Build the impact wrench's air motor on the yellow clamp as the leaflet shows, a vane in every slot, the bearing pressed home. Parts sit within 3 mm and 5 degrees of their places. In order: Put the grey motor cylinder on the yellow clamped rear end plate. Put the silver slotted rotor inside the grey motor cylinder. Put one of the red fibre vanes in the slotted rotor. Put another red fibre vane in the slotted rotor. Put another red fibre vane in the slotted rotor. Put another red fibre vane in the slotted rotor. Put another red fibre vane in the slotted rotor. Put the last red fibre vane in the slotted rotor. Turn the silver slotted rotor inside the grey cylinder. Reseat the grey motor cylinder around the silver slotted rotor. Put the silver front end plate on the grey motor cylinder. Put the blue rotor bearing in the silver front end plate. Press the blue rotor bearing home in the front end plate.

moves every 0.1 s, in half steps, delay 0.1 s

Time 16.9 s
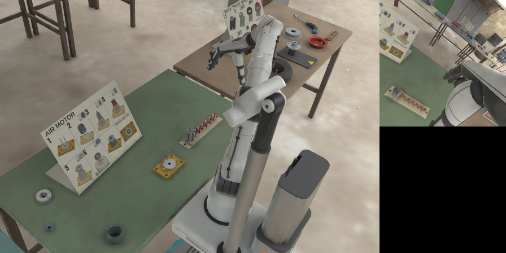C543 R566733589501600500422500562136t521485675i530648677m506649678r482650673l460647646e567679473

hold
B496503500
B487509500
R501498496 B475518500
B465526501
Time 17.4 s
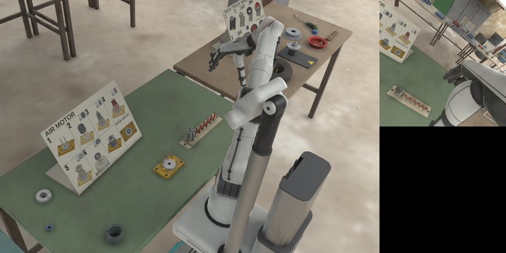C543 R568734581501600499422501562136t521485675i530648677m506649678r482650673l460647646e569679466

B458530501
B455533500
B456532500
B460528501
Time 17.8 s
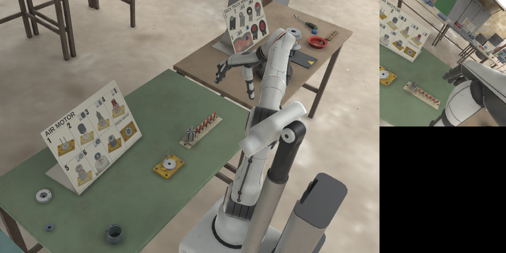C543 R574733559501600500422500562136t521484675i530648677m506649678r482650673l460647646e575679443

B467523501
R499500502 B478516500
B491507500
hold
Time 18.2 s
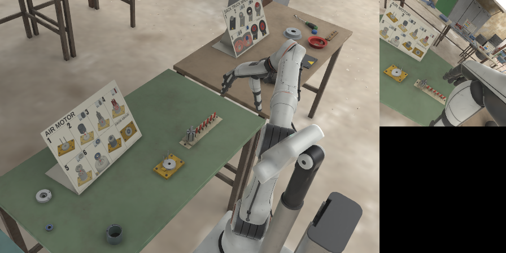C543 R577733547500600501422500562136t521484675i530648677m506649678r482650673l460647646e578679431

hold
hold
hold
hold
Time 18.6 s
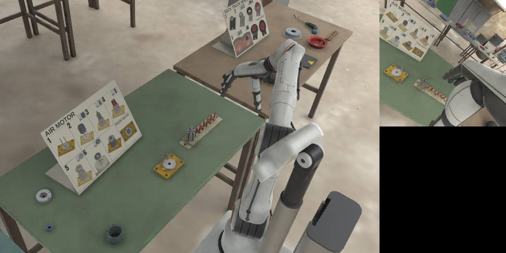C543 R577733548501600500422500562136t521484675i530648677m506649678r482650673l460647646e578679432

hold
Rm500499500
Ri498500500m500483501r500491501l500499501
Ri495500500m500438481r500454496l502475509
Ri493500499m502419447r502414462l507431500
Ri494500499m503439437r503425433l510413463
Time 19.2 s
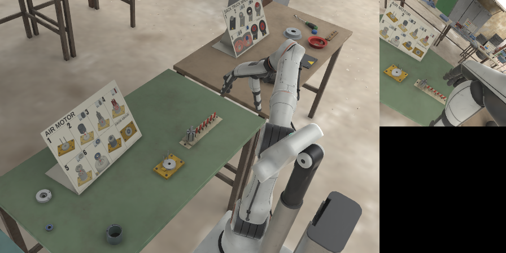C543 R577733548501600500422500562120t521484675i526648677m505603669r482617672l461630653e578679432

Rm503476454r503461430l507441435
Rr501492461l502480443
Rm501499491r501499487
Rm500500494r500500497l501501493
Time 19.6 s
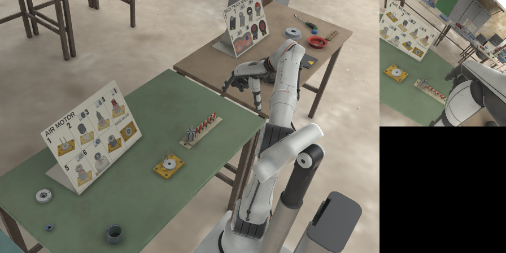C543 R577733548501600500422500562099t521484675i522648676m509562610r486557596l469555588e578679431

Rr500500498l501500497
hold
R495502496t500503501i500490502r500500499
R472512484t500508501i500484502
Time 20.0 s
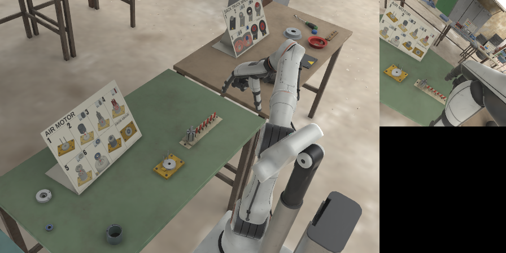C543 R577734548501600500422500562098t521485675i522646677m509562606r486557594l470555585e578679431

R442522470t500511501i500483501
R416532456500498500500t500511500i500487500
R401538445t500512500i500487500
R395542440500498500500t500513500i500486500
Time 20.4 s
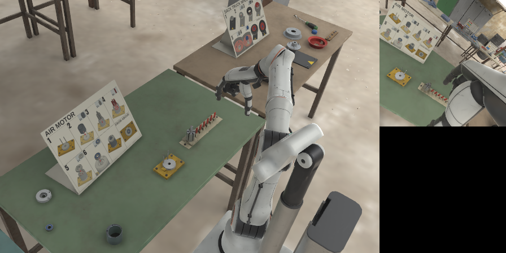C543 R563739541501600500421501561076t522497676i522627678m509562606r486557594l470555585e577679420

R396542439t500513500i500494500
R399542438502498501500t500512500i500494500
R402542438t500505500i500499500
R405540437500498503500t500507500i500489500m500500498r500501498l500501499
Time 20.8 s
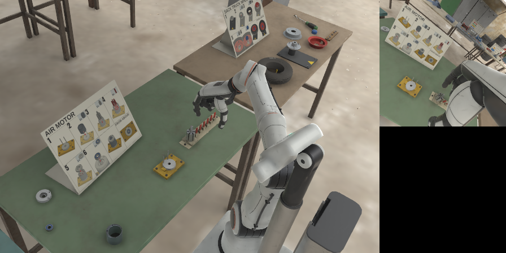C543 R537750526502600500420502561053t522514677i522615678m509562606r486557594l470555585e581682407

R433528453t500501500i500499500m500501500r500501500l501500500
R473510480t500501500i500499500m500500501
R497500498t500502500i500504500m500500501r500500501
hold
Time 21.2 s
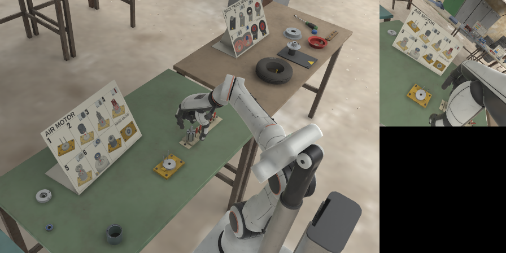C543 R528754520501600500420501560050t522516677i522613678m509562606r486557594l470555585e585683404

hold
R461512489
R421524476500498500500
R392534465
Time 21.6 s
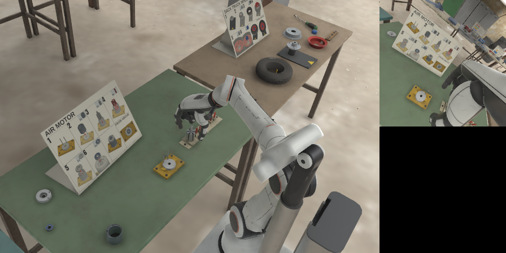C543 R522756518501600500420501560049t522518677i522614678m509562606r486557594l470555585e588682406

R373538457
R369540449500498503500
R374540442
R386540436502498504500
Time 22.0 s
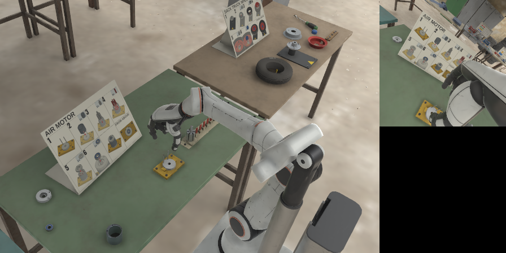C543 R492765507502600499419502559048t522518677i522614678m509562606r486557594l470555585e590680417

R396540429
R409540421501496506500
R421540415
R434540404
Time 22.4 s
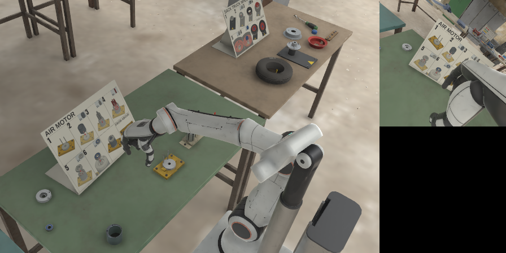C543 R473773492501600500418501557048t522518677i522614678m509562606r486557594l470555585e586679425

R446538401499498504500
R459538393
R470538389
R480538381499496504500
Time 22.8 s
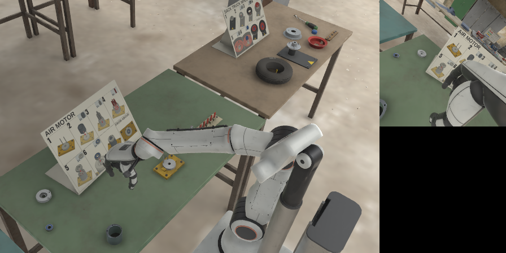C543 R462782470500600501417500556048t522518677i522614678m509562606r486557594l470555585e584679429

R487540379
R493542391
R497546406497498500500
R501546438
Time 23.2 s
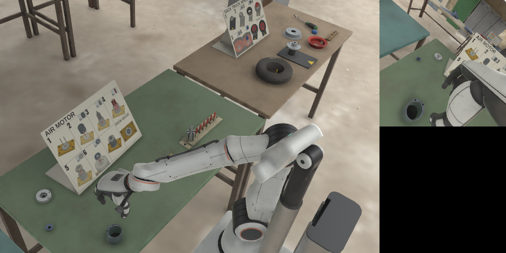C543 R459792442499600501416498555048t522518677i522614678m509562606r486557594l470555585e581679430

R500540473497498500500
R502526494
hold
hold
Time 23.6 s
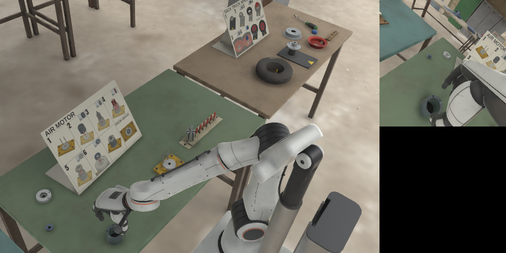C543 R459799438499600500416499554048t522518677i522614678m509562606r486557594l470555585e577679430

hold
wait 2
R502498501
R503498502
hold
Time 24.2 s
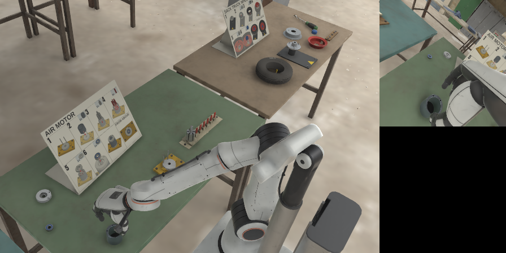C543 R459798438499600500416499554048t522518677i522614678m509562606r486557594l470555585e578679430

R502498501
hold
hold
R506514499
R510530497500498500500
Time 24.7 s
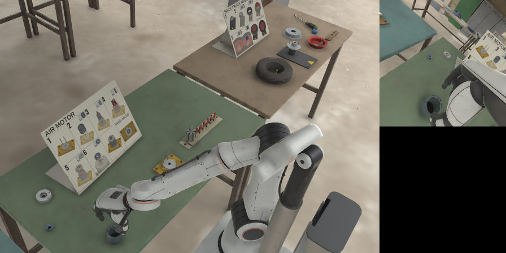C543 R459799438499600500416499554048t522518677i522614678m509562606r486557594l470555585e577679430

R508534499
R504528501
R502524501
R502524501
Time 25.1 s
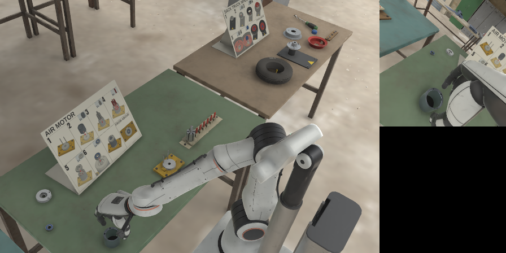C543 R460807438499600500415500553048t522518677i522614678m509562606r486557594l470555585e573679430

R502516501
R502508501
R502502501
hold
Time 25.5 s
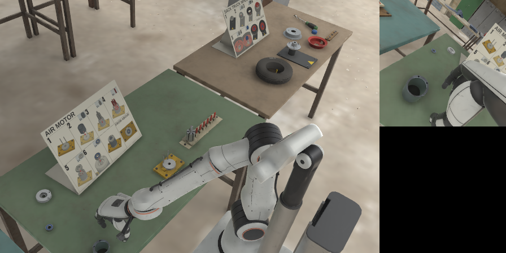C543 R460809438499600500415500553048t522518677i522614678m509562606r486557594l470555585e571679430

hold
R502476501
R503454500
R497440490
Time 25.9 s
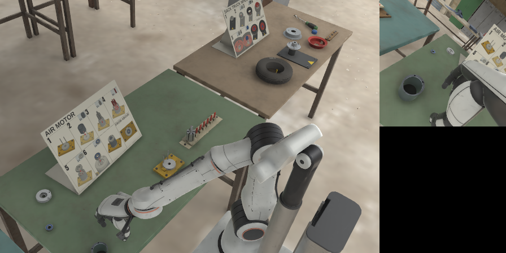C543 R460804438499600500416499553048t522518677i522614678m509562606r486557594l470555585e575679430

R489442477
R476460452
R465482432
R465496432500502500500
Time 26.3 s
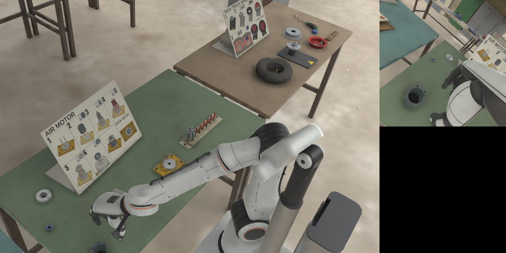C543 R454795426499600500416499554048t522518677i522614678m509562606r486557594l470555585e575679430

R470502443
R482510464
R492518484
R500512497
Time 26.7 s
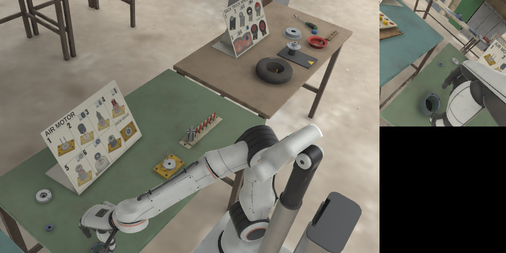C543 R450798419499600501416499555048t522518677i522614678m509562606r486557594l470555585e567679427

hold
hold
hold
R500514500498500499500
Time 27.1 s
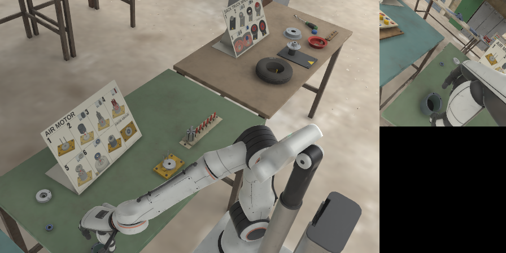C543 R450799419499600500416499554048t522518677i522614678m509562606r486557594l470555585e567679427

R501530498
R500542500
R502544501
R503530502
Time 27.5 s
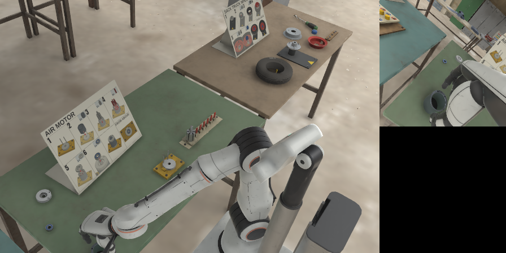C543 R450807419500600499416500554048t522518677i522614678m509562606r486557594l470555585e562680426

R502512501
hold
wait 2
R502500501
Rt500503500i500497500
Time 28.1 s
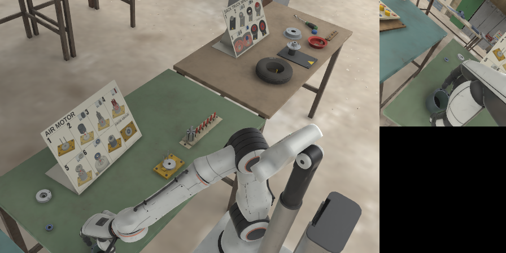C543 R450809419499600499416500554048t522518677i522614678m509562606r486557594l470555585e560680426

R503500502t500509500i500492500
Rt500512500i500488500
Rt500511500i500488500
Rt500501500i500498500
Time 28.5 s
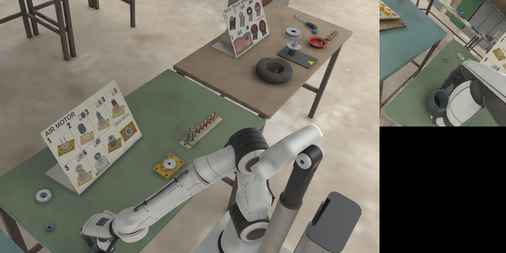C543 R450809419499600499416500554035t522527677i522604678m509562605r486557594l470555585e561680426

Rt500508499i500493499m500500497r500500497l500501497
Rt501517496i502484496m500499495r500500496l500500496
Rt501523495i502478495r500500496l501500496
R500494500t502522495m500500495r500500496l501501496
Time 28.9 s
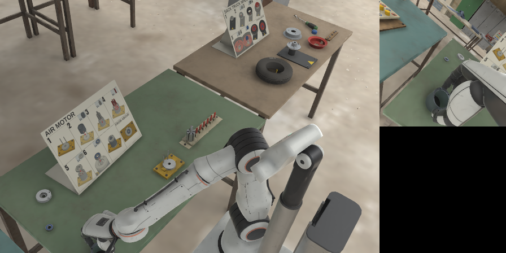C543 R450809419499600499416500554031t521529676i522602678m509561601r486557590l470556581e560680426

R503468500t502526495i503476495m500500495r500500496l501501496
R503438502r500501496
R506410509i503476494m500500496r500501496l500501497
R510396520i502475494m500500496r500501496l500501497
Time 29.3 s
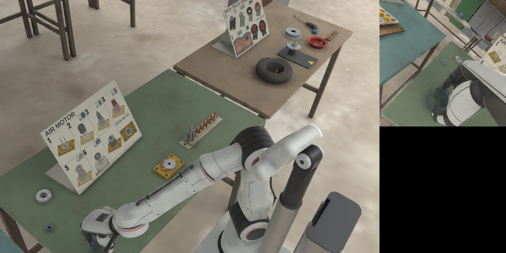C543 R451795420499600500416499555031t522530676i522603678m509561595r486558585l470557576e568679428

R520408547
R530432574t502524495i503475494m500501496r499501496l500501497
R537464594
R541484602501502498500
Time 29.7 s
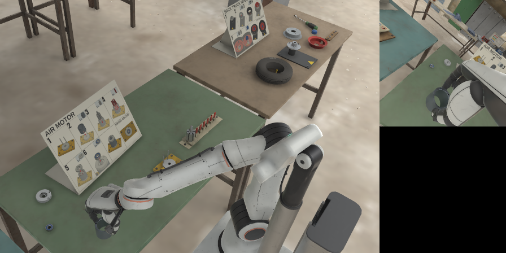C543 R458783437499600499416499554031t522530676i521602678m509562590r486559581l469559573e583679431

R543494604t501524495m500502498r500502499l500501499
R543496604
R547498604
R548498600
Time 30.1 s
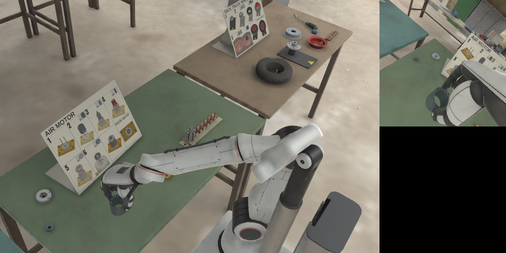C543 R466783458499600499416500555032t522530676i521602678m509564589r486560580l469559572e592680428

R549496598
R551496599
R552498598
R555498600
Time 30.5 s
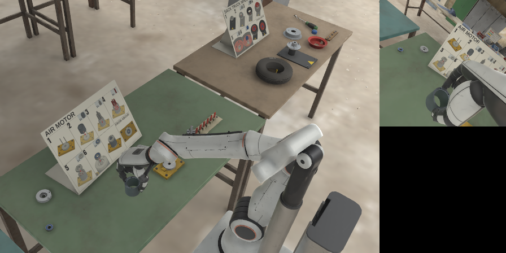C543 R479783482499600500417499555032t522530676i521602678m509564589r486560580l469560572e594681422

R557496599
R558496597
R561498597
R560498594
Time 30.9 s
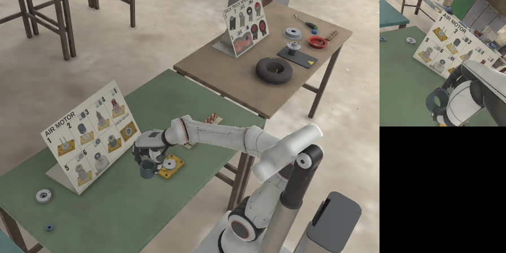C543 R490782501499600500417499556032t522530676i521602678m509564589r486560580l469560572e589680419

R563498596
R561498592501502498500
R559498585
R551500572
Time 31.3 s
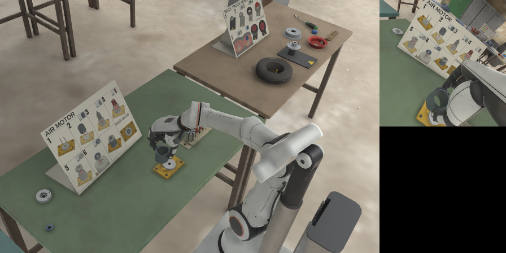C543 R504782522499600500417500556032t522530676i521602678m509564589r486560580l469560572e582679424

R533512546
R516520522
R505514506503500500500
hold
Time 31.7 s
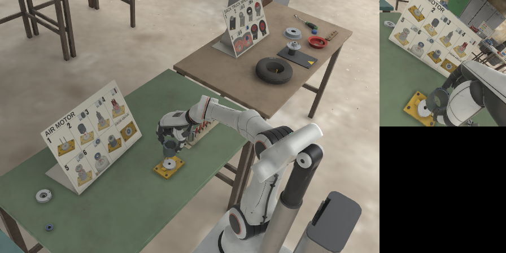C543 R509786529500600500417500556032t521530676i521602678m509564589r486560580l469560572e579679428

R501498498
hold
hold
R500500497500502500500
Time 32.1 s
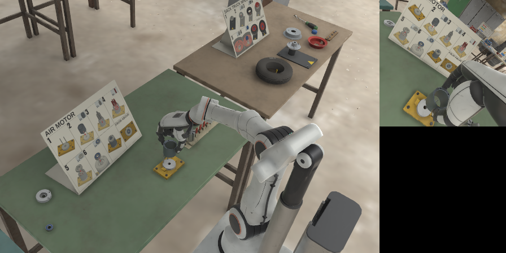C543 R509786529500600501417499556032t521530676i521602678m509564589r486560580l469560572e579679428

R502502497
R502504497
R502504497499500502500
R501504498
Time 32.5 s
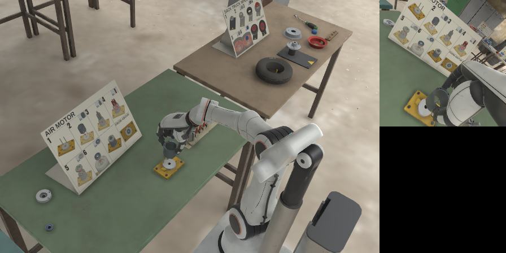C543 R509787528499600500418499557032t521530676i521602678m509564589r486560580l469560572e579679428

R503504500
R503504500
R500504500
R500504500
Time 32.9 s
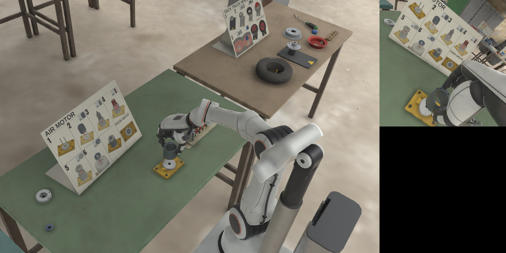C543 R509789528499600500418499557032t521530676i521602678m509564589r486560580l469560572e579679429

R501504498
R501502498
hold
hold
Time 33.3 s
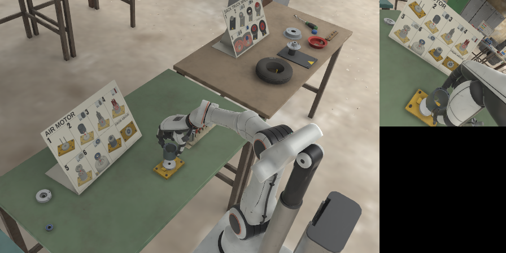C543 R509790528499600500418499557032t521530676i521602678m509564589r486560580l469560572e578679429

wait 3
R501496498
hold
hold
R501498498
hold
R501498498
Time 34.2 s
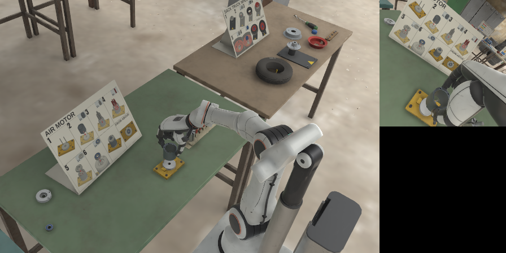C543 R509790528499600500418499557032t521530676i521602678m509564589r486560580l469560572e578679429

R501508498
R501520498
R501526498
R501526498
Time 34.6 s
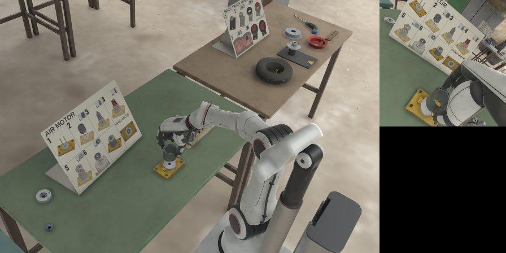C543 R509793528499600500418499557032t521530676i521603678m509564589r486560580l469560572e578679431

R501526498
R501526498
R501526498
R501524498
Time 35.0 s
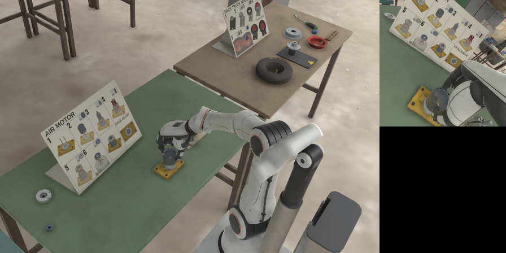C543 R509800528499600500418500557032t521530676i521602678m509564589r486560580l469560572e576679435

R501516498
R501508498t501518497i502481496
R501502498t501506499i501493499
Rt500499500i500501500
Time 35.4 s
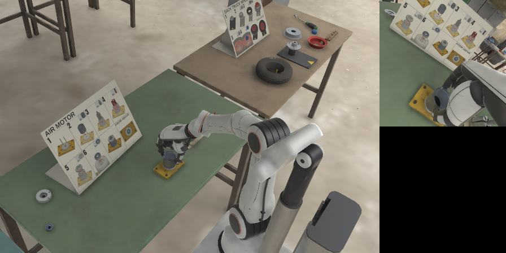C543 R509803528499600500418500557033t521530677i521602678m509564589r486560580l469560572e575679437

Rt500499500i500501500
Rt500499500i500502500
Rt500498500i500502500
Rt500494500i500505500m500499503r500499502l500499502
Rt500492500i500507500m500499508r500496504l500500504
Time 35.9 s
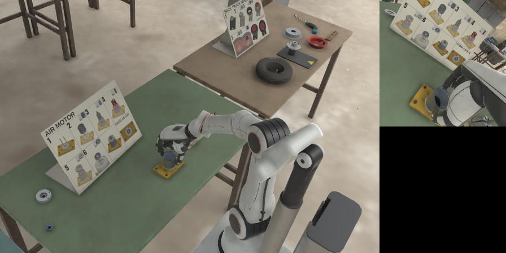C543 R509803528499600500418500557038t521526677i521607678m509564589r486560580l469559573e575679436

Rt500495500i500505500m500499508r500498508l500499505
Rm500500509r500499506l501497508
Rt501500500m500499508r500500504
Rm500499507r500500503l501499503
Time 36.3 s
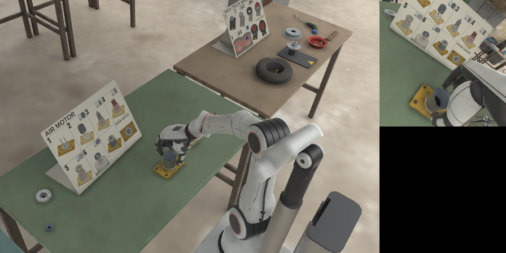C543 R509803528499600500418500557045t521521677i521612678m509563601r486557588l469556581e575679436

Rr500500503l501500502
Rm500500502r500500503l501500502
Rr500500503
Rr500500503l500499502
hold
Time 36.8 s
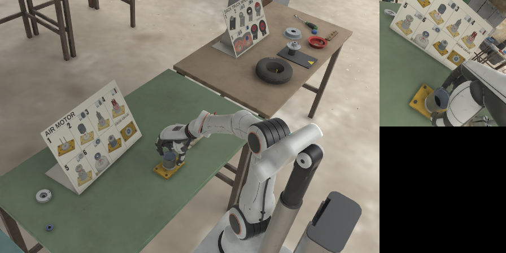C543 R509803528499600500418500557045t522521677i521612678m509562605r486557593l470555584e575679436

R500496500
R500482500
R501466498
R501458498
R501462498
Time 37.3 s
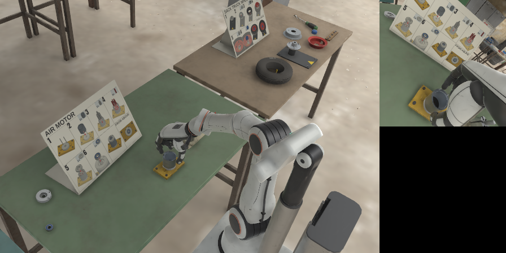C543 R509797528499600500418499557045t522521677i521612678m509562605r486557594l469555585e577679433

R500478500
R500492500
hold
hold
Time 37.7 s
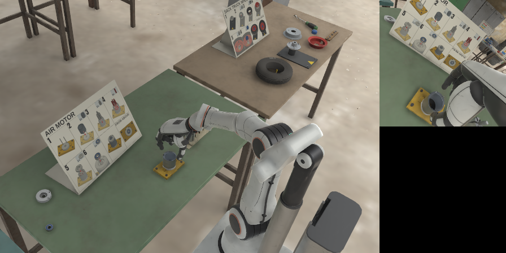C543 R509794528499600500418499557045t522521677i521612678m509562605r486557594l469555585e578679431

Rt500499500i500502500
Rt500491501i500511501
Rt500479501i500521501
Rt500470500i500530499
Rt500476498i500521498
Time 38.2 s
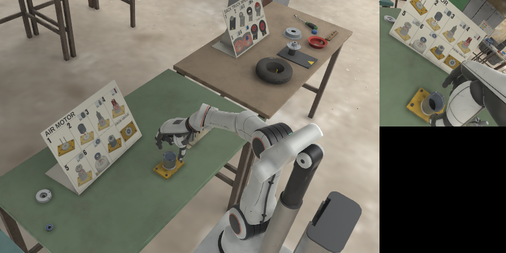C543 R509794528499600500418499557077t521500678i521635679m509562605r486557594l469555585e578679431

Rt500484497i501513497
hold
hold
hold
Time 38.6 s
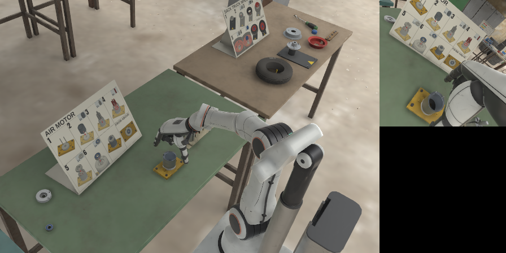C543 R509794528499600500418499557097t521484675i522644678m509562605r486557594l469555585e578679431

hold
hold
R508482513t500510502i500497501
R518466530502498501500t500515502i500491501
R533472559502494501500t500516501i500489500
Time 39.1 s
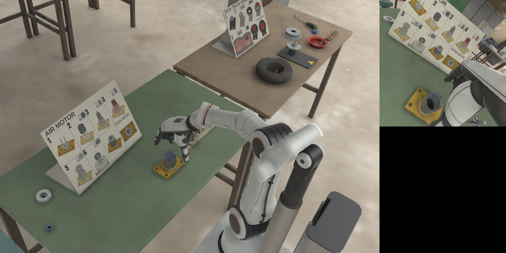C543 R511791531499600501418499557086t522493677i522640679m509562605r486557594l469555585e578679431

R547490584502492501500t500511500i500490499
R555500597500494503500t499510499i499492499
R557500599503494502500t499512500i499489500
R555500595503494502500t500512500i500487500
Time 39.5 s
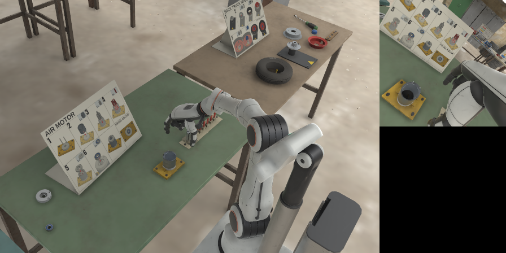C543 R522789551497600501414497552064t521509676i521626678m509562605r486557594l469555585e575680446

R549500588503494502500t500512500i500488500
R543500576504496501500t500510496i500488493
R535502563503496500500t500509491i500488485
R522512538t501509483i502488480
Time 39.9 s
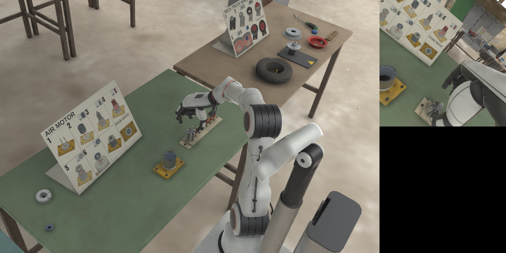C543 R532790568496600502412495548040t521523673i521607670m509562605r486557594l469555585e575684462

R511520515503500500500t501506486i502490486
R502514501i502490493
R501502498503500500500t501507494i501490499
R500498497t502512495i501495500
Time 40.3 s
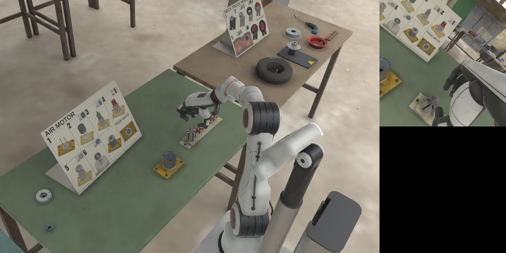C543 R533793571496600503412495547026t522531658i524594656m509562605r486557594l469555585e575686464

Ri500496500
Rt501507499
Rt500496499i500497499
Rt500499499i501493498m500500498r500500497l501501497
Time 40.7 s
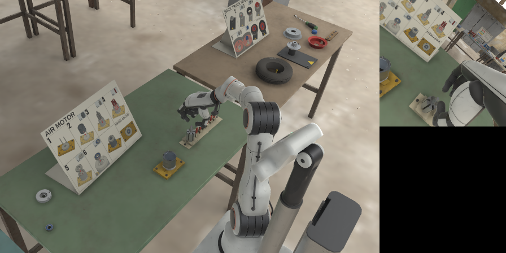C543 R533793571496600503412495547016t524539654i525590656m509562605r486557594l470555585e575685464

R500498497t500501500i500499500m500500501r499500500l501500500
Rt500505499i500498499m500500499r499500500l500500499
Rt500503501i499503501m500500502r500500502l500500501
hold
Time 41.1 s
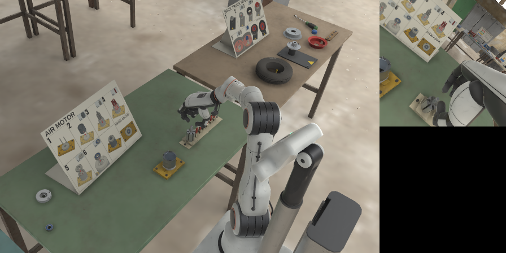C543 R533793571496600503412495547012t524542654i525589656m509562605r486557593l470555584e575685464

hold
R500512497i500501500
R500526497
R501536498
R501536498
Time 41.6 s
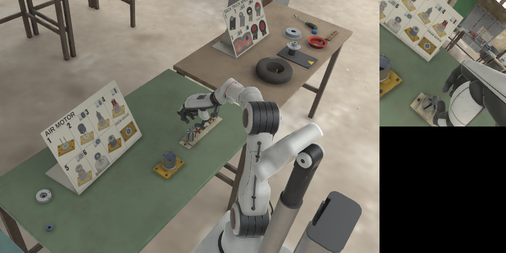C543 R533798571496600503412495547012t524542655i525590656m509562606r486557594l470556584e575686466

R501526498
R500510500
R500502497
hold
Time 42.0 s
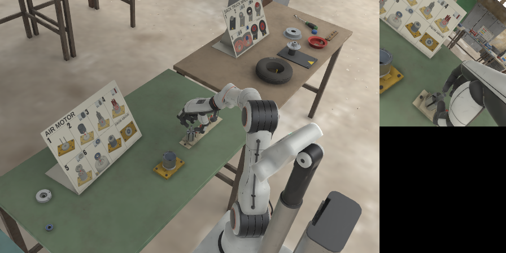C543 R533802571496600503412495547012t524542655i525590656m509562606r486557594l470556584e575687468

hold
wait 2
Rt500503500i500498500
Rt500505500i500495500
Rt500505500
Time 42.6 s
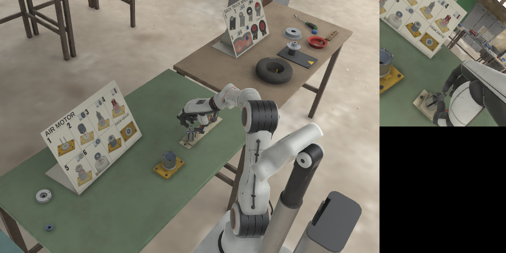C543 R533802571496600503412495547009t524545655i525589656m509562606r486557594l470556584e575687468

Ri500495500
Rt500502500i500495500
Rt500502500i500495500
Rt500503500i500495500
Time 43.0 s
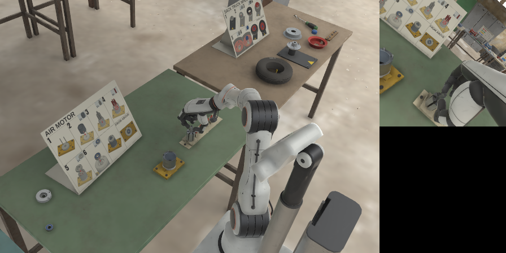C543 R533802571496600503412495547002t524549655i525583657m509562606r486557594l470556584e575687468

Rt500504500i500495500
Rt500504500i500499500
Rt501501498i501497498m500500499
Rt501506496i501492495m500500496r500501497l500500498
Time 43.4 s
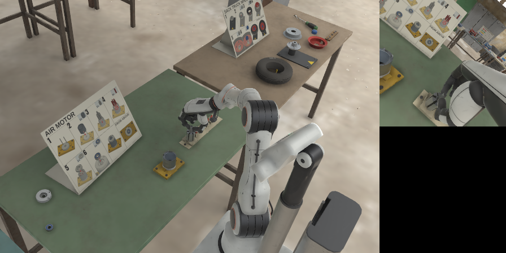C543 R533802571496600503412495547000t524551655i526581657m509562606r486557594l470556584e575687468

Rt502512494i503487493m500499495r500500496l501500496
R501494498t502514494i503486493m500500495r500500496l501501496
R501472498m500500495r500500496l501501496
R498446496500502500500t502514494i502486493m500500495r500500496l501501496
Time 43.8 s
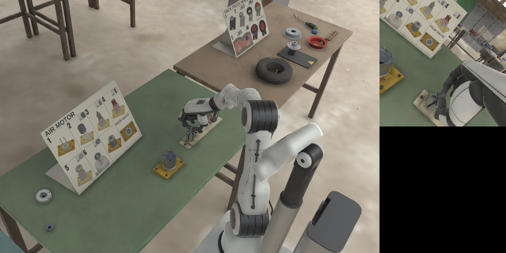C543 R533799571496600503412495548000t525552654i527579657m509562598r486557588l470557579e575687467

R493418485500504500500t502514493m500500496r500500496
R487404471500508500500m500500496r500501496l500501497
R473418445500510500500m500500496r499501496l500501497
R460446423500508500500m500500496r499501496l500501497
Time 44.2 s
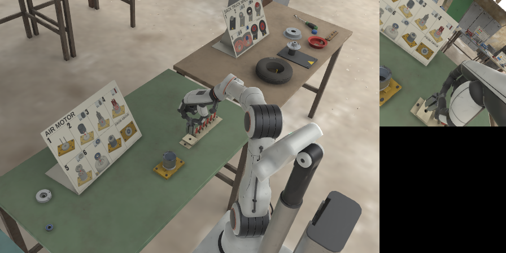C543 R530783564496600504415494552000t524552654i528579657m509561594r486558584l470558576e575682453

R450470409500508500500
R448488405498510499500m500501497r500502497l500501498
R448496402497510500500
R450498409499508502500m500502498
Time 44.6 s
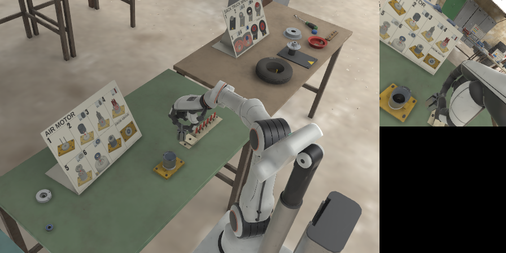C543 R516779541496600505420494559000t525552654i528579657m509562589r486560580l469559573e577679433

R456498418499506502500r499502499
R465502432497506500500
R478512456
R490518480500502500500
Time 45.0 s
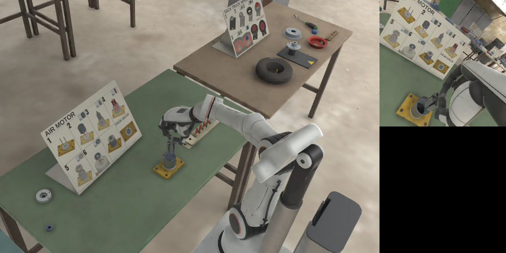C543 R510781529496600505422494562000t525552654i528579657m509564589r485561580l469559573e581679423

R498512493
R500502497
hold
hold
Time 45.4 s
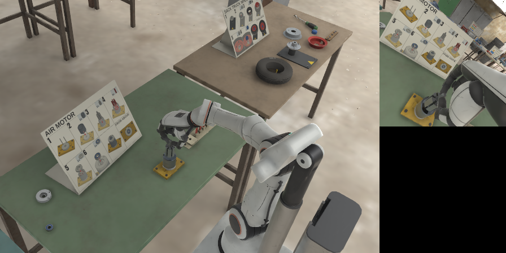C543 R509783528496600505422494563000t525552654i528579657m509564589r485561580l469559573e582679423

hold
hold
R502498501
hold
hold
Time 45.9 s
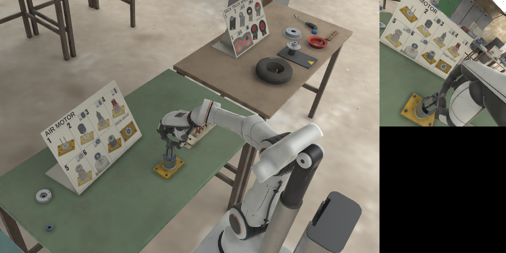C543 R509783529496600505422494563000t525552654i528579657m509564589r485561580l469559573e581679423

hold
R504502501499504502500
R504508501500506503500
R503512500502504501500
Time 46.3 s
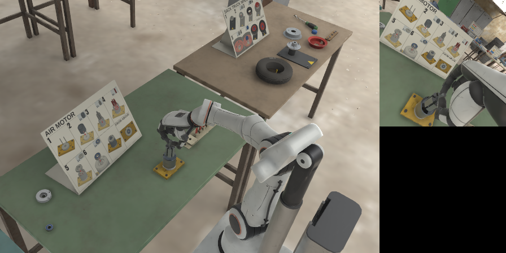C543 R510784529495600505424494564000t525552654i528579657m509564589r485561580l469559573e581679423

R501512498
R501514498
R503516500
R500522500
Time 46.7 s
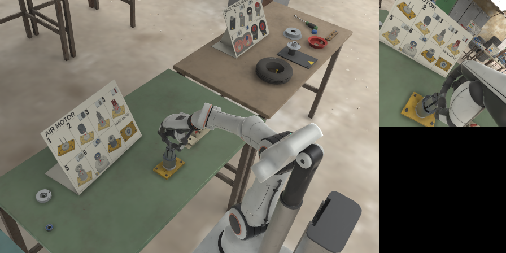C543 R510788529495600505424493565000t525552654i528579657m509564589r485561580l469559573e581679424

R499528502t503514493
R499528502
R499524502
R500516500
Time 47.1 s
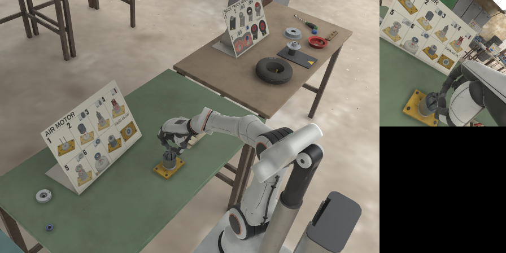C543 R509794529496600505424493565000t525552654i528579657m509564589r485561580l469559573e579679428

R501510498
R501504498
R501504498
R501506498
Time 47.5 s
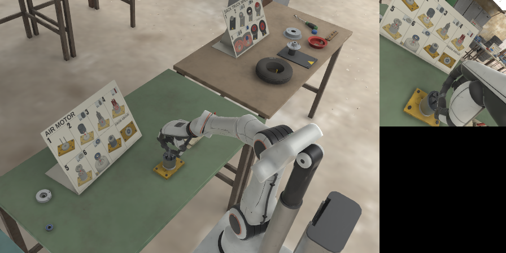C543 R509797529496600505424493565000t525552654i528579657m509564589r485561580l469559573e578679429

R501506498
hold
hold
hold
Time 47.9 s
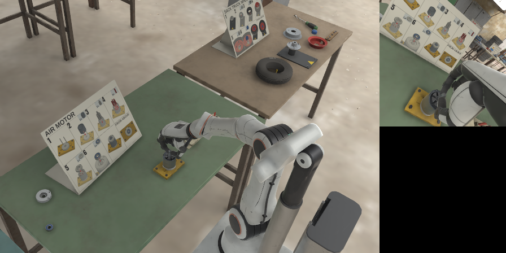C543 R509798529496600505424493565000t525552654i528579657m509564589r485561580l469559573e578679430

R502498501
R502502501
R500502500
R501504498t503511495i501489494
Rt501504498i500496498
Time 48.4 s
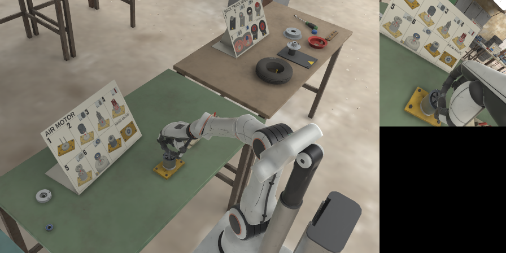C543 R509799529496600505424493565000t525552654i528579657m509564589r485561580l469559573e578679431

Rt500499500i500501500
Ri500501500
Rt500498500i500502500
Rt500498500i500502500
Rt500494500i500507499m500499503r500499502l500499502
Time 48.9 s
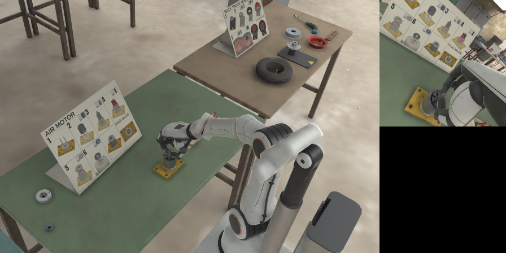C543 R510799529496600505424493565002t525550655i527581657m509564589r485561580l469559573e578679431

Rt499492500i498510499m500499508r500500505l500500504
Rt499495500i498507500m500497510r500498505l500498504
Rm500499510r500497509l501497507
Ri499500500m499500508r500498507l501499505
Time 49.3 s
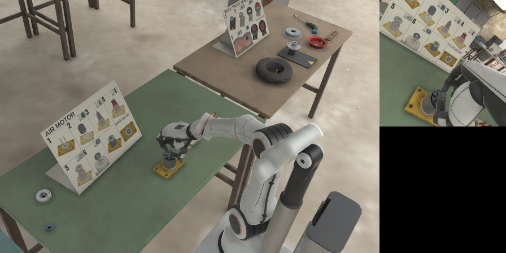C543 R510799529496600505424493565012t524543654i525590657m509561598r485559585l468558577e578679431

Rr500499507l501501504
Rm500501503r500500503l501500502
Rm500500502r500500502l500500502
Rr500500501l500499502
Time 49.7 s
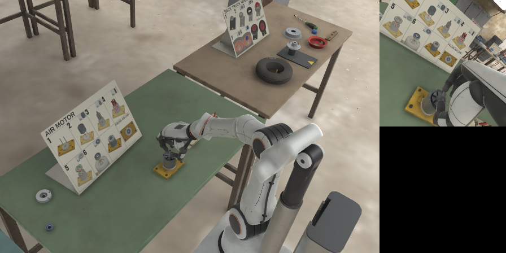C543 R510799529496600505424493565012t524543654i525591657m509562605r486557593l469557583e578679431

R500494500m500500501l501499502
R500474500
R501450498
R501438498
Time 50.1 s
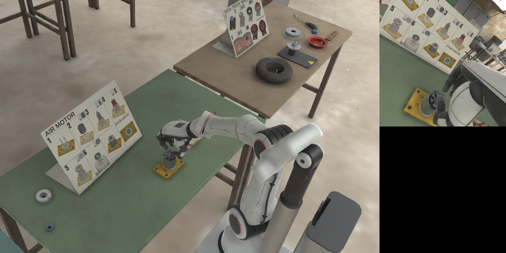C543 R509792529495600506424493565012t524543654i525591657m509562605r486557594l470556584e579679427

R503442500
R502464501
hold
R500500500
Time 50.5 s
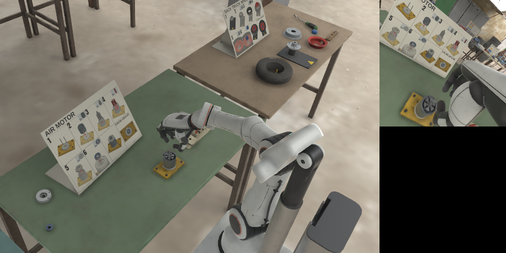C543 R510786529495600506424493565012t524543654i525591657m509562605r486557594l470556584e581679423

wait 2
Rt500496506i498506508
Rt500481518i496523519
Rt501459522i496544520
Rt499454514i499543510
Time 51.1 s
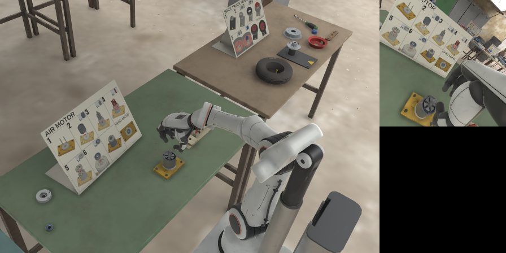C543 R510786529495600505424493565033t524531668i521607672m509562606r486557594l470556584e581679423

Rt498463503i501526501
Rt497482498i501514498
Rt498491498
Rt499497499
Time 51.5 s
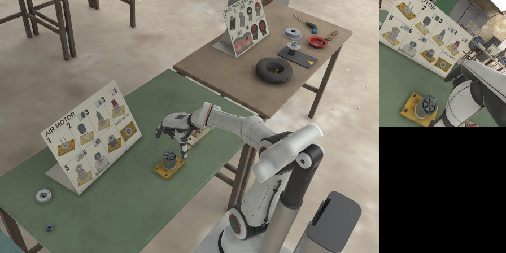C543 R510786529495600505424493565096t522487676i521646677m509562606r486557594l470556584e581679423

hold
hold
R511492518t500506501i500495501
R525488541t500511502i500487502
R539492566t500516501i500483501
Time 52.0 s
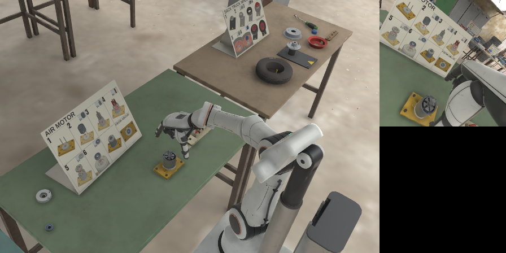C543 R511784532495600506424493565094t522488676i521644677m509562606r486557594l470556584e580679425

R550498584498502499500t500513500i500486500
R557498594500504500500t500510500i500489500
R559498595t499511500i500488500
R558498597501502498500t500513500i500487500
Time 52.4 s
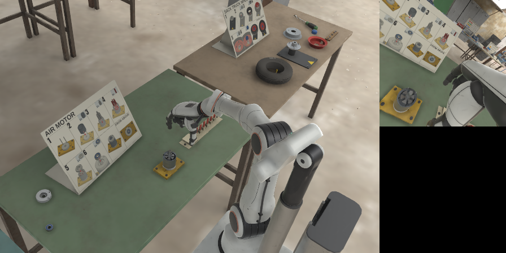C543 R523784550495600505425494566068t522504677i521625678m509562606r486557594l470556584e576679440

R556502596501504498500t500511500i500488500
R555514590t500510500i500488500
R553530583503504500500t500510500i500488500
R540554564t500510500i500488500
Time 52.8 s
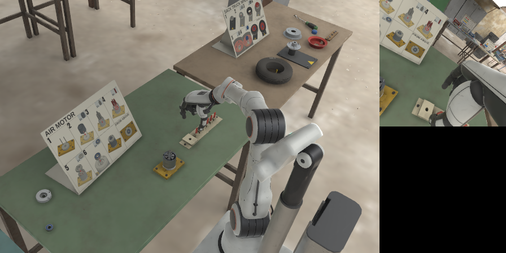C543 R535786571496600504426494567045t521519677i521609678m509562606r486557594l470556584e576683458

R524568542t500510500i500488500
R511566518503502500500t500510500i500488500
R502556504t500511500i500489500
R500542497503502500500t500511500i500495500
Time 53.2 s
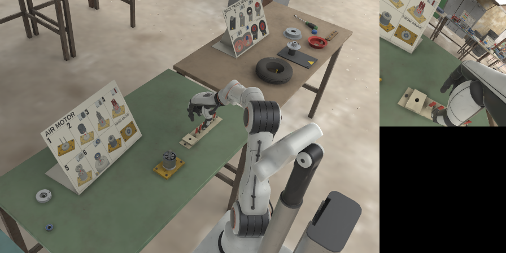C543 R540801579496600504427494568025t521531677i522594678m509562605r486557594l470556584e576687468

R498532496t500511500i500496500
R500514497t500505499i501493499m500500499r500500499l500500499
R500502497t500501500i500498500m499500500r500500501l500500501
R500498497t500502499i500498499m499500500r500500501l500500501
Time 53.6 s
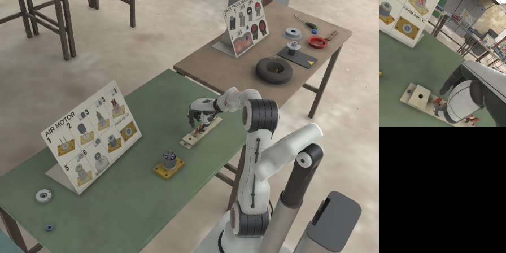C543 R540806579496600504428494569010t522542676i522586678m509562605r486557593l470556584e576688470

Rt501510498i501492498m500500497r500500498l501500498
Rt500502500i499502500m501500500r500500499l501500500
Rt500502500i500499500l501500500
Rt499496501i499506501m500500502r500500501l500500501
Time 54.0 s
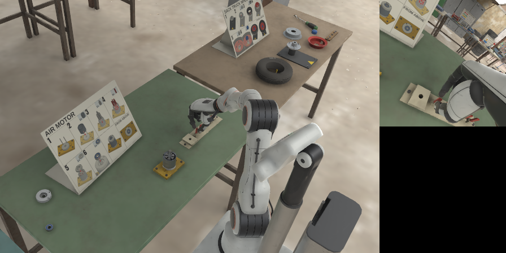C543 R540806579496600505428494569005t522547676i522584677m509562604r486557593l470555584e576688470

R500498497
hold
hold
hold
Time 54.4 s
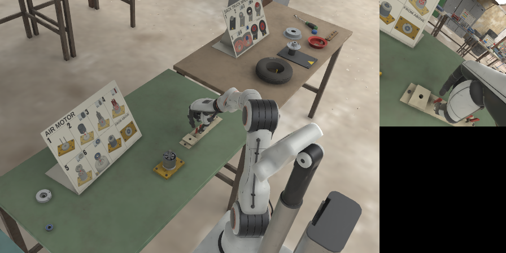C543 R540806579496600505428494569009t521544676i522587678m509562605r486557594l470555584e576688470

Rt500505500i500497500
hold
hold
Rt500504500i500497500
hold
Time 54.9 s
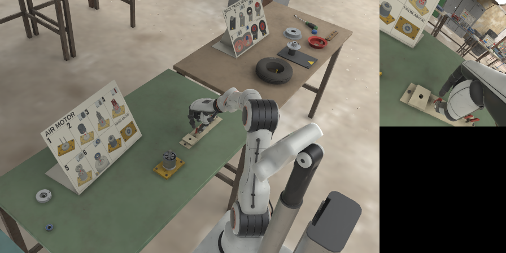C543 R540806579496600505428494569002t522550676i522584678m509562605r486557594l470555584e576688470

Rt499503500i500497500
Rt499503500i500497500
Rt500503500i500497500
Rt500504500i500497500
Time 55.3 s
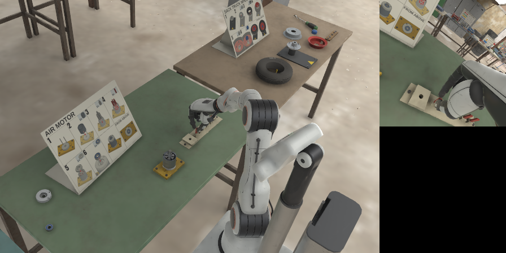C543 R540806579496600505428494569000t521554676i523581678m509562605r486557594l470555584e576688470

Rt500504500i500496500
Rt500504500
Rt501500500i500500499
R500498497t501504498i501496498m500500499r500500499l500500499
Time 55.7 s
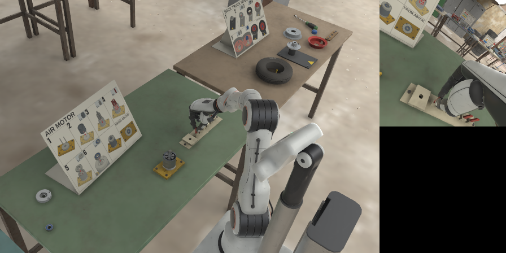C543 R540806579496600505428494569000t521556677i523579678m509562605r486557594l470555584e576688470

Rt501509497i501491497m500499495r500500496l501500496
Rt501512496i502489497l501501496
Rm500500495r500500496l501501496
R501486498m500500495r500500496l501501496
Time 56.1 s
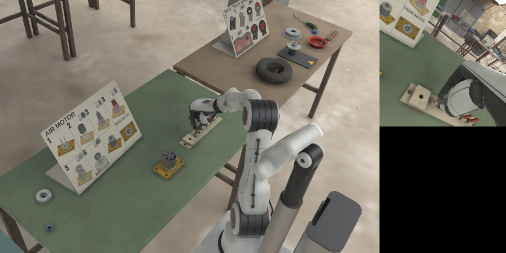C543 R540806579496600505428494569000t522557676i523577678m509561600r486557589l470556580e576688470

R501464498r500501496
R501436498i501490496m500500496r500501496l500501497
R500416497m500500496r500501496l500501497
R494404488
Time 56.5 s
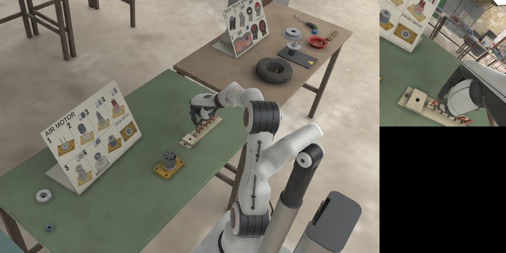C543 R540794579496600505428493569000t521557676i523577677m509562595r486558584l470558576e576685464

R486402472500502500500m500500496r500501496l500501497
R471416451
R456444428m500501497r499502498l500501498
R446470411
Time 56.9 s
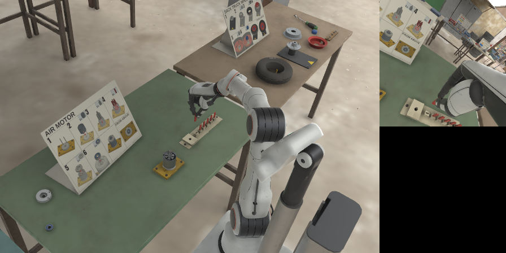C543 R534776569496600506428493569000t521557676i523577677m509562591r486559581l469559573e576680448

R444488404m500502498r499502499
R444498404499502502500
R441500405
R442500403
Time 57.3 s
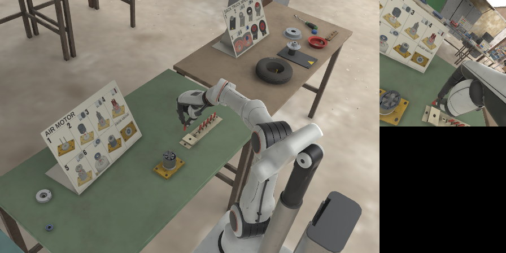C543 R521775548495600507429492570000t521557676i523577677m509564590r485560580l469559572e578679430

R444500404
R448506412
R452516420499502502500
R465530442
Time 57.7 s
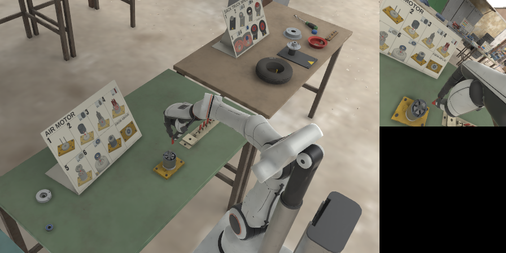C543 R509776529495600507430491571000t521557676i523577677m509564589r485560580l469559572e584680418

R484542471
R494546491
R498540499
R500524500
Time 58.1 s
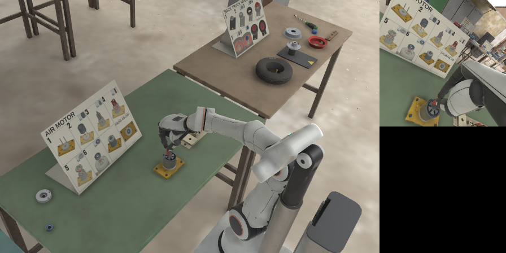C543 R506786525495600507430492571000t521557676i523577677m509564589r485560580l469559572e584679420

R502510501
hold
hold
R501498498
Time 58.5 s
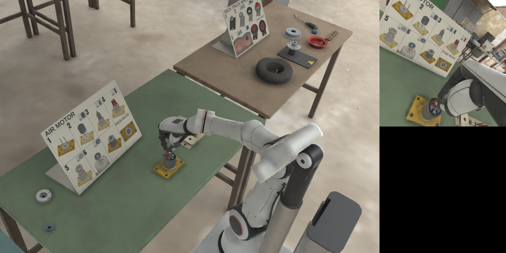C543 R506787525494600506430492571000t521557676i523577677m509564589r485560580l469559572e583679421

R501500498
R501506498498500499500
R500508500
R500508500
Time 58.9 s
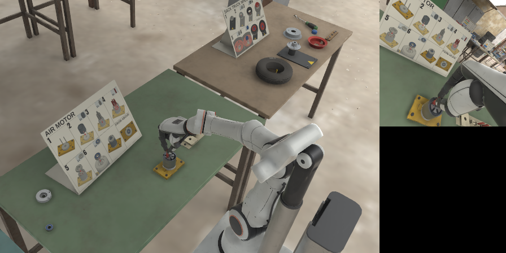C543 R506788525495600506430492571000t521557676i523577677m509564589r485560580l469559572e583679422

R500508500
R500510500
R502506501
hold
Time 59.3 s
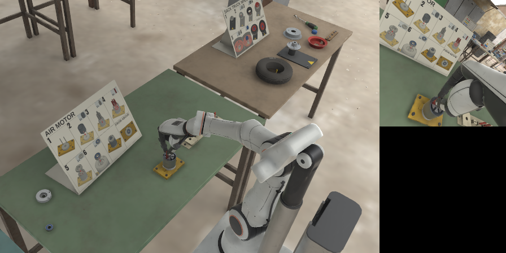C543 R506790525495600506430493571000t521557676i523577677m509564589r485560580l469559572e582679423

R501500498
hold
hold
hold
hold
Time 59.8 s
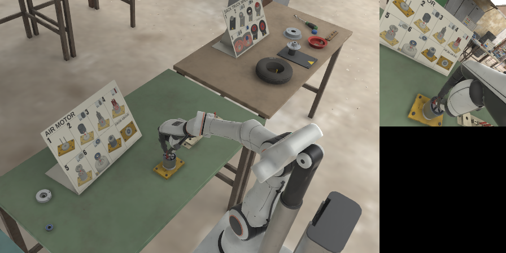C543 R506790525495600506430492571000t521557676i523577677m509564589r485560580l469559572e583679422

R500500503
hold
hold
hold
R501506498503500500500
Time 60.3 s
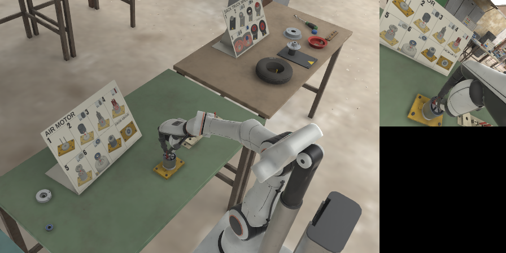C543 R506790525495600506430492571000t521557676i523577677m509564589r485560580l469559572e582679423

R500512497505500496500
R498516499506500495500
R500516500505500496500
R501514498
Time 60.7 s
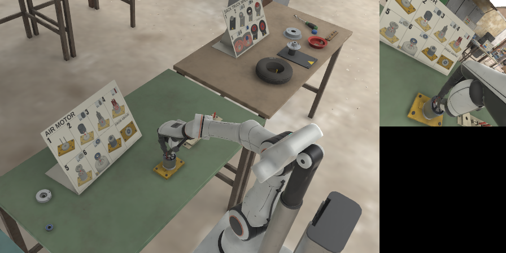C543 R506793525498600509430492571000t521557676i523577677m509564589r485560580l469559572e582679424

R500508500501500498500t501509497i501493498r500501499
Rt500503499i500498499r500500499
Rt500499500i500501500r500499500
Rt500499500i500501500r500499500
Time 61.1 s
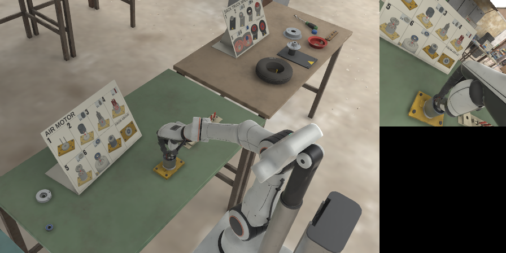C543 R506795525499600510430492571000t521556676i523578677m509564589r486560580l469559572e582679424

Rt500498500i500502500
Rt500498500i499502500r500501500
Rt500497500i499503500
Rm500500501r500500501l500500501
Rt500497500m500501504r500499502l500499502
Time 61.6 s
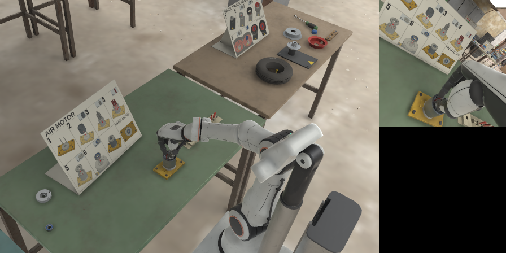C543 R506795525499599510430492571000t521553676i523580677m509564589r486560580l469559572e582679424

Rr500499502
Ri499502501m500500503r500499503l500499502
Rm500499502l501500502
Rr500499503l501500502
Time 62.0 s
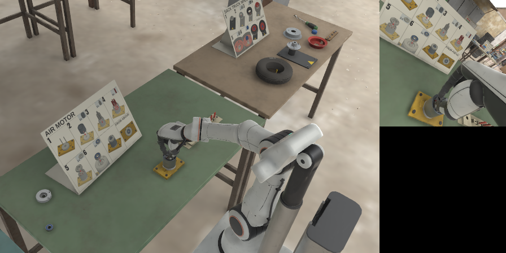C543 R506794525498600510430492571001t521550676i523580677m509565593r486559583l468558575e582679424

Ri499503500m500499502
Rm500499501l501499501
Rm500499501
Ri499503501
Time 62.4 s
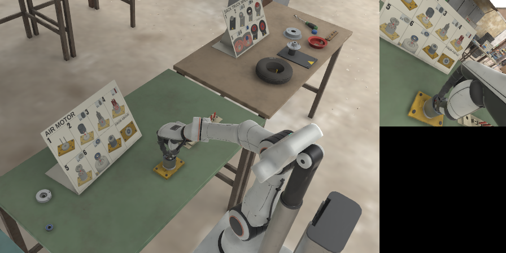C543 R506795525499600510430492571000t521550676i523581677m510563596r486558585l469557577e582679424

hold
R500498500t500498500i499506501m500499502r500500501l500500502
R500480500i499507501m499499505r500500503
R502456501i499508501m499498505r499501505l500499502
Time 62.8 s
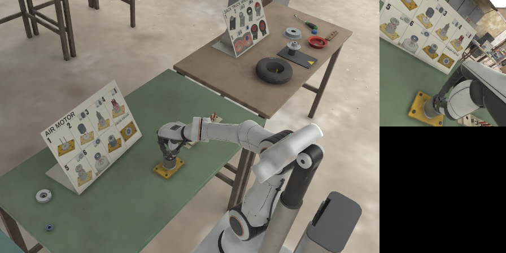C543 R506793525498599510430492571003t521549676i522585678m509562598r486558587l469557578e582679423

R509446512i500502500m500499505l500500502
R518450526i500499500m500500503r500500503l500500502
R534468555497500500500t500499500i500498500m500501503r500500502l501500502
R551488582496498502500r500499502l501500502
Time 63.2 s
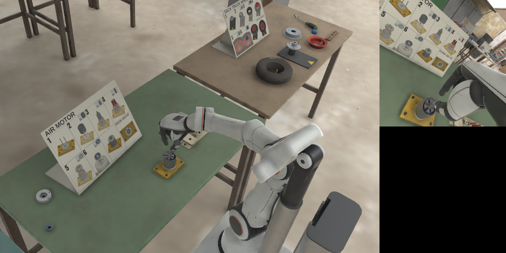C543 R510783531498600510430492571004t521548676i522586678m509562604r486558591l469557581e582679422

R559500595m500500502r500499502l501500502
R562498598l500500502
R564498599500500500500r500499501
R562498595l501499502
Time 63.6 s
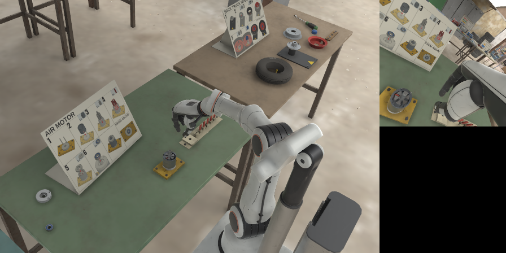C543 R524783553497600507429493570005t521548676i522586678m509561605r486557593l469556583e576679437

R562500598500500500500l501499501
R562500598
R562512595500500500500
R558528590500498500500
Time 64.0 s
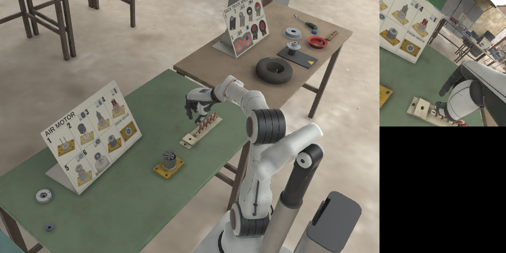C543 R538784574497600505428494569005t521548676i522586678m509561605r486557594l470555584e576682456

R544554569
R528574546502500501500
R515574521
R504560505
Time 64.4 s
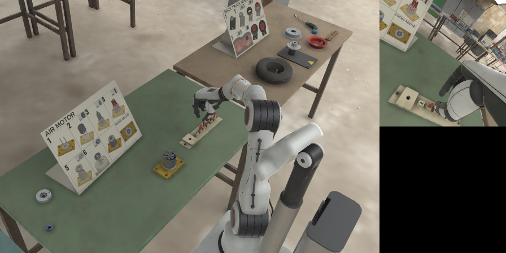C543 R545800586496600504427494569005t521548676i522586678m509561605r486557594l470555584e577689471

R498544496
R498534496
R500520497
hold
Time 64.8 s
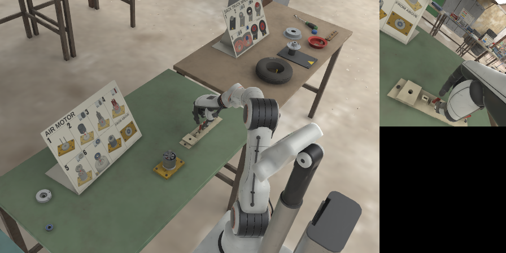C543 R545807586496600505428494569005t521548676i522586678m509561605r486557594l470555584e577690475

R500496497500500500500
hold
R500498497
hold
hold
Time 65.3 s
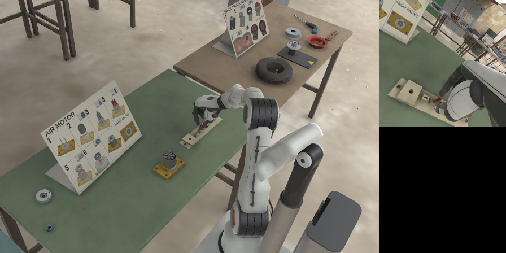C543 R545806585496600505428494569005t521548676i522586678m509561605r486557594l470555584e577690474

R500498497
hold
R500498497
hold
R500498497
hold
Rt500504500i500495500
hold
Rt500504500i500495500
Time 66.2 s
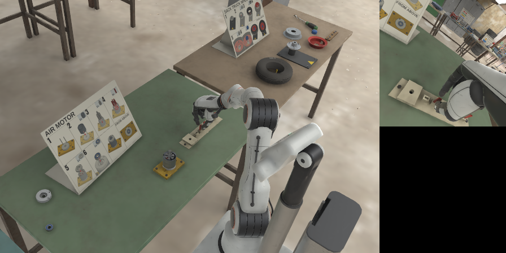C543 R545806585496600505428494569000t521550676i522582678m509561605r486557594l470555584e577690474

Rt500504500i500495500
Rt500504500i500495500
Rt500504500i501494500
Rt500504500
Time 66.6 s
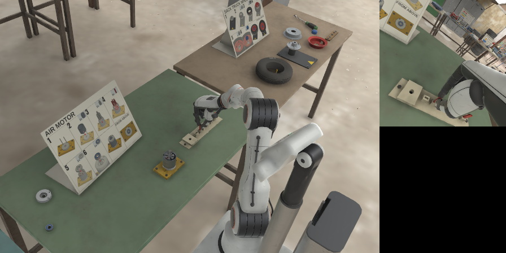C543 R545806585496600505428494569000t521554677i523577679m509561605r486557594l470555584e577690474

Rt501503499i501495498
Rt501507497i501491496m500500496r500501497l500501497
Rt501512496i502488495m500499495r500500496l501501496
R500486497t501512496r500500496
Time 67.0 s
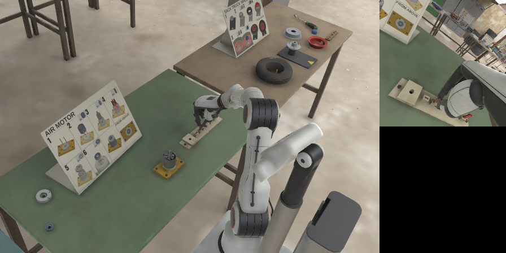C543 R545806585496600505428494569000t521555676i523575678m509561601r486557591l470556581e577690474

R500462497m500500495r500500496l501501497
R498436493m500500495r500500496l501501497
R493416482500502500500r500501496l501501497
R482410464m500500496r500501496l500501497
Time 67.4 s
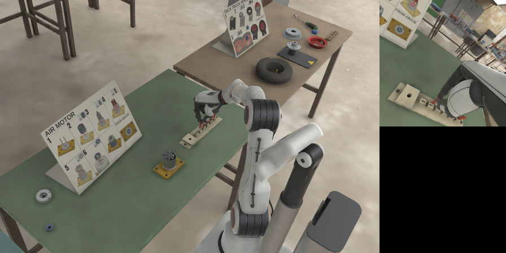C543 R544794584496600505428493569000t521555676i523575678m509561596r486557587l470558578e577687467

R463426436500502500500m500500496r500501496l500501497
R448450415500504500500
R441476402m500501496r500501496l500501497
R440494396499502502500
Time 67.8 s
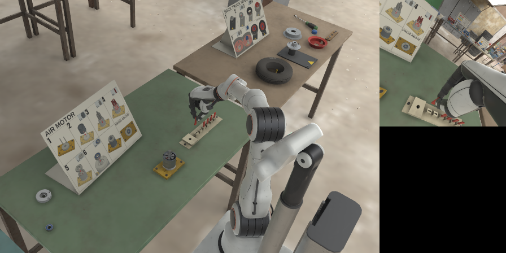C543 R534782567496600507430492571000t521555676i523575678m509561592r486558582l470559574e576680448

R440502396499502502500
R439502398m500502498r499502499l500500499
R439500398497502500500
R444502404497502500500
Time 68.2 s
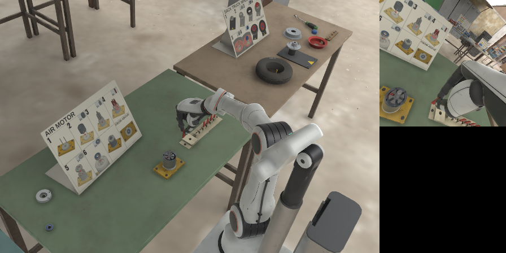C543 R520782545495600507432492573000t521555676i523575678m509564589r486560580l469559572e578679429

R452504417499502502500
R463512438
R482522467
R494524488497500500500
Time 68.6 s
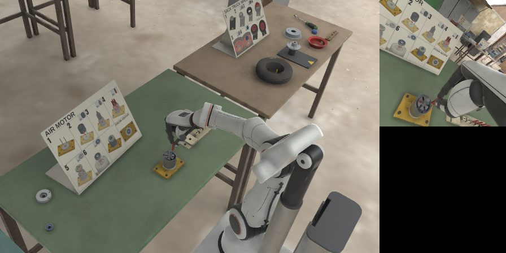C543 R512785531495600508432491573000t521555676i523575678m509564589r486560580l469559572e582679421

R498512499
R500502500
hold
hold
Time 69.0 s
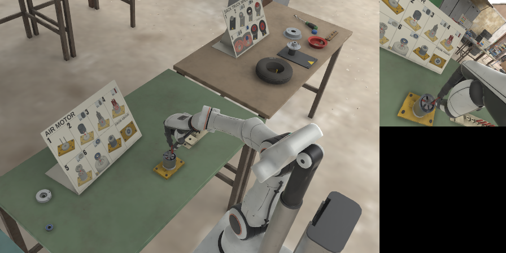C543 R511787531495600507433492573000t521555676i523575678m509564589r486560580l469559572e582679422

hold
hold
R500500503
hold
hold
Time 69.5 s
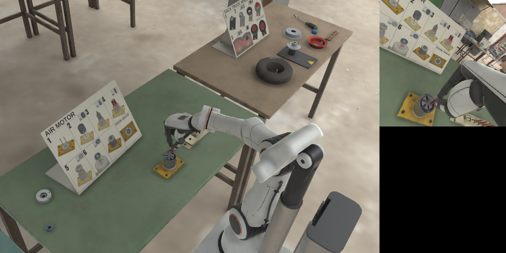C543 R511787531495600507433492573000t521555676i523575678m509564589r486560580l469559572e582679423

hold
R502502501
R502506501
R501508498
R501508498
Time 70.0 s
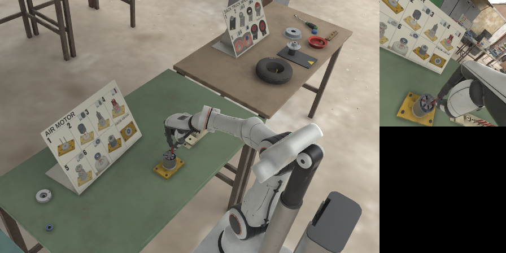C543 R512788531495600507433492573000t521555676i523575678m509564589r486560580l469559572e581679423

R500508500
R500510500
hold
hold
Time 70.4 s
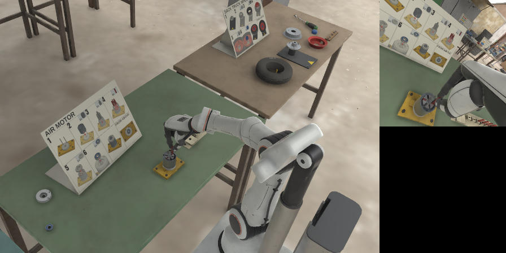C543 R511790531495600506433492573000t521555676i523575678m509564589r486560580l469559572e581679424

hold
R503508500499498502500
R502514501496500505500
R502518501494500505500
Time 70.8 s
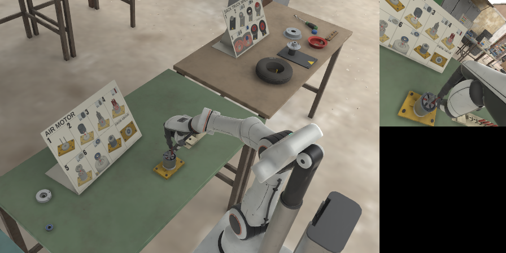C543 R512791531494600506432492573000t521555676i523575678m509564589r486560580l469559572e580679425

R502516501495500504500
R500512500498500503500
R501508498t501509497i501492497r500501499
R501504498t500503499i500497499
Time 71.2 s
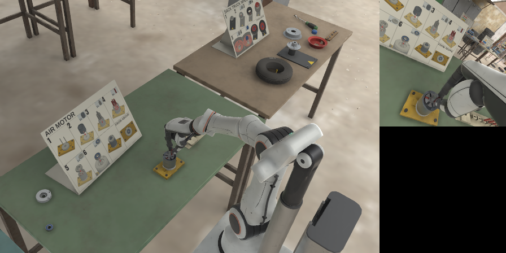C543 R512795531491600503433492573000t521556676i523575678m509564589r486560580l469559572e579679428

Rt500499500i500501500r500499500
Rt500498500i500501500r500499500
Rt500498500i500502500
Rt500498500i500502500
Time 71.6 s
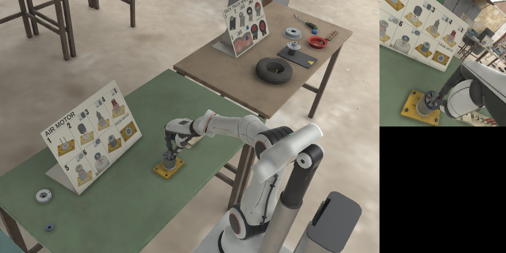C543 R512795531491600503433492573000t521553676i523577678m509564589r486560580l469559572e579679428

Rt500496500i499504500
Ri499505500m500499502r500500502l500499502
Rt500498500m500500503r500499505
Ri500504500m500498510l501497507
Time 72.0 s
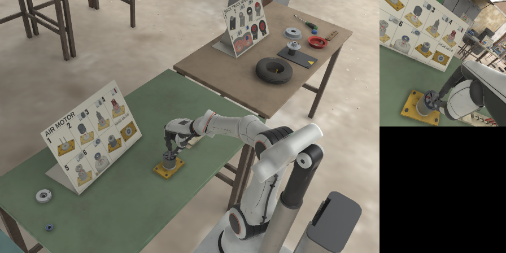C543 R512795531491600503433492573001t521550676i523580678m509564590r486559581l468559573e579679428

hold
Rr500499503l501499505
Ri499504501m500500503
Rr500500503
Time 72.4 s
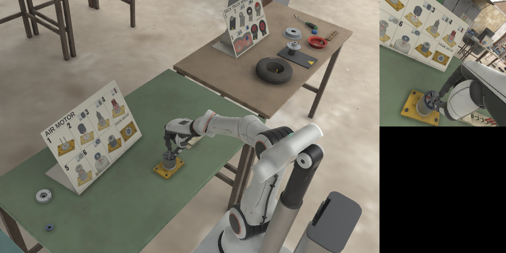C543 R512795531491600503433492573001t521549676i523582677m509562599r486558586l469556580e579679428

Rr500500503
R500496500t500499500i498506501m499500501l501499502
R500478503i498507501m499500503r500500503l501500502
R506460509r500500503l500500502
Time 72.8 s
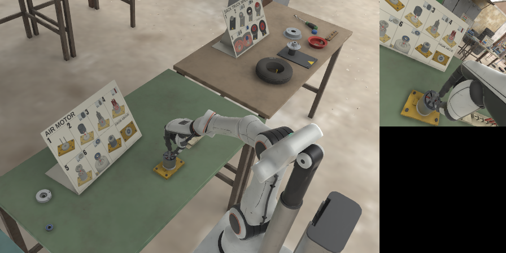C543 R512793531491600503433492573004t521549676i522586678m509562602r486558590l470556582e579679427

R524466538i500501500m500500503r500500503l500500502
R544484569500498497500t500499500i500498500
R555496590500496497500r500499502l501499502
R559498595m500500501
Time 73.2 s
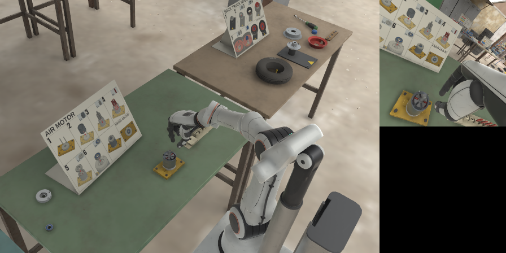C543 R518788542492600503432493573005t521548676i522586678m509562605r486558593l469556584e577679434

R562498598502498497500
R561500597
R561498597504498498500
R562498598504498498500
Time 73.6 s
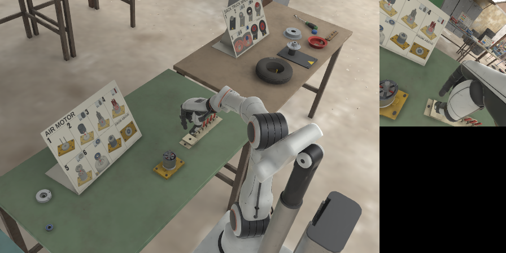C543 R532789563494600503430494571005t521548676i522586678m509562605r486557594l470555585e576681452

R561502597504498498500
R557510591504498498500
R549530578
R536550559504500498500
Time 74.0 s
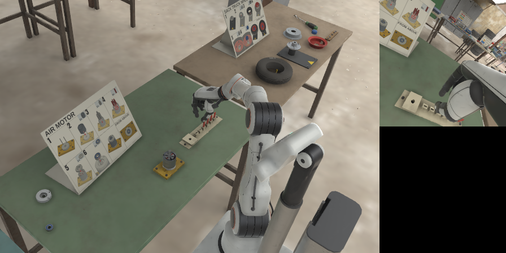C543 R545791584495600504428494569005t521548676i522586678m509562605r486557594l470555585e578688470

R519556531504500498500
R507552510504500498500
R500542500504500498500
R500532497
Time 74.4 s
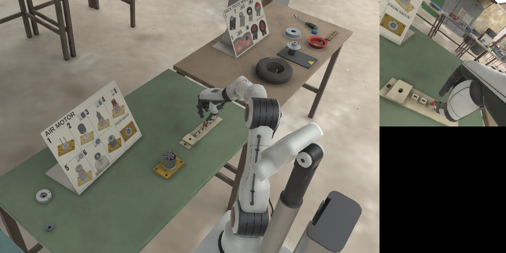C543 R550803591496600504428494569005t521548676i522586678m509562605r486557594l470555585e579692478

R498516496
hold
hold
hold
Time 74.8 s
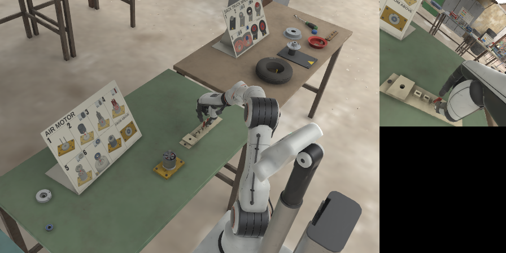C543 R550806591496600505428494569005t521548676i522586678m509562605r486557594l470555585e579693478

hold
hold
R500498497
R498498496
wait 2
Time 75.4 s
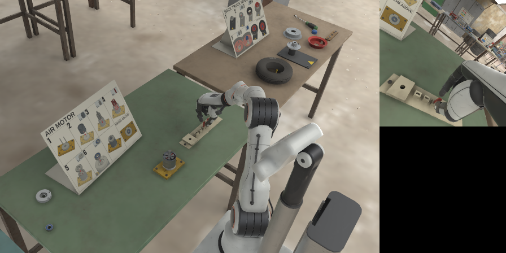C543 R549806591496600505428494569005t521548676i522586678m509562605r486557594l470555585e579693478

hold
Rt501504501i501494500
hold
Rt501504500i501494500
Rt500506500i501494500
Rt500506500i501494500
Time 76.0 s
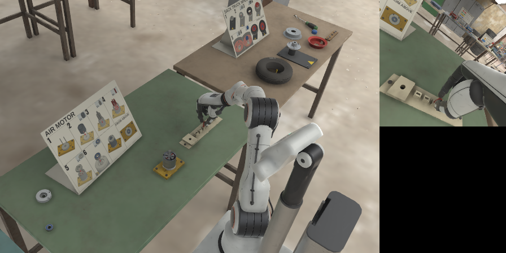C543 R549806591496600505428494569000t522552677i523579679m509562605r486557594l470555585e579693478

hold
R501484498t500503499i500496499
R501462498t500507497i501491497m500500498r500501498l500501498
R500434497500492500500t501512495i502487495m500499495r500500496l501500496
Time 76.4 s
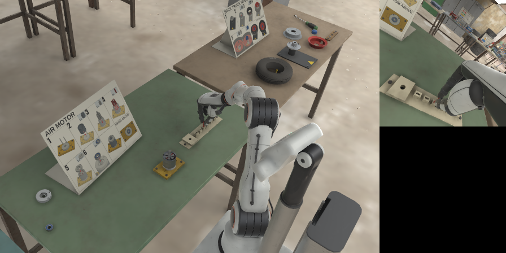C543 R549803591496600505428494569000t521555677i523576679m509562605r486557593l470555584e579692476

R501412496500480500500t501513495i502487495r500500496l501501496
R495400486500472500500t501514495i502487495m500500495r500500496l501501496
R487396471500468500500t501514496m500500495r500500496l501501496
R472414447499468502500r500500496
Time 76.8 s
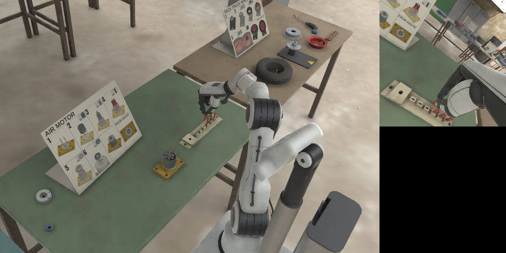C543 R548785589496600506418493557000t521555676i523575678m509562599r486557589l470556580e579689472

R457442424497468500500m500500496r499501496l500501497
R449470408497466500500m500500496r499501496l500501497
R442488400497466500500
R443498401497468500500m500500496r500501496l500501497
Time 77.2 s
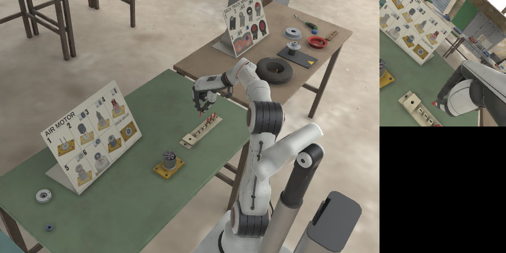C543 R537774570495600505405493532000t521556677i523575678m509562593r486558583l470558575e577684461

R443500399496466502500
R441500397496466502500t502513496m500501497r500502498l500501498
R441500397497466500500
R443500399497466500500m500502498r499502499l500501499
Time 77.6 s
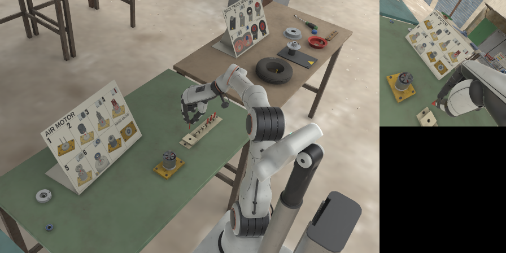C543 R524774548494600504400494507000t521556677i523575678m509563590r486559580l469559573e575681450

R445500400496466502500
R445506405496468502500
R455518420496472502500
R467534441494476501500
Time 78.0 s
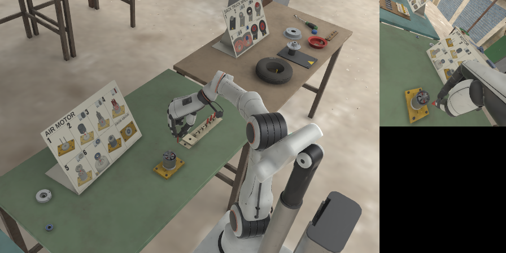C543 R513775530493600502401493486000t521556677i523575678m509564589r485560580l469560572e575680443

R484546471496484502500
R496546492
R501540498497498500500
R501526498
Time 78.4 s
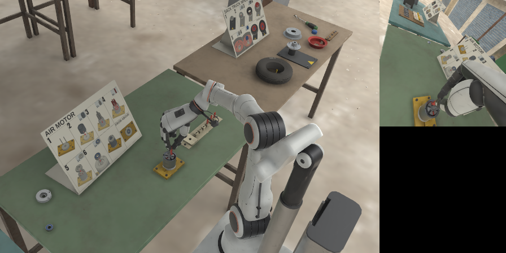C543 R510785524493600500403493477000t521556677i523575678m509564589r485560580l469560572e573680447

hold
R501500498
hold
hold
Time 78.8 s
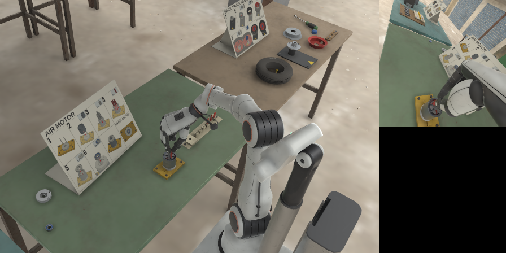C543 R510787524493600499403493477000t521556677i523575678m509564589r485560580l469560572e573681448

hold
hold
hold
R503500500
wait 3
R498502499
R498506499500498503500
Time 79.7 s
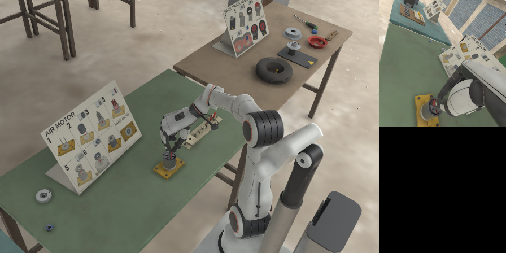C543 R510787524493600499403493477000t521556677i523575678m509564589r485560580l469560572e573681448

R500508500
R500508500500500500500
R501510498
R501510498
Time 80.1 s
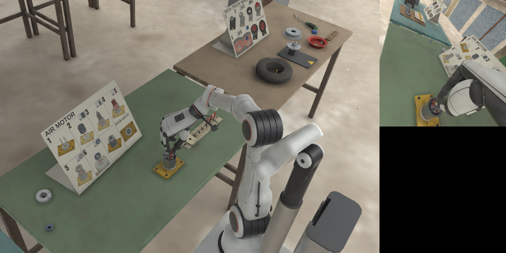C543 R510789524492600499403492476000t521556677i523575678m509564589r485560580l469560572e572681449

hold
hold
hold
R501510498503500502500
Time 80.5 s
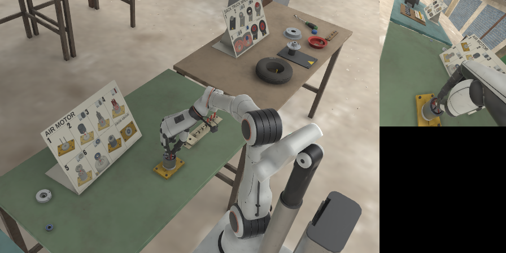C543 R510790524492600499403492476000t521556677i523575678m509564589r485560580l469560572e572681450

R501520498506500502500
R502524497506500502500
R502522497506500502500
R501516498
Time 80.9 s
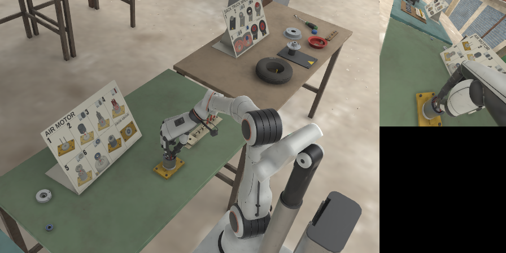C543 R510795524491600502403492476000t521556677i523575678m509564589r485560580l469560572e572681450

R500508497502500501500t502510497i502490497
R500502500t500503499i500497499
R500500500t500499500i500501500
hold
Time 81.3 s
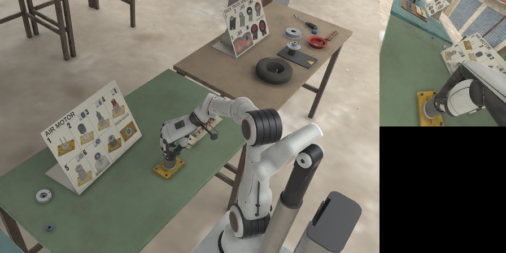C543 R510797524490599504403492476000t521555677i523577679m509564589r485560580l469560572e572681450

Rt500498500i500501500
Rt500497500i500502500
Rt500494500i499507499m500499502r500499502l500499502
Rt500493500i499507499m500500503r501496504
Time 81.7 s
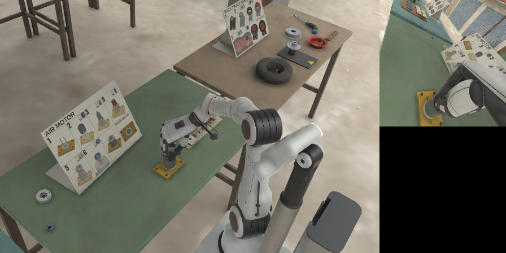C543 R510797524490599504403492476000t521553677i523578679m509564589r485560580l469560572e572681450

Ri499505500m500498510r500498508l501497507
Rt500495500m500499506r500499506l502496506
Rt500495501m500499509r500500504l501498507
Rm500500508r500500503l501499506
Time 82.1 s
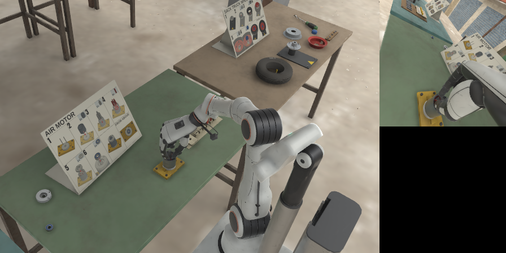C543 R510797524490599504403492475002t521550676i522584678m509562597r486557588l469556579e572681450

Rr500500503l500501504
Rr500500503l501500502
Rt501496502r500500503
Rr500500503l501500501
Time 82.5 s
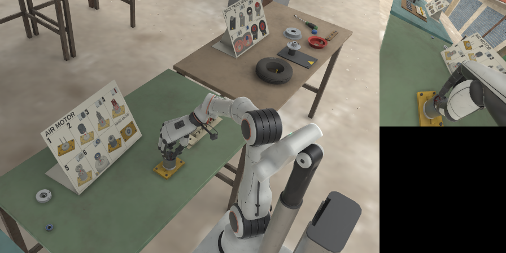C543 R510797524490599504403492475003t520549676i522584678m509562605r486557592l470556584e572681450

Rt502496502m500500501
R503498500t502494501i500501500
R501480498t502493501
R503458500
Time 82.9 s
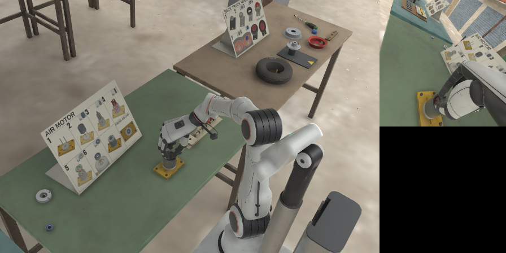C543 R510795524491599504403492475006t522546677i522584678m509562606r486557594l470556585e573681449

R507442508500506500500t500500499
R515442521498512499500t499504499
R531462550498522499500
R548488580498530499500
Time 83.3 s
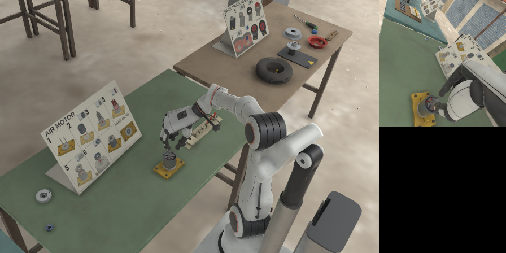C543 R514784530491600505401492485005t522547677i522585678m509562606r486557594l470556585e574680445

R556498596498532499500
R558500600498534499500
R559500598498534499500
R559500598501534498500
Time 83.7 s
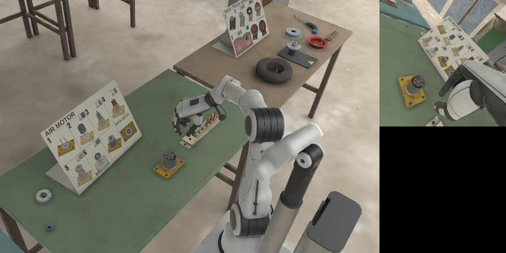C543 R528784554493600504401492514005t521547677i522585678m509562606r486557594l470556585e575682455

R558500597501534498500
R559500598501534498500
R559500598501534498500
R561500599501536498500
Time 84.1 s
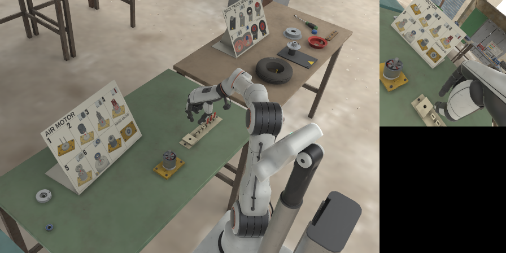C543 R542784576494600503408493539005t521547677i522585678m509562606r486557594l470556585e578686466

R558510597501536498500
R554524592503534500500
R544550575504532498500
R531570552504530498500
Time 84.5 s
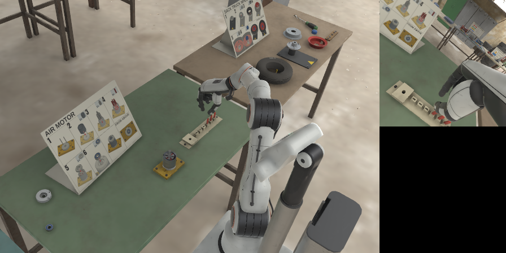C543 R553792594495600503421494560005t521547677i522585678m509562606r486557594l470556585e580692478

R515572526503524500500
R506560509503518500500
R500546500504510498500
R500536497
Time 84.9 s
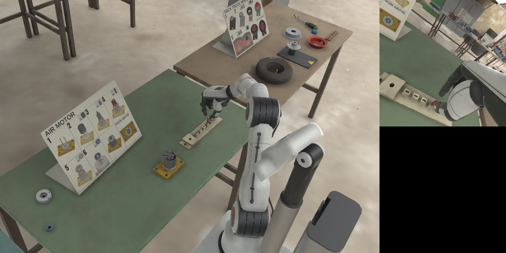C543 R554803597496600504428494569005t521547677i522585678m509562606r486557594l470556585e581695482

R500520497
R500506497
hold
hold
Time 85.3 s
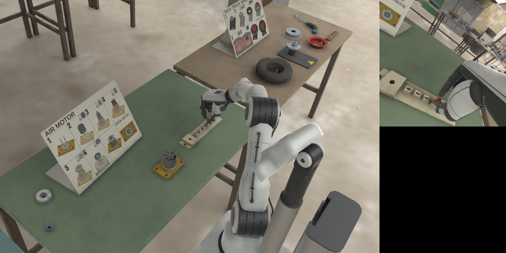C543 R554806597496600505428494569005t521547677i522585678m509562606r486557594l470556585e581696482

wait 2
Rt500505500i500495500
hold
Rt500505500i501494500
Rt500505500i501494500
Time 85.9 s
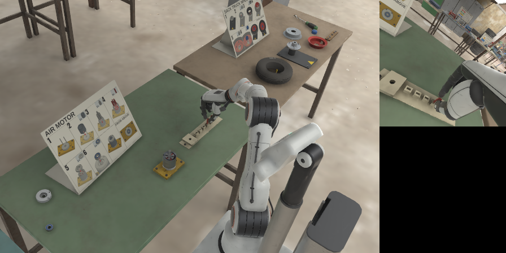C543 R554806597496600505428494569000t521551677i523580678m509562606r486557594l470556585e580696482

Rt500504500i501494500
Rt500505500
R500488497t500502499i500496499
R500466497t500507497i501492497m500500497r500500498l500500498
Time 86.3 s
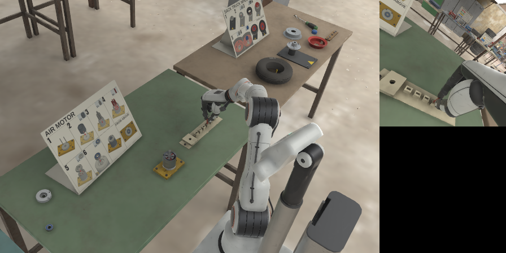C543 R554806597496600505428494569000t521555677i523577679m509562606r486557594l470556585e580695482

R500438497500508500500t501511496i502487495m500499495r500500496l501500496
R498414496500518500500t501513495r500500496
R491404486500526500500t501513496i502488496m500500495r500500496l501501496
R478404466500530500500m500500495r500500496l501501496
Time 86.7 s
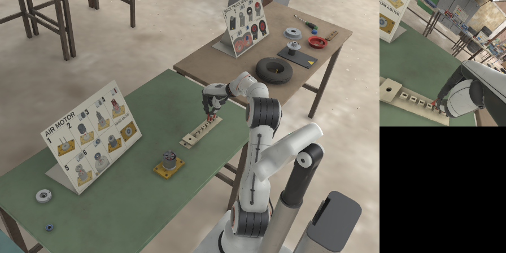C543 R554791596496600506435493575000t521555676i523575678m509561601r486557590l470556581e579689473

R464420444500530500500r500501496
R450448423498532499500i502487495m500500496r500501496l500501497
R443476416498530499500m500500496r500501496l500500497
R445492423498526499500m500500496r499501496l500501497
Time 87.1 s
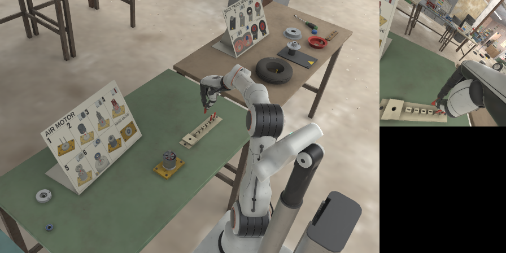C543 R543776582497600507457492590000t521555676i523575678m509562594r486558584l470557576e576681452

R454500431498522499500m500500496r499501496l500501497
R457502436498520499500
R459502438498520499500t502512496m500501498r500502498l500501498
R459500438498520499500m500502498
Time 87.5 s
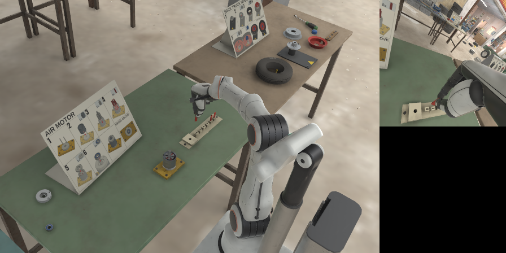C543 R534776569498600507471492595000t521555676i523575678m509562591r486559580l469558573e576679438

R458500439498520499500
R456500438498522499500r499502499
R456502438498522499500
R452500430498524499500
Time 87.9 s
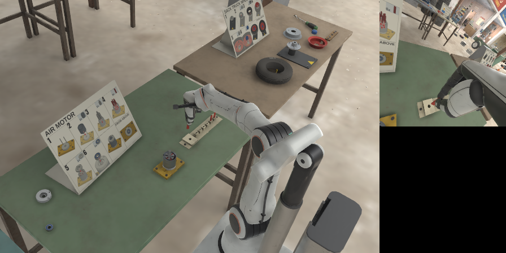C543 R523776554499600508488492599000t521555676i523575678m509564589r486561579l469559572e578679430

R442500417500528500500
R436502411500532500500
R436506411498532499500
R447520427496528499500
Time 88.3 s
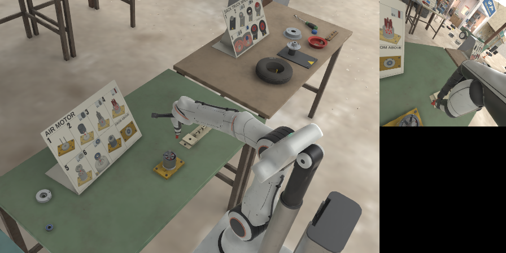C543 R511776538500599510508490599000t521555676i523575678m509564589r485561579l469559572e581679428

R463540448496522499500
R483550473496516499500
R494544488
R501528498
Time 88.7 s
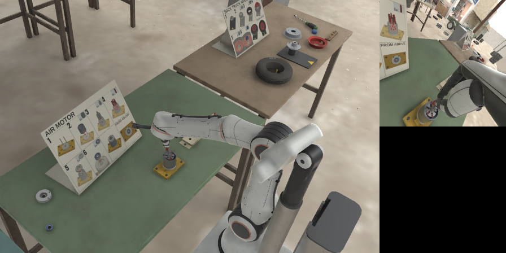C543 R504785528502600509524491597000t521555676i523575678m509564589r485561579l469559572e575679432

R503512500
hold
hold
hold
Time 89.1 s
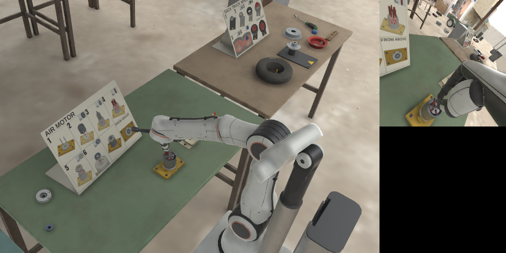C543 R504787528502600508523492597000t521555676i523575678m509564589r485561579l469559572e575679433

R502502501500504500500
R502506501502506501500
R500508500
R501508498
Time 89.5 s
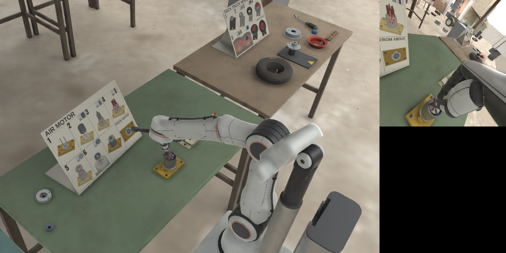C543 R504787528501600509526491596000t521555676i523575678m509564589r485561579l469559572e574679433

R503510500
R503510500
R500506500
hold
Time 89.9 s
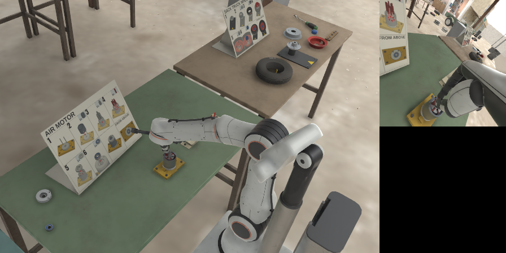C543 R504790528501600509526491596000t521555676i523575678m509564589r485561579l469559572e573679434

hold
hold
R501506498500500497500
R500516500499500494500
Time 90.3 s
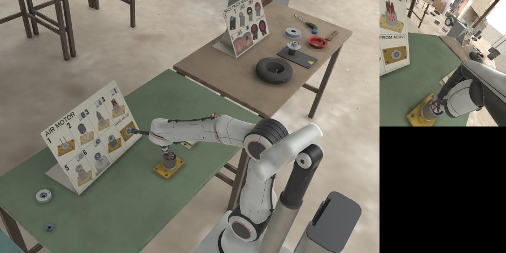C543 R504791528503600509526491596000t521555676i523575678m509564589r485561579l469559572e572679434

R499520502498500493500
R500518500499500494500
R500512500500500497500
R501508498t501509497i501491497
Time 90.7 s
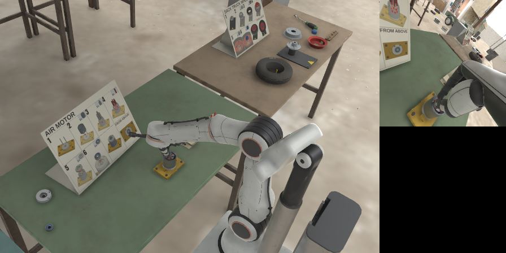C543 R504795528506600508525491596000t521555676i523575678m509564589r485561579l469559572e569679437

Rt500503499i500497499
Rt500499500i500501500
Rt500499500i500501500
Rt500498500i500502500
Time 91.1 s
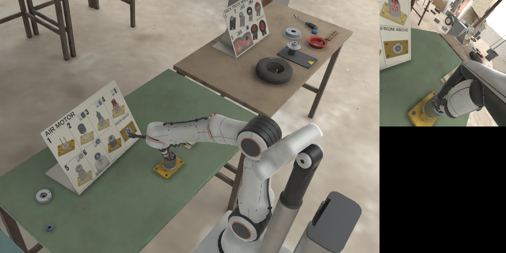C543 R504795528506600508525491596000t521554676i523577679m509564589r485561579l469559572e569679437

Rt501498500i500502500
Rt500495500i499507500m500499502r500499502l500499502
Rm500500503
Rt500498500i499505500m500498510r500497508l501497507
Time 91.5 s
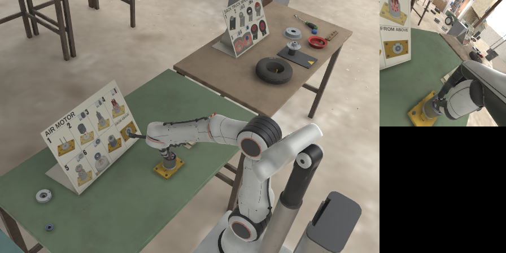C543 R504795528506600508525491596003t521549676i523583678m509563592r486560581l468558574e569679437

Rm500499506r500498505l501499504
Rm499499510r501496506l501498508
Rm499500507r500497505l501499506
Rm499500507
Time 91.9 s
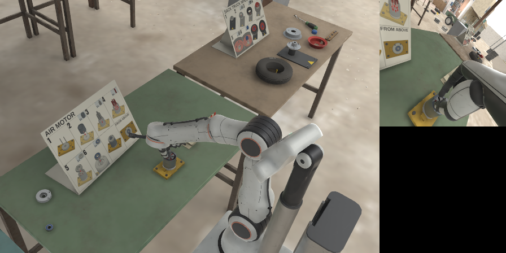C543 R504795528506600508525491596002t521549676i522583678m509562602r486556589l469556582e569679437

Rm500500503r500500503l501500502
Rr500501502
R502496501t500499500i500503500r500501502
R502474501i499503500r500501502
R503452502
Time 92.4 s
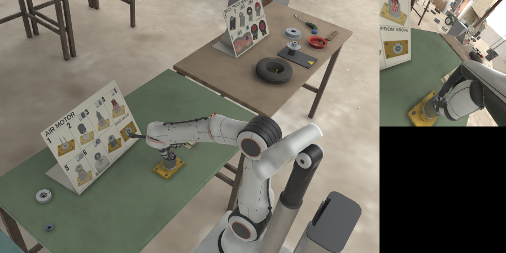C543 R504794528506600507526491596003t521549676i523584678m509562605r486556592l470556584e570679437

R510442510500494500500i500501500r500501501
R523448527500486500500
R543470559499476502500
R563490586499468502500
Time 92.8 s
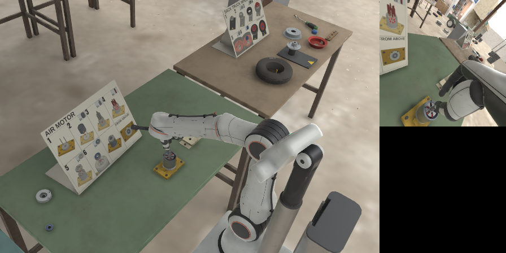C543 R508783533505600508518491598004t521548676i523585678m509562606r486557594l470556584e576679432

R575500600499464502500
R573500593500466503500
R562498581502472501500
R548498563503478502500
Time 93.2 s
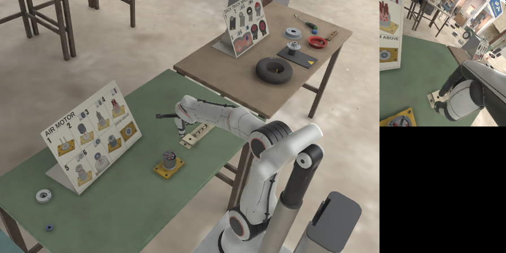C543 R523783553503600506492494600004t521548676i523585678m509562606r486557594l470556584e576679434

R543498556503480502500
R541498555503480502500
R539498551502482501500
R538498550502482501500
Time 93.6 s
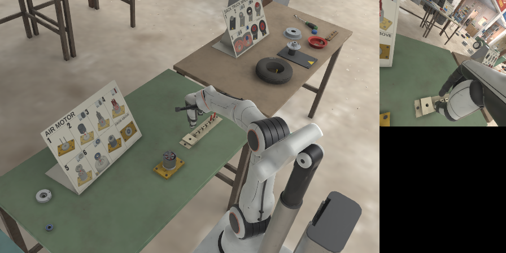C543 R532782566501600507476493597004t521548676i523585678m509562606r486557594l470556584e575679441

R536498549502482501500
R537498552502482501500
R540498554502482501500
R540498557502480501500
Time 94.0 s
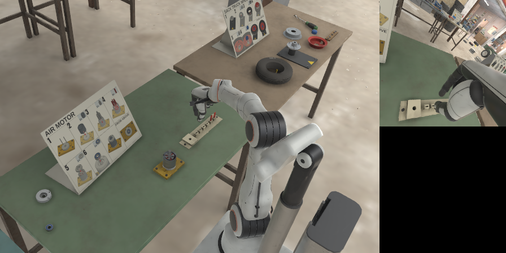C543 R541782578500600507463494593004t521548676i523585678m509562606r486557594l470556584e575681451

R543500559502478501500
R552508571500474503500
R561518582500470503500
R554546575500468503500
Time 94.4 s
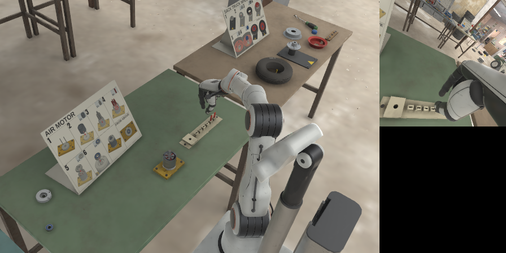C543 R551784592498600506447494584004t521548676i523585678m509562606r486557594l470556584e578687469

R541574555502468501500
R521580528502474501500
R507570510502482501500
R500552500
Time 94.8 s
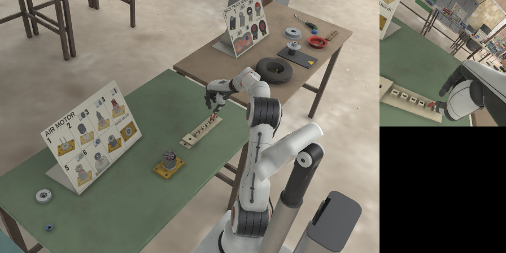C543 R559801603496600504428494570004t521548676i523585678m509562606r486557594l470556584e582698485

R500538497502498501500
R501520496
R501508496
hold
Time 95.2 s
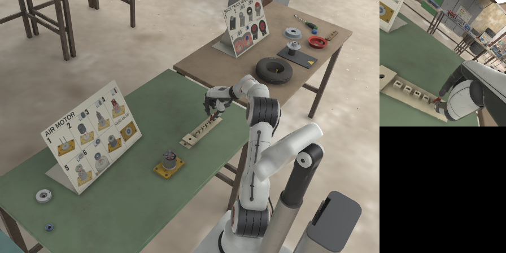C543 R559807603496600505428494569004t521548676i523585678m509562606r486557594l470556584e583699487

R500496497501500498500
hold
Rt500502500i500498500
Rt500504500i500496500
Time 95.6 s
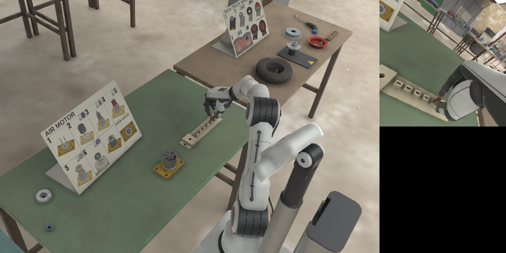C543 R559806603497600505428494569004t521548676i523585678m509562606r486557594l470556584e582699487

Rt500504500i500496500
Rt500504500i500495500
Rt500504500i501495500
Rt500504500i501495500
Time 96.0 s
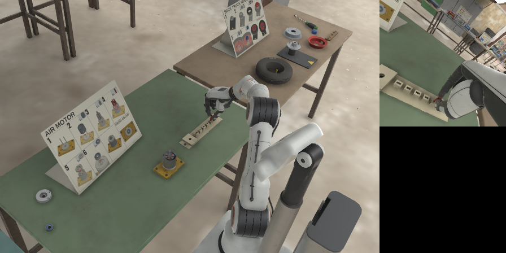C543 R559806603497600505428494569000t522553676i523580678m509562605r486557594l470556584e582699487

Rt500504500i501495500
Rt500501499i500498499
Rt500505498i501494498m500500498r500500498l500500499
Rt501510496i502490496m500499495r500500496l501500496
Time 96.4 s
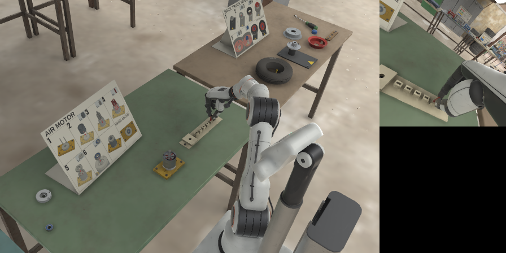C543 R559806603497600505428494569000t522555677i523577678m509562605r486557594l470556584e582699487

R500496497t501512496i502489496r500500496
R500476497m500500495r500500496l501501496
R500450497500496500500i501489496m500500495r500500496l501501496
R494422491500486500500r500500496
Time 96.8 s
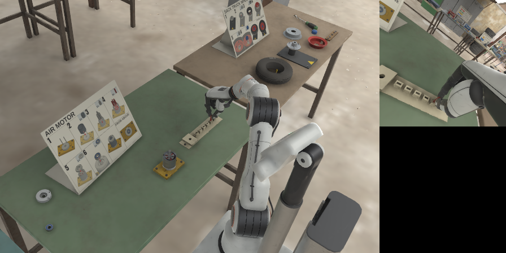C543 R559801603496600505427494568000t522556676i524576678m509561598r486557588l470556579e582698485

R487408481500476500500m500500496r500501496l500501497
R470416456500472500500m500500496r500501496l500501497
R452434430499468502500
R438462412497466500500m500500496r499501497l500501497
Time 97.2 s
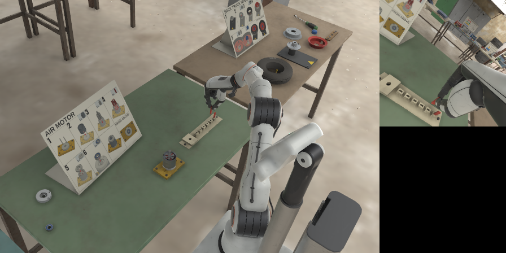C543 R554786596496600506417493555000t522556676i523576678m509561594r487557583l470558575e581693478

R432484403497466500500
R432498403497466500500m500501497r499502498
R431500402497466500500m500502498r500502498l500501499
R432500403496466502500
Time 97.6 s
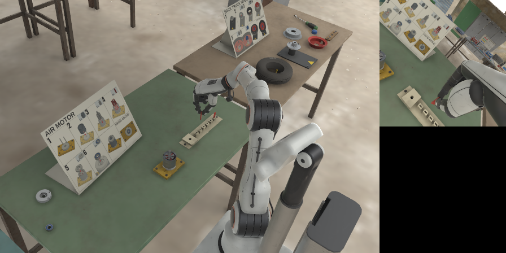C543 R537782573495600505404494529000t522556676i523576678m509563590r486559581l469559573e577687467

R432500403496466502500r500502499
R432500403496468502500
R432500403496468502500
R432500400497466500500
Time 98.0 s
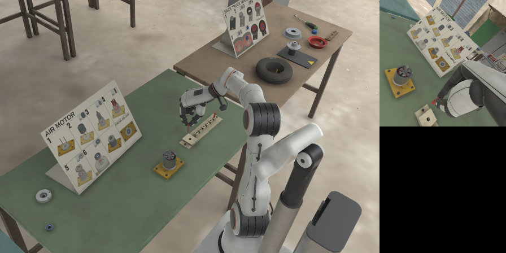C543 R524782555494600503400494507000t522556676i523576678m509564590r486561580l469559572e574683458

R434500404497466500500
R439504413496470502500
R450510426496474502500
R470520453496482502500
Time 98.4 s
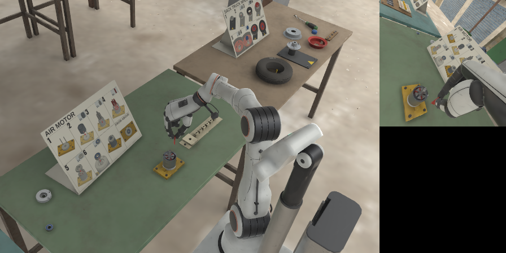C543 R510783536494600501401494484000t522556676i523576678m509564590r486561580l469559572e572682452

R487528478497488500500
R498522493
hold
R501500498499500502500
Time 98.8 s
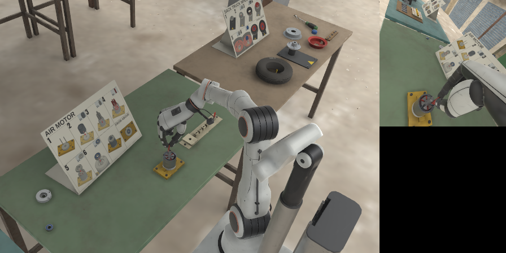C543 R507788531494600500403494477000t522556676i523576678m509564590r486561580l469559573e571682454

hold
hold
R501502498
R503506500499502502500
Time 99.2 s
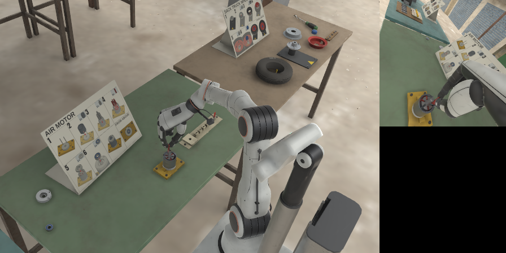C543 R507788531493600499403493477000t522556676i523576678m509564590r486561580l469559572e571682455

R503506500
R501506498
R500508497
R500510500
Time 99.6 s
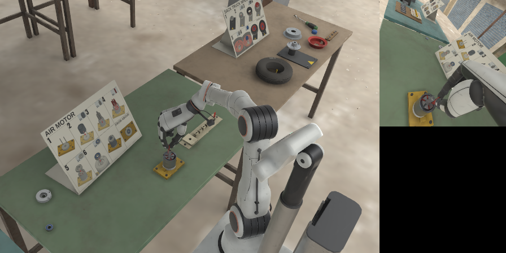C543 R507790531493600499403492477000t522556676i523576678m509564590r486561580l469559572e570683455

R500506500
hold
hold
hold
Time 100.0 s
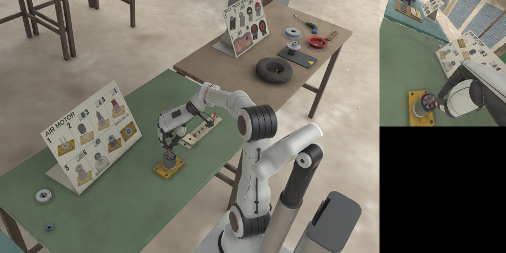C543 R507791531493600499403493477000t522556676i523576678m509564590r486561580l469559573e570683456

R503508500498500499500
R502518501496500499500
R500522500494500498500
R500520500494500498500
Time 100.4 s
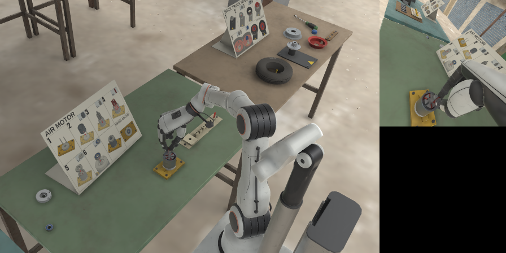C543 R507795531494600495403493478000t521556676i523576678m509564590r486561580l469559573e569684459

R500514500
R501508498t501508497i501492497
R501502498500500500500t500503499i500497499
Rt500499500i500501500
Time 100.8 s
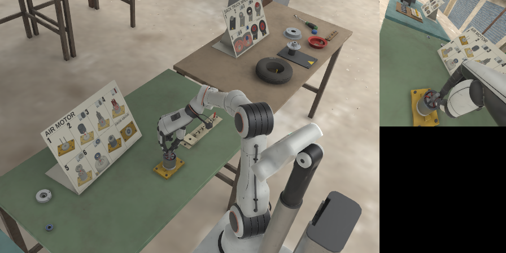C543 R507796531494600494403493478000t521555676i523576678m509564590r486561580l469559572e569685461

Rt500499500i500501500
Rt500498500i500502500
Rt500498500i499502500
Rt500497500i499504500
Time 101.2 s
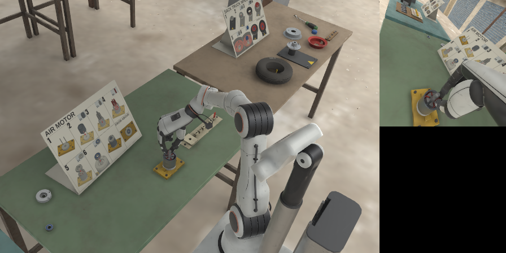C543 R507797531494600494403493478000t521553676i523578678m509564590r486561580l469559572e569685461

Ri499504500m500500502r500499501l500499501
Ri499504500m500497505r500499502l501497504
R501498498t500499500m500496507r500497509l500498504
Ri500502500m500501507r500498506l501498508
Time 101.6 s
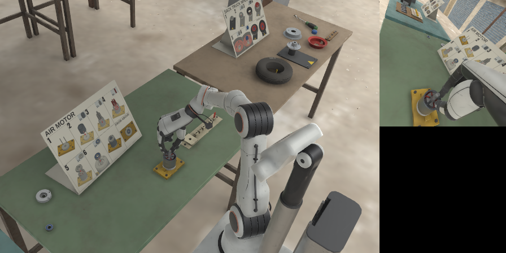C543 R507796531494600494403493478000t521551676i522582678m509560596r486558586l469557576e569685461

Rm500500506
Rm500499505r500500503l500500504
Rt500499501m500499505l500500503
Rr500500503
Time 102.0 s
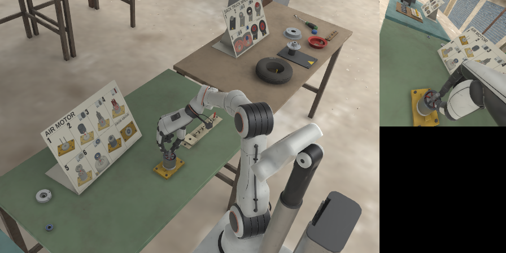C543 R507796531494600494403493478001t521550676i523583678m509561603r486558590l469556583e569685461

R501494498t500498500i499502500m499501503r500500503
R502474501500502500500m499501502r500500503l501499501
R509456512500506500500r500500503
R534464542502516501500l501500501
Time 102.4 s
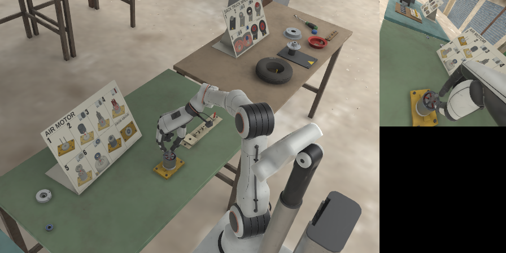C543 R508791533494600494402493480004t521548676i522585678m509562605r486558593l470555584e570684459

R559488575503526500500
R570500594501532498500
R572500598500534500500r500499500
R573500600503534500500
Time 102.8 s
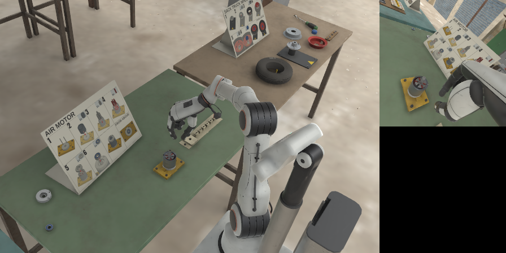C543 R522790552493600496400493502004t521548676i522585678m509562605r486558594l470556585e573686465

R574500602504536498500
R574500599504536498500
R574498599504534498500
R573498600505534496500
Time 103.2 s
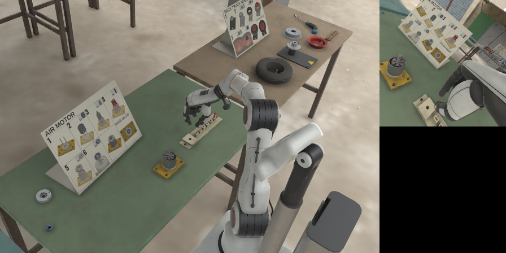C543 R541790577493600499405494531004t521548676i522585678m509562605r486557594l470556585e578690474

R571500599505536496500
R573500600507536498500i501500500
R572502598507534498500
R565518590504534498500
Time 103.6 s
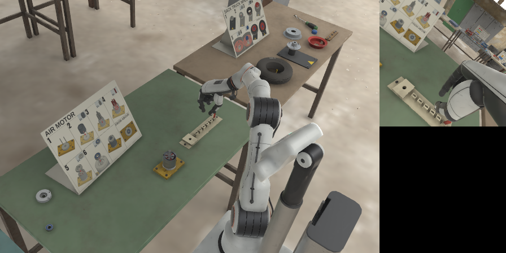C543 R557791599494600502417494555004t521548676i523585678m508562605r486557594l470556585e582697484

R553538576504532498500
R536554549507526498500i499500500
R515558521507518498500
R502550504505510496500
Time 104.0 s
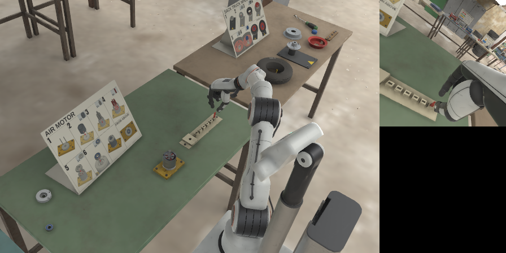C543 R564801608495600503427494568004t521548676i523585678m508562605r486557594l470556585e585702490

R498540499504504498500
R498522496
hold
hold
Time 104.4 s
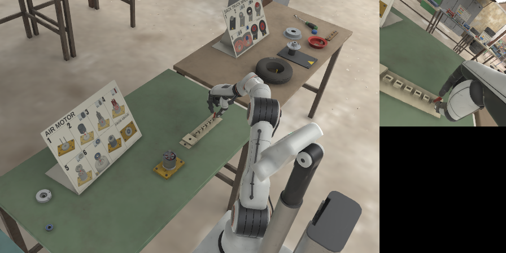C543 R564807609496600505428494569004t521548676i522585678m508562605r486557594l470556585e585703491

hold
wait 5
Rt500504500i500496500
hold
Ri500496500
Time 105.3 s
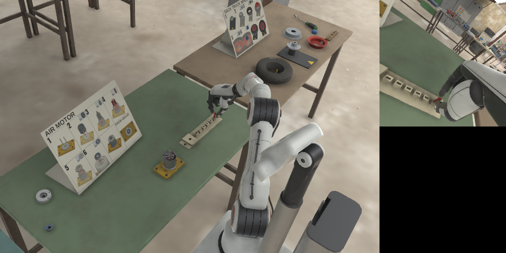C543 R564807609496600505428494569001t521550676i523583678m508562605r486557594l470556585e584703491

R498496496t500503500i500496500
Rt500503500i500496500
R500498497i500496500
Rt500503500i500495500
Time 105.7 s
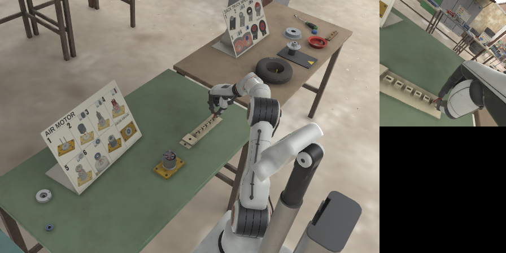C543 R563806608496600505428494569000t521554676i523578678m508562605r486557594l470556585e584703491

Rt500499500i500498500
Rt501503499i501496498m500500499r500500499l500500499
Rt501509497i501492496m501500496r500500496l500500496
Rt501513496i502490496m501500495l501500496
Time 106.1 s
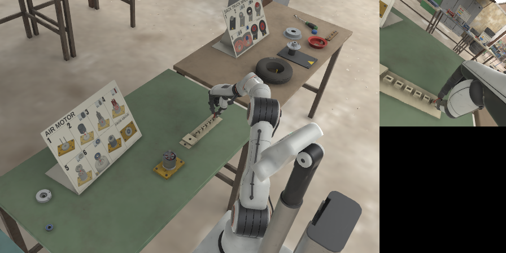C543 R563807608496600505428494569000t521554676i523576678m508562605r486557593l470556584e584703491

Rm500500495r500500496l501501496
R500484497t501510497m500500495r500500496l501501496
R500460497500502500500m500500496r500500496
R500432497500508500500i501489496m500500496r499501496l500501497
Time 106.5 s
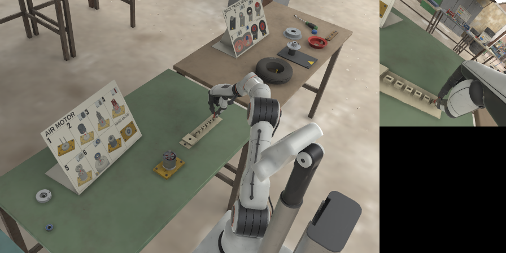C543 R563804608496600505428494569000t521556676i524576678m509562598r486557587l470557579e584702490

R498408493500518500500m500500496r499501496l500501497
R488400479500528500500
R474406454500532500500m500500496r500501496l500501497
R458430429498532499500
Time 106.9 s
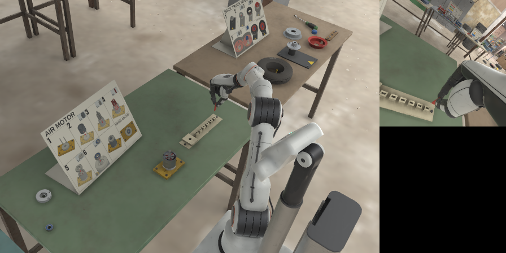C543 R560783604496600506443493582000t521556676i523576678m509562593r486557583l469558575e581691476

R446462411498530499500m500501497r500502498l500501498
R443486406498530499500
R446496408498528499500m500501498r499502499l500501499
R450500416498526499500
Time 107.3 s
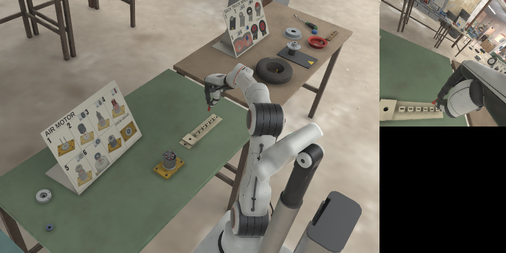C543 R548777585497600507464492593000t521556676i523576678m509563590r486559580l469559573e576682453

R457502426498522499500r499502499
R460502433498520499500
R463500436498520499500
R461500434497520498500
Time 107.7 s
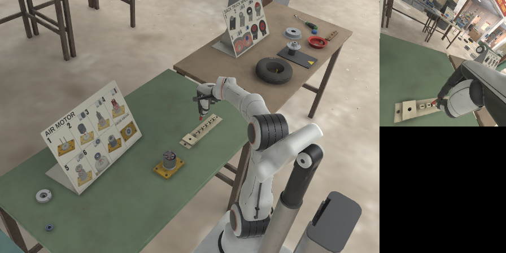C543 R539777570498600508480492598000t521556676i523576678m509564589r485561580l469560572e576679439

R461500434498520496500
R460502436500520497500
R456502428498522499500
R452500420498526499500
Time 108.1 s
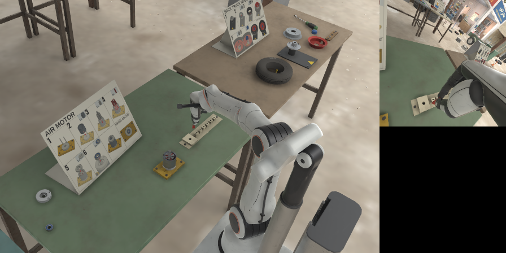C543 R531777557499600509493491599000t521556676i523576678m509564589r485561580l468560572e579679429

R446500411498528499500
R441500407498530499500
R443502409497530500500
R449504418496526499500
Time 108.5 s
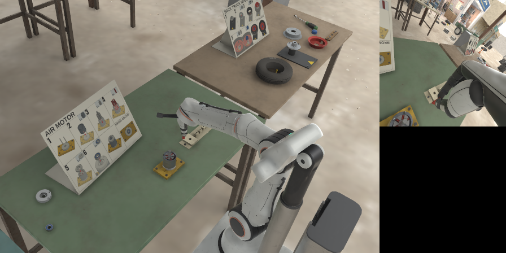C543 R519777537500600510516490598000t521556676i523576678m509564589r485561580l468560572e583679425

R462514437496520499500
R481532469496510499500
R494544491494504498500
R500542500
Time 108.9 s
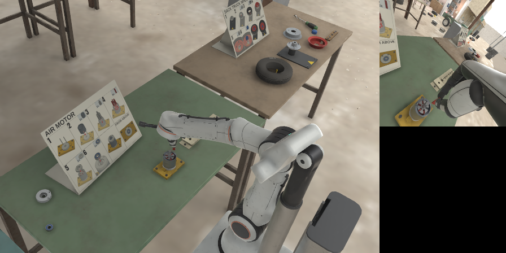C543 R512781526501600510528490595000t521556676i523576678m509564589r485561580l468560572e580679429

R500530500
R503514500
hold
hold
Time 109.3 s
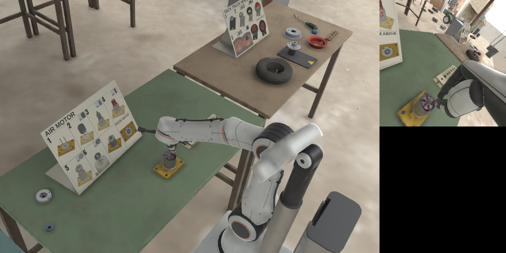C543 R512787526502600508528492596000t521556676i523576678m509564589r485561580l468560572e578679430

hold
hold
hold
R502500501
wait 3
R502502501
R502506501500498503500
R501508498
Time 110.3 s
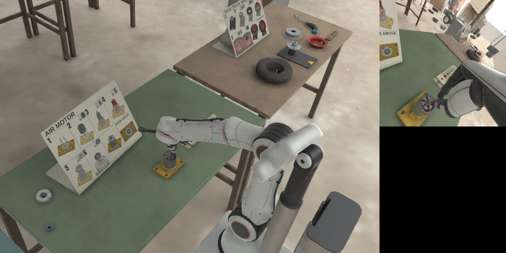C543 R512787527502600508528492596000t521556676i523576678m509564589r485561580l468560572e578679430

R501506498t502510497i502490497
R500508500
R500510500
hold
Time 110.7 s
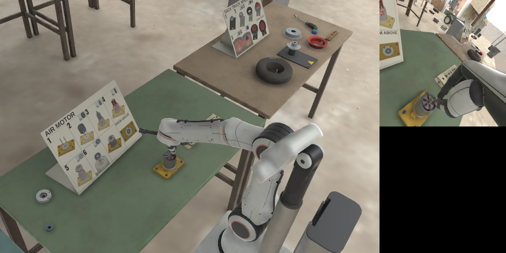C543 R512790527501600508528492596000t522556676i524576678m509564589r485561580l468560572e578679430

hold
hold
R503510500500500503500
R503520500501500506500
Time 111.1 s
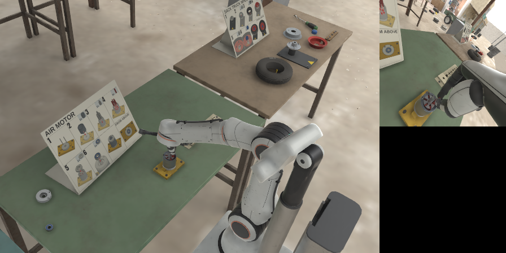C543 R512790526500600508528492596000t522556676i524576678m509564589r485561580l468560572e578679431

R503524500501500508500
R503520500
R503514500502500504500
R500508500t502508497i501493497
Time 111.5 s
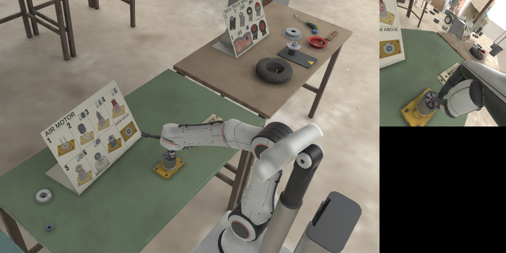C543 R512795526496600509528493596000t522556676i524576678m509564589r485561580l468560572e577679431

Rt500503499i500498499
Rt500499500i500501500
Rt500499500i500501500
Rt500498500i500502500
Rt500498500i500502500
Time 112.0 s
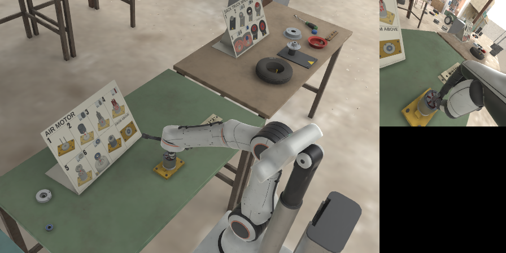C543 R512796526495599509528493596000t521553676i524578678m509564589r485561580l468560572e577679431

Rt500496500i499504500
Ri499505500m500499502r500499502l500499502
Rm500500503r500500505l500500504
Rm500498510r500498505l501498505
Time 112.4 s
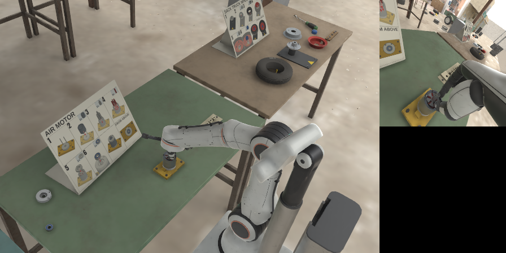C543 R512796526495599509528493596001t521550676i523582678m509563591r485560582l468559574e577679431

Rm500499506r500497509l502497508
Rm500497507r500498507l502496505
Rt500499501m500498505r500499507l500500504
Rm500499505r500500503l500500503
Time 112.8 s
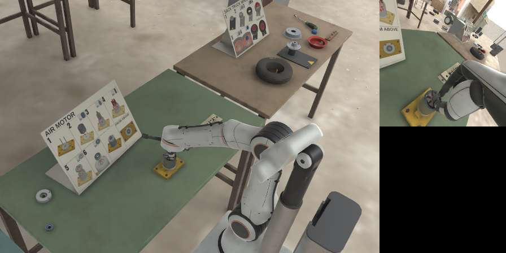C543 R512796526495599509528493596001t521550676i523583678m509560600r486557591l469556582e577679431

Rr500500503
R501496498m499501502
R501474498m499501502
R500452500
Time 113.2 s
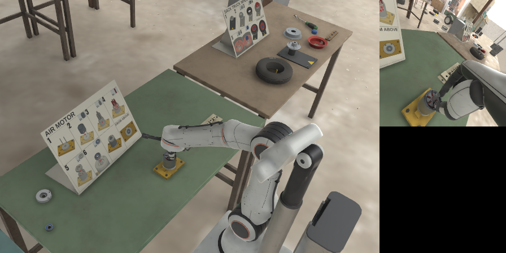C543 R512792526495599509528492596002t521549677i523583678m509561604r486557594l469556584e578679430

R500464500m500501502
R502488501
R502500501498500499500
hold
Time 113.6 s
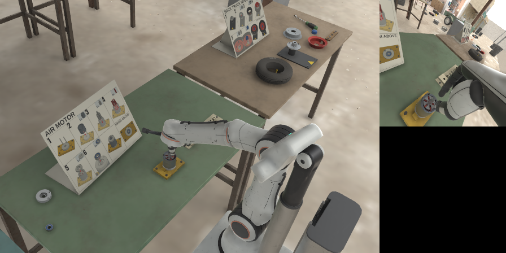C543 R512789527496600509528493596002t521549677i523583678m509562605r486557594l469556584e580679428

hold
R501500498i499501501
Rt500493501i499510502
Rt499474504i497531504
Rt500456502i498550500
Rt501451499i500548497
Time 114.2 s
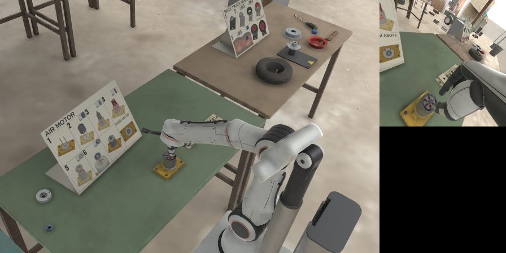C543 R512789526496600509528493596029t521533680i521605682m509562606r486557594l469556584e580679428

Rt501460495i501534494
hold
hold
hold
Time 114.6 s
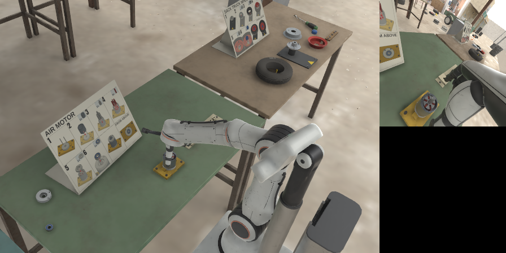C543 R512789526496600509528493596098t522486676i521648676m509562606r486557594l469556584e580679428

R499500502500484500500t500506501i500497501
R499500502501468498500t500513501i500492502
R500498503501464498500t500515501i500489502
R500498503500464500500t499512500i500489501
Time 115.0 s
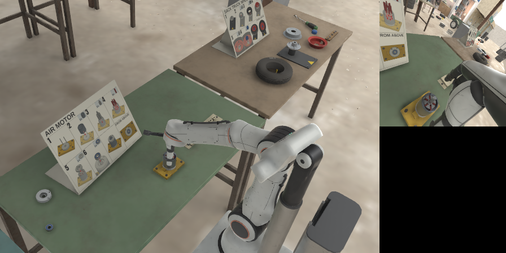C543 R511789527496600508509493599082t522497677i521640678m509562606r486557594l469556584e583679426

R499500502500464500500t499512500i500489500
R499500502501464498500t500513500i500490500
R499500502501464498500t500513500i500490500
R499498502500466500500t500511500i500490500
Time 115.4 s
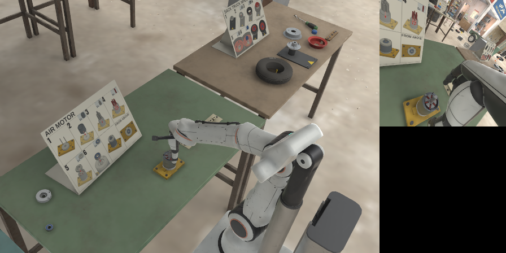C543 R511790527495600507481493598060t521513677i521626678m509562606r486557594l469556584e585679422

R499500502500468500500t500509497i500490500
R497500500500468500500t500509492i500490499
R498500499500472500500t501509485i500489492
R499498502500476500500t501507486i501488484
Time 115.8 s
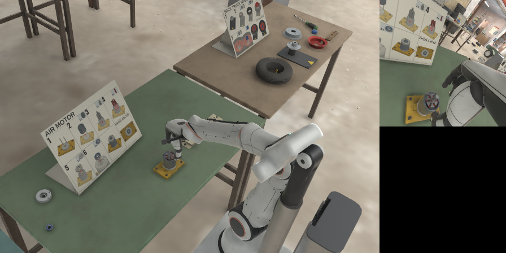C543 R510790527495600506459493591039t522526668i521612676m509562606r486557594l469556584e585679421

R499498502499478502500t500503492i502489480
R499500502499478502500t501506492i502490487
R497500500500478500500t502511494i502490494
R497500500500478500500t502511495i501491499
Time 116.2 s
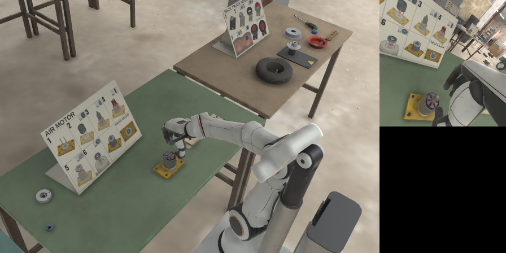C543 R510790528495600505446493584026t523532657i524598657m509562606r486557594l469556584e583679421

R497498500502476501500
R497498500502472501500
R497498500500470500500t500498500i500499500
R496498502500468500500t500499500i500498499m500500499r500500499
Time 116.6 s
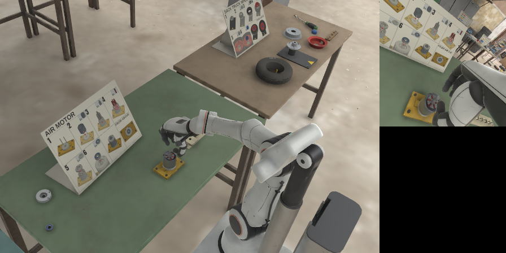C543 R510790528495600505431493572014t524541654i524592657m509561605r486557594l469556584e581679424

R496498502500466500500i500499500m500501500r500499500
R498498503500464500500i500499500
R499500502500464500500t500504499i500496499m500500499r500500498l501500499
R499500502500464500500t500501500i500499500m500500501r500501500l501499501
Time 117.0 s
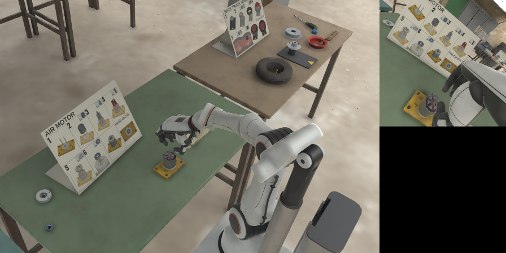C543 R509790528495600504414494551015t524540654i524591657m509562605r486557594l469556584e578679430

R498500503500464500500t500503500i500497499m500500499r500501499l501500500
R499500502498474499500t500500501i500501501m500500501r500500501l500500501
R502500501498490499500i500501500
hold
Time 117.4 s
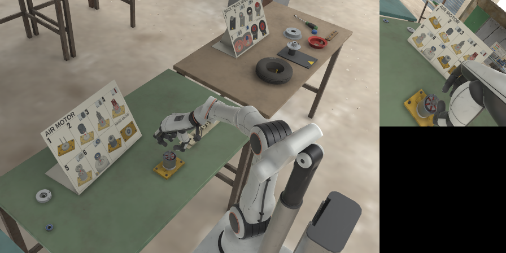C543 R509790529495600503405495531012t524543655i525590657m509561605r486557594l469556585e576679435

hold
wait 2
R500500497
hold
hold
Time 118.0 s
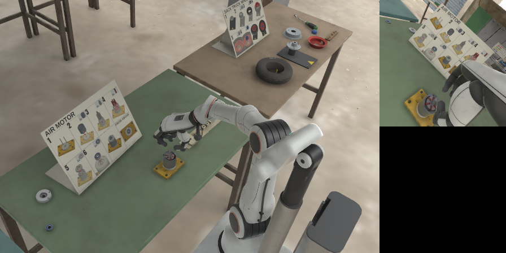C543 R509790529495600503405495531012t524542655i525591656m509561605r486557594l469556585e576679435

R501512498
R501528498
R501538498
R500536500
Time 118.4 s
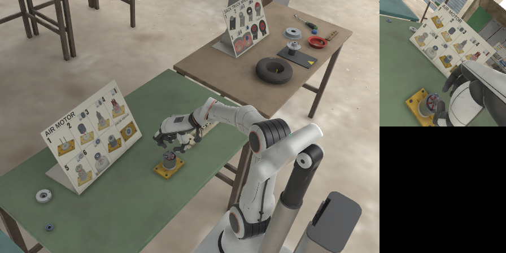C543 R509794528495600503405495531012t524542655i525591656m509561605r486557594l469556585e575679438

R502524501
R501512498
hold
R501500498
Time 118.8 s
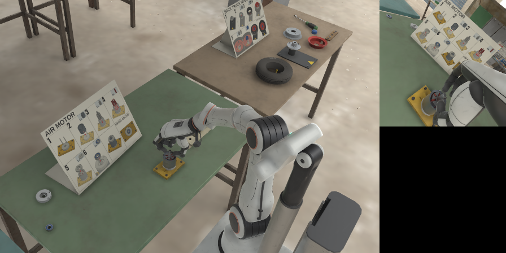C543 R509799528495600503405495531012t524542655i525591656m509561605r486557594l469556585e574679440

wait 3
R500498500
Rt500503500i500497500
R502498501t500505500i500495500
Rt500505500
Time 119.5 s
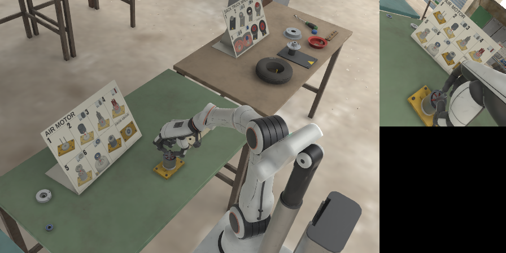C543 R509799529495600503405495531009t524545655i525588657m509561605r486557594l469556585e574679440

Ri501495500
Rt500502500i501495500
Rt500502500i501495500
Rt500503500i500495500
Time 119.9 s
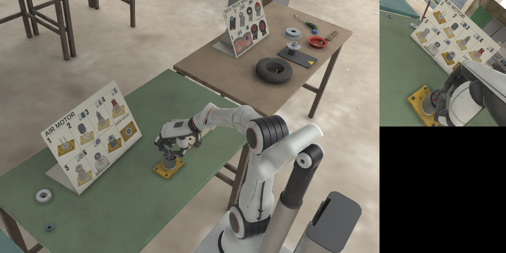C543 R509799529495600503405495531002t524548655i526583657m509561605r486557594l469556585e574679440

Rt500504500i500495500
Rt500504500i500500499
Rt500500499i500499499
Rt501502498i501496498m500500499r500500498l501500499
Rt501504497i501492497m500500495r500500496l501501496
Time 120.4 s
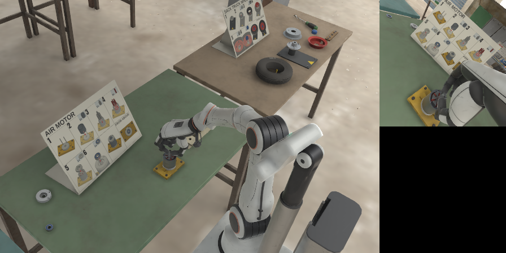C543 R509799529495600503405495531000t524551654i526581657m509561605r486557593l470556585e574679440

R500498500500502500500t501506497i502492496r500500496
R501498498500514500500m500500495r500500496l501501496
R501498498500528500500t500507497i501493497m500500495r500500496l501501497
R502498497500540500500r500501496l501501497
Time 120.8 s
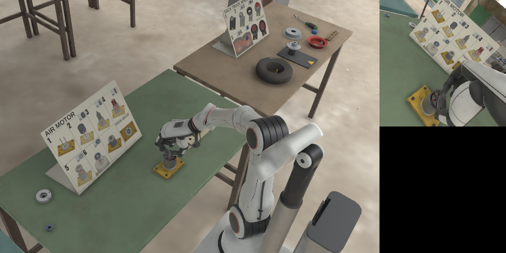C543 R509799529496600503408495538000t525551654i527579656m509562599r486557589l470557580e575679438

R502498497500546500500m500500496r500501496l500501497
R504498498503542500500t502507497m500500496r500501496l500501497
R501498498503534500500
R501498498501530498500m500501496r500501496l500501497
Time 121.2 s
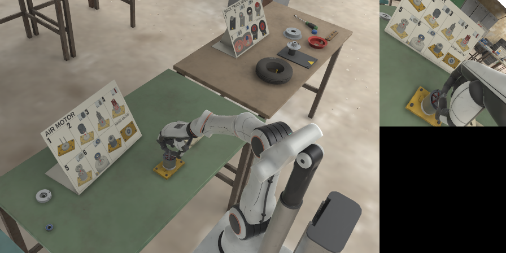C543 R509799529496600504424495565000t523551654i526579656m509562594r486558584l470558576e578679430

R503498500501528498500
R501498498501522498500
R501498498500516500500m500501498r499502498l500500498
R503500500500516500500
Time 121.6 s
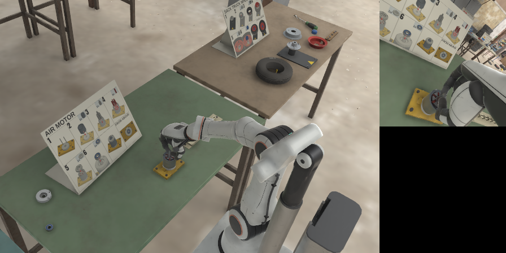C543 R509799529497600505438494578000t523551654i526579656m509563590r486559581l469559573e579679428

R503500500501516498500
R501498498501516498500t503506498i501494497r500501499
R501498498500516500500t503507497
R503500500500516500500t503506498
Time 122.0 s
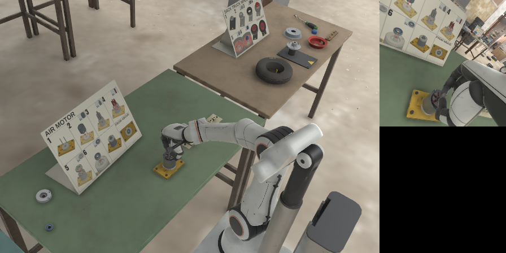C543 R509799528497600505448494585000t523551654i526579656m509564589r486561579l469559572e580679427

R503498500500518500500t503505498i501495498
R501498498500518500500t503506498
R502498501500520500500i501494497
R500498500501520498500t502507497i501493497
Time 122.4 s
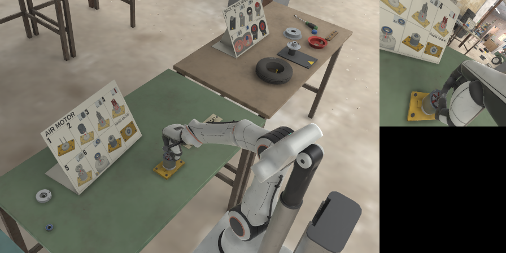C543 R509799528497600505459494591000t524551654i526579657m509564589r486561579l469559572e580679427

R501498498501524498500
R501498498500536500500
R501500498500548500500
R501498498501552498500
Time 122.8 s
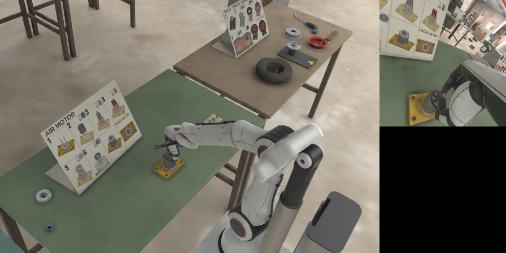C543 R509799528498600505481495598000t524551654i526579657m509564589r486561579l469559572e579679429

R501498498501552498500
R500500497500552500500
R500498497500552500500
R500498497498552499500
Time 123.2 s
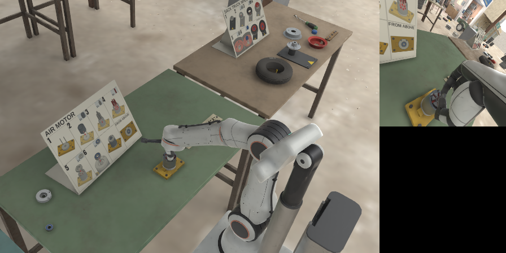C543 R509799527500600506521494598000t524551654i526579657m509564589r486561579l469559572e572679435

R500500497498552499500
R500500497497552498500
R500498497497548498500
R500500497497540500500
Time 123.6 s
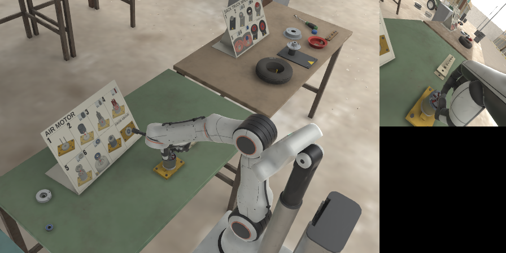C543 R509799527503600506561494579000t524551654i526579657m509564589r486561579l469559572e562681442

R500500497497528500500
hold
R501498498498502499500
Rt502505498i501495497
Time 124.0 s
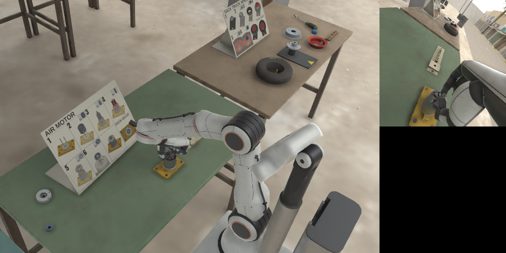C543 R509799527503600504570495571000t524551654i526579657m509564589r486561579l469559572e559682445

Rt502503499i501497498
R501498498500502500500m500500501r500500501l501500501
R501498498500510500500m500500502r500500502l501500502
R501498498500516500500m500500503l501499502
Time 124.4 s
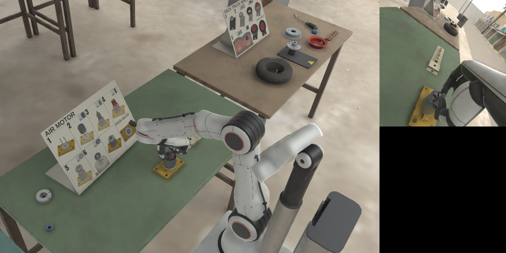C543 R509799527504600504572494570000t525551655i526579657m509564589r486561580l469559572e558682445

R501498498500520500500r500500502l501499502
R500498500500518500500t501502499i500498499m500500501r500500501l500500501
Rt500501500i500499500m500500499r500500499l500501499
Rt500499500i500501500
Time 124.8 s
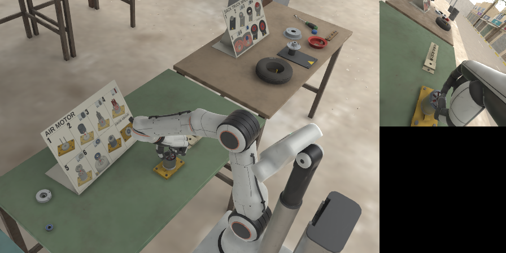C543 R509799527504600504580494560000t525551655i526580657m509563592r486560582l469559574e555683447

Rt500498500i500501500
Rt500498500i500502500m500500499
Rt500497500i500503500
Rt500494500i499508500m500499503r500499502l500499502
Ri499508499m500499508l501496504
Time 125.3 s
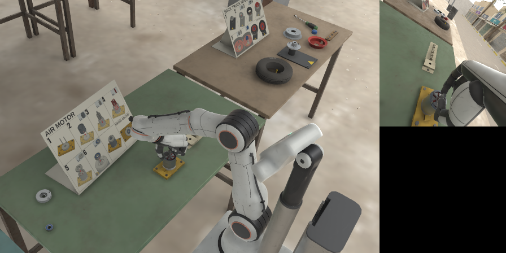C543 R509799527504600504580494560005t525547655i526583657m509563590r486560581l469559573e555683447

Rt500497500m500498510r500498509l501498504
Rm500500509l502497505
Rm499500507r500499504l501499507
Rr500500503
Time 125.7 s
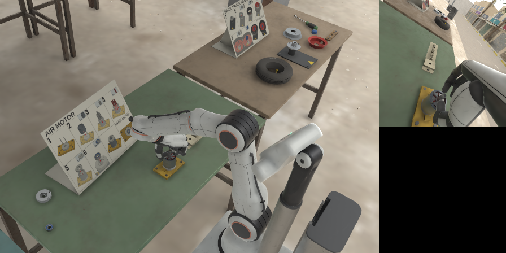C543 R509799527504600504580494560012t524543655i525590656m509562602r486558589l470555579e555683447

Rr500500503l500501504
Rm500500501
Rr500499502l500500501
Rr500499502
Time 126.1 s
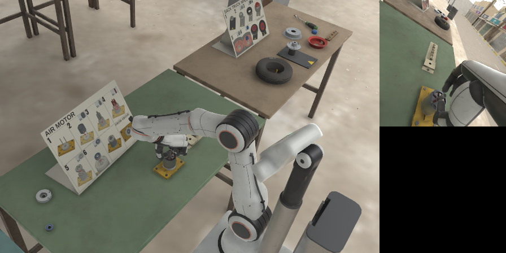C543 R509799527504600504580494560012t524543655i525590656m509562605r486557594l470555584e555683447

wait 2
R501502498
Rt500504500i500496500
Rt500505500i500495500
Ri500495500
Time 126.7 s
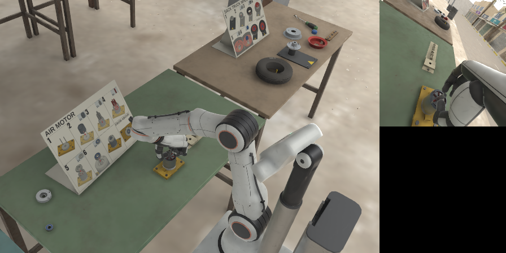C543 R509799527504600504580494560006t525547655i525587657m509562605r486557594l470555584e555683447

Rt500503500i500495500
Rt500502500i501495500
Rt500503500i501495500
Rt500503500i501495500
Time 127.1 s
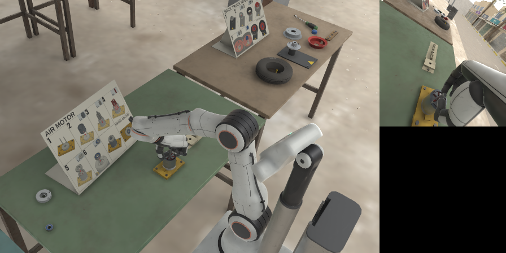C543 R509799527504600504580494560001t525549655i526582657m509562605r486557594l470555584e555683447

Rt500504500i500495500
R503500500t500500499i500499499
Rt500503497i500496497m500500499r499500498l501500499
Rt501506496i501493496m500500495r500500496l501501496
Rt501509496i501492496r500500496
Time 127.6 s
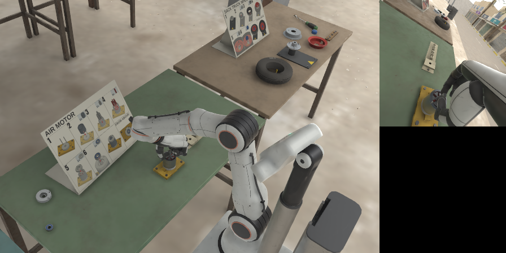C543 R509800527504600504580494560000t525551654i526579656m509562603r486557592l470556583e555684448

Rt501508497m500500495r500500496l501501496
Rt501509497i502492497m500500496r500500496l501501496
Rm500500496r500500496
Rm500500496r500501496l500501497
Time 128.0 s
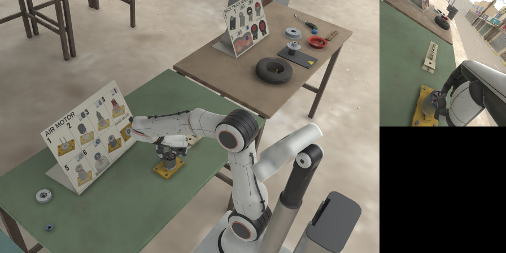C543 R509800527504600504580494560000t525551654i527579656m509562598r486557587l470557578e555683447

Ri501492496m500500496r500501496l500501497
Rm500500496r500501496l500501497
R500498500499504502500m500500496r499501497l500501497
R501498498499508502500t501506497i501495497m500500498r500501499l500500499
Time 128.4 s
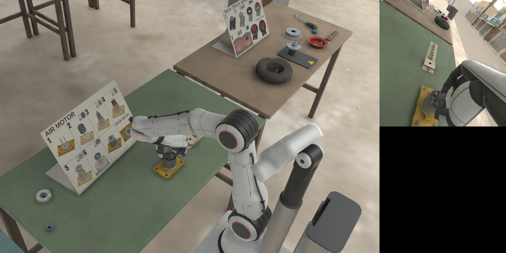C543 R509799527504600504581495559000t525551655i527579657m509562592r486558582l470558574e555684448

Rt500501499i500499499m500500501r500500501l500500501
Rt500499500i500501500m500500503r500499502
Rt500498500i500501500
Rt500498500i500502500r500500501
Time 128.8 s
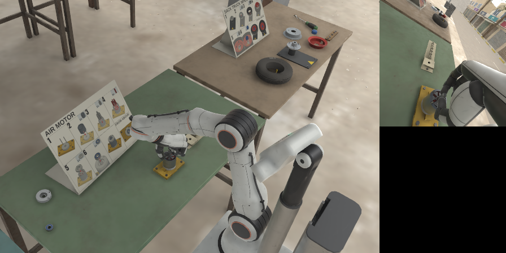C543 R509799527504600503582495557000t524550655i526580657m509562593r486558583l469558575e554684448

Rt500498500i500502500
Rt500494500i499508500m500500503r500500503l500499502
Rt500494500i498509500m500500507r500501505
Rt500496500i499506500m500500508r500500505l501497505
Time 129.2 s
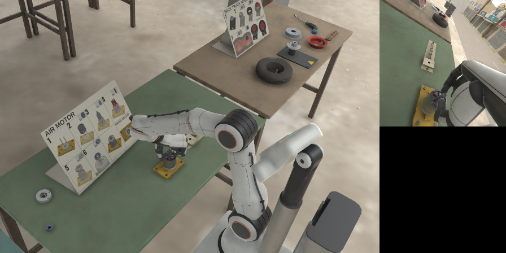C543 R509799526504600503582495557009t524545655i526588657m509562597r486558586l469557577e554684448

Ri499502500m500500507r499501505l501498505
Rm500500503r499500503l501498504
Rm500500503r500500503l500500503
Rr500500502l500500503
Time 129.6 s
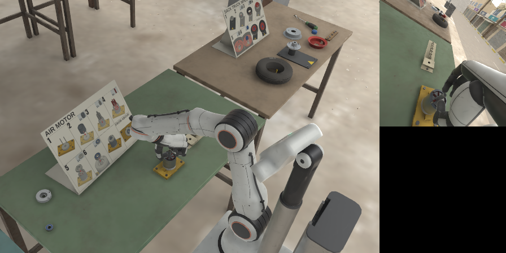C543 R509799526504600503582495557011t524543655i525590657m509561605r486557593l469555584e554684448

Rr500499502
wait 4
R502498501
hold
hold
R503480500
R503462500
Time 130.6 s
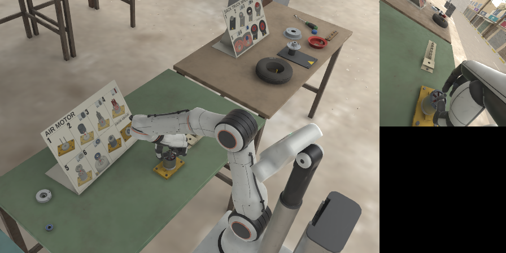C543 R509798527504600503582495557011t524543655i525590657m509561605r486557593l469555584e555683448

R503454500
R501460498
R501476498
hold
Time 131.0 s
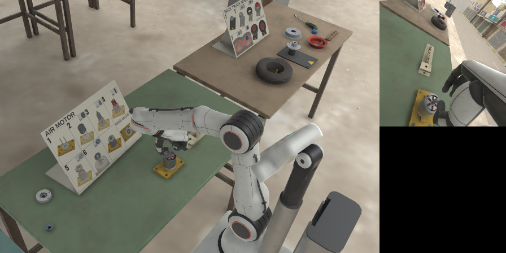C543 R509790527504600503582495557011t524543655i525590657m509561605r486557593l469555584e558682445

hold
hold
R502512501
R502526501
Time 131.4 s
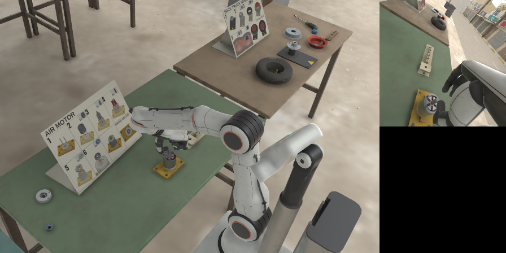C543 R509792527504600503582495557011t524543655i525590657m509561605r486557593l469555584e557682446

R502536501
R501538498
R501528498
R501512498
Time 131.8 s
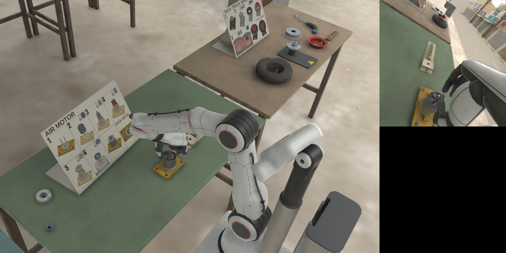C543 R509799527504600503582495557011t524543655i525590657m509561605r486557593l469555584e554684448

R503502500
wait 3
R501498498
Rt500503500i500497500
Rt500505500i501494500
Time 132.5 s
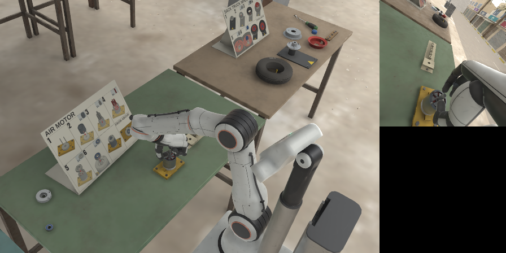C543 R509799527504600503582495557010t524544655i525590657m509561605r486557593l469555584e554684448

hold
Rt500503500i501494499
Rt500502500i500494500
Rt500502500i500495500
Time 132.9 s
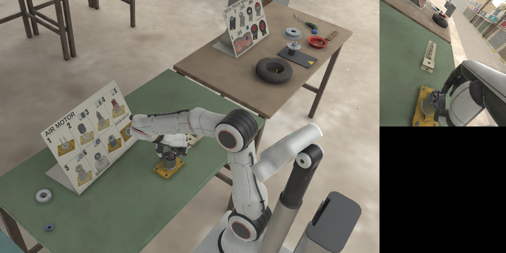C543 R509799527504600503582495557002t524549655i526582657m509561605r486557593l469555584e554684448

Rt500503500i500495500
Rt500499500i501494500
Rt500502499i500497498
Rt501506497i502494496m500500497r500501497l501501497
Rt501512494i502491493m500500495r500500496l501501496
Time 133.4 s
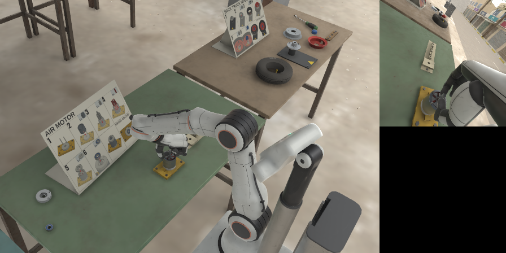C543 R509799527504600503582495557000t524550654i526579657m509561604r486557593l470555584e554684448

Ri502490494r500500496
Rt501512495i501489494m500500495r500500496l501501496
R500496500502494501500i502489495m500500496r500500496
R499496502502488501500m500500496r500501496l501501497
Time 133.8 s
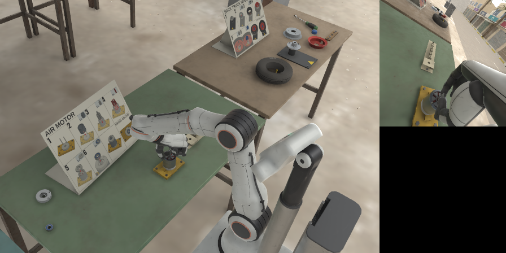C543 R509799527504600503582495557000t524551654i526578656m509562598r486557588l470557579e555684448

R500496503500482500500m500500496r500501496l500501497
R502498501500478500500m500500496r500501496l500501497
R502498501500476500500m500500496r500501496l500501497
R501498498500476500500m500501496l500501497
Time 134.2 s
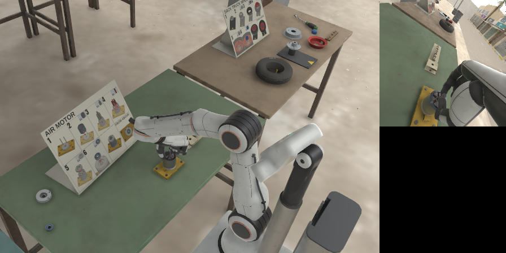C543 R509799527503600504571495571000t524551654i526578657m509562593r486558582l470558574e558682445

R502498501502476501500r499501497
R502498501502476501500
R503498500500474500500m500502499r499502499
R501498498500476500500
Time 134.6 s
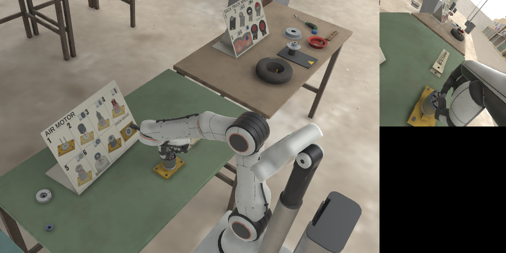C543 R509799527503600505556495583000t524551654i526578657m509563590r486559580l469559572e563681441

R502498501500476500500
R502498501502476501500
R502498501502476501500
R500498500500476500500
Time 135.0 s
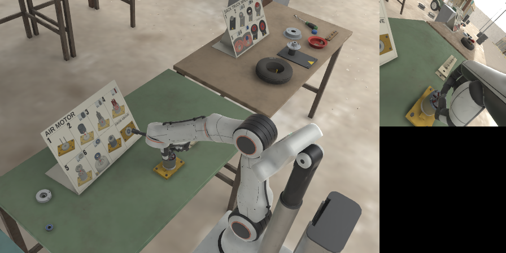C543 R509799527502600505541494591000t524551654i526578657m509564589r485560580l469559572e568680438

R500498500500476500500
R502498501502476501500
R502498501502476501500
R502498501500476500500
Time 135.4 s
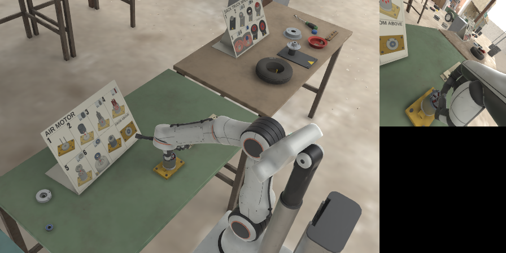C543 R509799528501600506524494597000t524551654i526578657m509564589r485560580l469559572e572679435

R500498500500476500500
R500498500500476500500
R502498501500476500500
R502498501500476503500
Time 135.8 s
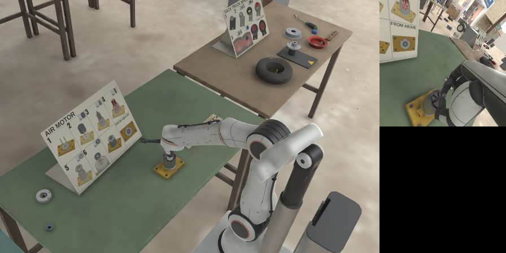C543 R509799528501600506505494600000t524551654i526578657m509564589r485560580l469559572e576679432

R502498501500480503500
R500498500500486500500
R500498500500494500500t503511496r500501499
hold
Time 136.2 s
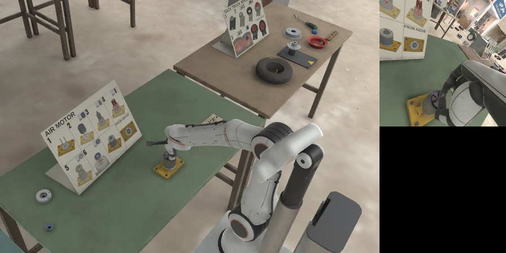C543 R509799528500600506492494599000t524551654i526578657m509564589r485560580l469559572e578679430

hold
R500498500500494500500
R500500500500488500500
R499500502500482500500
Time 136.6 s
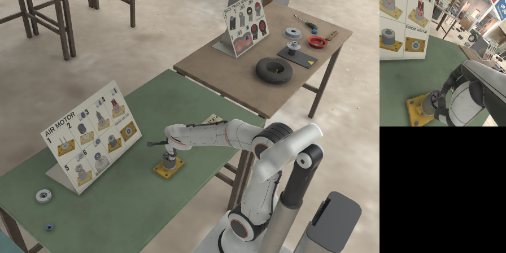C543 R509799528499600506488494599000t525551654i526578657m509564589r486561580l469559572e578679430

R499498502500476500500
R499500502500474500500
R500500500500474500500
R500500500500474500500
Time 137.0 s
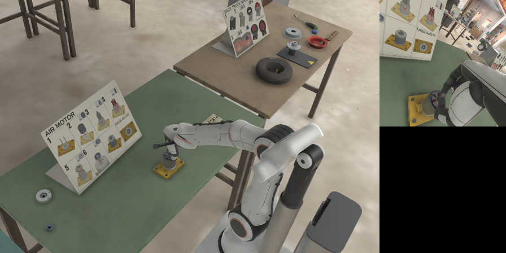C543 R508798528498600506469494595000t526551654i526578657m509564589r486561580l469559572e580679428

R499500502500474500500
R500500500500478500500
R500500500502480501500
R500500500502482501500
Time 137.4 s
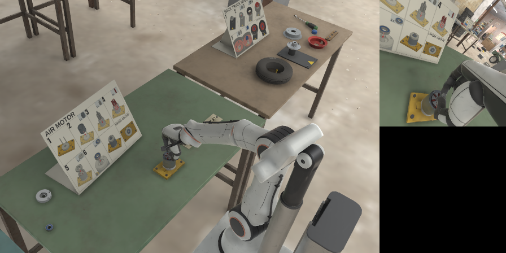C543 R508798528498600506454494589000t526551654i526578657m509564589r486561580l469559572e580679427

R500500500500484500500
R500500500497484500500
R499500502499484502500
R500500500500484500500
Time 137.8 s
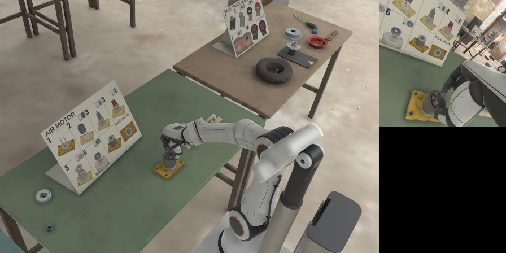C543 R509798529497600506444494582000t526551654i526578657m509564589r486561580l469559572e579679428

R498500499500482500500
R498500499500480500500
R500500500500478500500t500511495i502488493
R500500500499476502500
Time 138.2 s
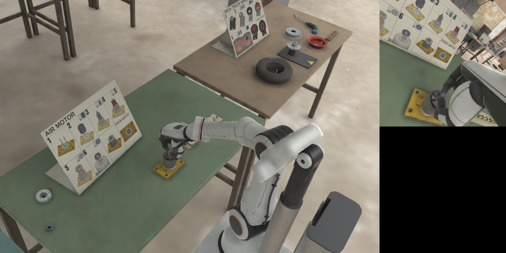C543 R509799529497600506431494572000t526551654i526578657m509564589r486561580l469559572e579679429

R497500500499474502500
R497500500500474500500
R498500499500474500500
R500498500500474500500
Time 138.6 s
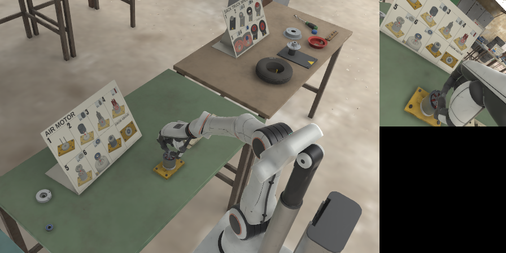C543 R509799529497600505418494557000t526551654i526578657m509564589r486561580l469559572e577679433

R500500500500478500500
R500500500500484500500
R500498500499492502500
hold
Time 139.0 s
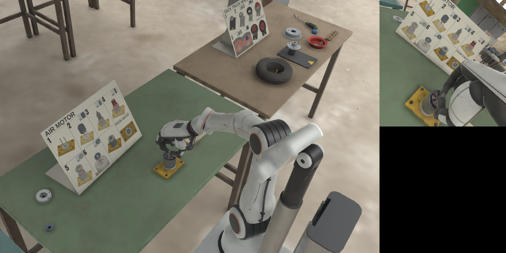C543 R509799529496600505412495547000t526551654i526578657m509564589r486561580l469559572e576679436

hold
R501500498500498500500
R500500500500494500500
R500500500500490500500
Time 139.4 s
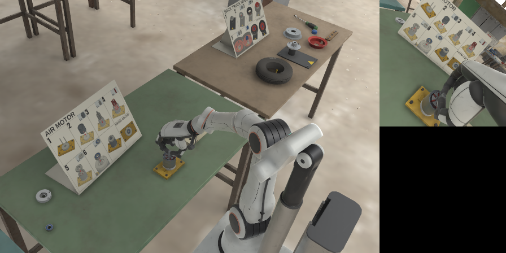C543 R509799529496600504411494545000t526551654i526578657m509564589r486561580l469559572e576679436

R500500500500488500500
R500498500500488500500
R500498500500486500500
R500500500500486500500
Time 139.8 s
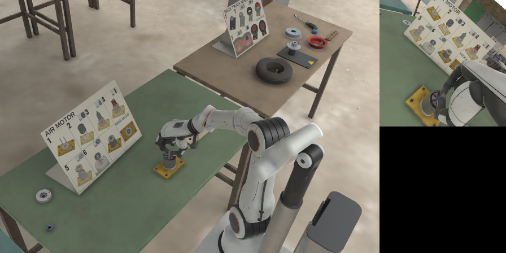C543 R509799529496600504407494537000t526551654i526578657m509564589r486561580l469559572e575679439

R500500500500488500500
R500498500500488500500
R498498499500486500500
R498500499500486500500
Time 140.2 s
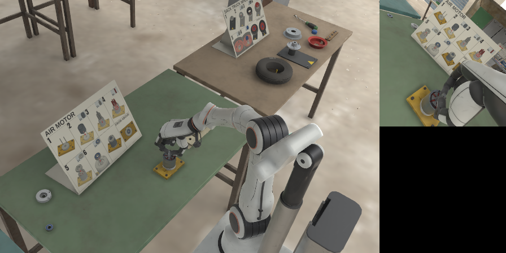C543 R509799529495600504404495527000t526551654i526578657m509564589r486561580l469559572e574679442

R501500498500488500500
R501500498500488500500t499511495
R500498500497486500500
R500498500498486499500
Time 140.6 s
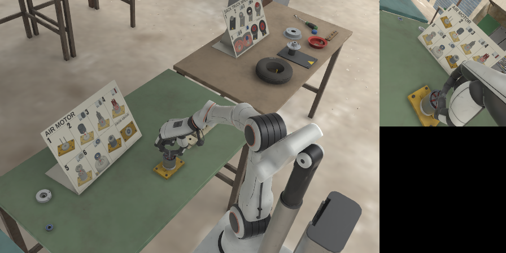C543 R509799529495600503402495517000t525551654i526578657m509564589r486561580l469559572e573680445

R500498500500488500500
R500500497500488500500
R500500500500488500500
R500498500500486500500
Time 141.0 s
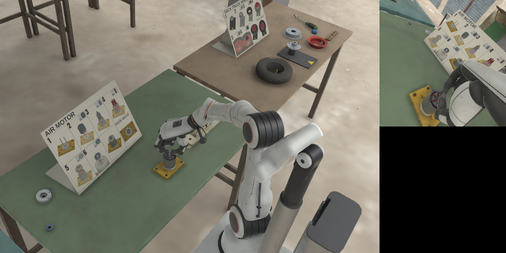C543 R508799529495600503400495507000t525551654i526578657m509564589r486561580l469559572e572680448

R501498498500486500500
R500498500500488500500
R500498500498488499500
R498498499497486500500
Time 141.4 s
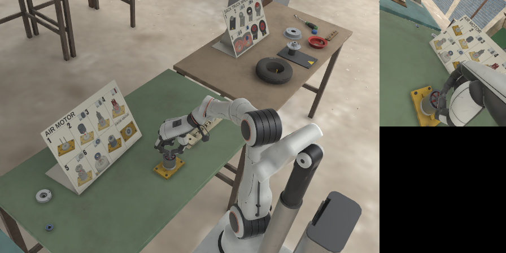C543 R508799529495600502400495497000t524551654i526578657m509564589r486561580l469559572e572681451

R498498499499486502500
R501500498500488500500
R501500498500488500500
R500498500500486500500
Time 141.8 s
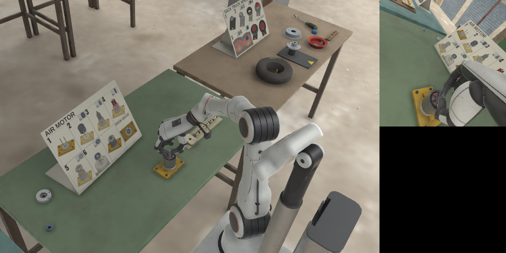C543 R508799529495600501401495486000t524551654i526578657m509564589r486561580l469559572e571682454

R500498500500486500500
R501498498498488499500
R501498498498488499500
R498498499500486500500
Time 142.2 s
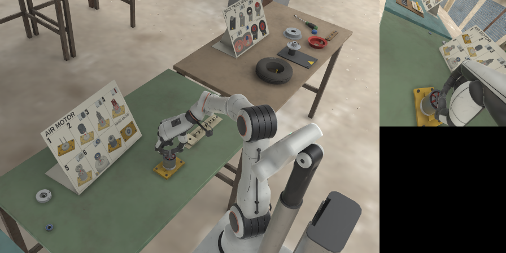C543 R508799529495600501403495477000t524551654i526578657m509564589r486561580l469559572e570683457

R500498500500488500500
R501500498500488500500
R501500498500486500500
R500498500500486500500
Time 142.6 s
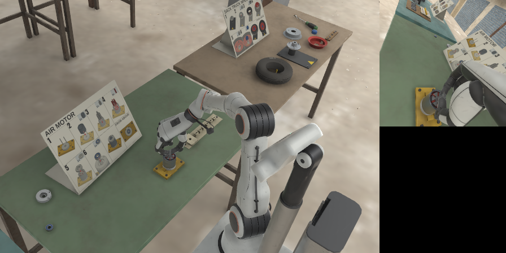C543 R508799529495600500406495466000t524551654i526578657m509564589r486561580l469559572e569684459

R500498500498488499500
R500498500498488499500
R498498499500486500500
R501498498500486500500
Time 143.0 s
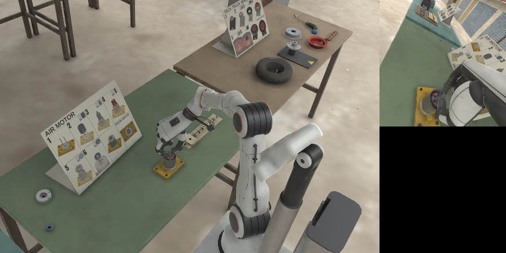C543 R508799528495600500410495456000t524551654i526578657m509564589r486561580l469559572e567685462

R501498498500488500500
R501498498500488500500
R500498500500486500500
R500498500498486499500
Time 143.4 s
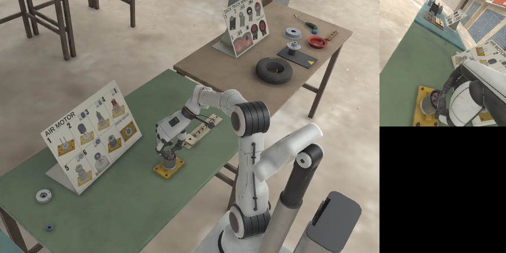C543 R508799528495600499415495447000t524551654i526578657m509564589r486561580l469559572e566687465

R501498498498488499500
R501498498500488500500
R500498497500486500500
R498498499500490500500
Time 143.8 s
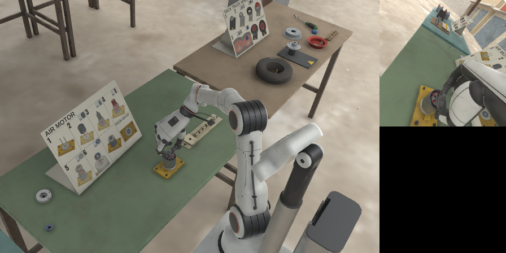C543 R508799528495600499420495440000t524551654i526578657m509564589r486561580l469559572e565688467

R500498500500494500500
R501498498498496499500
R501498498
hold
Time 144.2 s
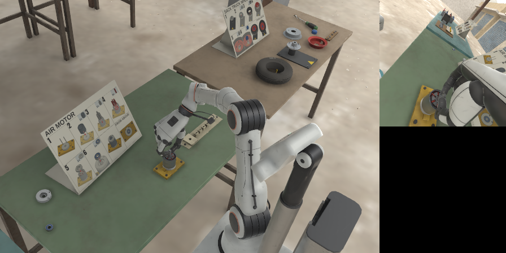C543 R508799528496600498423495437000t524551654i526578657m509564589r486561580l469559572e564688468

hold
R501498498500502500500
R502498497500506500500
R502498497500508500500
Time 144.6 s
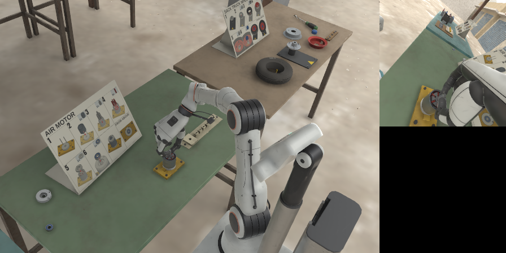C543 R508800528496600498421495439000t524551654i526578657m509564589r486561580l469559572e565688468

R501498498500510500500
R501498498500510500500
R501498498502508501500
hold
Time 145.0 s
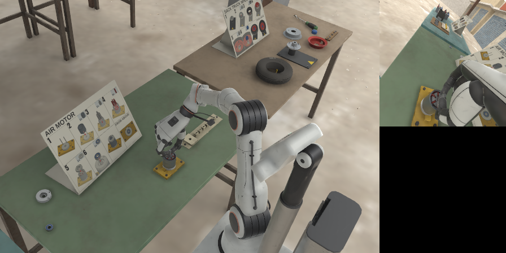C543 R508800528495600498417495444000t524551654i526578657m509564589r486561580l469559572e566687466

hold
R501498498500502500500
R501498498500506500500t503511495
R501498498500510500500
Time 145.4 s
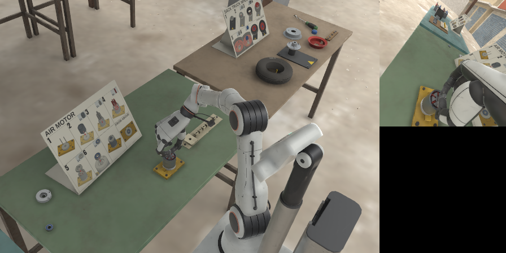C543 R508800528495600498416495446000t524551654i526578657m509564589r486561580l469559572e566687466

R501498498500510500500
R503498500503508500500
R503498500502508501500
R501498498500504500500
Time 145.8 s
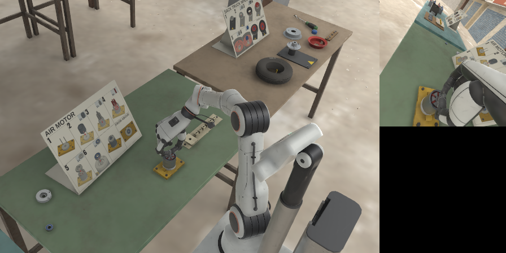C543 R508800528495600499412495452000t524551654i526578657m509564589r486561580l469559572e567686464

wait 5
R500498497
hold
hold
hold
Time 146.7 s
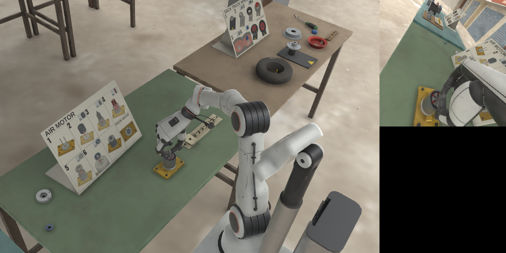C543 R508799528496600499412496452000t524550655i526578657m509564589r486561580l469559572e567686464

Rt501506498i501494497
Rt500500501i500499500
Rt500499500i500501500
Rt500499500i500502500
Rt501498499i500502499
Rt501498499i500503499
Rt501491501i499510500m500498506r500498505l500498504
Rt500492500m500497510
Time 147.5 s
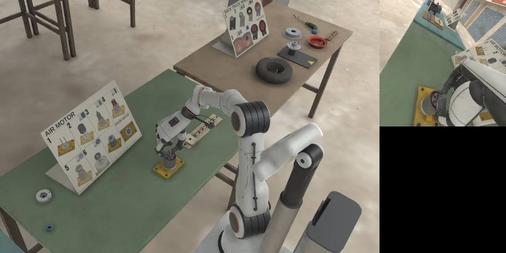C543 R508799528496600499412496452007t525546654i526584656m509564591r486560581l469558573e567686464

Rt500496500m500497511r500496506l501498508
Rt500501500m499500508r500498507l501499506
Rm499501506r500499506
Rt500502500r500501505l500500502
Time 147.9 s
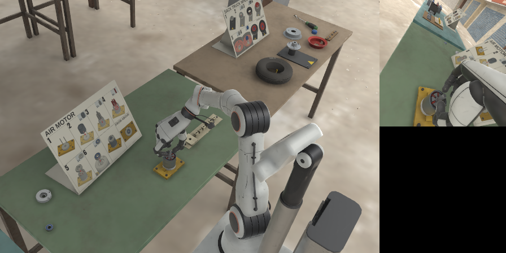C543 R508799528496600499412496452013t525542655i525590657m509561602r486557589l469556581e567686464

Rr500500503l500500502
Rm500500501r500500503l501500502
Rl501500502
Rl501499501
Rm500500501l500499501
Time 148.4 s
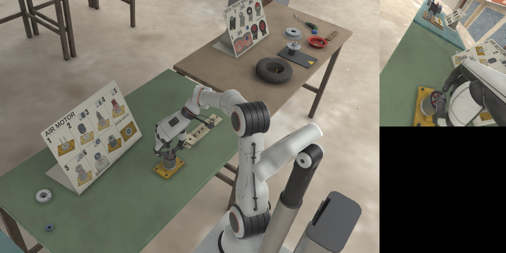C543 R508799528496600499412496452012t525543655i525591657m509562605r486557594l470556584e567686464

R501484498
R501460498
R501444498
R501440498
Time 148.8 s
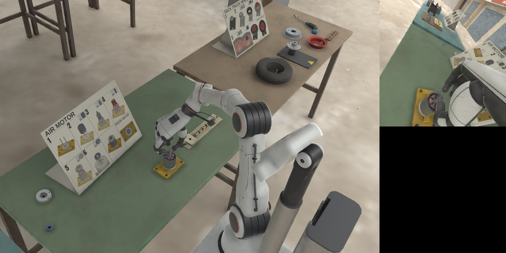C543 R508791528495600499412496452011t525543655i525591657m509562605r486557594l469555584e568684460

R501456498
R501478498
hold
hold
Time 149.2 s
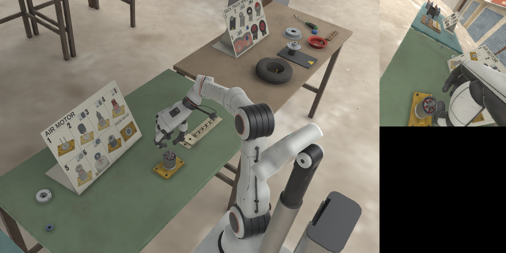C543 R508786528495600499412496452011t525543655i525591657m509562605r486557594l469555584e569684458

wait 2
Rt500499501i499502502
Rt500491510i497513513
Rt499474521i496535521
Rt499457521i496548516
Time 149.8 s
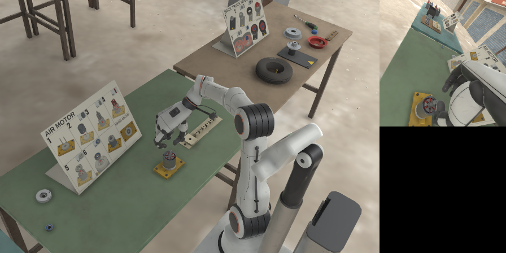C543 R508786528496600499412496452022t525538661i523600667m509562606r486557594l469555584e569684458

Rt498457511i500539505
Rt498469500
Rt498484496i501507498
Rt499493498
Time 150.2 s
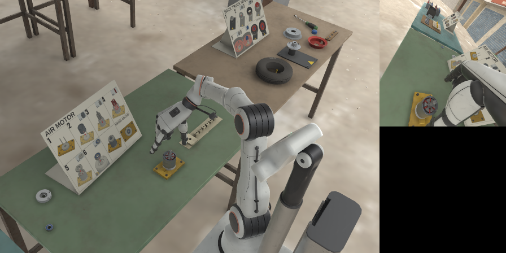C543 R508786528496600499412496452093t522489677i521645677m509562606r486557594l469555584e569684458

Ri500503499
hold
R501500498500506500500t500508501i500494501
R501500498500516500500t500512501i500488501
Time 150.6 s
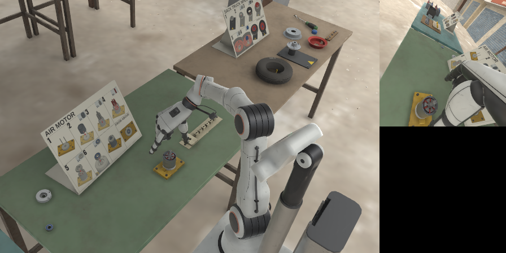C543 R508786528496600499412496453098t522485675i521647677m509562606r486557594l469555584e569684458

R501500498500522500500t500512501i500488501
R501500498500524500500t499512500i500492499
R501502498501524498500t499512500i500491500
R501502498501524498500t500511500i500489500
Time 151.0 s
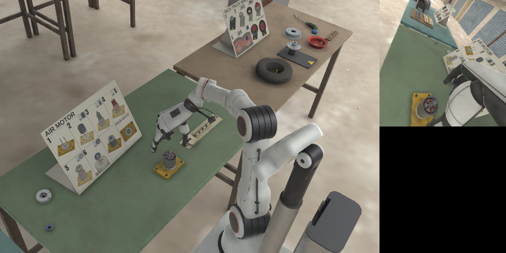C543 R508787528496600499405496468074t521502677i521632678m509562606r486557594l469555584e571682453

R501502498502526501500t500511500i500489500
R501502498502526501500t500511500i500490500
R502502497501524498500t500501500i500499500
R501500498501524498500t500506500i500493500m500500497r500500498l501501498
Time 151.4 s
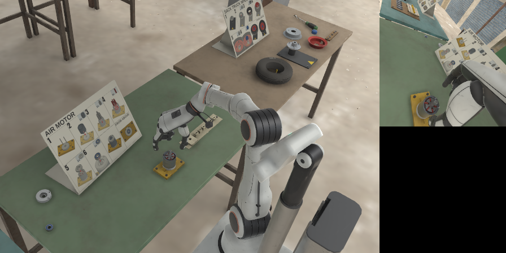C543 R508788528497600500401497488053t521516677i521618678m509562606r486557594l469555584e572680447

R501500498503524500500t500501500i500497500m501500500r500500501l501500500
R501502498503524500500t500503500i500496500m500500501r500500501
R501502498500524500500t500504500i500495500m500500501r500500501
R501502498500524500500t501512499i501488499m500500496r500500496l500501497
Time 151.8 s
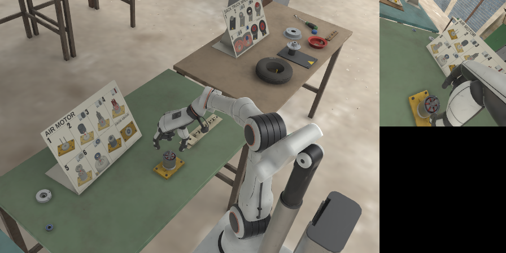C543 R508788528498600501400498507049t521517677i521615678m509562606r486557594l470555584e574679442

R501502498501524498500t500501500i500499500m500501500r500500499l500501500
R501502498501524498500t500497500i500505500m500500501r500500501l500500501
R501502498501524498500
R501502498501524498500
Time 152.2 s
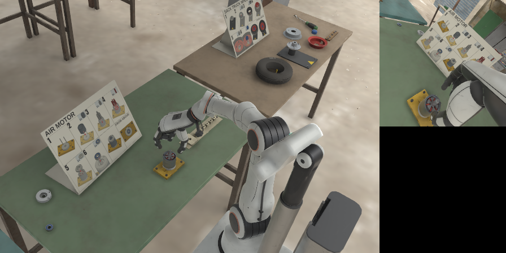C543 R508789528498600501403498526046t521520677i522613678m509562605r486557593l470556584e576679437

R501502498503526500500
R501502498503524500500
R501502498501524498500
R501502498500524500500
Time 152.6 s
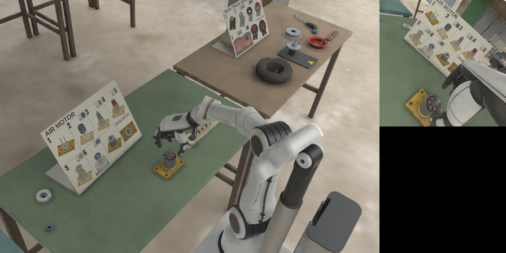C543 R508790528499600501411499546048t521519677i522614678m509562605r486557594l470555585e577679432

R501502498501524498500
R503502500501524498500
R500502500501520498500
R500502500501510498500
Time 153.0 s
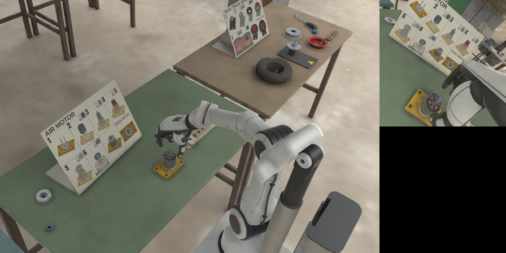C543 R509791528500600501420499560048t521519677i522614678m509562605r486557594l470555585e579679428

hold
hold
R501516498
R503534500
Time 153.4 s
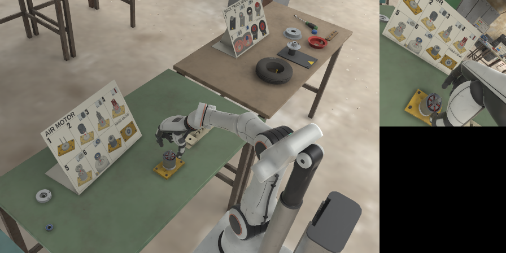C543 R509792528500600502422499562048t521519677i522614678m509562605r486557594l470555585e579679429

R502538501
R500532500
R501528498
R501526498
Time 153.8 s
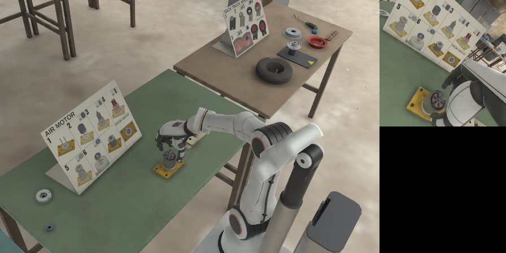C543 R509800528501600501421500562048t521519677i522614678m509562605r486557594l470555585e577679433

R500520500
R500510500
hold
R501500498
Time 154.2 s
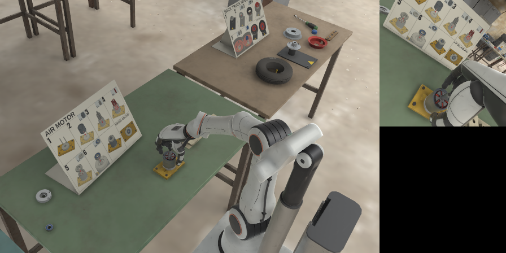C543 R509803528501600502421500562048t521519677i522614678m509562605r486557594l470555585e576679435

R501500498
hold
Rm500500501
hold
R501502498t500505500i500497500
Rt500510500i500492500
Rt500512500i500488500
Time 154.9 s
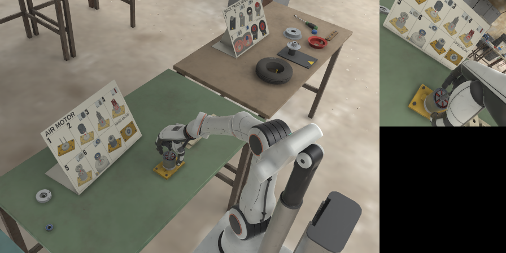C543 R509803528501600501421500562039t521525677i522609678m509562606r486557594l470555585e576679435

Rt500510500i500488500
Rt500504499i500495499m500500499r500500499l500500499
Rt501512498i501489498m500500496r500500496l501501497
Rt502521495i503480495m500499495l501501496
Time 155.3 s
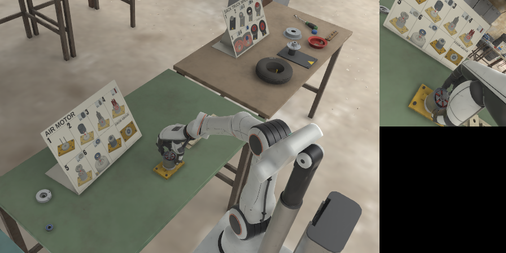C543 R509803528501600501421500562032t521529677i522603678m509562603r486557591l470556583e576679435

Rt502523495i503479495m500500495r500500496l501501496
Rt502526494i503476494m500500495r500500496l501501496
R498494499m500500496r500500496
R498490499m500500496r500501496l500501497
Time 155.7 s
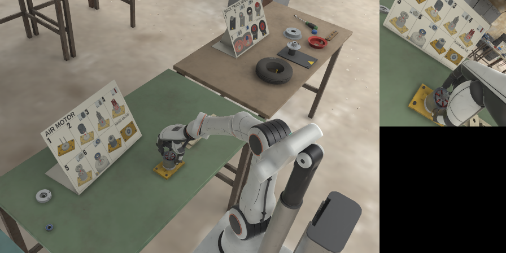C543 R509803528501600501422500562031t521530676i522602678m509562598r486557587l470557578e576679435

R500484500m500500496r500501496l500501497
R501478498m500500496r500501496l500501497
R501474498m500500496r499501496l500501497
R500474500m500501496l500501497
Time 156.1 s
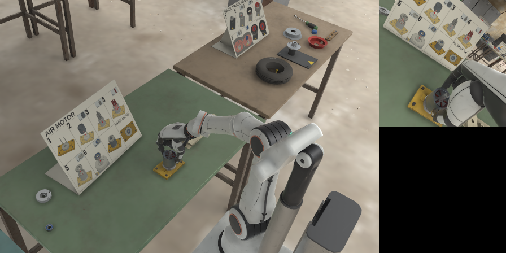C543 R509799528501600502422499562031t521530676i522603678m509562592r486558582l469559574e577679432

R500474500r499502498
R500470500m500502498
R501468498
R501470498m500501499r500502499
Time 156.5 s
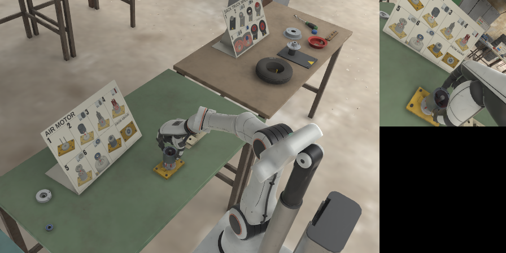C543 R509794528500600502421499562032t521530676i522603678m509564589r486559580l469559573e578679429

R500474500
R500474500
R500474500
R500472500
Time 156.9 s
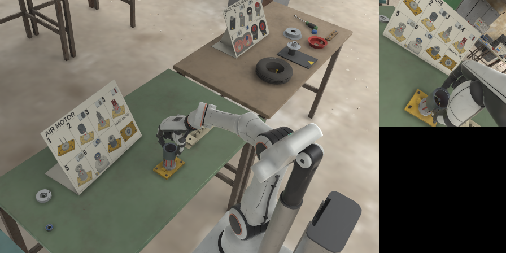C543 R509788528500600502421499562032t521530676i522603678m509564589r486561580l469559572e580679427

R500468500
R500466500
R500466500
R500470500
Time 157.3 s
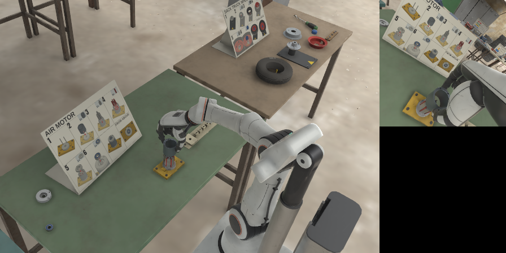C543 R509781528500600502421499562032t521530676i522603678m509564589r486561580l469559572e581679424

R501482498
hold
hold
R500496500
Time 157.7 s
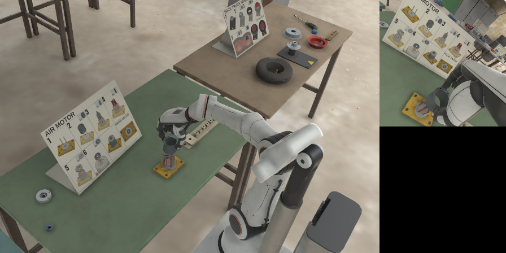C543 R509780528500600502421499562032t521530676i522603678m509564589r486561580l469559572e581679424

hold
R494494488499506502500
R482490470498516499500
R475490457498524499500
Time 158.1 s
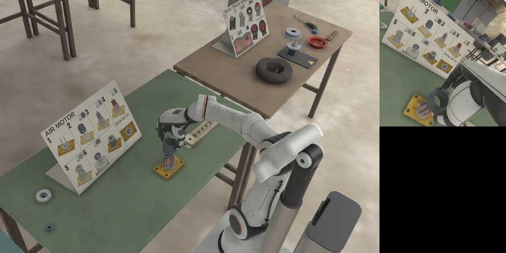C543 R507779525501600501425500566032t521530676i522603678m509564589r486561580l469559572e583679421

R471494451500526500500
R471496451500524500500
R472496454500524500500
R472502457500524500500
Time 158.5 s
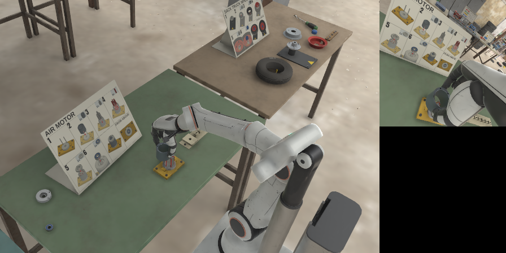C543 R499778513500600501441499581032t521530676i522603678m509564589r486561580l469559572e589680417

R473514455498524499500
R473522455498526499500t503525495
R472526457500526500500
R478540466499528502500
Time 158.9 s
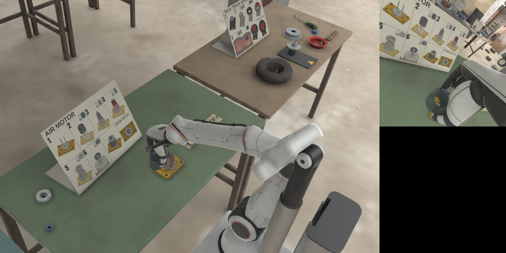C543 R492784503500600500458500591032t522530676i522603678m509564589r486561580l469559572e591680421

R484562478499532502500
R489574485500534500500
R494576491500534500500
R500570497499530502500
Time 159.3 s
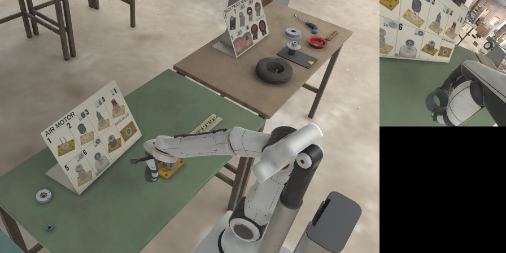C543 R490799500500600500479500598032t522530677i522603678m509564589r486561580l469559572e580679429

R502554501499520502500
R502536501
R502520501502502501500
R503512500t502518497i501483497
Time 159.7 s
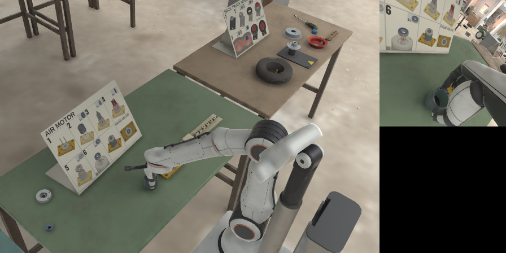C543 R490809500500600499489501599032t522530677i522603678m509564589r486561580l469559572e572679433

Rt500505499i500495499
Rt500499500i500501500
Rt500499500i501501500
Rt500498500i501501500
Rt500498500i500502500
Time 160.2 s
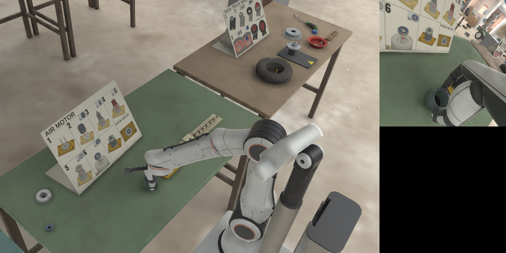C543 R490809500499600500489500599037t522527677i522606678m509564589r486561580l469559572e572679433

Rt500493500i500506500m500499503r500499502l500499502
Rt500492500i499509500m500498509l501497504
Ri500506500m500497511r500497508l501497508
Rm500499510r500498506l501499505
Ri500499500m500500507l500499503
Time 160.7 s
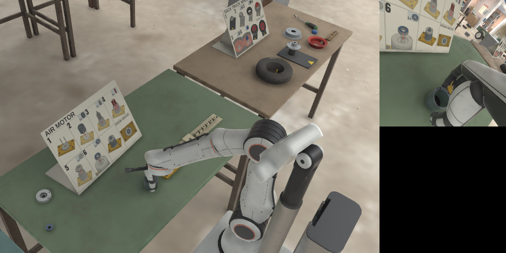C543 R490809500499600499489500599046t522520677i522613678m509561600r486558587l469556579e572679433

Rr500500503l500500502
Ri499500500m500500503l500500502
Rr500500503l501500502
Rr500500503l501500502
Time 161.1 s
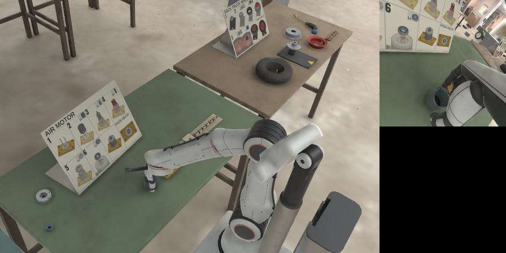C543 R490809500499600499489500599047t522519677i521613678m509561605r486558590l469556582e572679433

Rr500500503l501500502
Rr500500503l500500502
R502500501r500499502
hold
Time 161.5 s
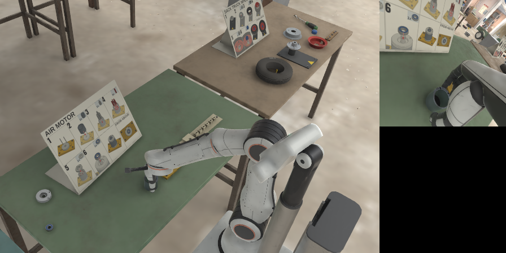C543 R490809500499600499489500599047t522519677i521613678m509561605r486557594l469556584e572679433

hold
R502494501
R502478501
R502456501500502500500t499503500i500497500
R503438502500514500500t499506500i500495500
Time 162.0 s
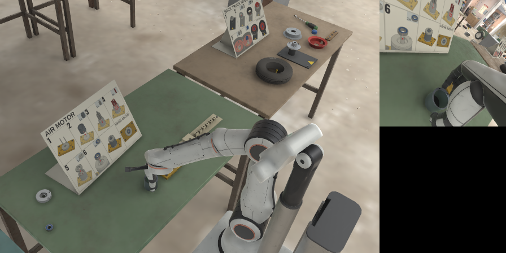C543 R490806500499600500489500599047t522519677i521613678m509561605r486557594l469556584e575679432

R507428508500526500500t500505500
R518424526498540499500t500505500i500496500
R533426546498550499500t501505500i501495500m500500499r500500499l501500500
R546446569498554499500t500501500i500498500m500501500r499500500
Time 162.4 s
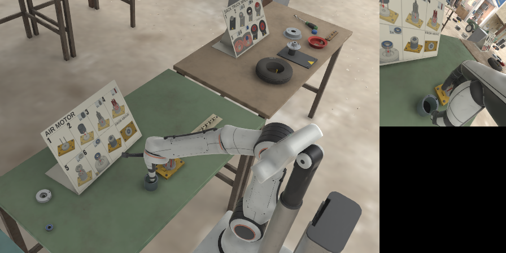C543 R493790505498600500513500599038t521525677i521608678m509561605r486557594l469556584e578679430

R554476582500554497500t500505499i500494499m500500499r500500499
R554500582500550497500t500499500i500501500m500500501r500500501
R550512574500546497500t500499500
R537530552502540497500
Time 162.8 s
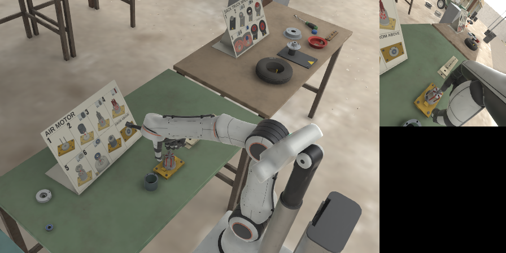C543 R504786521498600499549502587033t521528676i522605678m509562605r486557594l470556584e570679436

R522544531502534497500
R509542514502518497500
R505532504
R503518500
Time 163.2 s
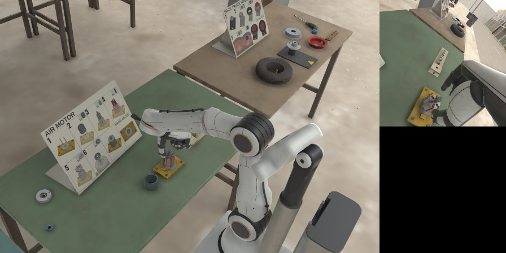C543 R508795528500600500565501576036t522527676i522606678m509562606r486557594l470556584e563681442

hold
hold
hold
R501512498
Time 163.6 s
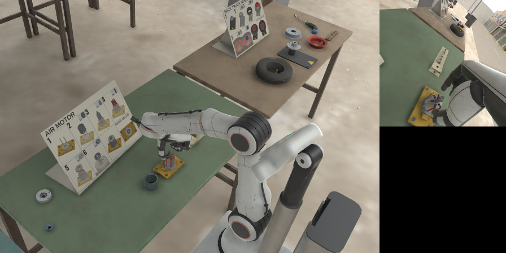C543 R509796528500600500565500576036t521527676i522606678m509562606r486557594l470556584e562681443

R500526497502498501500
R500536500
R500534500
R503526500
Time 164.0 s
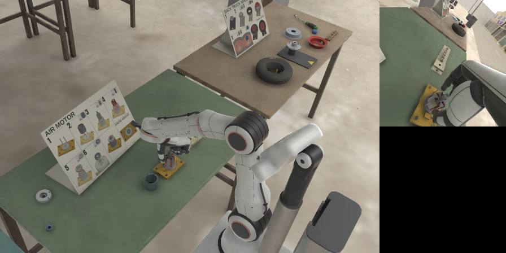C543 R508803527500600500565500576036t521527676i522606678m509562606r486557594l470556584e560682445

R501510498
hold
R500500500
hold
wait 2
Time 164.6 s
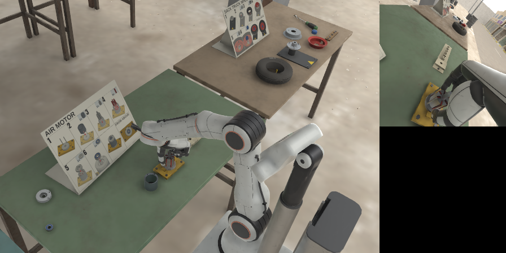C543 R508804527499600501565500576035t522527676i522606678m509562606r486557594l470556584e559682445

Rt500503500i500498500
Rt500508500i500492500
Rt500512500i500489500
Rt500511500i500489500
Rt500501500i500498500m500500499r500500499
Rt500503499i500498499m500500496r500500496l500500497
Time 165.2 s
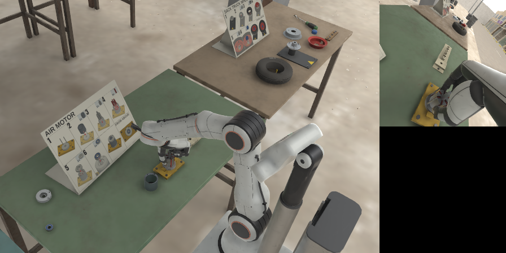C543 R508804527499600501565500576021t521537677i522595678m509562606r486557594l470556584e559682445

R502498501498498499500t500501499i500500499m500499495
R502498501498494499500t500504499i500497499m500500495r500500496l500500496
R503498500500490500500t500503500i500498500
Rt500501500i500499500m500500501r500500501l500500501
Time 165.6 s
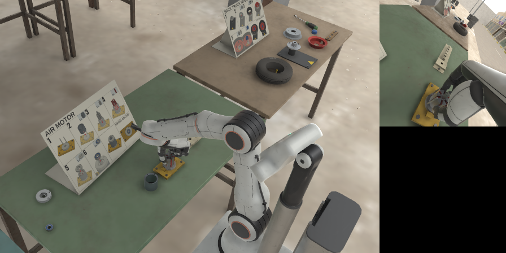C543 R508804527500600500562500578021t522536676i522595677m509562601r486557590l470556580e560682445

Rt500499500i500501500m500500503
R500500500t500499500i500502500r500500502
Rt500498500i500503500
Rt500497500i500503500
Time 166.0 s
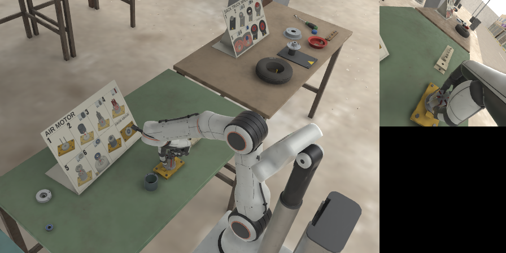C543 R508804527499600500561500580023t522535676i522596677m509562603r486556591l469556582e560682444

hold
hold
Ri500501500
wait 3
R508500496
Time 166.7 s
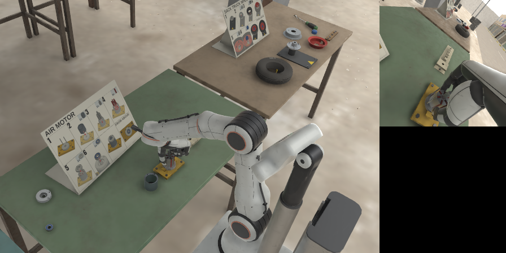C543 R508804527499600500561500580027t522532676i522599677m509562603r486556591l469556582e560682444

R514500491501502498500m500500501
R521502485
R523506482t500503500i499500500m500500502r500501503l501500503
R523506482t500508500i499494500
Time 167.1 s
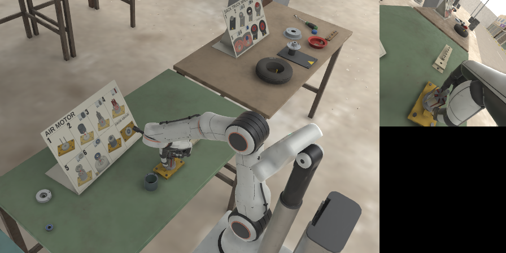C543 R512805525500600501561499579027t522532676i522600677m509562604r486556591l469556582e563681442

R518504486t499512500i499491500
R513504489t499511500i500490500
R509504494t500510500i501490500
R505502496t500500499i500499500r500500499
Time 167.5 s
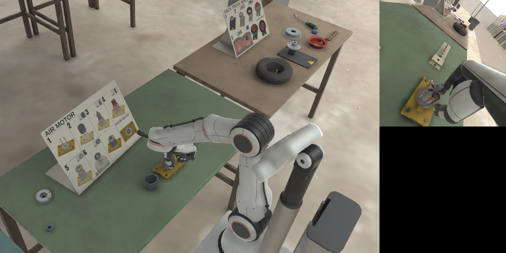C543 R515806522500600501561499579008t521546677i522589678m509562605r486557594l470556585e564680441

Rt500504499i500496499m500500497r500500496l500500497
R500500500t500502500i500497500m499500500r500499500l500499500
Rt500502501i500498501r500500501
Rt500501501i500498501
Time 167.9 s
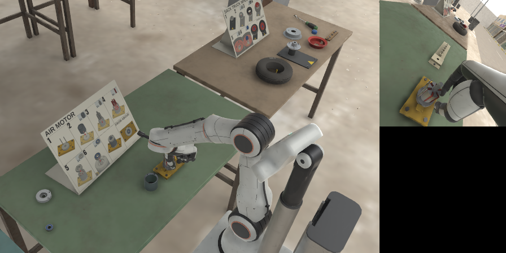C543 R515807522500600501561499579004t521549676i522585678m509562604r486557593l470555584e564680441

R500500500t500501500i500499500
Rt501507498i501494498m500500497r500501496l501501497
Rt500501500i500499500m500500501r499500500l500501500
Rr500500501
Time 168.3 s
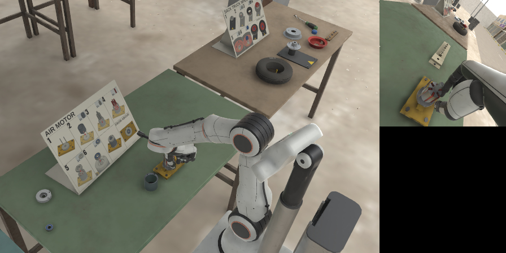C543 R515807522500600501561499579000t522553676i523581677m509562603r486558592l470556583e564680441

Rt499497501l500500502
hold
R499498502
R495498504
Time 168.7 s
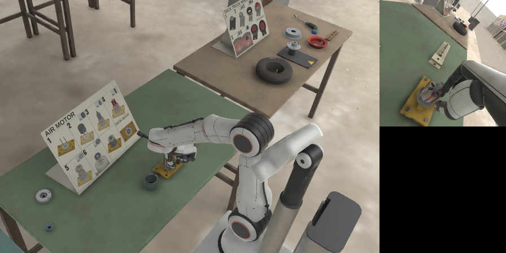C543 R514807522500600501561499579002t521550677i523584678m509562606r486557594l470556585e564680441

R495500504
R498500503
R499500502
hold
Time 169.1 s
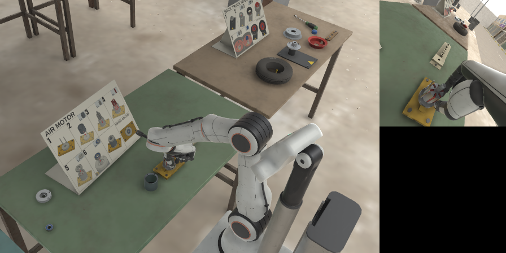C543 R514807523500600501561499579002t521550677i523584678m509562606r486557594l470556585e563681442

R500498500
R500498500
hold
hold
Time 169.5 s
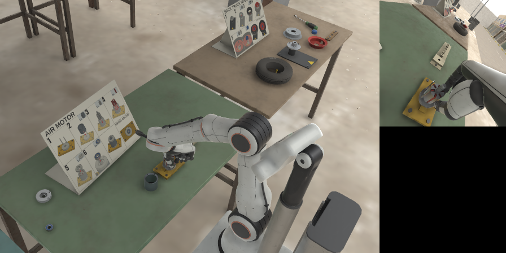C543 R513807523500600501561499579002t521550677i523584678m509562606r486557594l470556585e563681442

hold
R500500500
R499500502
hold
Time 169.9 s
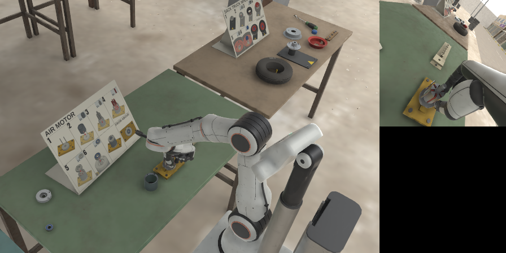C543 R513807523500600501561499579002t521550677i523584678m509562606r486557594l470556585e563681442

R500498500
hold
hold
hold
hold
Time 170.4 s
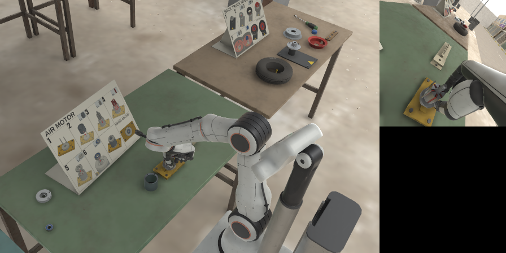C543 R513807523500600501561499579002t521550677i523584678m509562606r486557594l470556585e562681442

hold
R500498500
hold
R500500500
hold
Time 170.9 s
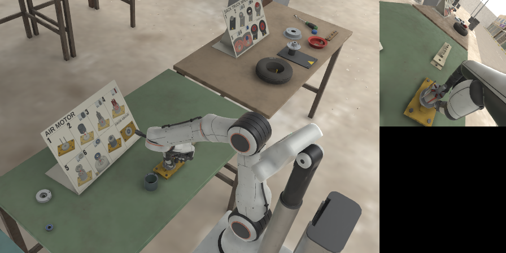C543 R513807523500600501561499579002t521550677i522584678m509562606r486557594l470556585e562681442

hold
R505498496
R509498494t500497500i499502500
R513492489t500492500i498508500
R515482489t500487500i499513500
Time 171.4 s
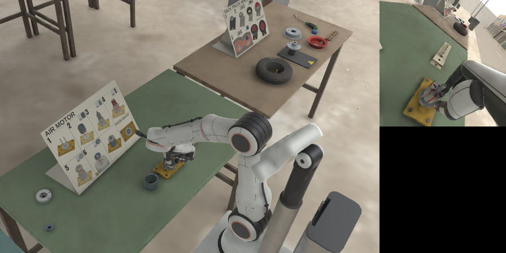C543 R514807523500600501561499579004t521548677i522584678m509562606r486557594l470556585e564680441

R512466491t500484500i499517500
R504452495t501482500i500518500
R498446499497490500500t501482500i500518500
R495446496497480500500t500487500
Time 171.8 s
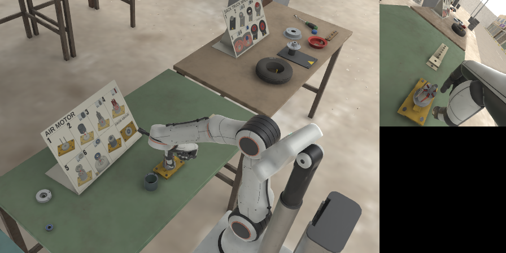C543 R515798521500600501560500580034t521529677i522605678m509562606r486557594l470556585e571679436

R492450491500478500500
R483454485500476500500
R475460479500476500500
R469470475500476500500
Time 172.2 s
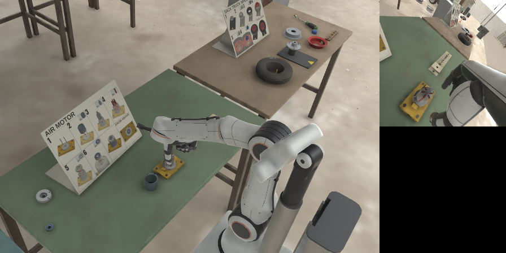C543 R512787519500600500545500589048t521519677i522613678m508562606r486557594l470556585e578679430

R462480470500476500500
R462486467499476502500
R460494466499476502500
R460500466499476502500
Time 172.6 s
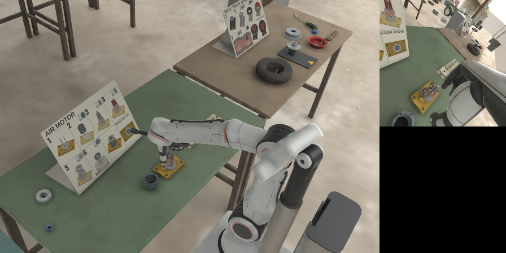C543 R503783511500600501526499597048t521519677i522613678m508562606r486557594l470556585e581679428

R461506469499476502500
R462514470499476502500
R464524471499476502500
R469532475499476502500
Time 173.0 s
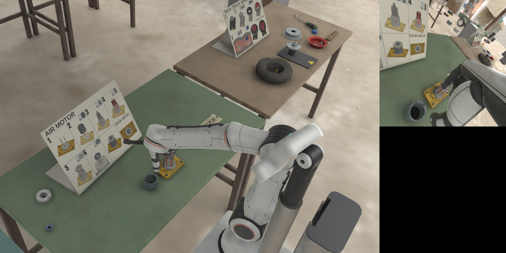C543 R495785504501600501510499600048t521519677i522613678m508562606r486557594l470556585e581679429

R479542482499476502500
R488546489499476502500
R494544495498482503500
R498534499499488504500
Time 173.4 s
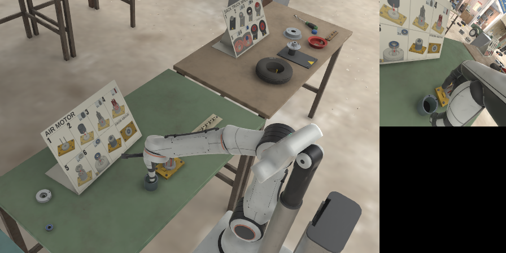C543 R490796500501600500490500600048t521519677i522613678m508562606r486557594l470556585e579679430

R503518500500494503500
R503506500
hold
R502500501500500500500
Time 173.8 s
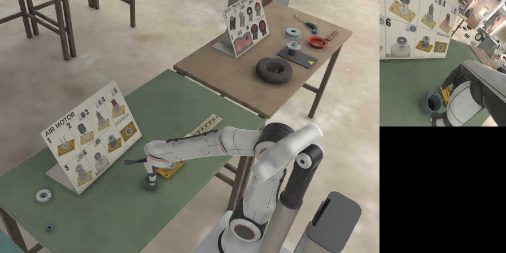C543 R490798500500600500487500599048t521519677i522613678m508562606r486557594l470556585e579679430

hold
R502502501
R502514501500502500500
R503528500500504500500
R501540498
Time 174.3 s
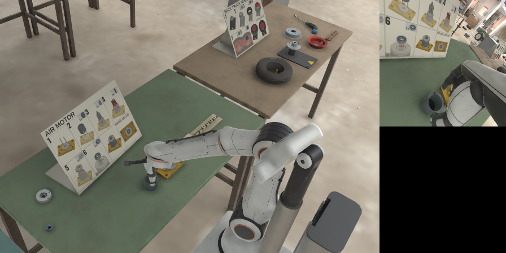C543 R490803500500600500489500599048t521519677i522613678m508562606r486557594l470556585e576679431

R500544500
R502530501
R502512501
hold
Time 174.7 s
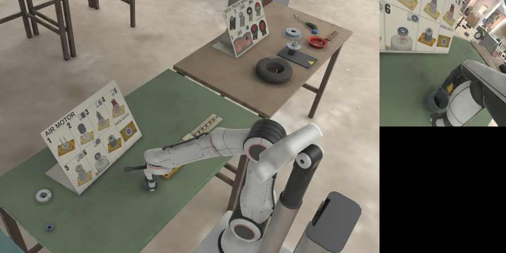C543 R490809500500600500489500599048t521519677i522613678m508562606r486557594l470556585e572679433

R503500500
hold
hold
R500500500
Rt500506500i500497500
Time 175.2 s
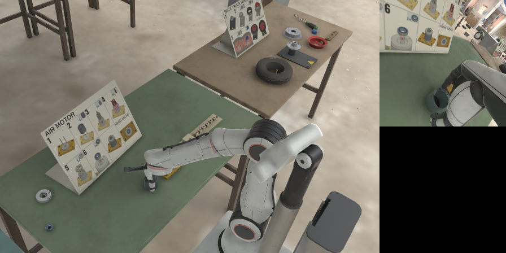C543 R490809500500600500489500599048t521519677i522613678m508562606r486557594l470556585e572679433

Rt500511500i500492500
Rt500514500i500488500
Rt500501500i500497500
Rt500505499i500496499m500500498r500500498l500500499
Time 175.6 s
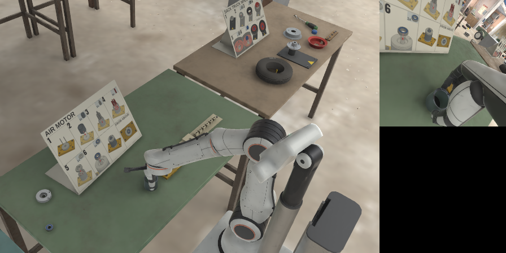C543 R490809500500600500489500599033t521529677i522605678m508562606r486557594l470556585e572679433

Rt501513497i501487497m500500495r500500496l501500496
R501500498t502523495i502478495
Rt502522495i502478495m500500495r500500496l501501496
R500494500t502524495i503476495m500500496r499500496l501501496
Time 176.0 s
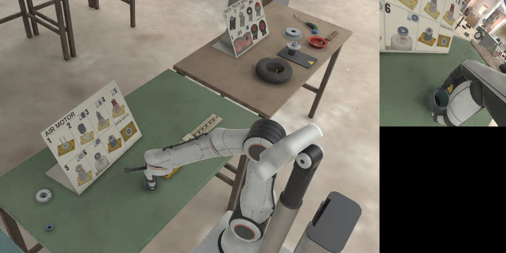C543 R490809500500600500489500599031t521531676i521604677m509562600r486557590l470556581e572679433

R502474501500492500500m501500496r499500496
R502450501500484500500i503476495m501500496r500501496l500501497
R503424500500474500500m500500496r500501496l500501497
R502406501500466500500m500500496r500501496l500501497
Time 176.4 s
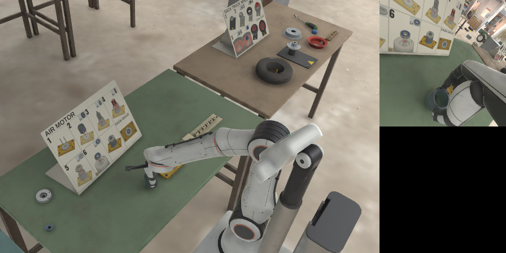C543 R490802500500600500480500598031t521531676i522604678m509562596r486558585l470557577e580679429

R507408510500466500500m500500496r500501496l500501497
R515418521497466500500
R522436531497468500500m500501497r499502498l500501498
R526458539500472500500
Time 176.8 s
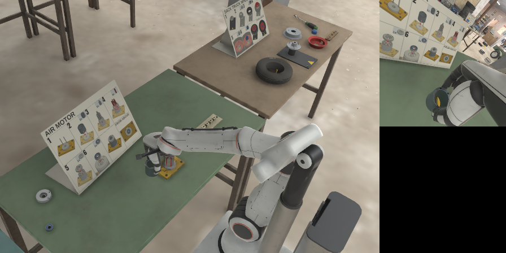C543 R492783503500600500455500590031t521531676i522604678m509562591r486559581l469559573e591680420

R530470544500474500500
R533478546500476500500m500501499r500502499
R532486548502476501500
R530496547502478501500
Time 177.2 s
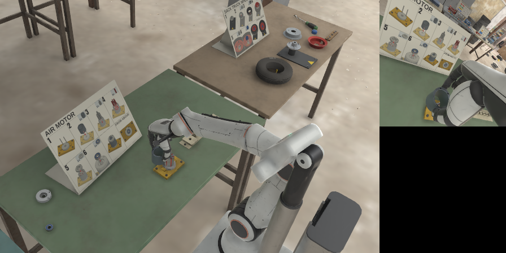C543 R499777513501600500439500579031t521531676i522604678m509563589r486561580l469559572e589680418

R532498548502478501500
R533496549502476501500
R533498546502476501500
R522506534502482501500
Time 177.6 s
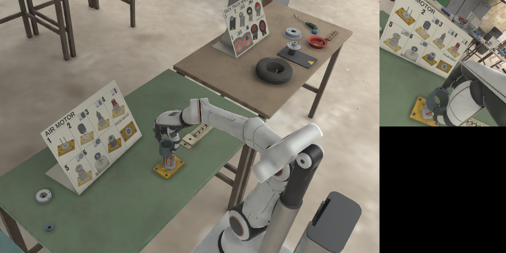C543 R506777525500600501426500567031t521531676i522604678m509564589r486561580l469559572e583679421

R513514517502490501500
hold
R503500500
hold
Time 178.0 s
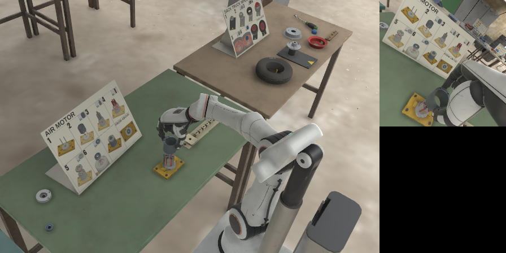C543 R509780528500600501422499562031t521531676i522604678m509564589r486561580l469559572e581679424

R500498500
R500500500
R501508498500500497500
R502516497
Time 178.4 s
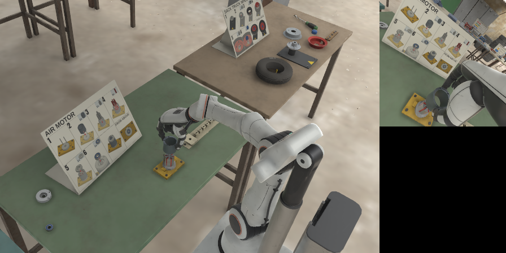C543 R509781528501600501422500562031t521531676i522604678m509564589r486561580l469559572e581679424

R502520497
R503520500
R501518498
R500512500
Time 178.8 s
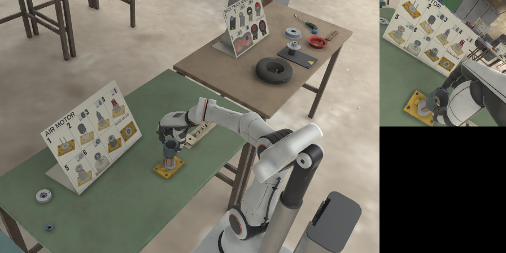C543 R509786528501600501422500562031t521531676i522604678m509564589r486561580l469559572e580679426

R500504500
hold
hold
R501500498499500502500
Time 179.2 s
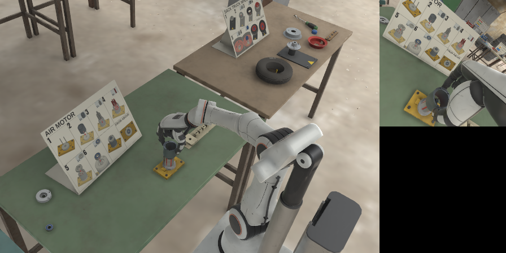C543 R509787528501600501422500562031t521531676i522604678m509564589r486561580l469559572e580679426

R503502500
R503504500
R500504500
R500504500
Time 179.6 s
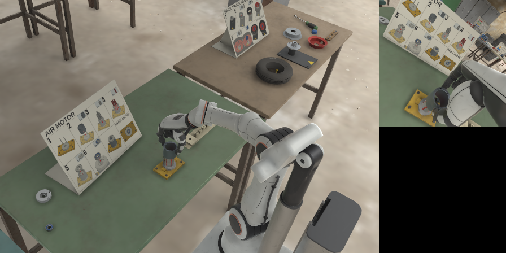C543 R509788528500600500422500562031t521531676i522604678m509564589r486561580l469559572e579679427

R500504500
R501504498
R500504500
R500502500
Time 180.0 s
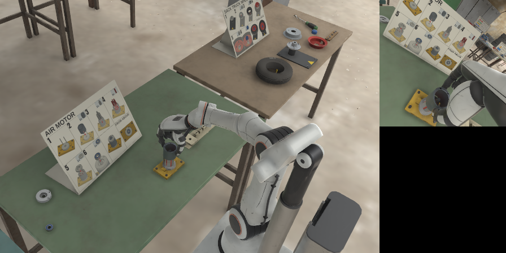C543 R509790528501600500422500562032t521531676i522603678m509564589r486561580l469559572e579679428

R500502500
R500502500
R500502500
R500502500500500500500
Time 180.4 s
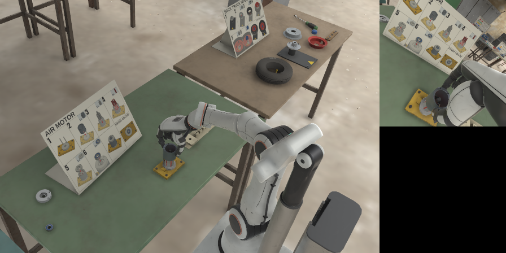C543 R509791528501600500422500562032t521531676i522603678m509564589r486561580l469559572e579679429

R500502500
hold
hold
hold
R501504498
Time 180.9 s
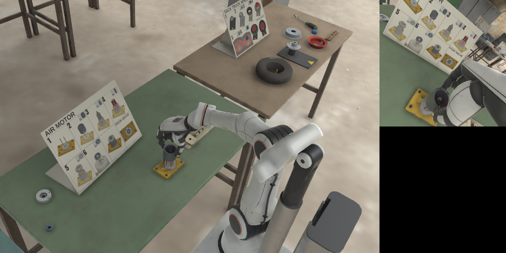C543 R509792528501600500422501562032t521531676i522603678m509564589r486561580l469559572e579679429

R501512498502502501500
R501520498
R501522498
R501524498
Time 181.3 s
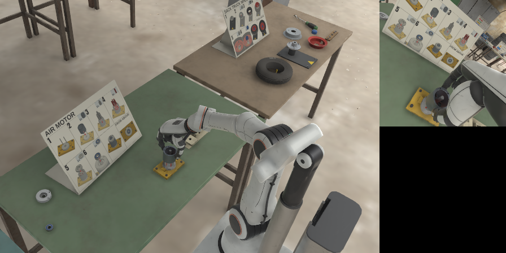C543 R509797528501600501422500563032t521531676i522603678m509564589r486561580l469559572e578679431

R503524500
R503522500
R501520498
R501514498
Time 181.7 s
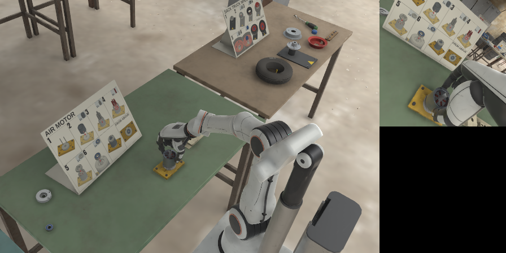C543 R509802528501600501422500563032t521531676i522603678m509564589r486561580l469559572e576679434

R501510498t502518497i502482497
Rt501506499i501494499
Rt500499500i500501500
Rt500499500i500501500
Rt500498500i500501500
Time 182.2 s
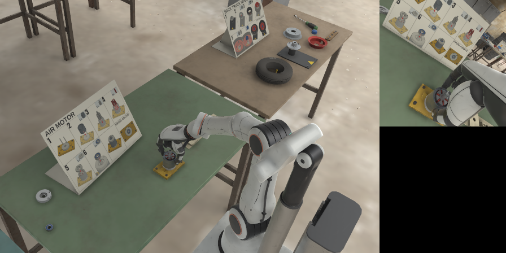C543 R509803528500600501422500563035t521529676i522606678m509564589r486561580l469559572e576679435

Rt500498500i500502500
R500500500t500493500i500505500m500499503r500499502l500499502
Rt500493500i500507500m500499508r500500505
Ri499504500m500497510r500499506l501497507
Rm500499510r500499504l501499504
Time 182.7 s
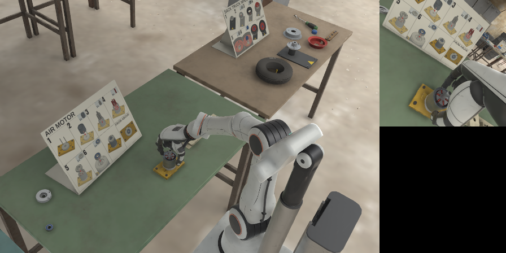C543 R509803528501600501422500563044t521522676i522612678m509562596r486561584l469557576e576679435

Rm500500508r500495506l502497505
Rm500500503r500497505l501498504
Rm499501504r500499506l501498504
Rm499501504r500500503
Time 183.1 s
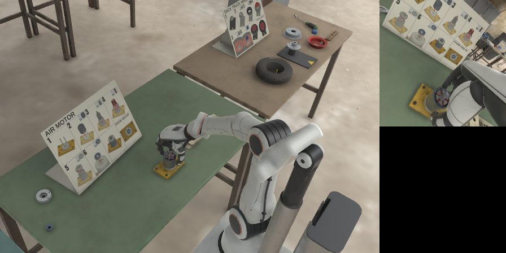C543 R509803528500600501422500563044t521521676i521612678m509561603r486557591l470554582e576679435

Rm499501505r500500503l500501502
hold
Rm500500502l500501502
R500500497m501500500
hold
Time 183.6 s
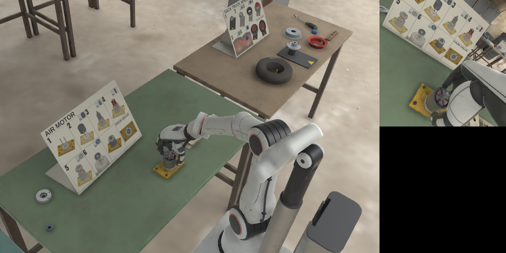C543 R509803528500600501422500563045t521521676i521612678m508562608r486557594l470555584e576679435

hold
Rm500500499
hold
Rm500500499
R501490498
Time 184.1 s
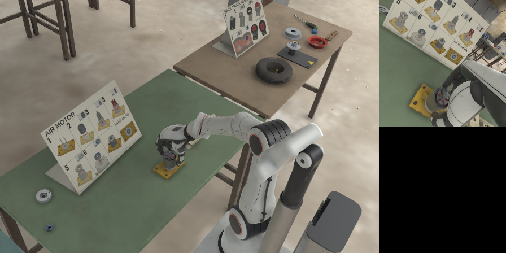C543 R509803528500600501422500563045t521521676i521612678m509562606r486557594l470555585e576679435

R501472498
R500458500m500499499
R500456500
R503466500
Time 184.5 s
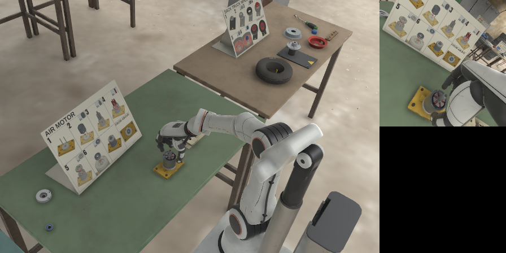C543 R509796527500600501422499563045t521521676i521612678m509562605r486557594l470555585e578679430

R502482501
hold
R500500500
hold
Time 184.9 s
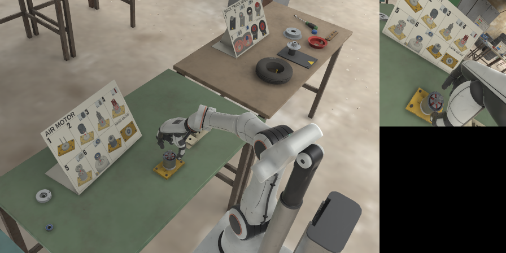C543 R509793528500600501422500563044t521521676i521612678m509561605r486557594l470555585e579679429

B503503500
B510512500
B520525500
B528535500
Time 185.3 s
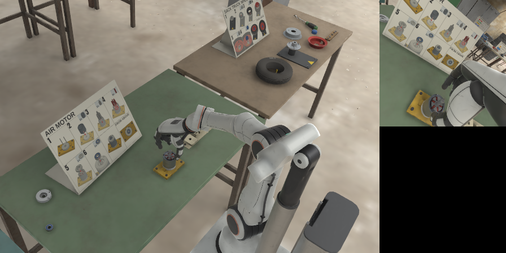C543 R503793526500600501422499563044t521521676i521612678m509561605r486557594l470555585e572679428

B532540500
B531539499
B527534499
B519524500
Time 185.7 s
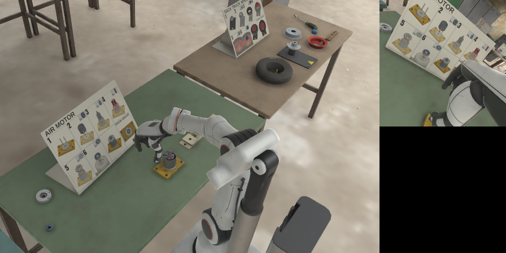C543 R481794521501600501422500563044t521521676i521612678m509561605r486557594l470555585e551679423

B510512500
hold
hold
hold
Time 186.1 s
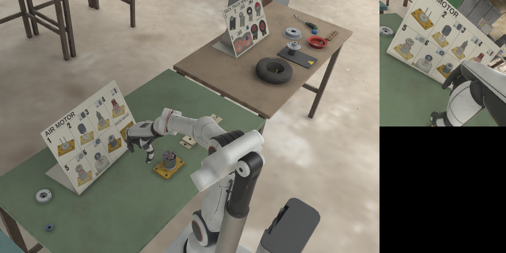C543 R478793521501600501422500563044t521521676i521612678m509561605r486557594l470555585e547679422

hold
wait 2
Rt500499500i500501500
Rt500493502i500509502
Rt500481502i500520502
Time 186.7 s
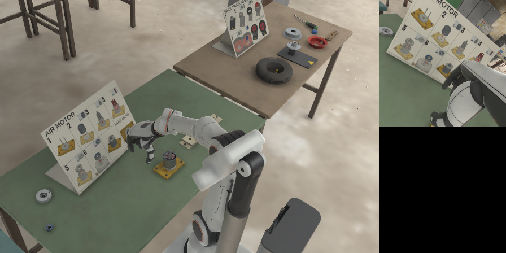C543 R478793521500600501422500563052t521516678i521618679m509561605r486557594l470555585e547679422

Rt501475501i501530499
Rt501474497i501523497
Rt500482497i500515497
hold
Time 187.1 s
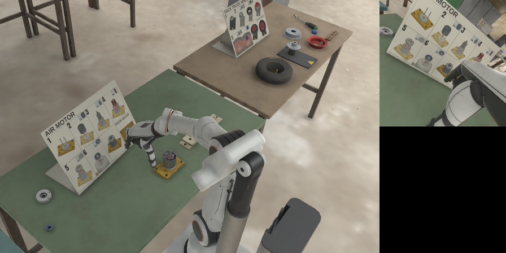C543 R478793521500600501422500563093t522489676i522645678m509561605r486557594l470555585e547679422

Ri500504499
Rt500499500
hold
R496498495500502500500t500508501i500489502
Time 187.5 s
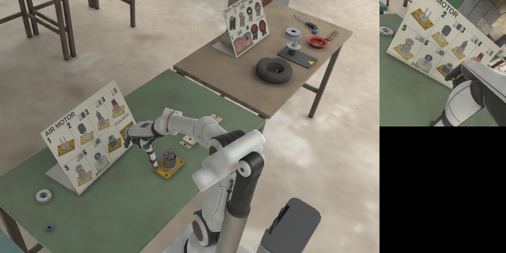C543 R478793520500600501422500563099t521484675i522648676m509561605r486557594l470555585e547679422

R487496478500510500500t500513502i500484502
R477494463500518500500t500514501i500484501
R475492459501518498500i500488500
R474492461500518497500i500489500
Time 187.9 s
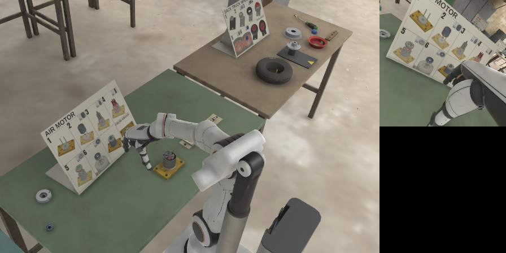C543 R473792514501600501429500571075t521499678i522629678m509561605r486557594l470555585e550679417

R474494464498518499500i500488500
R473494465500518500500t500502498i500488500
R472494464500518500500t500508499i500488494
R470494463500520500500t500512500i500488486
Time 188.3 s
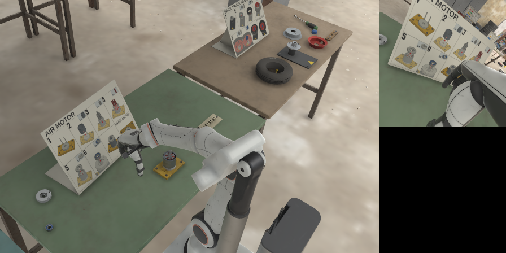C543 R467791506501600501440500580062t521504677i522613677m509561605r486557594l470555585e554679415

R470496463500520500500t500512500i500495491
R469494465500518500500t500512500i500497491
R460494456500522500500t500511495i501497493
R450494446499530502500t500511490
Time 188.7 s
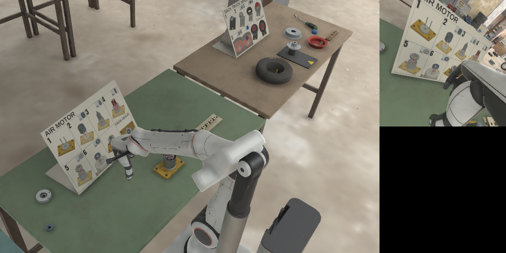C543 R459790497501600501453500588042t522519676i522604662m509561605r486557594l470555585e556679417

R441496442499532502500t500509487
R433496439498534499500t500504492
R429500435498536499500t501503492
R427502437497536500500t500502501i500497499m500500499r500500499l501500499
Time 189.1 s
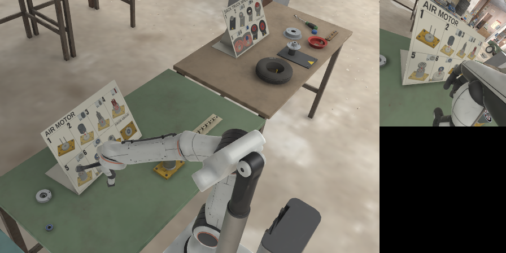C543 R443789481500600501481499598032t522529661i523603660m509561605r486557594l470555585e546679423

R424504442497536500500t500500499i500501500m500501500r499500500l501500500
R420506444496536499500t500500497i500501500
R419510448496536499500m500500501
R418510452497536500500
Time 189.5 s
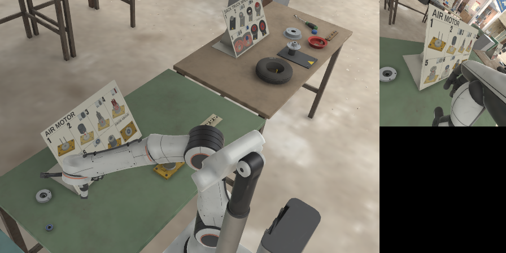C543 R427790470500600501506499600032t522529659i523603659m509562605r485557594l470555585e524682426

R416512458497536500500t500500499r501500500
R413516466496536499500
R412520475496534499500
R412524485497534500500
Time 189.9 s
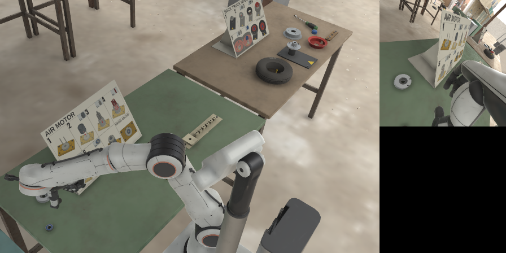C543 R408793463500600501534499594032t522530658i523603659m509562606r486557594l470555585e499693425

R416526496498534503500
R424528509498530503500
R431528519496526502500
R436534537496520502500
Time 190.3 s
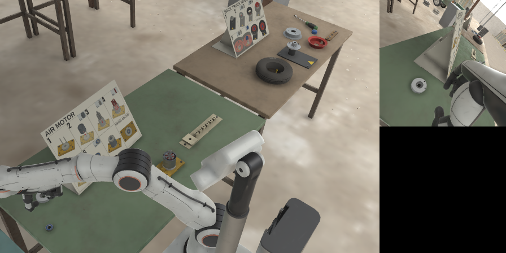C543 R388800464500600501557500582032t522530658i523603659m509562606r486557594l470555585e478712427

R441542556498514503500
R463544567498506503500
R487540572
R503530560
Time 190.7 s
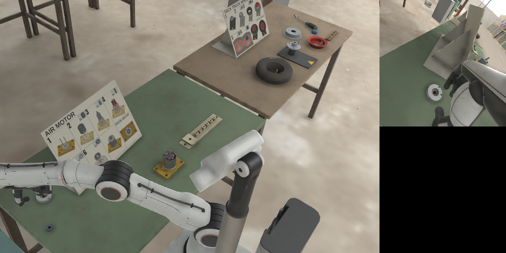C543 R382808476500600500561500579032t522530658i523603659m509562606r486557594l470555585e468728434

R512520541
R510508520
hold
hold
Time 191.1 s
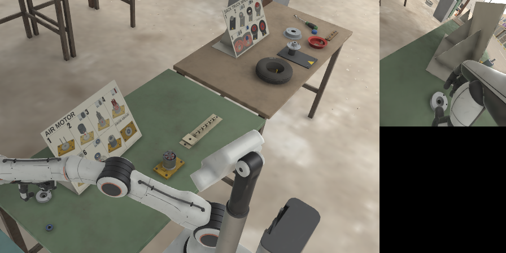C543 R383811482499600500561501579032t522530658i523603659m509562606r486557594l470555585e469727436

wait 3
R504498501
R506498502
hold
hold
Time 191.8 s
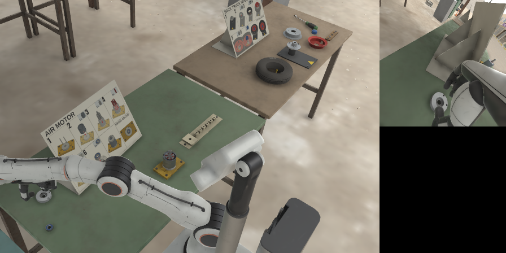C543 R383811482499600500561501579032t522530658i523603659m509562606r486557594l470555585e469727436

hold
R504506501
R507516500
R506524499
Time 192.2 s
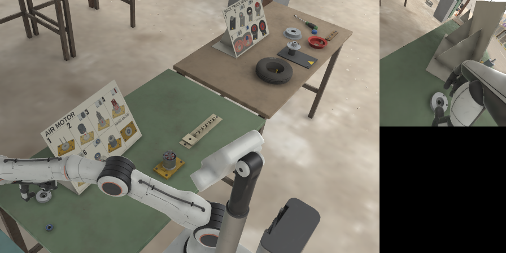C543 R384813482499600499561501579032t522530658i523603659m509562606r486557594l470555585e469727436

R504524501
R503518500
R502508501
R503500500500502500500
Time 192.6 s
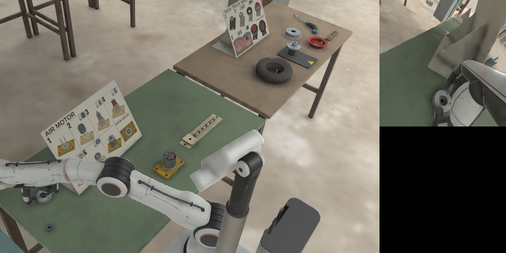C543 R384818482499600500561501579032t522530658i523603659m509562606r486557594l470555585e468728436

hold
hold
hold
R503504500
R503508500500498500500
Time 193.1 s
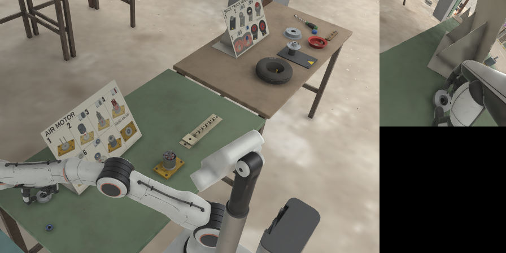C543 R384819482499600500561501579032t522529658i523603659m509562606r486557594l470555585e468728436

R503508500
R503504500
hold
hold
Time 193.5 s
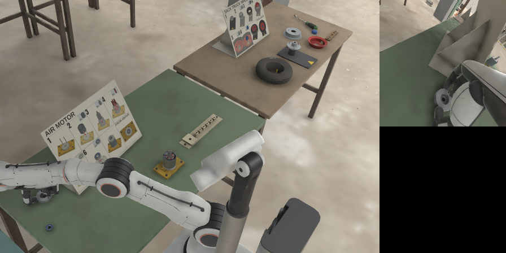C543 R384820482499600500561501579032t522529658i523604659m509562606r486557594l470555585e468729436

Rt500504499i500497499
Rt501510498i501491498m500500496r499501497l500501497
Rt501516496i502485495m500499495r500500496l501500496
Rt502517496i503484495r500500496l501500496
Rm500500495r500500496l501501496
Rt501515496m500500495r500500496l501501496
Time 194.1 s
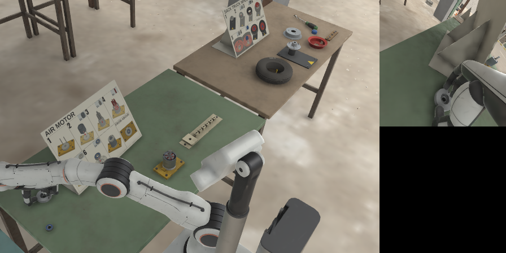C543 R384820482499600500561501579028t523532658i523602659m509561601r486557590l470556581e468729436

Rr500500496
Rm500500496r500501496l500501497
Rm500500496r499501496l500501497
hold
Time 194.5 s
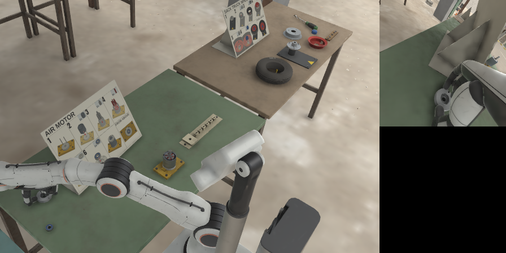C543 R384820482499600499561501579028t523532658i524602659m509561595r486557585l470557576e468729436

R504496501m500501496r499501497l500501497
R504494501
R502488501
R501482498m500502498r500502498l500501499
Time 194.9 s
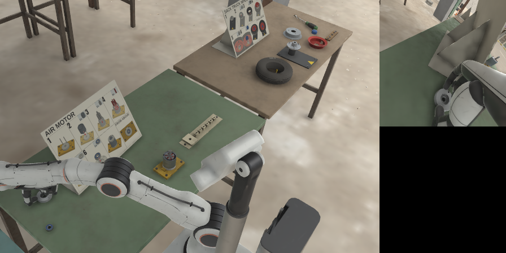C543 R384819482499600499561501579029t523532658i524601659m509562590r486558581l469559573e468728436

R498466486
R494452468
R498442442
R512442427500498500500
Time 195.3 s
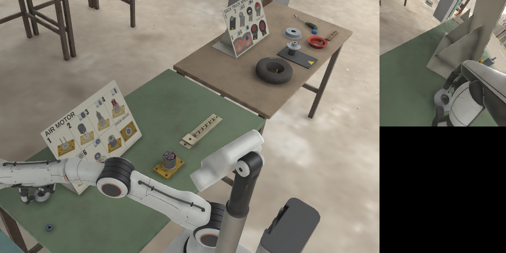C543 R383810475499600500561501579030t523532658i524601659m509564589r486560580l469560572e469725433

R531446431500488500500
R547454443501476498500
R559462457501470498500
R570464469498466499500
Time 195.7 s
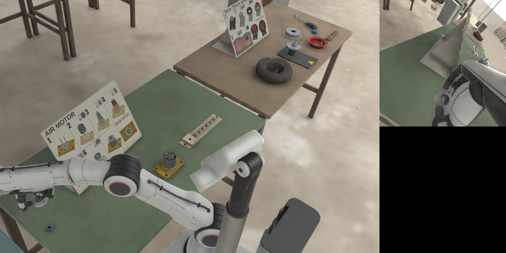C543 R391800461499600501547500588030t523532658i524601659m509564589r486560580l469560572e481707426

R577466480498462499500
R583468492498460499500
R588470502500460497500
R593472511500460497500
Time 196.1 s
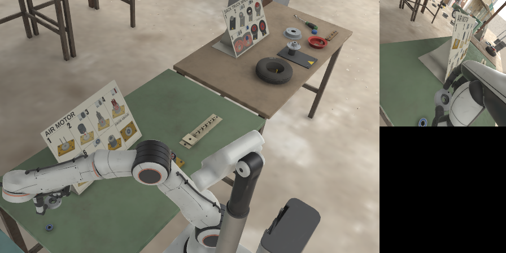C543 R406794458499600499522501598030t523532658i524601659m509564589r486560580l469560572e505689424

R595474520500458500500
R599476528500456500500
R600478533501454498500
R599480541501452498500
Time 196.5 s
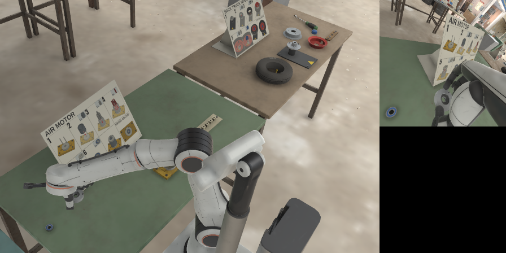C543 R427789463499600499487501599030t523532658i524601659m509564589r486560580l469560572e535679424

R597482547500452497500
R595482550500454497500
R581486545500460500500
R569488541500464500500
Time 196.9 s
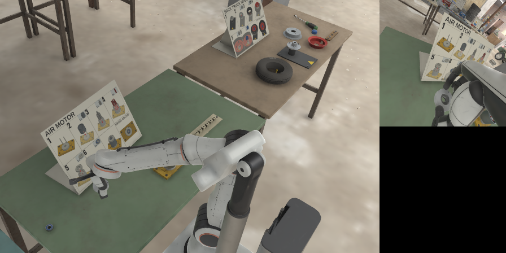C543 R448785473501600499453502588030t522532658i524601659m509564589r486560580l469560572e561680418

R560490537501468498500t502516495r500502499
R549492531501474498500
R541494528500478500500
R539494528500478500500
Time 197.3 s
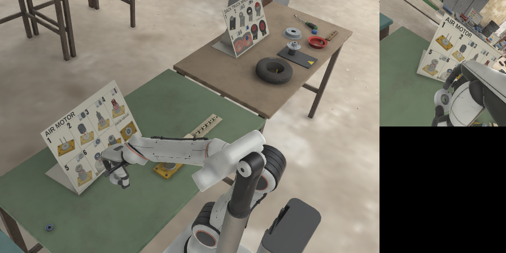C543 R460783481501600499434501575030t523532658i524601659m509564589r486561579l469560572e569683409

R539496528501478498500
R539496528501478498500
R539496528500478500500
R538494530500478500500
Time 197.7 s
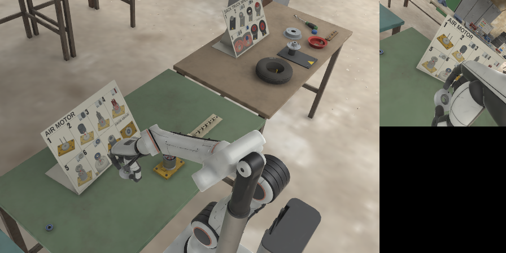C543 R469782487502600500422501563030t523532658i524601659m509564589r486562579l469560572e567683402

R536494529500478500500
R536496532500478500500
R541496535500476500500
R545498540501472498500
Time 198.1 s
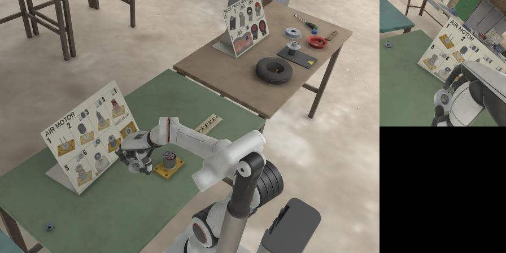C543 R479781495501600500411501546030t523532658i524601659m509564589r486562579l469560572e560682401

R546498542501470498500
R552498548500468500500
R560498557498462499500
R564502565500458497500
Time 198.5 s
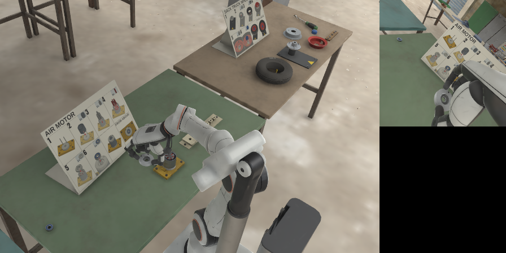C543 R488781504501600501404500526030t523532658i524601659m509564589r486562579l469560572e550680410

R568508570500456497500
R571512572500456497500
R566522569500462497500
R555532557498470496500
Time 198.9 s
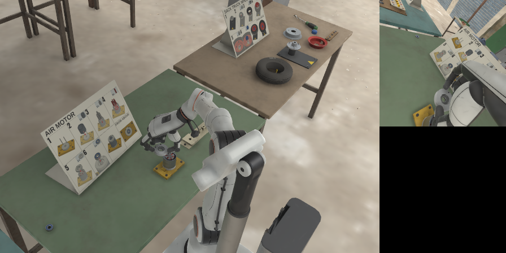C543 R504783519500600502400500494030t523532658i524601659m509564589r486562579l469560572e546679433

R532536534499484494500
R513532512
R502516501
hold
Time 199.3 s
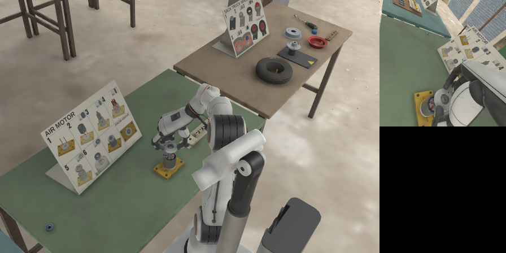C543 R510790526501600501401501483030t523532658i524601659m509564589r486562579l469560572e546681442

hold
hold
R501500498500500500500
hold
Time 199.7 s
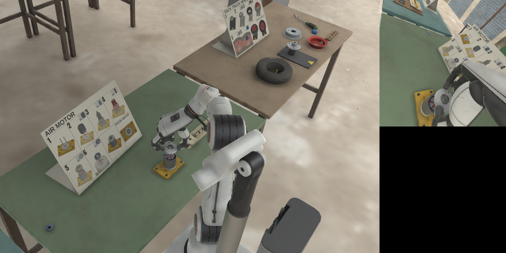C543 R510790526502600502401502483030t523532658i524601659m509564589r486562579l469560572e546681442

R501502498
R501504498
R501506498500498500500
R500506500
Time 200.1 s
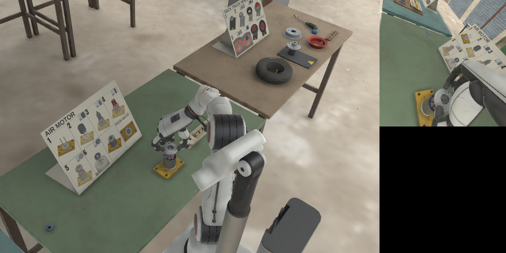C543 R510791526502600502402502483030t523532658i524601659m509564589r486562579l469560572e546681442

R498506499
R500504497
R501504498500500503500
R500506500
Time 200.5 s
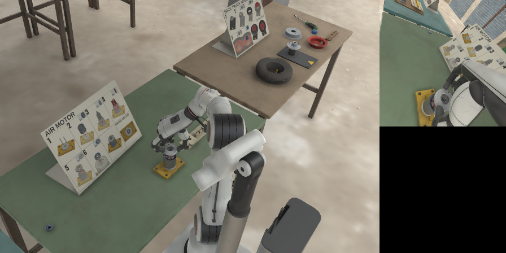C543 R510793526501600502402501483030t523532658i524601659m509564589r486562579l469560572e546681443

R501508498500500500500
R501506498
R501504498
hold
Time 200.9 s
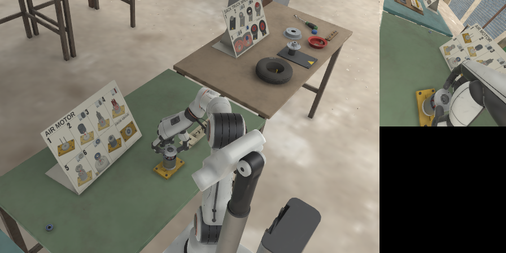C543 R510794526501600502402501483029t523532658i524601659m509564589r486562579l469560572e546681444

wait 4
R498498499
hold
R500498497
hold
hold
R498506499500504500500
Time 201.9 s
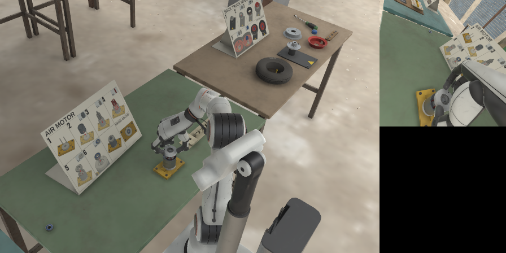C543 R510794526501600502402501483029t523532658i524601659m509564589r486562579l469560572e546681444

R498514499500506500500
R501516498500504500500
R501514498
R500512497
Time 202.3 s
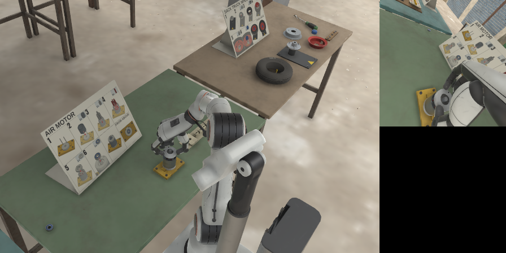C543 R510798526501600501401502485029t523532658i524601659m509564589r486562579l469560572e546681445

R498510499
R500508500
R501508498
R501508498
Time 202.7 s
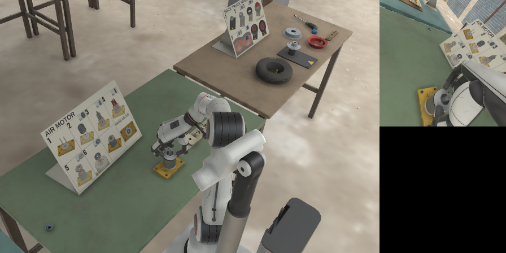C543 R510800526501600501401502485029t523532658i524601659m509564589r486562579l469560572e546682446

R500506497
R500506497
hold
hold
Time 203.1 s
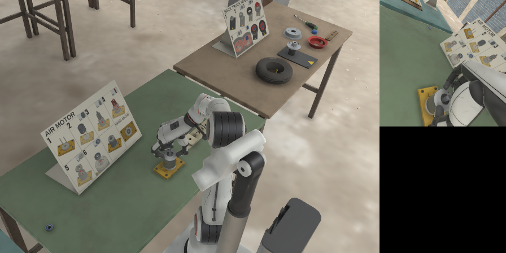C543 R510801526502600502401502486029t523532657i524601659m509564589r486562579l469560572e546682446

Rt501508498i501492497
Rt500500501i500499500
Rt500499501i500501502
Rt499499502i499502504
Rt501497505i499502505
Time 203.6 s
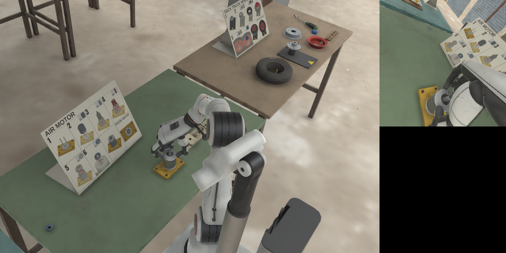C543 R509801525502600502401502485032t523530658i523604662m509564589r486562579l469560572e546682446

Rt501497507i499502506
Rt500499505i500502505
R500498500t498499504i500501502m500499503r500499502l500499502
Rt496499501i499501500m500498509r500498506l501498505
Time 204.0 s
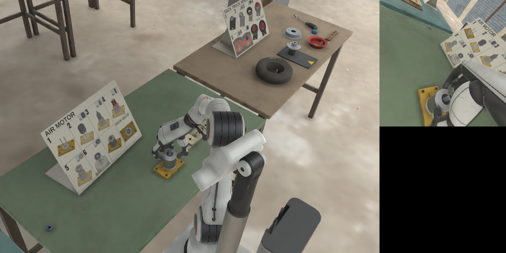C543 R509801526501600502401502485035t523528665i522606668m509564589r486561579l469559573e546682446

Rt498498501m500497511r500495507l502496506
Rm500499510r500498508l500499505
Rm500500507l500500505
Rm500501505r500501505l500500504
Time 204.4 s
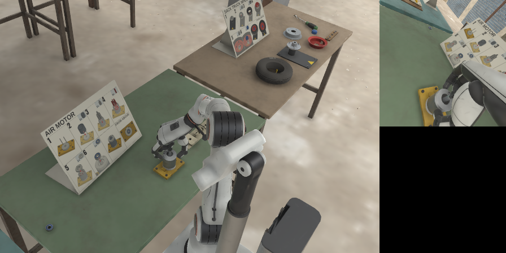C543 R509801526501600502401502485036t521526666i521606667m509561603r486558589l469557581e546682446

Rr500500503
Rr500500503l500500502
R501486498m500500501r500499502l501500502
R501464498
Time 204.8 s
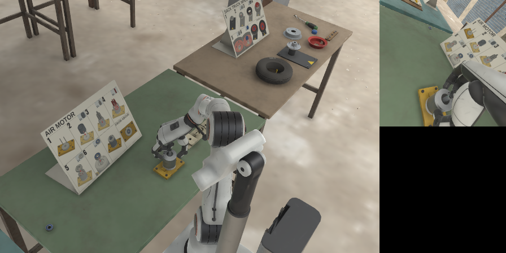C543 R510799526501600502401502485037t521526666i521606667m509562605r486557593l470556584e546682446

R498444499t502505490i502495490r500499501l501499501
R497438498500502500500t503511488i503490489l500499501
R479446482500506500500t502511491i502490492
R446464458497512500500t499499502i499501501
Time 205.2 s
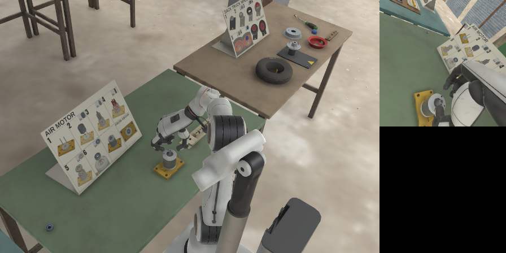C543 R507788524501600502401501488022t524536655i524597657m509562605r486557594l470555585e546680438

R421482439498516499500t500503498i500497498m500500498r500501498l500501498
R408494430500516500500t500498498i500497499m500500501r499500500l501500500
R406498429499516502500t501501497i500499498m500500501
R406500429499516502500t501502500i500498500r500500501
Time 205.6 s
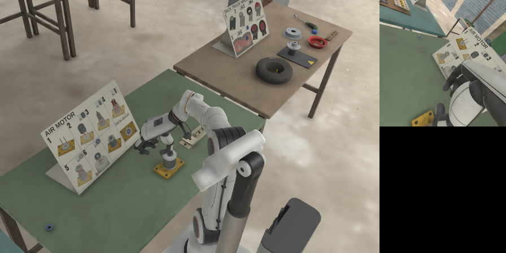C543 R488785510503600501400503500022t523535654i524595656m509562605r486557593l470555584e547679424

R406500429500516503500t501504499i501497499m500500499
R407500427500518503500t501509497i502491497m500500496r500501497l500501497
R407500427499518504500t500499500i500500501m499500500r499500500l500501500
R406500429499516504500t500503500i500497500m500500499r500500499l500500499
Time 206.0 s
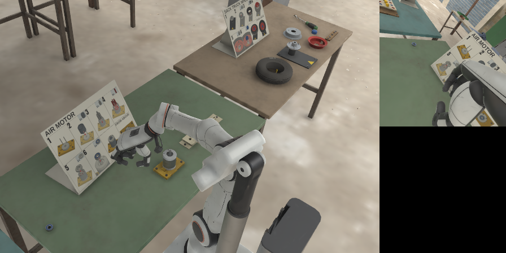C543 R467785494503600500401503514013t524542653i525590655m509562603r486557592l470556583e551679416

R408500430500516503500t500498502i499504502m500500503r500500502l500499502
R408498430502518504500
R409498431501516506500
R417498437499514504500
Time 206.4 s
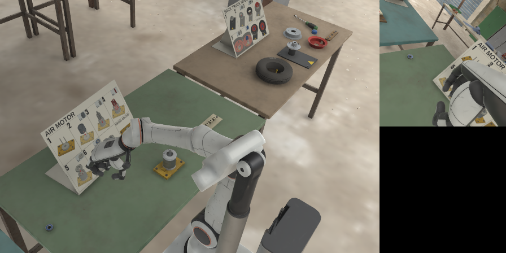C543 R444785477503600500404503527017t524540655i524594657m509562606r486557594l469555585e554679418

R419500441499514504500
R421500442500516503500
R421500442500516503500
R419498441500514503500
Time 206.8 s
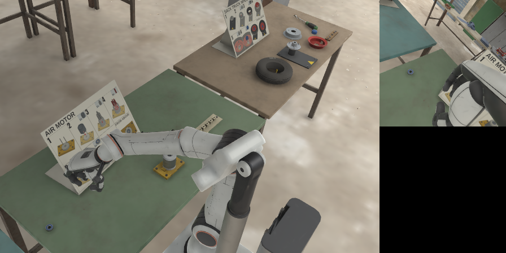C543 R425785464502600500408502538017t524540655i524594657m509562606r486557594l469555585e547679423

R417498441500514503500
R417504441500514503500
R415516437500516503500
R419538441500518503500
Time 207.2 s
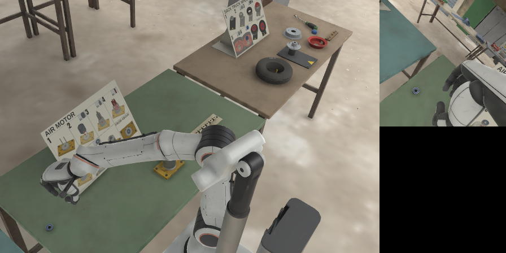C543 R409787452502600500412502548017t524540655i524594657m509562606r486557594l469555585e533680425

R438570457499516504500
R462590474499516504500
R487590491500514503500
R498576499500510503500
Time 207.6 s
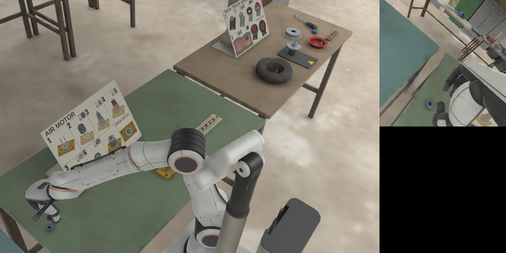C543 R399807445502600499419502558017t524540655i524594657m509562606r486557594l469555585e516684425

R503556502500508503500
R505532504
R503512502
hold
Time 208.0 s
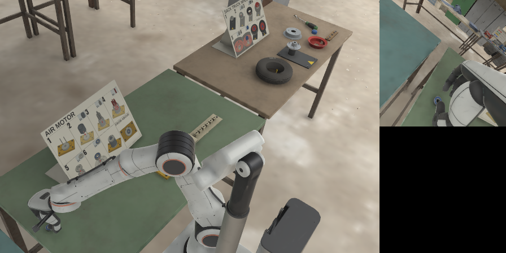C543 R399813445501600499420501561017t524540655i524594657m509562606r486557594l469555585e511686425

R504498501
hold
R503502502
R503512502
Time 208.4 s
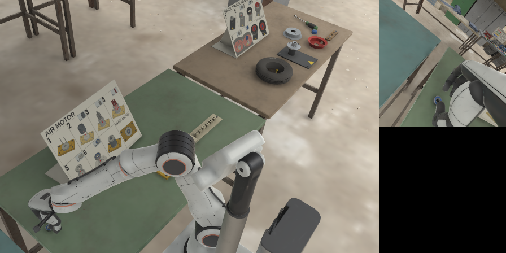C543 R399813445500600499420501560017t524540655i524594657m509562606r486557594l469555585e511686425

R505518504
R505522504500502503500
R503520502
R503512500
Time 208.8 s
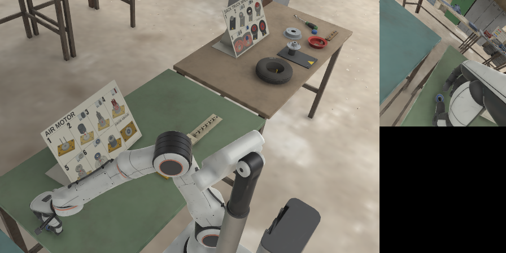C543 R399819445500600499421500561017t524540655i524594657m509562606r486557594l469555585e509687425

R502504501
R502500501
hold
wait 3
R504496501
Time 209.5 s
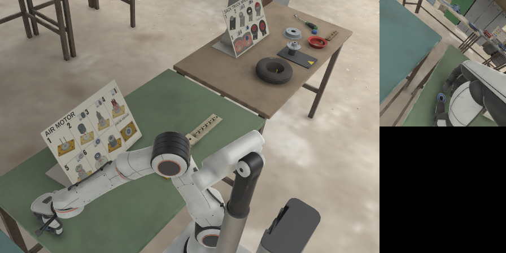C543 R399819445500600499421500561017t524540655i524594657m509562606r486557594l469555585e508687425

hold
hold
hold
R502504501
R500506503
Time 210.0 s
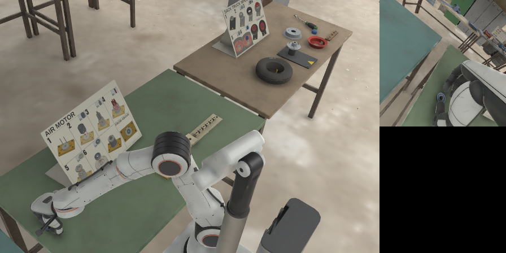C543 R399819445500600499421500561017t524540655i524594657m509562606r486557594l469555585e508687425

R500506503498500499500
R502502501
hold
hold
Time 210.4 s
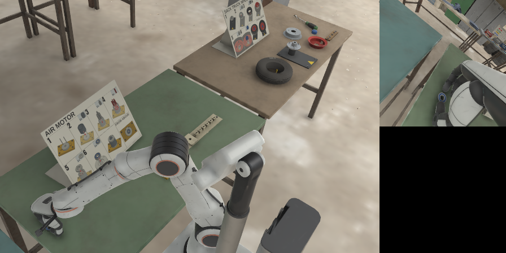C543 R399821446500600499421501561017t524540655i524594657m509562606r486557594l469555585e507688426

Rt500507500i500495500
hold
Ri500495500
Rt500498500i501495500
Rt500498499i500497499m500500499r500500499l501500499
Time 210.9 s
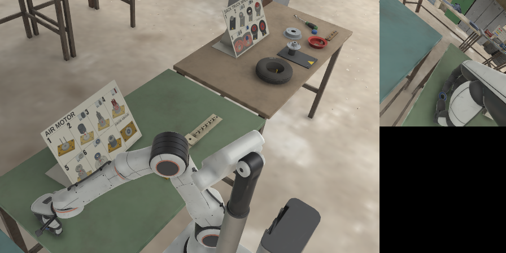C543 R399821446500600499421501561009t524545655i525590657m509562606r486557594l469555585e507688426

Rt500501498m500500496r500500497l501501497
Ri500499498m500499495r500500496l501501496
Rt501505499i501497499m500500495r500500496l501500496
Rm500500496r500501496l500501497
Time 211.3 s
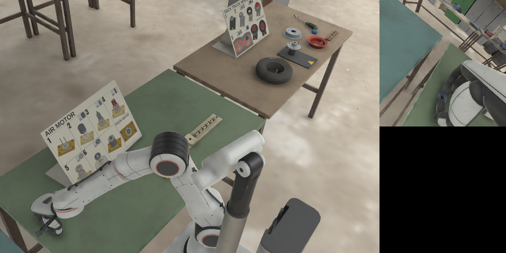C543 R399821446500600499421501561009t524545654i525588656m509561601r486557590l470556581e507688426

Rm500501497l500501497
Rt500503499i500497499m500501498r500501498
hold
R502496501m500500499r500501499
R503478500
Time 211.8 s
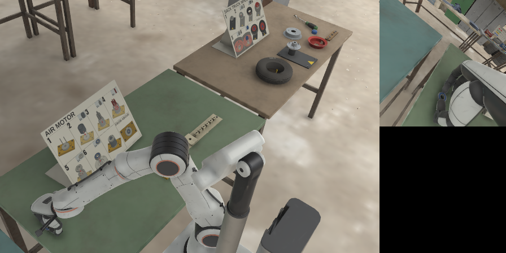C543 R399820446500600499421501561009t524545654i525588656m509562597r486558587l470557578e507688426

R503448500
R504418501
R506396502t501504499i501496499m500500498r499500498l500500499
R521392513t501505498i501495498m500501497r499501497l500501498
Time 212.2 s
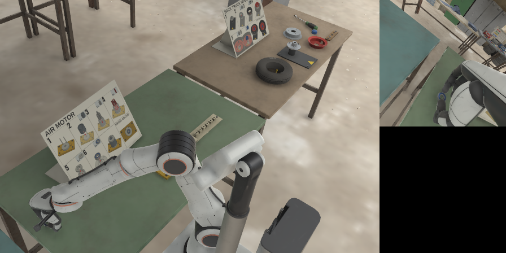C543 R399804446499600499421500561008t524545654i525587656m509562596r486559586l469557578e517684425

R541400528t501506498i501494498m500501497l500501497
R564428545500500497500t501507498m500501497r500501497
R582460560i501493497m500500497r500501497l501501498
R592484570t501508497i501492497m500501497r500501497l501501498
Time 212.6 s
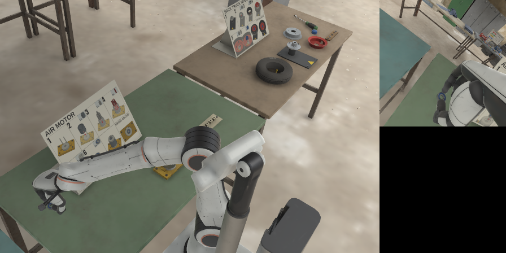C543 R409789453500600500421500561009t525545655i525587657m509563593r486560583l469558575e535679425

R596494573
R595498570
R597500571
R597502571m500500499r500501499l500500499
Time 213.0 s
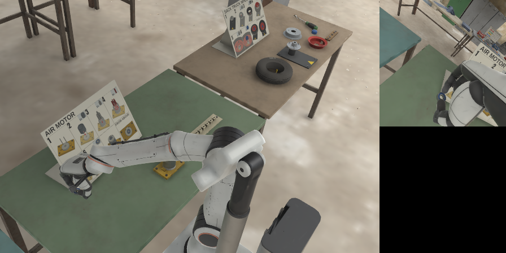C543 R430787469499600499421500561009t525545655i525587657m509564590r486560581l469559573e550679422

R594500569
R594500569
R592500570
R594500571
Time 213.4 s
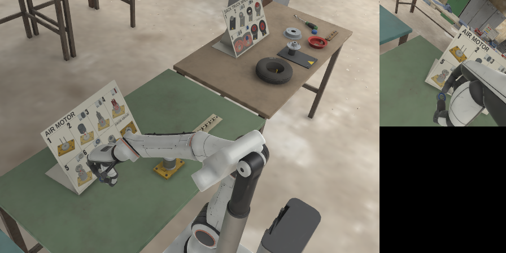C543 R451788485499600500421500561009t525545655i525587657m509564590r486561580l469559572e559680414

R592500570
R594500571
R594500571
R592500570
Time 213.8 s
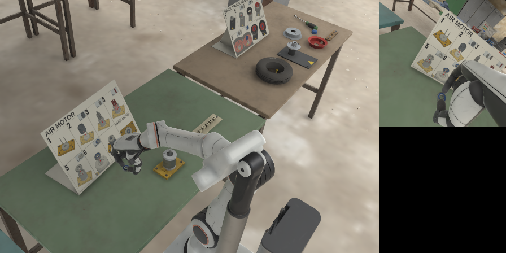C543 R474787502500600500421500562009t525545655i525587657m509564590r486561580l469559572e557681408

R593500573
R591500572
R593500573
R591500569
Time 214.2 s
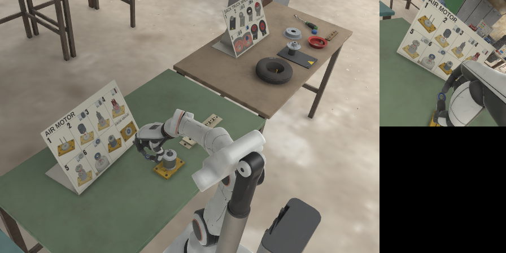C543 R495787518500600500421500562009t525545655i525587657m509564590r486561580l469559572e550679411

R581502562
R563510549
R534520528501500498500
R516522512
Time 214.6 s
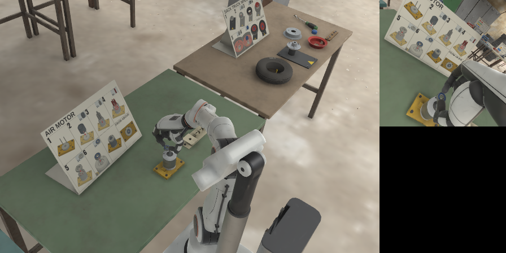C543 R509790528500600500421500562009t525545655i525587657m509564590r486561580l469559572e547679420

hold
R500502500
hold
hold
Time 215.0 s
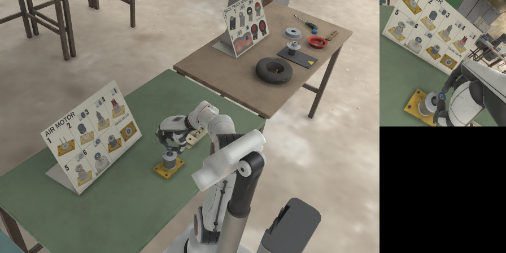C543 R509791529501600500421501562009t525545655i525587657m509564590r486561580l469559572e547679421

hold
hold
R498500499
hold
hold
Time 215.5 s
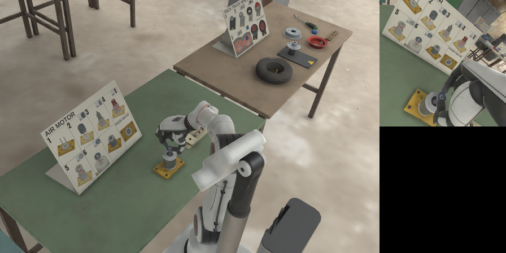C543 R509791529501600500421501562009t525545655i525587657m509564590r486561580l469559572e547679421

hold
R501502498
R503504500
R503506500
R503506500502500501500
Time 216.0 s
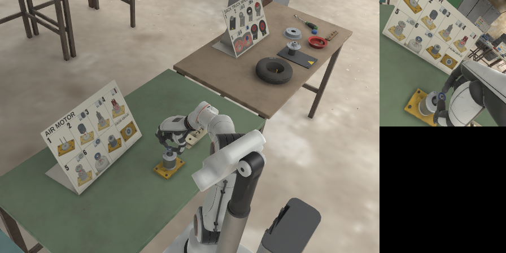C543 R509792529501600500421500562009t525545655i525587657m509564590r486561580l469559572e547679421

R501506498
R500506500
R500506500
R500506500
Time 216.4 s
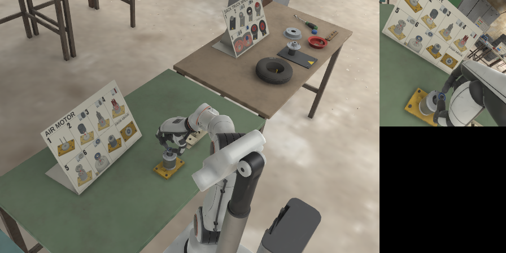C543 R510794529501600501421500562009t525545655i525587657m509564590r486561580l469559572e547679422

R500510500
R500508500
hold
R500500500
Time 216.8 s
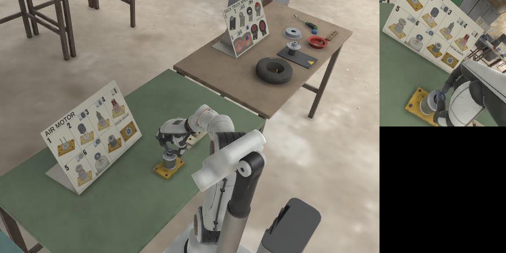C543 R510795529501600501422500562009t525545655i525587657m509564590r486561580l469559572e547679422

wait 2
R500506500
R500514500
R500516500
R500514500
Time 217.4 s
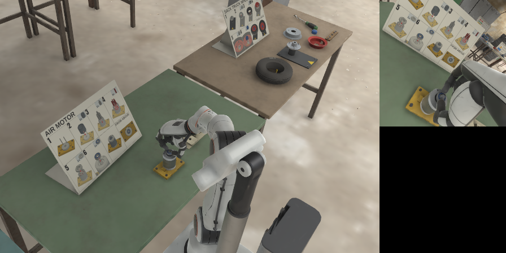C543 R510798529501600501421500562009t525545655i525587657m509564590r486561580l469559572e547679424

R500510500
R500508500t501506498i501494497
Rt500502499i500498499
Rt499500500i500501501
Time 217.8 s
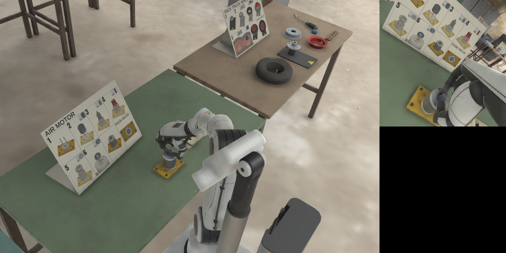C543 R510799529501600501421500562010t525544655i525586656m509564590r486561580l469559572e547679425

R500498500498500499500t500499500i500502501
R500494500498500496500t500502499i500499500m500498516r500496514l501496512
R500494500t500505498i500496498m500498514r500496512l501497511
R500496500500500500500t500508497i501493497m500499506r500499505l501499505
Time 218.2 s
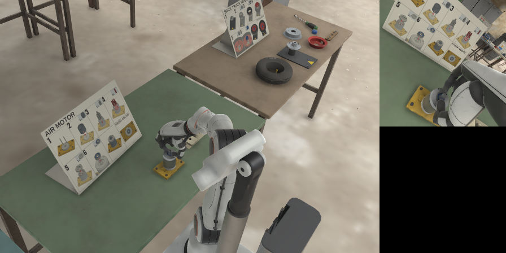C543 R510799529502600500421502562008t525545655i525586657m509561602r486557590l469555582e547679425

Rt500509497i501493497m500500495r500500496l501501496
Rt501508497i501494497m500500495r500500496l501501496
Rt501505498i501496498m500500496r500501496l501501497
R500502500t501504498m500500496r500501496l500501497
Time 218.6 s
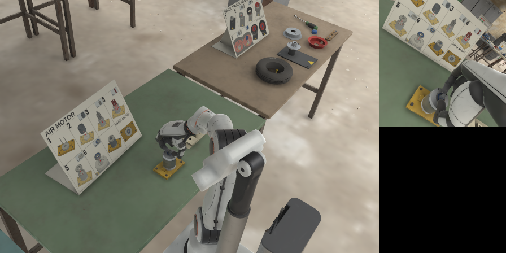C543 R510798529502600500421501562008t524545655i525586657m509562597r486558586l470557578e547679425

R500506500i501497499m500500496l500501497
R498510499m500501497r499501497
R498514499t500506499i500496499r499502498l500501498
R498520499t500506498m500501498r500502498
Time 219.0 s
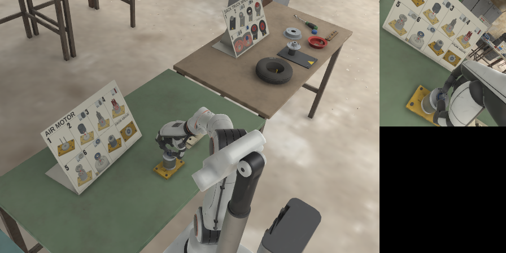C543 R509799529501600500421501562009t524544655i525585655m509563592r486559582l469558574e546679426

R501524498t501508498m500501497r500502498l500501498
R501530498t501509498i501495499r500501498
R501534498t501510498i501494499
R500540497
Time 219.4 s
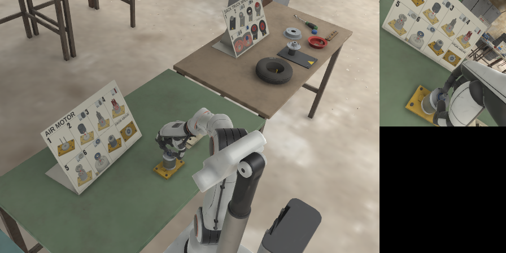C543 R509800529501600501422501562010t525543653i526585654m509564590r486560580l469559573e546679426

Rr499501499
R501538496
R501526496
R501514496
R501504496
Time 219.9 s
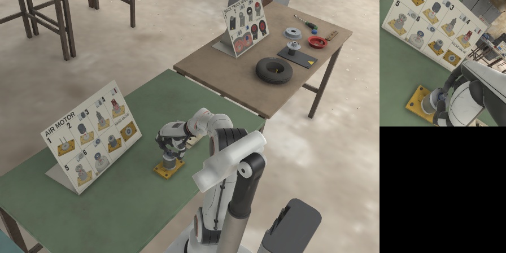C543 R509800529502600500422501562010t524544654i526586655m509564590r485561580l469559573e546679426

R500496497t501507498i501495499
R501496498t500502499i500498499
Rt500498498i500500498
hold
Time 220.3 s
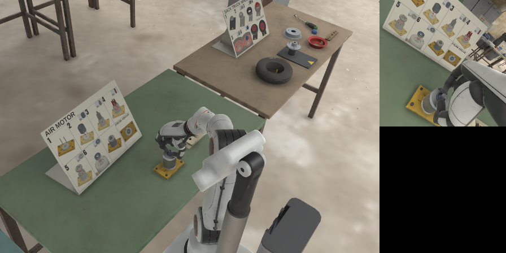C543 R510799529502600500421501562009t524544655i525586656m509564590r485561580l469559573e547679425

R498500499t500499499
R498504499t500501500
R500508500i500502501m500499504r500499502l500499502
R500508500t500501501m500499508r500500505l500500504
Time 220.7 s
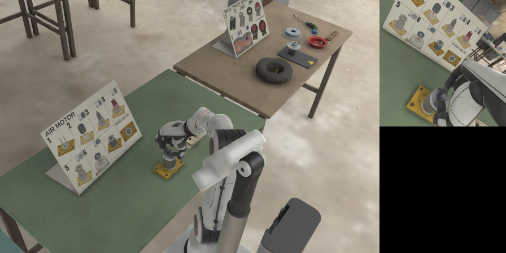C543 R509799529502600500421501562010t524543653i525586654m509564590r485561580l469559573e546679426

Rm500499507
Ri499501502m499499512r501497512l502497510
Rt500502501i499502502
R501506498t501505500i500499501m500500503r500498504l501498504
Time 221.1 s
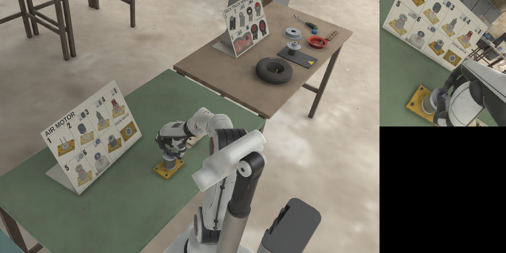C543 R509800529502600500421501562009t524543654i525586655m509561602r486558590l469557581e546679426

Rt501508498i501496499m500500496r500500496l501500496
R500506500l501501496
R500504500t501508498i501495499m500500495r500500496l501501496
R500502500m500500496r500500496l501501497
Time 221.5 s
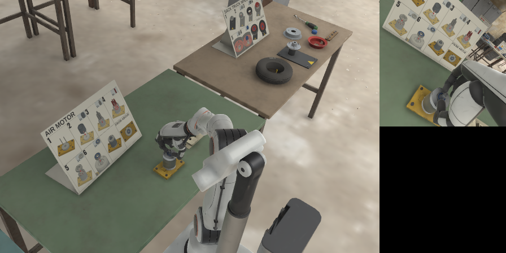C543 R510799529502600500421501562008t524544654i526587655m509561600r486557589l470556580e547679425

R500498500m500500496r500501496l500501497
R498498499i500495498m500500496r500501496l500501497
R498498499m500500496r499501496l500501497
R500498500m500500496r499501496l500501497
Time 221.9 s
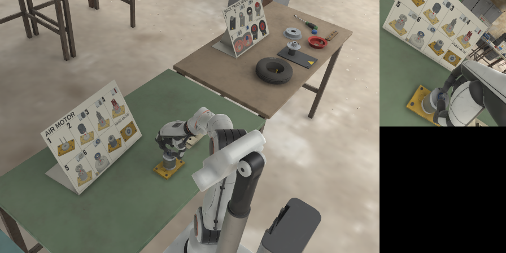C543 R509799529502600500421501562008t524545655i525587656m509561594r486558584l470558576e547679425

Rt501505498i501497499m500501496l500501497
Rt500503498i500498499r500502498
Rm500502500r500502500l501500500
R500502500
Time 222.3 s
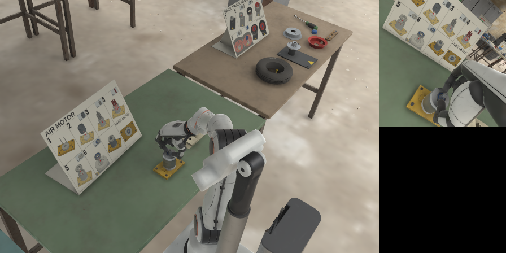C543 R510799529502600500421501562009t524545655i525587656m509563590r486560580l469559573e547679425

R500506500t500502499i500499499m500500501r500500501
R500506500t500501500i500499500m500499500r500499500l499500500
R500502500t500500501i500501500m500499499r500499499l500500499
R500494500t500499501i500502501r500500499
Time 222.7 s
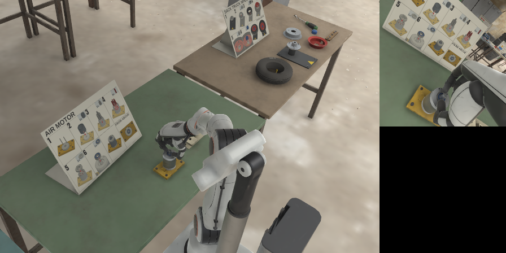C543 R509799529502600500421501562009t524544655i525586655m509563591r486559581l469559573e546679425

R500482500t500499500
R501464498m500499503r500499503l500499502
R500446497m500499508r500499506l501496504
R503424492i499501501m500498510r500499505l501498507
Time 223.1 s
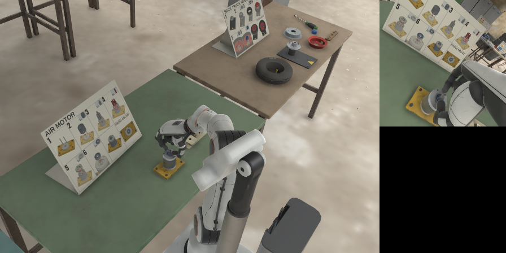C543 R510794529502600501421501562010t524543655i525588656m509562592r486559582l469558574e547679421

R506408485m500500509r500499509l501499504
R509414474i500501500m500501507l500500503
R511436468m500500503r500499506l500500502
R508466479m500501503l500500502
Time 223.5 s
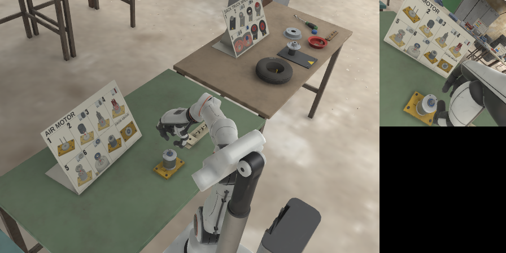C543 R511774524501600501422500562011t524543655i525590657m509561604r486557592l469556580e548680408

R503488492l501500502
Rl501500502
Rl500500503
hold
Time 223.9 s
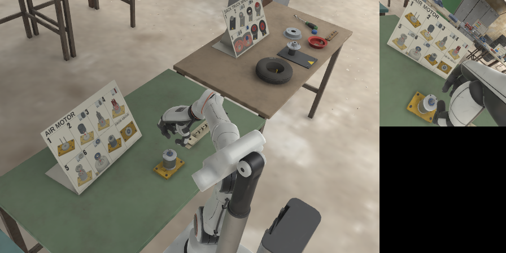C543 R512773523502600501422501562011t524543655i525590656m509562605r486557593l470556583e548680407

Rl500500502
R497512508
R492534521
R490558527
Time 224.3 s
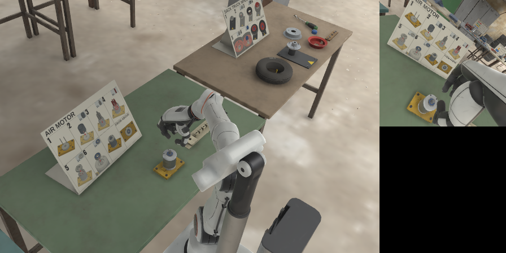C543 R511776525502600500421501562011t524543655i525590656m509562605r486557593l470556584e548679410

R491576526
R494578515
R498570506
R500552500
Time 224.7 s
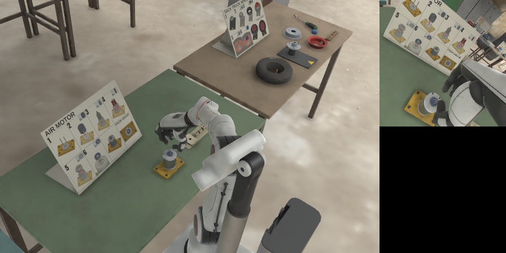C543 R509791529502600499421502562011t524543655i525590656m509562605r486557593l470556585e547679422

R501538498
R501526498
R501516498
R500508500
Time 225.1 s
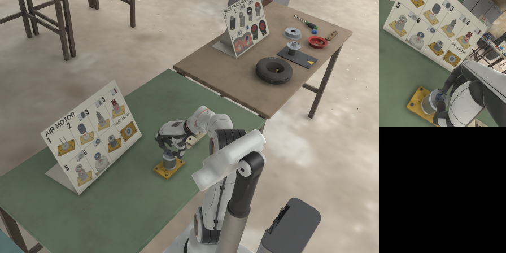C543 R509799529502600500421502562011t524543655i525590656m509562605r486557593l470556585e546679425

R501508498500500500500
R501508498t500501500i499500501
hold
Rt500502500
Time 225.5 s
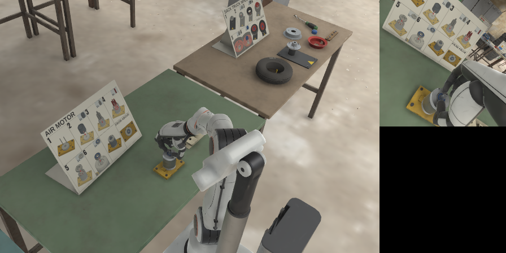C543 R509799529501600500421501562011t524543655i525589655m509562605r486557593l470556585e546679426

Rt501504499i500498500m500500497r499501497l501500497
Rt501505498i501497499m500499495r500500496
Rr500500496l501501496
Ri500499500m500500495r500500496l501501496
Rt500506499i500496500m500500495r500500496
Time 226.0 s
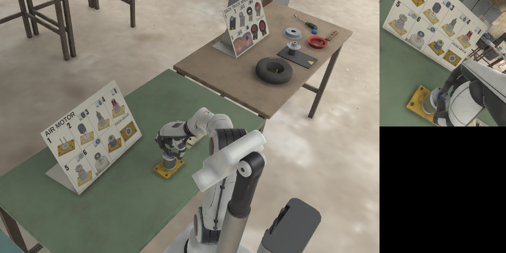C543 R509800529501600500421501562009t524544654i525587654m509561599r486557588l470557579e546679426

Rt500507498i500496499r500501496l500501497
Ri501495499m500500496r500501496l500501497
R500502500t501508498m500500496r499501496l500501497
R500500500m500500496r499501496l500501497
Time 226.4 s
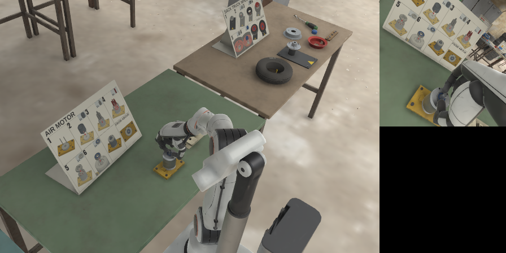C543 R509800529502600500421501562008t524545654i525587655m509561594r486558584l470558576e546679426

R500498500m500501496l500501497
R498496499
R498494499m500502498r500502498l500501498
hold
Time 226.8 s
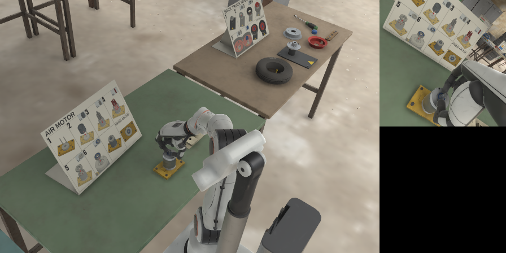C543 R510799529502600500421501562008t524545655i525587656m509563590r486559581l469559573e547679425

R499496502t501508497i501494498r500502499
hold
hold
hold
R500492500
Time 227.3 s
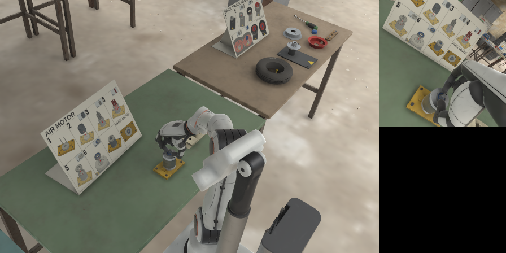C543 R509799529502600500421501562009t524545655i526587656m509563589r486560580l469560572e547679425

R500486500
R498482499
R498486499
R500498500r499501499
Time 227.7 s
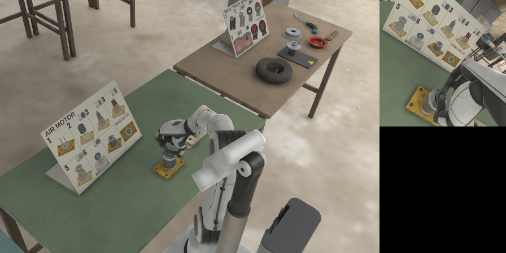C543 R509796529502600500421501562009t524545655i526587656m509563589r486560580l469560572e547679423

R500508500t500505498i500497498m500501499
R500514500t500504499i500498499m500500501r500501500l501499501
R500514500m500500502r500500502
R500510500m500499503l501499502
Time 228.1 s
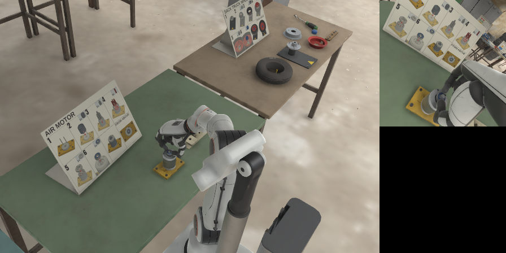C543 R509798529502600500421502562009t524545655i525587656m509564589r486561580l469559572e547679425

R500506500t500503499m500500501
Rt500501499i500499500m500500499r500500499l500500499
Rt500499500i500501500
R500496500i500502500
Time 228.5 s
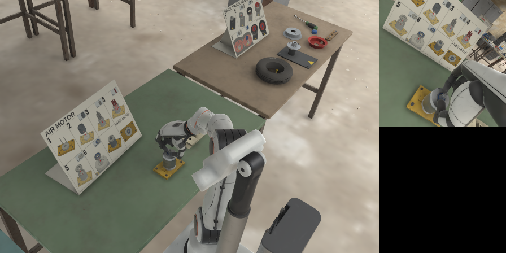C543 R509799529502600500421501562009t524545655i525586656m509563591r486561581l469559573e546679425

R500492500
R500492500i500501500
Rm500499505r500498503l500500503
R498498499m500498510r500495505l501498504
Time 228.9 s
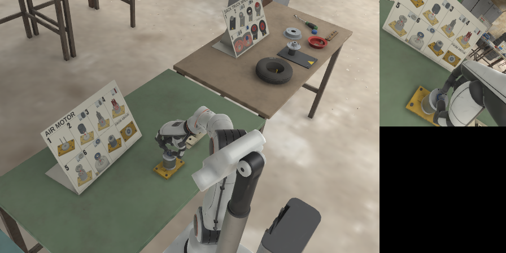C543 R509798529502600500421501562010t524544655i525588656m509563591r486560581l468559573e547679425

Rt500504499i500498501m500499514r500497513l502497512
R501498498t500502499i499500500
Rt500504498i500498499m500500503r500501505l501499505
Rt500499500i500499500m500500502r500501502l500500501
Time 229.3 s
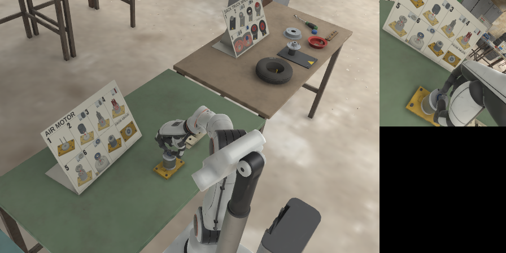C543 R509798529502600500421501562007t524546654i525588656m509562604r486557593l470556584e547679424

Rt500501499i500497499m499500500r500501500
Rt501504499i501495499m500500496r500501497l500501497
Rt500501501i500499501m500501501r500500501l500500501
Rt500500501i500500501r500500501l500500501
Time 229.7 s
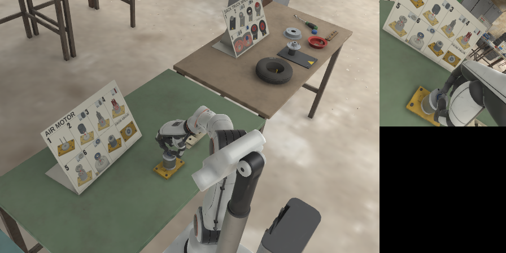C543 R509798529502600500421501562004t525548654i525585656m509562603r486557592l470556583e547679424

Rt500502499i500498499m500501500r500500499l501500499
Rt501507497i501493497m500500495r500500496l501501496
Rr500500496
Rt500499501i500502501m500500503r500500503l500500502
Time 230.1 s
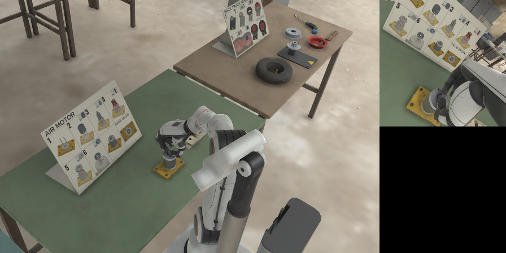C543 R509798529502600500421501562000t525551653i526581655m509562600r486557589l470557581e547679424

Rt499497502i499504502m500499505r500500503l500499504
Ri499504503m500500503r500500503
Ri499501501m499500502r500500501
R500500500r500500501
R500502500i500499499
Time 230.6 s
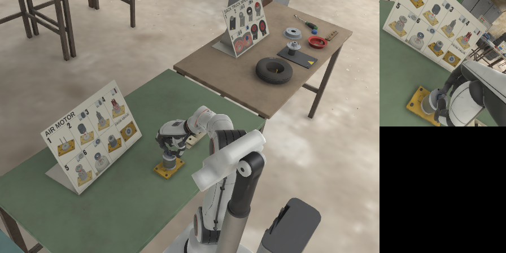C543 R509798529502600500421501562004t524548655i525585657m509561605r486557593l470556584e547679424

R500506500t500501500
R500510500
R500512500
R501516498
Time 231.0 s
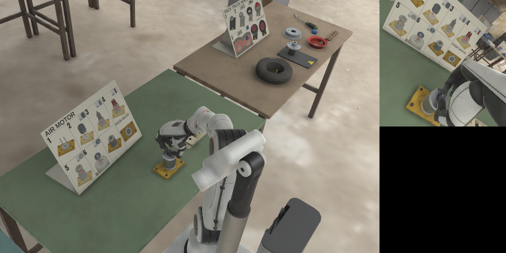C543 R509799529502600500421501562003t524548655i525584656m509561605r486557594l470556585e546679425

R501522498t501500500
R501528498t501503499i500498500m500501499r500500499l500500499
R501534498t501505499i501496499m500500496r500500496l501500496
R501538496t501508499i501494499m500500495
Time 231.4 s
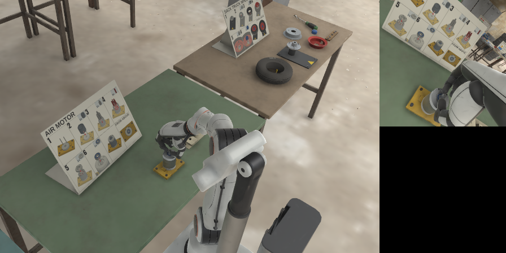C543 R509799529501600500422501562004t524547653i526584654m509562605r486557593l470556584e546679426

R501544496m500500495r500500496l501501496
R501544496m500500495r500500496l501501496
Rm500500496r500500496
Rm500500496r500501496l500501497
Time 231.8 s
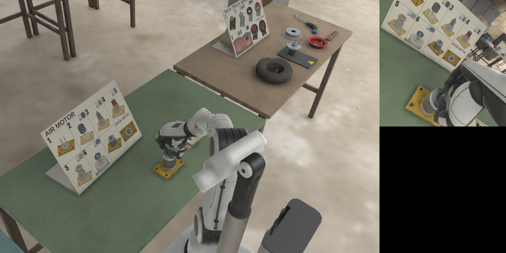C543 R509800529501600501422500562005t524547651i526584653m509562598r486557587l470557578e546679427

Rm500500496r499501496l500501497
Rm500500496r499501496l500501497
Rm500500496r499501496l500501497
R501540496
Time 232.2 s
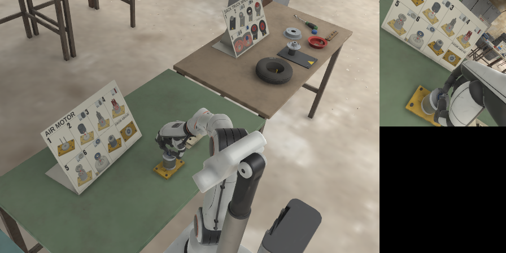C543 R509800529501600501422501562005t524547651i526584653m509562593r486558582l470558575e546679427

R501528496m500501497r500502498l500501498
R501514496
R502504497498500499500m500502499r500502499
R502496497t501506499i500495500
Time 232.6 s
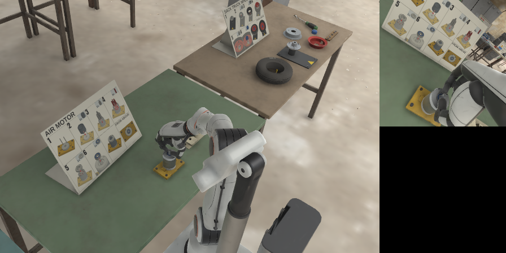C543 R509799529502600500422501562003t524549653i526584654m509563589r486560580l469559572e546679426

R502496497t501503499i500498500m500500503r500500502l501499502
Rt500496500i499506501m500499505r500499505l501499505
Rt500493501i499508502m500499513r500499509l502496508
Rt500493502i499507502m500499508r500498506l501497509
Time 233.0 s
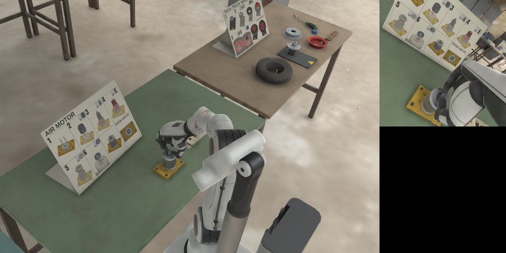C543 R510799529502600500422502562003t524549653i526584655m509563593r486559584l469558576e547679425

Rr500499503
Rt500498500m500500503r500500503l500500504
Rr500500503
Rm500500503
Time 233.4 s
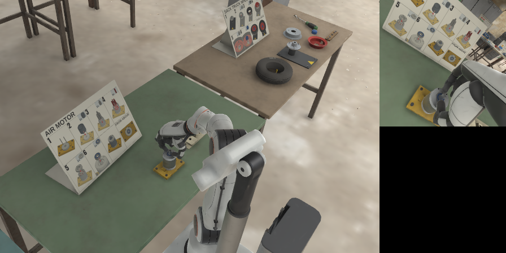C543 R509799529502600500422502562011t524543655i525590657m509562602r486558590l470555584e547679425

R500504500m500500503r500500503
R500508500r500499502
R498508499r500499502
R500508497
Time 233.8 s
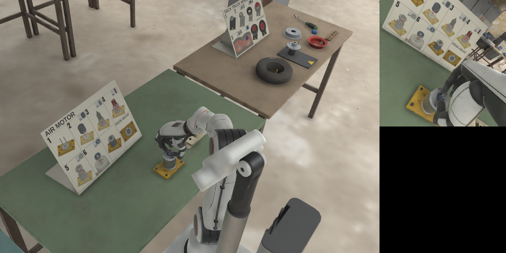C543 R509799529502600500422502562011t524543654i525589656m509562605r486558593l470555585e546679426

hold
Rt500501500i499501501
Ri500499501
Ri500500501
Rt500504499i500498500m500500498r500500498l500500498
Rt501506498i501496499m500500495r500500496l501500496
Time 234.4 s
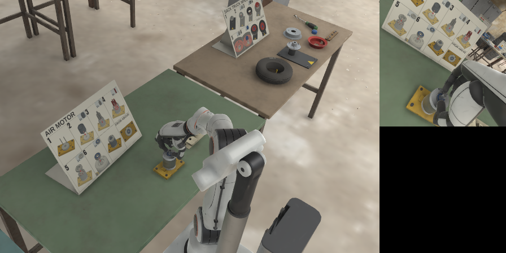C543 R509799529502600500422501562010t524543654i525588655m509562604r486557593l470555583e546679426

Rt501508497i501494498r500500496
Rm500500495r500500496l501501496
Rt501508498m500500496r500500496l501501496
R500502500m500500496r499500496
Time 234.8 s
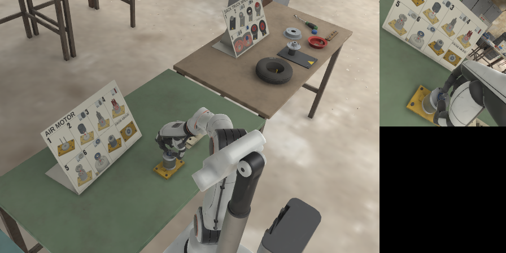C543 R509800529502600500422501562008t524544654i526586655m509562598r487557588l470556579e546679426

R500500500m500500496r499501496l500501497
R500498500m500500496r500501496l500501497
R500496500i501495498m500500496r500501496l500501497
Rm500501496r500501497l500501497
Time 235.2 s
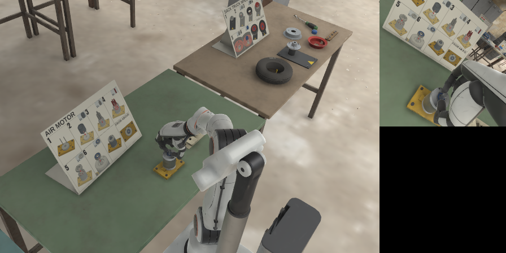C543 R510799529502600500422502562008t524545655i525587655m509562592r486558582l470558574e547679425

R497494500t502508497i501493498r499501498
Rm500502498r499502498l500501498
R500496500
hold
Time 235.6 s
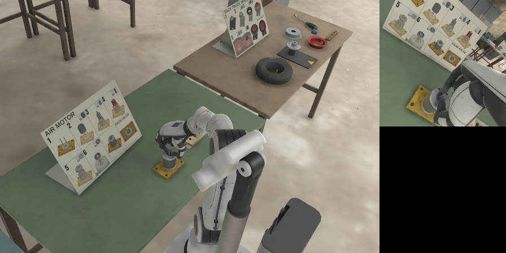C543 R510799529502600500422502562009t524545655i525586656m509564590r486559580l469559572e547679425

Rt501508497m500500499r500502499l500501500
hold
R500504500
R500510500t501506497i501495497
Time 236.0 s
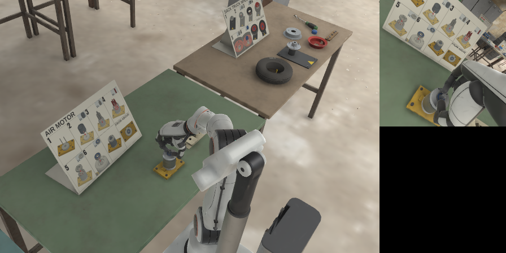C543 R510799529502600500422502562009t524545655i525586656m509564589r486561579l468560572e547679425

Rt500502499i500498499
R500506500t501500500i500501501r500499500
Rt500499500i500502501
R500504500t500498500i500503501
R500496497
R500482497i499503501
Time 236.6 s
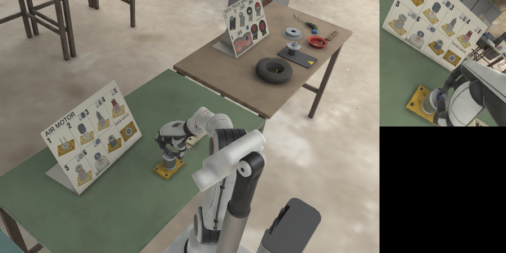C543 R509799529502600500422502562012t524543655i526588656m509564589r486560580l468560572e547679425

R500464500t500500501i499502500m500499503r500500502l500499502
R501446498t500501500m500499508r500499502l501498505
R503424492m500497510r500498508l501497507
R506410485m500499510r500498506l501499504
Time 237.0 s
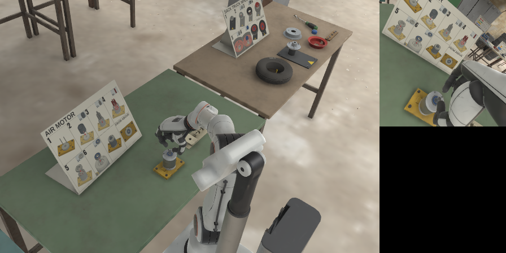C543 R509788528502600500422501562011t524543655i525590656m509562596r486559583l469557577e547679418

R509414474m500500508l501497505
R511434468r500500503l501498504
R507464480m500500503r500500503l501498504
Rm500500502r500500503
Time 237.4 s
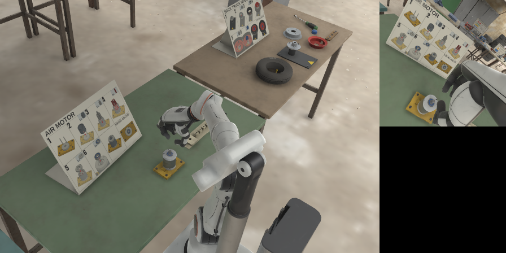C543 R511773523502600501422501562011t524543655i525590656m509561604r486558589l470555582e548680406

R500502500r500500503l501501502
Rr500500503
Rr500500503l500501501
hold
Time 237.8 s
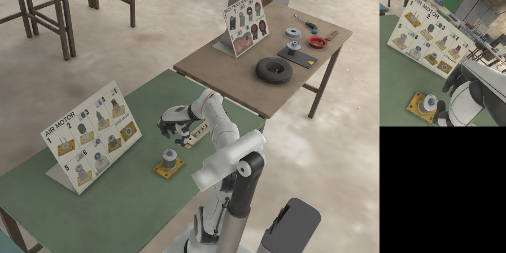C543 R511773523502600500422501562011t524543655i525590656m509561605r486557593l470555584e548680407

hold
hold
hold
hold
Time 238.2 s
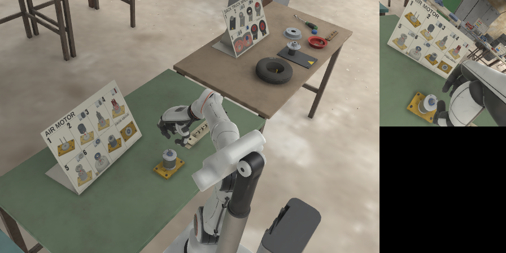C543 R511773523502600500422502562011t524543655i525590656m509561605r486557594l470556585e548680407

hold
hold
hold
hold
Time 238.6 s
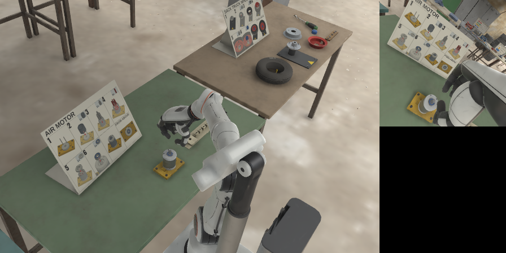C543 R511773523502600500422502562011t524543655i525590656m509561605r486557594l470556585e548680407

done
